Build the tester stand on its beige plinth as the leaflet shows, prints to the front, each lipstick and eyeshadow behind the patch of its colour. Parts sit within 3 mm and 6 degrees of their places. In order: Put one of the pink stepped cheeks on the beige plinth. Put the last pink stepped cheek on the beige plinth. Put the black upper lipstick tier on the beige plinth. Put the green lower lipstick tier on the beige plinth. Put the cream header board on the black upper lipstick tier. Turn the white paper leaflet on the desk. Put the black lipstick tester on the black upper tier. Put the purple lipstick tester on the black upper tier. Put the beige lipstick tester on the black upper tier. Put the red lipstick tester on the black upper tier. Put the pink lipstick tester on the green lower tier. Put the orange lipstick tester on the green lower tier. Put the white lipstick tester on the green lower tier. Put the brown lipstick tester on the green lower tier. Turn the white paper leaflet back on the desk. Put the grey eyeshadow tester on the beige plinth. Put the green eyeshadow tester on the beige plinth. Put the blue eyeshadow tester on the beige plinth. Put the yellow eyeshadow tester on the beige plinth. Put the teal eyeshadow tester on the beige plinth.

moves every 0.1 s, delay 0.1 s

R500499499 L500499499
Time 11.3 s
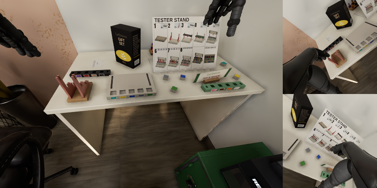C546 R556517334500600500495500600096t515488623i521606624m504606625r487607622l472604602e608513269 L438527295500600500505500400096t515512623i521394624m504394625r487393622l472396602e378518238 E498528

R500497498 L500497498
R501492497e499496500 L500492497e501499504
R501485496501500500500e498491499 L501485497501500500500e502495506
R500479496e497485498 L501480497e502489505
R500475497501500500500e496479497 L501477497e502484502
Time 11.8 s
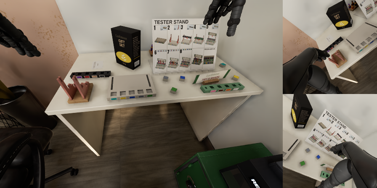C545 R556517335500600500495500600096t515488623i521606624m504606625r487607622l472604602e608513270 L438527296500600500505500400096t515512623i521394624m504394625r487393622l472396602e379519241 E498528

R500472498e495475495 L500473497e503480501
R500470499e493473495 L500470498e505479502
R500474499e494476496 L500473500501500500500e504480501
R501475499e496476495 L501475500e503479499
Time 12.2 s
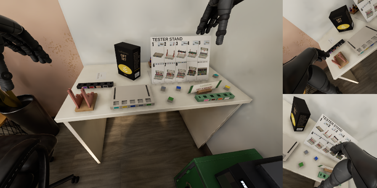C541 R555519343500600501495499600096t515488623i521606624m504606625r487607622l472604602e605516277 L437530304500600501505501400096t515512623i521394624m504394625r487393622l472396602e380524250 E498528

R501475499e496475494 L500475499e503478498
R500476499e496475494 L500476499e503478498
R500477499e496476495 L500477499e503478498
R500475500e496475495 L501475500e504477498
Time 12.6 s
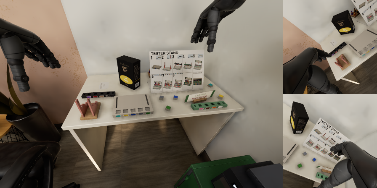C538 R555523351500600501495499600096t515488623i521606624m504606625r487607622l472604602e603519282 L437533311500600501505501400096t515512623i521394624m504394625r487393622l472396602e380529256 E498528

R500475500e496474495 L501474500500500500500e504477499
R500475500e496474495 L500475500e504478499
R501476500e496475495 L500476499e503478498
R501478500e497477496 L500478499e503480498
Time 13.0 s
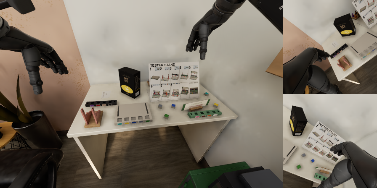C534 R554525358500600501495499600096t515488623i521606624m504606625r487607622l472604602e601521287 L436536318500600501505501400096t515512623i521394624m504394625r487393622l472396602e381532262 E498528

R501477499e496477496 L501477500e503480500
R500478499e496478497 L501478500e503481500
R500479500e496478497 L500478500500500500500e503482500
R500481500e497480497 L500481499e502484500
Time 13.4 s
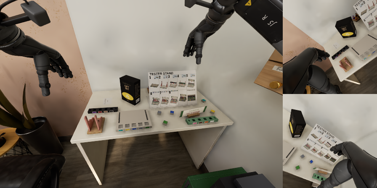C532 R554527363500600501495499600096t515488623i521606624m504606625r487607622l472604602e599522290 L436537324500600501505501400096t515512623i521394624m504394625r487393622l472396602e382535267 E498528

R500481499e497481498 L500481499e503484501
R501482499e498481498 L501481499e503484501
R501481499500500500500e498481498 L501481500500500500500e503485502
R501481500e497480499 L500480500e503485503
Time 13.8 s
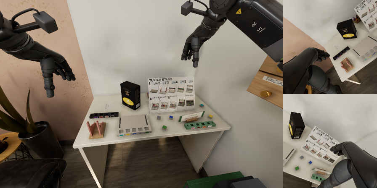C531 R554528367500600501495499600096t515488623i521606624m504606625r487607622l472604602e598523292 L436539327500600501505501400096t515512623i521394624m504394625r487393622l472396602e383537270 E498528

R500481500e497480499 L500481500499500500500e503485503
R500483500500500500500e498482499 L500483499e503487503
R500487500e500485500 L501488499e502491503
L501493499e502497504
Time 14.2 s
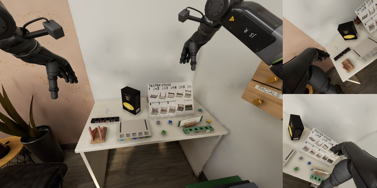C530 R554530370500600500495500600096t515488623i521606624m504606625r487607622l472604602e597524294 L436541330500600500505500400096t515512623i521394624m504394625r487393622l472396602e384541274 E498528

Le502502504
hold
hold
hold
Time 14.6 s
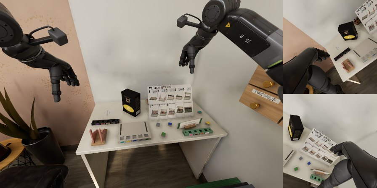C530 R554532370500600500495500600096t515488623i521606624m504606625r487607622l472604602e598526295 L436542331500600500505500400096t515512623i521394624m504394625r487393622l472396602e384543275 E498528

hold
B501500500
B506499501
L500499500 B516499503
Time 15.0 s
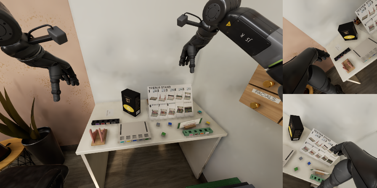C529 R554532370500600500495500600096t515488623i521606624m504606625r487607622l472604602e598526296 L436542331500600500505500400096t515512623i521394624m504394625r487393622l472396602e385543276 E498528

B528498506
R500502506499500500500 B537497508
B545497509
B552496510
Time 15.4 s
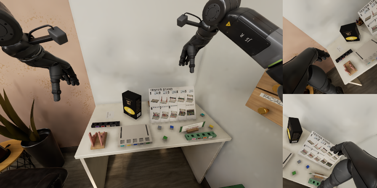C529 R554532371500600500495500600096t515488623i521606624m504606625r487607622l472604602e597526300 L436542331500600500505500400096t515512623i521394624m504394625r487393622l472396602e384544279 E498528

B554496511
B556496511
B554496510
B549497510
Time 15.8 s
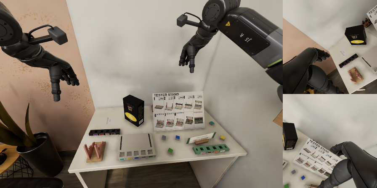C530 R554532370500600500495500600096t515488623i521606624m504606625r487607622l472604602e597526298 L436542331500600500505500400096t515512623i521394624m504394625r487393622l472396602e384543277 E498528

B544497509
B535497507
B526498505
B515499503
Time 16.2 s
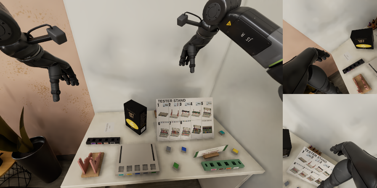C530 R554532370500600500495500600096t515488623i521606624m504606625r487607622l472604602e598526294 L436542330500600500505500400096t515512623i521394624m504394625r487393622l472396602e384543275 E498528

hold
hold
hold
hold
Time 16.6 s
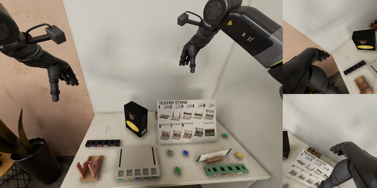C529 R554531369500600500495500600096t515488623i521606624m504606625r487607622l472604602e598526295 L436542330500600500505500400096t515512623i521394624m504394625r487393622l472396602e384543275 E498528

hold
hold
hold
hold
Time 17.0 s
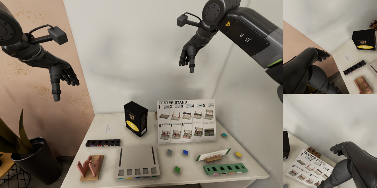C530 R554532371500600500495500600096t515488623i521606624m504606625r487607622l472604602e597526295 L436542331500600500505500400096t515512623i521394624m504394625r487393622l472396602e385543275 E498528

hold
hold
hold
hold
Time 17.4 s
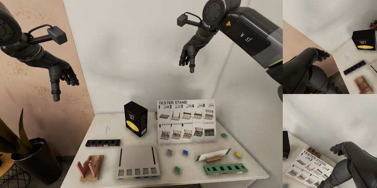C529 R554532370500600500495500600096t515488623i521606624m504606625r487607622l472604602e597526295 L436542331500600500505500400096t515512623i521394624m504394625r487393622l472396602e384543276 E498528

Li501500500r500505501
Lm501500500r500528499l501515506
Li502500500m502500500r501560478l505546502
Lr502559452l507564478
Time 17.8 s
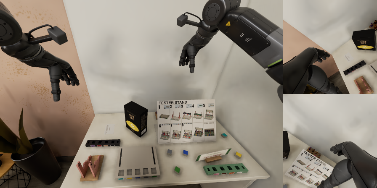C530 R554532370500600500495500600096t515488623i521606624m504606625r487607622l472604602e597526295 L436542331500600500505500400096t515512623i522395624m504394625r487411622l472404606e384543275 E498528

Lr503536447l506548454
Lr502509466l503521458
Ll500500478
Lr500499497l501500495
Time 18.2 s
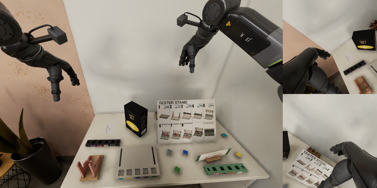C530 R554532370500600500495500600096t515488623i521606624m504606625r487607622l472604602e597526295 L436542331500600500505500400096t515512623i523394624m506394625r490460568l478462564e384543275 E498528

R498499502502501502500 L500501499500497501500t500496501i501507501m500504500r500500498l501499497
R493499509505503506500 L500505498500491503500t500490501i501513501m500510500r500500499l501500497e501491498
R486500519509506511500 L500514498499483506500t500489501i500514501m500512500e501487497
R476503529513508518500 L499531497499477508500t500488500i500512500m500512500e500486495
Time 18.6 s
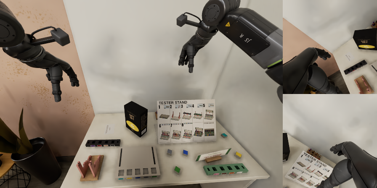C530 R552532373495600504497496600096t515488623i521606624m504606625r487607622l472604602e597528296 L436544331498600500513500401088t515506624i524405626m506400625r490460566l479461560e385541275 E498528

R467506534515509523500 L498547497498475508500t500488500i500512500m500512500e500488495
R461509533513507527500 L495555497498477507500t500487500i500511500m500512500e498491494
R457512528511505530500 L494558496497479506500t500486500i500511500m500512500e501493498
R455515520507503532500 L494559495496478506500t500488500i500512500m500512500e507491504
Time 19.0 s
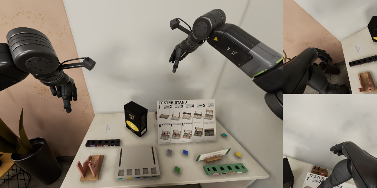C529 R537534387466591523512480597096t515488623i521606624m504606625r487607622l472604602e596536300 L434563330488599494544500410059t515491624i524419626m506415625r490460566l479461560e384537273 E498528

R454517512503501533500 L496559496496476507500t500490500i500512500m500512500e513489511
R456517504499499533500 L496558497495474507500t500491500i500506500m500512500e520489518
R458519499495498533500 L495560497494472507500t500491500i500506500m500505500e526489523
R461519494492497532500 L494559497493472506500t500497500i500503500m500505500e530491525
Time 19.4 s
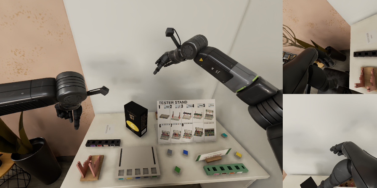C530 R518540391430567525521486597096t515488623i521606624m504606625r487607622l472604602e595549304 L432586328483597483571500430033t515478624i524431626m506430625r490460566l479461560e391533279 E498528

R463520490489497531500 L493559497492472506500t500497500e531499527
R467520487487497530500 L493559497492473505500i500502499e527516528
R471519485486496529500 L493558497493474504500t500491498i499505498m500504498r500500498l500500499e521529526
R474518483484496528500 L493559496492473503500t500499500i500501500m500501500r500499500l500499500e517538523
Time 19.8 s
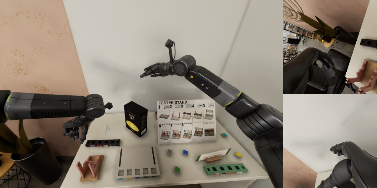C530 R502547387407535513518511598096t515488623i521606624m504606625r487607622l472604602e593562305 L429610326486593466592500461025t515474624i524435625m506433625r490460566l479461560e402537290 E498528

R476517482483496528500 L493557497491472502500t500499500i500498501r500500501l500500501e517542521
R480516482482497527500 L494551497491472501500t500503501r500500501l500500501e516542517
R483516482481497526500 L495543498493476501500e514535512
R487515481480496525500 L496534498496486500500
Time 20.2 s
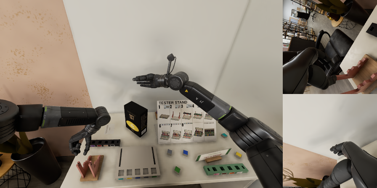C530 R493553380400501505504538592096t515488623i521606624m504606625r487607622l472604602e592575303 L427632325499588452600500499023t515472624i524434626m506434625r490460566l479461560e408553296 E498528

R489515480479496524500 L498525498
R492514481478496524500 L499512498
R494514481477496523500
R497513482477496523500
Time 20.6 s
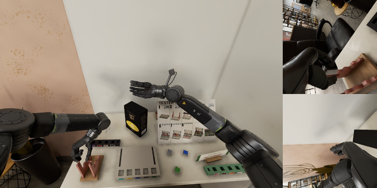C530 R489558373405469504483562577096t515488623i521606624m504606625r487607622l472604602e592587300 L426641325503586450600500507024t515473624i524434626m506434625r490460566l478461560e409558297 E498528

R500513482477497522500
R502513483476496522500
R504513483476496522500
R506513483476496521500 L500499499
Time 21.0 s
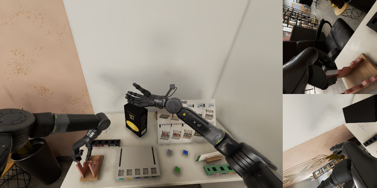C530 R490563367418445515459575552096t515488623i521606624m504606625r487607622l472604602e593597294 L426641325503587450600500506024t515473624i524434626m506434625r490460566l478461560e409558297 E498528

R508513483476496521500
R510513483476495521500
R512513483476495521500
R514513483476495520500
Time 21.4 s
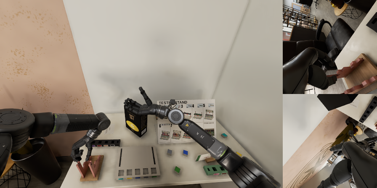C530 R494568362435431532435572523096t515488623i521606624m504606625r487607622l472604602e594607286 L426641325503587450600500506024t515473624i524434626m506434625r490460566l478461560e409558297 E498528

R516513483476495520500
R518513482476495521500
R520513481476495521500
R522513480477495521500
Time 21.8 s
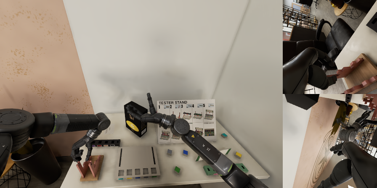C530 R501574356452430553416554495096t515488623i521606624m504606625r487607622l472604602e596616275 L426641325503587450600500506024t515473624i524434626m506434625r490460566l478461560e409558297 E498528

R525513479477494522500
R527513478477494522500
R529512477478494522500
R531512474478494523500
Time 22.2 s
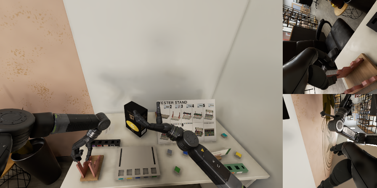C530 R512580349466439571406523475096t515488623i521606624m504606625r487607622l472604602e598625259 L426641325503587450600500506024t515473624i524434626m506434625r490460566l478461560e409558298 E498528

R534511472479493524500
R537509468480493525500
R540507465481493525500
R542504462482493524500
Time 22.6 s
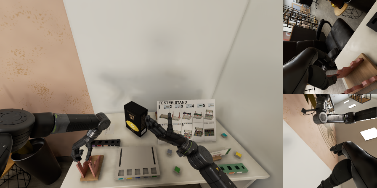C529 R526585338476453585408483465096t515488623i521606624m504606625r487607622l472604602e599630238 L426641325503587450600500506024t515473624i524434626m506434625r490460566l478461560e409558298 E498528

R543502459484494524500
R542498457486494524500
R541495456488494523500
R540490455490494521500
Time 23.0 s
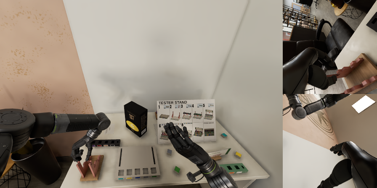C529 R543586323481467592423447465096t515488623i521606624m504606625r487607622l472604602e600627214 L426641325503587450600500506024t515473624i524434626m506434625r490460566l478461560e409558298 E498528

R538487455492495519500
R534483455494495518500
R529482459495496516500
R521484468497497511500
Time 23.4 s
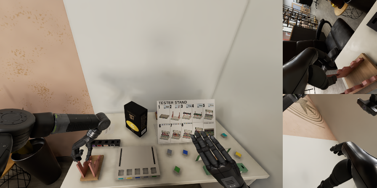C529 R558581305481473594442425467096t515488623i521606624m504606625r487607622l472604602e599618192 L426641325503587450600500506024t515473624i524434626m506434625r490460566l478461560e409558298 E498528

R514489479499498507500
R507494490500499504500
hold
hold
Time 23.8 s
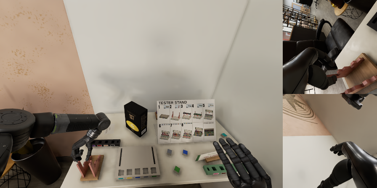C529 R564577298480474595450419468096t515488623i521606624m504606625r487607622l472604602e598614186 L426641325503587450600500506024t515473624i524434626m506434625r490460566l478461560e409558298 E498528

hold
R499499500
L500503501
L499510503
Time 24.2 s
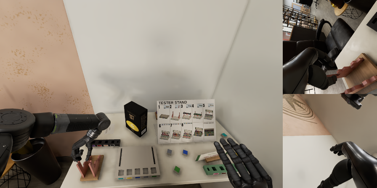C529 R563577298481474595450420467096t515488623i521606624m504606625r487607622l472604602e598614186 L426641325503587450600500506024t515473624i524434626m506434625r490460566l478461560e409558298 E498528

L499518504500499500500
L499523503
L499524502
L499519501
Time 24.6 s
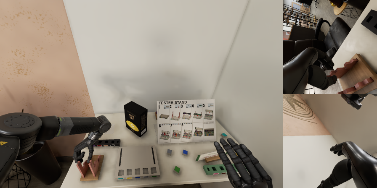C529 R563577298481474595450420468096t515488623i521606624m504606625r487607622l472604602e598614185 L426649326504587450600500507024t515473624i524434626m506434625r490460566l478461560e411564299 E498528

L500513500
L500507500
hold
hold
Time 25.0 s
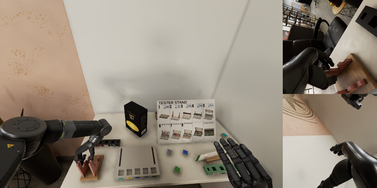C529 R563577298481474595450420467096t515488623i521606624m504606625r487607622l472604602e598614186 L426653327503587450600500507024t515473624i524434626m506434625r490460566l478461560e412566300 E498528

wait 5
Lt500495500i500505500m500505500
Lt500494500i500506500
Li500506500m500505500
Lt500495500i500506500m500505500
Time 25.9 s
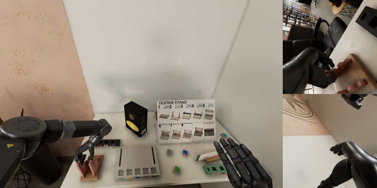C529 R563577298481474595450420467096t515488623i521606624m504606625r487607622l472604602e598614186 L426653327503587450600500507014t515468624i524439626m506439625r490460566l478461560e412566300 E498528

Lt500496500i500506500m500505500
Lt500496500i500506500m500505500
Lt500495500i500507500m500505500
Lt499500500i500502500m500506500
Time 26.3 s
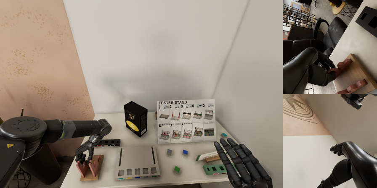C529 R563577298481474595450420467096t515488623i521606624m504606625r487607622l472604602e598614186 L426653327503587450600500507006t515465625i524444626m506443626r490460566l478461560e412566300 E498528

Lt500496499i499504499m500502499
Lt501489496i498506497m500503497r500500498l501500498
Lt502480493i499506496m500504496r500500497l501500497
Lt502479492i499506496m500505497
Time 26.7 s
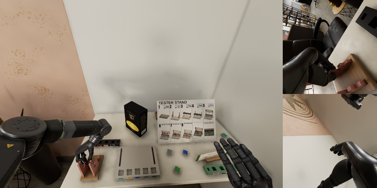C529 R563577298481474595450420467096t515488623i521606624m504606625r487607622l472604602e598614186 L426653327503587450600500507004t515465625i524447627m506446625r490460565l479461558e412566299 E498528

L500499501t502479492i498510495m500507497r500500497l501500497
Lt502481494m499509497r500500497
Lt502482494i497512496l501500497
Lm499509496r500500497
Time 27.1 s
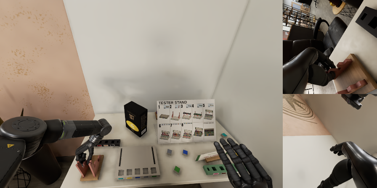C529 R563577298481474595450420467096t515488623i521606624m504606625r487607622l472604602e598614186 L426653327503587450600500507003t515463625i524446626m506445625r490460561l479461555e412566300 E498528

hold
Lr500499497l500500498
L500494500
L500487500
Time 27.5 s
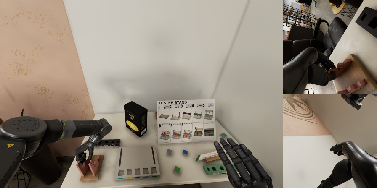C529 R563577298481474595450420467096t515488623i521606624m504606625r487607622l472604602e598614185 L426652327503587450600500507003t515464625i524446626m506446625r491460558l479461553e412566299 E498528

L503477502500502500500r499499498l500499499
L508469504500505500500e500480501
L515463507500514500500e505474503
L521461509500524500500t503481493r500499499l500499499e510469504
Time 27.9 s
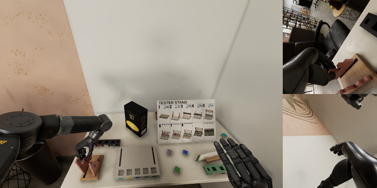C529 R563577298481474595450420467096t515488623i521606624m504606625r487607622l472604602e598614186 L428641328499587451600500499003t515464625i524446626m506446625r490459557l479460552e412558300 E498528

L527457512499531500500
L531453514499532501500
L533450516499531501500
L533450516500530500500
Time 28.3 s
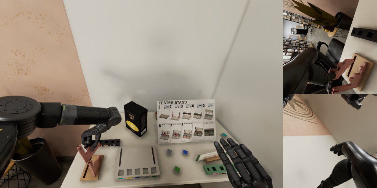C529 R563577298481474595450420467096t515488623i521606624m504606625r487607622l472604602e598614186 L439624334478586454591501458003t515464625i524446626m506446625r490458556l478459551e418546301 E498528

L534450515500531500500e516464497
L534452514500533500500e515464495
L534456513500533500500e513468494
L534462512500533500500
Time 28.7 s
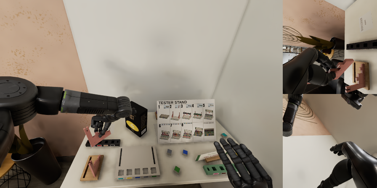C529 R563577298481474595450420467096t515488623i521606624m504606625r487607622l472604602e598614185 L450607339463586466568501427003t515464625i524446626m506446625r490458556l478459551e423535300 E498528

L534469510500533500500
L533476509500533500500
L533483507500533500500
L533490505500533500500e502490496
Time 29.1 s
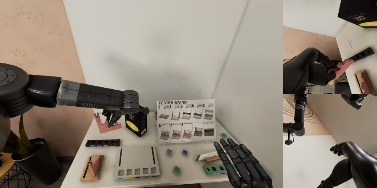C529 R563577298481474595450420467096t515488623i521606624m504606625r487607622l472604602e598614186 L465595345450586489523501403003t515464625i524446626m506446625r490458556l478459551e426526298 E498528

L534497504500533500500e501493497
L534504502500533500500e500498499
L534512501500533499500
L534519500500533499500
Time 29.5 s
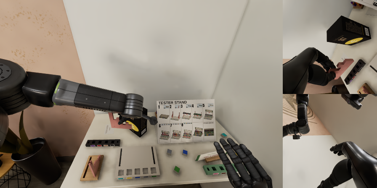C529 R563577298481474595450420467096t515488623i521606624m504606625r487607622l472604602e598614186 L479595347450586512478501402003t515464625i524446626m506446625r490458556l478459551e426525297 E498528

L534527498500533499500
L534534496500533500500
L534541495500534500500e500523509
L534546494500533499500e503527510
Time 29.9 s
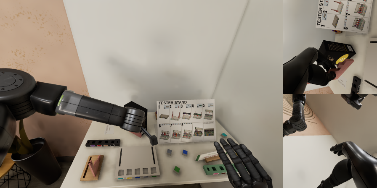C529 R563577298481474595450420467096t515488623i521606624m504606625r487607622l472604602e598614186 L494608346460585533437500422003t515464625i524446626m506446625r490458556l478459551e427532300 E498528

L534548494499532499500e505530510
L535550494499531499500m499507497r500499500l500499500
Re500501500 L533549495500531499500e503545510
L532548494500531499500e499550507
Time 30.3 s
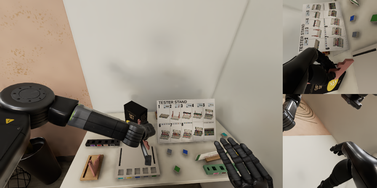C529 R563577298481474595450419468096t515488623i521606624m504606625r487607622l472604602e598614185 L509626344477586547410500456003t515463625i524446626m506445626r490457556l478458551e429545304 E498528

Re499499500 L526544495500530499500e499546504
L521539497500528499500e501536502
L514535498500520499500e503534501
L510528499e504529500
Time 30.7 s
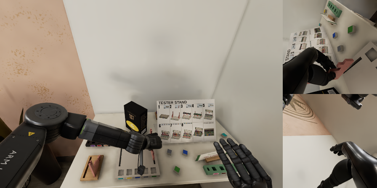C529 R563577298481474595450420468096t515488623i521606624m504606625r487607622l472604602e598614185 L519642343496585552400500491003t515463625i524446626m506445626r490457556l478458551e430561306 E498528

L504519499e502522499
L501508500
hold
hold
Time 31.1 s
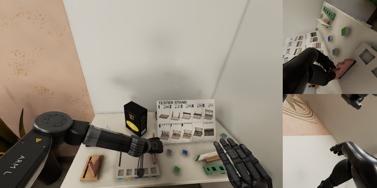C529 R563577298481474595450420467096t515488623i521606624m504606625r487607622l472604602e598614186 L521647343497585552400501493003t515463625i524446626m506445626r490457556l478458551e431566306 E498528

hold
L499500501
L498503501501500499500
L498505502502500498500
L498505502502500499500
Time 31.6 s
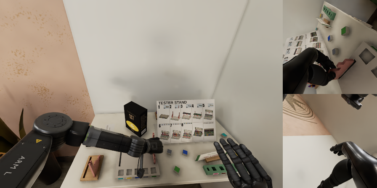C529 R563577298481474595450420467096t515488623i521606624m504606625r487607622l472604602e597614186 L520648343498585553400502493003t515463625i524446626m506445626r490457556l478458551e430569305 E498528

L499503502
L500503500
L500504500
L499504500
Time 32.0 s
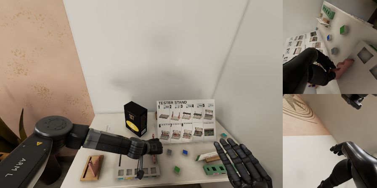C529 R563577298481474595450420467096t515488623i521606624m504606625r487607622l472604602e597614186 L520650343498584554400502493003t515463625i524446626m506445626r490457556l478458551e430571305 E498528

L499505500
L498506500
L499507499
L499499500500500500500t505481493i497512495m500508496
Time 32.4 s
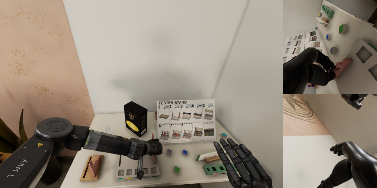C529 R563577298481474595450420467096t515488623i521606624m504606625r487607622l472604602e598614186 L520651344498584554400502493003t514463625i524446626m505445626r490457556l478458551e430572305 E498528

L499498499
L499499499
hold
hold
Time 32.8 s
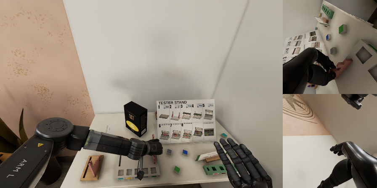C529 R563577298481474595450419467096t515488623i521606624m504606625r487607622l472604602e597614186 L520651344498584554400502493003t516464625i524446626m506445626r490457556l478458551e430572305 E498528

hold
hold
L499500499
L499502499501500500500
L499503499
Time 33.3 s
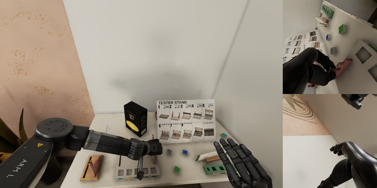C529 R563577298481474595450420467096t515488623i521606624m504606625r487607622l472604602e597614186 L520651343498584554400502493003t516464625i524446626m506445626r490457556l478458551e430573305 E498528

L500504500
L500502500
hold
hold
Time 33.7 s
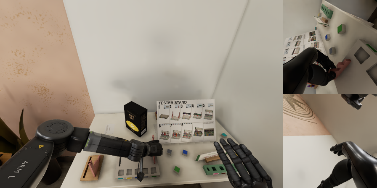C529 R563577298481474595450420467096t515488623i521606624m504606625r487607622l472604602e598614186 L521652343498584555400502493003t515464625i524446626m506445625r490457556l478458551e430574304 E498528

Lt503481493m500507497
L499501500t502491497i498506498m500503498
Lt501500500i500499500m499500500
Lt500501500m500499500
Lt500501500i500498500m500498500
Lt501502500i500498500m500497500
Lt501503500i500496500m500496500
Lt500508500i500489500m500492500r500501504l500500502
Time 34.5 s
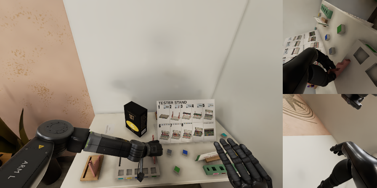C529 R563577298481474595450420467096t515488623i521606624m504606625r487607622l472604602e597614186 L520653343498584555400502493008t515467625i524444626m506443625r490457556l478458551e430574304 E498528

Lt500506500i500491500m500493500l501502505
Lt499503499i499494499r500503504l500501503
Lr500501505l501502505
Lr500501505
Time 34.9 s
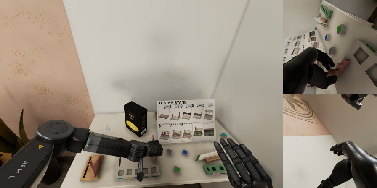C529 R563577298481474595450420467096t515488623i521606624m504606625r487607622l472604602e597614186 L520653343498584555400502493022t515473625i524435626m506435625r490459560l478460555e430574304 E498528

Ll501501504
L499495500l500500502
L499489500r500500501
L499479501r500500501l500500501
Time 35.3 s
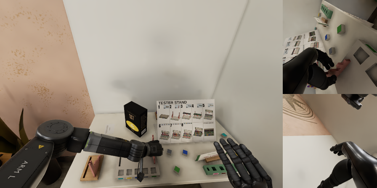C529 R563577298481474595450420467096t515488623i521606624m504606625r487607622l472604602e597614186 L520652343498584555400502493022t515472624i523434625m506435626r490460565l479461559e429573305 E498528

L499470501
L506462498497497497500
L517459494492492492500
L526460490487486488500e510485503
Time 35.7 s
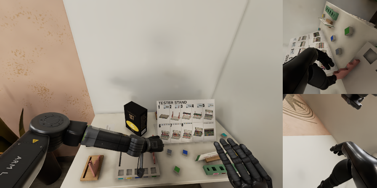C529 R563577298481474595450420467096t515488623i521606624m504606625r487607622l472604602e598614186 L522640343499585553401505490022t515472624i523434625m506435626r490460566l479461560e429564305 E498528

L529466488483483485500
L527471488481482485500
L522475489479481485500
L515476491478482486500
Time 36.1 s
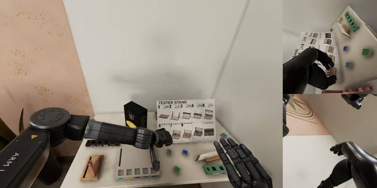C529 R563577298481474595450419467096t515488623i521606624m504606625r487607622l472604602e597614186 L533627337507594532408518466022t515472624i523434625m506435626r490460566l479461560e432563306 E498528

L509479493477482487500
L504481495476483488500
L499483496475483490500
L493485498474484491500e490499498
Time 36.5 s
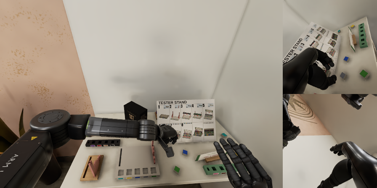C529 R563577298481474595450420467096t515488623i521606624m504606625r487607622l472604602e597614186 L538619333519598504423518438022t515472624i523434625m506435626r490460566l479461560e431565306 E498528

L487488498473485492500e486498497
L479492499473488493500
L472496498472490494500
L463500498470492495500
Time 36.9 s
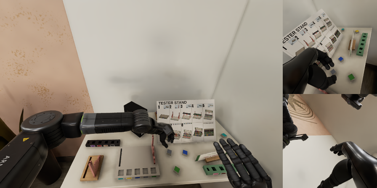C529 R563578298481474594450420467096t515488623i521606624m504606625r487607622l472604602e597615186 L532615331532591474438499421022t515472624i523434625m506435626r490460566l479461560e424566304 E498528

L455504496470496496500
L449507495473501496500
L445510493478505496500
L444511492484510496500
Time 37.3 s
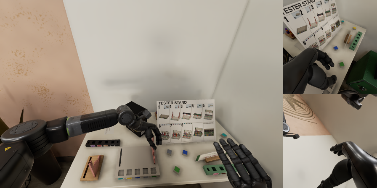C529 R563578298481474595450420467096t515488623i521606624m504606625r487607622l472604602e598614186 L515616328538573443441473424022t515472624i523434625m506435626r490460566l479461560e411574298 E498528

L443512491489513496500
L444512491494516495500e477514483
L444513493499519494500e479511483
L444512495504520493500e482509485
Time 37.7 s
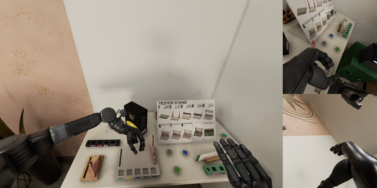C529 R563577298481474595450420467096t515488623i521606624m504606625r487607622l472604602e598614186 L493620323531562428427468440022t515472624i523434625m506435626r490460566l479461560e401580290 E498528

L444512497509521493500e484507486
L445513500512522492500e486505487
L445514503515523492500
L446515505517522493500
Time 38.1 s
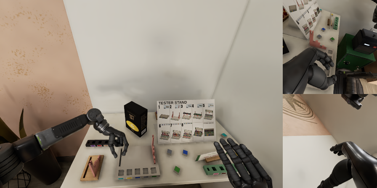C529 R563577298481474595450420467096t515488623i521606624m504606625r487607622l472604602e598614186 L471626322517569430410483461022t515472624i523434625m506435626r490460566l479461560e395582285 E498528

L446517508520520494500
L449519509520518495500
L452522509519517497500
L462523508515513498500e493500492
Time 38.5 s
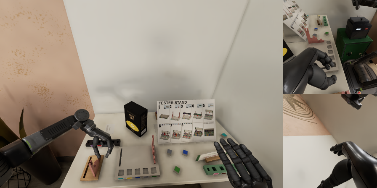C529 R563577298481474595450420467096t515488623i521606624m504606625r487607622l472604602e598614186 L449633326507585447401498484022t515472624i523434625m506435626r490460566l479461560e391584280 E498528

L475522506510508499500
L487516503505504500500
L495508501502502501500
hold
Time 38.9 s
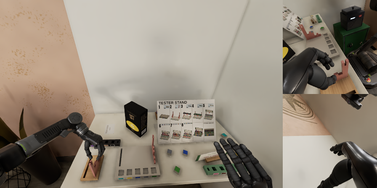C529 R563577298481474595450420467096t515488623i521606624m504606625r487607622l472604602e598614186 L440641328503591458400500494022t515472624i523434625m506435626r490460566l479461560e390585279 E498528

hold
hold
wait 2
L501499501
hold
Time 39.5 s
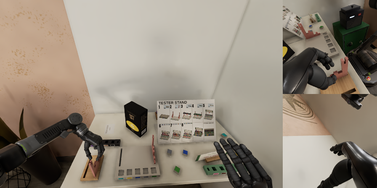C529 R563577298481474595450420467096t515488623i521606624m504606625r487607622l472604602e598614186 L440641328502591458400500494022t515472624i523434625m506435626r490460566l479461560e390585279 E498528

hold
hold
L501508501
L502517500
L502523500500500499500
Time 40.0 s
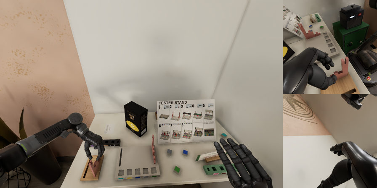C529 R563577298481474595450420467096t515488623i521606624m504606625r487607622l472604602e598614186 L440643328502591458400500494022t515472624i523434625m506435626r490460566l479461560e391586279 E498528

L501522501
L500519501
L500514500
L500508500
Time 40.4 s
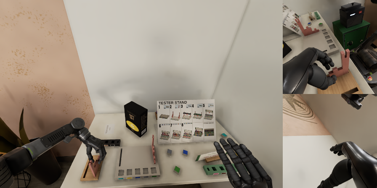C529 R563577298481474595450420467096t515488623i521606624m504606625r487607622l472604602e598614186 L440651328503591458400501494022t515472624i523434625m506435626r490460566l479461560e394590280 E498528

hold
L500500501
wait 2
Lt500496500i500504500m500505499
Lm500505499
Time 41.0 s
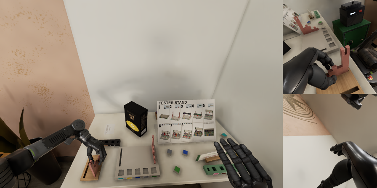C529 R563577298481474595450420467096t515488623i521606624m504606625r487607622l472604602e598614186 L440653328503591458400501494022t515472624i523434625m506435626r490460566l479461560e394590280 E498528

Li500504500m500505500
Lt500497500i500504500m500504500
Lt500497500i500504500m500504500
Lt500497500i500505500m500505500
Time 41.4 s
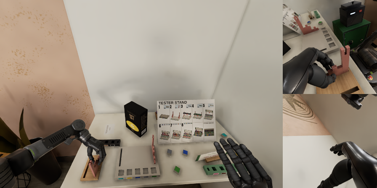C529 R563577298481474595450420467096t515488623i521606624m504606625r487607622l472604602e598614186 L440653328503591458400501494012t515467624i523440625m506441625r490460566l479461560e394590280 E498528

Lt500497500i500505500m500504500
Lt500497500i500505500m500504500
Lt500501500i500505500m500499500
Lt500499500i500501500m500501500
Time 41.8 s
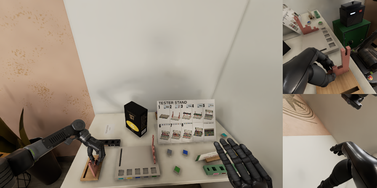C529 R563577298481474595450420467096t515488623i521606624m504606625r487607622l472604602e598614186 L440653328503591458400501494006t515466624i524445626m506445626r490460566l479461560e394590280 E498528

Lt501492498i499503499m500503499r500500499l500500499
Lt501485495i499505497m500507497r500500497l500500497
Lt502482494i498507497m500508496l501500497
Li498508497r500500497
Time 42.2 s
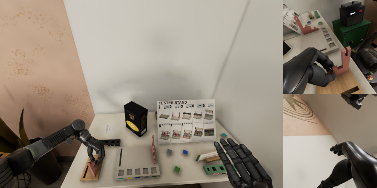C529 R563577298481474595450420467096t515488623i521606624m504606625r487607622l472604602e598614186 L440653328503591458400501494004t515464624i524446625m506445625r490460564l478461558e394590280 E498528

Li498509497m499509496r500500497l501499498
Ll501500498
Lr500500497l500500498
Lr500500497l500500498
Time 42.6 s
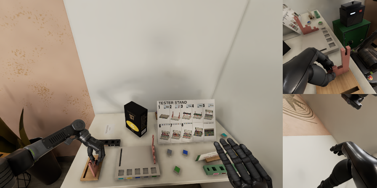C529 R563577298481474595450420467096t515488623i521606624m504606625r487607622l472604602e598614186 L440653328503591458400501494003t515464624i524446626m506446625r490460561l479460555e394590280 E498528

hold
L500499500r500499497l500499498
L500493500
L501486501
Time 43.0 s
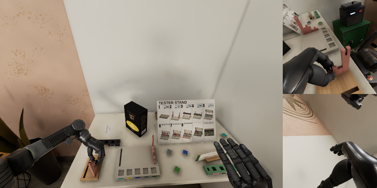C529 R563577298481474595450420467096t515488623i521606624m504606625r487607622l472604602e598614186 L440652328503591458400501494003t515464624i524446626m506446625r490459557l479460553e394590279 E498528

L508478503r499499499l500499498
L519475504500501500500
L536478505500503500500e511492514
L551485505499505501500t501483494r500498499e521495520
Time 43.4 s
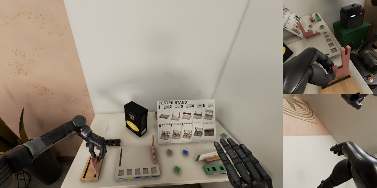C529 R564577298481474595450420467096t515488623i521606624m504606625r487607622l472604602e598614186 L447644329502591458400501496003t515464624i524446626m506446625r490458556l478459551e395587282 E498528

L559491502499507501500e529500524
L561494499500508501500e532503522
L560494495500509501500e533502521
L559495491501510501500e535502520
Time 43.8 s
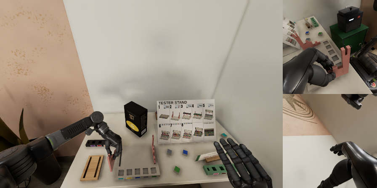C529 R563577298481474595450420467096t515488623i521606624m504606625r487607622l472604602e598614185 L471641329496591458400499507003t515464624i524446626m506446625r490457556l478459551e407587291 E498528

L558496487501512501500e536501518
L559495483502513501500e539500517
L557496479503515502500e541499516
L555496476504517502500e542498514
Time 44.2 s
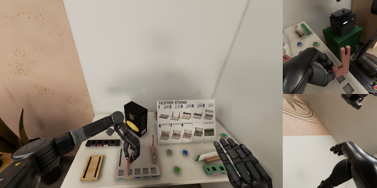C529 R563577298481474595450420467096t515488623i521606624m504606625r487607622l472604602e598614186 L493640323487591462403496524003t515464624i524446626m506446625r490457556l478459551e422587298 E498528

L554496472505520502500e546497513
L552496469506522503500e549495511
L547496466508525504500e550493509
L542497465509528504500e550492506
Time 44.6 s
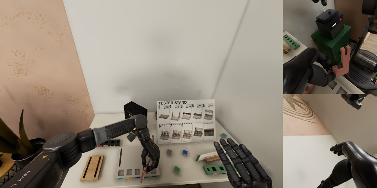C529 R563578298481474595450420467096t515488623i521606624m504606625r487607622l472604602e597615186 L513639312473593475415489551003t515464624i524446626m506446625r490457556l478459551e440586303 E498528

L533499467510530504500e546491503
L524500471511530504500e541490501
L515501478511530504500e535489499
L508502483510530504500e531490498
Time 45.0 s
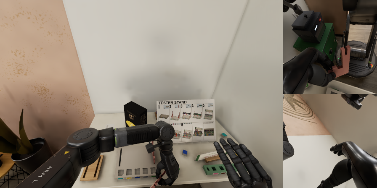C529 R563577298481474595450419467096t515488623i521606624m504606625r487607622l472604602e597614186 L524639301462593503444475579003t515464624i524446626m506446625r490457556l478459551e457581304 E498528

L502504489510530505500e525497496
L498504494510530505500e521502495
L493504499509530506500
L489504504508530507500e512500497
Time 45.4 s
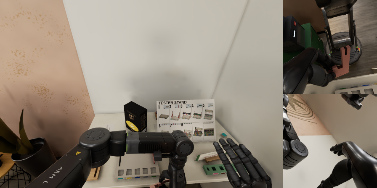C529 R563577298481474595450420467096t515488623i521606624m504606625r487607622l472604602e597615186 L524640299463588531482460590003t515464624i524446626m506446625r490457556l478459551e465581302 E498528

L485504509507530508500e508501498
L482503514505530508500e502506498
L479502519504531509500e497505499
L476502522503530510500e494501501
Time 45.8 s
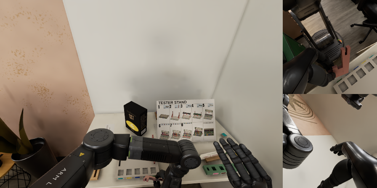C529 R563577298481474595450420467096t515488623i521606624m504606625r487607622l472604602e597614186 L518641305471581552524454585003t515464624i524446626m506446625r490457556l478459551e466582302 E498528

L472501525502530511500e489499503
L470500529500530512500e483503503
L466499531498529512500e479502504
L464498532496529513500e475499504
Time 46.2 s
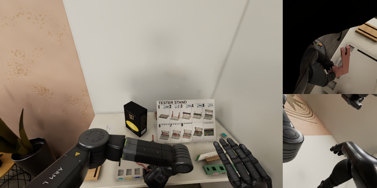C529 R563577298481474595450420467096t515488623i521606624m504606625r487607622l472604602e597614186 L507641316483577562563460567003t515464624i524446626m506446625r490457556l478459551e459582303 E498528

L460497534494528514500e470494505
L457497535492528514500e470480508
L454497534490527514500e471461510
L451498533488527513500e473450509
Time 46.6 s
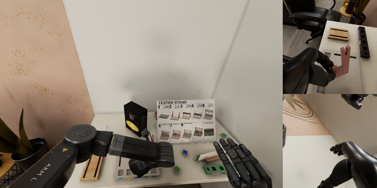C529 R563577298481474595450420467096t515488623i521606624m504606625r487607622l472604602e597614186 L491641329492581558590480540003t515464624i524446626m506446625r490457556l478459551e447575306 E498528

L449501531487526512500e471457505
L451506526486524510500e469473501
L463512518489518507500
L477515510492511504500
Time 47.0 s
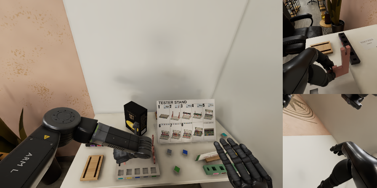C529 R563577298481474595450420467096t515488623i521606624m504606625r487607622l472604602e598614186 L473643339497589545599498511003t515464624i524446626m506446625r490457556l478459551e436562307 E498528

L490512504496505502500
hold
hold
hold
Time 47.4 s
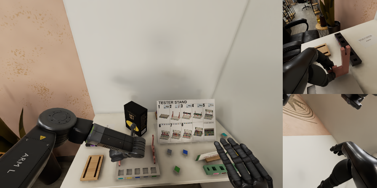C529 R563577298481474595450419467096t515488623i521606624m504606625r487607622l472604602e598614185 L470646339498591542600500506003t515464624i524446626m506446625r490457556l478459551e434563306 E498528

hold
hold
hold
L498500500
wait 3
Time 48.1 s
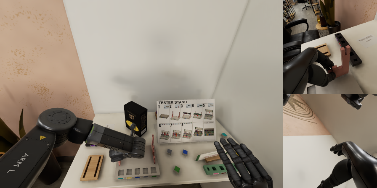C529 R563577298481474595450420467096t515488623i521606624m504606625r487607622l472604602e598614186 L470647339498591542600500506003t515464624i524446626m506446625r490457556l478459551e434563306 E498528

hold
L499501501501500502500
L499503502501499504500
L499504501
L499504501
L499503500501500501500
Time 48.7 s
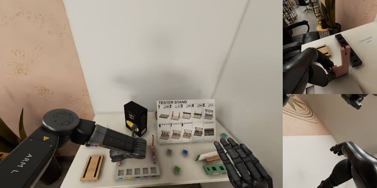C529 R563577298481474595450419467096t515488623i521606624m504606625r487607622l472604602e598614185 L470648340494590543600503507003t515464624i524446626m506446625r490457556l478459551e436565307 E498528

L499504500
L499504500500500500500
L499505501
L499506501
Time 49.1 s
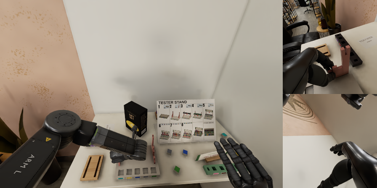C529 R563577298481474595450420467096t515488623i521606624m504606625r487607622l472604602e598614186 L470649340493590544600504507003t515464624i524446626m506446625r490457556l478459551e437566307 E498528

L499506500
hold
hold
hold
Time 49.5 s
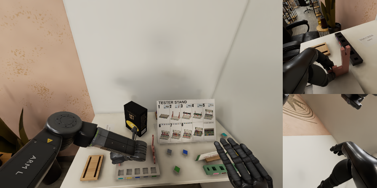C529 R563577298481474595450420467096t515488623i521606624m504606625r487607622l472604602e598614185 L470651340493590544600504507003t515464624i524446626m506446625r490457556l478459551e437567307 E498528

Lt501492498i499504499m500504498
Lt499500500i500501500m500501500
Lt500501500i500499500m500499500
Lt500501500i500498500m500498500
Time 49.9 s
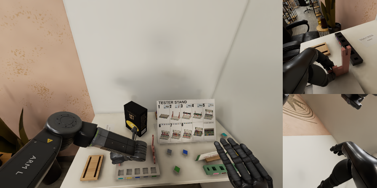C529 R563577298481474595450420467096t515488623i521606624m504606625r487607622l472604602e598614186 L470651340493590544600504507006t515466625i524445626m506445626r490457556l478459551e437567307 E498528

Lt500501500i500497500m500497500
Lt500502500i500497500m500497500
Lt500508500i500490500m500490500r500502504l500501503
Lt500513500i500486500m500486500r500501503
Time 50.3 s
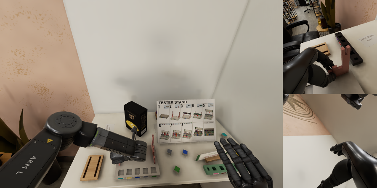C529 R563577298481474595450420467096t515488623i521606624m504606625r487607622l472604602e598614186 L470651340493590544600504507013t515468625i524441626m506441626r490457556l478459551e437567307 E498528

Lt500517500i500484500m500482500r500502507l501502506
Lt500516500i500483500m500483500r500500504l500501503
Lt500510500r500500504
Lr500500502l500500502
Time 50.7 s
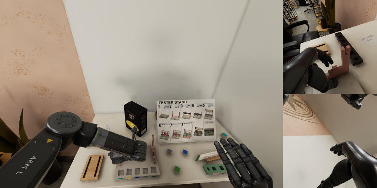C529 R563577298481474595450420467096t515488623i521606624m504606625r487607622l472604602e598614186 L470651340493590544600504507051t515487625i524421626m506420626r490459563l478461556e437567307 E498528

Lr500500502
Lr500500502
Lr500500502l501500502
Lr500501501
L499497501r500501501
L499490501
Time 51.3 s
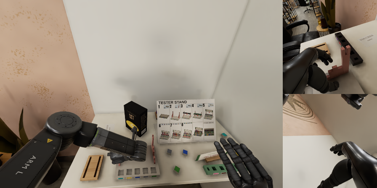C529 R563577298481474595450420467096t515488623i521606624m504606625r487607622l472604602e598614186 L470651340493590544600504507055t515488625i524419626m506418626r490459566l479461559e437567307 E498528

L499479500
L499468500
L506472496501500494500
L520488489502500483500
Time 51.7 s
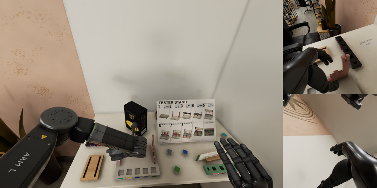C529 R563577298481474595450420467096t515488623i521606624m504606625r487607622l472604602e598614186 L471641339496590544600501507055t515488625i524419626m506418626r490460566l479461559e434561307 E498528

L532504481502500474500
L540514477502498469500
L543516475501496468500
L545514475500494468500
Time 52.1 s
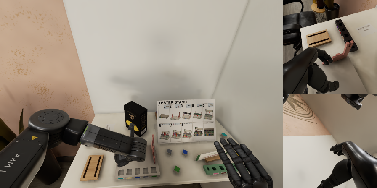C529 R563577298481474595450420467096t515488623i521606624m504606625r487607622l472604602e598614186 L487645331528583547593463510055t515488625i524419626m506418626r490460566l479461559e429566305 E498528

L546508476499492468500
L545503477498491468500
L543497479497490469500
L543492481496488469500
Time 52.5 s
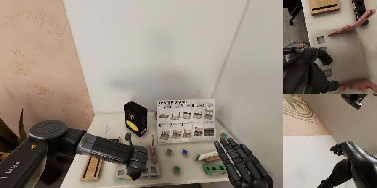C529 R563577298481474595450420467096t515488623i521606624m504606625r487607622l472604602e598614186 L506646322554566551567429520055t515488625i524419626m506418626r490460566l479461559e426576303 E498528

L542486483495487470500
L540482486494486470500
L536479490493486471500
L534475494492485471500
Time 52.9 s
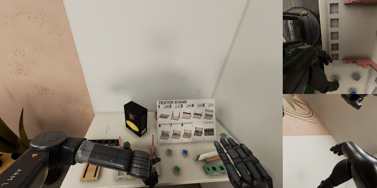C529 R563577298481474595450420467096t515488623i521606624m504606625r487607622l472604602e598614186 L523639317567545559529411536055t515488625i524419626m506418626r490460566l479461559e425585300 E498528

L530471499492484472500
L526469503492483473500
L522467507491483474500
L519465511491483474500
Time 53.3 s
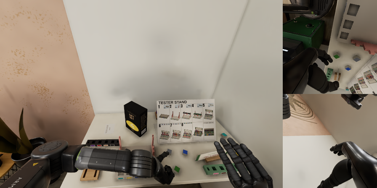C529 R563577298481474595450420467096t515488623i521606624m504606625r487607622l472604602e598614186 L534626318565528571486413548055t515488625i524419626m506418626r490460566l479461559e426594297 E498528

L515465515490482475500
L510465518490481475500
L505464523489481475500
L500465527489481476500
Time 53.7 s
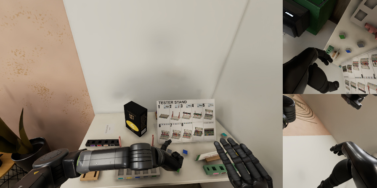C529 R563577298481474595450420467096t515488623i521606624m504606625r487607622l472604602e598614186 L539612325553518583446432550055t515488625i524419626m506418626r490460566l479461559e428601294 E498528

L494467531489480477500
L489469533489479478500
L484471536488478478500
L480474537488478478500e509517488
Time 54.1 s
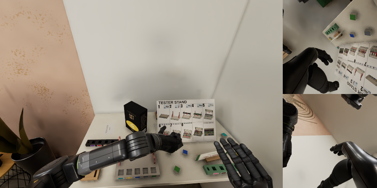C529 R563577298481474595450420467096t515488623i521606624m504606625r487607622l472604602e598614186 L535599338534519592416461538055t515488625i524419626m506418626r490460566l479461559e430607290 E498528

L475478538488478479500e509517487
L469482539488478480500
L465486539487478480500
L461491538487477481500e496502497
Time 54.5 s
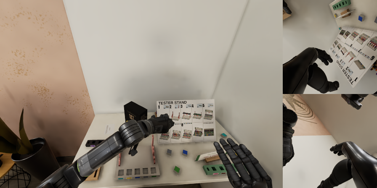C529 R563577298481474594450420467096t515488623i521606624m504606625r487607622l472604602e597614186 L522592353512529595401492515055t515488625i524419626m506418626r490460566l479461559e432613286 E498528

L458495537486477481500e487494502
L454498537486477481500e487496501
L452503534486477481500
L450508531486477482500
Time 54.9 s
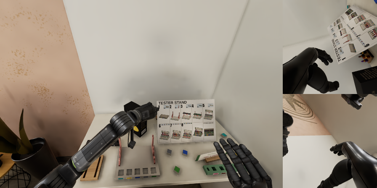C529 R563577298481474595450420467096t515488623i521606624m504606625r487607622l472604602e598614186 L507592365495544589402515487055t515488625i524419626m506418626r490460566l479461559e429611286 E498528

L449513527486477483500
L448517524485477484500
L449521520485478484500
L449525517486478485500
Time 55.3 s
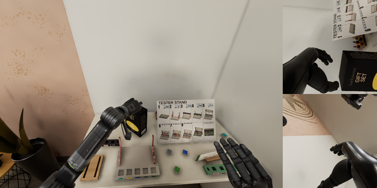C529 R563577298481474595450420467096t515488623i521606624m504606625r487607622l472604602e598614186 L484599376481566572420532449055t515488625i524419626m506418626r490460566l479461559e429616282 E498528

L449529513485479485500
L450531509485479486500
L451535505485479486500
L454538502485479486500
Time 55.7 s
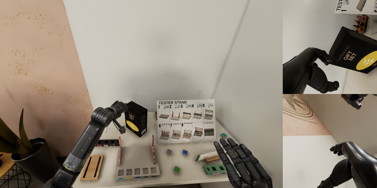C529 R563577298481474595450420467096t515488623i521606624m504606625r487607622l472604602e598614186 L464613379479583551446533423055t515488625i524419626m506418626r490460566l479461559e428619278 E498528

L457540498485480486500
L458542494484480487500
L461544490484481488500
L465545487484482488500
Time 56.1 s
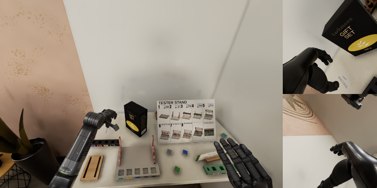C529 R563577298481474595450420467096t515488623i521606624m504606625r487607622l472604602e598614186 L448630375485595526475522406055t515488625i524419626m506418626r490460566l479461559e428623273 E498528

L469546485484483488500
L472547483485484489500
L478543484487487491500
L486534488491491494500
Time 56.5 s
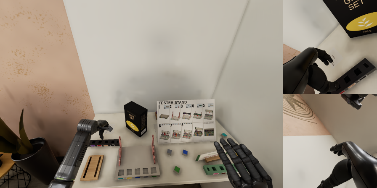C529 R563577298481474595450420467096t515488623i521606624m504606625r487607622l472604602e598614186 L437648368497600505498505400055t515488625i524419626m506418626r490460566l479461559e427626269 E498528

L492522493495495497500
L497510497498498499500
hold
hold
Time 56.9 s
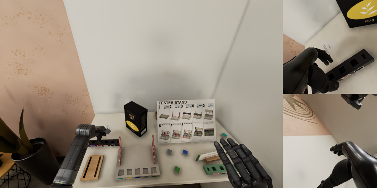C529 R563577298481474595450420467096t515488623i521606624m504606625r487607622l472604602e598614186 L435654365500600500503500400055t515488625i524419626m506418626r490460566l479461559e428627267 E498528

hold
L501509501
L501518500500499500500
L501522500
L500517501
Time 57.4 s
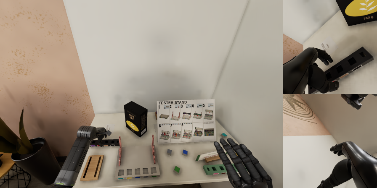C529 R563577298481474595450420467096t515488623i521606624m504606625r487607622l472604602e598614186 L436659365500600500504500400055t515488625i524419626m506418626r490460566l479461559e429628266 E498528

L500510501
hold
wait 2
Lt500495500i500505500m500506500
hold
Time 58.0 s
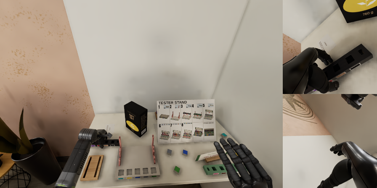C529 R563577298481474595450420467096t515488623i521606624m504606625r487607622l472604602e598614186 L436662365500600500504500400055t515488625i524419626m506418626r490460566l479461559e429628265 E498528

Lm500506500
Lt500496500i500506500m500506500
Lt500496500i500507500m500506500
Lt500496500i500507500m500506500
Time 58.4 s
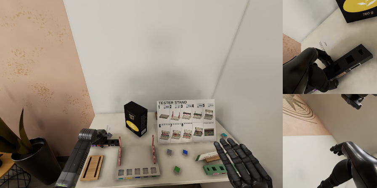C529 R563577298481474595450420467096t515488623i521606624m504606625r487607622l472604602e598614186 L436662365500600500504500400042t515483625i524426626m506426626r490460566l479461559e429628265 E498528

Lt500495500i500507500m500501500
Lt500496499i500503499m500503499
Lt501488497i499506498m500506497r500500498l500500498
Lt502480495i499509497m500510496r500500497
Lt502479495i499510497l501500497
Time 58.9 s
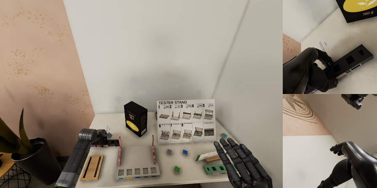C529 R563577298481474595450420467096t515488623i521606624m504606625r487607622l472604602e598614186 L436662365500600500504500400035t515480624i524430625m506430625r490460564l479461558e429628265 E498528

Lt502479495i499511497m500510497r500500497
Lr500500497l501499498
Ll500500498
Lr500500497l500500498
L499498500
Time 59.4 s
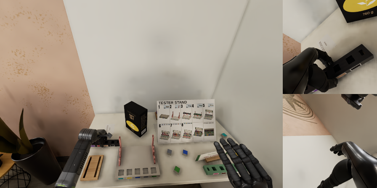C529 R563577298481474595450420467096t515488623i521606624m504606625r487607622l472604602e598614186 L436662365500600500504500400035t515480624i524430625m507430625r490460561l479460555e429628265 E498528

L499492500r500499497l500499498
L500485501
L506476504500501498500e493493508
L513468507500501497500r499499498l500499498e492489513
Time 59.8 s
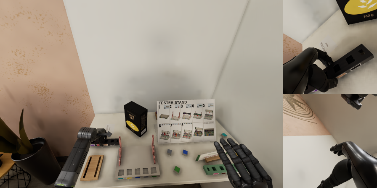C529 R563577298481474595450420467096t515488623i521606624m504606625r487607622l472604602e598614186 L437657366501600500503500400035t515480624i524430625m507430625r490459558l479459553e428627267 E498528

L523461509499501495500
L532457510498501492500e505484524
L539457508496501491500e503481527
L541458505495501491500r500498499e500478528
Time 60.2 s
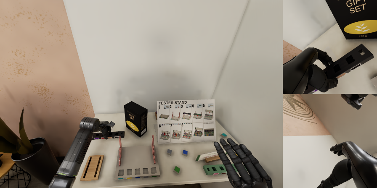C529 R563577298481474595450420467096t515488623i521606624m504606625r487607622l472604602e598614186 L449641369510599498502498400035t515480624i524430625m507430625r490458556l478459551e428621275 E498528

L542459500493501491500e500476527
L542460495490500492500e503474527
L542461488487499493500e503471528
L541464481484498495500e501468527
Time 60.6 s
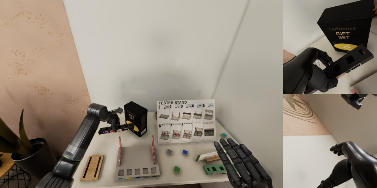C529 R563577298481474595450420467096t515488623i521606624m504606625r487607622l472604602e598614185 L466626367521597486501485401035t515480624i524430625m507430625r490457556l478459551e429611286 E498528

L538466474482495498500e499466526
L534469467480493501500e501465524
L532475461480493505500e503467521
L532483457482494508500e505470517
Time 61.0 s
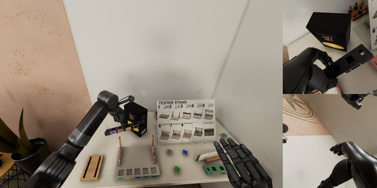C529 R563577298481474595450420467096t515488623i521606624m504606625r487607622l472604602e598614185 L481614354522591464509461408035t515480624i524430625m507430625r490457556l478459551e429598295 E498528

L536499458490499510500e504479512
L538514464501505510500e501485507
L534530478513509508500e493493502
L525540491523510506500e490505495
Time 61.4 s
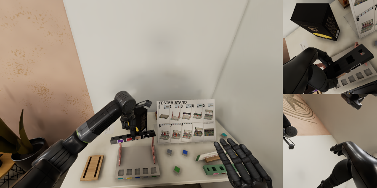C529 R563577298481474595450420467096t515488623i521606624m504606625r487607622l472604602e597614186 L494618340508592463511462408035t515480624i524430625m507430625r490457556l478459551e429592299 E498528

L511547502527507505500e486518488
L499546507527504504500e484523483
L493539506520501502500e486520484
L494530503512500501500
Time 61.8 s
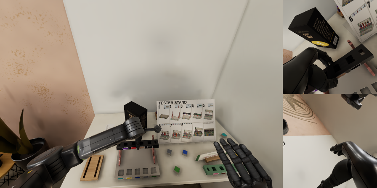C529 R563577298481474595450420467096t515488623i521606624m504606625r487607622l472604602e597615186 L496634342500600492507492401035t515480624i524430625m507430625r490457556l478459551e425597295 E498528

L497517501
L498507501
hold
hold
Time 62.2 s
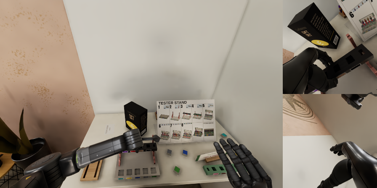C529 R563578298481474595450420467096t515488623i521606624m504606625r487607622l472604602e598614186 L495640343500600499507499400035t515480624i524430625m507430625r490457556l478459551e423601292 E498528

hold
L499500502
L499501504
L499501506500500501500
L499502506499500501500
L499502505499500501500
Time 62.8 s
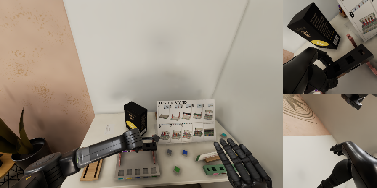C529 R563578298481474595450420467096t515488623i521606624m504606625r487607622l472604602e598614186 L495641345499600499507499400035t515480624i524430625m507430625r490457556l478459551e424601292 E498528

L499503503
L499503502
L499504501
L499504500
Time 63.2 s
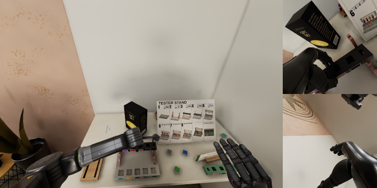C529 R563578298481474595450420467096t515488623i521606624m504606625r487607622l472604602e597614186 L495643346498600498507498400035t515480624i524430625m507430625r490457556l478459551e424601292 E498528

L499505500
L499505500
L499505501
L499505501
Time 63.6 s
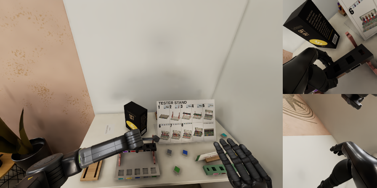C529 R563578298481474595450420467096t515488623i521606624m504606625r487607622l472604602e598614186 L495645345498600498507498400035t515480624i524430625m507430625r490457556l478459551e424602291 E498528

hold
hold
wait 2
Ri499500500m500491500r500498500
Ri497500500m500470494r500475500l501490505
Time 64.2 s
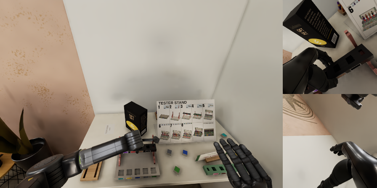C529 R563578298481474595450420467096t515488623i521606624m504606625r487607622l472604602e598614186 L495646346498600498507498400035t515480624i524430625m507430625r490457556l478459551e424603291 E498528

Ri495500500m501447474r501445484l504460505
Ri495500500m502448453r502440459l507438484
Rm502469456r502460446l506447457
Rm501490474l503474455
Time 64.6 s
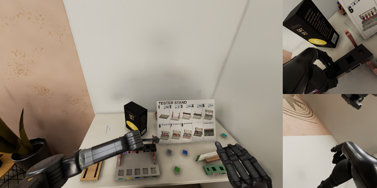C529 R563578298481474595450420467073t515488623i516605624m505548591r489546595l477551600e598614186 L495646346498600498507498400035t515480624i524430625m507430625r490457556l478459551e424603291 E498528

Rl500497472
Rl500500493
Rm500500499r500500499l501500498
Rl501500498
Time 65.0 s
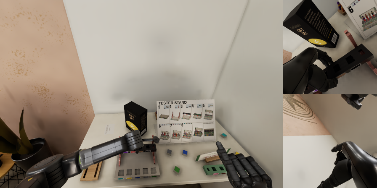C529 R563578298481474595450420467072t515488623i515605624m506544574r490540567l479539561e598614186 L495646346498600498507498400035t515480624i524430625m507430625r490457556l478459551e424603291 E498528

Rl501500498
hold
Rl500500499
hold
hold
hold
hold
hold
hold
Lt503479495m499509497
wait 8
Rt500503501i500491502 L499500500t502485497i499507499m499507498
Rt500509502i500486502 Lt500496500i500502500m500502500
Rt500511501i500484501 Lt500501500i500499500m500499500
Rt500512501i500488500 Lt500501500i500499500m500499500
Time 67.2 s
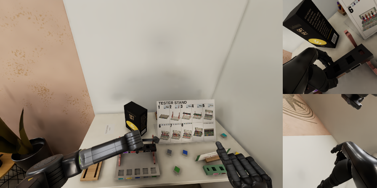C529 R563578298481474595450420467061t515493625i515595626m506544574r490540567l478539560e598615186 L495646346499600498507498400036t515481624i524430626m506430625r490457556l478459551e424603291 E498528

Rt500510500i500489500 Lt500501500i500498500m500498500
Rt500510500i500488500 Lt500502500i500498500m500497500
Rt500510500i500488500 Lt500506500i500493500m500492500r500501502l500501501
Rt500510500i500488500 Lt500505500i500493500r500502504l500501503
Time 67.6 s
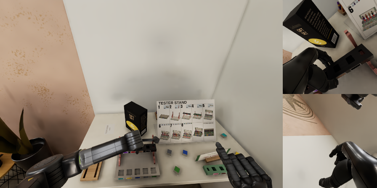C529 R563578298481474595450420467040t515506625i515579626m506544574r490540567l478539560e598614186 L495646346498600498507498400041t515483624i524427626m506427625r490457556l478459551e424603291 E498528

Rt500509500i500495500 Lt500502500r500504505l500501503
Rt500509500i500495500 Lr500502506l501501506
Rt500509500i500497500 Li499499500r500500504l500500504
Rt500499499 Lt500499500r500499503l500500503
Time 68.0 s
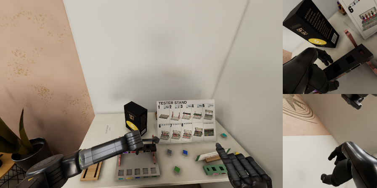C529 R563578298481474595450420467027t515516625i515572626m506544574r490540567l478539560e598614186 L495646346498600498507498400051t515487624i524421625m506421625r490460561l478460555e424603291 E498528

Rt500509498i501488497m500500499r500501498l500501499 Lr500500502l500500502
Rt500503500i500499500m500500501r500501500l501500500 Lr500500502
Rt500504500m500500501 Lr500500502
Rt500502500i499501500m500500501 Ll501500501
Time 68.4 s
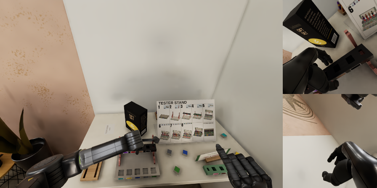C529 R563578298481474595450420467016t515524624i516565625m506544574r490540566l479539559e598614186 L495646346498600498507498400050t515486624i523421625m506420625r490460565l478460558e424603291 E498528

Rt500501500i499502500 L499498501
L499492501l500501501
L499484501
L497473501
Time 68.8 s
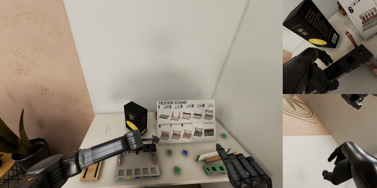C529 R563578298481474595450420467016t515524624i515568625m506544575r490541566l479539560e598614186 L495644346498600498507498400050t515486624i523421625m506420625r490459566l479461559e424602292 E498528

R501499502499501501500 L492464502498501497500e490484507
R507498509497503503500 L480457505496504490500l501500500e472482501
R515497518494505507500 L469453508495507483500e456483491
R525496529490508511500 L463450508498510477500
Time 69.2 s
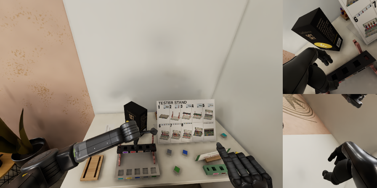C529 R565577300484476596452417471017t515524624i515568625m506544575r490541566l479539560e597616187 L491630346506600495504495400050t515486624i523421625m506420625r490459566l479461560e414595292 E498528

R534496536486511515500 L464448507503512474500
R541500538484512520500 L467448506511513473500
R543504535483511523500 L470448505517511475500
R544510532483510526500 L471448504522508478500
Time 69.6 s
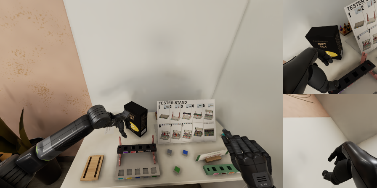C529 R580577314500492600469405493017t515524624i515568625m506544575r490541566l479539560e593624195 L479609349539592499487504401050t515486624i523421625m506420625r490459566l479461560e395593279 E498528

R542513528483509527500 L472449502525506480500
R538519524483508527500 L473453500528504483500
R533523521482506527500 L473456498530502486500
R529528518482505528500 L473461496531499489500
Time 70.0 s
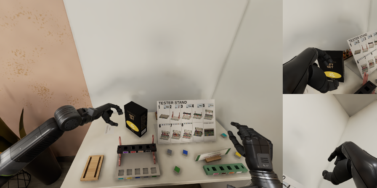C529 R596584325509518598504402517017t515524624i515568625m506544575r490541566l479539560e583632205 L469589350560576525485542410050t515486624i523421625m506420625r490459566l479461560e383594264 E498528

R524532516482503528500 L473464494532497491500
R517536513482502528500 L474469490532495493500
R511538510481500527500 L474473486531493495500
R504541508481498527500e503502509 L474479482531491497500
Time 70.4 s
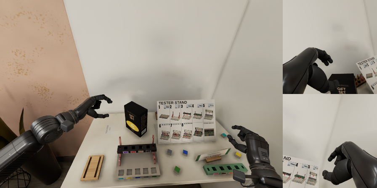C529 R604598330500543590540417539017t515524624i515568625m506544575r490541566l479539560e576637214 L458574348565551556494577436050t515486624i523421625m506420625r490459566l479461560e379599249 E498528

R499543505480496526500e522494498 L473483479531489499500
R492544502480494525500e526492494 L473489474530487501500
R486543498479492524500e523491494 L472494469530485502500
R479543495479489522500e522491494 L473500464528483505500
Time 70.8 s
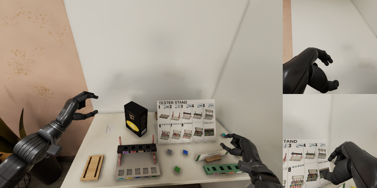C529 R602616331476562575561450561017t515524624i515568625m506544575r490541566l479539560e584635212 L447566339555522581501596473050t515486624i523421625m506420625r490459566l479461560e388615232 E498528

R474541491479486521500e524488493 L474504460527482507500
R470539487480483519500e527486491 L477509455525481510500
R468535482481480517500e528484491 L482512451523481512500
R467532477482477515500e529483492 L487516447521481516500
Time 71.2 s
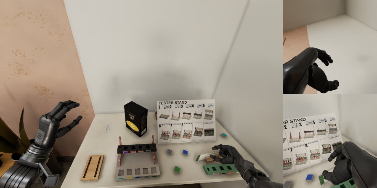C529 R590632326445568548555486582017t515524624i515568625m506544575r490541566l479539560e593630209 L437566323533495594492599508050t515486624i523421625m506420625r490459566l479461560e402626210 E498528

R467527473484474513500e528483494 L493519446519482518500
R470522470488472511500 L499522447515484520500
R473518467491470509500 L503522451512487521500
R478515466495469507500 L505519462508490518500
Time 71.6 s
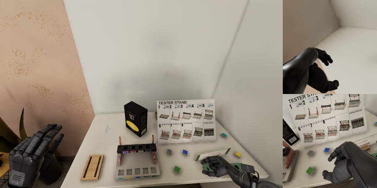C529 R576643313423563511523512597017t515524624i515568625m506544575r490541566l479539560e603623208 L434572301514477596463589526050t515486624i523421625m506420625r490459566l479461560e414623186 E498528

R483512466499467505500 L505515473505493514500
R491509468504468504500 L503509487
R497506472508468503500 L501504497500499503500
R503505476512469501500
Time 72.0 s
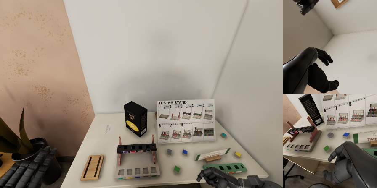C529 R571647298422558476479512597017t515524624i515568625m506544575r490541566l479539560e608620210 L435577292510473596447580528050t515486624i523421625m506420625r490459566l479461560e418619178 E498528

R508504480515470500500
R512504486518473499500
R516504492520475498500
R519504499522476497500
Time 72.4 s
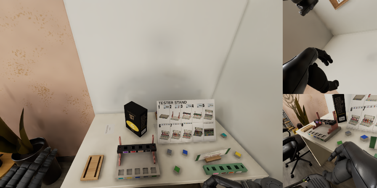C529 R575649290435565461444492582017t515524624i515568625m506544575r490541566l479539560e612619215 L435577292510473596447580528050t515486624i523421625m506420625r490459566l479461560e418618178 E498528

R522504505523477496500
R524503512524479495500
R526503517525481493500
R528502522526482491500
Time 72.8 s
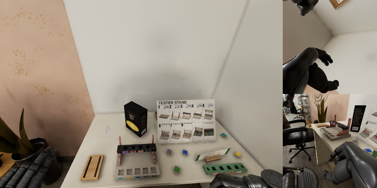C529 R584652292450580467421473556017t515524624i515568625m506544575r490541566l479539560e615618224 L435577292510473596447580528050t515486624i523421625m506420625r490459566l479461560e418618177 E498528

R529501525526484490500
R531499530526485488500
R532498533526485486500
R534496535526486485500
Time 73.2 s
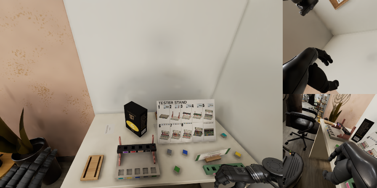C529 R597653304467594490408471526017t515524624i515568625m506544575r490541566l479539560e618615234 L435577291510473596447580528050t515486624i523421625m506420625r490459566l479461560e418618177 E498528

R536495537525486483500
R537495537524487482500
R535497535522489482500
R528502527517492486500
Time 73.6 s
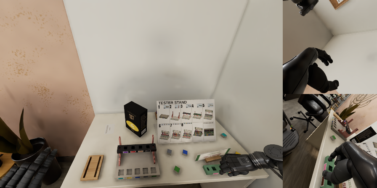C529 R612651319488598518401488501017t515524624i515568625m506544575r490541566l479539560e621610242 L435577291510473596447580528050t515486624i523421625m506420625r490459566l479461560e418618177 E498528

R518506518510494490500
R508506510505497494500
hold
R499500501
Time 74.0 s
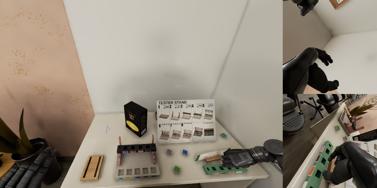C529 R619653326498595531400500493017t515524624i515568625m506544575r490541566l479539560e622609245 L435577291510473596447580528050t515486624i523421625m506420625r490459566l479461560e418618177 E498528

hold
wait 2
R499499501
R498499502 L498500502
hold
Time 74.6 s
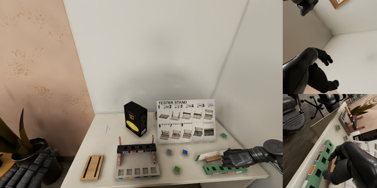C529 R619653326498595531400500493017t515524624i515568625m506544575r490541566l479539560e622609245 L435577291510473596447580528050t515486624i523421625m506420625r490459566l479461560e418618177 E498528

hold
R499499501
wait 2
R499505501
R499514502
R499519502
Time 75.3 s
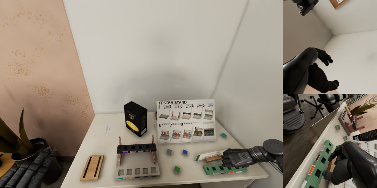C529 R619655326498595531400500493017t515524624i515568625m506544575r490541566l479539560e621610245 L435577292510473596447580528050t515486624i523421625m506420625r490459566l479461560e418618177 E498528

R500518502
R500513501
hold
hold
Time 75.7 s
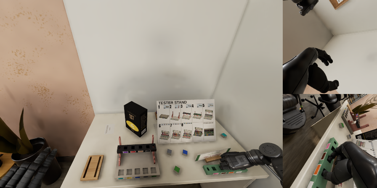C529 R619661326498595531400500493016t515525624i515568625m506544575r490541566l479539560e620611246 L435577292510473596447580528050t515486624i523421625m506420625r490459566l479461560e418618177 E498528

hold
Rt500504500i500496500
hold
Rt500504500i500496500
Rt499499500i500495500
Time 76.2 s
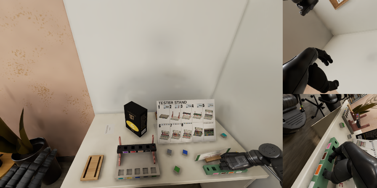C529 R619661326498595531400500493012t515527624i515565625m506544575r490541566l479539560e620611246 L435577292510473596447580528050t515486624i523421625m506420625r490459566l479461560e418618177 E498528

Rt500504499i501496499m500500499r500500499
Rt501512497i502489497m500500497r500500497l500500498
Rt502520494i503484494l500500497
Rt502520494i503483494m500500497r500500497l501500497
Rt502520494i503482494m500500497r500500497l501501497
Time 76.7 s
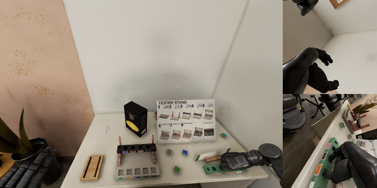C529 R619661326498595531400500493010t515529624i516563625m506544572r490540564l479539558e620611246 L435577292510473596447580528050t515486624i523421625m506420625r490459566l479461560e418618177 E498528

Rm500500497r500500497
Rm500500497r500500497l500500498
Rm500500497r500500497l500500498
R499499501500500500500
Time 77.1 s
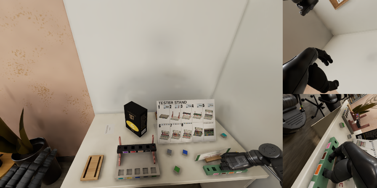C529 R619661326498595531400500493010t516529624i517563625m506544568r490540561l479539555e620611246 L435577292510473596447580528050t515486624i523421625m506420625r490459566l479461560e418618177 E498528

R499498501m500500497r500501497l500501498
R499492501
R497485501m500500497r500501498l500501498
R487478501 L499500501
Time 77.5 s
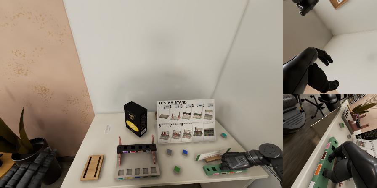C529 R619660326498595531400500493009t516529624i517563625m506544565r490541558l478540553e620611245 L435577292510473596447580528050t515486624i523421625m506420625r490459566l479461560e418618177 E498528

R475476502
R460474503t502519494i501481493m500501499r500501499l500501499
R450475504
R443477504
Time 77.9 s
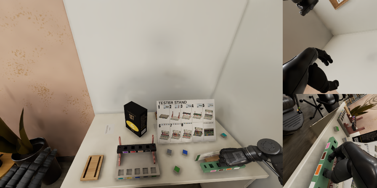C529 R608650327498595531400501493010t516529624i516563625m506544563r490542557l478541551e619612243 L435577292510473596447580528050t515486624i523421625m506420625r490459566l479461560e418618177 E498528

R443480504
R442481504
R442482504
R441483504500501501500e484513514
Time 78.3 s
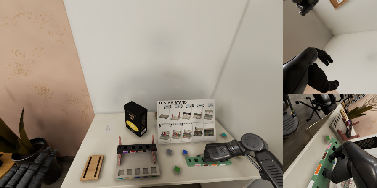C529 R585643328499595531400501493010t516529624i515563625m506545563r490542556l478542551e616615246 L435577292510473596447580528050t515486624i523421625m506420625r490459566l479461560e418619177 E498528

R442485504e481513516
R441488504e479513519
R440490504
R440494504
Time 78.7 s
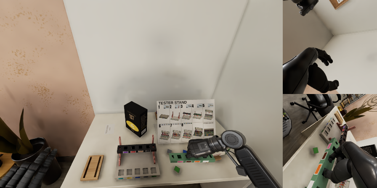C529 R562638329499595531400500494010t516529624i515563625m506545563r490542556l478542551e608620254 L435577292510473596447580528050t515486624i523421625m506420625r490459566l479461560e418619177 E498528

R440495504
R440498504e467513522
R440500504
R441503504
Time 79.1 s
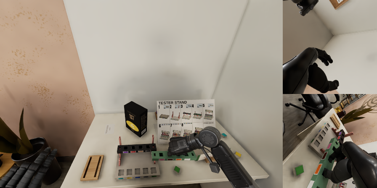C529 R538636330498595531400500494010t516529624i515563625m506545563r490542556l478542551e596625263 L435577291510473596447580528050t515486624i523421625m506420625r490459566l479461560e418618177 E498528

R441505504 L500500501
R441507504
R442508504e458508513
R444510504
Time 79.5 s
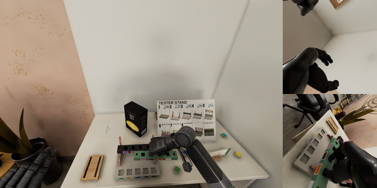C529 R515639331499595531400500494010t516529624i515563625m506545563r490542556l478542551e581628270 L435577291510473596447580528050t515486624i523421625m506420625r490459566l479461560e419618177 E498528

R448513503
R464515503e482501506
R480515502e498499504
R494510501e505498502
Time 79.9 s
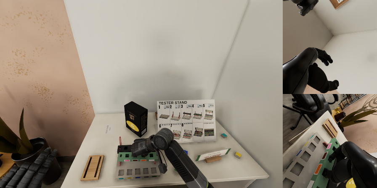C529 R497644332499595531400500494010t516529624i515563625m506545563r490542556l478542551e572629273 L435577291510473596447580528050t515486624i523421625m506420625r490459566l479461560e419618177 E498528

R500504501e504499500
hold
hold
hold
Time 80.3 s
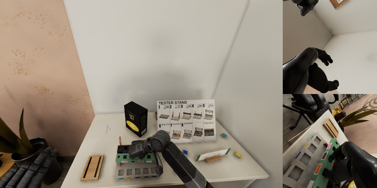C529 R496646332498595531400500494010t516529624i515563625m506545563r490542556l478542551e572629273 L435577291510473596447580528050t515486624i523421625m506420625r490459566l479461560e419618177 E498528

hold
hold
R503499501
hold
hold
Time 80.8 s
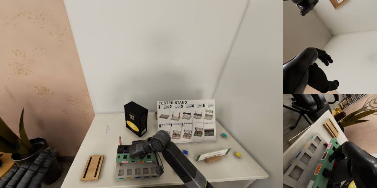C529 R496646332498595531400500494010t516529624i515563625m506545563r490542556l478542551e573628273 L435577291510473596447580528050t515486624i523421625m506420625r490459566l479461560e419618177 E498528

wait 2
R500501502500499500500
R500502505499498500500
R500502506499497499500
R500502506499497499500
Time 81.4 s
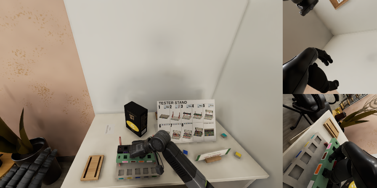C529 R496647333498595530400500492010t516529624i515563625m506545563r490542556l478542551e572628274 L435577291510473596447580528050t515486624i523421625m506420625r490459566l479461560e419618177 E498528

R500503503
R500503502
R500504501
R501504501t500519494r499501499
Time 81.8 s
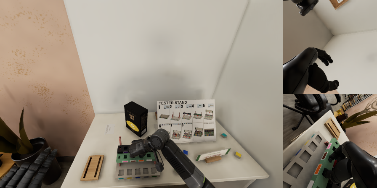C529 R496648334498596530400501490010t516529624i515563625m506545563r490542556l478542551e572628274 L435577291510473596447580528050t515486624i523421625m506420625r490459566l479461560e419618177 E498528

R501505501
R501505501
R500505500
R501505500
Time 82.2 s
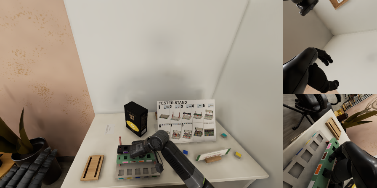C529 R496651334498595530400501490010t515529624i515563625m506545563r489543556l478542551e572628274 L435577291510473596447580528050t515486624i523421625m506420625r490459566l479461560e419618177 E498528

R501504500
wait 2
R500500501t501517495i503483494
Rt500508498i501492498
Rt500499500i500501500
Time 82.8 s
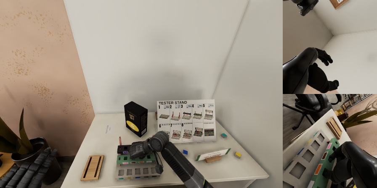C529 R496652334498595530400501490011t515528624i515564625m506545563r489543556l478542551e572628273 L435577291510473596447580528050t515486624i523421625m506420625r490459566l479461560e419618177 E498528

hold
R501500501t500499500i500502500
Rt500498500i500502500
Ri500502500
Rt500498500
Rt500499500i500501500m500499503r500498502l500499502
R501496501i500501500m500499507r500499503l500499503
R501491501i500501500m500498507r500498507l501498506
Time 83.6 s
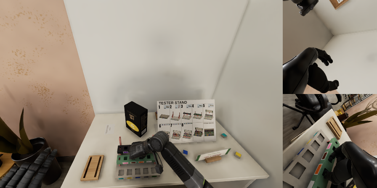C529 R496652334498595530400501490016t515525624i515568625m506544564r490542557l478541552e572628273 L435577291510473596447580528050t515486624i523421625m506420625r490459566l479461560e419618177 E498528

R501484501m500500506l501499504
R501480501m500500505
R500473501m500501503r500500502l500500502
R500468501m500500502r500500502
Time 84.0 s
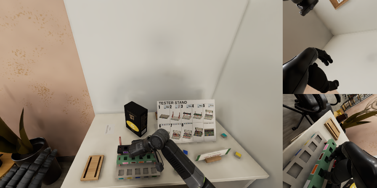C529 R496646334498595530400501490016t515525624i515569625m506543572r490540563l478540556e572626276 L435577291510473596447580528050t515486624i523421625m506420625r490459566l479461560e419618177 E498528

R500469501m500500501
R501476501r500500502l501500502
R501486501
hold
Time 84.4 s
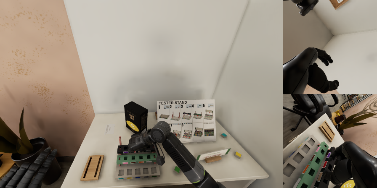C529 R496635334498595530400501490016t515525624i515569625m507543574r490540565l478540559e571623281 L435577291510473596447580528050t515486624i523421625m506420625r490459566l479461560e419618177 E498528

Rr500500501l500499501
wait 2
Ri500501500
Rt500494502i500508502m499501507
Rt500482502i501517502m499505525
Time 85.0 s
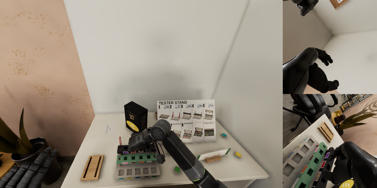C529 R496634334498595530400501490018t515524625i515571626m506543575r490540566l478539560e571623281 L435577291510473596447580528050t515486624i523421625m506420625r490459566l479461560e419618177 E498528

Rt500472500i504527500m498529545
Rt500470497i507528497m498552544
Rt500478497i506520497m499550526
Ri505510498m503533507
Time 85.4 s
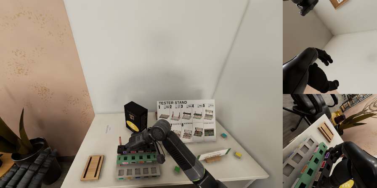C529 R496634334498595530400501490088t515492624i521603625m504588626r490540566l478539560e571623281 L435577291510473596447580528050t515486624i523421625m506420625r490459566l479461560e419618177 E498528

Rm503519499
Rm502510499
R503500501500502500500t500503501i500497501m501495500
R509500501498508500500t500509501i500491501m500488500
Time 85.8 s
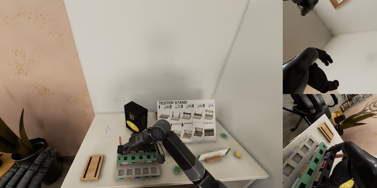C529 R496634334498595530400501491096t515488623i524605625m506604625r490540566l478539560e571623281 L435577291510473596447580528050t515486624i523421625m506420625r490459566l479461560e419618177 E498528

R521500502497515500500t500514501i500489501m500488500
R538501504496519500500t500513501i500488500m500489500e517507484
R553502505496520500500t500511500i500490500m500488500e526507480
R560502505496518501500t500512500i500489500m500488500
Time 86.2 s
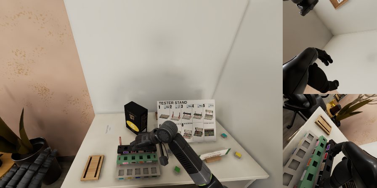C529 R510634335504597525401501514070t515503625i523590626m506587625r490540566l478539560e578626275 L435577291510473596447580528050t515486624i523421625m506420625r490459566l479461560e419618177 E498528

R561502506497516501500t500511500i500489500m500488500
R561502506497517501500t500511500i500489500m500488500
R561503506496519501500t500510500i500489500m500488500
R560503506495521501500t500509500i500488500m500489500e525499478
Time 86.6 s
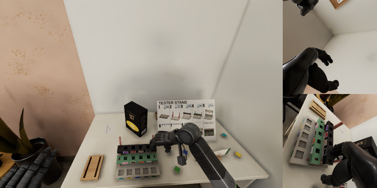C529 R534635337508598519407500537043t515517625i523577626m506572625r490540566l478539560e591625267 L435577291510473596447580528050t515486624i523421625m506420625r490459566l479461560e419618177 E498528

R560502506496522502500t500510500i500489500m500495500e522499479
R560502506496522502500t500509500i500494500m500497500e521498479
R560503506496522502500t500504500i500496500m500499500e520496480
R560503506496522502500e518495481
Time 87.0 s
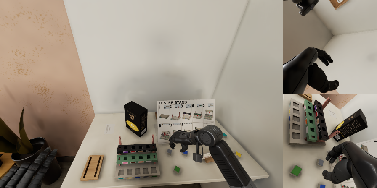C529 R557636339509599511422500563025t515527625i523567626m506566625r490540566l478539560e600625259 L435577291510473596447580528050t515486624i523421625m506420625r490459566l479461560e418618177 E498528

R561503506497522503500t500501500e517495482
R560503506497521503500t500502500e515496485
R561502506497521503500e513495487
R560503505497521503500e511495489
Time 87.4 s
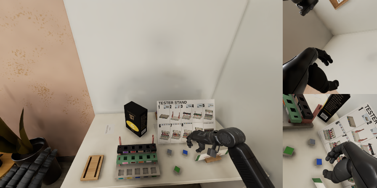C529 R581637341506600504444500583023t515528625i523565626m506566625r490540566l478539560e606623252 L435577292510473596447580528050t515486624i523421625m506420625r490459566l479461560e418618177 E498528

R560504505498521503500e510495490
R558506505498523504500e507498492
R552507505499523504500
R539510503499517502500
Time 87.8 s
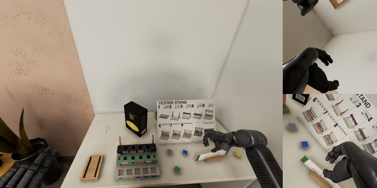C529 R604640342500600500472500596022t515528625i523565626m506566625r490540566l478539560e608621249 L435577292510473596447580528050t515486624i523421625m506420625r490459566l479461560e418618177 E498528

R524510503
R510506502500502500500
R503502501500501500500
hold
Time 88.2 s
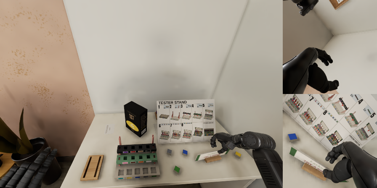C529 R611642343499600500479500598022t515528625i523565626m506566625r490540566l478539560e609621249 L435577291510473596447580528050t515486624i523421625m506420625r490459566l479461560e418618177 E498528

hold
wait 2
R498499501
R497499501
hold
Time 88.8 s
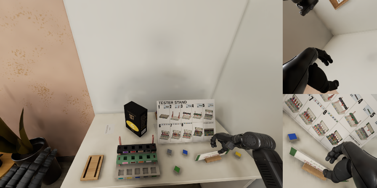C529 R610642343500600500480500598022t515528625i523565626m506566625r490540566l478539560e609621249 L435577291510473596447580528050t515486624i523421625m506420625r490459566l479461560e418618177 E498528

hold
R499500501
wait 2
R499505502
R499511502
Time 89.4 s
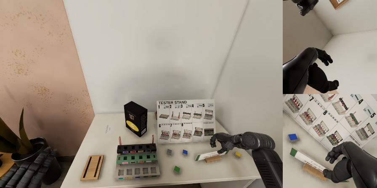C529 R610643343500600500480500598022t515528625i523565626m506566625r490540566l478539560e609621249 L435577291510473596447580528050t515486624i523421625m506420625r490459566l479461560e418618177 E498528

R499516502
R500516501
R500515501
R499513501
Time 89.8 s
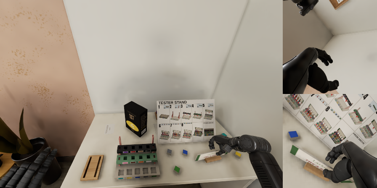C529 R610649343500600500480500598022t515528625i523565626m506566625r490540566l478539560e607623247 L435577291510473596447580528050t515486624i523421625m506420625r490459566l479461560e418618177 E498528

R499508501
hold
R500500501
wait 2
Rt500505500i500495500m500496500
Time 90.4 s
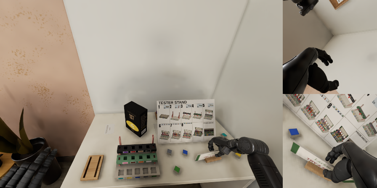C529 R610652343500600500480500598022t515528625i523565626m506566625r490540566l478539560e607623247 L435577291510473596447580528050t515486624i523421625m506420625r490459566l479461560e418618177 E498528

Rt500506500i500494500m500495500
Rt500506500i500494500m500495500
Rt500506500i500493500m500495500
Rt500505500i500494500m500495500
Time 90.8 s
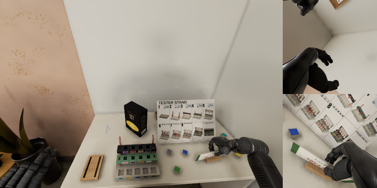C529 R610652343500600500480500598009t515535625i523559626m506560625r490540566l478539560e607623247 L435577292510473596447580528050t515486624i523421625m506420625r490459566l479461560e418618177 E498528

Rt500506500i500493500m500495500
Rt500506500i500494500m500494500
Rt500501500i500498499m500494500
Rt500505498i499495498m500499499
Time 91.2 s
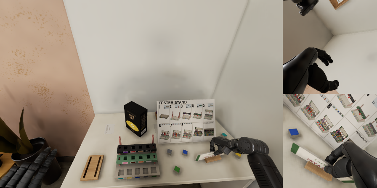C529 R610651343500600500480500598001t515538626i524553627m506554626r490540566l478539560e607623247 L435577292510473596447580528050t515486624i523421625m506420625r490459566l479461560e418618177 E498528

Rt501511496i499494498m500498498r500500499l501501498
Rt502519493i499494497m500497497r500500497
Rt502520493m499495497l501501497
Rm499494497r500500497
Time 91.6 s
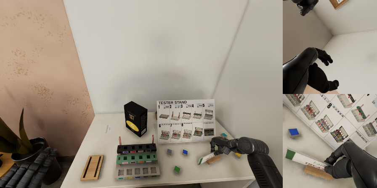C529 R610651343500600500480500598000t514538625i524550626m507554625r490540564l479540558e607623247 L435577292510473596447580528050t515486624i523421625m506420625r490459566l479461560e418618177 E498528

Rt503518494r500500497l501500498
Rl500500498
Rr500500497l500500498
hold
Rr500501497l500501498
R499495501
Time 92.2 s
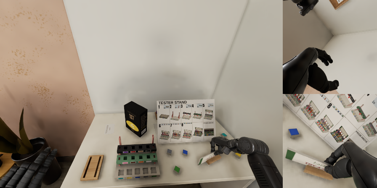C529 R610651343500600500480500598000t514538625i524550626m506554625r490540560l479540554e607623247 L435577292510473596447580528050t515486624i523421625m506420625r490459566l479461560e418618177 E498528

R499488501
R494479502t504518494r500501498l500501498
R486473502
R473469504
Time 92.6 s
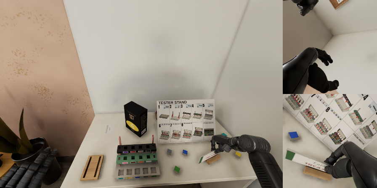C529 R608645343500600500480500598000t514538625i524550626m506554625r490542557l478541552e607622248 L435577291510473596447580528050t515486624i523421625m506420625r490459566l479461560e418618177 E498528

R461467505500502500500m500493497r500501499l500500499
R452467506e487503519
R448468506500502500500
R448470506500502500500
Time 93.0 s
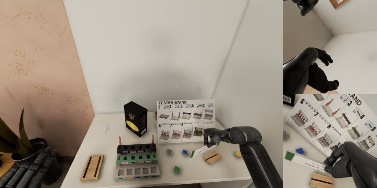C529 R591632345500600500482500598000t514538625i524550626m507554625r490542556l478541551e604623256 L435577292510473596447580528050t515486624i523421625m506420625r490459566l479461560e418619177 E498528

R448471506
R447472506500502500500
R446474506
R445476507500502500500t505518493m499493496r500501499
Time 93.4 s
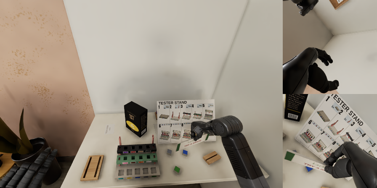C529 R570621347500600501485499599000t514538625i524550626m507554625r490542556l478541551e596622267 L435577291510473596447580528050t515486624i523421625m506420625r490459566l479461560e418618177 E498528

R445478507
R444481507500502501500
R443484507
R442487507500502500500
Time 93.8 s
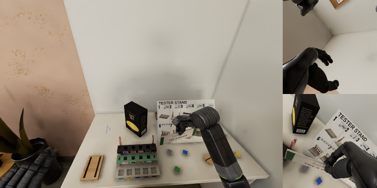C529 R548614349500600501487499599000t514538625i524550626m506554625r490543556l478541551e584620280 L435577291510473596447580528050t515486624i523421625m506420625r490459566l479461560e419618177 E498528

R442490507500502500500
R441493506e466490523
R442496506500501501500e478483523
R442498507500502500500e486477525
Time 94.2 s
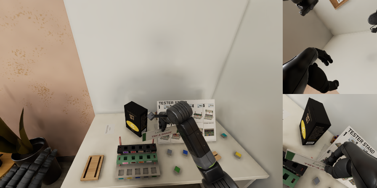C529 R524611351500600500489500599000t514538625i524550626m506554625r490543556l478541551e571616289 L435577291510473596447580528050t515486624i523421625m506420625r490459566l479461560e419618177 E498528

R443500507e486473526
R443503506500502501500e484472525
R445505506501502501500t506519493e483472523
R458509505e488477517
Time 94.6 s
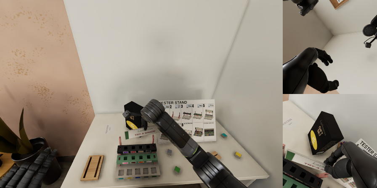C529 R504611353500600501492499600000t514538625i524550626m506554625r490543556l478541551e566607297 L435577291510473596447580528050t515486624i523421625m506420625r490459566l479461560e419618177 E498528

R474513503e495485510
R489512502e500494504
Re501498501
hold
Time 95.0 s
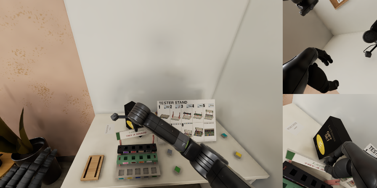C529 R494616354500600501493499600000t515538625i524550626m506554625r490543556l478541551e563601302 L435577291510473596447580528050t515486624i523421625m506420625r490459566l479461560e419618177 E498528

hold
hold
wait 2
R503500500
hold
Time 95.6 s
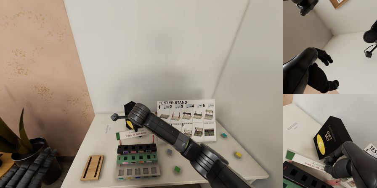C529 R494616354500600501493499600000t515538625i524550626m506554625r490543556l478541551e564601302 L435577291510473596447580528050t515486624i523421625m506420625r490459566l479461560e419618177 E498528

R503499500
hold
hold
hold
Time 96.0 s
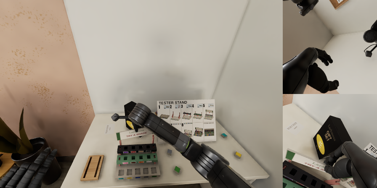C529 R495616353500600501493499600000t515538625i524550626m506554625r490543556l478541551e564601302 L435577291510473596447580528050t515486624i523421625m506420625r490459566l479461560e419618177 E498528

R501500500500501500500
R501500500500504500500e499497502
R500501501500506500500e499494504
R500501502500509501500e499490506
R501501501500510501500e499489506
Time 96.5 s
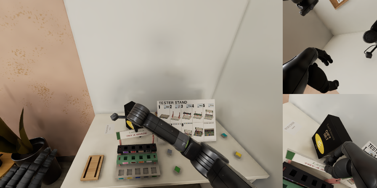C529 R495616354500600501500499600000t515538625i524550626m506554625r490543556l478541551e564599303 L435577291510473596447580528050t515486624i523421625m506420625r490459566l479461560e419618177 E498528

R501500501500509501500e500490505
R501500501500506500500
R501501501e502493503
R501502501500502500500t507519493i499496498m499492496e504493503
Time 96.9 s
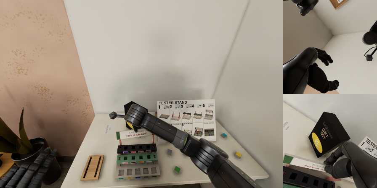C529 R495617354499600501509499600000t514538625i524550625m507555625r490543556l478541551e564596304 L435577291510473596447580528050t515486624i523421625m506420625r490459566l479461560e419618177 E498528

R502502501e505493503
R502504500e504496502
R501504500e503498501
R501505501
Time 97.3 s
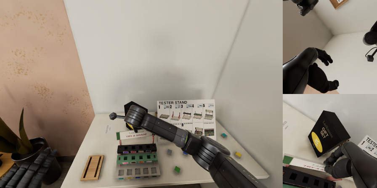C529 R495618354500600502510498599000t514538625i524550625m506555625r490543556l478541551e565594305 L435577291510473596447580528050t515486624i523421625m506420625r490459566l479461560e419618177 E498528

R501505501
R501506500
R501505500
R501505500
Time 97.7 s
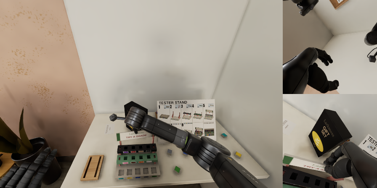C529 R495620354499600502510498599000t514538625i524550625m506555625r490543556l478541551e565595305 L435577291510473596447580528050t515486624i523421625m506420625r490459566l479461560e419618177 E498528

R501506501
R501506501
hold
hold
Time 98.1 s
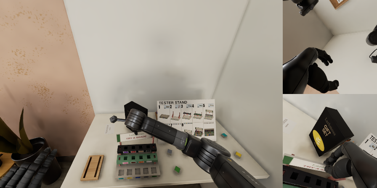C529 R495622354499600502510499599000t514538625i524550625m506555625r490543556l478541551e566596304 L435577291510473596447580528050t515486624i523421625m506420625r490459566l479461560e419618177 E498528

hold
R502499500
R503499500
hold
R502499501
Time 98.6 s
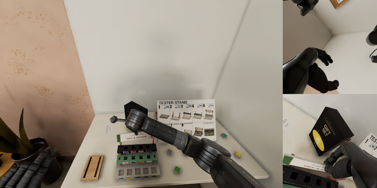C529 R495622354499600502510498599000t514538625i524550625m506555625r490543556l478541551e566596304 L435577291510473596447580528050t515486624i523421625m506420625r490459566l479461560e419618177 E498528

R501499501
hold
Rt508520493m499491495
R501497500500499500500
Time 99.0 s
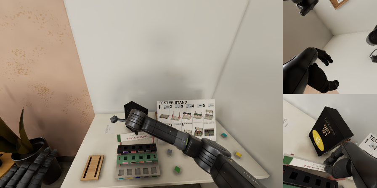C529 R495622354499600502510498599000t514538625i524550625m506555625r490543556l478541551e566596304 L435577291510473596447580528050t515486624i523421625m506420625r490459566l479461560e419618177 E498528

R501494500500498500500
R501491501
R501488501
R501486500
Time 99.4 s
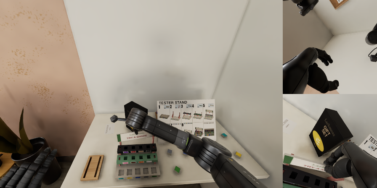C529 R495620354500600502508498600000t514538625i524550625m506555625r490543556l478541551e566594305 L435577291510473596447580528050t515486624i523421625m506420625r490459566l479461560e419618177 E498528

R501486500
R501486501
R501486501e501488505
R501489500e503488505
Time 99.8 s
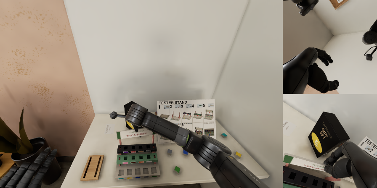C529 R495615354499600502508498600000t515538625i524550626m506554624r490543556l478541551e566591306 L435577291510473596447580528050t515486624i523421625m506420625r490459566l479461560e419618177 E498528

R501494500
hold
hold
hold
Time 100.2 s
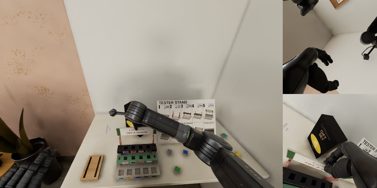C529 R495612354500600502508498600000t515538625i524551626m506554624r490543556l478541551e566589307 L435577291510473596447580528050t515486624i523421625m506420625r490459566l479461560e419618177 E498528

R501501500499499501500
R501504500e504496501
R501505499498500501500e505494501
R501504500e503493502
R501503500499500501500t506520493i498495498m500493497e503497501
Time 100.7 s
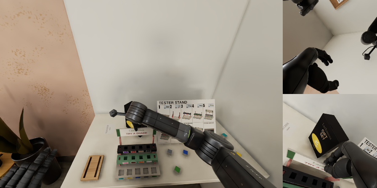C529 R495614353498600500508500600000t515538625i524551626m506554624r490543556l478541551e567588307 L435577291510473596447580528050t515486624i523421625m506420625r490459566l479461560e419618177 E498528

hold
hold
hold
hold
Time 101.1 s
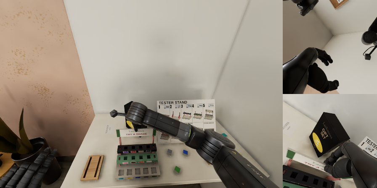C529 R495615353498600499508501600000t515538625i524551626m506554625r490543556l478541551e568588308 L435577291510473596447580528050t515486624i523421625m506420625r490459566l479461560e419618177 E498528

R500500500500501499500
R500501500
R500502500
R501504500500500499500
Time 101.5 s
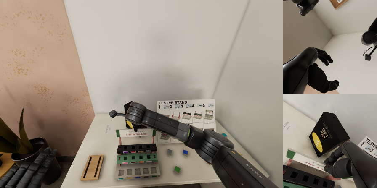C529 R495615353499600500509501600000t515538625i524551626m506554625r490543556l478541551e567588308 L435577291510473596447580528050t515486624i523421625m506420625r490459566l479461560e419618177 E498528

R501505500
R501505501
R501505501
R501506500
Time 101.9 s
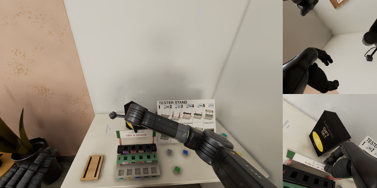C529 R495617353500600500508501600000t515538625i524551626m506554625r490543556l478541551e567589307 L435577291510473596447580528050t515486624i523421625m506420625r490459566l479461560e419618177 E498528

R501506500
R502506500
R502505501
R501504500
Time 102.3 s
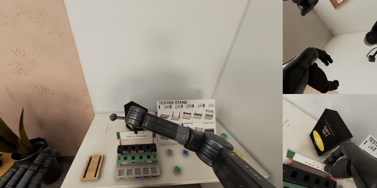C529 R495620353500600500508500600000t515538625i524551626m506554625r490543556l478541551e567590307 L435577291510473596447580528050t515486624i523421625m506420625r490459566l479461560e419618177 E498528

hold
hold
hold
E498501
E481511
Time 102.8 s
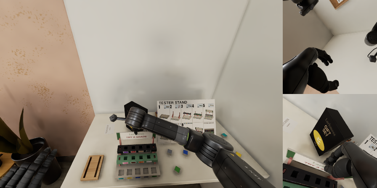C529 R495621353500600500508500600000t515538625i524551626m506554625r490543556l478541551e567590307 L435577291510473596447580528050t515486624i523421625m506420625r490459566l479461560e419618177 E498528

E452527
E422544
E406553
E412550
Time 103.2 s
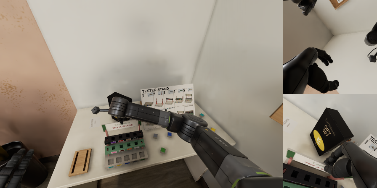C538 R461617347500600500482500598000t515538625i524551626m506554625r490543556l478541551e543586322 L420573272484473595442580513050t515486624i523421625m506420625r490459566l479461560e434615157 E482537

Rt505520492 E439535
hold
hold
hold
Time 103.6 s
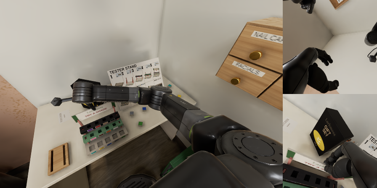C545 R436614337500600499462500592000t515538625i524551626m506554625r490543556l478541551e522584329 L412570255465473590440580500050t515486624i523421625m506420625r490459566l479461560e450612146 E470544

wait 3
R501500501t504517494i499498499m499494497
Rt502507498m500497499
Rt500499500i500501500m500501500
hold
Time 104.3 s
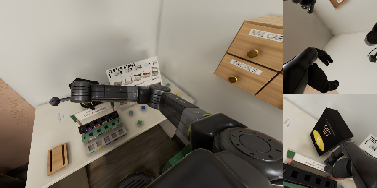C545 R436614337500600500461500592000t515537625i524551626m506554625r490543556l478541551e522584330 L412570255464473590440580500050t515486624i523421625m506420625r490459566l479461560e450612146 E470544

Rt501499500i500504501m500502500
Rt501499500i501507502m500503500
Rt501497499i501507501m500505500r500500501
Rt501493499i500513499m500509500r500499502l500499501
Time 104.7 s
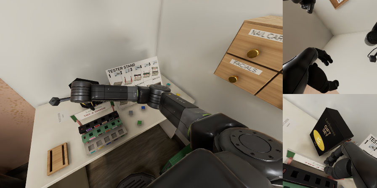C545 R436614337500600499461500592006t515535625i524555627m506557625r490543556l478541551e522584330 L412570255464473590440580500050t515486624i523421625m506420625r490459566l479461560e450612146 E470544

Rt500495499i500510499m500507500r500498506l501498505
Rm500503501r500499504l501499504
Ri500503500r500498506l501499503
Ri500500499r500499505l501498503
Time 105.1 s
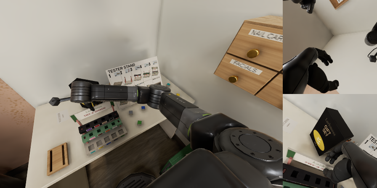C545 R436614337500600499461500592019t515530624i524564626m506563625r490541561l478540555e522584330 L412570255464473590440580500050t515486624i523421625m506420625r490459566l479461560e450612146 E470544

R500499501l501498503
R500495501
R501488501r500500501l500500501
R501479501t500501500l500501501
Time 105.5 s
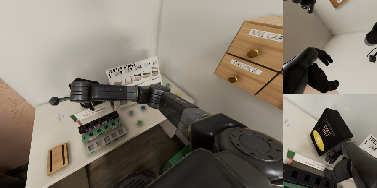C545 R436612337500600499461500592018t515530624i524563625m506563626r490540565l479538558e521583330 L412570255464473590440580500050t515486624i523421625m506420625r490459566l479461560e450612146 E470544

R501473501e497481506
R500471501l500501501e498473509
R501474501e499471509
R501483501e500480506
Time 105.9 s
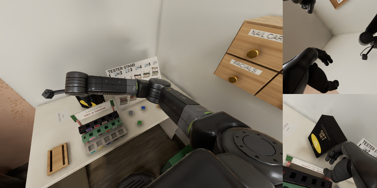C545 R436602337500600500461500592017t515531624i524563625m506563626r490540566l479539559e520574333 L412571255464473590440580500050t515486624i523421625m506420625r490459566l479461560e450612146 E470544

hold
hold
hold
B502500503
B512499512
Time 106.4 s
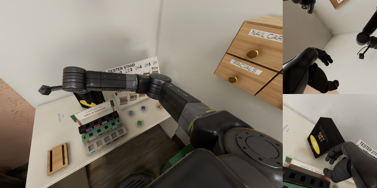C545 R436600337500600499461500592017t515531624i524563625m506563626r490540566l479539559e520572334 L412571255464473590440580500050t515486624i523421625m506420625r490459566l479461560e450612146 E470544

B527498527
B541497542
B550497551
B552496553
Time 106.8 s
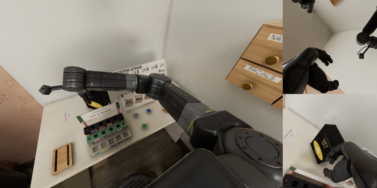C545 R435600339500600500461500592017t515531624i524563625m506563626r490540566l479539559e516572338 L411571256464473589440580500050t515486624i523421625m506420625r490459566l479461560e449612150 E470544

B549497550
B540497542
B527498528
B512499512
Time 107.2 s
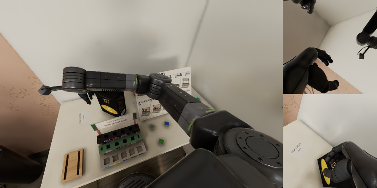C545 R436601337500600499461501592017t515531624i524563625m506563626r490540566l479539559e520572332 L412571255464474590440580500050t515486624i523421625m506420625r490459566l479461560e451611144 E470544

hold
hold
hold
hold
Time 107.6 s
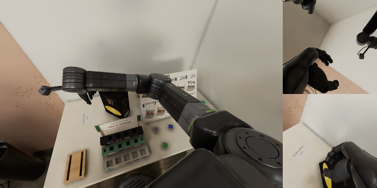C545 R436600337500600500461500592017t515531624i524563625m506563626r490540566l479539559e520572334 L412570255464473589440580500050t515486624i523421625m506420625r490459566l479461560e450612146 E470544

hold
hold
hold
hold
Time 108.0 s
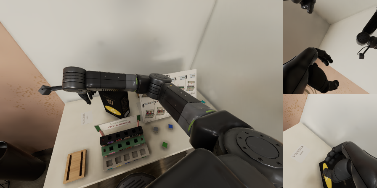C545 R436600337500600499461501592017t515531624i524563625m506563626r490540566l479539559e521572333 L412571255464473590440580500050t515486624i523421625m506420625r490459566l479461560e450612146 E470544

R510496508497500498500t500497500i500503500m500504499
R519493517495500495500t500493500i500507500m500507499
R531490528494500494500t500493500m500507500
R539488533494500495500
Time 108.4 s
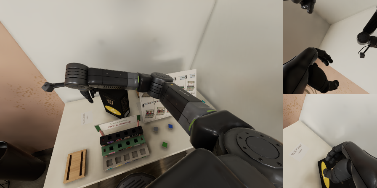C545 R441599341504600495461506592026t515527624i524568625m506568625r490540566l479539559e525570335 L412571255464473590440580500050t515486624i523421625m506420625r490459566l479461560e450612146 E470544

R545486537495500495500
R545486536496500496500e536489509
R545486536496500495500e535487508
R545486536495500495500
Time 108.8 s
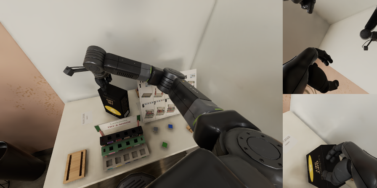C545 R458594355510599489462514591032t515523624i524570625m506570625r490540566l479539559e539567339 L412571255464473590440580500050t515486624i523421625m506420625r490459566l479461560e450612146 E470544

R546488536494500494500
R546488535494500494500
R547489533494501494500
R548490531494500494500
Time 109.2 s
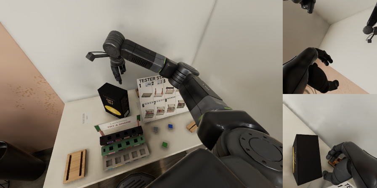C545 R476588369518596481464524590032t515523624i524570625m506570625r490540566l479539559e550562340 L412570255464473590440580500050t515486624i523421625m506420625r490459566l479461560e450612146 E470544

R550491528494500494500
R552493527493500494500e524489499
R552494524493500494500e524489498
R554495523493500494500
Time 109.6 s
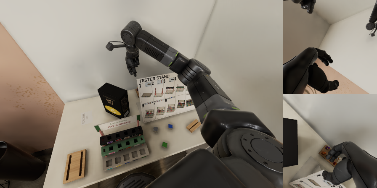C545 R496585380526593472466535587032t515523624i524570625m506570625r490540566l479539559e560558340 L412570255464473590440580500050t515486624i523421625m506420625r490459566l479461560e450612146 E470544

R554498519494500493500
R555498517494500494500
R555499515494500494500
R556501514494501494500
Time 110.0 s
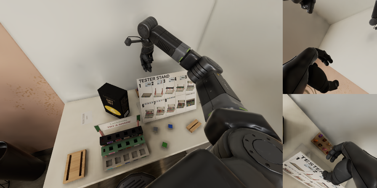C545 R519584387533587464469546584032t515523624i524570625m506570625r490540566l479539559e568557338 L412570255464473590440580500050t515486624i523421625m506420625r490459566l479461560e450612146 E470544

R554503513494500494500
R551505513493500493500
R539508510495500495500
R526510507497500497500
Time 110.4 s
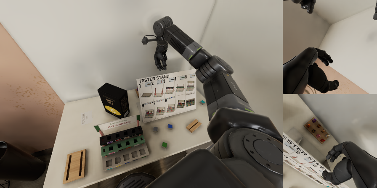C545 R540585392540581457474555579032t515523624i524570625m506570625r490540566l479539559e573556337 L412570255464473590440580500050t515486624i523421625m506420625r490459566l479461560e450612146 E470544

R513507503
hold
hold
R498499500
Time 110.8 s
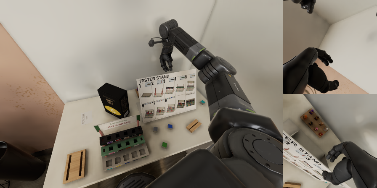C545 R545588393541580455475557578032t515523624i524570625m506570625r490540566l479539559e575556336 L412570255464473590440580500050t515486624i523421625m506420625r490459566l479461560e450612146 E470544

hold
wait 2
R497499500
hold
hold
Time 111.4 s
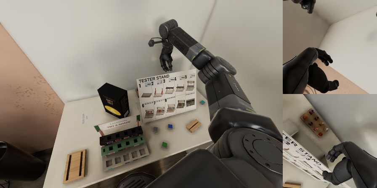C545 R545588393541580456475557578032t515523624i524570625m506570625r490540566l479539559e575556336 L412570255464473590440580500050t515486624i523421625m506420625r490459566l479461560e450612146 E470544

hold
R500506497e506499498
R500512493e510504496
R501517491e512508495
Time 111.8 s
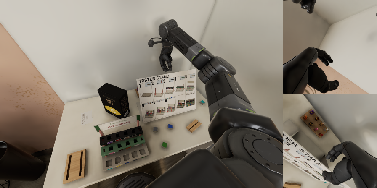C545 R545589392541579456475557578032t515523624i524570625m506570625r490540566l479539559e577557336 L412570255464473590440580500050t515486624i523421625m506420625r490459566l479461560e450612146 E470544

R501519491
R501518491
R501515492
R500508496
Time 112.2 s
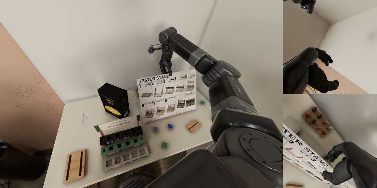C545 R545597389541580456475557578032t515523624i524570625m506570625r490540566l479539559e581560334 L412570255464473590440580500050t515486624i523421625m506420625r490459566l479461560e450612146 E470544

hold
R499499500
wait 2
Rt500505500i500497500m500495500
hold
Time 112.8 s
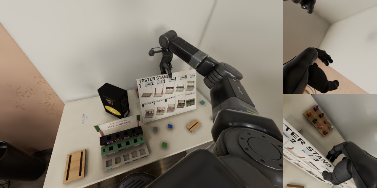C545 R546598388541580456475557578032t515523624i524570625m506570625r490540566l479539559e581561333 L412570255464473590440580500050t515486624i523421625m506420625r490459566l479461560e450612146 E470544

Ri500497500m500495500
Rt500504500i500497500m500495500
Rt500504500i500497500m500495500
Ri500496500m500495500
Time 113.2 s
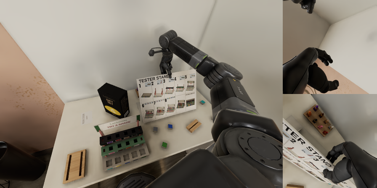C545 R546598388541580456475557578021t515529624i524566625m506563625r490540566l479539559e581561333 L412570255464473590440580500050t515486624i523421625m506420625r490459566l479461560e450612146 E470544

Rt500504500i500496500m500495500
Rt500504500m500495500
Rt500504500i500496500m500495500
Rt500504500i500496500m500495500
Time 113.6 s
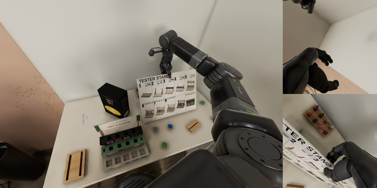C545 R546598388541580456475557578012t515533624i524562625m506558626r490540566l479539559e581561333 L412570255464473590440580500050t515486624i523421625m506420625r490459566l479461560e450612146 E470544

Rt500504500m500494500
Rt500504500i500496500
Rt500504500i500496500m500500499
Rt500499500i500496500
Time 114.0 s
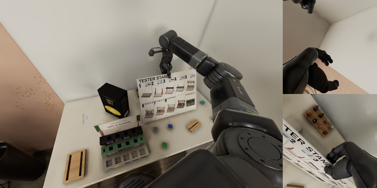C545 R546598388541580456475557578003t515537625i524557625m507553626r490540566l479539559e581561333 L412570255464473590440580500050t515486624i523421625m506420625r490459566l479461560e450612146 E470544

Ri500496500
Ri500496501
Rt500502500i499500500
Rt501514495i498495497m499494497r500500499l500500499
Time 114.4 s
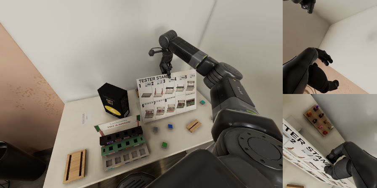C545 R546598388541580456475557578003t515537624i524554627m506554625r490540566l479539559e581561333 L412570255464473590440580500050t515486624i523421625m506420625r490459566l479461560e450612146 E470544

Rt502524490i497490494m499489494r500500497l500500497
Rt503530486i497486493m499486493l501500497
Rt503527487m499486493r500500497
Rr500500497l501501498
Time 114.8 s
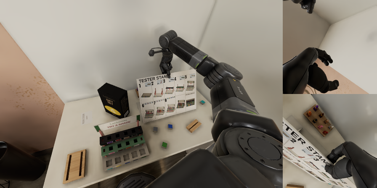C545 R546598388541580456475557578000t516541624i523554625m508553624r490540563l479539557e581561333 L412570255464473590440580500050t515486624i523421625m506420625r490459566l479461560e450612146 E470544

Rl501501498
Rr500500497l500500498
Rm496487492r500500497l500500498
R499498500
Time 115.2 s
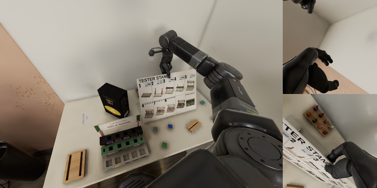C545 R546598388541580456475557578000t516541624i523553625m509553625r491540560l479540554e581561333 L412570255464473590440580500050t515486624i523421625m506420625r490459566l479461560e450612146 E470544

R500492498m496486492r499501498l500501498
R502486496
R503481495
R503480495500499499500i498487494r500501499l500501499
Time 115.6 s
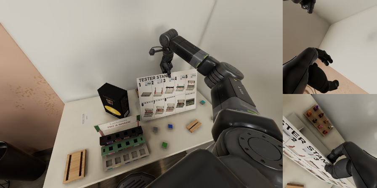C545 R546595387541580456475557578000t516541624i523554625m507553624r490541558l479541552e583559333 L412570255464473590440580500050t515486624i523421625m506420625r490459566l479461560e450612145 E470544

R503480494499499499500
R504480494
R504481495t502528486r500501499
R503483495e504491498
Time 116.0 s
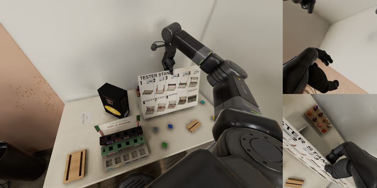C545 R548588385542579456474557578000t516540624i524553625m507553624r490542557l478541551e584557332 L412570255464473590440580500050t515486624i523421625m506420625r490459566l479461560e450612145 E470544

R500489497e503490499
R499494499e502493499
R499498500499499499500
R499498500
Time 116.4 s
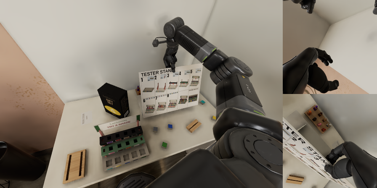C545 R549584384542579456474557578000t516540624i524554625m507553624r490542556l478541551e585554332 L412570255464473590440580500050t515486624i523421625m506420625r490459566l479461560e450612146 E470544

hold
R499499500500499500500
R500498501500497500500
R503498501500494500500
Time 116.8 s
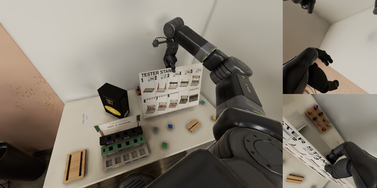C545 R549584384543579456473557577000t516540624i524554625m507553624r490542556l478541551e585554332 L412570255464473590440580500050t515486624i523421625m506420625r490459566l479461560e450612145 E470544

R505499502500491500500
R507499502500487500500i497488495r500501499
R508499503499484500500
R510499503499482500500
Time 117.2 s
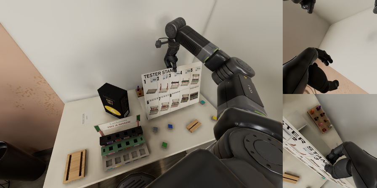C545 R552584385549579463462557573000t516540624i525554625m507553624r490543556l478541551e587554331 L412570255464473590440580500050t515486624i523421625m506420625r490459566l479461560e450612145 E470544

R511499504500481500500
R511499504500480500500
R510500504500480500500
R510500504500480500500
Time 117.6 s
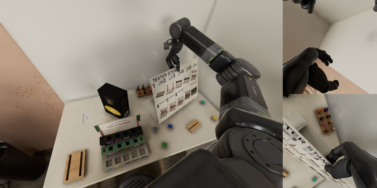C545 R557585387556579477444557560000t516540624i525554625m507553624r490543556l478541551e591555329 L412570255464473590440580500050t515486624i523421625m506420625r490459566l479461560e449612146 E470544

R510500504500480500500
R510499504499480500500
R509500504499480500500
R508500504500480500500
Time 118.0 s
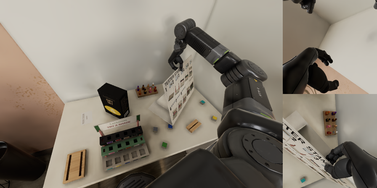C545 R562585389560579493430557542000t516540624i525554625m507553624r490543556l478541551e594555327 L412570255464473590440580500050t515486624i523421625m506420625r490459566l479461560e449612146 E470544

R509501504500480500500
R509501505500480500500
R508501505500480499500
R508500505500480499500
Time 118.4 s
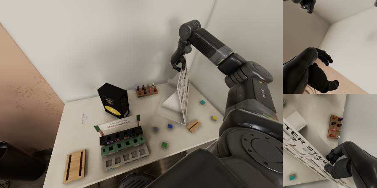C545 R566586392560580510421557522000t516540624i525554625m507553624r490543556l478541551e597555324 L412570255464473590440580500050t515486624i523421625m506420625r490459566l479461560e449612146 E470544

R507501504500480500500
R508501505500480500500
R508502505500480500500
R507501505500481499500
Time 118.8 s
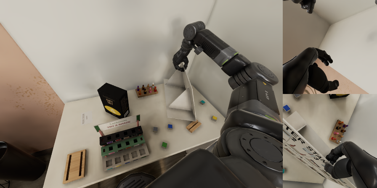C545 R569587394555580526418557499000t516540624i525554625m507553624r490543556l478541551e600555323 L412570255464473590440580500050t515486624i523421625m506420625r490459566l479461560e449612146 E470544

R506501505500482499500
R504501505500484499500
R503501504500487500500
R502500502500490500500
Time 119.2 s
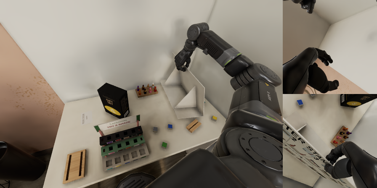C545 R572588397547579539421557480000t516540624i525554625m507553624r490543556l478541551e600555322 L412570255464473590440580500050t515486624i523421625m506420625r490459566l479461560e449612146 E470544

R502499501500493499500
R500499501500496499500
hold
hold
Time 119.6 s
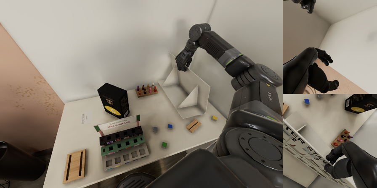C545 R573589398544579543423557473000t516541624i525554625m507553624r490543556l478541551e601555322 L412570255464473590440580500050t515486624i523421625m506420625r490459566l479461560e449612146 E470544

hold
R499504501
R499509501
R500513501
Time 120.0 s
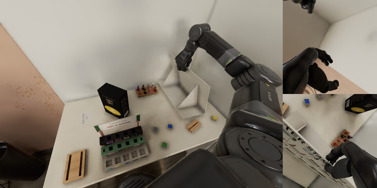C545 R573590398544579542423557473000t516540624i525554625m507553624r490543556l478541551e601556321 L412570255464473590440580500050t515486624i523421625m506420625r490459566l479461560e449612146 E470544

R498512501
R495511500
R492508499
R490506497
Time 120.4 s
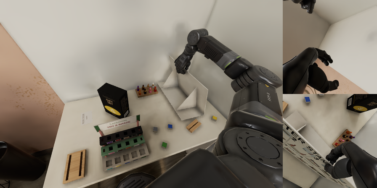C545 R572595398544579543423557473000t516541624i525554625m507553624r490543556l478541551e601557321 L412570255464473590440580500050t515486624i523421625m506420625r490459566l479461560e449612145 E470544

R489505497
R488504497e500498500
R489504498
R493502499
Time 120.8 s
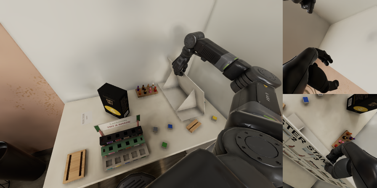C545 R568598397544579543423557473000t516541624i525554625m507553624r490543556l478541551e601557321 L412570255464473590440580500050t515486624i523421625m506420625r490459566l479461560e449612146 E470544

hold
R498499500
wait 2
R499500500t501514494i498494497m499493496
Rt500499500i500499500m500499500
Ri500501500m500501500
Rt500499500i500502500m500502500
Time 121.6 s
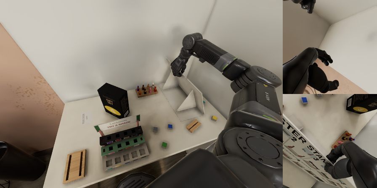C545 R567598396544579543423557473001t516538624i525555625m507554625r490543556l478541551e601557321 L412570255464473590440580500050t515486624i523421625m506420625r490459566l479461560e450612146 E470544

Rt500499500i500503500m500502500
Rt500498500i500503500m500503500
Rt499491500i500508500m500509500r500498504l500500502
Rt499486500i499513500m500514500l500499503
Rm499513500r500498507l501498506
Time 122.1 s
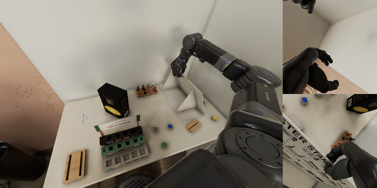C545 R568598396544579543423557473012t516534624i525560625m507560625r490542557l478541552e601557321 L412570255464473590440580500050t515486624i523421625m506420625r490459566l479461560e449612146 E470544

hold
Rr500500504l500500503
Rr500500502l500500502
Rr500500502l500500502
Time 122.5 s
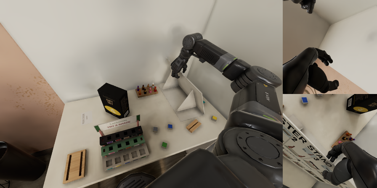C545 R568598396544579543423557473031t515524624i524570625m506570625r490541564l478540558e601557321 L412570255464473590440580500050t515486624i523421625m506420625r490459566l479461560e449612146 E470544

Rr500500502
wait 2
R496495500
R493490499
R490484498
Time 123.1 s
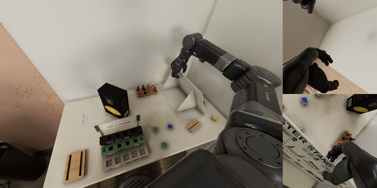C545 R567597396544579543423557473032t515523624i524570625m506570625r490541566l479539559e601557322 L412570255464473590440580500050t515486624i523421625m506420625r490459566l479461560e449612146 E470544

R489480497
R489480498
R490483498
R492488499
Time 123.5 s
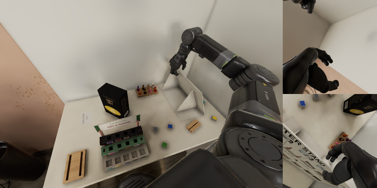C545 R563590395544579543423557473032t515523624i524570625m506570625r490541566l479539559e599556323 L412570255464473590440580500050t515486624i523421625m506420625r490459566l479461560e450612146 E470544

hold
R498497500
hold
hold
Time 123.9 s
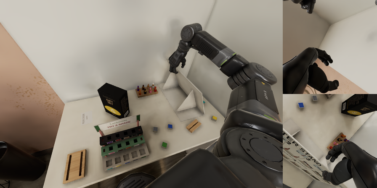C545 R562588395544579543423557473032t515523624i524570625m506570625r490541566l479539559e598555324 L412570255464473590440580500050t515486624i523421625m506420625r490459566l479461560e450612146 E470544

R499492500
R498484500
R498480501
R498483501
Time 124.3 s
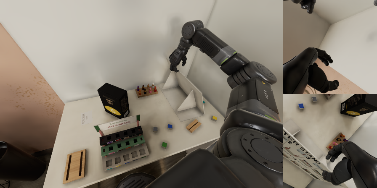C545 R562583395544579543423557473032t515523624i524570625m506570625r490541566l479539559e597554324 L412570255464473590440580500050t515486624i523421625m506420625r490459566l479461560e449612146 E470544

R498489501
R498495500
hold
hold
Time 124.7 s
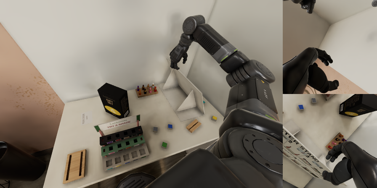C545 R562581395544579543423557473032t515523624i524570625m506570625r490541566l479539559e597554325 L412570255464473590440580500050t515486624i523421625m506420625r490459566l479461560e450612146 E470544

Rt500499501i500502501m500499500
Rt499492502i498511502m499490494
Rt500479502i497523502m499479479
Rt500470499i494527499m500474460
Rt501472497i495525497m501483461
Ri494515497m501494475
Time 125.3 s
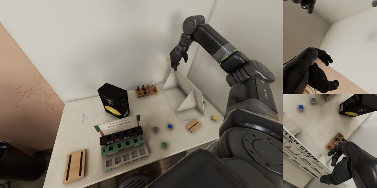C545 R562581395544579543423557473050t515505626i521591627m505549603r490541566l479539559e597554325 L412570255464473590440580500050t515486624i523421625m506420625r490459566l479461560e450612146 E470544

Rm501500488
Rm500501494
hold
R498499501498504500500t500505501i500496501
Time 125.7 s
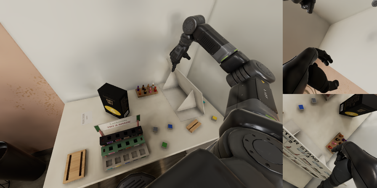C545 R562581395544579543423557473072t515488623i515605624m506544575r490541566l479539559e597554325 L412570255464473590440580500050t515486624i523421625m506420625r490459566l479461560e449612146 E470544

R497499502497511501500t500511501i500490501
R495501503495519502500t500513501i500488501
R493503505494526504500t500513501i500491500
R491505506493529505500t500513500i500490499
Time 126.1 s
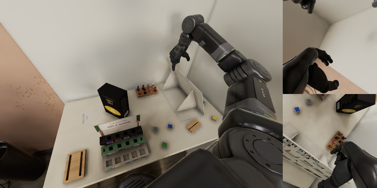C545 R562581395549582530418555485054t516499624i515593626m506544574r490541566l479539559e593554328 L412570255464473590440580500050t515486624i523421625m506420625r490459566l479461560e449612146 E470544

R489508506494531505500t500513500i500489500
R487511506494531505500t500511500i500489500
R485514507495531506500t500511500i500488500e489502506
R483516507496531507500t500510500i500488500
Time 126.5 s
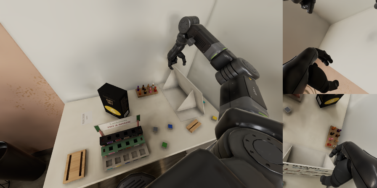C545 R558585396549587501414548516034t516514625i515581626m506544574r490541566l479539559e587555331 L412570255464473590440580500050t515486624i523421625m506420625r490459566l479461560e450612146 E470544

R481518508497531507500t500509500i500488500
R478521508497531508500t500508500i500495500
R476523508498531508500t500503500i500496500
R475525508499531508500i500499500
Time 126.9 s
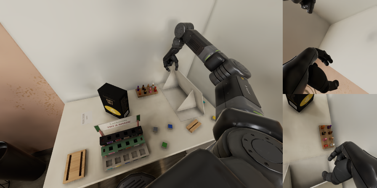C545 R550593398535591478423541549017t516524625i515569626m506544574r490541566l479539559e584558332 L412570255464473590440580500050t515486624i523421625m506420625r490459566l479461560e450612146 E470544

R475525508500531508500t500505499i501492499m500500499
R478523507501531509500t499502500i499499500m500499500
R482519505502531509500i499500500
R484517504503531508500m500500501e512507493
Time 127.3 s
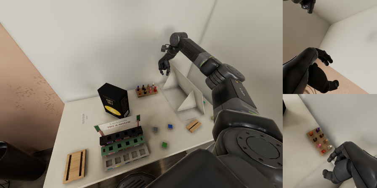C545 R540603401513594468447534577012t515527624i515565625m506543574r490541566l479539559e585563331 L412570255464473590440580500050t515486624i523421625m506420625r490459566l479461560e450612145 E470544

R485515503503531508500t500499500
R485516503504532508500i500501500
R485516503504532508500
R482518503505531507500
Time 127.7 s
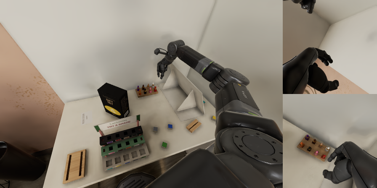C545 R533609402489595472481526595014t515526625i515567625m506544575r490541566l479539559e589566329 L412570255464473590440580500050t515486624i523421625m506420625r490459566l479461560e450612146 E470544

R479521504506531506500
R477523504506531505500
R477523503507531505500
R478522503507531505500
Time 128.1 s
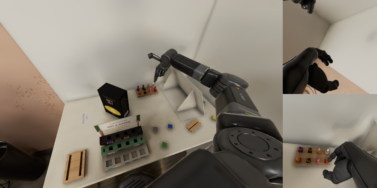C545 R525618404472595488520518596014t515526624i515567625m506544575r490541566l479539559e587571329 L412570255464473590440580500050t515486624i523421625m506420625r490459566l479461560e449612146 E470544

R480520502508531504500
R481519502508532503500
R483518501508532502500e473515507
R484516501508531501500e469514508
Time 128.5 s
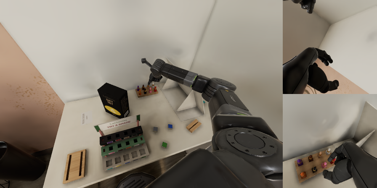C545 R517626406467594511558511581014t515526624i515567625m506544575r490541566l479539559e579578330 L412570255464473590440580500050t515486624i523421625m506420625r490459566l479461560e450612146 E470544

R485514501509531500500
R487513500509531499500
R489512500508530498500
R491511500506525498500
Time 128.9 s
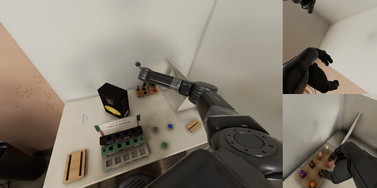C545 R513632407476591535586503550014t515526624i515567625m506544575r490541566l479539559e565584333 L412570255464473590440580500050t515486624i523421625m506420625r490459566l479461560e450612146 E470544

R492512501504517499500
R494510501502509499500
hold
hold
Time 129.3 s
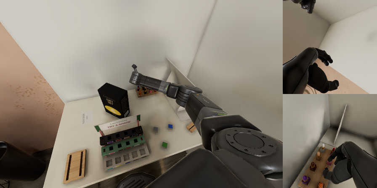C545 R511636407486589543595500531014t515526624i515567625m506544575r490541566l479539559e556587333 L412570255464473590440580500050t515486624i523421625m506420625r490459566l479461560e450612146 E470544

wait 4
R500500500
R501500500
hold
hold
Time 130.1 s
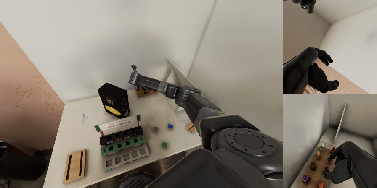C545 R511636407486589543595499531014t515526624i515567625m506544575r490541566l479539559e556587333 L412570255464473590440580500050t515486624i523421625m506420625r490459566l479461560e450612146 E470544

hold
R499509500501500500500
R499519500
R499527499
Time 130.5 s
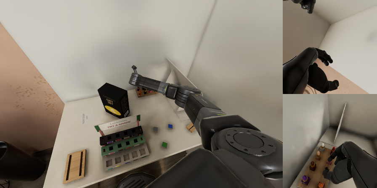C545 R511640407486589544595499531014t515526624i515567625m506544575r490541566l479539559e555588332 L412570255464473590440580500050t515486624i523421625m506420625r490459566l479461560e450612146 E470544

R499526500e494507497
R499522500e494505497
R500516500e496504498
R500509500
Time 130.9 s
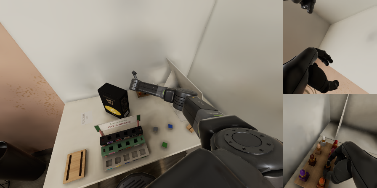C545 R511649407486589544595499531014t515526624i515567625m506544575r490541566l479539559e553591331 L412570255464473590440580500050t515486624i523421625m506420625r490459566l479461560e450612146 E470544

hold
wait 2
Rt500506500i500495500
hold
Ri500495500
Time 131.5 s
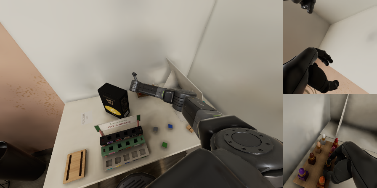C545 R510650407486589544595499531011t515528625i515565626m506544575r490541566l479539559e553591331 L412570255464473590440580500050t515486624i523421625m506420625r490459566l479461560e450612146 E470544

Rt500505500i500494500
Rt500505500i500496500
Rt500503499i500496499
Rt501508497i502491497m500500498r500500499l500500499
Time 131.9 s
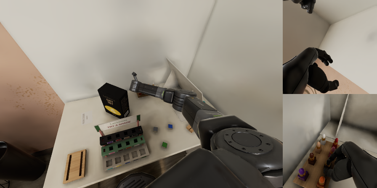C545 R510650407486589544595499531006t515532625i515562626m506544575r490541566l479539559e553591331 L412570255464473590440580500050t515486624i523421625m506420625r490459566l479461560e450612146 E470544

Rt502514495i503485494m500500497r500500497l500500497
R500496500t502516494i503484494m500500497l501500497
R500489500t501516495m500500497r500500497
R499478501498498501500m500500497r500500497l501501498
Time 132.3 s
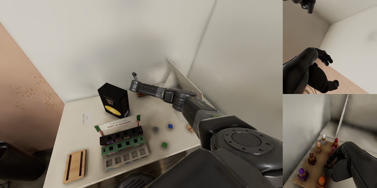C545 R511649407486589544595499531004t515533624i516560625m506544572r490541563l479540556e554591331 L412570255464473590440580500050t515486624i523421625m506420625r490459566l479461560e450612146 E470544

R498468502495496502500m500500497l500500498
R495459500490490503500t502516495m500500497r500500497l500500498
R490455497484482504500m500500497r500500497l500500498
R486455493482476505500e517474508
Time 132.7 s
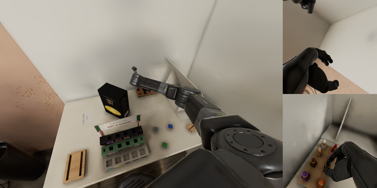C545 R509636406480592534592505540002t514534624i516559625m506544568r490541560l479540554e559584333 L412570255464473590440580500050t515486624i523421625m506420625r490459566l479461560e450612146 E470544

R483458490483472505500t503514495m500500497r500501497l500501498e515475507
R481461486485470505500
R480463483487469505500
R479465480490468505500m500501498r499501499l500501499
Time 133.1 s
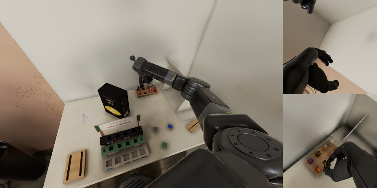C545 R502620401467594502570523568002t515535624i516559625m506544565r491541557l479541552e564576336 L412571255464473590440580500050t515486624i523421625m506420625r490459566l479461560e450612146 E470544

R479466478492467505500
R479468477494467504500
R480469476496468504500
R481471474497467504500
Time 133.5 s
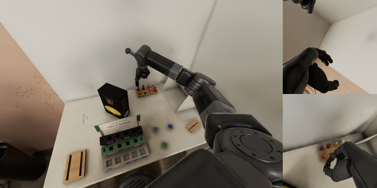C545 R494608392466592480538533587002t515535624i516559625m507545563r490542556l478542551e566573336 L412570255464473590440580500050t515486624i523421625m506420625r490459566l479461560e450612146 E470544

R482472472498467504500e503490502
R483474471499467504500e502491502
R483476471501467504500e502493501
R484477470502467504500
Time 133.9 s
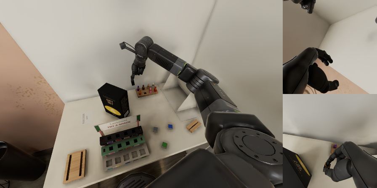C545 R487596379476589462489536593002t515535624i516559625m507545563r490542556l478542551e567569337 L412570255464473590440580500050t515486624i523421625m506420625r490459566l479461560e450612146 E470544

R485478470502467503500
R486479468503467503500
R486480468504467504500
R487483468504468504500
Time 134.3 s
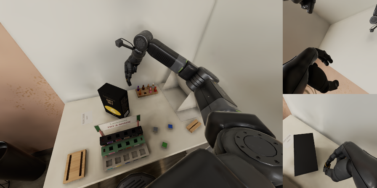C545 R482588366490590458447531579002t515535624i516559625m507545563r490542556l478542551e566568337 L412570255464473590440580500050t515486624i523421625m506420625r490459566l479461560e450612146 E470544

R488484468504467504500
R489487468505468504500
R490488468506468505500t504514495m500500499r500501499
R490490467506467505500
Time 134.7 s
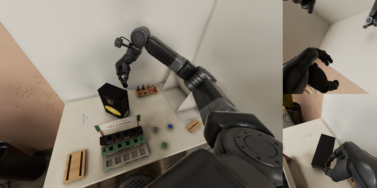C545 R479582355501593462419523554002t515535624i516559625m507545563r490542556l478542551e564567338 L412570255464473590440580500050t515486624i523421625m506420625r490459566l479461560e450612146 E470544

R491492467506467504500
R491493467506468504500
R491494468506468505500t500514495
R494496475505475504500
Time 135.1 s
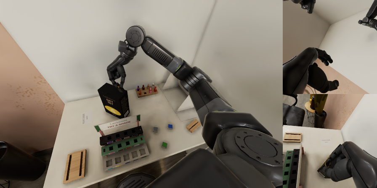C545 R475579340511596475401514510002t518535624i516559625m507545563r490543556l478542551e558569339 L412570255464473590440580500050t515486624i523421625m506420625r490459566l479461560e450612146 E470544

R497499487502487502500
hold
hold
R500499501500500500500
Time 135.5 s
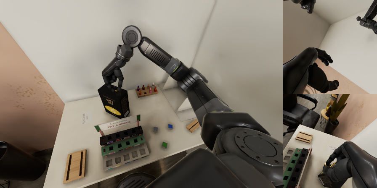C545 R474578335512597480401511493002t517535624i516559625m507545563r490543556l478542551e557569339 L412571255464473590440580500050t515486624i523421625m506420625r490459566l479461560e450612146 E470544

R499499499501498500500
R497499488503487502500
R495500476505476504500e491500501
R494501468506469505500
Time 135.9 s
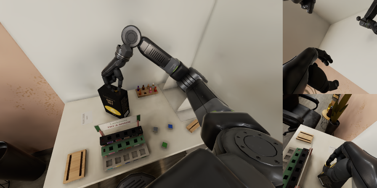C545 R473578333512598484402509482002t517535624i516559625m507545563r490543556l478542551e555570339 L412570255464473590440580500050t515486624i523421625m506420625r490459566l479461560e450612146 E470544

R494502468506468505500
R495503468506467505500
R496505468506467505500
R497507468506468505500
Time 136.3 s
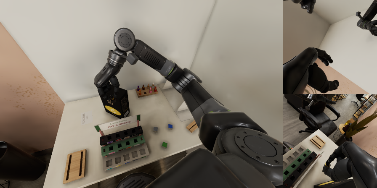C545 R471579320509600498419506442002t517535624i516559625m507545563r490543556l478542551e549571339 L412570255464473590440580500050t515486624i523421625m506420625r490459566l479461560e450612146 E470544

R498509468505468505500
R499511470505468504500
R500513470505468504500
R501514471505468503500e485501498
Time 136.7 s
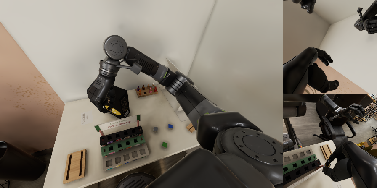C545 R471583308501600509451508413002t517535624i516559625m507545563r490543556l478542551e541575337 L412570255464473590440580500050t515486624i523421625m506420625r490459566l479461560e450612146 E470544

R502515471505467503500t500514496e488496500
R504517473504467502500e487497499
R506519474504467502500e488495500
R508521477504467501500e488495499
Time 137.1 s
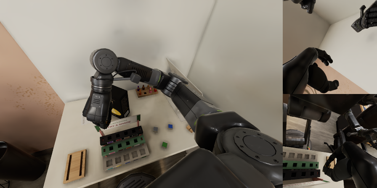C545 R471590296492599514493513401002t517534624i516559625m507545563r490543556l478542551e536574337 L412571255464473590440580500050t515486624i523421625m506420625r490459566l479461560e450612146 E470544

R509522479505468501500e489491500
R511522482504468499500e488493499
R513524484505468498500e488489500
R514524488505467498500e488485501
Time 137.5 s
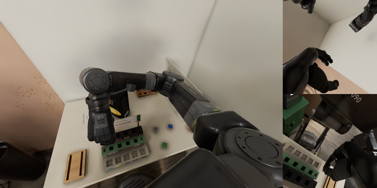C545 R475599288485598515537520409002t517535624i516559625m507545563r490543556l478542551e532570337 L412571255464473590440580500050t515486624i523421625m506420625r490459566l479461560e450612146 E470544

R515525492506467497500e488483501
R517525498506468495500e489481501
R518525502507469494500e488478500
R518524508508469493500e488477500
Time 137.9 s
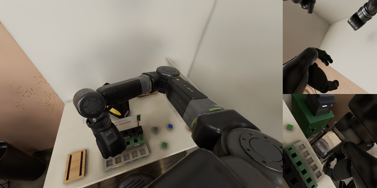C545 R481609285483597516574524437002t517535624i516559625m507545563r490543556l478542551e527563337 L412571255464473590440580500050t515486624i523421625m506420625r490459566l479461560e450612146 E470544

R518522513509469493500e485471498
R518520519510470491500e484467497
R517518524511471491500e484467495
R515515530512471490500e483470493
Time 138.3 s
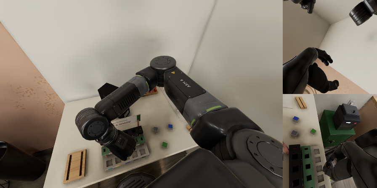C545 R488618291485596522595520476002t517535624i516559625m507545563r490543556l478542551e521551336 L412571255464473589440580500050t515486624i523421625m506420625r490459566l479461560e450612146 E470544

R513513535513472489500e485481493
R510511540515474489500t500514495
R506509541516476491500
R503512534514481494500
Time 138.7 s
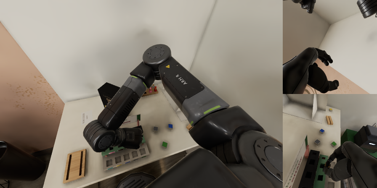C545 R493623305488593535598507516002t516535624i516559625m507545563r490543556l478542551e517545334 L412570255464473590440580500050t515486624i523421625m506420625r490459566l479461560e450612146 E470544

R501514524510487496500
R500510513506493498500
hold
hold
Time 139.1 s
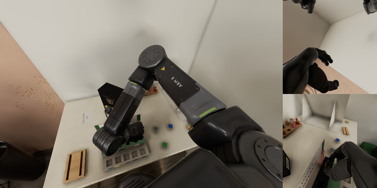C545 R493627314486589544595499532002t516535624i516559625m507545563r490543556l478542551e514546333 L412570255464473590440580500050t515486624i523421625m506420625r490459566l479461560e450612146 E470544

hold
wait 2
R501501501
hold
R501500502
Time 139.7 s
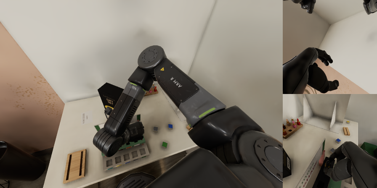C545 R493627314486588545595499532002t516535624i516559625m507545563r490543556l478542551e514546333 L412570255464473590440580500050t515486624i523421625m506420625r490459566l479461560e450612146 E470544

hold
hold
hold
R500501501499501500500
R500502501499502500500
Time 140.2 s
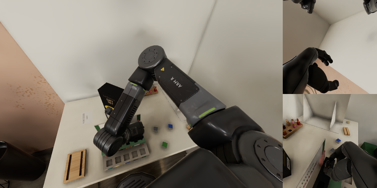C545 R493627314486589544595499532002t516535624i516559625m507545563r490543556l478542551e515546333 L412570255464473590440580500050t515486624i523421625m506420625r490459566l479461560e450612146 E470544

R500503501499502501500
R500504501
R500505501
R501505501
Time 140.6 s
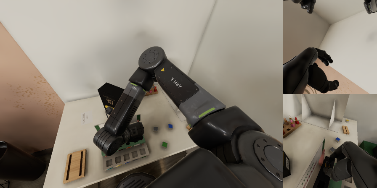C545 R493629314486589544595500530002t516535624i516559625m507545563r490543556l478542551e515547333 L412570255464473590440580500050t515486624i523421625m506420625r490459566l479461560e450612146 E470544

R501505501
R500506501
R500505501
hold
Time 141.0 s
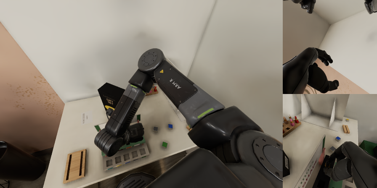C545 R493631314486589544595500530002t516535624i516559625m507545563r490543556l478542551e514549333 L412570255464473590440580500050t515486624i523421625m506420625r490459566l479461560e450612146 E470544

hold
Rt500511497i501490497
Rt500504499i500496499
Rt500499500i500501500
Rt500499500i500501500
Rt500498500i500502500
Rt500498500i500502500
Rt500497500i500503500
hold
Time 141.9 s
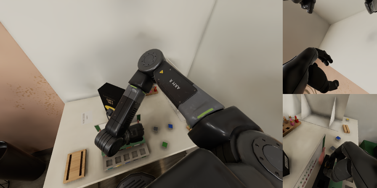C545 R493631314486589544595500530008t515531624i516562625m507545563r490543556l478542551e514549333 L412570255464473590440580500050t515486624i523421625m506420625r490459566l479461560e450612146 E470544

Rt500497500m500499504r500499504l501498502
Ri499502500m500499506r500499503l501497503
R500499501r500498507l500499504
R500494501r500499504l500499503
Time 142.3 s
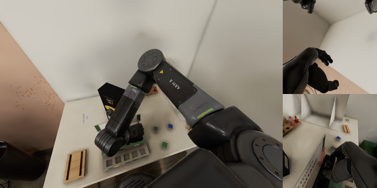C545 R493631314486589544595500530011t515528624i515565625m507544568r490541559l479539554e514549333 L412570255464473590440580500050t515486624i523421625m506420625r490459566l479461560e450612146 E470544

R500487501m500498504
R501477501m500498504r500500502l500500502
R501469501m500499504r500500502l501500502
R500461501r500500502
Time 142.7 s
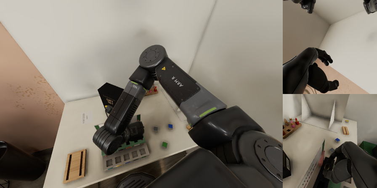C545 R493623314486589544595500530011t515528624i515566625m507542572r490541563l478539557e516543334 L412570255464473590440580500050t515486624i523421625m506420625r490459566l479461560e450612146 E470544

R500458501r500500502l501500502
R500463502m500501501r500500502l500500502e506466495
R501474502e502466492
R500486501m500501501e499476493
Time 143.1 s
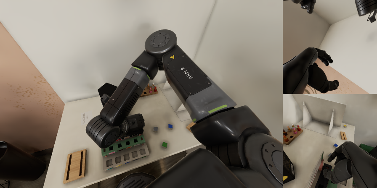C545 R493610314486589544595500530011t515528624i515566625m507543573r490541566l479539559e519531332 L412571255464473589440580500050t515486624i523421625m506420625r490459566l479461560e450612146 E470544

Rm499501501
R500499501r500499500
hold
hold
hold
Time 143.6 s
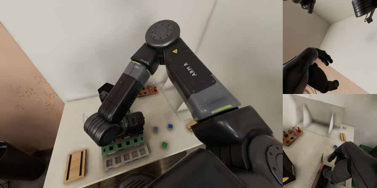C545 R493608314486589544595500530011t515528624i515566625m506543574r490540566l478539559e519528332 L412570255464473590440580500050t515486624i523421625m506420625r490459566l479461560e450612146 E470544

Ri500501500
Rt500495501i500506501m500500504
Rt499484502i501516502m499505523
Rt500471501i504529501m499528544
Rt500467499i505532499m499552545
Rt500474497i506523497m501552528
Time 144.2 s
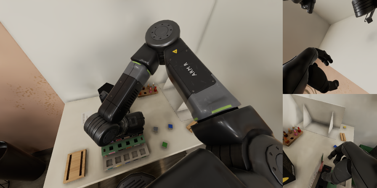C545 R493608314486589544595500530049t515508626i518588627m505556608r490540566l478539559e519528332 L412570255464473590440580500050t515486624i523421625m506420625r490459566l479461560e450612146 E470544

Ri505512497m501537508
Rm501518500
hold
hold
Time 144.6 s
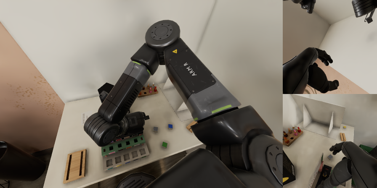C545 R493608314486589544595500530096t515488623i523605624m506604625r490540566l479539559e519528332 L412570255464473590440580500050t515486624i523421625m506420625r490459566l479461560e450612146 E470544

Ri499500500m500495500
Ri496500500m499471495
Ri493500500m499447476
Ri493500500m500447459
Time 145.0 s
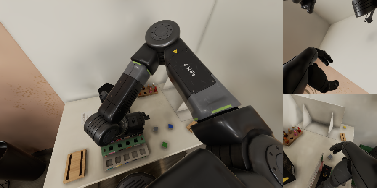C545 R493608314486589544595500530094t515488623i521606624m505587623r490540566l478539559e519528332 L412570255464473590440580500050t515486624i523421625m506420625r490459566l479461560e450612146 E470544

Rm501468456
hold
hold
Rm500499496
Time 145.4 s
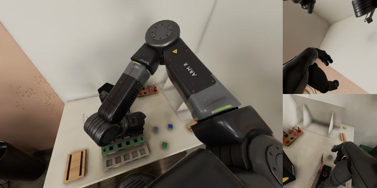C545 R493608314486589544595500530072t515488623i515606624m506544577r490540566l478539559e519528332 L412570255464473590440580500050t515486624i523421625m506420625r490459566l479461560e450612146 E470544

R500499502499501500500t501507502i500497501
R501495505497507499500t500513502i499492502m500500499
R502489509495515499500t500515501i499489501e511488500
R504481516492522499500t500511500i500488501e520478499
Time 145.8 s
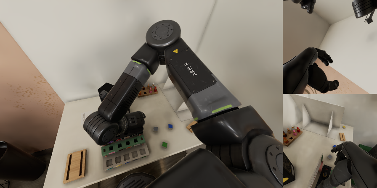C545 R493607315489590542597500524060t515497625i515600625m506543574r490540566l478539559e521527332 L412570255464473590440580500050t515486624i523421625m506420625r490459566l479461560e450612146 E470544

R505475522490527499500t500508499i500489500e528481502
R504479523489530500500t500510500i500489500e530493506
R503487522489531501500t500514500i500489500e526504508
R502495523489531502500t500512500i500489500e522509508
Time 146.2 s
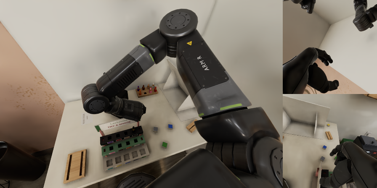C545 R495599322504595531599500487040t515509624i515585626m506544574r490540566l479539559e532523334 L412571255464473589440580500050t515486624i523421625m506420625r490459566l479461560e450612146 E470544

R501499525489531504500t500510500i500488500
R502502528490531505500t500508500i500488500
R502504530491530506500t500501500i500498500
R503507534491530506500t501504499i501494499m500500499e520517507
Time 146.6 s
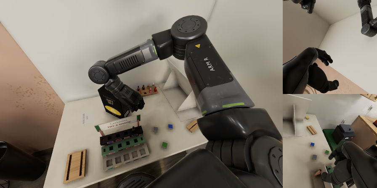C545 R496599331509599514585500447021t515522625i515572626m506543574r490540566l479539559e541529337 L412571255464473590440580500050t515486624i523421625m506420625r490459566l479461560e450612146 E470544

R503509537492530507500t500501500i500496500m501500500e517517506
R503512542493531509500t500504500m500500501e518517505
R502514545494531510500t500501500i500499500m500500501e516521505
R502517548495531510500t500509498i501492498m500500499r500501499l500500499e513527505
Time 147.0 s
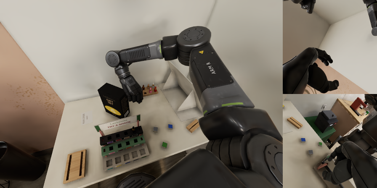C545 R496603345501600500555500417016t515524624i515568626m506543574r490540566l479539559e547536339 L412571255464473590440580500050t515486624i523421625m506420625r490459566l479461560e450612146 E470544

R502519549496530510500t500501500i500498500m500500499r500501500l501500500
R502521552498530510500t500506499i500493499m500500499r500500499l500500499
R502521552499530511500t500497501i499504501m500500501r500500501l500500501
R502520547500530511500l500500501
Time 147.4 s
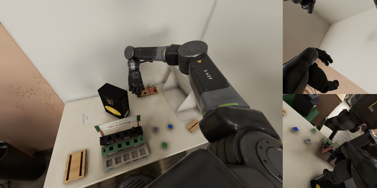C545 R496611365487599497516499401009t515529624i516563625m506543573r490540565l479539559e548548341 L412571255464473590440580500050t515486624i523421625m506420625r490459566l479461560e450612146 E470544

R501518540501530511500r500500501
R500516536503531511500
R500516536504531511500
R500517538505531511500e517522498
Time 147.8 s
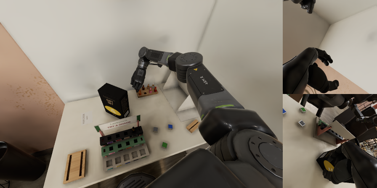C545 R497618382473596507474499403014t515526624i515567626m507543574r490540566l479539560e552556340 L412571255464473590440580500050t515486624i523421625m506420625r490459566l479461560e450612146 E470544

R499519540506531511500e515524498
R499521541507531510500
R498520540508531509500
R497519536509531508500
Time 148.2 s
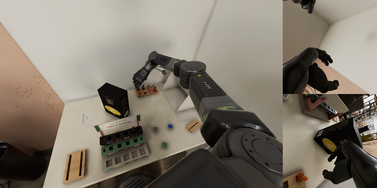C545 R497626398467591527436499423014t515526624i515567626m507543574r490540566l479539560e556565339 L412570255464473590440580500050t515486624i523421625m506420625r490459566l479461560e450612145 E470544

R497517531509531507500
R496514524510530507500
R496512519510528506500
R496513515508520504500
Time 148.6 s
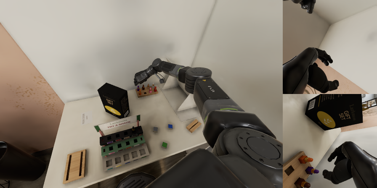C545 R497632410474584547413499452014t515526624i515567626m507543574r490540566l479539560e564568338 L412570255464473590440580500050t515486624i523421625m506420625r490459566l479461560e450612145 E470544

R496513511505511502500
R496509507
R497503503501501500500
R497499500
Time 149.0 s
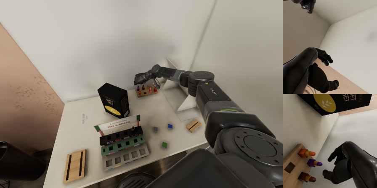C545 R496637416481580557405499469014t515526624i515567626m507543574r490540566l479539560e565572337 L412570255464473590440580500050t515486624i523421625m506420625r490459566l479461560e450612145 E470544

hold
hold
hold
hold
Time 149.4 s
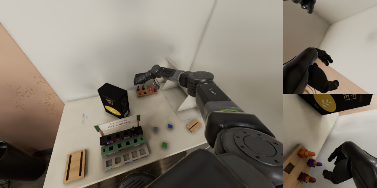C545 R496637416481580557405499469014t515526624i515567626m507543574r490540566l479539560e565571337 L412570255464473590440580500050t515486624i523421625m506420625r490459566l479461560e450612146 E470544

R498499500
R497498500
hold
R499499499
hold
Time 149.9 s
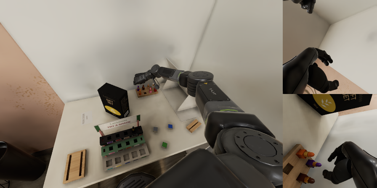C545 R495636415481580557405499469014t515526624i515567626m507543574r490540566l479539560e565571337 L412570255464473590440580500050t515486624i523421625m506420625r490459566l479461560e450612146 E470544

hold
R500509501
R501519502500501500500
R500527501
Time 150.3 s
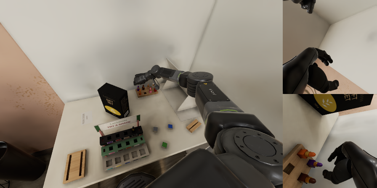C545 R496640416481580557405499470014t515526624i515567626m507543574r490540566l479539560e564574336 L412570255464473590440580500050t515486624i523421625m506420625r490459566l479461560e450612146 E470544

R500527501
R499524500
R500518500
R500509500
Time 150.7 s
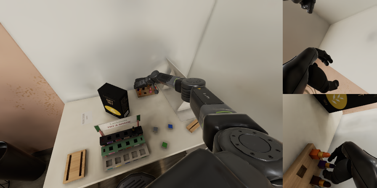C545 R496649416481580557405499470014t515526624i515567626m507543574r490540566l479539560e559580335 L412570255464473590440580500050t515486624i523421625m506420625r490459566l479461560e450612145 E470544

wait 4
R500500500
hold
hold
Rt500505500i500494500
hold
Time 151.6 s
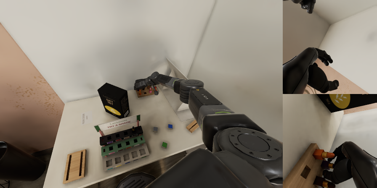C545 R496650416481580558405499470013t515527624i515567626m507543574r490540566l479539560e559581335 L412570255464473590440580500050t515486624i523421625m506420625r490459566l479461560e450612146 E470544

Rt500505500
Rt500504500i501494500
Rt500504500i501494500
Rt500503499i501496499
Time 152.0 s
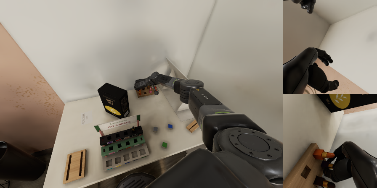C545 R496650416481580558405499470006t515531625i516561626m507543574r490540566l479539560e559581335 L412570255464473590440580500050t515486624i523421625m506420625r490459566l479461560e450612146 E470544

Rt500509497i501491496m500500498r500500498l500500498
Rt501515495i502486494m500500497r500500497l501500497
Rt501516495i502485494
Rm500500497r500500497l501501497
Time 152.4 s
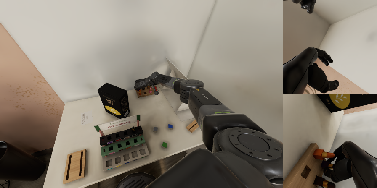C545 R496650416481580558405499470005t515532624i516560625m507544572r490540563l479539557e559581335 L412570255464473590440580500050t515486624i523421625m506420625r490459566l479461560e450612146 E470544

R500499500m500500497r500500497
Rm500500497l500500498
Rm500500497r500500497l500500498
hold
Rm500500497r500501497l500501498
Re500508497
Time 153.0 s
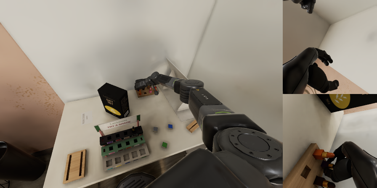C545 R496650416481580558405499470005t515532624i516560625m507544568r490540559l479540554e559581335 L412570255464473590440580500050t515486624i523421625m506420625r490459566l479461560e450612146 E470544

Rm500500497r500501498l500501498e500512495
Re500514494
Rm500501497r499501498e499512495
Re498512495
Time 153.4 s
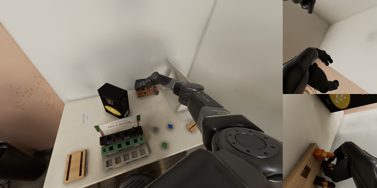C545 R496650416481580558405499470005t515532624i516560625m507544565r490541557l478541552e559586333 L412570255464473590440580500050t515486624i523421625m506420625r490459566l479461560e450612146 E470544

Re497512494
Re496512494
Re495512494
Re494512494
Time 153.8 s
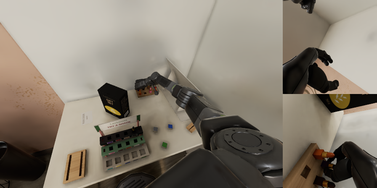C545 R496650416481580557405499470005t515532624i516560625m507545563r490542556l478541551e557591331 L412570255464473590440580500050t515486624i523421625m506420625r490459566l479461560e450612146 E470544

Re493512494
Re492512494
Re491511494
Re490510494
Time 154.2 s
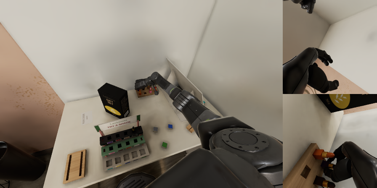C545 R496650416481580557405499470005t515532624i516560625m507545563r490542556l478541551e554595328 L412570255464473590440580500050t515486624i523421625m506420625r490459566l479461560e450612146 E470544

Re489509495
Re488509495
Re487508495
hold
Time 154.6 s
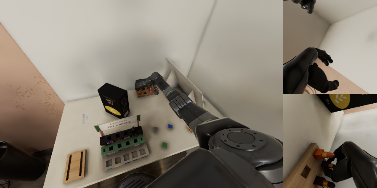C545 R496650416481580557405499470005t515532624i516560625m507545563r490542556l478541551e550599326 L412570255464473590440580500050t515486624i523421625m506420625r490459566l479461560e450612146 E470544

hold
hold
R500493500
R500484500
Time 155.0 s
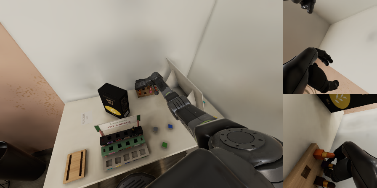C545 R496650416481580557405499470005t515532624i516560625m507545563r490542556l478541551e549599326 L412570255464473590440580500050t515486624i523421625m506420625r490459566l479461560e450612146 E470544

R500471500
R500460500
R499450499
R498444498
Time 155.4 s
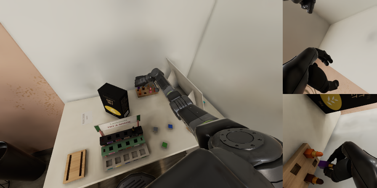C545 R496638416482580558405499470005t515532624i516560625m507545563r490542556l478541551e553598326 L412570255464473590440580500050t515486624i523421625m506420625r490459566l479461560e450612146 E470544

R498440497
R498440496
R497441493
R496440491500500500500
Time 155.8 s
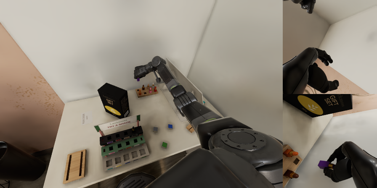C545 R496615414482580558404499470005t515532624i516560625m507545563r490542556l478541551e557593329 L412570255464473590440580500050t515486624i523421625m506420625r490459566l479461560e450612146 E470544

R495441487t502515495r500501499l500501499
R495442484
R493444479
R491447473
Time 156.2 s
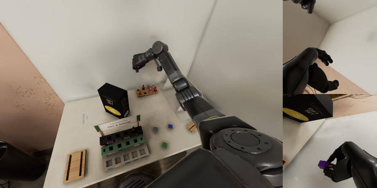C545 R494592409482579558404500471005t516532624i516560625m507545563r490543556l478542551e558587333 L412570255464473590440580500050t515486624i523421625m506420625r490459566l479461560e450612146 E470544

R487456465
R485463458499500499500
R483477451
R482487446
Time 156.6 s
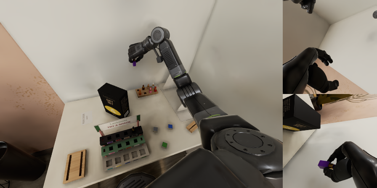C545 R489575394482580558404500471005t516532624i516560625m507545563r490543555l478542550e558585333 L412570255464473590440580500050t515486624i523421625m506420625r490459566l479461560e450612146 E470544

R482497444e496515493
R481500444498500499500
R480501443
R480500443
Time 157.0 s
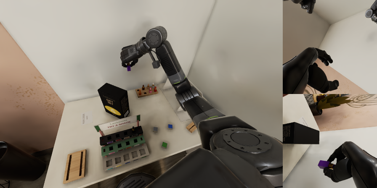C545 R483573374483580557404501471005t516532624i516560625m507545563r490543555l478542550e557590331 L412571255464473590440580500050t515486624i523421625m506420625r490459566l479461560e450612146 E470544

R480500443
R481500444
R481500444e484500501
R481500444498499499500e486492505
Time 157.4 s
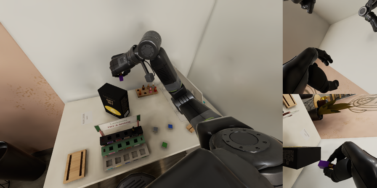C545 R475573349483580557404501471005t516532624i516560625m507545563r490543555l478542550e551593330 L412571255464473590440580500050t515486624i523421625m506420625r490459566l479461560e450612146 E470544

R481501444e488485508
R482504444e487482509
R483513447e485489505
R484524451498500499500e481503498
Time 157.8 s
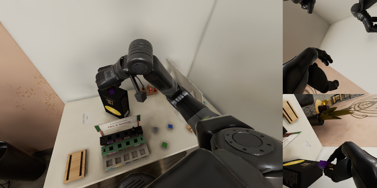C545 R469574329484581556404502470005t516532624i516560625m507545563r490543555l478542550e547588333 L412571255464473590440580500050t515486624i523421625m506420625r490459566l479461560e450612146 E470544

R486536458
R488545465
R491552474
R494555481
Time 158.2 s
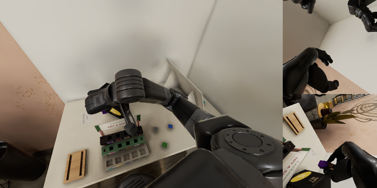C545 R463589310485582555404502471005t516532624i516560625m507545563r490543555l478542550e542597328 L412571255464473590440580500050t515486624i523421625m506420625r490459566l479461560e450612146 E470544

R497557488
R498558492e527535472
R498557495e529532471
R499554497e528524475
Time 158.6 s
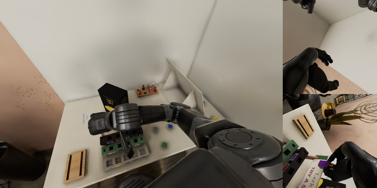C545 R461612304485582555404502471005t516532624i516560625m507545563r490543555l478542550e552610318 L412571255464473590440580500050t515486624i523421625m506420625r490459566l479461560e450612146 E470544

R500543499
R500531500
R500515501
hold
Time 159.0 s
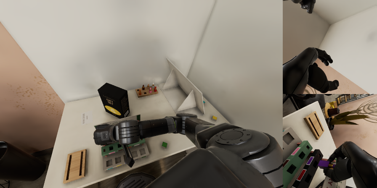C545 R461628304485582555404502470005t516532624i516560625m507545563r490543555l478542550e558614313 L412570255464473590440580500050t515486624i523421625m506420625r490459566l479461560e450612146 E470544

hold
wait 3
R500499502
hold
R499500502
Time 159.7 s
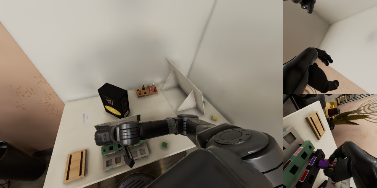C545 R461628304485582555404502470005t516532624i516560625m507545563r490543555l478542550e559614313 L412570255464473590440580500050t515486624i523421625m506420625r490459566l479461560e450612146 E470544

hold
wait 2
R500500502500500501500
R501503502501500501500
R501505503502500501500
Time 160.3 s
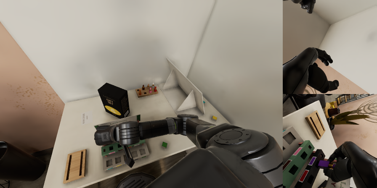C545 R461628304484582555404501470005t516532624i516560625m507545563r490543555l478542550e559614312 L412570255464473590440580500050t515486624i523421625m506420625r490459566l479461560e450612146 E470544

R501505502
R500504502
R500504501
R500504501
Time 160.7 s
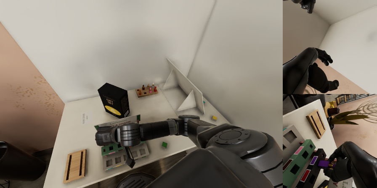C545 R461630304483581556404501470005t516532624i516560625m507545563r490543555l478542550e560614312 L412570255464473590440580500050t515486624i523421625m506420625r490459566l479461560e450612146 E470544

R500504501
R500505501
R500506501
R500506501
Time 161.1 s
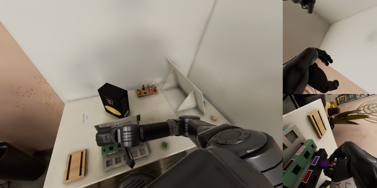C545 R461632304484581556404501470005t516532624i516560625m507545563r490543555l478542550e561615311 L412570255464473590440580500050t515486624i523421625m506420625r490459566l479461560e450612146 E470544

R500505501
R500504501
hold
hold
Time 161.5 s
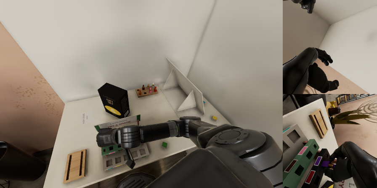C545 R461634304484581556404501470005t516532624i516560625m507545563r490543555l478542550e562615310 L412570255464473590440580500050t515486624i523421625m506420625r490459566l479461560e450612146 E470544

Rt501513496i502487496
Rt501505499i501495499
Rt500499500i500501500
hold
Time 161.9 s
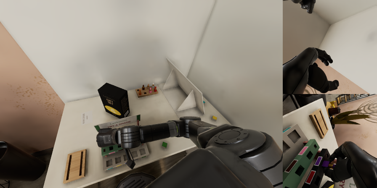C545 R461634304484581556404501470006t516532624i516561626m507545563r490543555l478542550e562615310 L412570255464473590440580500050t515486624i523421625m506420625r490459566l479461560e450612146 E470544

Rt500498500i500501500
Rt500498500i500502500
Rt500498500
hold
R500500501i500502500m500500502r500499502l500499501
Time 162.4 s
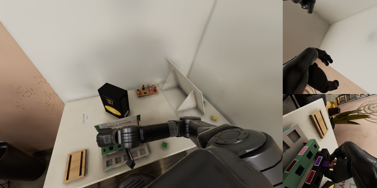C545 R461634304484581556404501470010t515529624i516563625m507545563r490543555l478542550e562615310 L412570255464473590440580500050t515486624i523421625m506420625r490459566l479461560e450612146 E470544

Rm500499507r500498506l501498505
Rm500499505r500499505l500498504
R500495501m499499507r500499507l501498506
R500488501m499500505l500500503
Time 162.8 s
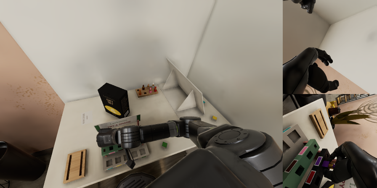C545 R461634304484581556404501470011t515529624i516565626m507544569r490541561l478540555e562615310 L412570255464473590440580500050t515486624i523421625m506420625r490459566l479461560e450612146 E470544

R500476501m499500505r500499505l500500503
R500467501i499501500m500500502r500500502l501500502
R497458504497504504500m500500502
R493453508492508508500l501500501
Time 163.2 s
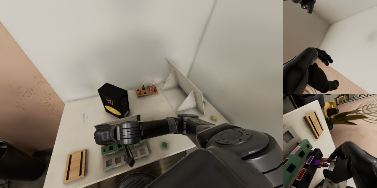C545 R461622305483581556404499472011t515528624i515566626m506543573r490540566l479539559e557613314 L412570255464473590440580500050t515486624i523421625m506420625r490459566l479461560e450612146 E470544

R490457514488514513500t500499500l500500501
R488466521486518516500
R488474528486520518500
R490477535487521519500
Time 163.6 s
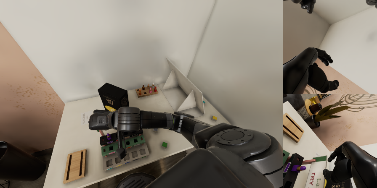C545 R456608311477586545403476496012t515528624i515566626m506543574r490540566l478539559e552614313 L412570255464473590440580500050t515486624i523421625m506420625r490459566l479461560e450612146 E470544

R493480543488523520500
R496482549490523519500
R500483554492523518500
R503485556494522516500
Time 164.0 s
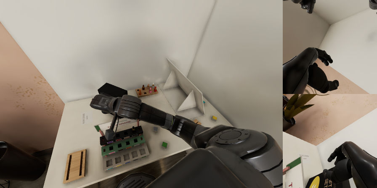C545 R454601327469586540414457525012t515528624i515566626m506543574r490540566l478539559e552616310 L412570255464473590440580500050t515486624i523421625m506420625r490459566l479461560e450612146 E470544

R507488558496521514500i500499500
R510490558497520512500
R514492557498519510500
R516493556499519508500
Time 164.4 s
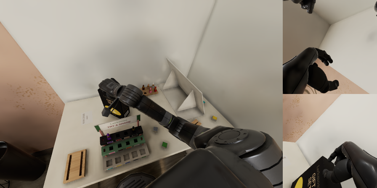C545 R457596352465582545436444553012t515528624i515566626m506543574r490540566l478539560e551618308 L412570255464473590440580500050t515486624i523421625m506420625r490459566l479461560e450612146 E470544

R519495556500518506500e499497504
R522497555501518505500e499496506
R525499554501517503500e500495506
R526501552501517501500e498495506
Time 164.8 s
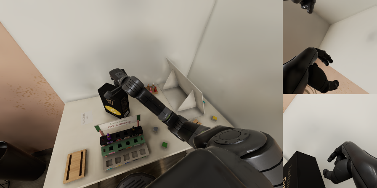C545 R466594374471580552455440567012t515528624i515566626m506543574r490540566l478539560e550616310 L412570255464473590440580500050t515486624i523421625m506420625r490459566l479461560e450612146 E470544

R527502551501516500500
R529504549500516499500
R532507548499516497500
R533509546499515495500
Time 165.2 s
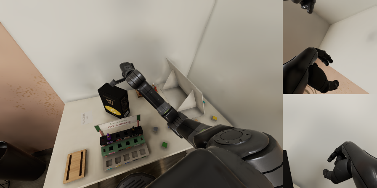C545 R478596394484581557470441575012t515528624i515566626m506543574r490540566l478539560e549614313 L412570255464473590440580500050t515486624i523421625m506420625r490459566l479461560e450612146 E470544

R534512545498514493500
R535514543497514492500
R536518541496514489500
R537521538494513487500
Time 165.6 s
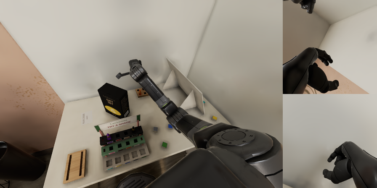C545 R492602411504583555479447582012t515528624i515566626m506543574r490540566l478539560e548609318 L412570255464473590440580500050t515486624i523421625m506420625r490459566l479461560e450612146 E470544

R537526535491511485500e500482516
R536530531489509483500
R533536525486506479500
R530541518483504477500
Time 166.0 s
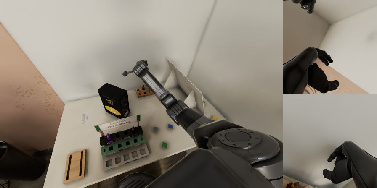C545 R507614423531586540479465591012t515528624i515566626m506543574r490540566l478539560e547602324 L412570255464473590440580500050t515486624i523421625m506420625r490459566l479461560e450612146 E470544

R524546511481500477500
R518548504480497479500
R510542500485496484500
R505533498491497490500
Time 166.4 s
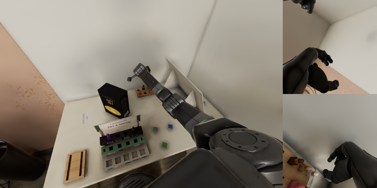C545 R516632425555581520472496596012t515528624i515566626m506543574r490540566l478539560e541596327 L412571255464473590440580500050t515486624i523421625m506420625r490459566l479461560e450612146 E470544

R502519498
hold
hold
R500500500
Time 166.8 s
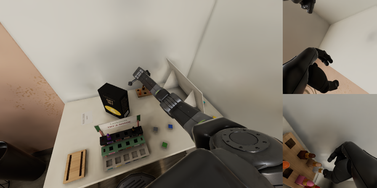C545 R517637424558580519470499595012t515528624i515566626m506543574r490540566l478539560e540597327 L412571255464473590440580500050t515486624i523421625m506420625r490459566l479461560e450612146 E470544

hold
hold
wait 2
R499500499
hold
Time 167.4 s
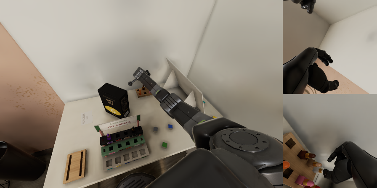C545 R517637424557580519470499596012t515528624i515566626m506543574r490540566l478539560e540597327 L412571255464473590440580500050t515486624i523421625m506420625r490459566l479461560e450612146 E470544

hold
hold
R500508500499500500500t500499500i500501500
R500518499
R500525499499500499500
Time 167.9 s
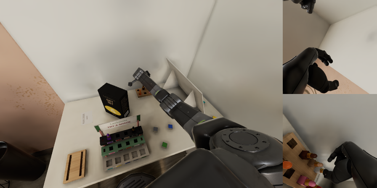C545 R517640424557580518470500596013t515527624i515566626m506543574r490540566l478539560e539597327 L412571255464473590440580500050t515486624i523421625m506420625r490459566l479461560e450612146 E470544

R500526500i500501500
R500521500
R500516500
R500509500
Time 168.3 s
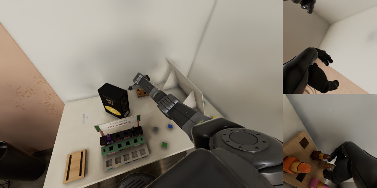C545 R517649423558580517470501596014t515527624i515567626m506543574r490540566l478539560e537598326 L412571255464473590440580500050t515486624i523421625m506420625r490459566l479461560e450612146 E470544

hold
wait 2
Rt500505500i500494500
hold
Ri500494500
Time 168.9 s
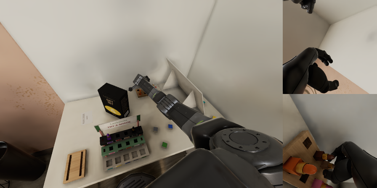C545 R517650423558580518470500595010t515529624i515565626m506543574r490540566l478539560e536598326 L412571255464473590440580500050t515486624i523421625m506420625r490459566l479461560e450612146 E470544

Rt500504500i501493500
Rt500501500i500497499
Rt500506498i501492497m500500499r500500499l500500499
Rt501513496i502488495m500500497r500500497l501500497
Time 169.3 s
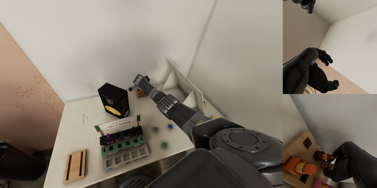C545 R517650424558580518470500595006t515531625i516561626m506543574r490540566l478539560e536598326 L412571255464473590440580500050t515486624i523421625m506420625r490459566l479461560e450612146 E470544

Rt502517495i503485495
Ri502486495m500500497r500500497
Rm500500497r500500497l501500498
Ri502485495m500500497l501500498
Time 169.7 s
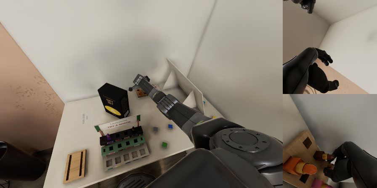C545 R517650423558580518470500596005t515532624i516560625m506544571r490540562l479539557e536598326 L412571255464473590440580500050t515486624i523421625m506420625r490459566l479461560e450612146 E470544

Rm500500497r500500497l500500498
Rm500500497r500500497l500500498
R500498500
R500492500m500500497r500501498l500501498
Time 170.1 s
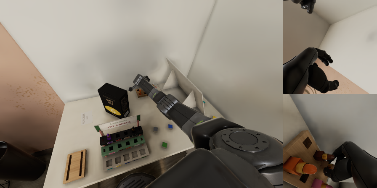C545 R517650423558580518470500596005t515532624i516560626m506544568r490540559l479539554e536598326 L412571255464473590440580500050t515486624i523421625m506420625r490459566l479461560e450612146 E470544

R500484500
R500472501m500500497r500501498l500501498
R500461501
R500449500
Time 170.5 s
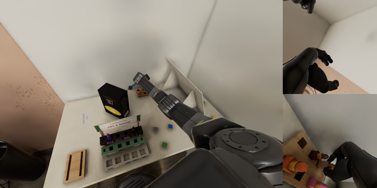C545 R517642424558579518470500595005t515532624i516560626m506544565r490541557l478541552e539597326 L412571255464473590440580500050t515486624i523421625m506420625r490459566l479461560e450612146 E470544

R500442500m500501498r499502499l500501499
R501441500
R500445500
R500457500
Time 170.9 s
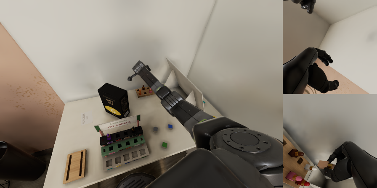C545 R517620424558580518470500595005t515532624i516560626m506545562r490542556l478542551e541593330 L412570255464473590440580500050t515486624i523421625m506420625r490459566l479461560e450612146 E470544

R500471500e502487507
R500485500
hold
hold
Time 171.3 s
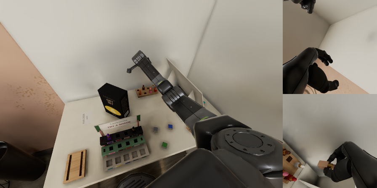C545 R517610423558580518470500595005t515532624i516560626m506545562r490543556l478542551e542589332 L412571255464473590440580500050t515486624i523421625m506420625r490459566l479461560e450612146 E470544

hold
hold
B496501498
B484503492
B470506485
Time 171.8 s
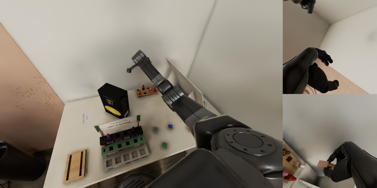C545 R517611423558580517470501596005t515532624i516560626m506545562r490543556l478542551e543589329 L412571255464474590440580500050t515486624i523421625m506420625r490459566l479461560e450612143 E470544

R502495495 B461508481
B461508481
B470506485
B484503492
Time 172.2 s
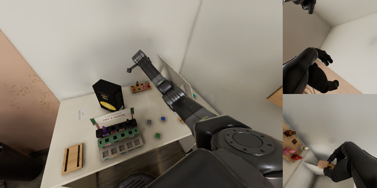C545 R517609424558580518470500596005t515532624i516560626m506545562r490543556l478542551e542589332 L412570255464473589440580500050t515486624i523421625m506420625r490459566l479461560e449612146 E470544

hold
hold
hold
hold
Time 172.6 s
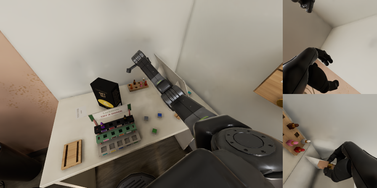C545 R517611424558579517470501595005t515532624i516560626m506545562r490543556l478542551e542589331 L411571255464474590440580500050t515486624i523421625m506420625r490459566l479461560e450612145 E470544

hold
hold
hold
hold
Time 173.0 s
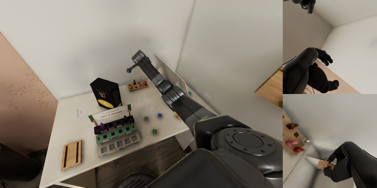C545 R517610424558580518470500595005t515532624i516560626m506545562r490543556l478542551e542589332 L412571255464473589440580500050t515486624i523421625m506420625r490459566l479461560e450612146 E470544

hold
hold
hold
R500503500e498506499 L500503500e501504500
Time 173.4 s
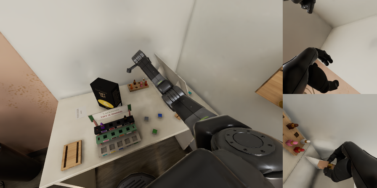C545 R517610424558580518470500596005t515532624i516560626m506545562r490543556l478542551e542589331 L412571255464473590440580500050t515486624i523421625m506420625r490459566l479461560e450612146 E470544

R500512500e495516499 L500511500e502512501
R499523500e494527498 L499521501e503519502
R499528500e494532498 L499526501e504522502
R500527500e495531499 L499526501e504522502
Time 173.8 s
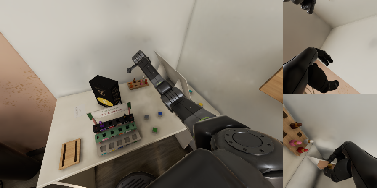C546 R518612422558580517470501596005t515532624i516560626m506545562r490543556l478542551e541592329 L412572254464474590440580500050t515486624i523421625m506420625r490459566l479461560e452612145 E470544

R500523500e495530500 L500524500e504521502
R500517500e495528501 L500519500e503520501
R500509500e495524502 L501511499e501518500
Re496513502 L500503499e501510500
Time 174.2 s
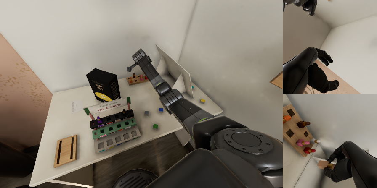C547 R519610419558580518470501595005t515532624i516560626m506545562r490543556l478542551e541594327 L414570251464473590440580500050t515486624i523421625m506420625r490459566l479461560e455610143 E470544

hold
hold
hold
hold
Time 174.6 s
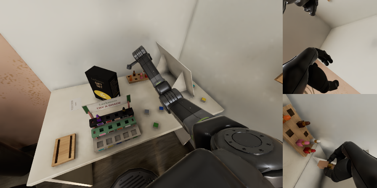C547 R520609419558580518470500596005t515532624i516560626m506545562r490543556l478542551e540594326 L414569251464473590440580500050t515486624i523421625m506420625r490459566l479461560e455610143 E470544

R497498494500492500500
R493494485500485500500
R487487469500479500500
R480482456499478500500
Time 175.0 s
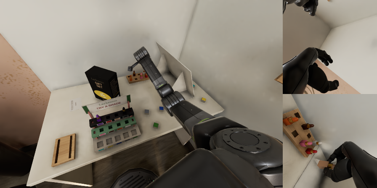C547 R517606413554580527455500589005t515532624i516560626m506545562r490543556l478542551e545599323 L414569251464473590440580500050t515486624i523421625m506420625r490459566l479461560e455610143 E470544

R476479449499480500500t503516495i502486495
R474478447499482500500
R474478446499481500500
R475479447498479500500
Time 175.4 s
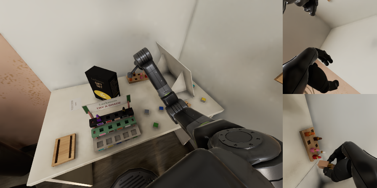C547 R507598394545579541432500574005t516532624i516560625m506545562r490543556l478542551e550605319 L414569251464473590440580500050t515486624i523421625m506420625r490459566l479461560e455610143 E470544

R475479447498477499500
R475479448498476499500
R475478448499476500500
R475478447499475500500
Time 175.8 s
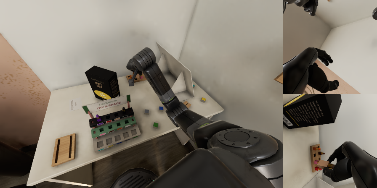C547 R497590373530579553412501548005t517532624i516560625m506545562r490543556l478542551e549607317 L414569251464473590440580500050t515486624i523421625m506420625r490459566l479461560e455610143 E470544

R475478448499475500500
R475478448498475499500e489492507
R475479449498475499500e498483514
R475480449499473499500t500515495e507476520
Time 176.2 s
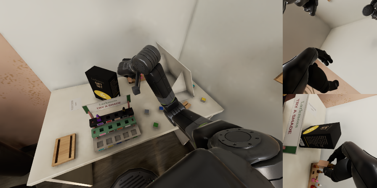C547 R487581352511580560401502516005t517532624i516560625m506545562r490543556l478542551e547604320 L414569251464473590440580500050t515486624i523421625m506420625r490459566l479461560e455610143 E470544

R477486451499470500500e515475519
R479495453498469500500e520478516
R481510458498474500500e519490506
R482525463498480500500e513508494
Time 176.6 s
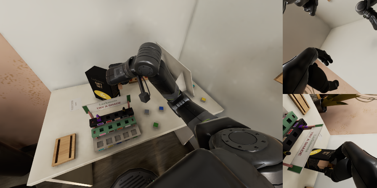C547 R478579333489580560403503477005t516532624i516560626m506545562r490543556l478542551e553597326 L414569251464473590440580500050t515486624i523421625m506420625r490459566l479461560e455610143 E470544

R484541471498488500500
R488552478
R492556487
R496554493
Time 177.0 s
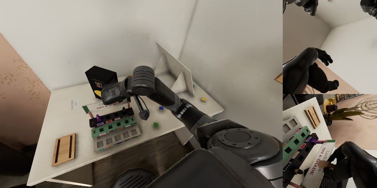C547 R472598323483580557406503467005t516532624i516560626m506545562r490543556l478542551e559607317 L414569251464473590440580500050t515486624i523421625m506420625r490459566l479461560e455610143 E470544

R499544498
R500533500
R500517501
hold
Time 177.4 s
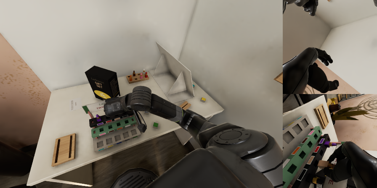C547 R472612323483581557406503467005t516532624i516560626m506545562r490543556l478542551e566612310 L414569251464473590440580500050t515486624i523421625m506420625r490459566l479461560e455610143 E470544

hold
hold
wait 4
R500501502500499500500
R499503503500498501500
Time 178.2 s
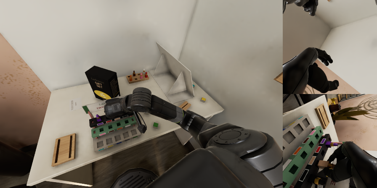C547 R472612323482580557406503466005t516532624i516560626m506545562r490543556l478542551e567612310 L414569251464473590440580500050t515486624i523421625m506420625r490459566l479461560e455610143 E470544

R499504504500497502500
R500504502
R500504502
R500504501
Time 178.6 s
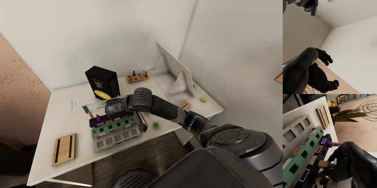C547 R472613323479580556407501464005t516532624i516560626m506545562r490543556l478542551e569612309 L414569251464473590440580500050t515486624i523421625m506420625r490459566l479461560e455610143 E470544

R500504501
R500505501
R500505501
R500506501
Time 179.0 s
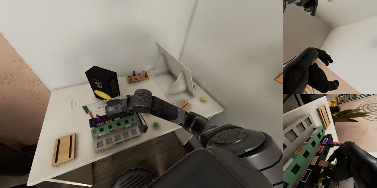C547 R472615324479580556407501464005t516532624i516560626m506545562r490543556l478542551e570613308 L414569251464473590440580500050t515486624i523421625m506420625r490459566l479461560e455610143 E470544

R500506501
R499506501
R499504501
hold
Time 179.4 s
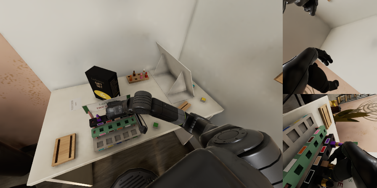C547 R472617323479580556407501464005t516532624i516560626m506545562r490543556l478542551e571613307 L414569251464473590440580500050t515486624i523421625m506420625r490459566l479461560e455610143 E470544

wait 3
R500501501
hold
hold
Rt501512496i502489496
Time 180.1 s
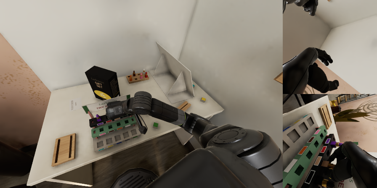C547 R472618323479580556407501464005t515532624i516560626m506545562r490543556l478542551e571613307 L414569251464473590440580500050t515486624i523421625m506420625r490459566l479461560e455610143 E470544

Rt500504499i500496499
Rt500499500i500501500
Rt500499500i500501500
Rt500498500i500502500
Rt501498500i500502500
Rt500496500i499503500
Rt500498500i499503500m500500501r500500501l500500501
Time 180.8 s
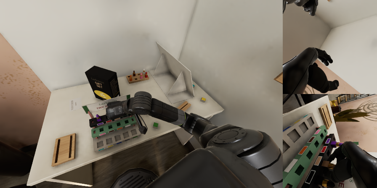C547 R472618323480580556407501464010t515529624i515563626m506545562r490543556l478542551e571613307 L414569251464473590440580500050t515486624i523421625m506420625r490459566l479461560e455610143 E470544

Ri500502500m500499505r500500503l500499504
Rm500497506r500499503l501497504
R500499501m500500506r500498507l501499504
R500493501m500500503r500499504
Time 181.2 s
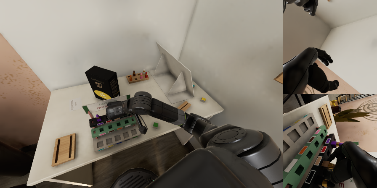C547 R472618323479580556407501464012t515528624i515566626m506543567r490542559l478540554e571613307 L414569251464473590440580500050t515486624i523421625m506420625r490459566l479461560e455610143 E470544

R499486501m500500502r500500504l500500502
R499475501m500500502r500500502l500500502e487495511
R499465501m500500502r500500502e482491516
R500454502m500500502r500500502l500500502e477484523
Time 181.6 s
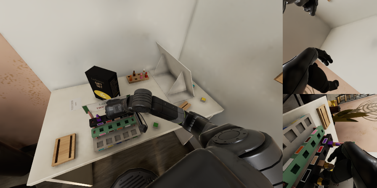C547 R472611323479580556407501464012t515528624i515566626m507543570r490541564l478540557e567611311 L414569251464473590440580500050t515486624i523421625m506420625r490459566l479461560e455610143 E470544

R502447505m500500502r500500502e474477529
R505447513m500500502e479473529
R509451523499502500500m500500502r500499501l501500501e486471526
R512464534499511500500m500500502
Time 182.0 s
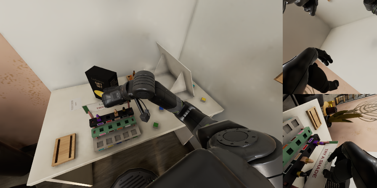C547 R473591326479580556407501464012t515528624i515566626m507543572r490541566l478540559e559601321 L414569251464473590440580500050t515486624i523421625m506420625r490459566l479461560e455610143 E470544

R515479543500522500500
R517496548500526500500
R519506551500527500500l500499500
R519514552500524500500
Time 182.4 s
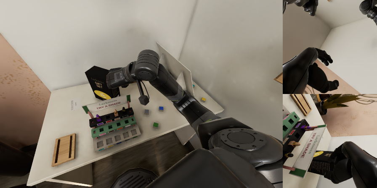C547 R480584343495580559400501491012t515528624i515566626m507543574r490540566l479540559e561597324 L414569251464473590440580500050t515486624i523421625m506420625r490459566l479461560e455610143 E470544

R519518552501523500500
R518520552501522500500
R518520551501522500500
R518520552500522500500
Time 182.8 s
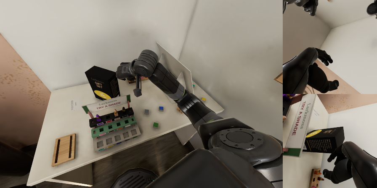C547 R488591363514581558402501522012t515528624i515566626m507543574r490540566l478539559e564598323 L414569251464473590440580500050t515486624i523421625m506420625r490459566l479461560e455610143 E470544

R518520552501522500500
R518520551501521500500
R518520551501521500500
R518520552501521500500
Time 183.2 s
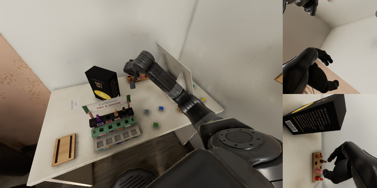C547 R496599383530581551413501550012t515528624i515566626m507543574r490540566l478539559e563598323 L414569251464473590440580500050t515486624i523421625m506420625r490459566l479461560e455610143 E470544

R518520552501521499500
R518520552501521499500
R519520552501520500500
R519521551501519500500
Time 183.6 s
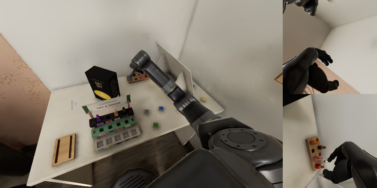C547 R504606403544581540432501573012t515528624i515566626m507543574r490540566l478539559e556596326 L414569251464473590440580500050t515486624i523421625m506420625r490459566l479461560e455610143 E470544

R519521551501520500500
R515520546501521499500
R513519542501521499500
R510518532502516499500
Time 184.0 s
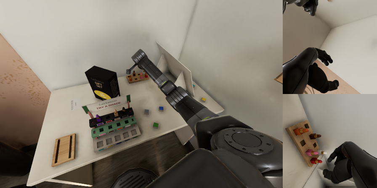C547 R511614422553581525455502589012t515528624i515566626m507543574r490540566l478539559e543588330 L414569251464473590440580500050t515486624i523421625m506420625r490459566l479461560e455610143 E470544

R508517523502509500500
R505513513
R502506506
hold
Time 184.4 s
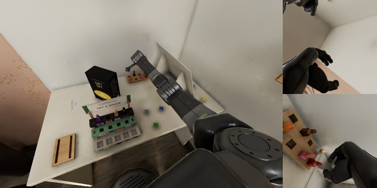C547 R515620430556580520466501594012t515528624i515566626m507543574r490540566l478539559e537583331 L414569251464473590440580500050t515486624i523421625m506420625r490459566l479461560e455610143 E470544

hold
L500499500
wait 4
R500508498t500499500i500501500
R500518497500499499500
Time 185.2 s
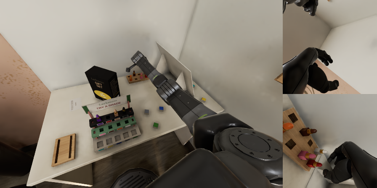C547 R515621430556580521466500594012t515528624i515566626m507543574r490540566l478539559e537584331 L414569251464473590440580500050t515486624i523421625m506420625r490459566l479461560e455610143 E470544

R500525498
R500526499t500499500
R500522500
R500516499
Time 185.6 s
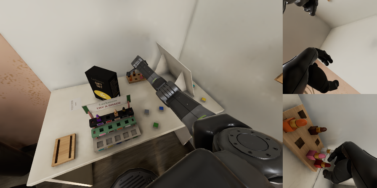C547 R515630429557580521465501594013t515527624i515567626m507543574r490540566l478539559e536586330 L414569251464473590440580500050t515486624i523421625m506420625r490459566l479461560e455610143 E470544

R500508500
R500503500
hold
hold
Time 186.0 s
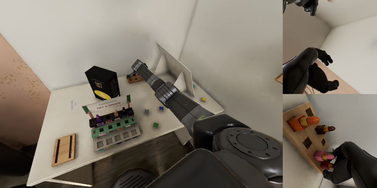C547 R515634429557580521465500594014t515526624i515567626m507543574r490540566l478539559e535587329 L414569251464473590440580500050t515486624i523421625m506420625r490459566l479461560e455610143 E470544

Rt500505500i500494500
hold
Ri500493500
Rt500504500i501493500
Rt500502500i500498499
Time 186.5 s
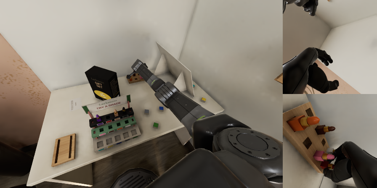C547 R515633429557580521465500594007t515531624i515561626m507543574r490540566l478539559e535587329 L414569251464473590440580500050t515486624i523421625m506420625r490459566l479461560e455610143 E470544

Rt500505498i501492497r500500499
Rt501511496i502487495m500500497r500500497l501501498
Rt501516495i503483494
Rm500500497r500500497l501501497
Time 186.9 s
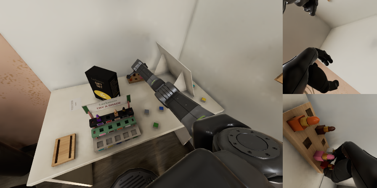C547 R515634429557580521465500594005t515531624i516559625m507543572r490540564l479539558e535587329 L414569251464473590440580500050t515486624i523421625m506420625r490459566l479461560e455610143 E470544

Rm500500497r500500497
Rm500500497l501500498
Rm500500497r500500497l500500498
hold
R500498500m500500497r500501497l500500498
R500493500
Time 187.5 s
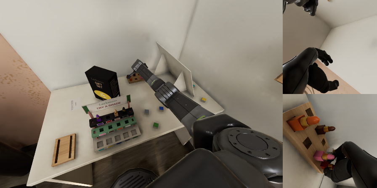C547 R515634429557580521465500594005t515532624i516559625m507543568r490540560l479540554e535587329 L414569251464473590440580500050t515486624i523421625m506420625r490459566l479461560e455610143 E470544

R501485500m500500497r500501497l500501498
R505475502501501501500
R511468504502501502500m500501498r500501498l500501498
R521460506505499505500
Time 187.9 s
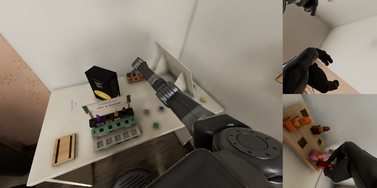C547 R516627430556580521465499594005t515532624i516559625m507544565r490541557l478541552e538586330 L414569251464473590440580500050t515486624i523421625m506420625r490459566l479461560e455610143 E470544

R528455505507496508500
R523450497509491511500t502515495m500501499r499502499l500501499
R509448487509485511500
R491453475508480510500e544510490
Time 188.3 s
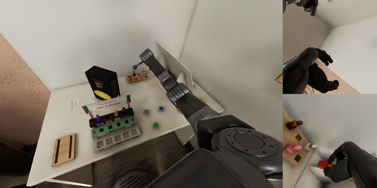C547 R524609431544583534459486590005t515532624i516559625m507545563r490542556l478542551e556590329 L414569251464473590440580500050t515486624i523421625m506420625r490459566l479461560e455610142 E470544

R477461467506478509500
R467471461504478507500
R463479459502479506500
R462485458500480505500
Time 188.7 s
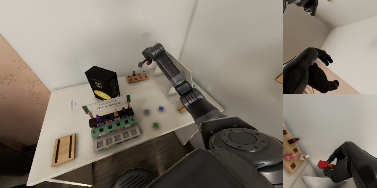C547 R514595418523583550437473573005t515532624i516559625m507545563r490543556l478542550e567594325 L414569251464473590440580500050t515486624i523421625m506420625r490459566l479461560e455610143 E470544

R463487457499480504500
R463489455499481504500
R463492454499481503500
R464493453499482503500
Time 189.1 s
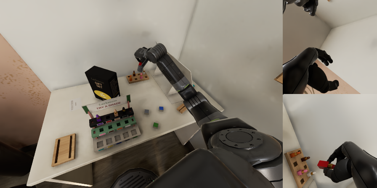C547 R502590403506584554423469556005t515532624i516559625m507545563r490543556l478542550e570596323 L414569251464473590440580500050t515486624i523421625m506420625r490459566l479461560e455610143 E470544

R465494453499482503500
R466494452499482503500
R468495452498482503500
R469495451498482502500
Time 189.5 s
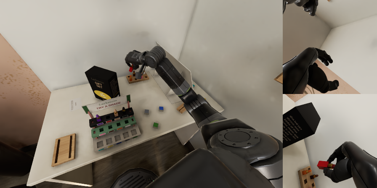C547 R486587382488584553412466534005t516532624i516559625m507545563r490543556l478542550e570598321 L414569251464473590440580500050t515486624i523421625m506420625r490459566l479461560e455610143 E470544

R470495450499482502500
R471494449500482502500
R473495449500483502500
R475494449500483502500
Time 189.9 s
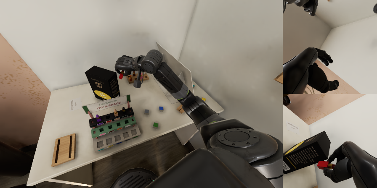C547 R475585361474584548407464512005t516532624i516559625m507545563r490543556l478542550e568600320 L414569251464473590440580500050t515486624i523421625m506420625r490459566l479461560e455610143 E470544

R477495448501482501500
R478494447502482501500
R479495448503482501500
R479496447504482500500
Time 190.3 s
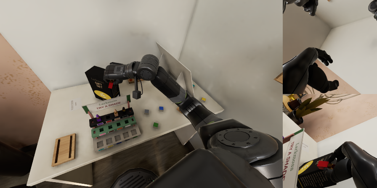C547 R466582340461582542408463489005t516532624i516559625m507545563r490543556l478542550e564601321 L414569251464473590440580500050t515486624i523421625m506420625r490459566l479461560e455610143 E470544

R479499446506482499500
R479505447509483496500e476504500
R481515453513485492500e474504500
R488531473514493486500
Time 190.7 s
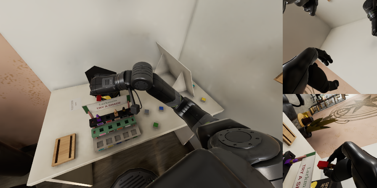C547 R457583319454579541412468464005t516532624i516559625m507545563r490543556l478542550e555603321 L414569251464473590440580500050t515486624i523421625m506420625r490459566l479461560e455610143 E470544

R498546494513502482500
R508552509510507482500
R513551513506509484500
R513541511503507489500
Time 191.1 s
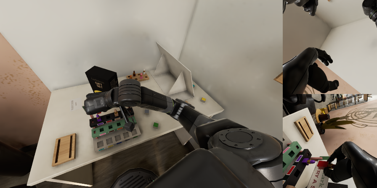C547 R458601316473579555408495462005t516532624i516559625m507545563r490543556l478542550e555605319 L414569251464473590440580500050t515486624i523421625m506420625r490459566l479461560e455610143 E470544

R509530506501504493500
R504516502
R501506501
hold
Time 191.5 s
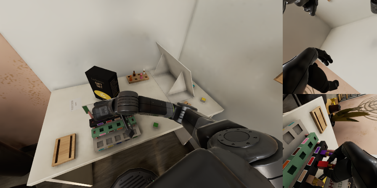C547 R461611318483580557406504467005t516532624i516559625m507545563r490543556l478542550e557607317 L414569251464473590440580500050t515486624i523421625m506420625r490459566l479461560e455610143 E470544

hold
hold
hold
R500500502
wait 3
R500501502500500501500
R500503503498498503500
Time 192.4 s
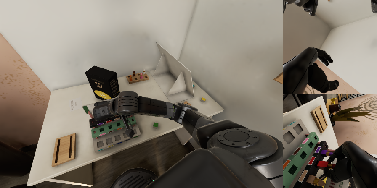C547 R461612319483580557406503467005t516532624i516559625m507545563r490543556l478542550e558607317 L414569251464473590440580500050t515486624i523421625m506420625r490459566l479461560e455610143 E470544

R501504504497497504500
R501504504497498503500
R500503503
R499503501
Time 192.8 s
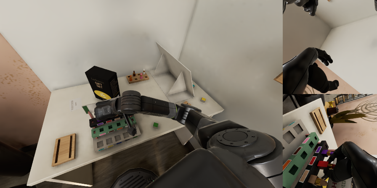C547 R461613319478581554407499465005t516532624i516559625m507545563r490543556l478542550e561607316 L414569251464473590440580500050t515486624i523421625m506420625r490459566l479461560e455610143 E470544

R499504500
R500505500
R500506501
R500506502
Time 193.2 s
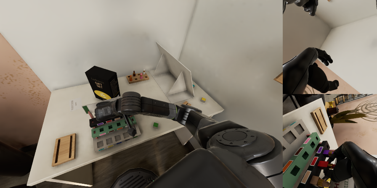C547 R461615319478581554407499464005t516532624i516559625m507545563r490543556l478542550e562608316 L414569251464473590440580500050t515486624i523421625m506420625r490459566l479461560e455610143 E470544

R500506501
R500506501
R500505501
hold
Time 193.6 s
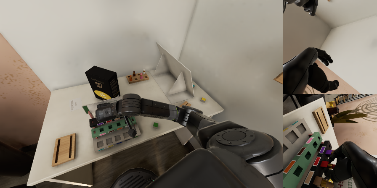C547 R461617319478581554407499464005t516532624i516559625m507545563r490543556l478542550e563608315 L414569251464473590440580500050t515486624i523421625m506420625r490459566l479461560e455610143 E470544

hold
Rt502511497i502489497
Rt500504499i500496499
Rt500499500i500501500
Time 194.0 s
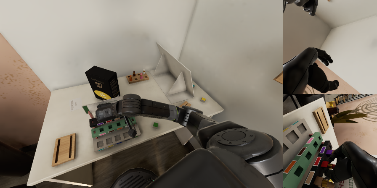C547 R461617319478581554407499464006t516532624i516560626m507545563r490543556l478542550e563608315 L414569251464473590440580500050t515486624i523421625m506420625r490459566l479461560e455610143 E470544

Rt500499500
Rt500498500i500502500
Rt500498500i500502500
Rt500497500i499503500
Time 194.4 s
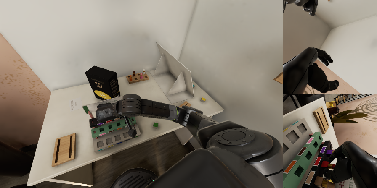C547 R462618319478581554407499464010t515529624i516562626m507545563r490543556l478542550e563608315 L414569251464473590440580500050t515486624i523421625m506420625r490459566l479461560e455610143 E470544

Rm500500501
Rt500499500i499503500m500501503r500499502l500499501
Rt500501500i500502500m500499506r500498506l500499504
R499499501t500501500m500497506r500498504l501498507
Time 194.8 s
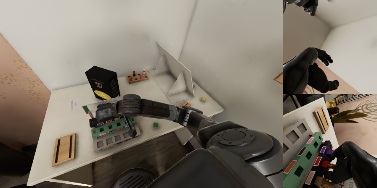C547 R462618319478581554407499464013t515527624i515565626m507545566r490542558l478541552e563608315 L414569251464473590440580500050t515486624i523421625m506420625r490459566l479461560e455610143 E470544

R499493501m499498506r500498507l501498506
R500484501m499500505l501500502
R500471501r500500504l500500502
R500460502m500500502r500500502
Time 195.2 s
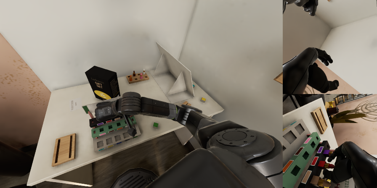C547 R461612319478581554407499465012t515528624i515566626m506544573r490540564l478540557e561606317 L414569251464473590440580500050t515486624i523421625m506420625r490459566l479461560e455610143 E470544

R502451507m500500502r500500502l501499503
R505447514500501500500m500500501l501500501
R510454527500510500500l501500501
R514464540500520500500
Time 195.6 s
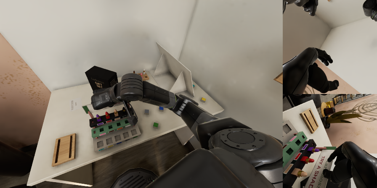C547 R464592324480581555405499468012t515528624i515566626m506544574r490540566l479540559e555597325 L414569251464473590440580500050t515486624i523421625m506420625r490459566l479461560e455610143 E470544

R518476550500526500500
R519485555500527500500
R520493556500525500500
R521497558501525499500
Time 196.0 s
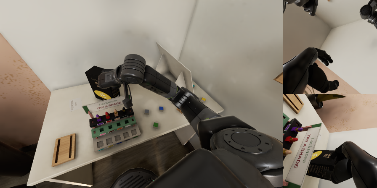C547 R471585345501581558400498503012t515528624i515566626m506544574r490540566l479540559e556591329 L414569251464473590440580500050t515486624i523421625m506420625r490459566l479461560e455610143 E470544

R521500558501525499500
R521500558501525499500
R521500558501525500500
R521500559501525500500
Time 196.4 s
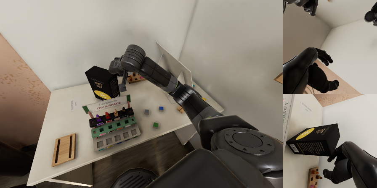C547 R481585368521581555407499537012t515528624i515566626m506544574r490540566l479540559e557588330 L414569251464473590440580500050t515486624i523421625m506420625r490459566l479461560e455610143 E470544

R521500558501525499500
R521500559501525499500
R520501558501525499500
R520501559501525499500
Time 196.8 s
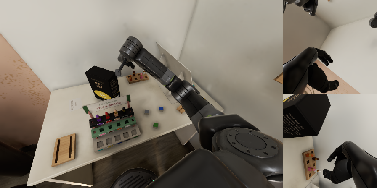C547 R490585391539581544425500567012t515528624i515566626m506544574r490540566l479540559e553584332 L414569251464473590440580500050t515486624i523421625m506420625r490459566l479461560e455610143 E470544

R520504559501527499500
R520509558501529500500
R518519553501529499500
R515528547501526499500
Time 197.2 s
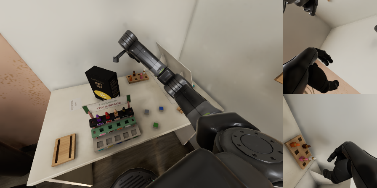C547 R498589412553581525456501590012t515528624i515566626m506544574r490540566l479540559e541576334 L414569251464473590440580500050t515486624i523421625m506420625r490459566l479461560e455610143 E470544

R513539537501516499500
R511548529
R508554520502501500500
R505555513
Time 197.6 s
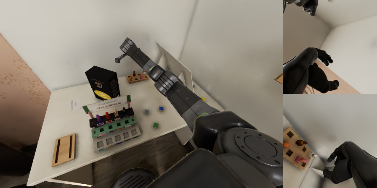C547 R504607424557580517471501596012t515528624i515566626m506544574r490540566l479540559e533575333 L414569251464473590440580500050t515486624i523421625m506420625r490459566l479461560e455610143 E470544

R501544506
R500532502
R499516500
hold
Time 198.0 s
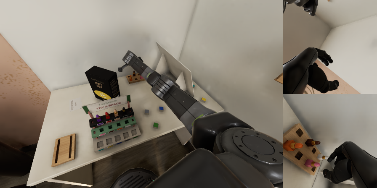C547 R504620426557580518470500596012t515528624i515566626m506544574r490540566l479540559e530579331 L414569251464473590440580500050t515486624i523421625m506420625r490459566l479461560e455610143 E470544

R500501500
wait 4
R500499499
hold
hold
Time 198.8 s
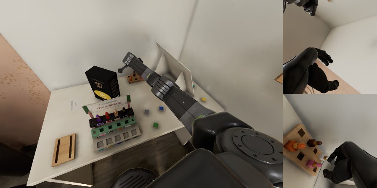C547 R504621426557580518470500595012t515528624i515566626m506544574r490540566l479540559e531579331 L414569251464473590440580500050t515486624i523421625m506420625r490459566l479461560e455610143 E470544

hold
R500509498500500499500t500498500i500501499
R500519498
R500526498i500501500
R500525499
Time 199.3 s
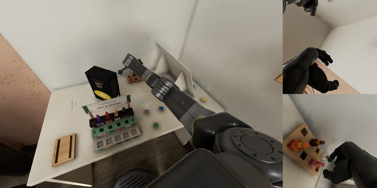C547 R504625425558579518470500595013t515526624i515566625m506544574r490540566l479540559e529581330 L414569251464473590440580500050t515486624i523421625m506420625r490459566l479461560e455610143 E470544

R500522499
R500516500
R500508500
hold
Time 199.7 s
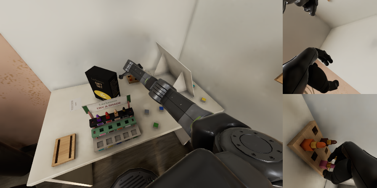C547 R504633425558579518470500596014t515526624i515567626m506544574r490540566l479540559e527582329 L414569251464473590440580500050t515486624i523421625m506420625r490459566l479461560e455610143 E470544

hold
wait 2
Rt500505500i500495500
hold
Ri500494500
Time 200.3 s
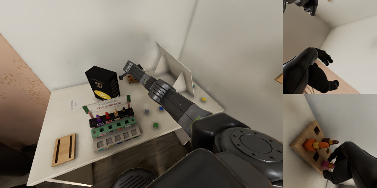C547 R504634425558579518470500595011t515528624i515565626m506544574r490540566l479540559e527582329 L414569251464473590440580500050t515486624i523421625m506420625r490459566l479461560e455610143 E470544

Rt500504500i500494500
Ri501494500
Rt500500499i500497499
Rt500506498i501492497m500500499r500500499l500500499
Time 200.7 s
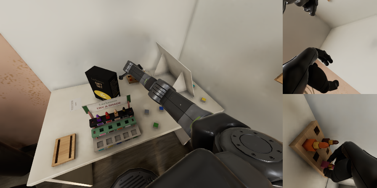C547 R504634425558579518470500595007t515531625i515561626m506544574r490540566l479540559e527582329 L414569251464473590440580500050t515486624i523421625m506420625r490459566l479461560e455610143 E470544

Rt501512496i502487495m500500497r500500497l500500497
Rt502516495i503485494
Rm500500497r500500497
Rt501515496m500500497r500500497l501501498
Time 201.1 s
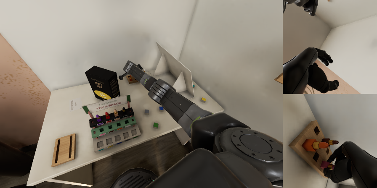C547 R504634425558579518470500595005t515531624i516559625m506544572r490540564l479540557e527582329 L414569251464473590440580500050t515486624i523421625m506420625r490459566l479461560e455610143 E470544

Rm500500497l501501498
Ri502485495m500500497r500500497l501501498
Rm500500497r500500497l500500498
hold
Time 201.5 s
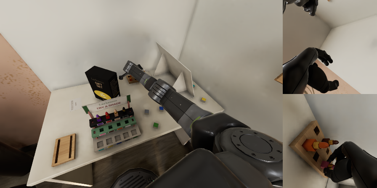C547 R504634425558579518470500595005t515532624i516560625m506544568r490540560l479541554e527582329 L414569251464473590440580500050t515486624i523421625m506420625r490459566l479461560e455610143 E470544

R500499500m500500497r500501497l500500498
R500493501
R500485501m500500497l500501498
R500472500
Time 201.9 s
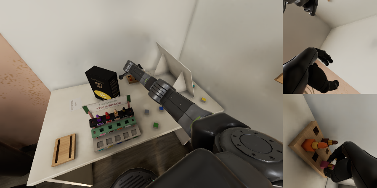C547 R504631425558579518470500595005t515532624i516560626m506544565r490541558l478541552e528582330 L414569251464473590440580500050t515486624i523421625m506420625r490459566l479461560e455610143 E470544

R500462499m500501498r500501499
R500451498
R499445496
R498441493t502514495r500501499e509482509
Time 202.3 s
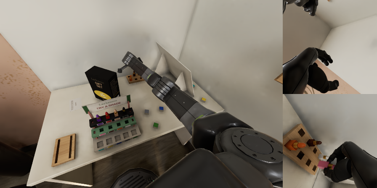C547 R503614424558580518470500595005t515532624i516560626m506545563r490542557l478541551e532579332 L414569251464473590440580500050t515486624i523421625m506420625r490459566l479461560e455610143 E470544

R496440490e507480508
R494443485
R492446480499499499500
R489449472499495499500
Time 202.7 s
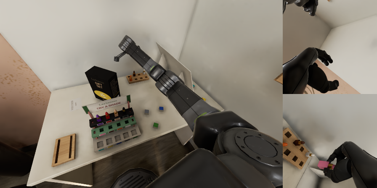C547 R501591419558579519469500595005t516532624i516560626m506545563r490542556l478541551e535573335 L414569251464473590440580500050t515486624i523421625m506420625r490459566l479461560e455610143 E470544

R486456465499489500500
R483467456499480501500
R482477449499473500500
R481489445499472500500
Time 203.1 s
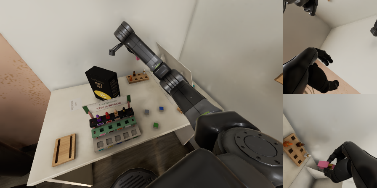C547 R495577403551580532447500585005t516532624i516560626m506545563r490542556l478541551e542575335 L414569251464473590440580500050t515486624i523421625m506420625r490459566l479461560e455610143 E470544

R480496445499476500500e518515496
R478500444498478500500
R478501444498479499500
R478501444498479500500
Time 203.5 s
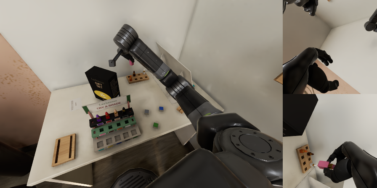C547 R486576381539580546423501564005t516532624i516560626m506545563r490542556l478541551e548581333 L414569251464473590440580500050t515486624i523421625m506420625r490459566l479461560e455610143 E470544

R478501445498479500500
R478500444498479500500
R478500444498479500500
R478501445498479500500
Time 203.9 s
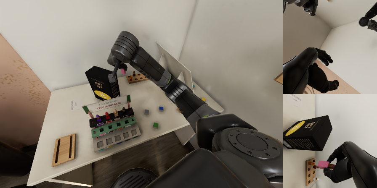C547 R478576359525580555408502540005t516532624i516560626m506545563r490542556l478541551e546585332 L414569251464473590440580500050t515486624i523421625m506420625r490459566l479461560e455610143 E470544

R477501445499479500500e494496502
R478500445499479500500e500482508
R479500446498479499500e501476510
R479503445498477499500e493485505
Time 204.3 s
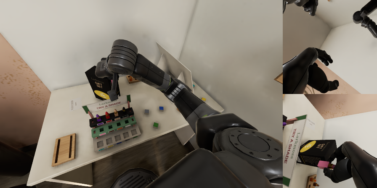C547 R469576338509580559401503512005t516532624i516560626m506545563r490542556l478541551e545581333 L414569251464473590440580500050t515486624i523421625m506420625r490459566l479461560e455610143 E470544

R479506446498476500500e487499500
R480515448498473500500e489512495
R481523452498473500500
R483535459498480500500
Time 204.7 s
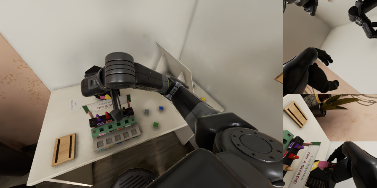C547 R461581317489581558403504477005t516532624i516560626m506545563r490542556l478541551e541583332 L414569251464473590440580500050t515486624i523421625m506420625r490459566l479461560e455610143 E470544

R486544467499490500500
R490551476
R493554482
R495555490e517537476
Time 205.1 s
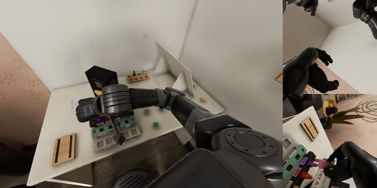C547 R456600305484581557405504469005t516532624i516560626m506545563r490542556l478541551e542595326 L414569251464473590440580500050t515486624i523421625m506420625r490459566l479461560e455610143 E470544

R498552495e520533477
R500542498
R500531500
R500515501
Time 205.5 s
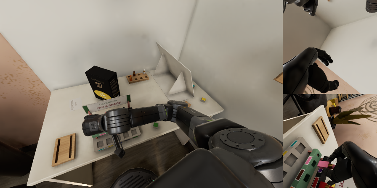C547 R455617304484581557405504469005t516532624i516560626m506545563r490542556l478541551e548605319 L414569251464473590440580500050t515486624i523421625m506420625r490459566l479461560e455610143 E470544

hold
R500500501
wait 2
Rt503514496r499501500
hold
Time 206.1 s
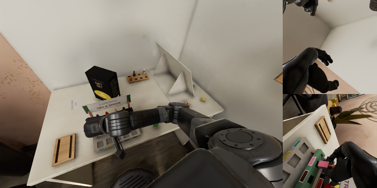C547 R455619304484581556405503468005t516532624i516560626m506545563r490542556l478541551e549606319 L414569251464473590440580500050t515486624i523421625m506420625r490459566l479461560e455610143 E470544

R500500502
hold
R500500502
hold
hold
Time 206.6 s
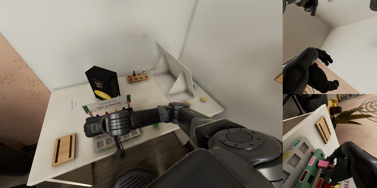C547 R455619304484581556405503468005t517532624i516560626m506545563r489543556l478541551e550606319 L414569251464473590440580500050t515486624i523421625m506420625r490459566l479461560e455610143 E470544

R500501502500499500500
R500503503501497500500
R500504503502496500500
R500504502
R500504501501499500500t500514496
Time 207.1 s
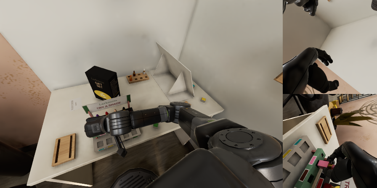C547 R455620305482580557406504465005t517532624i516560626m506545563r489543556l478541551e551605319 L414569251464473590440580500050t515486624i523421625m506420625r490459566l479461560e455610143 E470544

R500504501
R500504501
R500504501
R500505501
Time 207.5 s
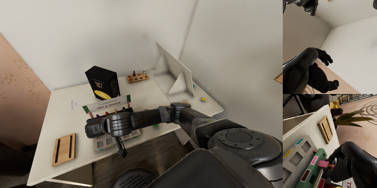C547 R455622305482580558406504465005t516532624i516560626m506545563r489543556l478541551e552606319 L414569251464473590440580500050t515486624i523421625m506420625r490459566l479461560e455610143 E470544

R500506501
R500506501
R500505501
R500504501
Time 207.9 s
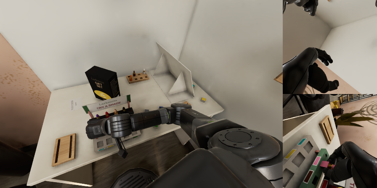C547 R455624305482580558406504465005t516532624i516560626m506545563r489543556l478541551e553607318 L414569251464473590440580500050t515486624i523421625m506420625r490459566l479461560e455610143 E470544

hold
hold
hold
Rt501507498i501492497
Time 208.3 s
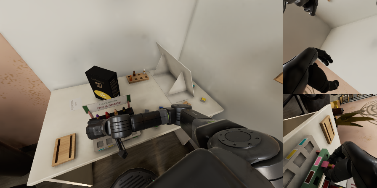C547 R455624305482580558406504465005t516532624i516560626m506545563r489543556l478541551e553607318 L414569251464473590440580500050t515486624i523421625m506420625r490459566l479461560e455610143 E470544

Rt501500500i500499500
Rt500499500i500501500
Rt500499500i500502500
Rt500498500i500502500
Rt500497500i500503500
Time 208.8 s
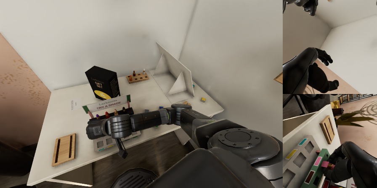C547 R455624305482580558406504465009t516530624i516562626m506545563r489543556l478541551e553607318 L414569251464473590440580500050t515486624i523421625m506420625r490459566l479461560e455610143 E470544

hold
Rt499499500i499503500m500500502r500499502l500499502
Rm500499507r500500504l500499503
Rm500499508r500499504l501497504
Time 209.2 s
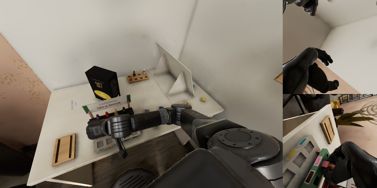C547 R455624305482580558406504465013t516528624i516566626m506545565r490542558l478541553e553607318 L414569251464473590440580500050t515486624i523421625m506420625r490459566l479461560e455610143 E470544

R500496501m500499504r501497504l501499505
R500490501m500500502r501498504
R500481501m500500502r500498504l500500503
R500471502r500500502
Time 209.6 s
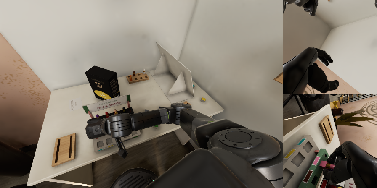C547 R455621305482580558406504465012t516528624i515566626m507544570r490540563l478539558e552606319 L414569251464473590440580500050t515486624i523421625m506420625r490459566l479461560e455610143 E470544

R501462506m500500502r500500502l500500502
R503456515m500500502
R507454526m500500502r500500502
R509455536m500500502
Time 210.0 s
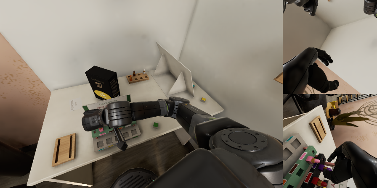C547 R457605310482580558407504465012t516528624i515566626m507544573r490540565l478539560e548598325 L414569251464473590440580500050t515486624i523421625m506420625r490459566l479461560e455610143 E470544

R511459541500500501500
R511461543
R511461543
R511461543
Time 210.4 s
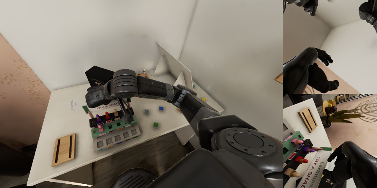C547 R461589326481579558407503465012t516528624i515566626m507544574r490540566l478539560e554587331 L414569251464473590440580500050t515486624i523421625m506420625r490459566l479461560e455610143 E470544

R511463544
R512465547499500501500
R513470549
R514476552
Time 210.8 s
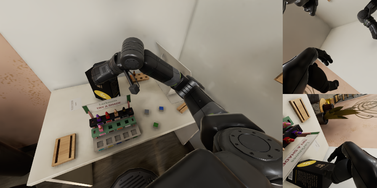C547 R465575343480580557407502464012t516528624i515566626m507544574r490540566l478539560e559578334 L414569251464473590440580500050t515486624i523421625m506420625r490459566l479461560e455610143 E470544

R514485554
R514494555
R514505555500499501500
R513514553
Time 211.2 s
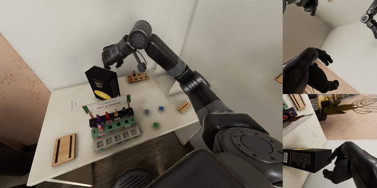C547 R471572365479580556407502464012t516528624i515566626m507544574r490540566l478539560e563575334 L414569251464473590440580500050t515486624i523421625m506420625r490459566l479461560e455610143 E470544

R513523551
R512530548
R512534546
R511538542
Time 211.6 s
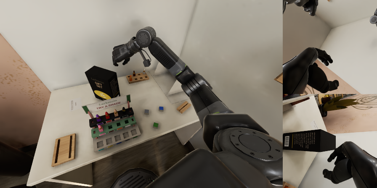C547 R475583384479580556407501463012t516528624i515566626m507544574r490540566l478539560e565578333 L414569251464473590440580500050t515486624i523421625m506420625r490459566l479461560e455610143 E470544

R510539540501500501500
R510541539
R510541539
R509542538
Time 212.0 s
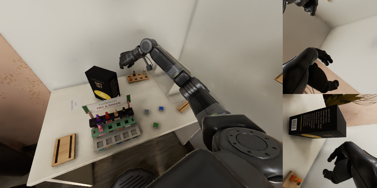C547 R479597398478580556407500463012t516528624i515566626m507544574r490540566l478539560e563581332 L414569251464473590440580500050t515486624i523421625m506420625r490459566l479461560e455610143 E470544

R509541537500500501500
R509540535
R508536529
R505530519
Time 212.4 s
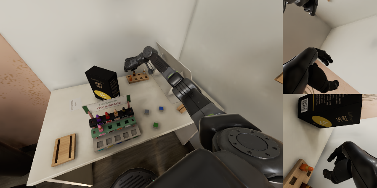C547 R483615414477580556407499463012t516528624i515566626m507544574r490540566l478539560e553582333 L414569251464473590440580500050t515486624i523421625m506420625r490459566l479461560e455610143 E470544

R502519511
R501509505
hold
hold
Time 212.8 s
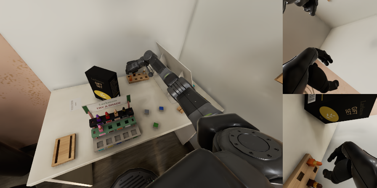C547 R484621417477579556407499463012t516528624i515566626m507544574r490540566l478539560e549582333 L414569251464473590440580500050t515486624i523421625m506420625r490459566l479461560e455610143 E470544

hold
hold
hold
R500499499
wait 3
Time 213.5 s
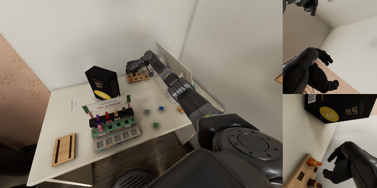C547 R484620417477579556407499463012t516528624i515566626m507544574r490540566l478539560e550582333 L414569251464473590440580500050t515486624i523421625m506420625r490459566l479461560e455610143 E470544

R499509499t500499500i500501499
R498519499500501500500
R498526499i500501500
R499525500
R500522499
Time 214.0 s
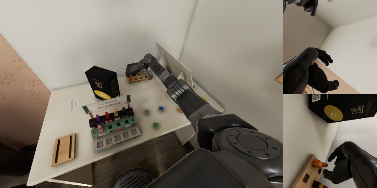C547 R484628416478579557407499464013t515527624i515567625m507544574r490540566l478539560e548585331 L414569251464473590440580500050t515486624i523421625m506420625r490459566l479461560e455610143 E470544

R500516500
R500508500
hold
hold
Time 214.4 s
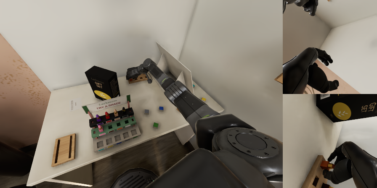C547 R484634416478579557407499464014t515527624i515567626m507544574r490540566l478539560e546586331 L414569251464473590440580500050t515486624i523421625m506420625r490459566l479461560e455610143 E470544

hold
Rt500504500i500495500
hold
Rt500504500i500494500
Rt499504500i500494500
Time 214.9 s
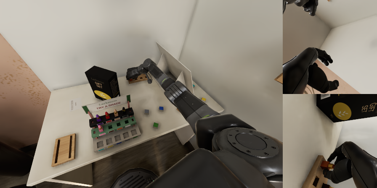C547 R484634416478579557407499464008t516530624i515563626m507544574r490540566l478539560e546586331 L414569251464473590440580500050t515486624i523421625m506420625r490459566l479461560e455610143 E470544

Ri500494500
Rt500502500i501496499
Rt501508498i501491497m500500498r500501498l501500498
Rt502514495i502487494m500500497r500500497
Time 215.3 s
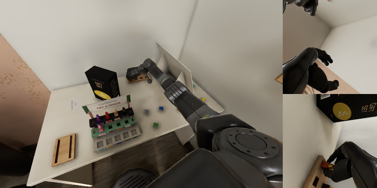C547 R484634416478579557407499464007t515530625i516560626m507544574r490540566l478539560e546586331 L414569251464473590440580500050t515486624i523421625m506420625r490459566l479461560e455610143 E470544

Rt502516494i503486494l501500497
Rt502517494i503484494m500500497r500500497
Rt502516495m500500497r500500497l501500498
Rm500500497r500500497l500500498
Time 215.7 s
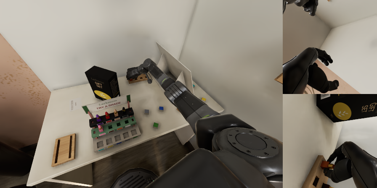C547 R484634416478579557407499464005t515532624i516560625m507544570r490540563l479539557e546586331 L414569251464473590440580500050t515486624i523421625m506420625r490459566l479461560e455610143 E470544

Rm500500497r500500497l500500498
hold
R500495500m500500497r500500497l500501498
R500489500
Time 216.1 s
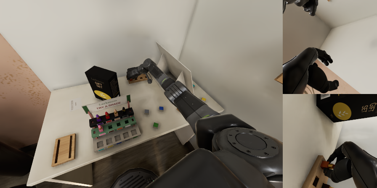C547 R484633416478579557407499464005t515532624i516559625m507544567r491540559l479540554e546586331 L414569251464473590440580500050t515486624i523421625m506420625r490459566l479461560e455610143 E470544

R500484501m500500497r499501498l500501498
R500481500
R500480500
R500482500m500501498r500501499l500501499
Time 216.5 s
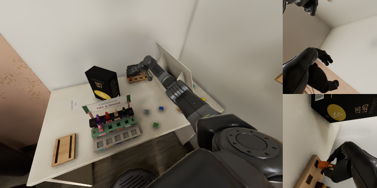C547 R484626416478579557407499464005t515532624i516559625m507544564r490540557l478541552e549585332 L414569251464473590440580500050t515486624i523421625m506420625r490459566l479461560e455610143 E470544

R499489500
hold
Rr500502499
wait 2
R500497500 L500497500
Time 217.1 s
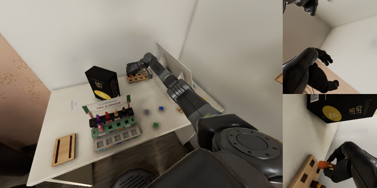C547 R484624416478579557407499464005t515532624i516559625m507545562r490543556l478542551e549584332 L414569251464473590440580500050t515486624i523421625m506420625r490459566l479461560e455610143 E470544

R500490500e498492498 L500491499e500494500
R500480500501500500500e494484496 L500483499e500487500
R500473500e491477495 L500476499e499481500
R500472499e491475496 L500473500e498480500
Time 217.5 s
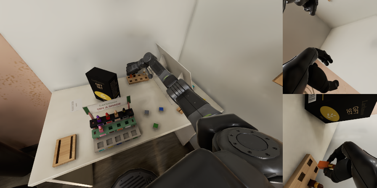C546 R483622418477579557407499464005t515532624i516559625m507545562r490543556l478542551e546583332 L414569252464473590440580500050t515486624i523421625m506420625r490459566l479461560e454610144 E470544

R500474500e492475497 L500473500500500500500e497480500
R499476500e492475497 L500475500e498480500
R500480500e492475497 L499479500e499480500
R499480500e493474497 L499480500e500479500
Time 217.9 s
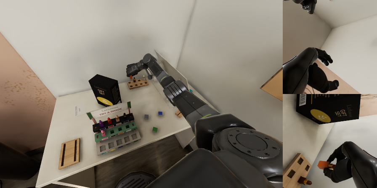C545 R481622420477579557407500464005t515532624i516559625m507545562r490543556l478542551e542582334 L412568254464473590440580500050t515486624i523421625m506420625r490459566l479461560e452611146 E470544

R500480500t503516495i502484495e493474498 L499479500e500479500
R500478500e493474498 L500478501e500479500
R500482500e492474498 L500481501e501478500
R500489500e493481498 L500488500e502483500
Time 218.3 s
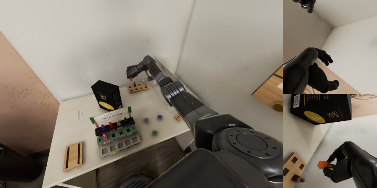C544 R480624422477579557407500464005t516532624i516560626m507545562r490543556l478542551e538582334 L411569256464473590440580500050t515486624i523421625m506420625r490459566l479461560e451613148 E470544

Re495492500 L499496500
R499500499499500500500
L500499500
hold
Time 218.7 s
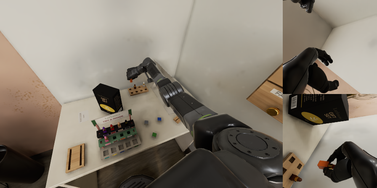C544 R480626422478579557407499464005t517532624i516560626m507545562r490543556l478542551e537583334 L411571256464473590440580500050t515486624i523421625m506420625r490459566l479461560e451614148 E470544

hold
R500496489
R499493476
R497491461
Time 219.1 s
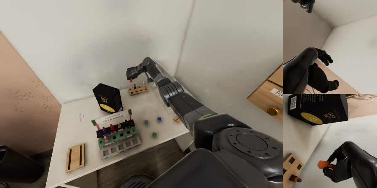C544 R480625420478579557407499464005t517532624i516560626m507545562r490543556l478542551e541590332 L411571256464473590440580500050t515486624i523421625m506420625r490459566l479461560e451614148 E470544

R496487453
R496487448
R496486446499500500500
R494486444
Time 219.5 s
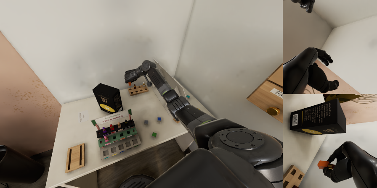C544 R479620401478579557407500464005t517532624i516560626m507545562r490543556l478542551e551604323 L411571256464473590440580500050t515486624i523421625m506420625r490459566l479461560e451614149 E470544

R494486444t501515496
R495487444499500500500
R495486444499501500500
R495486445
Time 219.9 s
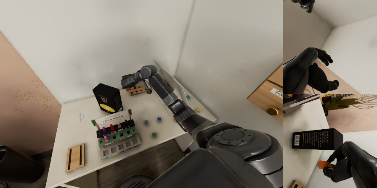C544 R477615379478579557407499464005t517532624i516560626m507545562r490543556l478542551e559611316 L411571256464473590440580500050t515486624i523421625m506420625r490459566l479461560e451614149 E470544

R495486445
R495486445499500500500e502512486
R495487446t500516495i503483494
R494489446498500500500
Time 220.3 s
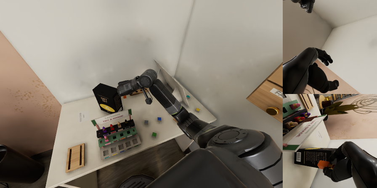C544 R475609357478580557406499465005t517532624i516560626m507545562r490543556l478542551e561616310 L411571256464473589440580500050t515486624i523421625m506420625r490459566l479461560e451614149 E470544

R494491445
R495499446
R495511447e497517476
R496526454e504520467
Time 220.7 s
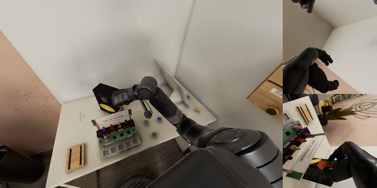C544 R474608335478580556406499465005t516532624i516560626m507545562r490543556l478542551e560621304 L411571256464473589440580500050t515486624i523421625m506420625r490459566l479461560e451614149 E470544

R496538463499501500500e513519461
R497548473e521515459
R498553481e524511459
R499554490e524507465
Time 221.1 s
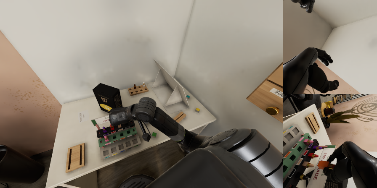C544 R472623320479581555406499466005t516532624i516560626m507545562r490543556l478542551e567627288 L411571257464473589440580500050t515486624i523421625m506420625r490459566l479461560e451614149 E470544

R500552495500499500500e521504471
R500543499
R500532500
R500517501
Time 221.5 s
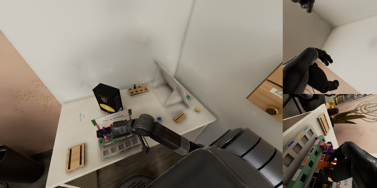C544 R472642318479581555406499466005t516532624i516560626m507545562r490543556l478542551e573628280 L411571257464473589440580500050t515486624i523421625m506420625r490459566l479461560e450614149 E470544

hold
hold
hold
hold
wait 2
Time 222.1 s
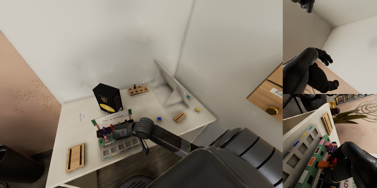C544 R472645318479581555406499466005t516532624i516560626m507545562r490543556l478542551e574628279 L411571257464473589440580500050t515486624i523421625m506420625r490459566l479461560e451614149 E470544

hold
R500500502
R500503503500498501500
R500505503501497502500
R500505503
R500504501
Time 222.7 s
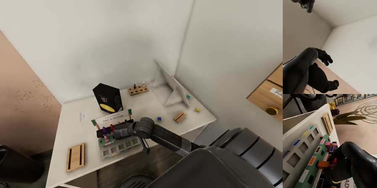C544 R472647319476580555407497463005t516532624i516560626m507545562r490543556l478542551e575627280 L411571257464473589440580500050t515486624i523421625m506420625r490459566l479461560e451614149 E470544

R500504501500499500500
R500504501
R500504501
R500505501
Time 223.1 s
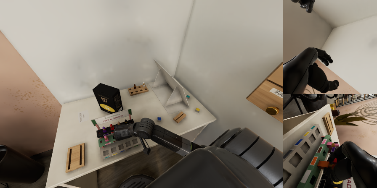C544 R472648319475580555407497462005t516532624i516560626m507545562r490543556l478542551e576627280 L411571257464473589440580500050t515486624i523421625m506420625r490459566l479461560e451614149 E470544

R500506501
R499506501
R499505501
R500505501
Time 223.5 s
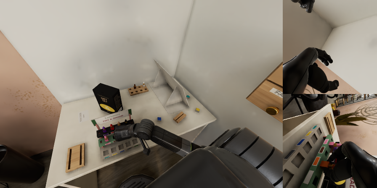C544 R472650319475580555407497462005t516532624i516560626m507545562r490543556l478542551e576627279 L411571257464473589440580500050t515486624i523421625m506420625r490459566l479461560e451614149 E470544

hold
hold
Rt502515495i502484494
Rt501507498i501492497
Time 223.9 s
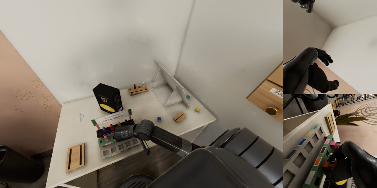C544 R472651319475580555407497462005t516532624i516560626m507545562r490543556l478542551e576627279 L411571257464473589440580500050t515486624i523421625m506420625r490459566l479461560e450614149 E470544

Rt500499500i501500500
Ri500501500
Rt500499500i500502500
Rt500498500i499502500
Rt500497500i500503500
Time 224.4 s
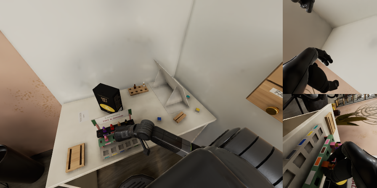C544 R472651319475580555407497462008t516530624i516562626m507545562r490543556l478542551e577627279 L411571257464473589440580500050t515486624i523421625m506420625r490459566l479461560e450614149 E470544

Rt500496500i500505500m500500502r500498503l500499503
Rt500498500i500503499m500499507r500498506
Rm500499506r500499504l501497504
Ri499500500m499500506r500500503l501499504
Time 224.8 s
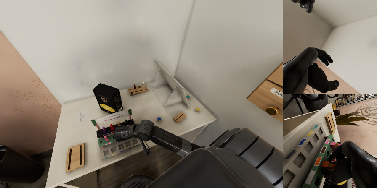C544 R472651319475580555407497462013t515527624i516566625m507544566r490541560l478541554e577627279 L411571257464473589440580500050t515486624i523421625m506420625r490459566l479461560e451614149 E470544

R499496501m499501504r500500502l500500503
R499490501t500501500l500500503
R500481501m500500502r500500502
R500473501m500500502r500500502
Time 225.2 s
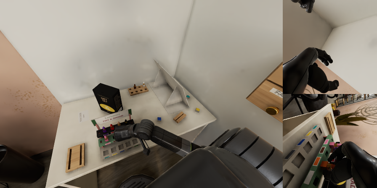C544 R472649319475580555407497462013t515527624i515567626m506545571r490541562l478539558e576627280 L411571257464473589440580500050t515486624i523421625m506420625r490459566l479461560e451614149 E470544

R498462505r500500502l501500501e489500513
R495455509m500500502r500500502
R491451516
R488452522m500499501
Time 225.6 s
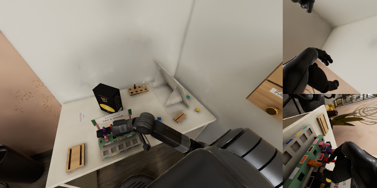C544 R471634321475580555407497462012t515528624i515566626m506544573r490541565l479539559e569626288 L411571257464473589440580500050t515486624i523421625m506420625r490459566l479461560e450614149 E470544

R485452527r500499501
R484453529e463487539
R484455529e463484536
R484458528
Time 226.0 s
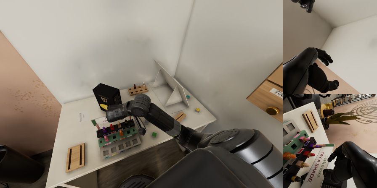C544 R465615331475580555407497462012t515528624i515566626m506543574r490540566l479539559e555621304 L411571257464473589440580500050t515486624i523421625m506420625r490459566l479461560e451614149 E470544

R486467525
R489479520
R493490513
hold
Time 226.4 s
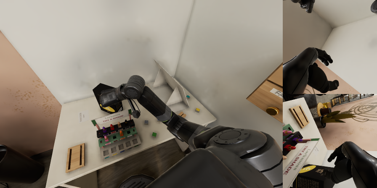C544 R460603339475580555407498462012t515528624i515566626m506543574r490540566l479539559e548615312 L411571256464473589440580500050t515486624i523421625m506420625r490459566l479461560e451614149 E470544

R499499502
R500500501
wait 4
R500501501
hold
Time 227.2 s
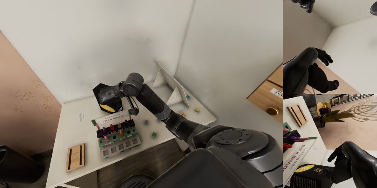C544 R460603340475580555407497462012t515528624i515566626m506543574r490540566l479539559e547615312 L411571256464473589440580500050t515486624i523421625m506420625r490459566l479461560e451614149 E470544

hold
hold
B501500501
B510498508
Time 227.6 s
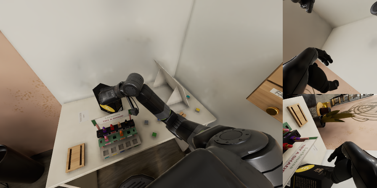C544 R460603340475580555407497462012t515528624i515566626m506543574r490540566l479539559e547615312 L411571256464473589440580500050t515486624i523421625m506420625r490459566l479461560e451614149 E470544

B525495519
B539492530
B549491538
R499502507 B553491540
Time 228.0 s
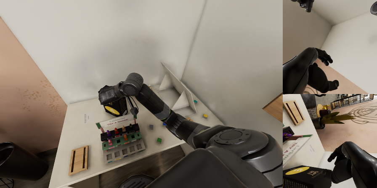C544 R459604342475580555407497462012t515528624i515566626m506543574r490540566l479539559e547615313 L410571258464473590440580500050t515486624i523421625m506420625r490459566l479461560e449615151 E470544

B551491539
B542492533
B528494522
B511498509
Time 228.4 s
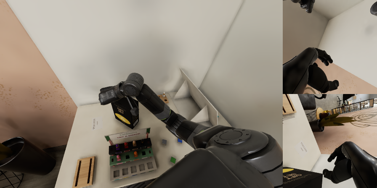C545 R460604339476580555407497462012t515528624i515566626m506543574r490540566l479539559e548615310 L411571256464474590440580500050t515486624i523421625m506420625r490459566l479461560e452614146 E470544

hold
hold
hold
hold
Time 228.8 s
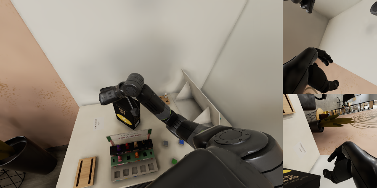C544 R460603341475579555407497462012t515528624i515566626m506543574r490540566l479539559e547616313 L411571257464473589440580501050t515486624i523421625m506420625r490459566l479461560e451614150 E470544

hold
hold
hold
hold
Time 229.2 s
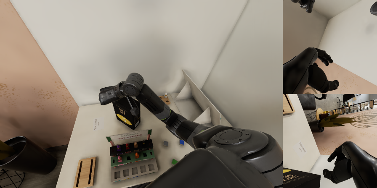C544 R460603340475580555407497462012t515528624i515566626m506543574r490540566l479539559e547615312 L411571256464473590440580500050t515486624i523421625m506420625r490459566l479461560e451614148 E470544

hold
hold
R504500505500507500500t500498500i500501500
R511500510500514500500
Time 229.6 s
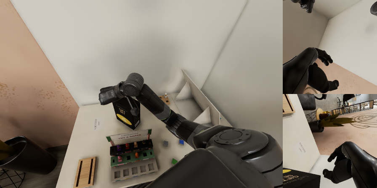C544 R460603341477580556406497465012t515528624i515566626m506543574r490540566l479539559e547616312 L411571256464473589440580500050t515486624i523421625m506420625r490459566l479461560e451614149 E470544

R523499518500519500500
R535499527500520500500
R542499533500518499500
R545501534500516499500e525499498
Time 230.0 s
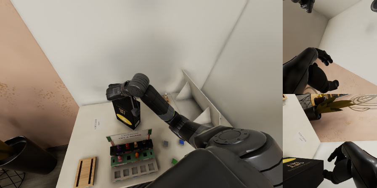C544 R473603350492580560401497490014t515526624i515567626m506543574r490540566l479539559e554616311 L411571256464473589440580500050t515486624i523421625m506420625r490459566l479461560e451614149 E470544

R545501535500517499500e523500496
R544502534500520500500
R543503534500522500500
R542507534500524499500
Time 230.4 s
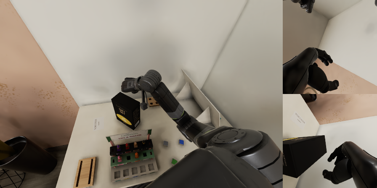C544 R491604363507580559401497516014t515526624i515567626m506543574r490540566l479539559e562616310 L411571256464473590440580500050t515486624i523421625m506420625r490459566l479461560e451614149 E470544

R542510534500524499500
R542514534500524499500
R541517533500523499500
R540521533500523499500
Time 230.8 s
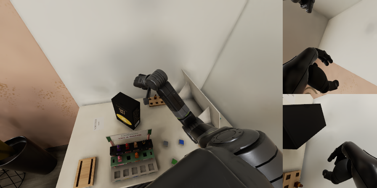C544 R509609377527580553412498547014t515526624i515567626m506543574r490540566l479539559e568616307 L411571256464473590440580500050t515486624i523421625m506420625r490459566l479461560e451614149 E470544

R538523532501523499500e502506492
R538525531501522499500
R536528530500521499500
R536529530500521499500
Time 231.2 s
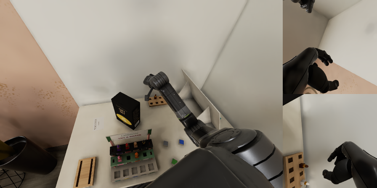C544 R525619389542580543430499571014t515526624i515567626m506543574r490540566l479539559e569618305 L411571256464473589440580500050t515486624i523421625m506420625r490459566l479461560e451614149 E470544

R536532530500520500500
R536532530500520500500
R536533530500520500500
R534533530500521499500
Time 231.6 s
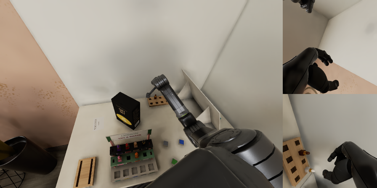C544 R540631400553580529453500588014t515526624i515567626m506543574r490540566l479539559e567618305 L411571256464473590440580500050t515486624i523421625m506420625r490459566l479461560e451614149 E470544

R531533527500523499500
R527531525500524499500
R520527519501516500500
R513521512501507500500
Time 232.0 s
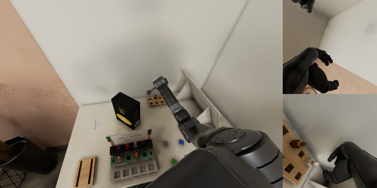C544 R552644409559580512480500598014t515526624i515567626m506543574r490540566l479539559e560616309 L411571256464473590440580500050t515486624i523421625m506420625r490459566l479461560e451614148 E470544

R506512506
hold
hold
hold
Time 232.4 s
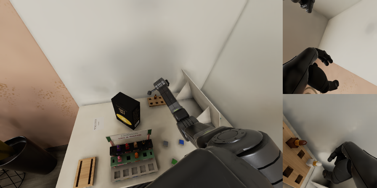C544 R553647410559580512481500598014t515526624i515567626m506543574r490540566l479539559e560616310 L411571256464473590440580500050t515486624i523421625m506420625r490459566l479461560e451614149 E470544

R499500500
hold
hold
R499499500
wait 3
R498510500
R498519500
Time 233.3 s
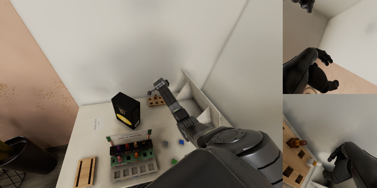C544 R553648410559580512481499598014t515526624i515567626m506543574r490540566l479539559e560616310 L411571256464473589440580500050t515486624i523421625m506420625r490459566l479461560e451614149 E470544

R498526499
R499526500
R499523500
R499516500
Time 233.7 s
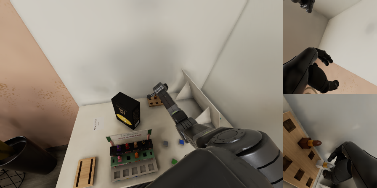C544 R553658410559580511481500598014t515526624i515567626m506543574r490540566l479539559e558618308 L411571256464473590440580500050t515486624i523421625m506420625r490459566l479461560e451614149 E470544

R499508500500499500500
hold
hold
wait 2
Rt500503500i500496500
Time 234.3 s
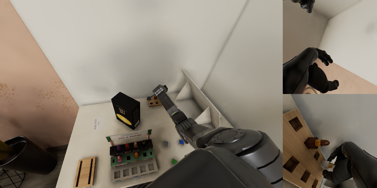C544 R553660410559580512481500598014t515526624i515567626m506543574r490540566l479539559e558618308 L411571256464473590440580500050t515486624i523421625m506420625r490459566l479461560e451614149 E470544

Rt499505500i500493500
hold
Rt500505500i501493500
Rt500504500i500496500
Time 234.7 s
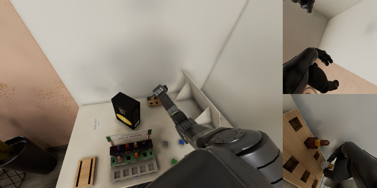C544 R553660410559580512481500598007t515530625i515561626m506543574r490540566l479539559e558618308 L411571256464473590440580500050t515486624i523421625m506420625r490459566l479461560e451614149 E470544

Rt501502499i501495498
Rt501508497i502489496m500500499r500501498l500500499
Rt502514495i503484494m500500497r500500497l500500497
Rt501516495i503484494
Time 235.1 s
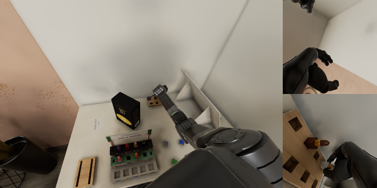C544 R553660410559580512481500598005t515531624i516559626m506544573r490540564l479539558e558618308 L411571256464473590440580500050t515486624i523421625m506420625r490459566l479461560e451614149 E470544

Rm500500497r500500497
Rm500500497r500500497l501501498
Rm500500497l501501498
Rm500500497r500500497l501501498
Rm500500497l500500498
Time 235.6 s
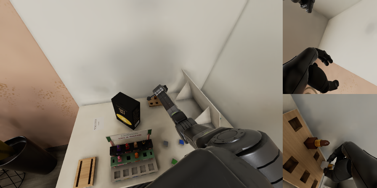C544 R553660410559580512481500598005t515531624i517559626m506544568r491540560l479540555e558618308 L411571256464473590440580500050t515486624i523421625m506420625r490459566l479461560e451614149 E470544

R499497501m500500497r500500497l500500498
R499492501
R499486501m500500497r499501498l500501498
R500482500
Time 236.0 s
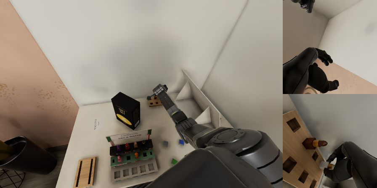C544 R553658410559580512481500598005t515531624i517559626m506544565r490540558l479540552e558618308 L411571256464473590440580500050t515486624i523421625m506420625r490459566l479461560e451614149 E470544

R500481500
R500481500t503515495m500501499r500501499l500501499
R499486500
R499492500
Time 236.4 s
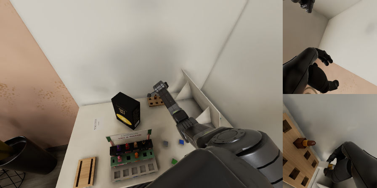C544 R553651410559580512481500598005t515532624i517559626m506545563r490541556l478542551e559617309 L411571256464473590440580500050t515486624i523421625m506420625r490459566l479461560e451614149 E470544

Rr500502499
hold
hold
B497501500
B489504500
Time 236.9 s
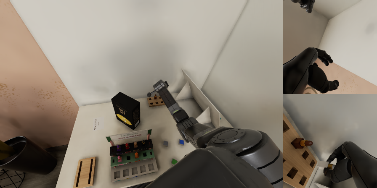C544 R553651410559580512481500598005t515532624i517559626m506545563r490543556l478542551e559617308 L411571256464473590440580500050t515486624i523421625m506420625r490459566l479461560e451614148 E470544

B478508500
B467513500
B456517499
B449519499
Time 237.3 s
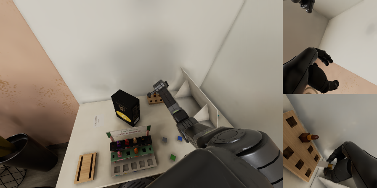C545 R553651409559580511481500598005t515532624i517559626m506545563r490543556l478542551e560617304 L411571255464473590440580500050t515486624i523421625m506420625r490459566l479461560e452614143 E470544

B445521500
B444521500
R499500502 B445521499
B450519499
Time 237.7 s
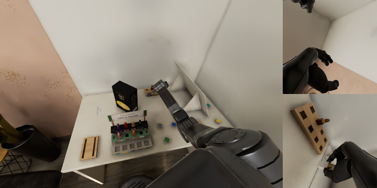C544 R553650410559580512481500598005t515532624i517559626m506545563r490543556l478542551e560617306 L411571256464473589440580500050t515486624i523421625m506420625r490459566l479461560e451614146 E470544

B457516500
B465513500
B476509500
B488505500
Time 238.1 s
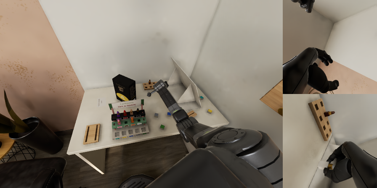C544 R553650411559580512481499598005t515532624i517559626m506545563r490543556l478542551e559617310 L411571257464473589440580500050t515486624i523421625m506420625r490459566l479461560e450614150 E470544

hold
hold
hold
hold
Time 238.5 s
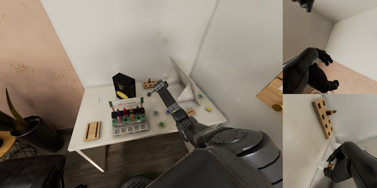C544 R553651410559580512481500598005t515532624i517559626m506545563r490543556l478542551e559617309 L411571257464473590440580500050t515486624i523421625m506420625r490459566l479461560e450614148 E470544

Rt503515496
hold
hold
hold
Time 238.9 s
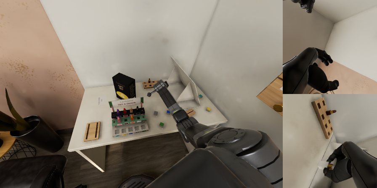C544 R553650410559580512481500598005t516531624i517559626m506545563r490543556l478542551e559617309 L411571256464473589440580500050t515486624i523421625m506420625r490459566l479461560e451614149 E470544

R499500500500499500500
R497498496500493500500
R494494489500485500500
R487487476499479501500
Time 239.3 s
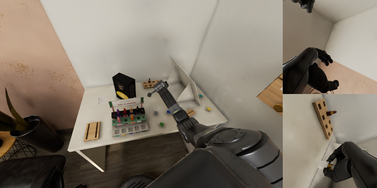C544 R552650409558580515475500597005t516531624i517559626m506545563r490543556l478542551e563618306 L411571256464473590440580500050t515486624i523421625m506420625r490459566l479461560e451614148 E470544

R479481463499475501500
R473478454499476500500
R472477453500479500500
R471477453499481500500
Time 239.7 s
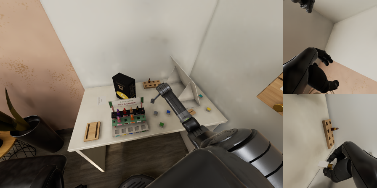C544 R544643395550580533446500584005t516531624i517559626m506545563r490543556l478542551e575621295 L411571256464473589440580500050t515486624i523421625m506420625r490459566l479461560e450614149 E470544

R471477453499480501500
R470479453498479500500
R469481453498477500500
R467484454498474500500
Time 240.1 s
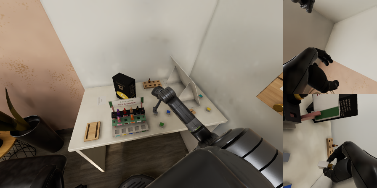C544 R532634376539580545424500565005t516531624i517559626m506545563r490543556l478542551e584620289 L411571257464473589440580500050t515486624i523421625m506420625r490459566l479461560e450614149 E470544

R465488456498472500500
R463495460498470500500
R462502465499469500500
R461511471498468500500
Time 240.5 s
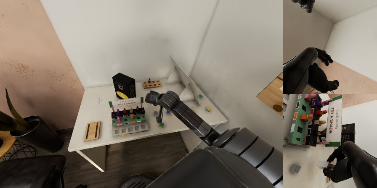C544 R518630360520581555405501532005t516531624i517559626m506545563r490543556l478542551e592616288 L411571257464473589440580500050t515486624i523421625m506420625r490459566l479461560e450614149 E470544

R461518477498469501500
R463524483498471501500
R467526487499476501500
R476526491499485500500
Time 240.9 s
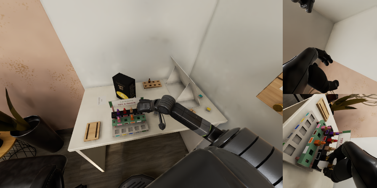C544 R502638350496582557400502491005t516531624i517559626m506545563r490543556l478542551e593613292 L411571257464473589440580500050t515486624i523421625m506420625r490459566l479461560e450614149 E470544

R486523495
R494514498e495507494
R498505500
hold
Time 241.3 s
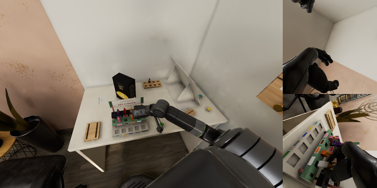C544 R497645348491582556402502483005t516531624i517559626m506545563r490543556l478542551e591615291 L411571257464473590440580500050t515486624i523421625m506420625r490459566l479461560e451614149 E470544

hold
R499500501
hold
R499500501501500500500
R499502501503499500500
R499503500504499501500
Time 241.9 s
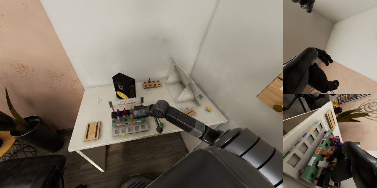C544 R497645348491582557402502483005t516531624i517559626m506545563r490543556l478542551e591615291 L411571257464473589440580500050t515486624i523421625m506420625r490459566l479461560e450614149 E470544

R500504500
R500504501502500500500
R500504502
R499504501
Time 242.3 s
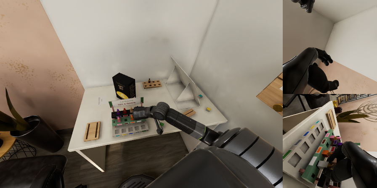C544 R497647348490579560402502482005t516531624i517559626m506545563r490543556l478542551e592615289 L411571257464473589440580500050t515486624i523421625m506420625r490459566l479461560e450614149 E470544

R499504500
R499505500
R500505500
R500506501
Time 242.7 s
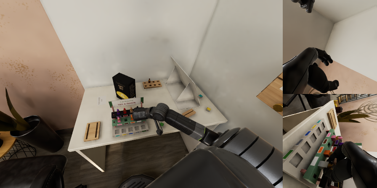C544 R497649348490579560402502482005t516531624i517559626m506545563r490543556l478542551e591616289 L411571257464473589440580500050t515486624i523421625m506420625r490459566l479461560e450614149 E470544

R500506501
R499506501
hold
hold
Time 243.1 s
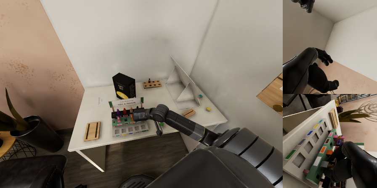C544 R497651348490579560402502482005t516531624i517559626m506545563r490543556l478542551e591616288 L411571257464473589440580500050t515486624i523421625m506420625r490459566l479461560e450614149 E470544

hold
Rt501508498i500492498
Rt499500500i500499500
Rt500499500i500501500
Rt500498500i500501500
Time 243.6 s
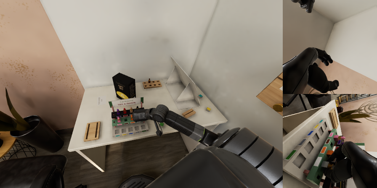C544 R497651348490579560402502482008t516530624i516561626m506545563r490543556l478542551e591616288 L411571257464473589440580500050t515486624i523421625m506420625r490459566l479461560e450614149 E470544

Ri500502500
Rt501498500i500503500
Rt500497500
Rt500498500i500504500m500500502r500499502l500499501
Rt499500500i499503500m500499505r500498504l500498504
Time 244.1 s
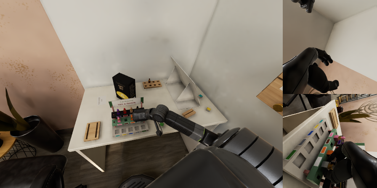C544 R497651348490579560402502482013t516527624i516564626m506545563r490543556l478542551e591616288 L411571257464473589440580500050t515486624i523421625m506420625r490459566l479461560e450614149 E470544

Rm500500506l501497504
R500496501m500499504r500499506l501498505
R500490501m500498504r500499505l500500503
R499478501m500499504r500500504l500500503
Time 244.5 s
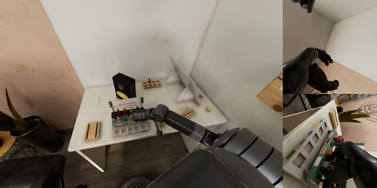C544 R497650348490579560402502482012t515527624i516566626m506543569r490541562l479539556e592616289 L411571257464473589440580500050t515486624i523421625m506420625r490459566l479461560e450614149 E470544

R499467500m500499504r500500502l500500503
R499456501r500500502l500500502e500493514
R499446501m500501502
R499440501
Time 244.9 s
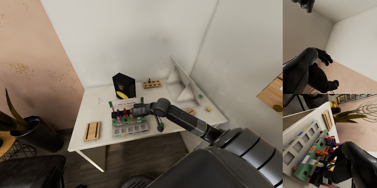C544 R497633348490579560402502482012t515528624i516566626m507542573r490540565l478539559e592613294 L411571257464473589440580500050t515486624i523421625m506420625r490459566l479461560e450614149 E470544

R499439501r500500501l501500501
R500440501
R499440501e488484531
R499442501e485483532
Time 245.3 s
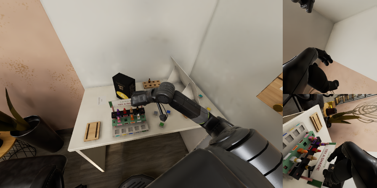C544 R497609348490579561402502482012t515528624i516566626m507543574r490540566l479539560e589606306 L411571257464473589440580500050t515486624i523421625m506420625r490459566l479461560e450614149 E470544

R499444501e483481533
R499453501e485481529
R499464501e487485522
R499478501
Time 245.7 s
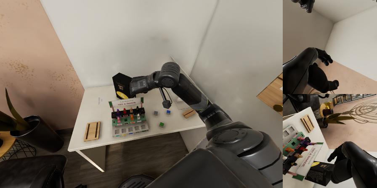C544 R497590348490579561402502482012t515528624i516566626m507543574r490540566l479539560e583599318 L411571256464473589440580500050t515486624i523421625m506420625r490459566l479461560e451614149 E470544

hold
hold
hold
R499500501
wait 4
B503499500
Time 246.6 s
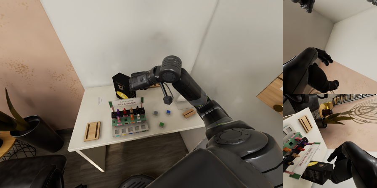C544 R497588348490579560402502482012t515528624i516566626m507543574r490540566l479539560e582598319 L411571256464473589440580500050t515486624i523421625m506420625r490459566l479461560e451614149 E470544

B512497500
R498500503 B525494500
B538492500
B549489500
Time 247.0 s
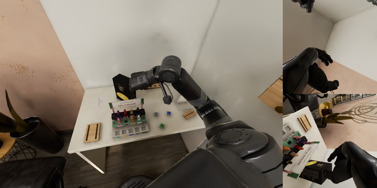C544 R496587350490579561402502482012t515528624i516566626m507543574r490540566l479539560e579598325 L410571258464473589440580501050t515486624i523421625m506420625r490459566l479461560e448615155 E470544

B556487500
B560486500
B561486499
B557487499
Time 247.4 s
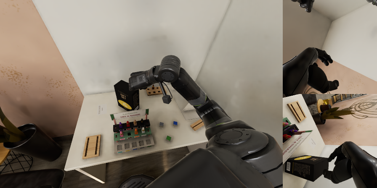C544 R497588349490579560402502482012t515528624i516566626m507543574r490540566l479539560e581598320 L411571257464473590440580500050t515486624i523421625m506420625r490459566l479461560e450614149 E470544

B553488500
B545490500
B533493500
B521495500
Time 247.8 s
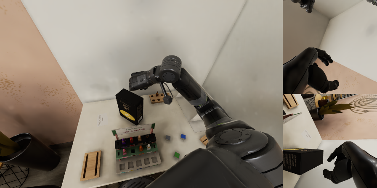C545 R497588348490579560402502482012t515528624i516566626m507543574r490540566l479539560e581598319 L411571256464473590440580500050t515486624i523421625m506420625r490459566l479461560e451614149 E470544

hold
hold
hold
hold
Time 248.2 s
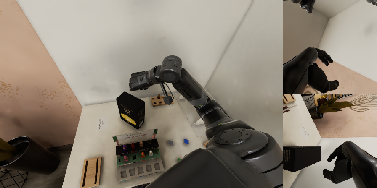C544 R497587348490579560402502482012t515528624i516566626m507543574r490540566l479539560e582598319 L411571256464473589440580500050t515486624i523421625m506420625r490459566l479461560e451614148 E470544

hold
hold
hold
hold
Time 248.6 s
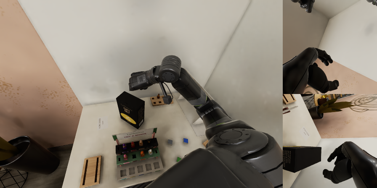C544 R497588348490579560402502482012t515528624i516566626m507543574r490540566l479539560e581598319 L411571257464473590440580500050t515486624i523421625m506420625r490459566l479461560e450614149 E470544

hold
hold
hold
R502497509500507500500t500499500i500501499
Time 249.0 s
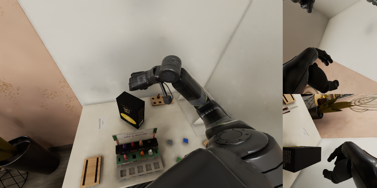C544 R497588348490579560402502482012t515528624i516566626m507543574r490540566l479539560e581598319 L411571256464473589440580500050t515486624i523421625m506420625r490459566l479461560e451614149 E470544

R507494519500514500500
R514488533500518500500
R520484545500519500500i499501500
R523482552500518500500
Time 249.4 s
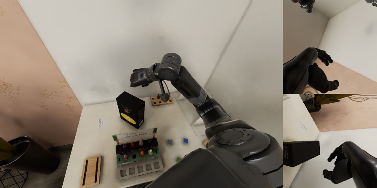C544 R501584357501579561400502500014t515527624i516567625m507543574r490540566l479539560e581594322 L411571256464473589440580500050t515486624i523421625m506420625r490459566l479461560e451614149 E470544

R524484554500518500500
R525490554500522501500
R526499553500527501500
R526513549501530500500
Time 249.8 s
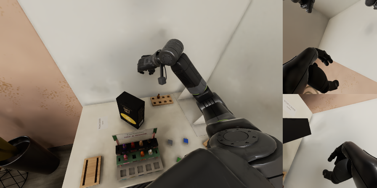C544 R512579378518580558404501528014t515527624i515568625m507543574r490540566l479539560e580590325 L411571256464473590440580500050t515486624i523421625m506420625r490459566l479461560e451614149 E470544

R524526544501530500500
R522539537501528500500
R520547530501526500500
R517554524501524499500
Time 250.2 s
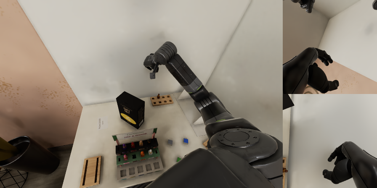C544 R522591394538580546422500563014t515527624i515568625m507543574r490540566l479539560e578594324 L411571256464473590440580500050t515486624i523421625m506420625r490459566l479461560e451614149 E470544

R515557519501522500500
R514558516501520500500
R513558514501519500500
R513559513501520499500
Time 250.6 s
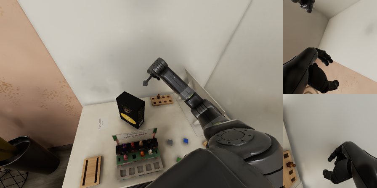C544 R530612402550580533445500583014t515527624i515568625m507543574r490540566l479539560e574601320 L411571256464473590440580500050t515486624i523421625m506420625r490459566l479461560e451614149 E470544

R512560512500520499500
R511558512501522500500
R510555512501523500500
R508545508501516500500
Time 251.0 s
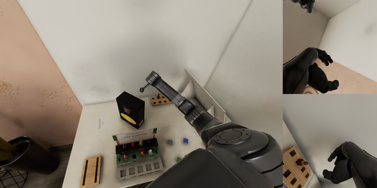C544 R535635406558580517471500596014t515527624i515568625m507543574r490540566l479539560e565608318 L411571256464473590440580500050t515486624i523421625m506420625r490459566l479461560e451614149 E470544

R504533505500507500500
R502518502
hold
hold
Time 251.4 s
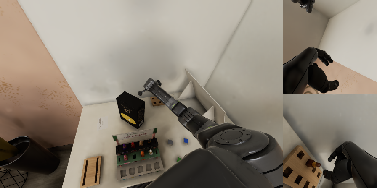C544 R537647408559580511482500598014t515527624i515568625m507543574r490540566l479539560e562609317 L411571256464473590440580500050t515486624i523421625m506420625r490459566l479461560e451614148 E470544

R499500500
hold
R499505500
R500514499501501500500
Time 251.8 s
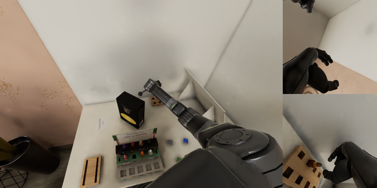C544 R537648408559580511481500598014t515527624i515568625m507543574r490540566l479539560e562609317 L411571256464473590440580500050t515486624i523421625m506420625r490459566l479461560e451614149 E470544

R500523499
R500527499
R499525500
R499520500
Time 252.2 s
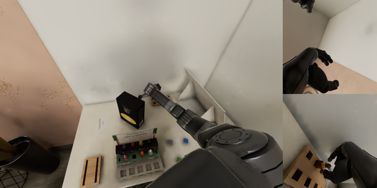C544 R538657407559580511482499598014t515527624i515568625m507543574r490540566l479539560e560611315 L411571256464473590440580500050t515486624i523421625m506420625r490459566l479461560e451614149 E470544

R499513500
hold
R500501500
hold
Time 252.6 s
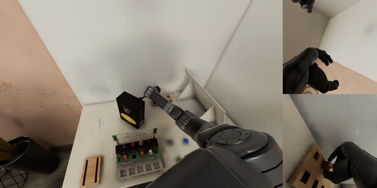C544 R538661407559580512482499598014t515527624i515568625m507543574r490540566l479539560e559612315 L411571256464473590440580500050t515486624i523421625m506420625r490459566l479461560e451614149 E470544

hold
hold
hold
R500499500
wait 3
Rt500505500i500496500
hold
Rt500505500i500496500
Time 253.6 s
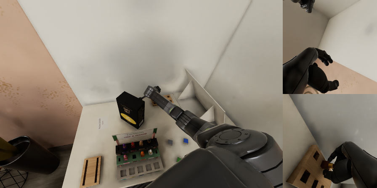C544 R538661407559580512482499598009t515530624i515565625m507543574r490540566l479539560e559612315 L411571256464473590440580500050t515486624i523421625m506420625r490459566l479461560e451614149 E470544

Rt500504500i501495500
Rt500504500
Rt500502500i500499500
Rt500505498i500495498r500500499l500500499
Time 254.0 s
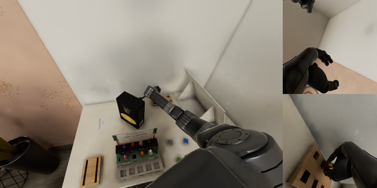C544 R538660407559580512482499598006t515532625i515563626m507543574r490540566l479539560e559612315 L411571256464473590440580500050t515486624i523421625m506420625r490459566l479461560e451614149 E470544

Rt501511496i501489496m500500497r500500497l500500497
Rt501515495i502485495
Rm500500497r500500497
Rm500500497r500500497l501501497
Rm500500497
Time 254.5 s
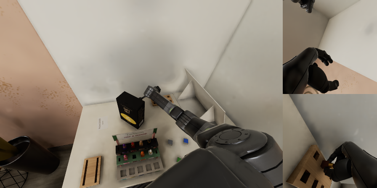C544 R538661407559580512482499598004t515533624i515561625m507544570r490540562l479539556e559612315 L411571256464473590440580500050t515486624i523421625m506420625r490459566l479461560e451614149 E470544

Rm500500497r500500497
Rm500500497r500500497l500500498
hold
R500498500m500500497r499501497l500500498
R500492500
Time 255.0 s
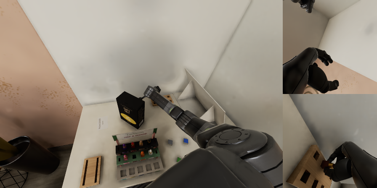C544 R538661407559580512482499598004t515533624i515561625m507544567r491540559l479540553e559612315 L411571256464473590440580500050t515486624i523421625m506420625r490459566l479461560e451614149 E470544

R500484500m500500497l500501498
R499472501
R499461501m500501498r500501499l500501499
R500449501
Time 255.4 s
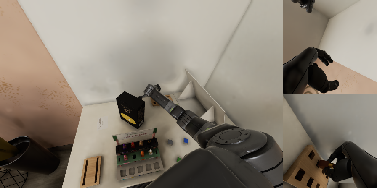C544 R538653407559580512482499598004t515534624i515561625m507544564r490541557l478541551e561611316 L411571256464473590440580500050t515486624i523421625m506420625r490459566l479461560e451614149 E470544

R500443500
R500441500r500502499
R499445500
R499458500
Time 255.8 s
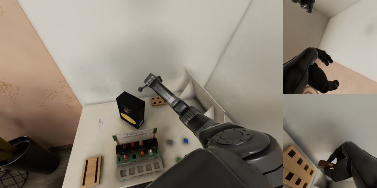C544 R538631407559580512482498598004t515534624i515561625m507545563r490543556l478542551e563606320 L411571256464473590440580500050t515486624i523421625m506420625r490459566l479461560e451614149 E470544

R499471501
R500485501499501499500
hold
hold
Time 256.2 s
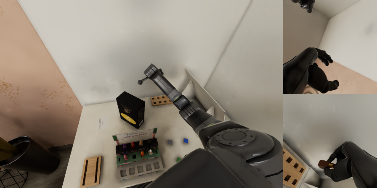C544 R538621407560580511483499598004t515534624i515561625m507545563r490543556l478542551e563603322 L411571256464473589440580500050t515486624i523421625m506420625r490459566l479461560e451614149 E470544

hold
hold
B497500500
B486501500
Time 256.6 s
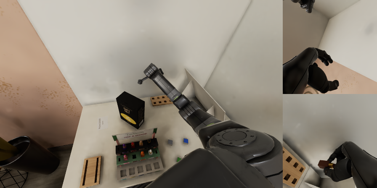C544 R538621407560579511483500599004t515534624i515561625m507545563r490543556l478542551e563603322 L411571256464473590440580500050t515486624i523421625m506420625r490459566l479461560e451614148 E470544

B472503500
B460504500
B453504500
B452504500
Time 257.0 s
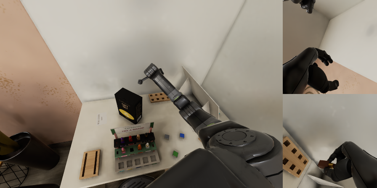C545 R538621406560579511483500599004t515534624i515561625m507545563r490543556l478542551e563603323 L412571255465473590440580500050t515486624i523421625m506420625r490459566l479461560e451614149 E470544

B455504500
Rt502515495 B465503500
B479502500
hold
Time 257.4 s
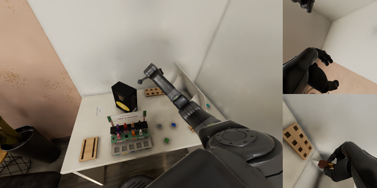C544 R537620409560580511483499598004t515534624i515561625m507545563r490543556l478542551e561603324 L410571257464473589440580500050t515486624i523421625m506420625r490459566l479461560e449614151 E470544

hold
hold
hold
hold
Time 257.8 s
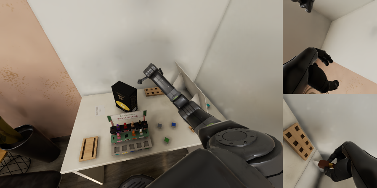C544 R538621407560579511483500599004t516534624i515561625m507545563r490543556l478542551e563603321 L411571256464473590440580500050t515486624i523421625m506420625r490459566l479461560e451614148 E470544

hold
hold
hold
hold
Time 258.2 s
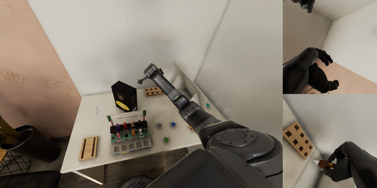C544 R538621407560579511483499599004t516534624i515561625m507545563r490543556l478542551e563603322 L411571256464473589440580500050t515486624i523421625m506420625r490459566l479461560e451614149 E470544

R491495497499498502500
R481488491499496506500
R469481484498493509500
R462477479497491511500
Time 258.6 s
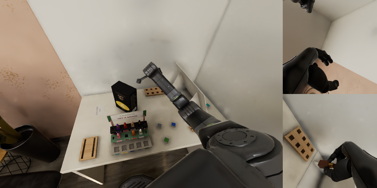C544 R531617404554583513478499598004t516534624i515561625m507545563r490543556l478542551e561604322 L411571256464473590440580500050t515486624i523421625m506420625r490459566l479461560e451614148 E470544

R457475475497488511500
R456475472496487511500
R458476469495485510500
R460477467495484509500
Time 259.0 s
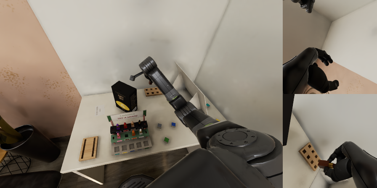C544 R514608393538591516461500592004t516534624i515561625m507545563r490543556l478542551e556605322 L411571256464473589440580500050t515486624i523421625m506420625r490459566l479461560e451614149 E470544

R463479464496482508500
R465481461496481507500
R467483457496479506500
R469485454497477505500
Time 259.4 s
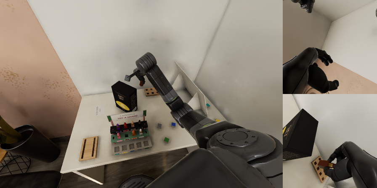C544 R499600378524595520438499579004t516534624i515561625m507545563r490543556l478542551e552606321 L411571256464473589440580500050t515486624i523421625m506420625r490459566l479461560e451614149 E470544

R472489452498475503500
R474493449499473501500
R477499448500472500500e507505495
R480504448501471500500e522498500
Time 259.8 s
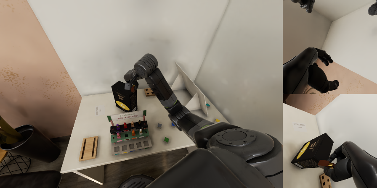C544 R489597358513595527415497552004t516534624i515561625m507545563r490543556l478542551e551609319 L411571256464473589440580500050t515486624i523421625m506420625r490459566l479461560e451614149 E470544

R483513448502471500500e530499498
R485520448503471500500e526507490
R486529451505472500500
R487536456507475500500
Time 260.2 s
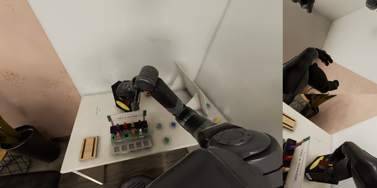C544 R482603338502594535401496515004t516534624i515561625m507545563r490543556l478542551e561611316 L411571256464473589440580500050t515486624i523421625m506420625r490459566l479461560e451614149 E470544

R490543462508479500500
R492548467509483501500
R495552473510487501500
R498554477511491501500
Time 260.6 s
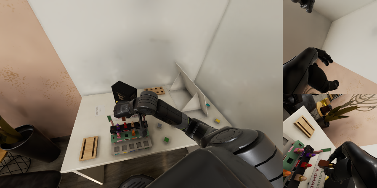C544 R478621324492588546401496490004t516534624i515561625m507545563r490543556l478542551e572618303 L411571256464473589440580500050t515486624i523421625m506420625r490459566l479461560e451614149 E470544

R501554481511493500500
R503552485510494500500
R504543489507496500500
R504531494504498500500
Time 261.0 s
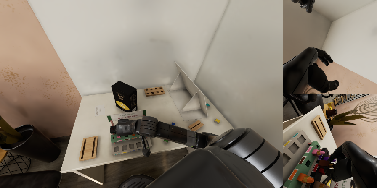C544 R479641318487582556402497482004t516534624i515561625m507545563r490543556l478542551e583620290 L411571257464473589440580500050t515486624i523421625m506420625r490459566l479461560e450614149 E470544

R502516498502499500500
R500507500
hold
hold
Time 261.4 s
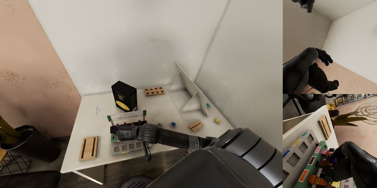C544 R480646317487581558402498481004t516534624i515561625m507545563r490543556l478542551e585620288 L411571257464473589440580500050t515486624i523421625m506420625r490459566l479461560e450614149 E470544

hold
R500500501
R501502502
R501504502
R501504502
R500504501500499499500
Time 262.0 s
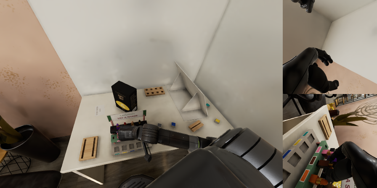C544 R480647318487581558402498481004t516534624i515561625m507545563r490543556l478542551e585620288 L411571257464473589440580500050t515486624i523421625m506420625r490459566l479461560e450614149 E470544

R500504501
R500504501
R500504501
R500504501
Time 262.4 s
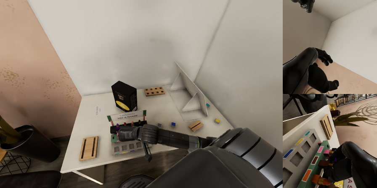C544 R480648318487581558402499480004t516534624i515561625m507545563r490543556l478542551e585620288 L411571257464473589440580500050t515486624i523421625m506420625r490459566l479461560e450614149 E470544

R499505501
R500505501
R500505501
R500504501
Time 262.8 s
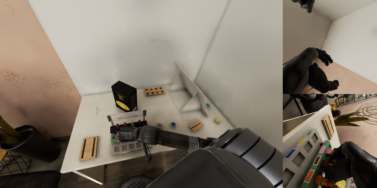C544 R480651318487581558402499480004t516534624i515562625m507545563r490543556l478542551e586620287 L411571257464473589440580500050t515486624i523421625m506420625r490459566l479461560e450614149 E470544

hold
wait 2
Rt500507498i501493498
Rt501500500i500499500
Rt500499500i500501500
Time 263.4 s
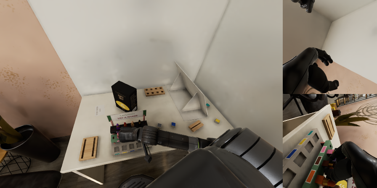C544 R480651318487581558402499480005t516533624i515562625m507545563r490543556l478542551e586620287 L411571257464473589440580500050t515486624i523421625m506420625r490459566l479461560e450614149 E470544

Rt500498500i500502500
Rt500498500i500502500
Rt500498500i500502500
hold
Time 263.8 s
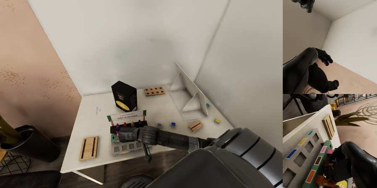C544 R480651318487581558402499480009t516530624i515565625m507545563r490543556l478542551e586620287 L411571257464473589440580500050t515486624i523421625m506420625r490459566l479461560e450614149 E470544

Rt500498500m500499505r500498504l500500503
R499497500t500498500m500499506r500499503l500499503
R500492500m499500506r500498507l501498506
R500485501t500498500m499500504r500499504
R500480502m499501504r500500504l500500503e497500503
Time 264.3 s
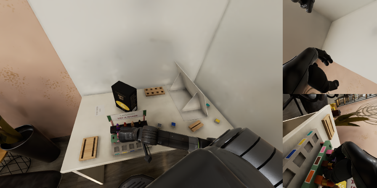C544 R480649317487581558402498480011t515529624i515566625m506544569r490541561l479540556e585620288 L411571257464473589440580500050t515486624i523421625m506420625r490459566l479461560e450614149 E470544

R499474501m500500502r500500502l500500502e495500505
R499469500m500500502r500500502l500500502
R499468501m500500502
R500473501r500499502
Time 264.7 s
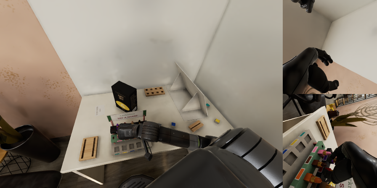C544 R480639318487581558402498480012t515527624i515566625m506544572r490541564l478540559e583620291 L411571257464473589440580500050t515486624i523421625m506420625r490459566l479461560e450614149 E470544

R500483501m500500502
hold
hold
Rm500500501
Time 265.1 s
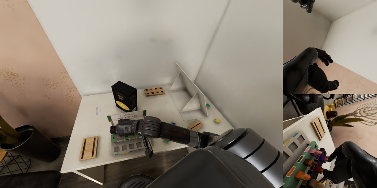C544 R480633318487581558402499480012t515527624i515566625m506544574r490540566l478540559e582620293 L411571257464473589440580500050t515486624i523421625m506420625r490459566l479461560e451614149 E470544

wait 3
Rt500499501i500502501m500500501
Rt499491502i500512502m499501509
Rt499477502i501522502m498514535
Rt500467499i504532499m499537547
Rt501469497i508528497m499558539
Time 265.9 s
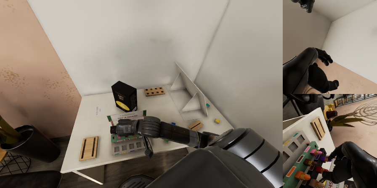C544 R480633318487581558402499480037t514513627i516582628m505548597r490540566l478540559e582620293 L411571257464473589440580500050t515486624i523421625m506420625r490459566l479461560e451614149 E470544

Ri506518497m502544518
Rt500491498i505507498m502526502
Rm501512499
hold
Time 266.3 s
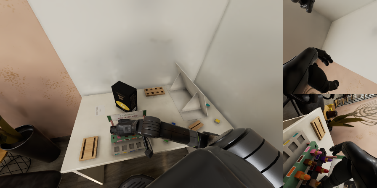C544 R480633318487581558402499480096t515488623i523604625m506600625r490540566l478540559e582620293 L411571257464473589440580500050t515486624i523421625m506420625r490459566l479461560e451614149 E470544

R502494505497502501500t500505501i500495500m500492500
R505485511493504501500t500511501i500489500m500487500
R510475521490506500500t500516501i500490500m500488500
R516469532489507498500t500513500m500489500
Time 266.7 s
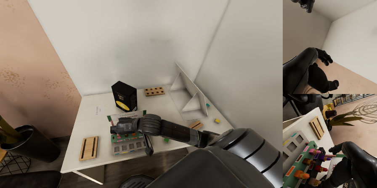C544 R482630320488584553401497483084t515495624i524595627m506594625r490540566l478540559e581618297 L411571257464473589440580500050t515486624i523421625m506420625r490459566l479461560e450614149 E470544

R520466541490507495500t500512500i500494499m500488500
R522467546493507493500t500513500i500489500m500488500
R523470546496505492500t500514500i500488500m500488500
R524473546499504492500t500512500i500488500m500488500
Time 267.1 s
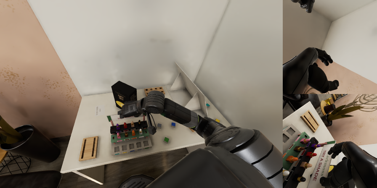C544 R490617335499590544400502493056t515512624i524585626m506581625r490540566l478540559e581608311 L411571257464473590440580500050t515486624i523421625m506420625r490459566l479461560e451614149 E470544

R525475547500504491500t500509500i500488500m500495500e501476523
R527475548501504491500t500502500i500495500m500495500e500477520
R528476546501503491500t500502500i500495500
R530477546501502491500t500499500i500499500m500499500
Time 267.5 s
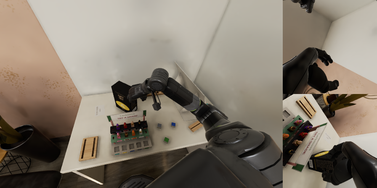C544 R501607353511589544401514498037t515521624i524573626m506572625r490540566l478540559e582598319 L411571256464473589440580500050t515486624i523421625m506420625r490459566l479461560e451614149 E470544

R531478545501501491500t500506499i500495499m500497499r500500499l500500499
R533478544502501491500t500501500i500499500m500499500r500500501l500499500
R535479542501501491500t500506499i500497499m500497499r500500499
R536481540501501491500t500499500i500501500m500501500r500500501
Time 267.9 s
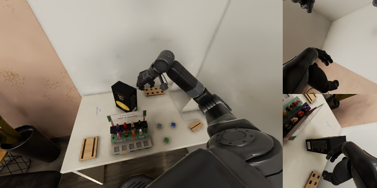C544 R514598371523586545403525500031t515524624i524570625m506570625r490540566l478539559e584588324 L411571256464473590440580500050t515486624i523421625m506420625r490459566l479461560e451614149 E470544

R539482539500500491500
R541484537500500491500
R544486535499499492500
R546488533498499492500m500500501
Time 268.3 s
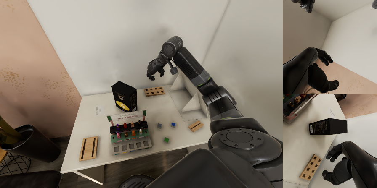C544 R530591386533583545407537500032t515524624i524570625m506570625r490540566l478539559e586580327 L411571256464473590440580500050t515486624i523421625m506420625r490459566l479461560e451614149 E470544

R549491530497498491500
R550494527497498491500
R552498524496498492500
R553503520495497492500
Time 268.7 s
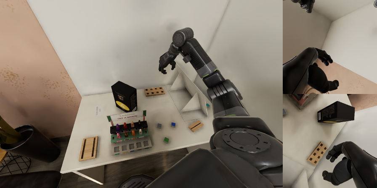C544 R550588398541581542412547496032t515523624i524571625m506570626r490540566l478539559e589573328 L411571256464473590440580500050t515486624i523421625m506420625r490459566l479461560e451614148 E470544

R553509516494497492500
R551516512494496492500
R541520508494497494500
R527522504496498496500
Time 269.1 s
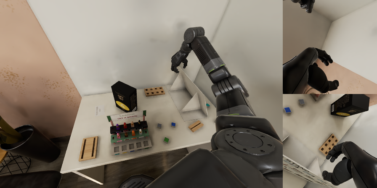C544 R572593404547580537417555487032t515523624i524571625m506570626r490540566l478539559e591570327 L411571256464473590440580500050t515486624i523421625m506420625r490459566l479461560e450614148 E470544

R513516501498499497500
R504508500
hold
hold
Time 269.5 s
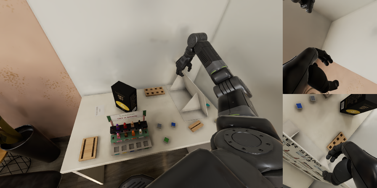C544 R577599404549579536419557484032t515523624i524571625m506570626r490540566l478539559e592571326 L411571256464473590440580500050t515486624i523421625m506420625r490459566l479461560e450614148 E470544

hold
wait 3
R497500500
hold
hold
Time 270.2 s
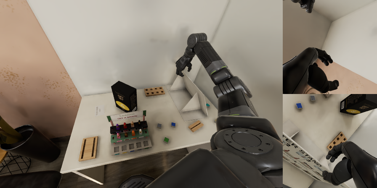C544 R577599404549579536419557485032t515523624i524571625m506570626r490540566l478539559e592571326 L411571256464473590440580500050t515486624i523421625m506420625r490459566l479461560e450614148 E470544

hold
R503505501
R506511501
R509516502
R510517502
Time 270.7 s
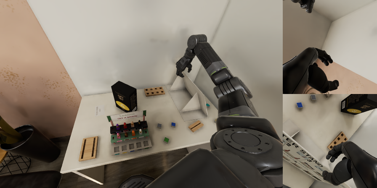C544 R579602405549579536419557485032t515523624i524571625m506570626r490540566l478539559e593572325 L411571256464473590440580500050t515486624i523421625m506420625r490459566l479461560e450614149 E470544

R509516502
R507513501
R504507501
hold
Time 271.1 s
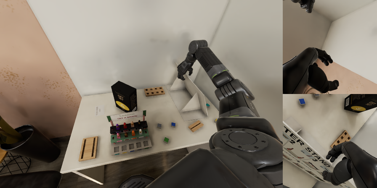C544 R583608405549580536419557485032t515523624i524571625m506570626r490540566l478539559e594573324 L411571256464473590440580500050t515486624i523421625m506420625r490459566l479461560e450614148 E470544

hold
hold
Rt500504501i500496501m500494500
hold
Rt500504500i500495500
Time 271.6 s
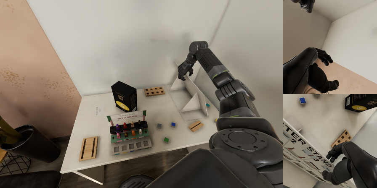C544 R583608405549579536419557485026t515526625i524568626m506566626r490540566l478539559e594573324 L411571256464473590440580500050t515486624i523421625m506420625r490459566l479461560e450614148 E470544

Rt500505500i500493500m500494500
Rt500505500i500493500m500494500
Ri500494500m500494500
Rt500505500i500493500m500494500
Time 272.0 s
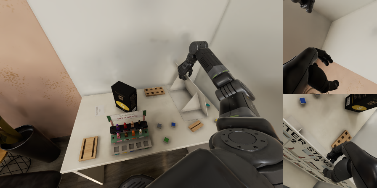C544 R583608405549579536419557485014t515531625i524560626m506559626r490540566l478539559e594573324 L411571256464473590440580500050t515486624i523421625m506420625r490459566l479461560e450614148 E470544

Rt500505500i500493500m500494500
Rt500505500i500493500m500494500
Rt500505499i500494499m500494499
Rt500506500i500497499m500499499
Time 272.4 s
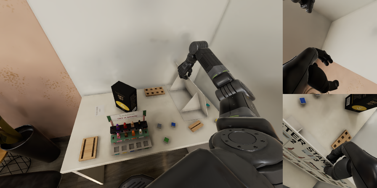C544 R583608405549579536419557485002t515536625i524553626m506553626r490540566l478539559e594573324 L411571256464473590440580500050t515486624i523421625m506420625r490459566l479461560e450614148 E470544

hold
Rt501510496i498493497m500494497r500500499
Rt502520491i496486495m499487494r500500497l501501498
Rt503528485i495482492m498483491l501501497
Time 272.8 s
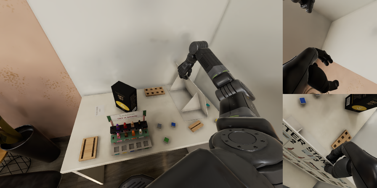C544 R583608405549579536419557485000t516539624i524552626m506552625r490540565l478539559e594573324 L411571256464473590440580500050t515486624i523421625m506420625r490459566l479461560e450614148 E470544

Rr500500497
Rt503529486m498486492r500500497l501500498
Rr500500497l500500498
Rr500500497l500500498
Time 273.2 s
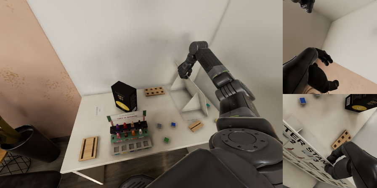C544 R583609405549580536419557485000t515539624i522551625m508551625r490540562l479540556e594573324 L411571256464473590440580500050t515486624i523421625m506420625r490459566l479461560e450614148 E470544

hold
Ri498485493r500500497l500501498
hold
hold
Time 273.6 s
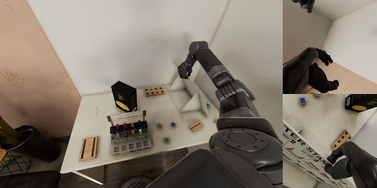C544 R583609405549580536419557484000t515539624i519551625m508551625r490540558l479540553e594573324 L411571256464473590440580500050t515486624i523421625m506420625r490459566l479461560e450614148 E470544

Ri500484493r500501498l500501498
hold
hold
R501491500i498486494m497486492r499501499
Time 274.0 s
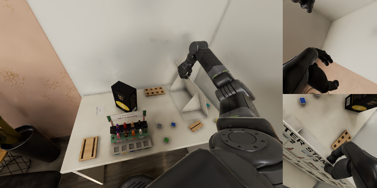C544 R583608405549580536419557485000t516538624i523551625m508551625r491541557l478541551e594573324 L411571256464473590440580500050t515486624i523421625m506420625r490459566l479461560e450614148 E470544

R504485500
R507480501
R506480501i493490495m499488493r500502499
R506480500
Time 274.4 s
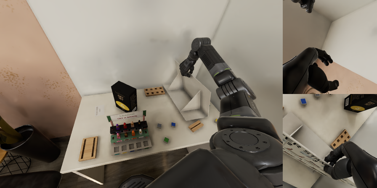C544 R585602405549580536419556485000t517538624i527550625m505550625r490542556l478541551e594570324 L411571256464473590440580500050t515486624i523421625m506420625r490459566l479461560e450614148 E470544

R505480500
R504482500500501499500t503530485i496486494
R502485499500504499500t502529486i497483493m501489494
R499490499500508499500
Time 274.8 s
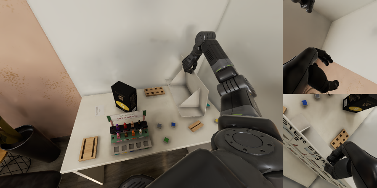C544 R588596405550580535419557486000t515539624i520552626m504550625r490543555l478541551e594568325 L411571256464473590440580500050t515486624i523421625m506420625r490459566l479461560e450614148 E470544

R496493499500512499500i499482492
R494496498501515500500
R493496497501518500500
R493497496500520499500t501530485i496485493
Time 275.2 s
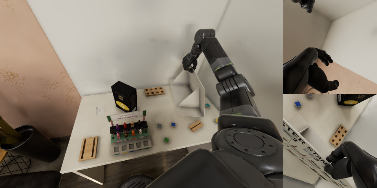C544 R587594404555580525418557502000t516538624i524551626m502550625r490543555l478541551e593568326 L411571256464473590440580500050t515486624i523421625m506420625r490459566l479461560e450614148 E470544

R492497496500520499500
R492498497500520499500
R492498497500520500500i501481491
R491499498500519500500t501528486i502479490
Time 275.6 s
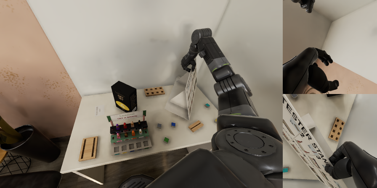C544 R584594402560579508422557525000t516540624i518554626m503548624r490543555l478541551e591569327 L411571256464473590440580500050t515486624i523421625m506420625r490459566l479461560e450614148 E470544

R492499498501519500500m503492495
R491499498500519499500t496529485i497482492m502495497
R490499497500520499500i497485493m501492496
R488499497500520499500m498489494
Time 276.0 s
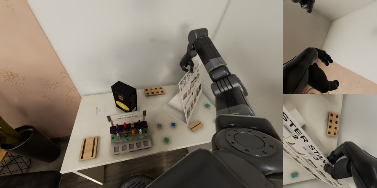C544 R581594401560579492431557545000t517539624i523552626m506551625r490543555l478541551e588570329 L411571256464473590440580500050t515486624i523421625m506420625r490459566l479461560e450614148 E470544

R488500497500520500500
R487500497500520500500t496530485i494489495
R487501497500519500500i494492496
R485501497499519499500t498531485i494490496
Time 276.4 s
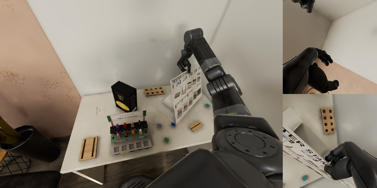C544 R577595399556580476446556562000t515538624i525551625m503550625r490543555l478541551e585571330 L411571256464473590440580500050t515486624i523421625m506420625r490459566l479461560e450614148 E470544

R484501496499519500500i495487494
R483501496500520499500i495484493
R483502496500520499500
R483503496499518500500
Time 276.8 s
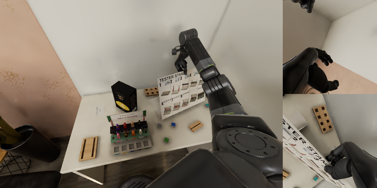C544 R572596397549579464462557573000t516538624i528551625m503550624r490543555l478541551e582572331 L411571256464473590440580500050t515486624i523421625m506420625r490459566l479461560e450614148 E470544

R484502496499517500500i492489495
R485501496500514500500
R488500497500511500500
R491500498500508500500i496485493m502487493
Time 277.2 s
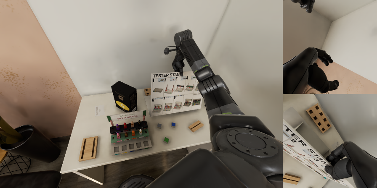C544 R565597395539580453480557580000t514539624i522553626m503550625r490543555l478541551e578574333 L411571256464473590440580500050t515486624i523421625m506420625r490459566l479461560e451614148 E470544

R494500499499505500500t499529486i497482492m502488494
hold
Ri498480491m503490495
hold
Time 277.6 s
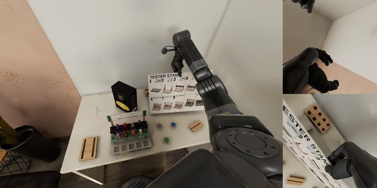C544 R564598395536579451483557580000t514539624i521553626m503549625r490543555l478541551e576574333 L411571256464473590440580500050t515486624i523421625m506420625r490459566l479461560e450614148 E470544

hold
Rt498530485i496485493m497491495
R499498499500501500500t500531485i496488495
Ri496489495m496488494
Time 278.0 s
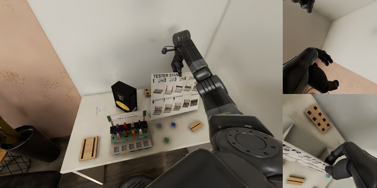C544 R564598395536580451483557581000t513538624i524549625m508552626r490543555l478541551e576574333 L411571256464473590440580500050t515486624i523421625m506420625r490459566l479461560e450614148 E470544

R498499500500501499500
R498501501500501498500
R497502502501502497500t503530485i496487494m501487493
R496503502501503496500
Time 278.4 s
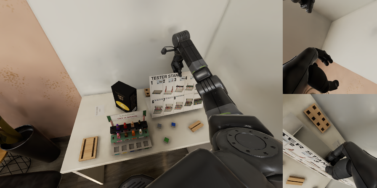C544 R564599395537579451486556581000t512538624i525550625m503551625r490543555l478541551e576574333 L411571256464473590440580500050t515486624i523421625m506420625r490459566l479461560e450614148 E470544

R496504502501504495500
R496504503502504495500
R496504503502504495500
R497504502501504495500
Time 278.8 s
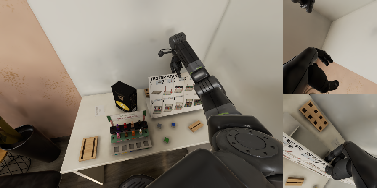C544 R563601396539578451494555583000t512537624i527548625m502551625r490543555l478541551e574575333 L411571256464473590440580500050t515486624i523421625m506420625r490459566l479461560e451614148 E470544

R497503501501503496500t504531485m503487492
R498502500501502497500
R497504500t505532485i492487494m502487493
R498507501i492487493m498488494
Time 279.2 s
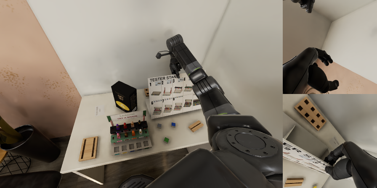C544 R562603396541577451499554584000t513538624i527548625m508552625r490543555l478541551e573576333 L411571256464473590440580500050t515486624i523421625m506420625r490459566l479461560e450614148 E470544

R498509501
R499509501
R498507503t506531484m500486492
R497505506
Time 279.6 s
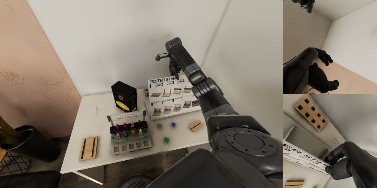C544 R562607397541577451499554584000t512538624i527548624m505552626r490543555l478541551e573577333 L411571256464473590440580500050t515486624i523421625m506420625r490459566l479461560e450614148 E470544

R497503507
R497502507t506531485i492486493m499487493
R498501504
hold
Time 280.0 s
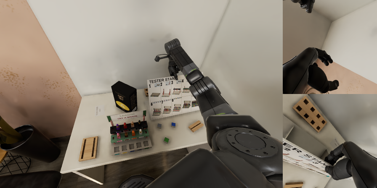C544 R561608400541577451499554584000t512538624i525549625m504552626r490543555l478541551e570577334 L411571256464473590440580500050t515486624i523421625m506420625r490459566l479461560e451614148 E470544

Rt508531485m500486492
hold
hold
Ri494485492m496488494
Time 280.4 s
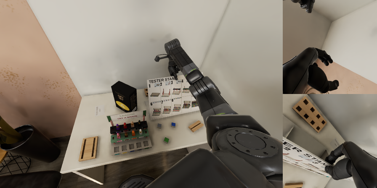C544 R561608400541577451499554584000t514538624i525549625m509551625r490543555l478541551e570577334 L411571256464473590440580500050t515486624i523421625m506420625r490459566l479461560e450614148 E470544

hold
R499499500
R499499500t509531485i494486493m502485491
Rm503484491
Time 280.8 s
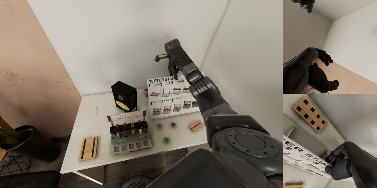C544 R562609400541577451499554584000t513538624i525548624m502552626r490543555l478541551e571577334 L411571256464473590440580500050t515486624i523421625m506420625r490459566l479461560e451614148 E470544

hold
Rt508532484i493484492m499486492
Rm498488493
R499500499t504517494i496492496m498494497
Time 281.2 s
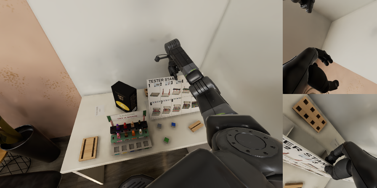C544 R562608400541577451499554584000t515538624i524549625m509551625r490543555l478541551e570577334 L411571256464473590440580500050t515486624i523421625m506420625r490459566l479461560e451614148 E470544

Rt499500500i501500500m499500500
Rt500499500i501501500m499501500
Rt500498500i501501500m500501500
Ri501502500m500502500
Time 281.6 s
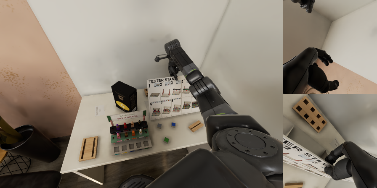C544 R562609400541577451499554584002t514535624i526551625m508554626r490543555l478541551e571577334 L411571256464473590440580500050t515486624i523421625m506420625r490459566l479461560e451614148 E470544

Rt500498500i501503500m500503500
Rt501493500i501511500m500511499r500498504l500500502
Rt501488500i500515500m499514499r500499503l500499503
Rt501488500i498515500m499514500r500498507l501498506
Rt500494500i498510500m499508500r500499504
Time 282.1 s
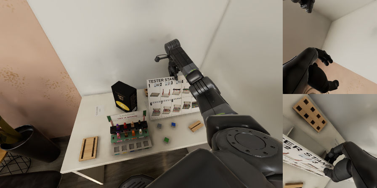C544 R562609400541577451499554584022t515527624i527563625m508565625r490542558l478541553e571577334 L411571256464473590440580500050t515486624i523421625m506420625r490459566l479461560e451614148 E470544

Rt500498500i498505500m499503500l500500503
Rr500500502l500500502
Rr500500502l500500502
hold
Rr500500502
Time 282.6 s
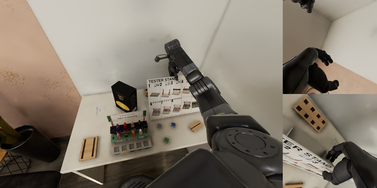C544 R562609400541577451499554584032t515523624i524570625m506570625r490541565l478539559e571577334 L411571256464473590440580500050t515486624i523421625m506420625r490459566l479461560e451614148 E470544

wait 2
Rr500499501
R498495502
R498490505
R497484508
R497480510
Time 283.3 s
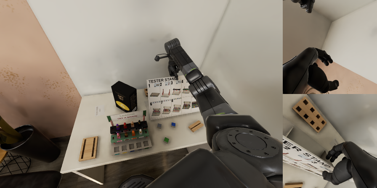C544 R561606401541577451499554584032t515523624i524570625m506570625r490540566l478540559e569574336 L411571256464473590440580500050t515486624i523421625m506420625r490459566l479461560e450614148 E470544

R497479510
R497482509
R498487506
hold
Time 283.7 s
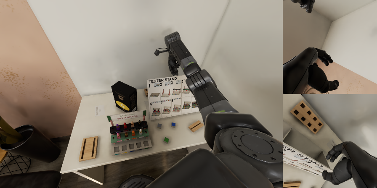C544 R561599405541577451499554584032t515523624i524570625m506570625r490540566l478540559e564568338 L411571256464473590440580500050t515486624i523421625m506420625r490459566l479461560e451614148 E470544

hold
R499499500
hold
R499498500
R499494500
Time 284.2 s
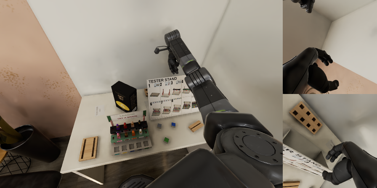C544 R561598405541577451499554584032t515523624i524570625m506570625r490540566l478540559e564568338 L411571256464473590440580500050t515486624i523421625m506420625r490459566l479461560e451614148 E470544

R499491500
R499492500
hold
hold
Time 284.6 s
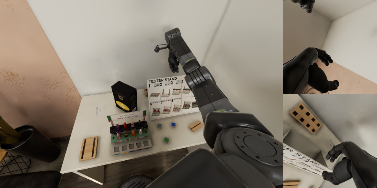C544 R561596405541577451499554584032t515523624i524570625m506570625r490540566l478540559e564567338 L411571256464473590440580500050t515486624i523421625m506420625r490459566l479461560e451614148 E470544

hold
Rt500499500i499502501
Rt500492501i498511502m499492496
Rt500479502i497523502m499481479
Rt500471500i494528499m500474460
Rt500473498i493523497m500483458
Rt500483496i494514496m501494474
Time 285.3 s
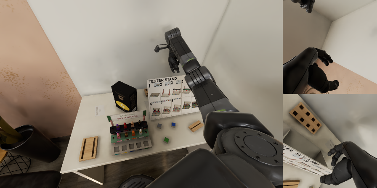C544 R561596405541577451499554584057t515499626i520596627m505546595r490540566l478540559e564567338 L411571256464473590440580500050t515486624i523421625m506420625r490459566l479461560e451614148 E470544

Rm501498490
Rm500499495
Rt500499500
Ri500503499
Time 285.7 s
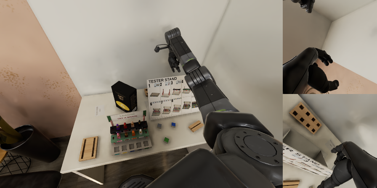C544 R561596405541577451499554584070t515488623i515603625m506543576r490540566l478540559e564567338 L411571256464473590440580500050t515486624i523421625m506420625r490459566l479461560e451614148 E470544

hold
hold
hold
R491501498500497505500t500505501i500494501
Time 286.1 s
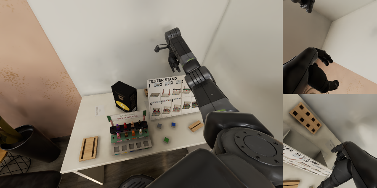C544 R561596405541577451499554584071t515487623i515605624m506543575r490540566l478540559e564567338 L411571256464473590440580500050t515486624i523421625m506420625r490459566l479461560e451614148 E470544

R482503497500493511500t500511501i500488501
R472505496500488518500t500512501i500488501
R465505495500484524500t500514500i500492499
R460504494501481527500t500513500i500492499
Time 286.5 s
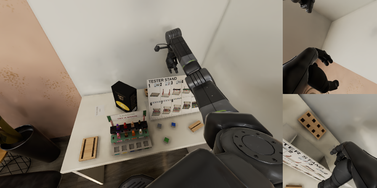C544 R553598404532583455480552583054t515499624i515592626m506543575r490540566l478540559e565571337 L411571256464473590440580500050t515486624i523421625m506420625r490459566l479461560e451614148 E470544

R459501493502481528500t500513500i500489500
R462498491503481527500t500513500i500487500
R465494490505482527500t500503500i500496500
R468491489507482527500t501512499i501488499m501500498r500501498l501500499e509519491
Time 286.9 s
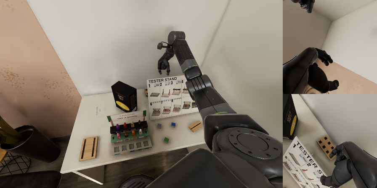C544 R537599401510592463442536574032t515514624i515579625m506543575r490540566l478540559e566578335 L411571256464473590440580500050t515486624i523421625m506420625r490459566l479461560e451614148 E470544

R471489487509483528500t500501500i500497500m500501500r500501500l500500501e509522490
R476488485511484527500t500503500i500497500
R480488483513485527500t500504500i500495500m500500501r500500501l500500501
R485488481515486526500t501515498i502484497m500500497r500500498l500500498
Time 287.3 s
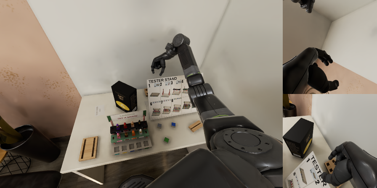C544 R525595396483595475420501559026t515518624i515575625m506544574r490541566l478539560e570588330 L411571256464473590440580500050t515486624i523421625m506420625r490459566l479461560e451614148 E470544

R491491478517487525500t500502500i500498500m501500500r500499500l501500500
R497499471521490523500t499496501i499506501m500500501
R503510465524493519500m500500502
R508525461524497510500r500500501
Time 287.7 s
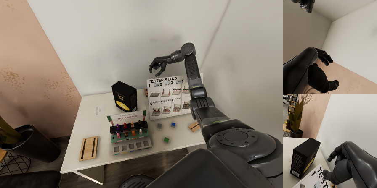C544 R521592387454589495418460541021t515522624i515572625m506544574r490540566l479539559e574604317 L411571256464473590440580500050t515486624i523421625m506420625r490459566l479461560e451614148 E470544

R509538460521501501500t500498500e508548441
R508548462516503493500e506540440
R505551465512504488500
R504552467509505484500
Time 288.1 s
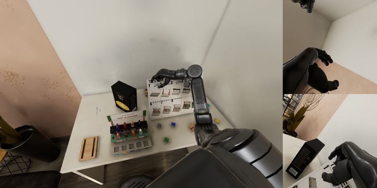C544 R525607373454587520418450529025t515519625i515575626m506544574r490540566l479539560e577621294 L411571256465473590440580500050t515486624i523421625m506420625r490459566l479461560e450614149 E470544

R503552467508505482500
R504551467507504481500
R504550466506503481500e504511449
R505549465506503480500e501508448
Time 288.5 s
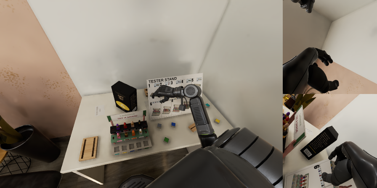C544 R528628360478592532410468530025t515519625i515575626m506544574r490540566l479539560e581627273 L411571257464473589440580500050t515486624i523421625m506420625r490459566l479461560e450614149 E470544

R504548464506502479500e500505446
R504547464507501479500e499501447
R503545466506500481500e497499449
R502539473504500486500e495498459
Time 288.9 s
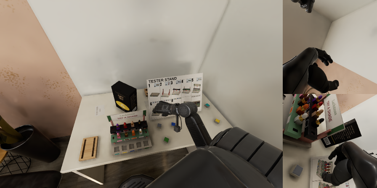C544 R532647346505591541405491530025t515519625i515575626m506544574r490540566l479539560e580628252 L411571257464473589440580500050t515486624i523421625m506420625r490459566l479461560e450614149 E470544

R501529484503500492500e496497473
R500517493e498498486
R500507499500500499500e500499495
R500501501e500500499
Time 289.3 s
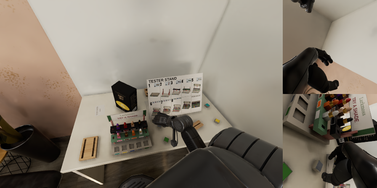C544 R532657341514588545405500530025t515519625i515575626m506544574r490540566l479539560e579627246 L411571257464473589440580500050t515486624i523421625m506420625r490459566l479461560e450614150 E470544

hold
hold
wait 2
R500500502
R501500503
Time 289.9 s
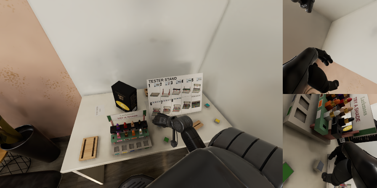C544 R533657340514588545405500530025t515519625i515575626m506544574r490540566l479539560e579627245 L411571257464473589440580500050t515486624i523421625m506420625r490459566l479461560e450614149 E470544

hold
hold
hold
R500504501500498500500
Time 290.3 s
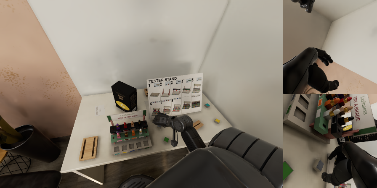C544 R533658341514588545405500530025t515519625i515575626m506544574r490540566l479539560e579627246 L411571257464473589440580500050t515486624i523421625m506420625r490459566l479461560e450614149 E470544

R501509501500496500500
R501514501500496500500
R501515501
R499514500
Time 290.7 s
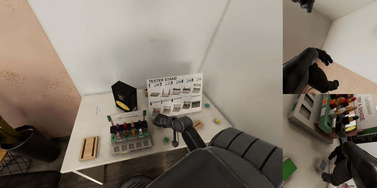C544 R533662341512588545403500526025t515519625i515575626m506544574r490540566l479539560e581626246 L411571257464473589440580500050t515486624i523421625m506420625r490459566l479461560e450614149 E470544

R499511500
R499507500
hold
hold
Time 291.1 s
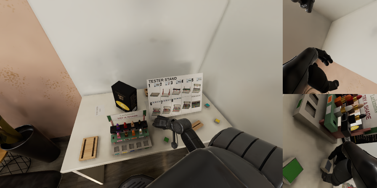C544 R533665341512588545403500526025t515519625i515575626m506544574r490540566l479539560e581626246 L411571257464473589440580500050t515486624i523421625m506420625r490459566l479461560e450614149 E470544

hold
Rt500506500i500494500
hold
Rt500506500i500494500
Rt500505500i500493500
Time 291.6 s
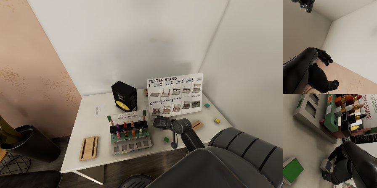C544 R533665341512588545403500526018t515524625i515570626m506544574r490540566l479539560e581626246 L411571257464473589440580500050t515486624i523421625m506420625r490459566l479461560e450614149 E470544

Rt500505500i500493500
Rt500505500i500493500
Rt500504499i500495499
Rt501510497i502490496m500500497r500501498l500500498
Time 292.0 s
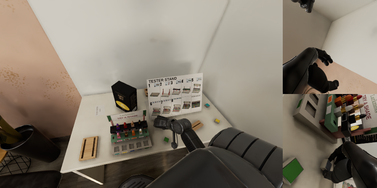C544 R533665341512588545403500526013t515526625i515566627m506544574r490540566l479539560e581626246 L411571257464473589440580500050t515486624i523421625m506420625r490459566l479461560e450614149 E470544

Rt502516495i503484494r500500497
Rt502517495m500500497l500500497
R500496501i502484495m500500497r500500497
R500489501m500500497r500500497l501500498
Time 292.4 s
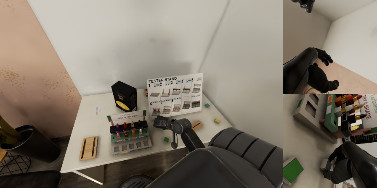C544 R533665341512588545403500526012t515527624i516565625m506544571r490540563l479540557e581626246 L411571257464473589440580500050t515486624i523421625m506420625r490459566l479461560e450614149 E470544

R502479502500500501500m500500497r500500497l501500498e502499501
R506469504500501503500m500500497r500500497l500500498
R510457505500501506500
R514448505499499510500m500500497r500500497l500500498e522491511
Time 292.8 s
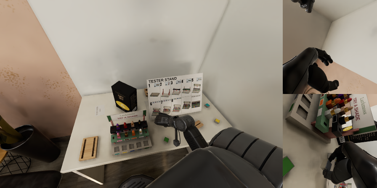C544 R535654342509589545404496527012t515527624i515564625m507544567r491540560l479540555e584625247 L411571257464473589440580500050t515486624i523421625m506420625r490459566l479461560e450614149 E470544

R511443501499494512500e526488513
R502442496500488513500m500500497r499501498l500501498e527487516
R488445488500481511500e525486520
R476453480500475508500e521488525
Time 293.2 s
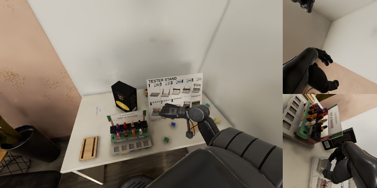C544 R535631340488589544403480513012t515527624i515564625m507544564r490540557l479540552e594620254 L411571257464473589440580500050t515486624i523421625m506420625r490459566l479461560e450614149 E470544

R467465475500471503500m500501499r500501499l500501499e517489530
R461478471501468499500e512491534
R459492469501468495500
R459503467501468492500r500502499
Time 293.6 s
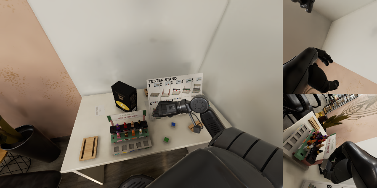C544 R521621328471588537406480472013t515527624i515564625m507545563r490541557l478541552e599616267 L411571257464473589440580500050t515486624i523421625m506420625r490459566l479461560e450614149 E470544

R460514467501469487500
R463525468502472483500e488497545
R466535469505477480500e479504538
R470544471507483478500e471512525
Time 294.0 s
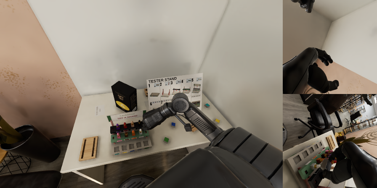C544 R507631315479593530421502439013t515527624i515564625m507545563r490543556l478541551e595615284 L411571257464473589440580500050t515486624i523421625m506420625r490459566l479461560e450614149 E470544

R475549475509494482500
R478553479511506488500
R482548484510516497500
R488537490507524507500
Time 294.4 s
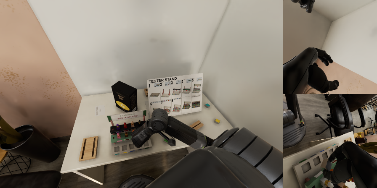C544 R499650306497591542421524443013t515527624i515564625m507545563r490543556l478541551e587622279 L411571257464473589440580500050t515486624i523421625m506420625r490459566l479461560e451614149 E470544

R494525497504527515500
R499515503501526518500e513498441
R503507506500520517500e511495453
R504502506500514513500e509495467
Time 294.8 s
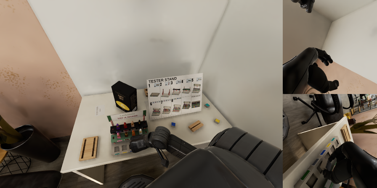C544 R498658306493589545404507473013t515527624i515564625m507545563r490543556l478541551e590623259 L411571257464473589440580500050t515486624i523421625m506420625r490459566l479461560e450614149 E470544

R503501504500509508500e506496481
R501500503e502497490
hold
Rt500516495
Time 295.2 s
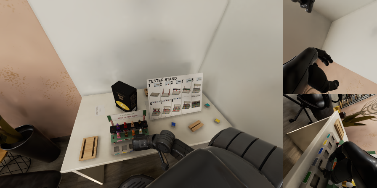C544 R499658307490588546402500480013t515527624i515564625m507545563r490543556l478541551e592622254 L411571257464473589440580500050t515486624i523421625m506420625r490459566l479461560e450614149 E470544

hold
hold
R500501501
R500504502499500500500
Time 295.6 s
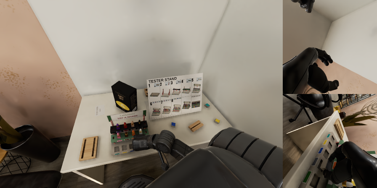C544 R499658307490588546402500480013t514527624i515564625m507545563r490543556l478541551e592622254 L411571257464473589440580500050t515486624i523421625m506420625r490459566l479461560e450614149 E470544

R500505502
R500504502
R500504501
R500504501
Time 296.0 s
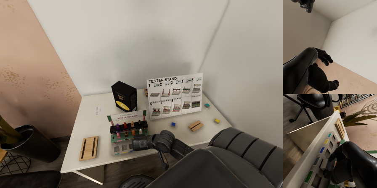C544 R499660308491589545402500480013t514527624i515564625m507545563r490543556l478541551e592622254 L411571257464473589440580500050t515486624i523421625m506420625r490459566l479461560e450614149 E470544

R500505501
R500505501
R500505501
hold
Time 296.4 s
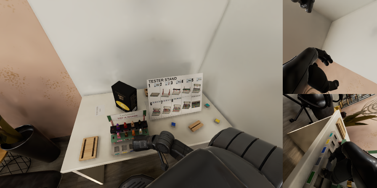C544 R499662308490589545402499480012t514527624i515564625m507545563r490543556l478541551e592622254 L411571257464473589440580500050t515486624i523421625m506420625r490459566l479461560e450614149 E470544

R500500501
hold
Rt503516496
hold
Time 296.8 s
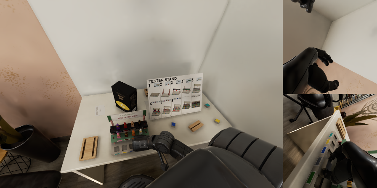C544 R499662308490589545402499480012t514527624i515564625m507545563r490543556l478541551e592622254 L411571257464473589440580500050t515486624i523421625m506420625r490459566l479461560e450614149 E470544

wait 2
Rt502515496i502485496
Rt501507498i501493498
Rt500499500i500501500
hold
R500500501t500498500i500502500
Rt500498500i500502500
Rt500498500i500502500
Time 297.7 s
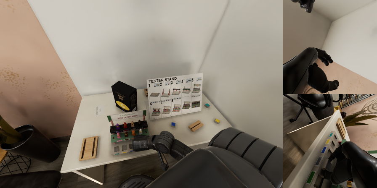C544 R499662308490589545402500480016t514525624i515567625m507545563r490543556l478541551e592622254 L411571257464473589440580500050t515486624i523421625m506420625r490459566l479461560e450614149 E470544

Rt500498500i500502500
hold
R500496501i500502500
R500490501
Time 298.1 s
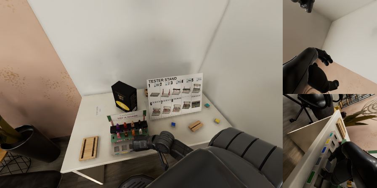C544 R499662308491589545402500480018t514523624i515568625m507545563r490543556l478541551e592622254 L411571257464473589440580500050t515486624i523421625m506420625r490459566l479461560e450614149 E470544

R502481501t500501500m500499503r500499502l500499502
R505475502t501501500m500499507r500499504l501497503
R516477504497506499500m500498507r500497505l501498505
R528485508493515499500m500500506r500499506l500500504
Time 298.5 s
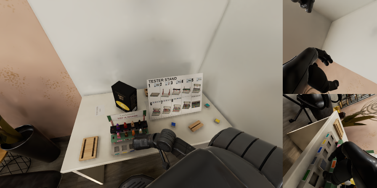C544 R500654308491589545402499481018t514524624i515570625m507544568r490542559l478539554e594620256 L411571257464473589440580500050t515486624i523421625m506420625r490459566l479461560e450614149 E470544

R541494511490522499500m500500502l500500503e511489476
R549500512489525500500m500500502r500501503e513485471
R553503513489525500500m500500502r500500502l501499502e515482471
R554504514489525501500r500500502e515482474
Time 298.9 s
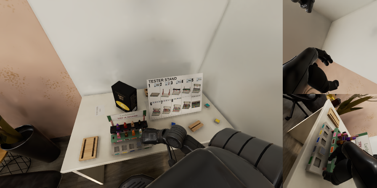C544 R515652311502593536400499506018t515524624i515570625m507543571r490541564l478539557e598617249 L411571257464473589440580500050t515486624i523421625m506420625r490459566l479461560e450614149 E470544

R551506513489526502500m499500502l500500502
R544507512489526503500r500499501
R535509509492520503500
R526511507496511501500m500501501
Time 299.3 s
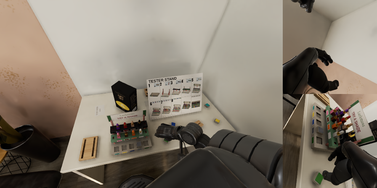C544 R537654316508598517410500543017t515524624i515570625m506543574r490540566l478539560e602610238 L411571257464473589440580500050t515486624i523421625m506420625r490459566l479461560e450614150 E470544

R515510504
hold
R501501501
hold
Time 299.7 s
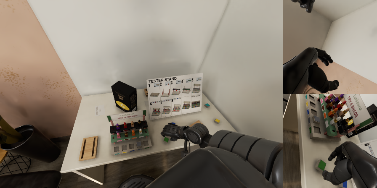C544 R542658317509599515412500548018t515524624i515570625m506544574r490540566l478539560e603609237 L411571257464473589440580500050t515486624i523421625m506420625r490459566l479461560e450614149 E470544

hold
hold
hold
R499500501
R498500501
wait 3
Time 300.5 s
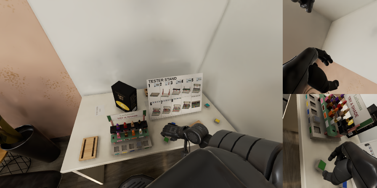C544 R542658317509599515412500548018t515524624i515570625m506544574r490540566l478539560e603609237 L411571257464473589440580500050t515486624i523421625m506420625r490459566l479461560e450614149 E470544

R498508500t500496500i500504500
R497517500501499500500t500495500i500505500
R497520500
R499516500
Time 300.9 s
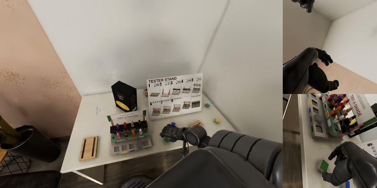C544 R541663317508598516412500548024t515520624i515574625m506544574r490540566l478539560e602610236 L411571257464473589440580500050t515486624i523421625m506420625r490459566l479461560e450614149 E470544

R500509500
hold
hold
R499500501
Re498501497
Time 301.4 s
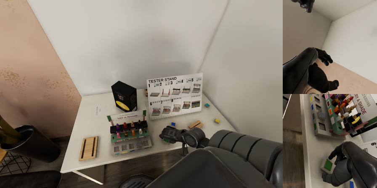C544 R541665317508598516412500548025t515519624i515575625m506544574r490540566l478539560e601610236 L411571257464473589440580500050t515486624i523421625m506420625r490459566l479461560e450614150 E470544

hold
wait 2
Rt500505500i500495500
hold
Ri500495500
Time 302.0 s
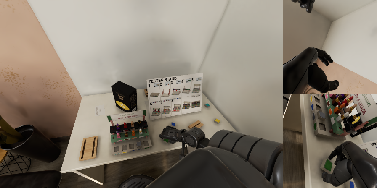C544 R541665317508598516412500548022t515521624i515573625m506544574r490540566l478539560e601610236 L411571257464473589440580500050t515486624i523421625m506420625r490459566l479461560e450614150 E470544

Rt500503500i500495500
Rt500503500i500495500
Ri500495500
Rt500503500i500495500
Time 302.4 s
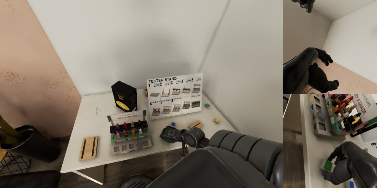C544 R541665317508598516412500548015t515525624i515567626m506544574r490540566l478539560e601610236 L411571257464473589440580500050t515486624i523421625m506420625r490459566l479461560e450614150 E470544

Rt500499500i500499500
Rt500505499i500494498m500500499l501500499
Rt501511497i502489496m500500497r500500497l501500497
Rt501516496i502485495
Ri502487496m500500497r500500497
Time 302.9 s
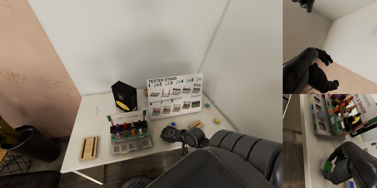C544 R541665317508598516412500548013t515526624i516564625m506544573r490540564l479539558e601610236 L411571257464473589440580500050t515486624i523421625m506420625r490459566l479461560e450614150 E470544

R500496501m500500497r500500497l501500497
R500489501m500500497
R494483500500499500500m500500497r500500497
R485480498500496500500t502515496m500500497r500500497l500500498
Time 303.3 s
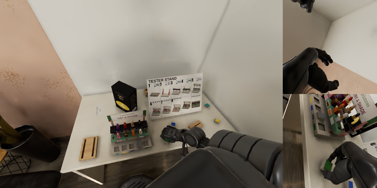C544 R541663317508598516412500548013t515526624i516564625m506544569r491540561l480539555e601610236 L411571257464473589440580500050t515486624i523421625m506420625r490459566l479461560e450614149 E470544

R475481496499488500500
R467484494499478500500m500500497r499501498l500501498
R459488493500470500500e509503546
R454491492500468501500m500500497r499501499e502507551
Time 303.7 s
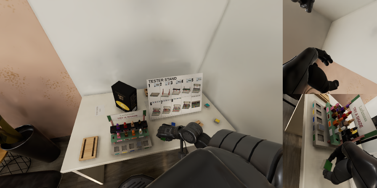C544 R531656315505598517404500528012t515527624i515564625m506544566r490540558l479540553e604611249 L411571257464473589440580500050t515486624i523421625m506420625r490459566l479461560e450614150 E470544

R454494491499468501500m500501498r500501499l500501499e495509554
R460497492499470500500e492508551
R469502494500477500500
R477509496500487500500m500500499r500501499l500501499
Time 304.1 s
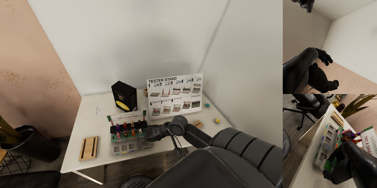C544 R514654311498598518401500487013t515527624i515564625m506545563r490541557l479541552e601615268 L411571257464473590440580500050t515486624i523421625m506420625r490459566l479461560e450614149 E470544

R486511498
R493507499
Rr499502499
hold
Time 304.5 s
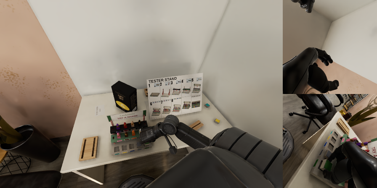C544 R509657310497598517402500480013t515527624i515564625m506545563r490542556l478542551e598617269 L411571257464473589440580500050t515486624i523421625m506420625r490459566l479461560e450614149 E470544

hold
R500501502500501501500
R500503502501501502500
R499505502501501502500
R499505501
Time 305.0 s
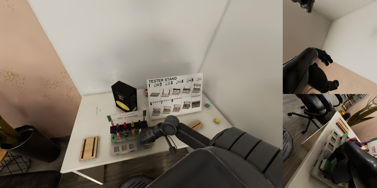C544 R509658310495598518402499481013t515527624i515564625m506545562r489543556l478542551e599617268 L411571257464473589440580500050t515486624i523421625m506420625r490459566l479461560e450614149 E470544

R499504501
R499503501
R499503501
R500504501
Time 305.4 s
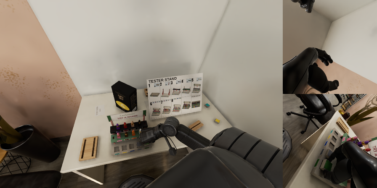C544 R509660310495598518402498481013t515527624i515564625m506545562r489543556l478542551e598617267 L411571257464473589440580500050t515486624i523421625m506420625r490459566l479461560e450614149 E470544

R500504501
R500504500
R499503500
R499500501
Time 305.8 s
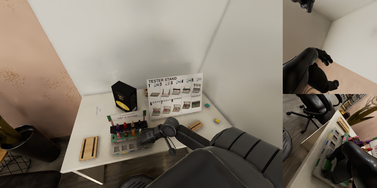C544 R509661310495598518402498481013t515527624i515564625m506545562r489543556l478542551e598617267 L411571257464473589440580500050t515486624i523421625m506420625r490459566l479461560e450614149 E470544

hold
hold
hold
hold
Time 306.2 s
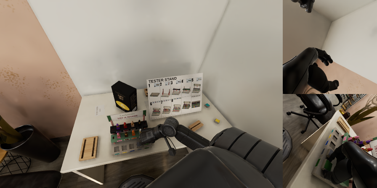C544 R509661310495598518402498481013t515527624i515564625m506545562r489543556l478542551e598617267 L411571257464473589440580500050t515486624i523421625m506420625r490459566l479461560e450614149 E470544

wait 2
Rt501507499i501494499
Rt500499500i500501500
hold
Rt500498500i500501500
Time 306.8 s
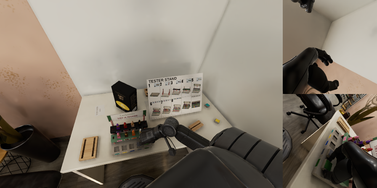C544 R509661310495598518402498481015t515526624i515566625m506545562r489543556l478542551e598617267 L411571257464473589440580500050t515486624i523421625m506420625r490459566l479461560e450614149 E470544

Rt500497500i500501500
Ri500502500
Rt500497500
hold
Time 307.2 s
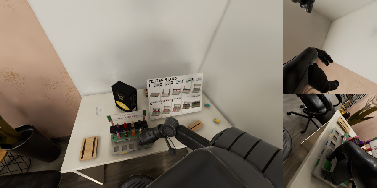C544 R509661310495598518402498481017t515524624i515567625m506545562r489543556l478542551e598617267 L411571257464473589440580500050t515486624i523421625m506420625r490459566l479461560e450614149 E470544

R500496500
R500489500t501498500
R500479502500501500500t501500500i500502500m500499502r500499502l500499501
R500471504500502499500t500500501i500502500m500499506r500498504l500498504
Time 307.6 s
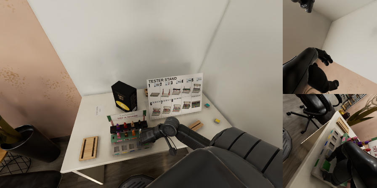C544 R509657310495598518402498482020t516522624i515569625m506545563r490543556l478542551e599616268 L411571257464473589440580500050t515486624i523421625m506420625r490459566l479461560e450614149 E470544

R507465512498505495500i500502500r501497505l501497504
R516462523497511490500i500502500m500500506r500499506l501499505
R524462531495517487500m500500506r500500504e497495532
R529462532493522486500m500500505r500500504l500500503e496493533
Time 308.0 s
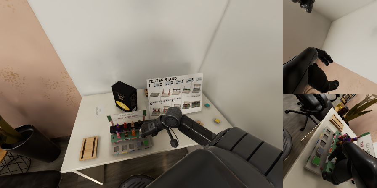C544 R515643318508599515401509495020t515522625i515571625m506544570r490541563l479539556e599614278 L411571257464473589440580500050t515486624i523421625m506420625r490459566l479461560e450614149 E470544

R531461528491525488500e497491531
R531458523490527491500m500500502r500500502l500500502
R529456513486526495500r500500502e509481526
R528456502482524501500r500500501e524468518
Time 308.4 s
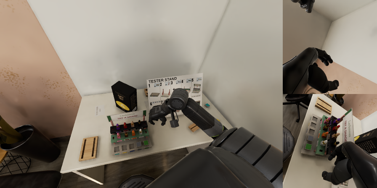C544 R528627325522598495406522527020t515522625i515572625m506543574r490541565l478539559e599610289 L411571257464473590440580500050t515486624i523421625m506420625r490459566l479461560e450614149 E470544

R524463492481516509500l501500501e527474498
R518474484482507518500
R514490486488499524500
R513506494497495527500
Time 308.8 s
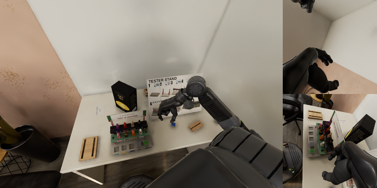C544 R535616320500596471407510535020t515522625i515572625m506543574r490540566l479539560e605606282 L411571257464473589440580500050t515486624i523421625m506420625r490459566l479461560e450614149 E470544

R514522507508496524500
R517534519516499517500
R520540527519501506500
R521542530518502498500
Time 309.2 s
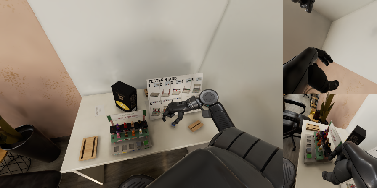C544 R542627327477596487407481531020t515522625i515572625m506543574r490540566l479539560e599616263 L411571257464473590440580500050t515486624i523421625m506420625r490459566l479461560e450614149 E470544

R522542529516502492500
R523542527515501488500
R524542525514500485500e496502494
R524542523512499484500e497502496
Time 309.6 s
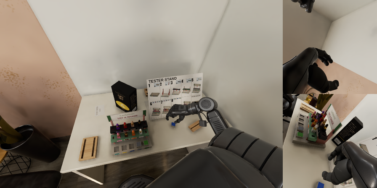C544 R551644338490599507405488529020t515522625i515572625m506543574r490540566l479539560e598618259 L411571257464473590440580500050t515486624i523421625m506420625r490459566l479461560e450614149 E470544

R519538517509499486500
R513531511506499490500
R506519505504499494500
R502508502
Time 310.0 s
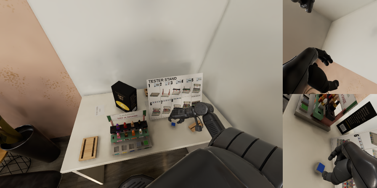C544 R558657343504599517404499527020t515522625i515572625m506543574r490540566l479539560e597618259 L411571257464473590440580500050t515486624i523421625m506420625r490459566l479461560e450614149 E470544

hold
hold
R499501500t500499499
R498508500499500500500t500497499i500503500
R498516501499499500500t500497500
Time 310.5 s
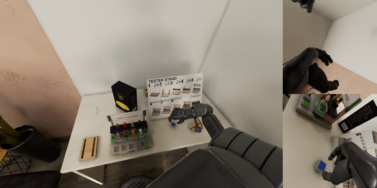C544 R558658343504598517404500527021t515522624i515572625m506543574r490540566l479539560e596619258 L411571257464473590440580500050t515486624i523421625m506420625r490459566l479461560e450614149 E470544

R498518501
R498515500
R499508500
hold
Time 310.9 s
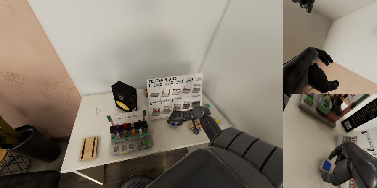C544 R558665343504599517403500526025t515519625i515575625m506543574r490540566l479539560e595620258 L411571257464473590440580500050t515486624i523421625m506420625r490459566l479461560e450614149 E470544

R499500501
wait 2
Rt500506500i500496500
hold
Rt500506500
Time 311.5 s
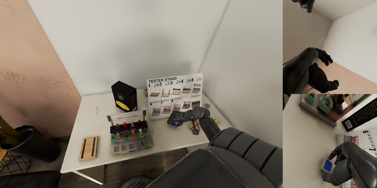C544 R558665344504599517403500526022t515522625i515573625m506543574r490540566l479539560e595620258 L411571257464473590440580500050t515486624i523421625m506420625r490459566l479461560e450614149 E470544

Rt500505500i500496500
Rt500505500
Rt500505500i500496500
Rt500505500i500496500
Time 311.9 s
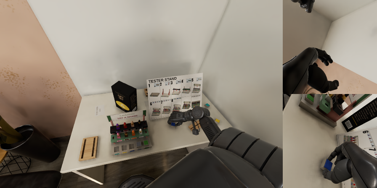C544 R558665344504599517403500526014t515528625i515569625m506543574r490540566l479539560e595620258 L411571257464473589440580500050t515486624i523421625m506420625r490459566l479461560e450614149 E470544

Rt500503499i500497500
Rt501509497i501492498m500500498r500500498l500500498
Rt501514495i502486496m500500497r500500497
R499496500t501515495i502485495m500500497l501500497
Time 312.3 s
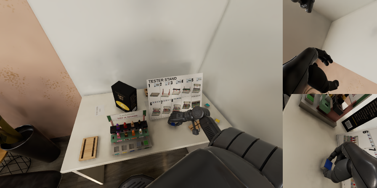C544 R558665344504599517403500526011t515530624i516568625m507544573r490540564l479539558e595620258 L411571257464473589440580500050t515486624i523421625m506420625r490459566l479461560e450614149 E470544

R499490500t501515496i502485496m500500497r500500497
R496484497m500500497r500500497l501500498
R489482491500498500500m500500497l500500498
R479483481500496500500m500500497r500500497l500500498e499500490
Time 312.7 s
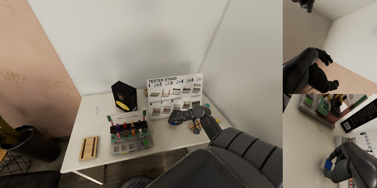C544 R556660342504598517403500525011t515530624i516568625m507544569r490540561l479539556e596619257 L411571257464473590440580500050t515486624i523421625m506420625r490459566l479461560e450614149 E470544

R468486471500492500500e496502485
R462489465500491500500m500500497r500501497l500501498e495502482
R459491462499491500500e494502481
R459493462499492500500m500500497r500501498l500501498
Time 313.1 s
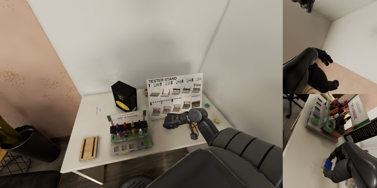C544 R543655329502598517401500514011t515530624i516568625m507544566r490541558l479540553e594620251 L411571257464473589440580500050t515486624i523421625m506420625r490459566l479461560e450614149 E470544

R458494463500493500500
R456495464500493500500m500501498r499501498l500501498
R454495466500492500500e484508490
R452495470499491500500e480511497
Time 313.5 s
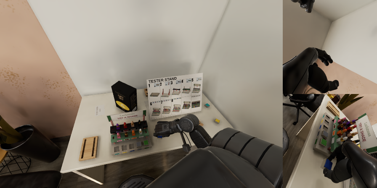C544 R526654314501598518400500504011t515530624i516568625m507544563r490542556l478541551e590622246 L411571257464473589440580500050t515486624i523421625m506420625r490459566l479461560e450614149 E470544

R450496475499491500500e477513504
R448497482500490501500e473516512
R446498490500489501500e468518520
R446500496499490500500e464517526
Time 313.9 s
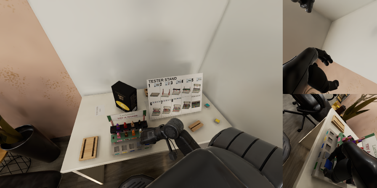C544 R505652306499598518400500490011t515530624i516568625m507545563r490542556l478541551e579628250 L411571257464473589440580500050t515486624i523421625m506420625r490459566l479461560e450614150 E470544

R447503500499490500500e463514526
R457508501500493501500e473509521
R473513502500496501500e492503516
R488513501e505499510
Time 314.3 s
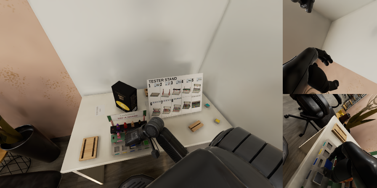C544 R489655305497599517402501481011t515530624i516568625m507545563r490542556l478541551e569632259 L411571257464473589440580500050t515486624i523421625m506420625r490459566l479461560e451614149 E470544

hold
hold
hold
R500500501
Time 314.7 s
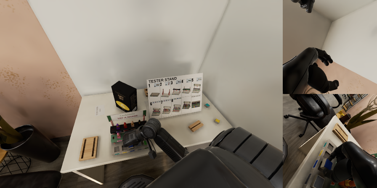C544 R488657305496599517402500480011t515530624i516568625m507545563r490542556l478541551e570632261 L411571257464473589440580500050t515486624i523421625m506420625r490459566l479461560e451614149 E470544

hold
hold
hold
R501500501
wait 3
R501501502
R502502503500501501500t502514496i501485496r500501500
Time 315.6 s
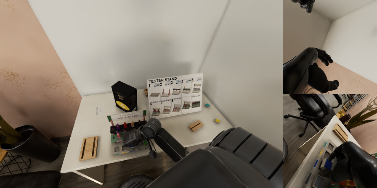C544 R488658305496599517402500480011t515530624i516568625m507545563r490542556l478541551e570632261 L411571257464473589440580500050t515486624i523421625m506420625r490459566l479461560e451614149 E470544

R502504503
R502504502
R501504501500501500500
R500503501
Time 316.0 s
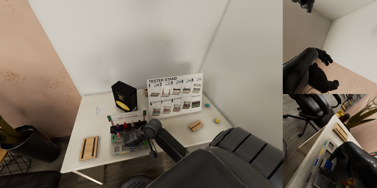C544 R489659306496598517402499482011t516530624i515567625m507545563r490542556l478541551e571631260 L411571257464473589440580500050t515486624i523421625m506420625r490459566l479461560e450614149 E470544

R499503501
R500503501
R500504501
R500505501
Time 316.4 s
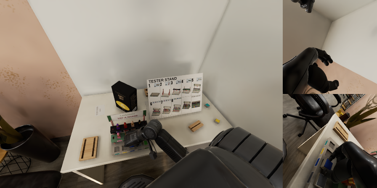C544 R489660306496598517402499482011t516530624i515567625m507545563r490543556l478541551e571631259 L411571257464473589440580500050t515486624i523421625m506420625r490459566l479461560e450614149 E470544

R500505501
hold
R500500501
hold
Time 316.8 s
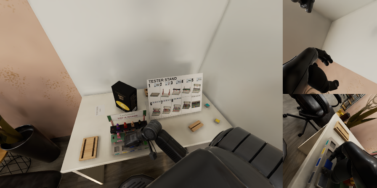C544 R489661306496598517402499482011t515530624i515567625m507545563r490543556l478541551e572631259 L411571257464473589440580500050t515486624i523421625m506420625r490459566l479461560e450614149 E470544

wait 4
Rt501513496i502486496
Rt500506499i501494499
Rt500499500i500501500
Rt500499500
Rt500498500i500502500
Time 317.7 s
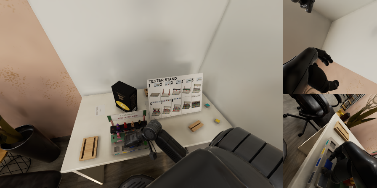C544 R489661306496598517402499482013t515529624i515569625m507545563r490543556l478541551e572631259 L411571257464473589440580500050t515486624i523421625m506420625r490459566l479461560e450614149 E470544

Rt500498500i500502500
Rt500497500
hold
Rt501497500
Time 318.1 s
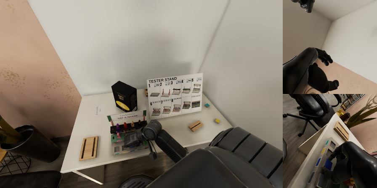C544 R488661306496598517402499482015t515528624i515571625m507545563r490543556l478541551e572631259 L411571257464473589440580500050t515486624i523421625m506420625r490459566l479461560e451614149 E470544

R501495502t501497500i500498500
R501488502t501496501
R505479503
R510474504500501500500t500499500
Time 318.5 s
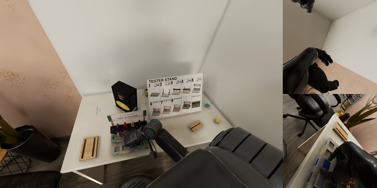C544 R489657306496598517402499482018t516524625i515569625m507545563r490543556l478541551e572631260 L411571257464473589440580500050t515486624i523421625m506420625r490459566l479461560e451614149 E470544

R523477508500510500500t499499500m500499504r500500503l500500502
R536485512500522500500i500501500m500500506r500499504l500499503e515494474
R547493514500528500500m500500506r500498507l501498506e519491461
R553497516500528500500m500501504l501498505e520488461
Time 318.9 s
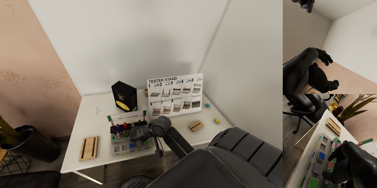C544 R502650310499598518400498506019t515523625i515570625m507544568r490541560l478540554e578629253 L411571257464473589440580500050t515486624i523421625m506420625r490459566l479461560e451614149 E470544

R557499518500526499500m500501503r500500503l500500503e520486465
R558500519500526499500m500500502r500500502l500500502e517485467
R559500519500526499500m499500502r500500502l500500502e512486468
R558500519500527499500m499500502e506488471
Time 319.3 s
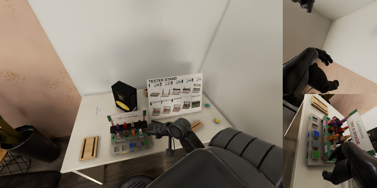C544 R525650317506598516409499541019t515523625i515571625m507544571r490541564l478539558e584623240 L411571257464473589440580500050t515486624i523421625m506420625r490459566l479461560e450614149 E470544

R558500519500528499500r500500502e512486478
R558500519500528499500m500500502e514486483
R558500519500528499500e507491486
R558500519500528500500e502495489
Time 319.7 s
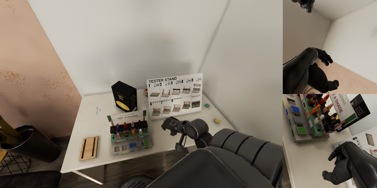C544 R548650325512599513430499572019t515523625i515571625m506544573r490541566l478539559e588619234 L411571257464473589440580500050t515486624i523421625m506420625r490459566l479461560e450614150 E470544

R558501518500528500500m500499501e507493494
R559500519500528499500e506496498
R559500519500528499500
R558500519500528499500
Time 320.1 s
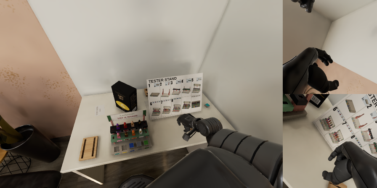C544 R572650332515599507462499593019t515523625i515571625m506543574r490541566l478539559e590618233 L411571257464473589440580500050t515486624i523421625m506420625r490459566l479461560e450614150 E470544

R558500519500528499500
R558500519500528499500
R558500520500528499500
R557500519499528499500
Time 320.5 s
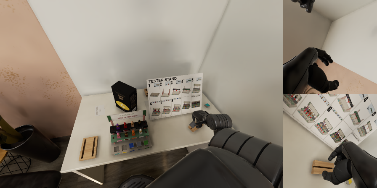C544 R595650339517599501499499600019t515523625i515571625m506543574r490541566l478539559e588621240 L411571257464473590440580500050t515486624i523421625m506420625r490459566l479461560e450614149 E470544

R558499519500528499500
R558500519500529500500
R557501518500530500500
R555502518499532499500
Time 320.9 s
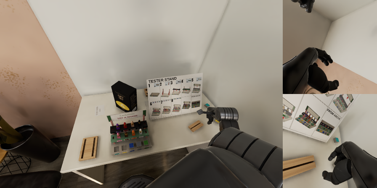C544 R618650346515599494538500592019t515523625i515571625m506543574r490541566l478539559e588624253 L411571257464473590440580500050t515486624i523421625m506420625r490459566l479461560e450614149 E470544

R550506517499529499500
R546509516500524499500
R536514512500515499500
R524517508
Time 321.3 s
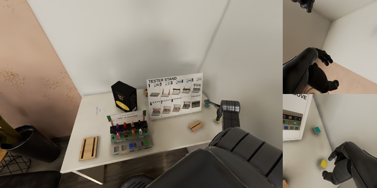C544 R635653351512599489565500576019t515523625i515571625m506543574r490541566l478539559e588624264 L411571257464473590440580500050t515486624i523421625m506420625r490459566l479461560e450614149 E470544

R512514505
R503507502500500499500
hold
hold
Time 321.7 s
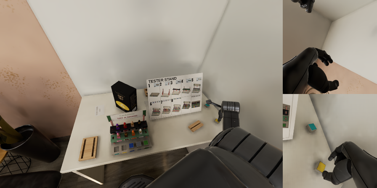C544 R640658352512599488567500574019t515523625i515571625m506543574r490541566l478539559e589623268 L411571257464473590440580500050t515486624i523421625m506420625r490459566l479461560e450614149 E470544

hold
R499499501
Rt500499500i500501500
R498504500500499500500t500496500i500504500
R497512499500498499500
R496517499
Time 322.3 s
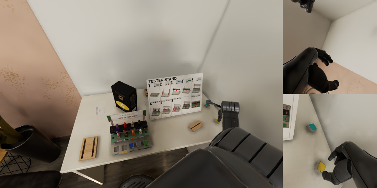C544 R640659352513599489567500575022t515521625i515573625m506543574r490541566l478539559e588623267 L411571257464473590440580500050t515486624i523421625m506420625r490459566l479461560e450614149 E470544

R497517500500499500500t500498500
R498511501
hold
hold
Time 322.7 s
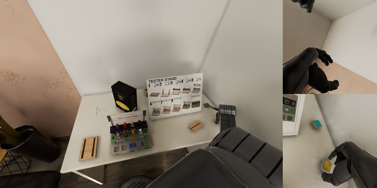C544 R639665352513599489566500575025t515519625i515575625m506543574r490541566l478539559e587624267 L411571257464473590440580500050t515486624i523421625m506420625r490459566l479461560e450614149 E470544

hold
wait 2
R498498499
hold
hold
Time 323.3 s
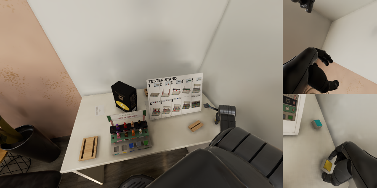C544 R639665352513599489566500575025t515519625i515575625m506543574r490541566l478539559e587624266 L411571257464473590440580500050t515486624i523421625m506420625r490459566l479461560e450614149 E470544

hold
Rt500505500i500496500
Rt500506500i500495500
R499498501t500506500i500495500
Rt500505500i500495500
Rt500505500i500495500
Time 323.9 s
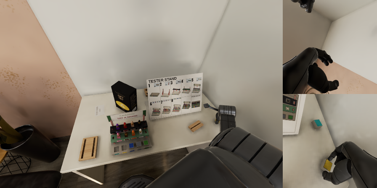C544 R639665352513599489566500575017t515525625i515570625m506543574r490541566l478539559e587624267 L411571257464473590440580500050t515486624i523421625m506420625r490459566l479461560e450614149 E470544

Rt500505500i500495500
Rt500502500i500494500
Rt500505499i500495499r500500499
Rt501511497i502489497m500500497r500500497l501500498
Rt502517495i503485495
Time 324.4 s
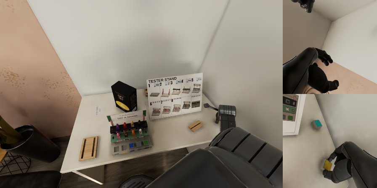C544 R639665352513599489566500575013t515527625i515567626m506543574r490541566l478539559e587624267 L411571257464473590440580500050t515486624i523421625m506420625r490459566l479461560e450614149 E470544

R499497500i502485495m500500497r500500497l501501497
R499491500t501517495i501483495m500500497r500500497
R497484502m500500497l500500498
R493476507500498499500m500500497r500500497l500500498
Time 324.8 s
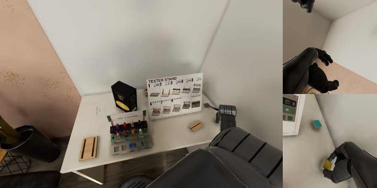C544 R639663352513599489566500575011t515529624i515566625m506543570r490541562l479540556e587624267 L411571257464473590440580500050t515486624i523421625m506420625r490459566l479461560e450614149 E470544

R486470515501496499500
R476466523502493500500i503483495m500500497r500501497l500501498
R467465528503490500500
R461466530503488500500m500500497r500501497l500501498
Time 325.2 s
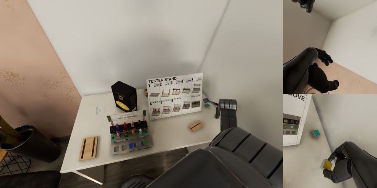C544 R632651358514599492560498580011t515529624i515566626m506543567r490541559l479541554e588623271 L411571257464473589440580500050t515486624i523421625m506420625r490459566l479461560e450614149 E470544

R457469527502488500500
R453472524502487500500m500501498r500501498l500501498
R450474521501486500500
R446477517500485500500
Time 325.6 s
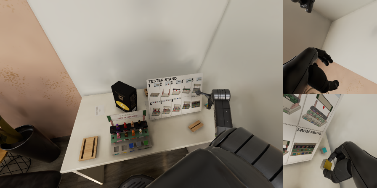C544 R615640369516599498546495589011t515529624i515566626m506544564r490542557l478542551e587622277 L411571257464473589440580500050t515486624i523421625m506420625r490459566l479461560e450614149 E470544

R444480513499484499500
R443484508498483499500e499498509
R442487503497482499500
R442491497496482499500
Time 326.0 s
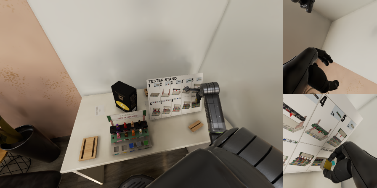C544 R594632373518598500525496597011t515529624i515566626m506544564r490542556l478542551e587622281 L411571257464473589440580500050t515486624i523421625m506420625r490459566l479461560e450614149 E470544

R442495492495482499500
R442499486494481499500
R443502482494480498500
R445505477493479498500
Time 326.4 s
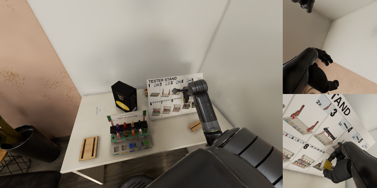C544 R571631368520598498499502600011t515529624i515566626m506544564r490542556l478542551e584622283 L411571257464473589440580500050t515486624i523421625m506420625r490459566l479461560e450614149 E470544

R449507472492479497500
R452509467491479497500
R455511464490479497500
R458513461490478497500
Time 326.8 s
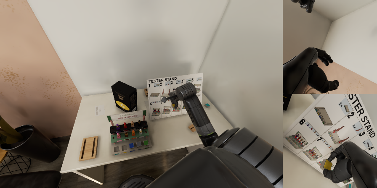C544 R552634356526596494471513595011t515529624i515566626m506544564r490542556l478542551e583623281 L411571257464473589440580500050t515486624i523421625m506420625r490459566l479461560e450614149 E470544

R461514459490477497500
R463515456490477498500
R464515455490476498500
R466514454490475499500
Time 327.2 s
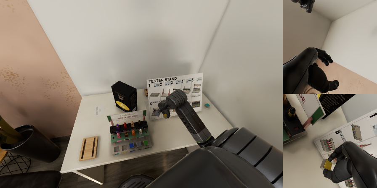C544 R537640339532594491445527579011t515529624i515566626m506544564r490542556l478542551e583625278 L411571257464473589440580500050t515486624i523421625m506420625r490459566l479461560e450614149 E470544

R466513454490474500500
R466513455491473501500
R463512456492472503500
R460511458493471506500
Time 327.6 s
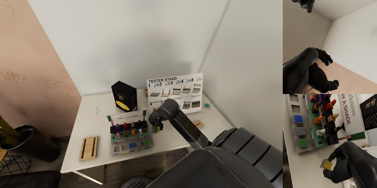C544 R524645321536593493421535550011t515529624i515566626m506544564r490542556l478542551e582626275 L411571257464473589440580500050t515486624i523421625m506420625r490459566l479461560e450614149 E470544

R457509462495471508500e489506494
R452507468498471511500e486507495
R449506475500473513500
R446505482503476515500
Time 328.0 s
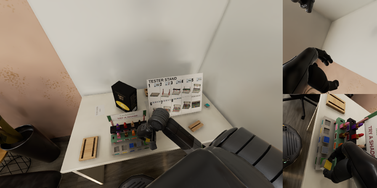C544 R506649306527596501405527513011t515529624i515566626m506544564r490542556l478542551e577628274 L411571257464473589440580500050t515486624i523421625m506420625r490459566l479461560e450614149 E470544

R446506489505479516500
R447508496507482516500
R453512501507486515500e484505498
R467516504506492511500
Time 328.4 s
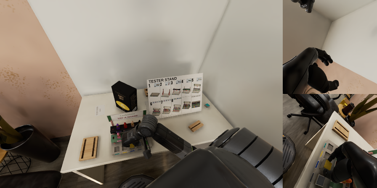C544 R484652302506599513401507486011t515529624i515566626m506544564r490542556l478542551e570630275 L411571257464473589440580500050t515486624i523421625m506420625r490459566l479461560e451614149 E470544

R481517504504496507500
R493511504
R498505503
hold
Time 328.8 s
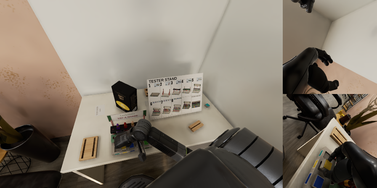C544 R477657303497598517402500481011t515529624i515566626m506544564r490542556l478542551e569631274 L411571257464473589440580500050t515486624i523421625m506420625r490459566l479461560e451614149 E470544

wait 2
R500499501
hold
R500500502
hold
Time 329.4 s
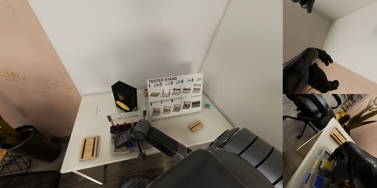C544 R477657303497598517402500481011t515529624i515566626m506544564r490542556l478542551e569631273 L411571257464473589440580500050t515486624i523421625m506420625r490459566l479461560e451614149 E470544

hold
hold
R501500501
R501502501t502516496m500501499r499501499
R501504502499501501500
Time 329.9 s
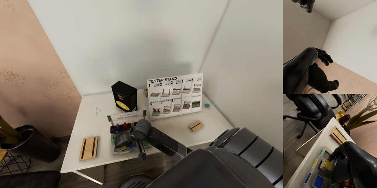C544 R477657304497598517402500481012t515529624i515566626m506545563r490542556l478542551e570631273 L411571257464473589440580500050t515486624i523421625m506420625r490459566l479461560e451614149 E470544

R500505502
R500504502
R500503501499500500500
R500503501
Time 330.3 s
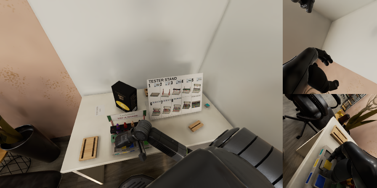C544 R477659304496599516402499482012t515529625i515566626m506545563r489543556l478542551e570630273 L411571257464473589440580500050t515486624i523421625m506420625r490459566l479461560e451614149 E470544

R500504501
R500504501
R500504501
R500504501
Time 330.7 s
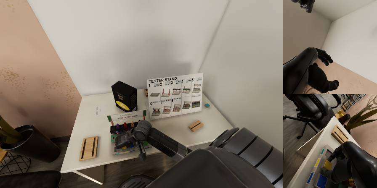C544 R477661304496599516402499482012t515529625i515566626m506545563r489543556l478542551e570630273 L411571257464473589440580500050t515486624i523421625m506420625r490459566l479461560e451614149 E470544

hold
hold
R500500501
hold
hold
hold
R500500501
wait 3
Rt502514496i502486496
Rt501506499i501494499
Rt500499500i500501500
Rt500499500i500501500
R500500501t500498500i500502500
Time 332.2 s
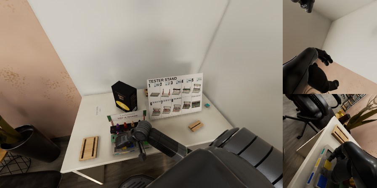C544 R477661304496599516402499482015t515527625i515568626m506545563r489543556l478542551e570630273 L411571257464473589440580500050t515486624i523421625m506420625r490459566l479461560e451614149 E470544

Rt500498500i500502500
Rt500497500i500503500
Rt500497500
Rt500496500i500501500
hold
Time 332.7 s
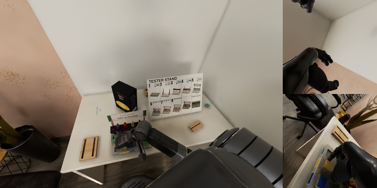C544 R477661304496599516402499482018t515525625i515571626m506545563r489543556l478542551e570630273 L411571257464473589440580500050t515486624i523421625m506420625r490459566l479461560e451614149 E470544

Rt500496500
R501495501
R501489501t500496500
R501479504
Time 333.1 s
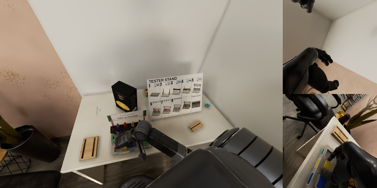C544 R478659304496599516402499482020t515523624i515571626m506545563r489543556l478542551e570630273 L411571257464473589440580500050t515486624i523421625m506420625r490459566l479461560e451614149 E470544

R501470507500501500500t500499500
R503461518499504501500t500501500m500499504r500498504l501498502
R506458530499507501500t500502500i500499500m500498507r500499504l500499503
R510456538499510501500m500499508r500498507l501498505e490496525
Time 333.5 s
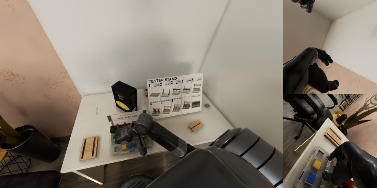C544 R479645310496599515401498487020t515522624i515571626m506544566r490541558l478541553e568630280 L411571257464473589440580500050t515486624i523421625m506420625r490459566l479461560e451614149 E470544

R512456540499511502500m500500507l500499503e490494526
R514457539499511503500t500501500m500500505r500500504l501498503e492493526
R515456538500510503500m500500502r500500502l501499503e494491528
R516456537501510503500m500500502r500500502
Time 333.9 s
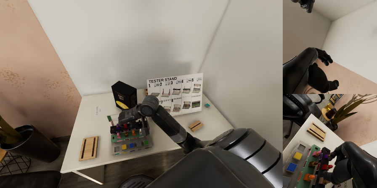C544 R484628325494599515400494501018t515524624i515570626m506543573r490541564l479539557e564627291 L411571257464473589440580500050t515486624i523421625m506420625r490459566l479461560e451614149 E470544

R517455536501510504500r500500502
R518454534501511504500r500500502l500500501
R519453532501511505500l500500501
R521453531502511505500
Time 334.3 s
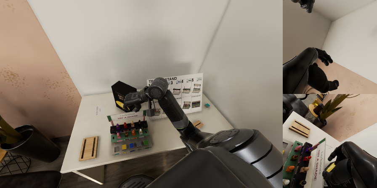C544 R491609338491598518402488516018t515524624i515570626m506544574r490541566l479539559e563621302 L411571256464473589440580500050t515486624i523421625m506420625r490459566l479461560e451614149 E470544

R522453529502510506500e511477529
R522452527502510506500e519472529
R523452526502510507500e525469527
R525452524503510507500
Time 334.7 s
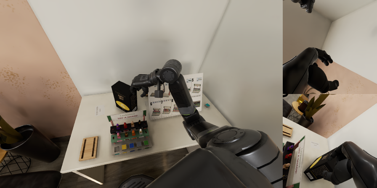C544 R499591349485596522407479529018t515524624i515570626m506544574r490541566l479539559e569611313 L411571256464473589440580500050t515486624i523421625m506420625r490459566l479461560e451614149 E470544

R527452523503510508500
R528453521503509509500e520475514
R530453520503509509500e524474511
R532453518504509509500
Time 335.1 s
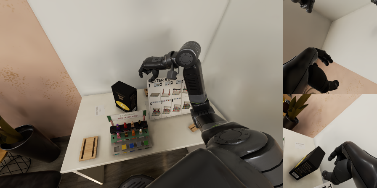C544 R511571358477593529414467539018t515524624i515570626m506544574r490541566l479539559e577601319 L411571256464473589440580500050t515486624i523421625m506420625r490459566l479461560e451614149 E470544

R533454517504509510500
R534456517505509510500
R536457516505509510500
R538459516505509510500
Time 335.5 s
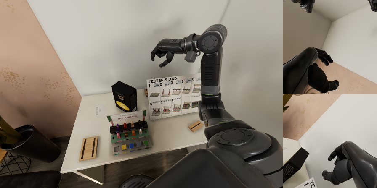C544 R524553365468587538425453547018t515524624i515570626m506544574r490541566l479539559e581594322 L411571256464473590440580500050t515486624i523421625m506420625r490459566l479461560e451614149 E470544

R540462516506509511500e505489504
R543465518506509511500
R544470518506509510500
R532480513504506506500
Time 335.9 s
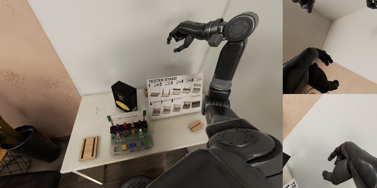C544 R541539372461579548439439551018t515524624i515570626m506544574r490541566l479539559e584590323 L411571256464473590440580500050t515486624i523421625m506420625r490459566l479461560e450614149 E470544

R514491506502503503500
hold
hold
hold
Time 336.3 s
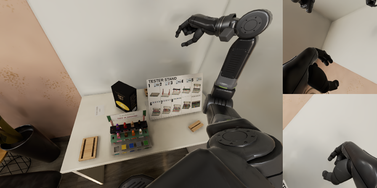C544 R545537373460576550443436551018t515524624i515570626m506544574r490541566l479539559e585590323 L411571256464473590440580500050t515486624i523421625m506420625r490459566l479461560e450614149 E470544

hold
hold
R498500500
R497500500
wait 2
R498500501
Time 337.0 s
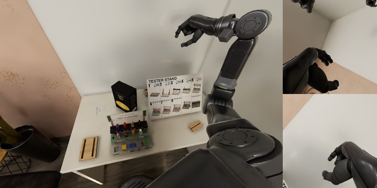C544 R545537373460577550442436551018t515524624i515570626m506544574r490541566l479539559e585590323 L411571256464473590440580500050t515486624i523421625m506420625r490459566l479461560e450614149 E470544

hold
R505497504501502501500
R523489511503505504500
R540485519505508507500
R549489523505510507500
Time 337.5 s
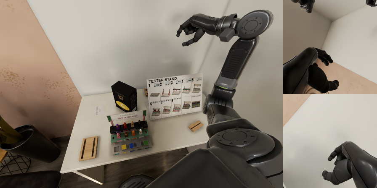C544 R551534376460574554447433552018t515524624i515570626m506544574r490541566l479539559e586589322 L411571256464473590440580500050t515486624i523421625m506420625r490459566l479461560e451614149 E470544

R551499526504511506500
R550507527503512504500e501507495
R547515527502512502500e499508495
R545521527501512500500
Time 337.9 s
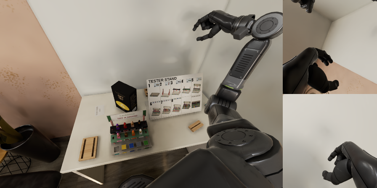C544 R571534386463568563461427555018t515524624i515570626m506544574r490541566l479539559e587591320 L411571256464473590440580500050t515486624i523421625m506420625r490459566l479461560e450614149 E470544

R542527526500511499500
R539532524499510497500
R537536522498510496500
R535540520496510495500
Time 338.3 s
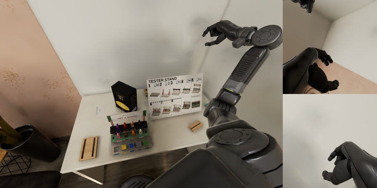C544 R589546396473568568467427560018t515524624i515570626m506544574r490541566l479539559e587595317 L411571256464473590440580500050t515486624i523421625m506420625r490459566l479461560e450614149 E470544

R532543518495509494500
R530545516495508493500
R528547514494508493500
R526549511494507492500
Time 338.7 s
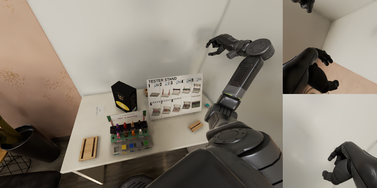C544 R602564403486574566470434568018t515524624i515570626m506544574r490541566l479539559e588600313 L411571256464473590440580500050t515486624i523421625m506420625r490459566l479461560e450614149 E470544

R524550508493507492500
R523551506493506491500e499512490
R522552503492505491500
R520553501491504490500
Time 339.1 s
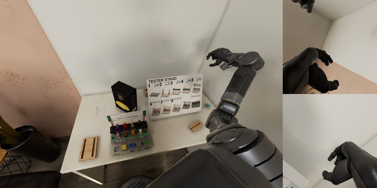C544 R613584406500581559469444577018t515524624i515570626m506544574r490541566l479539559e588604308 L411571256464473590440580500050t515486624i523421625m506420625r490459566l479461560e450614149 E470544

R520552499491504490500
R518553496491503490500
R517553494491502490500
R516553492490502489500
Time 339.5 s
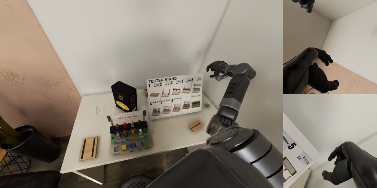C544 R622606405514586548466458584018t515524624i515570626m506544574r490541566l479539559e590608303 L411571256464473590440580500050t515486624i523421625m506420625r490459566l479461560e450614149 E470544

R516553490490501489500
R515554487490501490500
R514554484490500490500e499509488
R512553483489499490500
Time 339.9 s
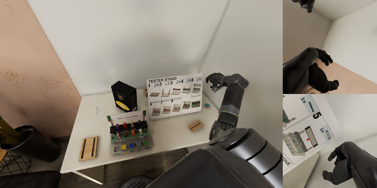C544 R629628400527589536463475589018t515524624i515570626m506544574r490541566l479539559e590611298 L411571256464473590440580500050t515486624i523421625m506420625r490459566l479461560e450614149 E470544

R511551481489499489500
R510551480490498490500
R508547481491498491500
R506537485493498494500
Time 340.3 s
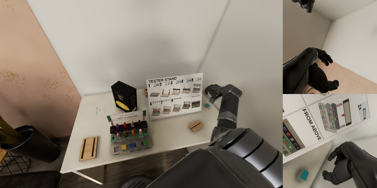C544 R634647393537589526459491591018t515524624i515570626m506544574r490541566l479539559e591613294 L411571257464473590440580500050t515486624i523421625m506420625r490459566l479461560e450614149 E470544

R503524491496499496500
R500512496498500498500
hold
hold
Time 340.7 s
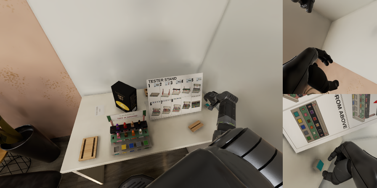C544 R637658388543588520457500590018t515524624i515570626m506544574r490541566l479539559e591615291 L411571257464473590440580500050t515486624i523421625m506420625r490459566l479461560e450614149 E470544

hold
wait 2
R499497501
hold
hold
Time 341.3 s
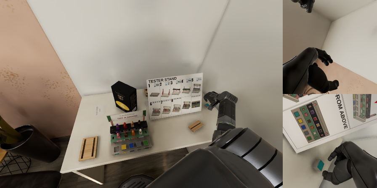C544 R637658388543588520457500590018t515524624i515570626m506544574r490541566l479539559e591615292 L411571257464473590440580500050t515486624i523421625m506420625r490459566l479461560e450614149 E470544

R499499500
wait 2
R499508500t500496500i500504500
R500516500t500495500i500505500
R499520500
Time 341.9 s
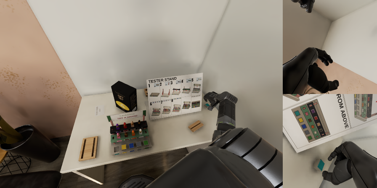C544 R637661388543588520457500590022t515521624i515573626m506544574r490541566l479539559e590615292 L411571257464473590440580500050t515486624i523421625m506420625r490459566l479461560e450614149 E470544

R500516500500499500500
R499509500
hold
R499499500
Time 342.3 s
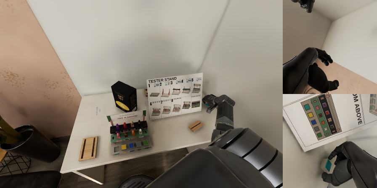C544 R637665388542588520457500590025t515519624i515575626m506544574r490541566l479539559e590615292 L411571257464473590440580500050t515486624i523421625m506420625r490459566l479461560e450614149 E470544

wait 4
R499500500
hold
hold
hold
Rt500504500i500496500
Rt500506500i500493500
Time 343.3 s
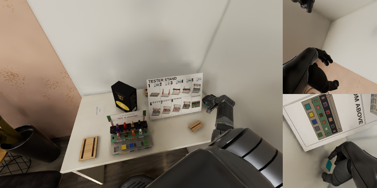C544 R637666388542588520457500590025t515519624i515575626m506544574r490541566l479539559e590615292 L411571257464473590440580500050t515486624i523421625m506420625r490459566l479461560e450614149 E470544

Rt500506500
Rt500505500i500493499
Rt500504500i500493499
Rt500504500i500494500
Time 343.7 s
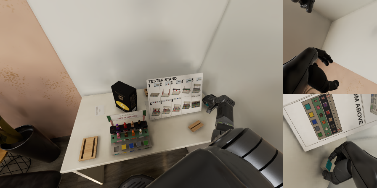C544 R637666388542588520457500590015t515525624i515567626m506544574r490541566l479539559e590615292 L411571257464473590440580500050t515486624i523421625m506420625r490459566l479461560e450614149 E470544

Rt500502499i500498499
Rt501508498i501493498m500500498r500500498l500501499
Rt501514496i502487496m500500497r500500497l501500497
Rt501516496i502486496
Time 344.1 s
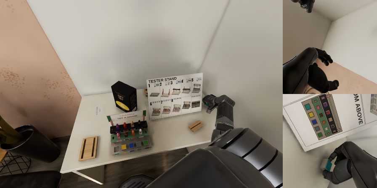C544 R637666388542588520457500590013t515527624i516565625m506544573r490541565l479539558e590615292 L411571257464473590440580500050t515486624i523421625m506420625r490459566l479461560e450614149 E470544

Ri502485496m500500497r500500497l501501497
Rm500500497r500500497l501501497
Rm500500497
Rm500500497r500500497l500500498
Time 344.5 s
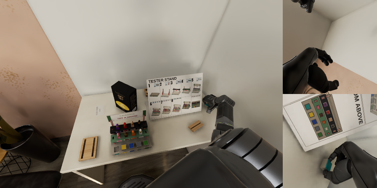C544 R637666388542588520457500590012t515527624i516565625m507544569r490541561l479540554e590615292 L411571257464473590440580500050t515486624i523421625m506420625r490459566l479461560e450614149 E470544

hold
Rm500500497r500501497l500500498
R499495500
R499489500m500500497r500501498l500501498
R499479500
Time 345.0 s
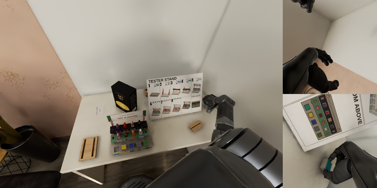C544 R637664388542588520457500590012t515527624i516565625m507544565r490541558l479540552e590615292 L411571257464473590440580500050t515486624i523421625m506420625r490459566l479461560e450614149 E470544

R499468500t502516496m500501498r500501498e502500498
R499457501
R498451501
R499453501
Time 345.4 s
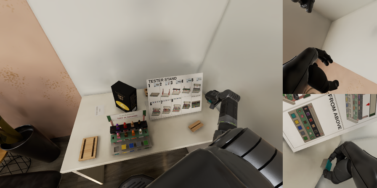C544 R637652388542588520457500590012t515527624i516565625m507545563r490542556l478541551e591614291 L411571257464473589440580500050t515486624i523421625m506420625r490459566l479461560e450614149 E470544

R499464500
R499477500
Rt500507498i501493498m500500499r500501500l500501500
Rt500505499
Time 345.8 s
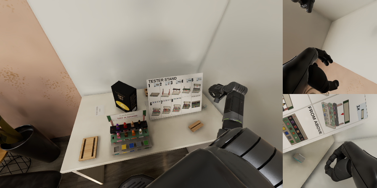C544 R637639388542588520457500590000t516540621i517552622m507545563r490542556l478541551e595612292 L411571257464473589440580500050t515486624i523421625m506420625r490459566l479461560e450614149 E470544

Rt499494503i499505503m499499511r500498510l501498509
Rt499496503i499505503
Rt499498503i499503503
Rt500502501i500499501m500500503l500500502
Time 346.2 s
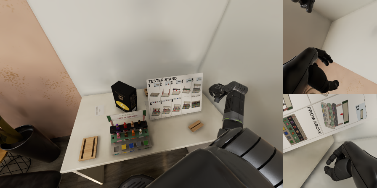C544 R637639388542588520457500590000t515536624i516557625m506544573r490540565l479539559e595612292 L411571257464473590440580500050t515486624i523421625m506420625r490459566l479461560e450614149 E470544

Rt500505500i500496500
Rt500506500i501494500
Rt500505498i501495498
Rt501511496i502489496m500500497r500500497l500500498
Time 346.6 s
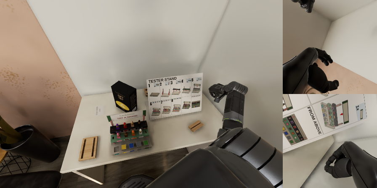C544 R637639388542588520457500590000t515541625i517553626m506543574r490540566l479539560e595612292 L411571257464473590440580500050t515486624i523421625m506420625r490459566l479461560e450614149 E470544

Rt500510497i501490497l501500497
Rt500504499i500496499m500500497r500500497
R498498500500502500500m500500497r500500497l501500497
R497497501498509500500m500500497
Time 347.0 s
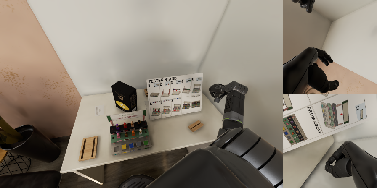C544 R637639388542588520457500590000t515541624i516552626m506543570r490540562l479539556e594612292 L411571257464473590440580500050t515486624i523421625m506420625r490459566l479461560e450614149 E470544

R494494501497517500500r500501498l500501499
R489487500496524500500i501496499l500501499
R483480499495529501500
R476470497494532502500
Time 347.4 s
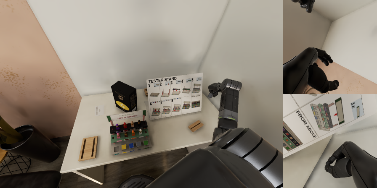C544 R633635387545589502486505599000t515541624i517553626m506543568r490541561l479540555e590613295 L411571257464473589440580500050t515486624i523421625m506420625r490459566l479461560e450614149 E470544

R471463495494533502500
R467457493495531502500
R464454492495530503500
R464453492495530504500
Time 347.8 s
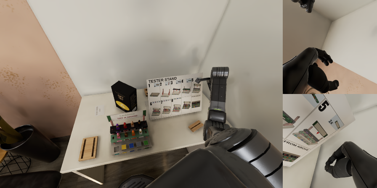C544 R621620383537590478528512595000t515541624i517552626m506543568r490541560l479540555e583610306 L411571256464473589440580500050t515486624i523421625m506420625r490459566l479461560e450614149 E470544

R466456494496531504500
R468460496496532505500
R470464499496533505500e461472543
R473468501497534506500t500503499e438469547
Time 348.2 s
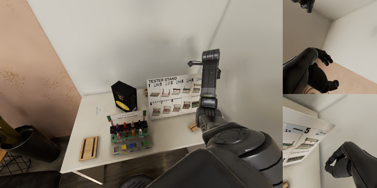C544 R609604380518591462565518574000t515541624i517552626m506543568r490541560l479540555e574601320 L411571256464473589440580500050t515486624i523421625m506420625r490459566l479461560e450614149 E470544

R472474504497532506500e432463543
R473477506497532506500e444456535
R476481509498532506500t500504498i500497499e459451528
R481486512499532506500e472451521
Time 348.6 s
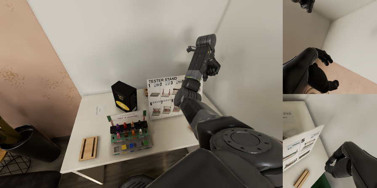C544 R598594382491590458589527538000t515541624i517552626m506543568r490541560l479540555e552585334 L411571256464473589440580500050t515486624i523421625m506420625r490459566l479461560e451614148 E470544

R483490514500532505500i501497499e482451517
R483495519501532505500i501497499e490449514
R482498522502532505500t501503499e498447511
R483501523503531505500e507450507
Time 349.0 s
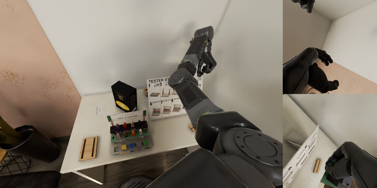C544 R591592389467589468594534497000t515541624i517552626m506543568r490541560l479540555e547565340 L411571256464473590440580500050t515486624i523421625m506420625r490459566l479461560e451614148 E470544

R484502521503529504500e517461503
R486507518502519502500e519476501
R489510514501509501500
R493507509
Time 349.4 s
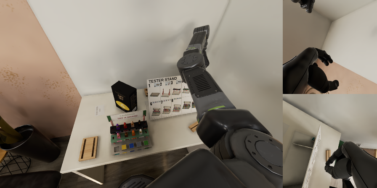C544 R585595397457588481589538472000t515541624i517552626m506543568r490541560l479540555e553553341 L411571256464473590440580500050t515486624i523421625m506420625r490459566l479461560e450614148 E470544

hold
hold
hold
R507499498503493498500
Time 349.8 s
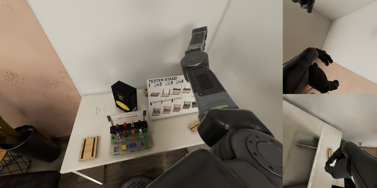C544 R584595398456588481588538472000t515541624i517552626m506543568r490541560l479540555e555553341 L411571256464473590440580500050t515486624i523421625m506420625r490459566l479461560e450614148 E470544

R516499495506486496500
R530499490508481494500
R539500488510478493500
R541508487512474493500
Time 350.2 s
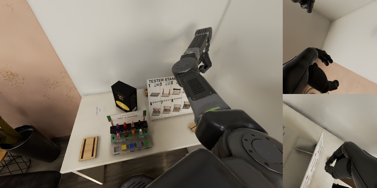C544 R596596395466592482594534497000t515540624i517552626m506543568r490541560l479540555e547562341 L411571256464473590440580500050t515486624i523421625m506420625r490459566l479461560e451614148 E470544

R535517488514472495500
R532528489515470496500
R530536490515471497500
R528545490514472498500
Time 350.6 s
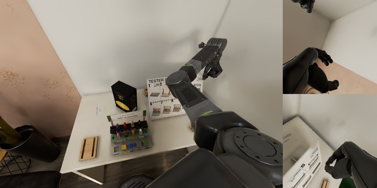C544 R608604392476596488590527535000t515541624i517552626m506543568r490541560l479540555e543573339 L411571256464473590440580500050t515486624i523421625m506420625r490459566l479461560e450614148 E470544

R527550491514473500500
R526553491514474502500
R525554492513476503500e525523489
R523555493512475505500
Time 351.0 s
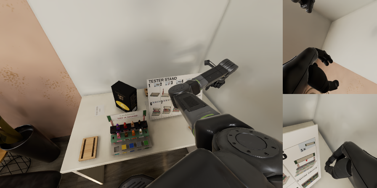C544 R621627388477597499568517572000t515540624i517552626m506543568r490541560l479540555e550588333 L411571256465473590440580500050t515486624i523421625m506420625r490459566l479461560e450614148 E470544

R521554494513473506500
R519548495513472508500
R515540496512473508500
R510531497508482506500
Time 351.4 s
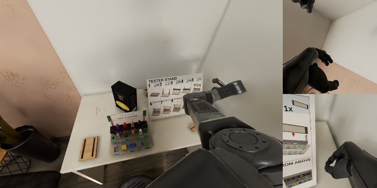C544 R629647386467594504535508593000t515540624i517552626m506543568r490541560l479540555e570594327 L411571256465473590440580500050t515486624i523421625m506420625r490459566l479461560e450614148 E470544

R505524498504492503500
R501514500
R498505501
R498500501500500500500
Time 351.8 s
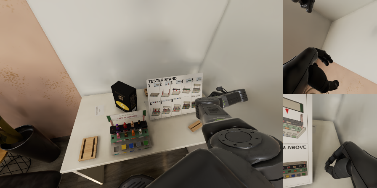C544 R630654386464593505529506596000t515540624i517552626m506543568r490541560l479540555e577595323 L410571256464473590440580500050t515486624i523421625m506420625r490459566l479461560e450614149 E470544

hold
hold
Rt500491500i501505501m500500503
Rt499487502m500500504
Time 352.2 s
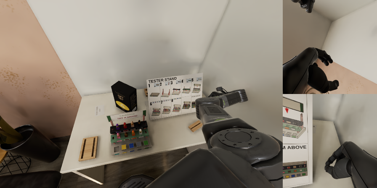C544 R630654386463593505528506596000t515539624i517553626m506543569r490541560l479540555e577595323 L411571256464473590440580500050t515486624i523421625m506420625r490459566l479461560e450614149 E470544

R498499500t498485502
Rt496482502i501503500m499501504
Rt496483501i501501500m499501504
Rt497483500i502499499m499501504
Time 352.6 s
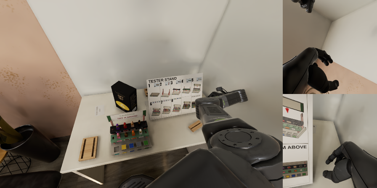C544 R630654386463593505528506596017t512519626i519557626m505544574r490541560l479540555e577595323 L411571256464473590440580500050t515486624i523421625m506420625r490459566l479461560e450614149 E470544

Rt497483499i501497499m500501504
Rt498486499i501497499m500501504
Rt498489499i501498500m500501504
Rt499491499m500501504
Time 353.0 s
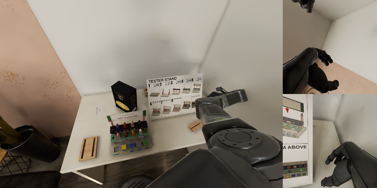C544 R630654386463593505528506596034t509501625i520555625m505545579r490541560l479540555e577595323 L411571256464473590440580500050t515486624i523421625m506420625r490459566l479461560e450614149 E470544

Rt499491498m500502504
Rt499491498m500502504
Rm500502504
Rm501497500
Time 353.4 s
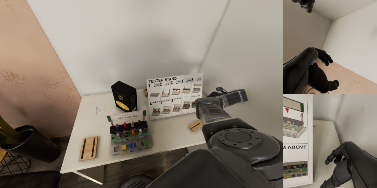C544 R630654386463593505528506596045t507491623i521554626m505547584r490541560l479540555e577595323 L411571256464473590440580500050t515486624i523421625m506420625r490459566l479461560e450614149 E470544

Rm500502504
Rm500502504
Rm500502504
Rm500503504
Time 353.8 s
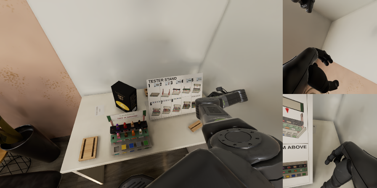C544 R630654386463593505528506596047t507489623i521554626m505548588r490541560l479540555e577595323 L411571256464473590440580500050t515486624i523421625m506420625r490459566l479461560e450614149 E470544

Rm500503504
Rm500503504
Rm500503504
Rm499503504
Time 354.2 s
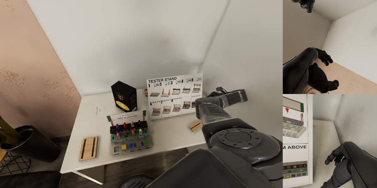C544 R630654386463593505528506596048t507489623i521554626m505551593r490541560l479540555e577595323 L411571256464473590440580500050t515486624i523421625m506420625r490459566l479461560e450614149 E470544

Rm499503504
Rm500503504
Rm500504504
Rm500504504
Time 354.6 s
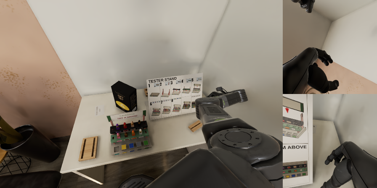C544 R630654386463593505528506596050t507489623i521554626m505555598r490541560l479540555e577595323 L411571256464473590440580500050t515486624i523421625m506420625r490459566l479461560e450614149 E470544

Rm500504503
Rm500504503
Rm500504503
Rm500504503
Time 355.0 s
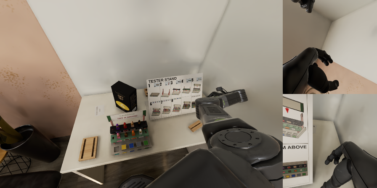C544 R630654386463593505528506596053t507489623i521554626m505561602r490541560l479540555e577595323 L411571256464473590440580500050t515486624i523421625m506420625r490459566l479461560e450614149 E470544

Rm500504503
Rm500505503
Rm500505503
Rm500505503
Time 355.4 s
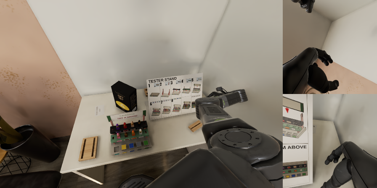C544 R630654386463593505528506596056t507489623i521554626m505566606r490541560l479540555e577595323 L411571256464473590440580500050t515486624i523421625m506420625r490459566l479461560e450614149 E470544

Rm500505503
Rm500505502
Rm500505502
Rm500505502
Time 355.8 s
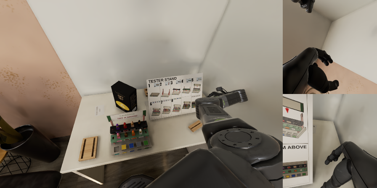C544 R630654386463593505528506596059t507489623i521554626m505572609r490541560l479540555e577595323 L411571256464473590440580500050t515486624i523421625m506420625r490459566l479461560e450614149 E470544

Rm500505502
Rm500505502
Rm500506502
Rm500506502
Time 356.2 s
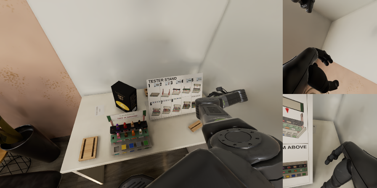C544 R630654386463593505528506596062t507489623i521554626m505579612r490541560l479540555e577595323 L411571256464473590440580500050t515486624i523421625m506420625r490459566l479461560e450614149 E470544

hold
Rm500503502
hold
Rm500502502
R498500500m500502501
R492503501499499503500m500502501
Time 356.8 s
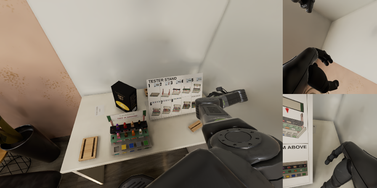C544 R630654386463593505528506596065t507489623i521554626m504584615r490541560l479540555e577595323 L411571256464473590440580500050t515486624i523421625m506420625r490459566l479461560e450614149 E470544

R485507502498498506500m500502501
R481509502497497508500
R480508502498497509500m500501501
R482506502498497508500m500501501
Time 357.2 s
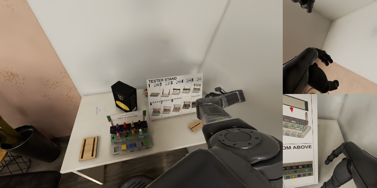C544 R625657386457590502526510596066t507489623i521554626m504586616r490541560l479540555e578595323 L411571256464473590440580500050t515486624i523421625m506420625r490459566l479461560e450614149 E470544

R484503501498498507500m500501501
R485502501498498507500m500501501
R484501501499498507500m500501501
R485501501499498506500m500502501
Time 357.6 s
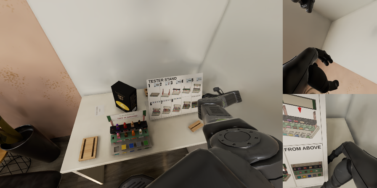C544 R618659387446584498520515597066t507489623i521554626m504588617r490541560l479540555e580595322 L411571256464473590440580500050t515486624i523421625m506420625r490459566l479461560e450614149 E470544

R486501500499499505500m500502501
R491500500499499503500m500502501
Rm500501501
Rm500501501
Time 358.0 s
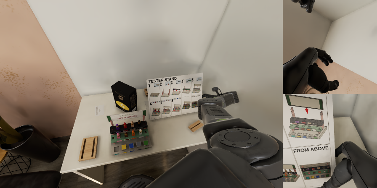C544 R613659386442581496518518597068t507489623i521554626m504590619r490541560l479540555e580595322 L411571256464473590440580500050t515486624i523421625m506420625r490459566l479461560e450614149 E470544

Rm500501501
Rm500502501
Rm500502501
R498500501m500502501
R498501501
R499502500m500502501
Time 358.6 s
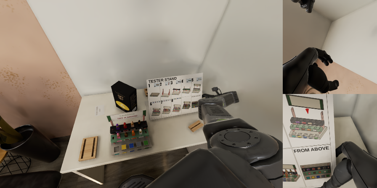C544 R613659387442581496518518597069t507489623i521554626m504593621r490541560l479540555e580595322 L411571256464473590440580500050t515486624i523421625m506420625r490459566l479461560e450614149 E470544

hold
R499501500500501501500m500502501
R499499500500500500500i500502500
Ri500503500m500502501
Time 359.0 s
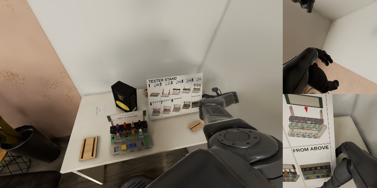C544 R614660387441581496518518597070t507489623i521554625m504595622r490541560l479540555e581595322 L411571256464473589440580500050t515486624i523421625m506420625r490459566l479461560e450614149 E470544

hold
R498499501i500501500m500502501
Ri500500501m500502501
Ri500497500
R499499500500501500500m500502501
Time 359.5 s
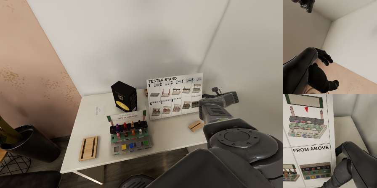C544 R614660387441581496518518597072t507489623i521555626m504598623r490541560l479540555e580595322 L411571256464473590440580500050t515486624i523421625m506420625r490459566l479461560e450614149 E470544

R502499500500501499500i500497499m500502501
R505499500500501498500i500500499m500502501
R507499499500501497500i500501500m500502501
R507499499501502496500m500502501
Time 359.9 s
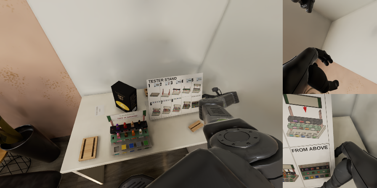C544 R615660386443582496519517597072t507489623i521552625m504601624r490541560l479540555e581595321 L411571256464473590440580500050t515486624i523421625m506420625r490459566l479461560e450614149 E470544

R506499499501502496500m500503500
R505500500501501496500i500501501m500503500
R506501500500501496500i500503501m500503500
R506501499500501497500i500504501
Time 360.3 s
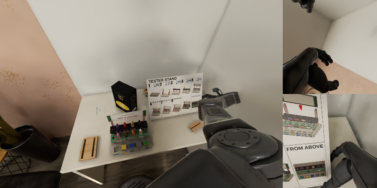C544 R618660386447585499522515596074t507489623i521552625m504604625r490541560l479540555e580596322 L411571256464473589440580500050t515486624i523421625m506420625r490459566l479461560e450614149 E470544

R506501499501501497500i500503501m500502501
R506500500501501497500i500503501
R506500500501501496500i501502500
R506499499500501496500
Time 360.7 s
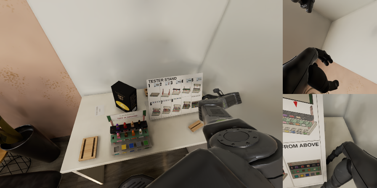C544 R621660386450586500524513596076t507489623i521555626m504606625r490541560l479540555e580596321 L411571256464473590440580500050t515486624i523421625m506420625r490459566l479461560e450614149 E470544

R506499499501501496500i500499500
R506499499501501496500
R506499499501501497500
R506499499500500497500i500499499
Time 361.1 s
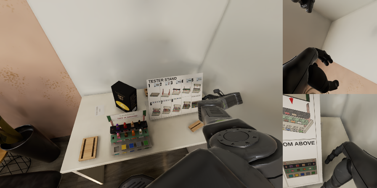C544 R624661386455589502526511596076t507489623i521555626m504607626r490541560l479540555e579597321 L411571256464473590440580500050t515486624i523421625m506420625r490459566l479461560e450614149 E470544

R507499500501501496500
R507500500501501496500
R506500500501501496500
R506499499500501497500
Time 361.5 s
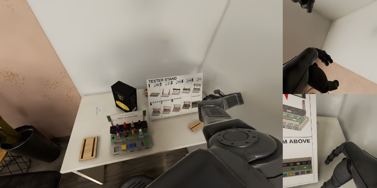C544 R628661386459591504527508596076t507489623i521554625m504607626r490541560l479540555e580597320 L411571256464473590440580500050t515486624i523421625m506420625r490459566l479461560e450614149 E470544

R506499499501501497500
R506499499501501497500
R503499500
R500499501500500499500
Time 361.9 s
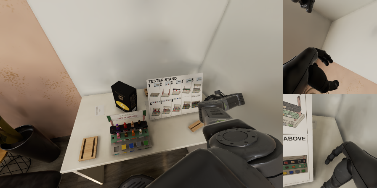C544 R631661385463593505529506596076t507489623i521554625m504607626r490541560l479540555e580597320 L411571256464473590440580500050t515486624i523421625m506420625r490459566l479461560e450614149 E470544

hold
hold
R499498500497504500500
R499497500495509499500
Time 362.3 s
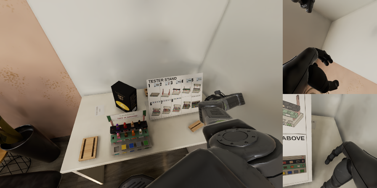C544 R631661385463593505529507595076t507489623i521554625m504607626r490541560l479540555e580597320 L411571256464473590440580500050t515486624i523421625m506420625r490459566l479461560e450614149 E470544

R500495500491515498500
R501494500488520498500
R502493500485524498500
R502493500484525498500
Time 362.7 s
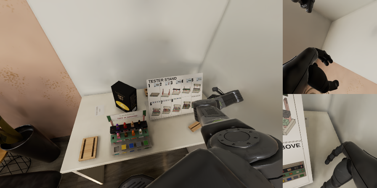C544 R631660385465594500549518585076t507489623i521555625m504607626r490541560l479540555e573597323 L411571256464473589440580500050t515486624i523421625m506420625r490459566l479461560e450614149 E470544

R502492500484526498500
R502492499484526498500
R502493500484525498500
R502493500484525498500
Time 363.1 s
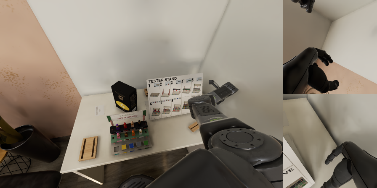C544 R633657384466594492576532557076t507489623i521555625m504607626r490541560l479540555e571594326 L411571256464473589440580500050t515486624i523421625m506420625r490459566l479461560e450614149 E470544

R503493500485524498500
R502494500487523498500
R502495500490517498500
R500496500493511499500
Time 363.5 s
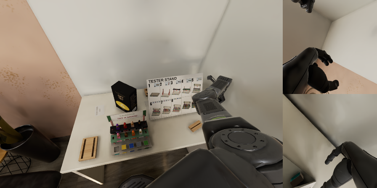C544 R634655384465592485590538523076t507489623i521555625m504607626r490541560l479540555e578587327 L411571256464473590440580500050t515486624i523421625m506420625r490459566l479461560e450614148 E470544

hold
R498498500499502500500
hold
hold
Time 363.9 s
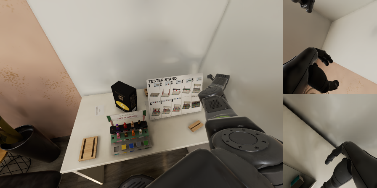C544 R634654384465592483591538515076t507489623i521555625m504607626r490541560l479540555e580585327 L411571256464473590440580500050t515486624i523421625m506420625r490459566l479461560e450614149 E470544

R499499500
L499501500
Re497503502 L499504500e500504500
R499498500e493508504 L498508501e500508500
Re491512505 L498512501e500513501
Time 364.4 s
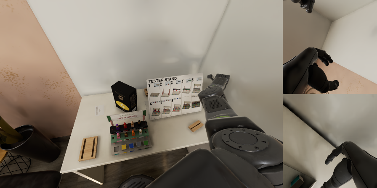C544 R635653384464592483591538515076t507489623i521555625m504607626r490541560l479540555e579585328 L411571256464473590440580500050t515486624i523421625m506420625r490459566l479461560e450615148 E470544

Re491515505 L498515501e500515500
Re491517506 L498518500e501518500
Re491518507 L498520500e501519500
Re492518507 L498521501e501520500
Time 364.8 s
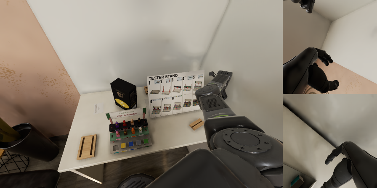C545 R635647383465592483591538515076t507489623i521555625m504607626r490541560l479540555e576585329 L411571255464473590440580500050t515486624i523421625m506420625r490459566l479461560e451614148 E470544

Re492518507 L498521501e501520500
Re494516507 L499520501e501519500
Re495514506 L499518500e502516500
R499499500e496512505 L499515500e502514500
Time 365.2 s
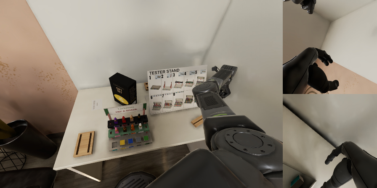C546 R636638381465592483591538515076t507489623i521555625m504607626r490541560l479540555e574583330 L412570254464473590440580500050t515486624i523421625m506420625r490459566l479461560e452613146 E470544

R499500500e498509503 L498511500e502511501
Re499506502 L498507500e501507501
hold
hold
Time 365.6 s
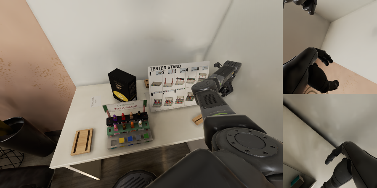C546 R637633379465592483591538515076t507489623i521555625m504607626r490541560l479540555e574581330 L413570252464473589440580500050t515486624i523421625m506420625r490459566l479461560e453612145 E470544

hold
hold
R497500500502496500500
R496500500505492501500
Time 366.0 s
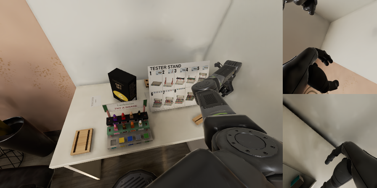C546 R637633379465592483591538517076t507489623i521555625m504607626r490541560l479540555e573581330 L413570252465473590440580500050t515486624i523421625m506420625r490459566l479461560e453612145 E470544

R494501501509485501500
R493501501513480502500
R491502500515477502500
R491502500516476502500
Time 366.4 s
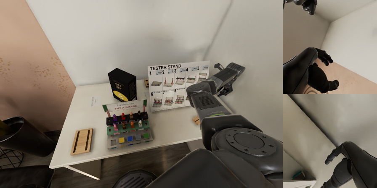C546 R635634380465593488584536540076t507489623i521555625m504607626r490541560l479540555e569585330 L413570252464473590440580500050t515486624i523421625m506420625r490459566l479461560e454612145 E470544

R491502500516475502500
R492502501516474502500
R492502501516474502500
R491502501516475502500
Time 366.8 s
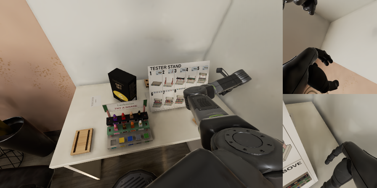C546 R632635380465594498559524577076t507489623i521555625m504607626r490541560l479540555e566589329 L413570252464473590440580500050t515486624i523421625m506420625r490459566l479461560e454612145 E470544

R491501500515475503500
R491502500515476503500
R490503501513480506500
R487504502511485509500
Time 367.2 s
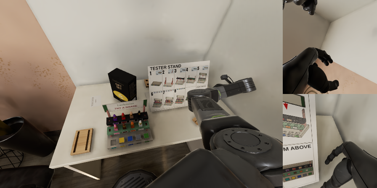C546 R628636381460591505531509595076t507489623i521555625m504607626r490541560l479540555e571590327 L413570252465473590440580500050t515486624i523421625m506420625r490459566l479461560e453612145 E470544

R485504502508489512500
R483504502506491514500
R483503502505493514500
R485502502505494513500
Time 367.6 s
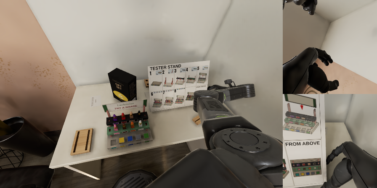C546 R621638382443582506517504599076t507489623i521555625m504607626r490541560l479540555e577589325 L413570252465473590440580500050t515486624i523421625m506420625r490459566l479461560e453612145 E470544

R485502502504494512500
R486502502503494511500
R487502502503495509500
R489501501503497508500
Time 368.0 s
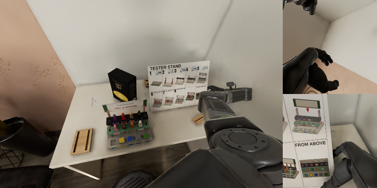C546 R616639382431572505509501600076t507489623i521555625m504607626r490541560l479540555e582589323 L413570252465473590440580500050t515486624i523421625m506420625r490459566l479461560e453612145 E470544

R490501501502497507500
R491500501502497507500
hold
R497500501
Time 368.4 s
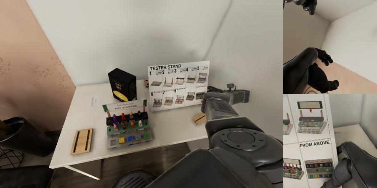C546 R612639382425566505505498600076t507489623i521555625m504607626r490541560l479540555e585589321 L413570252465473590440580500050t515486624i523421625m506420625r490459566l479461560e453612145 E470544

R499499501500500500500
hold
R499499500
R498500500
R497501500
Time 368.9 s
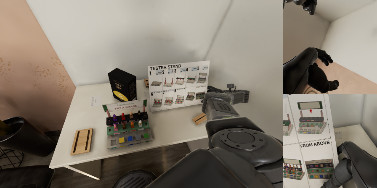C546 R612639383425565505505498600076t507489623i521555625m504607626r490541560l479540555e585589321 L413570252464473590440580500050t515486624i523421625m506420625r490459566l479461560e453612145 E470544

R497502500
R497502500500499500500
R497502500
R498501501
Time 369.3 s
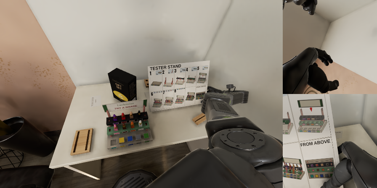C546 R612640382424565504504498600076t507489623i521555625m504607626r490541560l479540555e585590321 L413570252464473590440580500050t515486624i523421625m506420625r490459566l479461560e453612145 E470544

R498501501
R498501500
R498501500
R498501500
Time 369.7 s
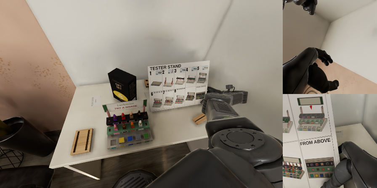C546 R611641383424565504504498600076t507489623i521555625m504607626r490541560l479540555e585590320 L413570252464473590440580500050t515486624i523421625m506420625r490459566l479461560e453612145 E470544

R498501501
R499501500
R499501500i500499500
R499500500i499497500
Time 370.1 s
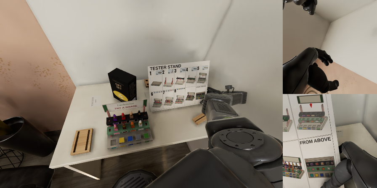C546 R611642383424565504504498600076t507489623i521554625m504607626r490541560l479540555e585590320 L413570252464473590440580500050t515486624i523421625m506420625r490459566l479461560e453612145 E470544

hold
hold
Ri499500500
Ri501503501
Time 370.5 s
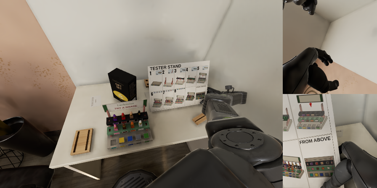C546 R611642383424565504504498600075t507489623i520552625m504607626r490541560l479540555e585590320 L413570252464473590440580500050t515486624i523421625m506420625r490459566l479461560e453612145 E470544

hold
R501499500500501500500
R504499500500501499500i501503500
R505499500500502497500i500501500
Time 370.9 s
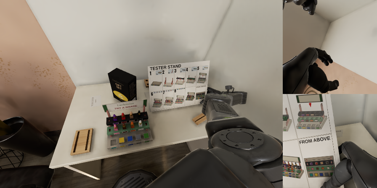C546 R612642383425566505505498600076t507489623i521555626m504607626r490541560l479540555e586590320 L413570252464473590440580500050t515486624i523421625m506420625r490459566l479461560e453612145 E470544

R505498500499502496500i500499500
R504498500498502496500
R505499499498502495500i500498499
R504499499498502495500i499500500
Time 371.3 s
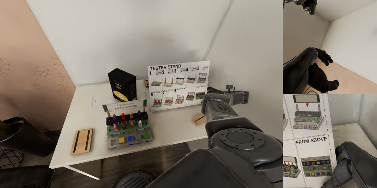C546 R615642382429570505507500600076t507489623i521554626m504607626r490541560l479540555e584590321 L413570252464473590440580500050t515486624i523421625m506420625r490459566l479461560e453612145 E470544

R504499500498502495500i500501500
R504499500498503495500i500501500
R505499499499503495500
R505499499499502495500i500501500
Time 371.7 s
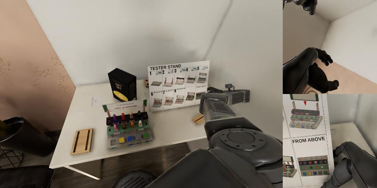C546 R617642382433574506511501599076t507489623i521555626m504607626r490541560l479540555e582590322 L413570252464473590440580500050t515486624i523421625m506420625r490459566l479461560e453612145 E470544

R505499499498502495500i500500499
R504500500498502495500i500499500
R504500500498503495500i500499500
R504499500498502495500
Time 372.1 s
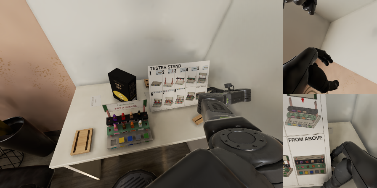C546 R620642382439579507514503599076t507489623i521555625m504607626r490541560l479540555e580591323 L413570252464473590440580500050t515486624i523421625m506420625r490459566l479461560e453612145 E470544

R505499499498502495500
R504499499499502495500
R504499499499503494500
R504499500498503494500
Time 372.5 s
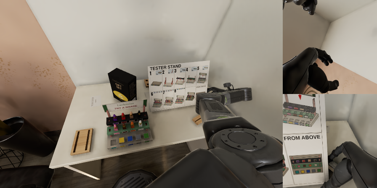C546 R622642381445583507518504598076t507489623i521554625m504607626r490541560l479540555e577592323 L413570252464473590440580500050t515486624i523421625m506420625r490459566l479461560e453612145 E470544

R505499500498502495500
R505499500498502495500
R505499499498502495500
R504499499498503495500
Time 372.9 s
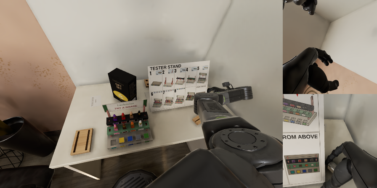C546 R625643381451587506521505598076t507489623i521554625m504607626r490541560l479540555e576592324 L413570252464473590440580500050t515486624i523421625m506420625r490459566l479461560e453612145 E470544

R504499499499503495500
R504499500499502495500
R504499500498502495500
hold
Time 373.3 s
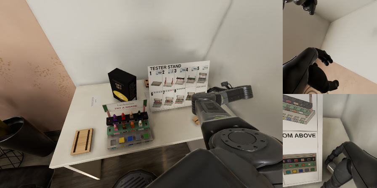C546 R627643381457590506525505597076t507489623i521554625m504607626r490541560l479540555e574593324 L413570252464473590440580500050t515486624i523421625m506420625r490459566l479461560e453612145 E470544

R500499500
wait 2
R501499499500500498500
R503499497500501497500
R504499495501501496500
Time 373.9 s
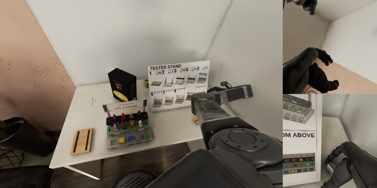C546 R628643381459591506526505597076t507489623i521554625m504607626r490541560l479540555e573593324 L413570252464473590440580500050t515486624i523421625m506420625r490459566l479461560e453612145 E470544

R504499495501501497500
R503499495500501497500
R503499495500501497500
R503499495500501497500
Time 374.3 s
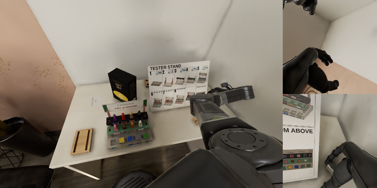C546 R630643379464593507527503596076t507489623i521554625m504607626r490541560l479540555e572595324 L413570252464473590440580500050t515486624i523421625m506420625r490459566l479461560e453612145 E470544

R504499495500501497500
R504499495500501497500
R503498495500501497500
R502497498501501496500
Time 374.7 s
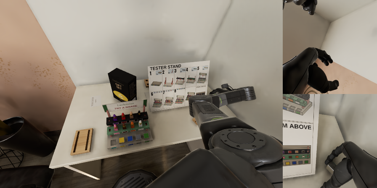C546 R632643376467594508529502596076t507489623i521554625m504607626r490541560l479540555e571596323 L413570252464473590440580500050t515486624i523421625m506420625r490459566l479461560e453612145 E470544

R501496502501502494500
R503495507501503490500
R506495509501504487500
R510496506501504486500
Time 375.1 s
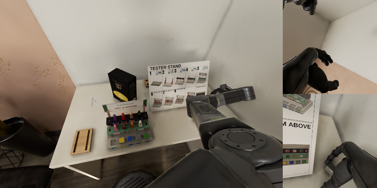C546 R634642377475596510531498595076t507489623i521554625m504607626r490541560l479540555e569597323 L413570252464473590440580500050t515486624i523421625m506420625r490459566l479461560e453612145 E470544

R512498501501504488500
R513500495501503491500
R512502493501502493500
R508501494
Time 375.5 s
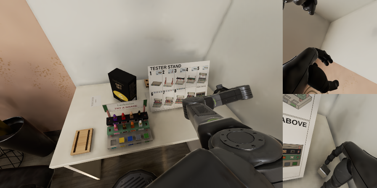C546 R640642378493599512535491593076t507489623i521554625m504607626r490541560l479540555e566600322 L413570252464473590440580500050t515486624i523421625m506420625r490459566l479461560e454612145 E470544

R502500498500501498500
hold
hold
hold
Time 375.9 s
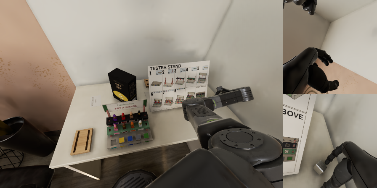C546 R642642377495599513536490593076t507489623i521554625m504607626r490541560l479540555e565600322 L413570252464473590440580500050t515486624i523421625m506420625r490459566l479461560e453612145 E470544

R495499499
R492500498e493500502
R492499497
R494498497
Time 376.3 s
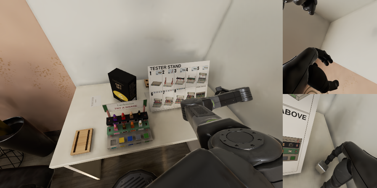C546 R640642376495599513536490593076t507489623i521554625m504607626r490541560l479540555e563600322 L413570252464473590440580500050t515486624i523421625m506420625r490459566l479461560e453612145 E470544

R496496497
R496496497
R496496497
R495497497
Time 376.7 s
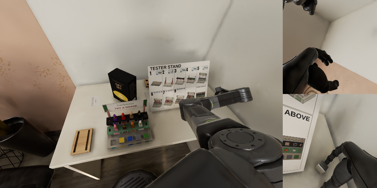C546 R639641375495599513536490593076t507489623i521554625m504607626r490541560l479540555e562601322 L413570252464473590440580500050t515486624i523421625m506420625r490459566l479461560e453612145 E470544

R495497497
R495497497
R496497496
R496498496
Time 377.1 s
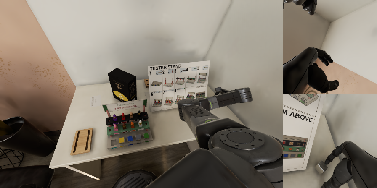C546 R637640373495599513536490593076t507489623i521554625m504607626r490541560l479540555e560601322 L413570252464473590440580500050t515486624i523421625m506420625r490459566l479461560e454612145 E470544

R496498496
R496498497
R497499498
hold
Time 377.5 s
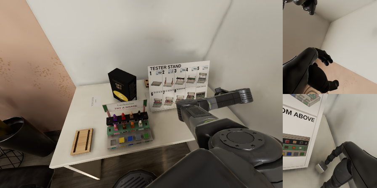C546 R636640372495599513536490593076t507489623i521554625m504607626r490541560l479540555e559602322 L413570252464473590440580500050t515486624i523421625m506420625r490459566l479461560e454612145 E470544

hold
hold
R499489500
R498478500
R499472501
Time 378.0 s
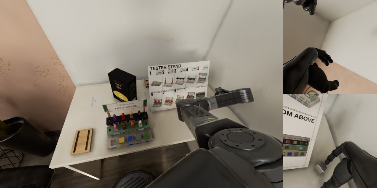C546 R636637371495599513536490593076t507489623i521554625m504607626r490541560l479540555e559601322 L413570252464473590440580500050t515486624i523421625m506420625r490459566l479461560e453612145 E470544

R499476501
R499485500
R499493500
hold
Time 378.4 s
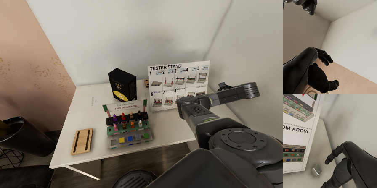C546 R636630371495599513536490593076t507489623i521554625m504607626r490541560l479540555e559599324 L413570252464473590440580500050t515486624i523421625m506420625r490459566l479461560e454612145 E470544

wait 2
Ri500505501m500490500l500500501
Rt504499500i499523503m500456487r500500502l500500502
Rt506499500i496540501m501442463r500498503l500499504
Rt507498500i496538499m502452451r500498504l500499504
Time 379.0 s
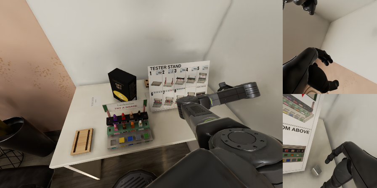C546 R636630371495599513536490593068t509489623i521567628m504578621r490541562l479540556e559599324 L413570252464473590440580500050t515486624i523421625m506420625r490459566l479461560e454612145 E470544

Ri495527496m502479466
Rt502499500i497516496r500500502
Rm500499494
Rm500500495r500501501
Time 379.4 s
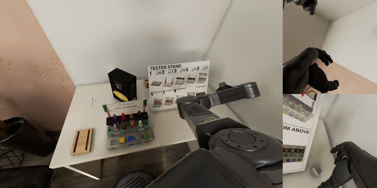C546 R636630371495599513536490593071t515487623i516604624m506544579r490539565l479539559e559599324 L413570252464473590440580500050t515486624i523421625m506420625r490459566l479461560e454612145 E470544

hold
R498499501500502501500t500511502i499495502e497496503
R498499501500507503500t500517502i499489502
R496501500500514507500t500516501i500489501
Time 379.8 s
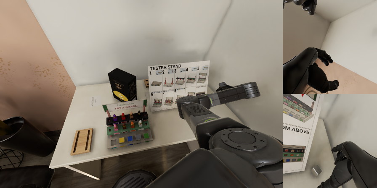C546 R636630372495599513538490592066t515492624i515603624m506544574r490540566l479539559e558598325 L413570252464473590440580500050t515486624i523421625m506420625r490459566l479461560e453612145 E470544

R494503499500519509500t500512500i500488500
R493504499500521511500t500510500i500489500
R495504500501521510500t500513500i500487500
R496507500501517508500t500515500i500487500
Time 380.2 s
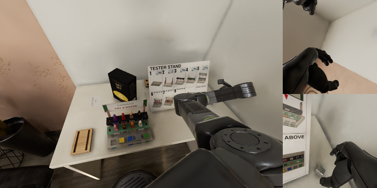C546 R634632371485598516561497579041t515509625i515587625m506544574r490540566l479539559e554595327 L413570252464473590440580500050t515486624i523421625m506420625r490459566l479461560e454612145 E470544

R496512500500510504500i500488500
R497512500t500504500i500492500
R498506500500501500500t501501499
Rt500499500
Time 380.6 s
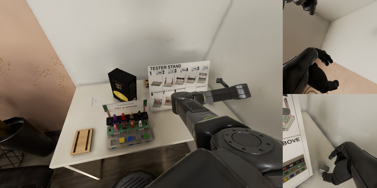C546 R633636371482597518571500571023t515521625i515574625m506544574r490540566l479539559e551596327 L413570252464473590440580500050t515486624i523421625m506420625r490459566l479461560e454612145 E470544

Rt500499500
Rt500505499i501493499m500500499r500500499l500500499
Rt500502500i500497500m500500501r499500500l501500500
Rt500504500i500496500m500500501
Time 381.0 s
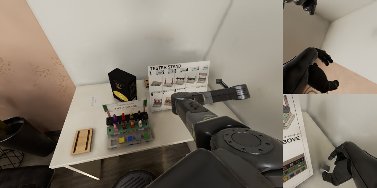C546 R633636371482597519571500571018t515524624i516569625m506544574r490540565l479539559e551596327 L413570252464473590440580500050t515486624i523421625m506420625r490459566l479461560e454612145 E470544

R499501501t500500501i500500501m500500501r500500501l500500501
R499508501t500503499i500496499m500500499
R498516500t500499500i499500500m500500499
R498518500i500501500m500501500
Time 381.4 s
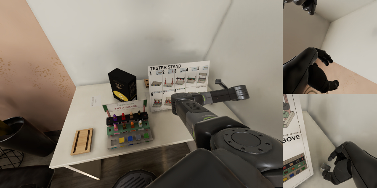C546 R633639371482597518571500571015t515525624i515568625m506543574r490540566l478539560e551597326 L413570252464473590440580500050t515486624i523421625m506420625r490459566l479461560e454612145 E470544

R498515500t500499501m500500501
R499509500500501500500i500501500
hold
hold
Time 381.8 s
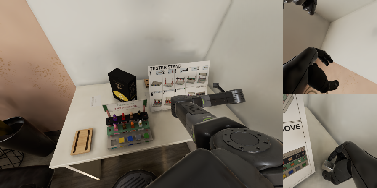C546 R633644371482597519571500570018t515524625i515570625m506543575r490540566l478539560e551599325 L413570252464473590440580500050t515486624i523421625m506420625r490459566l479461560e454612145 E470544

hold
Rt500506500i500495500
hold
Rt500506500i500495500
Rt500505500i500495500
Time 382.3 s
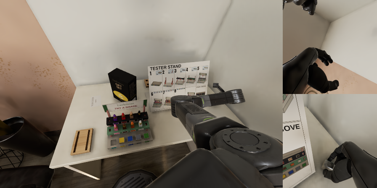C546 R633644371482597519571500570010t515530625i515566625m506543575r490540566l478539560e551599325 L413570252464473590440580500050t515486624i523421625m506420625r490459566l479461560e454612145 E470544

Rt500505500i500495500
Rt499505500i500495500
Rt500504499i500496499m500500499
Rt501509497i502491497m500500497r500500498l501500498
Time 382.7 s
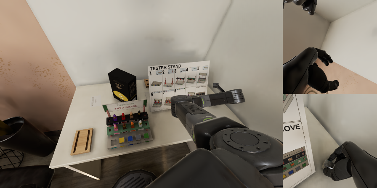C546 R633644371482597519571500570006t515532625i515563626m506543574r490540566l478539560e551599325 L413570252464473590440580500050t515486624i523421625m506420625r490459566l479461560e454612145 E470544

Rt501514495i502486495r500500497
Rt501515495m500500497l501500497
Rt501516495i502485495m500500497r500500497l501500497
Rm500500497r500500497
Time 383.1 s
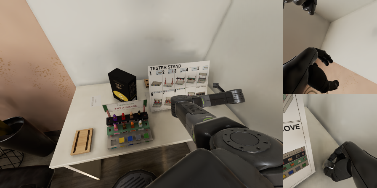C546 R633644371482597519571500570005t515533624i515562625m506544571r490540563l479539557e551599325 L413570252464473590440580500050t515486624i523421625m506420625r490459566l479461560e454612145 E470544

Rm500500497r500500497l500500498
Rm500500497r500500497l500500498
hold
R499498501t502515495m500500497r500501497l500501498
R499492501e500494504
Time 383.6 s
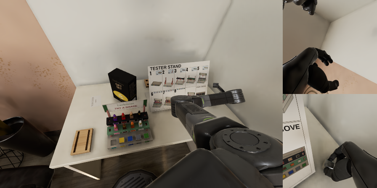C546 R633644371482597519571500570005t515533625i515562625m507544567r491540559l479539554e551599325 L413570252464473590440580500050t515486624i523421625m506420625r490459566l479461560e454612145 E470544

R498485500m500500497l500501498
R492478496500499500500r499501498
R482477491499497500500
R468481483500493500500m500501498r499501499l500501499
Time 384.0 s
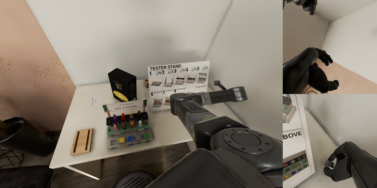C546 R630637370482597518570500571005t515533624i515562625m507544564r490541557l479540552e548596327 L413570252464473590440580500050t515486624i523421625m506420625r490459566l479461560e453612145 E470544

R455489476500489500500
R448495472500488500500e461509490
R446498471500489500500r500502499e459508488
R447500471500490500500e459507485
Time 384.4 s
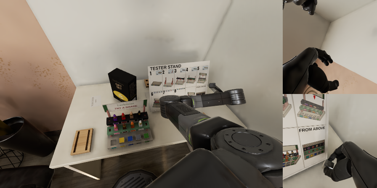C546 R612634359480597516560499580005t515533624i515562625m507545562r490542556l478541551e534599323 L413570252464473589440580500050t515486624i523421625m506420625r490459566l479461560e454612145 E470544

R447501471500490500500e460507482
R446501471499489500500e459504480
R446501471499489500500e457491487
R448502471500490501500e457475495
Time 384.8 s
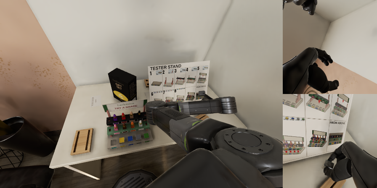C546 R591634347479597513548499588005t515533624i515562625m507545562r490543556l478541551e517600316 L413570252464473589440580500050t515486624i523421625m506420625r490459566l479461560e454612145 E470544

R447503472500489501500e458465499
R451506474499489500500e464464500
R456510477499489500500e471465501
R471515485e484474504 L500499501
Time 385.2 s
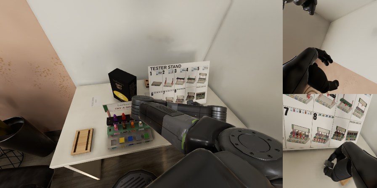C546 R572636336477597510535498594005t515533624i515562625m507545562r490543556l478541551e502586315 L413570252464473589440580500050t515486624i523421625m506420625r490459566l479461560e454612145 E470544

R486517494e496484505
R496514499e502493505
Re502497503
hold
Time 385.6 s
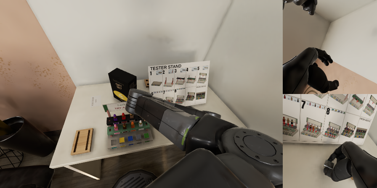C546 R569641334477597510533498594005t515533624i515562625m507545562r490543556l478541551e501582317 L413570252464473589440580500050t515486624i523421625m506420625r490459566l479461560e454612145 E470544

hold
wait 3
R500500502
hold
hold
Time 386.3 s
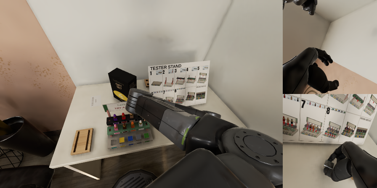C546 R569641335477597509533499594005t515533624i515562625m507545562r490543556l478541551e501582317 L413569252464473590440580500050t515486624i523421625m506420625r490459566l479461560e454612145 E470544

R500500501
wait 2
R500501501
R500503500e503496503
R500504500e504493506
R500504501e505492507
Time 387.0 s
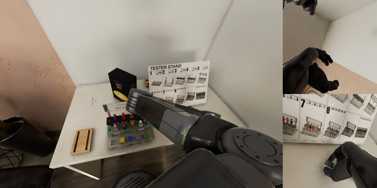C546 R569642334477597509533499594005t515533624i515562625m507545562r490543556l478541551e502581318 L413570252464473590440580500050t515486624i523421625m506420625r490459566l479461560e454612145 E470544

R500504501e505494506
R500504500e505493506
R500503500e504494505
R500502501
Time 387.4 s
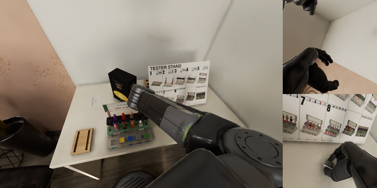C546 R569644334477597510533499594005t515533624i515562625m507545562r490543556l478541551e504578321 L413570252464473590440580500050t515486624i523421625m506420625r490459566l479461560e454612145 E470544

R500500501e499503498
hold
hold
hold
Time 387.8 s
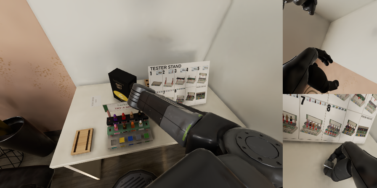C546 R569644334477597509533499594005t515533624i515562625m507545562r490543556l478541551e503579320 L413570252464473590440580500050t515486624i523421625m506420625r490459566l479461560e454612145 E470544

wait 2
R499500501t501508498i501493498
Rt500499500i500499500
Ri500501500
Rt500498500i500501500
Rt500498500i500502500
Rt500498500i500503500
Rt500493500i500507500m500499504r500498504l500500502
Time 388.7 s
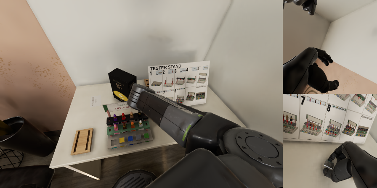C546 R569644334477597509533499594010t515530625i515565626m507545562r490543556l478541551e503579320 L413570252464473590440580500050t515486624i523421625m506420625r490459566l479461560e454612145 E470544

Ri500505500m500499506l500499503
Rm500501507r500498507l501498506
Rm500500506r500500504
Rm500500502r500500504l500500503
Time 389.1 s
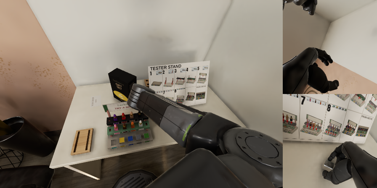C546 R569644334477597509533499594018t515524625i515570626m507545569r490541561l478540555e503579320 L413570252464473590440580500050t515486624i523421625m506420625r490459566l479461560e454612145 E470544

Rm499500502r500500502l500500502
R500496501m499500502r500500502l500500502e502495503
R500489501r500500502e504485509
R502483504501500500500m500500502e509475515
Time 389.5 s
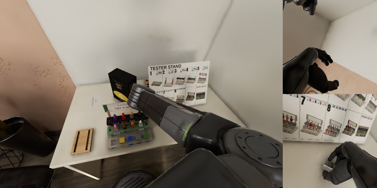C546 R569643335477597509533499594019t515524625i515570626m506544572r490541564l478539559e504576321 L413570252464473590440580500050t515486624i523421625m506420625r490459566l479461560e454612145 E470544

R506480510504500500500m500500502r500499501e515471519
R514481522509499500500r500499501e522478520
R524485535514499499500e529492518
R532486543518498498500m500500501e534502516
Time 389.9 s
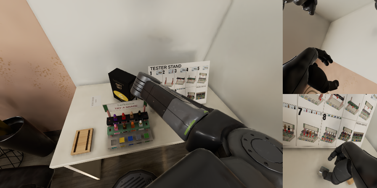C546 R572635340477596517532491594019t515523625i515570626m506544574r490540566l478539559e512568329 L413570252464473589440580500050t515486624i523421625m506420625r490459566l479461560e454612145 E470544

R535483544520496497500e537507514
R535477541521492496500e538508513
R533471538521488494500e540507512
R528465534519483491500e538507509
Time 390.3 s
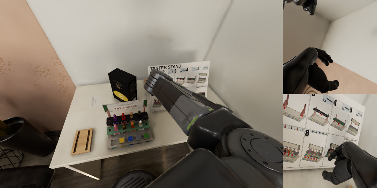C546 R586628358478589540524465590019t515523625i515570626m506544574r490540566l478539559e526571334 L413570252465473590440580500050t515486624i523421625m506420625r490459566l479461560e454612145 E470544

R519461529517478489500e534507506
R508465522513475489500e528505504
R499473514508476490500e529477509
R492478509505478491500e531441513
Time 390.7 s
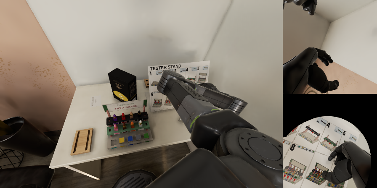C546 R592614369476582551491446583019t515523625i515570626m506544574r490540566l478539559e538570337 L413570252465473590440580500050t515486624i523421625m506420625r490459566l479461560e454612145 E470544

R485482506502476492500e530426511
R478486501499472491500e521441504
R473494496494469491500e511461499
R469500491490469492500e500476498
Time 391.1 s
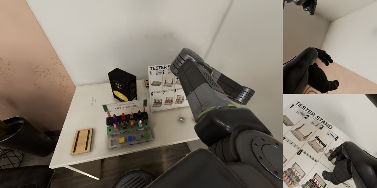C546 R587608370470584545462446575019t515523625i515570626m506544574r490540566l478539559e547549340 L413569252464473590440580500050t515486624i523421625m506420625r490459566l479461560e454612145 E470544

R469508486487470494500e494488499
R470515481484472495500e491492499
R473519476481474495500e495492499
R476522472478476496500e497491499
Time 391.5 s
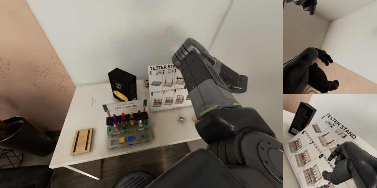C546 R574612362465593513426464557019t515523625i515570626m506544574r490540566l478539559e545542339 L413570252464473590440580500050t515486624i523421625m506420625r490459566l479461560e454612145 E470544

R482527468475478496500e500494499
R486528466473480496500e505498500
R492532465472483496500e507507501
R497538464472487496500e503527503
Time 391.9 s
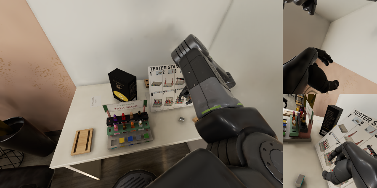C546 R568624348472592472410485541019t515523625i515570626m506544574r490540566l478539559e546542339 L413570252465473590440580500050t515486624i523421625m506420625r490459566l479461560e454612145 E470544

R500534472479491496500e501532503
R501530482487495497500
R501519492494498498500
R500508497
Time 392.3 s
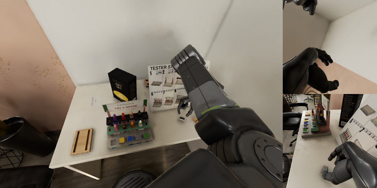C546 R569635337480582447406499533019t515523625i515570626m506544574r490540566l478539559e547552339 L413569252464473590440580500050t515486624i523421625m506420625r490459566l479461560e454611145 E470544

hold
hold
hold
hold
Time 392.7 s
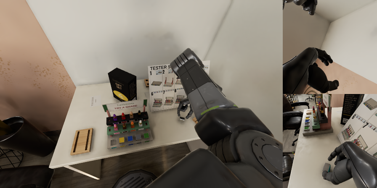C546 R569637336481582446406500533019t515523625i515570626m506544574r490540566l478539559e547552340 L413569252464473590440580500050t515486624i523421625m506420625r490459566l479461560e454612145 E470544

hold
R498499501
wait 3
R499508499t500497500i500503500
R500516499t500495500i500504500
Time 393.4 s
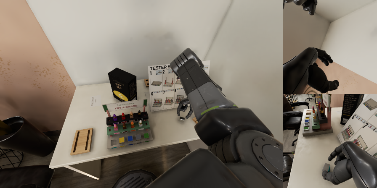C546 R569638336481582446406500533019t515523625i515571626m506544574r490540566l478539559e546553340 L413569252464473590440580500050t515486624i523421625m506420625r490459566l479461560e454612145 E470544

R500519499
R500515500
R499509500
R499503500
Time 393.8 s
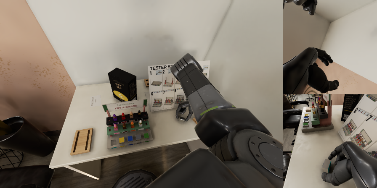C546 R569644336481582446406500533025t515519625i515574626m506544574r490540566l478539559e548558339 L413569252464473590440580500050t515486624i523421625m506420625r490459566l479461560e454612145 E470544

hold
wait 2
Rt500505500i500496500
Rt500507500i500494500
hold
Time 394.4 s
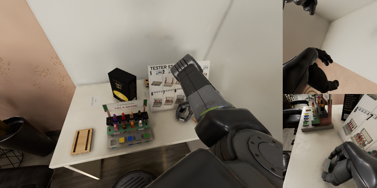C546 R569644336481582446406500533020t515522625i515572626m506544574r490540566l478539559e548558339 L413569252464473590440580500050t515486624i523421625m506420625r490459566l479461560e454612145 E470544

Rt500505500i500494500
Rt500505500i500494500
Rt500505500i500494500
Rt500503499i500496499
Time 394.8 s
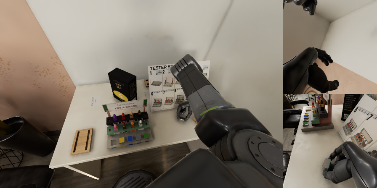C546 R569644336481582446406500533014t515527625i515567626m506544574r490540566l478539559e548558339 L413569252464473590440580500050t515486624i523421625m506420625r490459566l479461560e454612145 E470544

Rt501509497i501490497m500500498r500500498l501500499
Rt501515495i502484494m500500497r500500497l501500497
Rt501518495i502483495
Ri502483495m500500497r500500497
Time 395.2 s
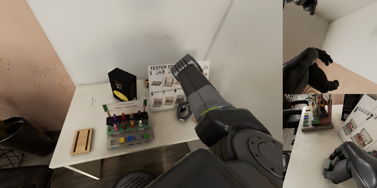C546 R569644336481582446406500533012t515527624i515565625m506544572r490540564l479539557e548558339 L413569252464473590440580500050t515486624i523421625m506420625r490459566l479461560e454612145 E470544

Rt502518495m500500497r500500497l500500498
Rm500500497l500500498
Rm500500497r500500497l500501498
hold
Rm500500497r500501497l500501498
R499497501e497501499 L499497500e500497500
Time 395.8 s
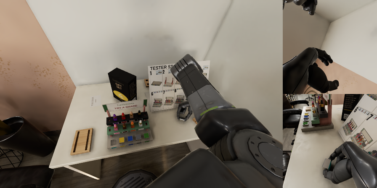C546 R569644336481582446406500533012t515527624i515565625m506544568r490540560l479540554e548558339 L413569252464473590440580500050t515486624i523421625m506420625r490459566l479461560e454612145 E470544

R499491501m500500497r500501498l500501498e492502497 L499491500e500492500
R499482501e487500495 L499482500e500485500
R499475500t501518495m500501497r500501499e486497493 L499476500e498481500
R499472500e486494493 L499472500e497479500
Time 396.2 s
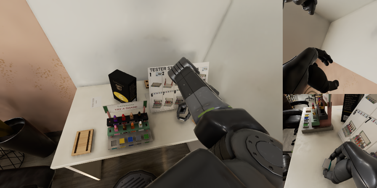C546 R568644337481582446406500533012t515527624i515565625m506544564r490541557l478541552e543562339 L413569253464473589440580500050t515486624i523421625m506420625r490459566l479461560e453611146 E470544

R499474500e489494493 L498475500e497480500
R499478500r499501499l500500499e492494494 L498479501e499480500
R499480500e493496493 L498480501e499480500
R499480500e493498492 L499480501e500479500
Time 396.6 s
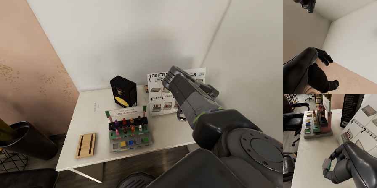C545 R567643339481582446406500533012t514528624i515565625m506545563r490542557l478542551e538569338 L411569255464473590440580500050t515486624i523421625m506420625r490459566l479461560e451613148 E470544

R499483500e495499492 L499484501e501479500
Re498498494 L499491501e502484500
R499497500
hold
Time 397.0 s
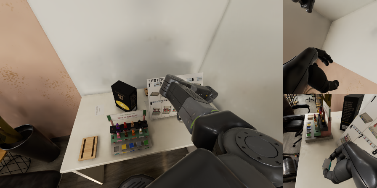C544 R566646340481582446406500533012t514528624i515565625m506545563r490542556l478542551e537576337 L411571256464473589440580500050t515486624i523421625m506420625r490459566l479461560e451614149 E470544

hold
hold
hold
R500499501501503498500
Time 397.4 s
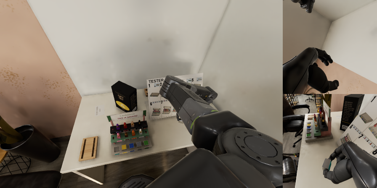C544 R566646340481582446406500533012t514528624i515565625m506545563r490542556l478542551e537576337 L411571256464473589440580500050t515486624i523421625m506420625r490459566l479461560e451614149 E470544

R500499501503506496500e498489503
R501499501506510494500e498477506
R501499501509513492500e498469507
R501499501510516490500
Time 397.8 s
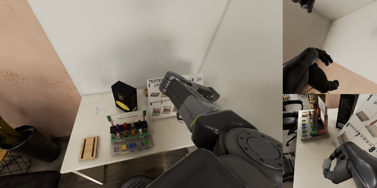C544 R567646341481587455411503545012t514528624i515565626m506545563r490542556l478542551e536569339 L411571256464473590440580500050t515486624i523421625m506420625r490459566l479461560e451614149 E470544

R501498502511518489500
R501499502511518489500
R502499502512518489500e487483500
R501500502511518489500
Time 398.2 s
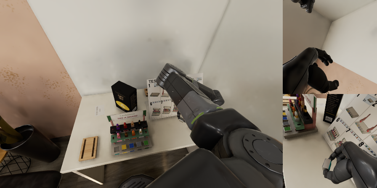C544 R568646342485595473425507566012t514528624i515565626m506545563r490542556l478542551e531562339 L411571256464473589440580500050t515486624i523421625m506420625r490459566l479461560e451614149 E470544

R501500502511519489500
R500500502511519489500
R501500502512518488500
R501501502511516489500
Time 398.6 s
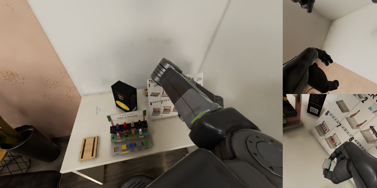C544 R569647344495600491446505584012t514528624i515565626m506545563r490542556l478542551e525557338 L411570256464473589440580500050t515486624i523421625m506420625r490459566l479461560e451614149 E470544

R501501501509514491500
R500500501506511494500
R500499501504507496500
hold
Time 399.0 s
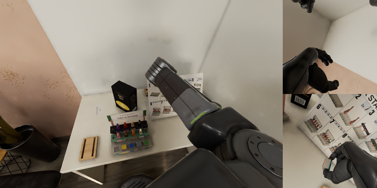C544 R570647344504600501460501592012t514528624i515565626m506545563r490542556l478542551e520556336 L411570256464473589440580500050t515486624i523421625m506420625r490459566l479461560e451614149 E470544

hold
R499500501
hold
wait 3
Re488516494
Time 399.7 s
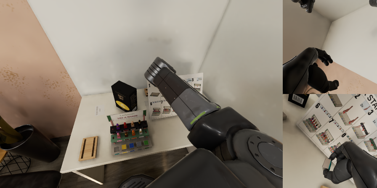C544 R570647344505600502460500592012t514528624i515565626m506545563r490542556l478542551e520556336 L411570256464473589440580500050t515486624i523421625m506420625r490459566l479461560e451614149 E470544

Re476536486
Re470549479
Re475551476
Re480549474
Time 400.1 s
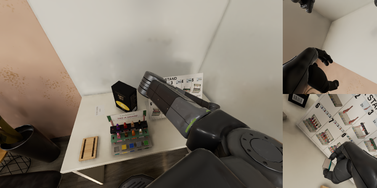C544 R570647344505600501460501592012t514528624i515565626m506545563r490542556l478542551e510573329 L411571256464473589440580500050t515486624i523421625m506420625r490459566l479461560e451614149 E470544

Re486549472
Re489549469
R500500501e494547468
Re498545467
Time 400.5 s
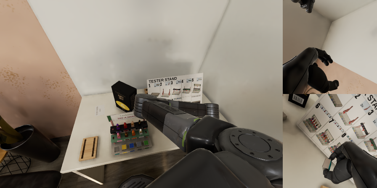C544 R570647344505600501460501592012t514528624i515565626m506545563r490542556l478542551e506592318 L411571256464473589440580500050t515486624i523421625m506420625r490459566l479461560e451614149 E470544

Re502544466
Re506542465
Re510540464
Re514538464
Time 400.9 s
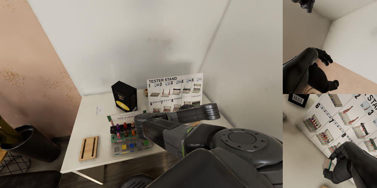C544 R570647345505600501460501592012t514528624i515565626m506545563r490542556l478542551e508609304 L411571256464473589440580500050t515486624i523421625m506420625r490459566l479461560e451614149 E470544

Re518535464
Re521533463
Re524530463
Re528528464
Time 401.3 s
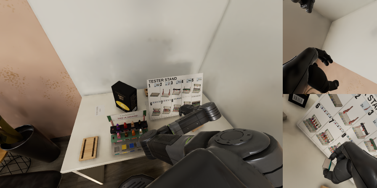C544 R570647345505600501460501592012t514528624i515565626m506545563r490542556l478542551e517622290 L411571256464473589440580500050t515486624i523421625m506420625r490459566l479461560e451614149 E470544

Re531525464
Re534522464
Re538519464
Re531513473
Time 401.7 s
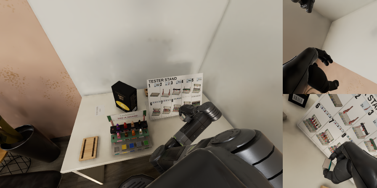C544 R570647345505600501460501592012t514528624i515565626m506545563r490542556l478542551e531631276 L411571257464473589440580500050t515486624i523421625m506420625r490459566l479461560e451614149 E470544

hold
R499500501
hold
hold
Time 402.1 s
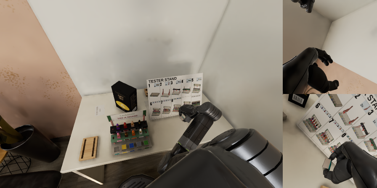C544 R570647345505600502460500592012t514528624i515565626m506545563r490542556l478542551e534632273 L411571257464473589440580500050t515486624i523421625m506420625r490459566l479461560e451614149 E470544

hold
B500503500
B498513500
B496527500
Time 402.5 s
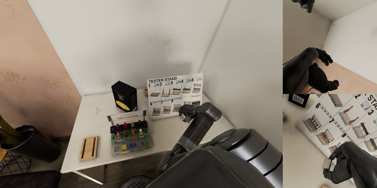C544 R569648344504600501460500592012t514528624i515565626m506545563r490542556l478542551e533632271 L410571256465473590440580500050t515486624i523421625m506420625r490459566l479461560e449614148 E470544

B493540500
B492548500
B492550500
B493548500
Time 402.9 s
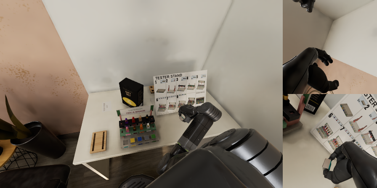C544 R569647345505600502460500592012t514528624i515565626m506545563r490542556l478542551e534632273 L410571256464473589440580500050t515486624i523421625m506420625r490459566l479461560e451614150 E470544

B494540500
B496526500
B498512500
hold
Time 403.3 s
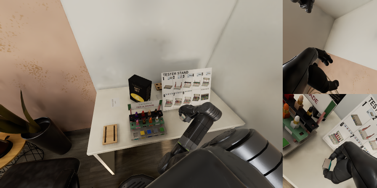C544 R571647346505600502460500592012t514528624i515565626m506545563r490542556l478542551e537632274 L412571257464473589440580500050t515486624i523421625m506420625r490459566l479461560e452615151 E470544

hold
hold
hold
hold
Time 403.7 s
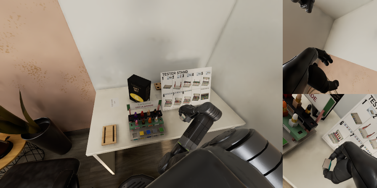C544 R569648345505600502460500592012t514528624i515565626m506545563r490542556l478542551e534632272 L411571256464473590440580500050t515486624i523421625m506420625r490459566l479461560e450614149 E470544

hold
hold
hold
R491489503500496500500e511502498
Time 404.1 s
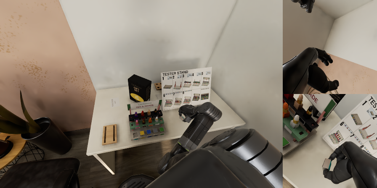C544 R570647345505600502460500592012t514528624i515565626m506545563r490542556l478542551e534632273 L411571257464473589440580500050t515486624i523421625m506420625r490459566l479461560e451614149 E470544

R480476504500491500500e524504497
R471463506500486500500e536503502
R465457506500483500500e542500510
R462453507500481500500e545496520
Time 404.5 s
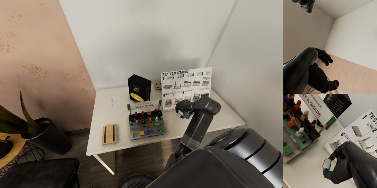C544 R561637346505600503448500586012t514528624i515565626m506545563r490542556l478542551e542633272 L411571257464473589440580500050t515486624i523421625m506420625r490459566l479461560e451614149 E470544

R461455507500481501500e544492528
R458456508500481501500e540487535
R454459507500481501500e538483538
R450466505501479499500e536480535
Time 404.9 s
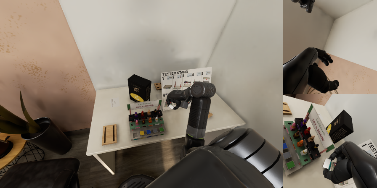C544 R543618349504600504426500567012t514528624i515565626m506545563r490542556l478542551e562629286 L411571257464473589440580500050t515486624i523421625m506420625r490459566l479461560e451614149 E470544

R448476502503478498500e533479531
R447489500509477495500e534481520
R448501497516477493500e533484510
R449513494520477492500e521493498
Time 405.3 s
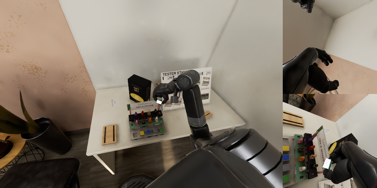C544 R523612349509598517409501542012t514528624i515565626m506545563r490542556l478542551e576621295 L411571256464473589440580500050t515486624i523421625m506420625r490459566l479461560e451614149 E470544

R449521492521477494500
R450526490522477496500
R452529487524477497500
R458528482526479498500
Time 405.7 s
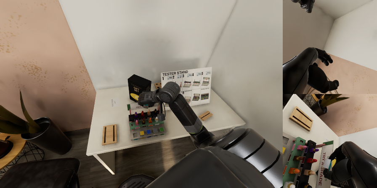C544 R504622346507588547401501513012t514528624i515565626m506545563r490542556l478542551e577623290 L411571256464473589440580500050t515486624i523421625m506420625r490459566l479461560e451614149 E470544

R466527476527481499500
R477526469527484501500
R486529463526487502500
R494537464519495502500e515501425
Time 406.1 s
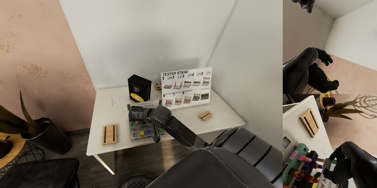C544 R494632335494566575400501491012t514528624i515565626m506545563r490542556l478542551e585625271 L411571256464473589440580500050t515486624i523421625m506420625r490459566l479461560e451614149 E470544

R497546468510502501500e500502427
R498552474504500501500e501497448
R498551480501495500500
R500542487500492500500
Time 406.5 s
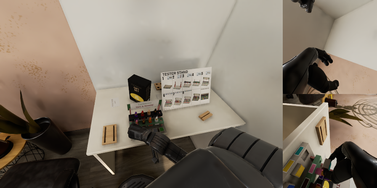C544 R493651324491558581401501489012t514528624i515565626m506545563r490542556l478542551e587624251 L411571257464473589440580500050t515486624i523421625m506420625r490459566l479461560e451614150 E470544

R500530494500492500500
R501516498
R500506500
hold
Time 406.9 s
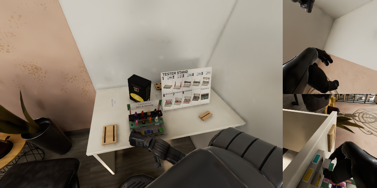C544 R493659322485558580402501482012t514528624i515565626m506545563r490542556l478542551e590623252 L411571257464473590440580500050t515486624i523421625m506420625r490459566l479461560e450614149 E470544

hold
hold
R500500502499499500500
R499501502497499500500
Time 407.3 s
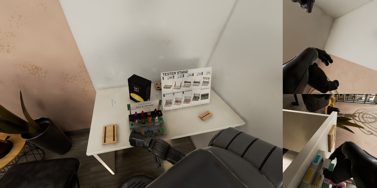C544 R493659322485558580402500481012t514528624i515565626m506545563r490542556l478542551e590623253 L411571257464473589440580500050t515486624i523421625m506420625r490459566l479461560e451614150 E470544

R499503502496500500500
R499503502497500500500
R499503502
R499503501
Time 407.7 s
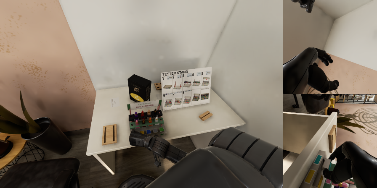C544 R492660322485561578402500481012t514528624i515565626m506545563r490542556l478542551e591623255 L411571257464473589440580500050t515486624i523421625m506420625r490459566l479461560e450614150 E470544

R500503501
R500504500
R500504501
R500505501
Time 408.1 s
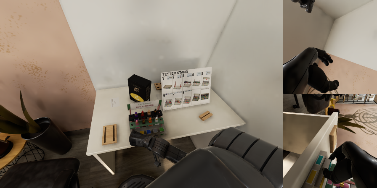C544 R492662322485561578402500481012t514528624i515565625m506545563r490542556l478542551e590623255 L411571257464473589440580500050t515486624i523421625m506420625r490459566l479461560e450614150 E470544

R500505501
R499499501
Rt503517495r500501499
R499498502
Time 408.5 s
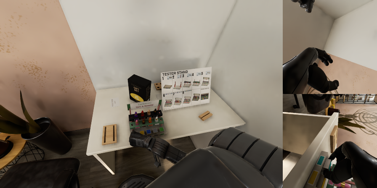C544 R492662322485561577402500481012t514527624i515565626m506545563r490542556l478542551e590623255 L411571257464473589440580500050t515486624i523421625m506420625r490459566l479461560e450614150 E470544

hold
hold
hold
Rt501512497i502489497
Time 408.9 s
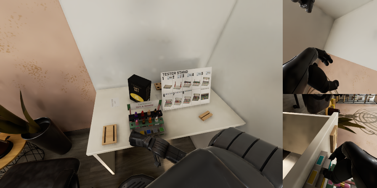C544 R492662322485561577402500481013t515527624i515565625m506545562r490543556l478542551e590623255 L411571257464473589440580500050t515486624i523421625m506420625r490459566l479461560e450614150 E470544

Rt500503499i500497499
Rt500499500i500501500
Rt500499500i500501500
Rt500498500i500502500
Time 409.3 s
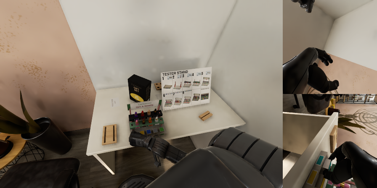C544 R492662322485561578402500481015t515525624i515566626m506545563r490543556l478542551e590623255 L411571257464473589440580500050t515486624i523421625m506420625r490459566l479461560e450614150 E470544

Rt500498500i500502500
Rt500497500i500503500
hold
Rt501497500
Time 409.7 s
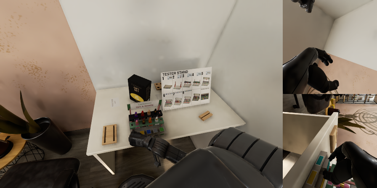C544 R492662322485561578402500481018t514524624i515569626m506545563r490543556l478542551e590623255 L411571257464473589440580500050t515486624i523421625m506420625r490459566l479461560e451614150 E470544

Rt501497500
R501498501t501496500
R501492501
R501483502
R501472504
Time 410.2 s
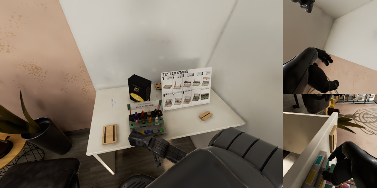C544 R492660322485561578402500481021t515522624i515570626m506545563r490543556l478542551e591622256 L411571257464473589440580500050t515486624i523421625m506420625r490459566l479461560e451614150 E470544

R502461508t500501500m500500501r500499501l500500501
R505453517t500503500m500499505r500498504l500499504
R511451526m500498507r500497505l501497504
R522454529m500498508r500499506l501499504e523480536
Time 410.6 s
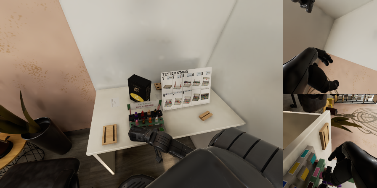C544 R494644327485561578402500481020t515522624i515570626m506544565r490541558l478541553e595620266 L411571257464473589440580500050t515486624i523421625m506420625r490459566l479461560e451614150 E470544

R535462525m500500506e536467526
R547473518m500501505r500500502l500500502e548453512
R555483512m500500502r500500502l500500502
R559490507m500500502r500500502e552432487
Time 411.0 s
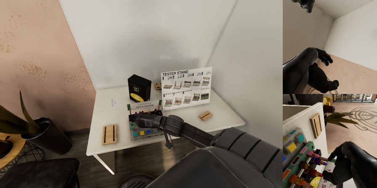C544 R509630335485562577402500481018t515523624i515570626m506544573r490540563l478540556e612602272 L411571257464473590440580500050t515486624i523421625m506420625r490459566l479461560e451614149 E470544

R558494504r500500502l501500502e541437475
R556497503r500500502e530444469
R553499503e523447471
R544499503l500500501e511469468
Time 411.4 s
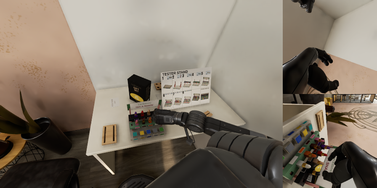C544 R531628337484562577402499480018t515523624i515570626m506543574r490540565l479539558e626578264 L411571257464473589440580500050t515486624i523421625m506420625r490459566l479461560e450614149 E470544

R535501503e501494463
R529501502e495509460
R527501500e494509464
R530501500e491512463
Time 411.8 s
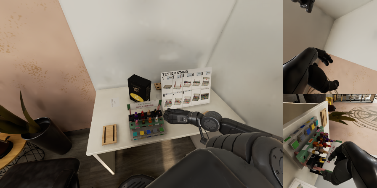C544 R545628337484561577402500481018t515523624i515570626m506543574r490540566l478539559e625577251 L411571257464473589440580500050t515486624i523421625m506420625r490459566l479461560e450614150 E470544

R542503499e482524454
R552505496e471536448
R556510490e463541450
R547518483e459541459
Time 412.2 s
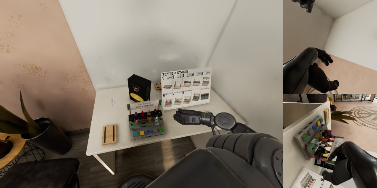C544 R563630336485561578402500481018t515523624i515570626m506543574r490540566l478539559e616589232 L411571257464473590440580500050t515486624i523421625m506420625r490459566l479461560e450614150 E470544

R525530474e452541463
R504537470e449538467
R494536476e461525476
R494527486
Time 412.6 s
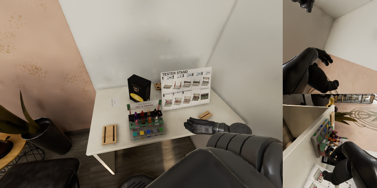C544 R572641326484561578402499481018t515523624i515570626m506543574r490540566l478539559e598604220 L410571257464473589440580500050t515486624i523421625m506420625r490459566l479461560e450615150 E470544

R497515495
hold
hold
hold
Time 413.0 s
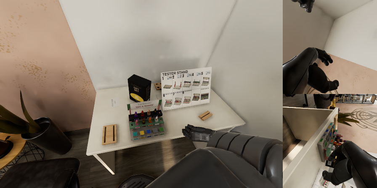C544 R571647324485561578402500481018t515523624i515570626m506543574r490540566l478539559e596605219 L410571257464473589440580500050t515486624i523421625m506420625r490459566l479461560e450615150 E470544

hold
hold
hold
hold
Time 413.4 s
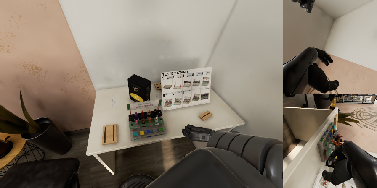C544 R571647324485561578402500481018t515523624i515570626m506543574r490540566l478539559e596605219 L411571257464473589440580500050t515486624i523421625m506420625r490459566l479461560e450615150 E470544

hold
hold
hold
hold
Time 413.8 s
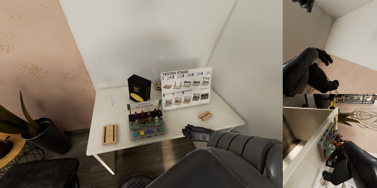C544 R571647324485561578402500481018t515523624i515570626m506543574r490540566l478539559e596605219 L411571257464473589440580500050t515486624i523421625m506420625r490459566l479461560e450615150 E470544

done
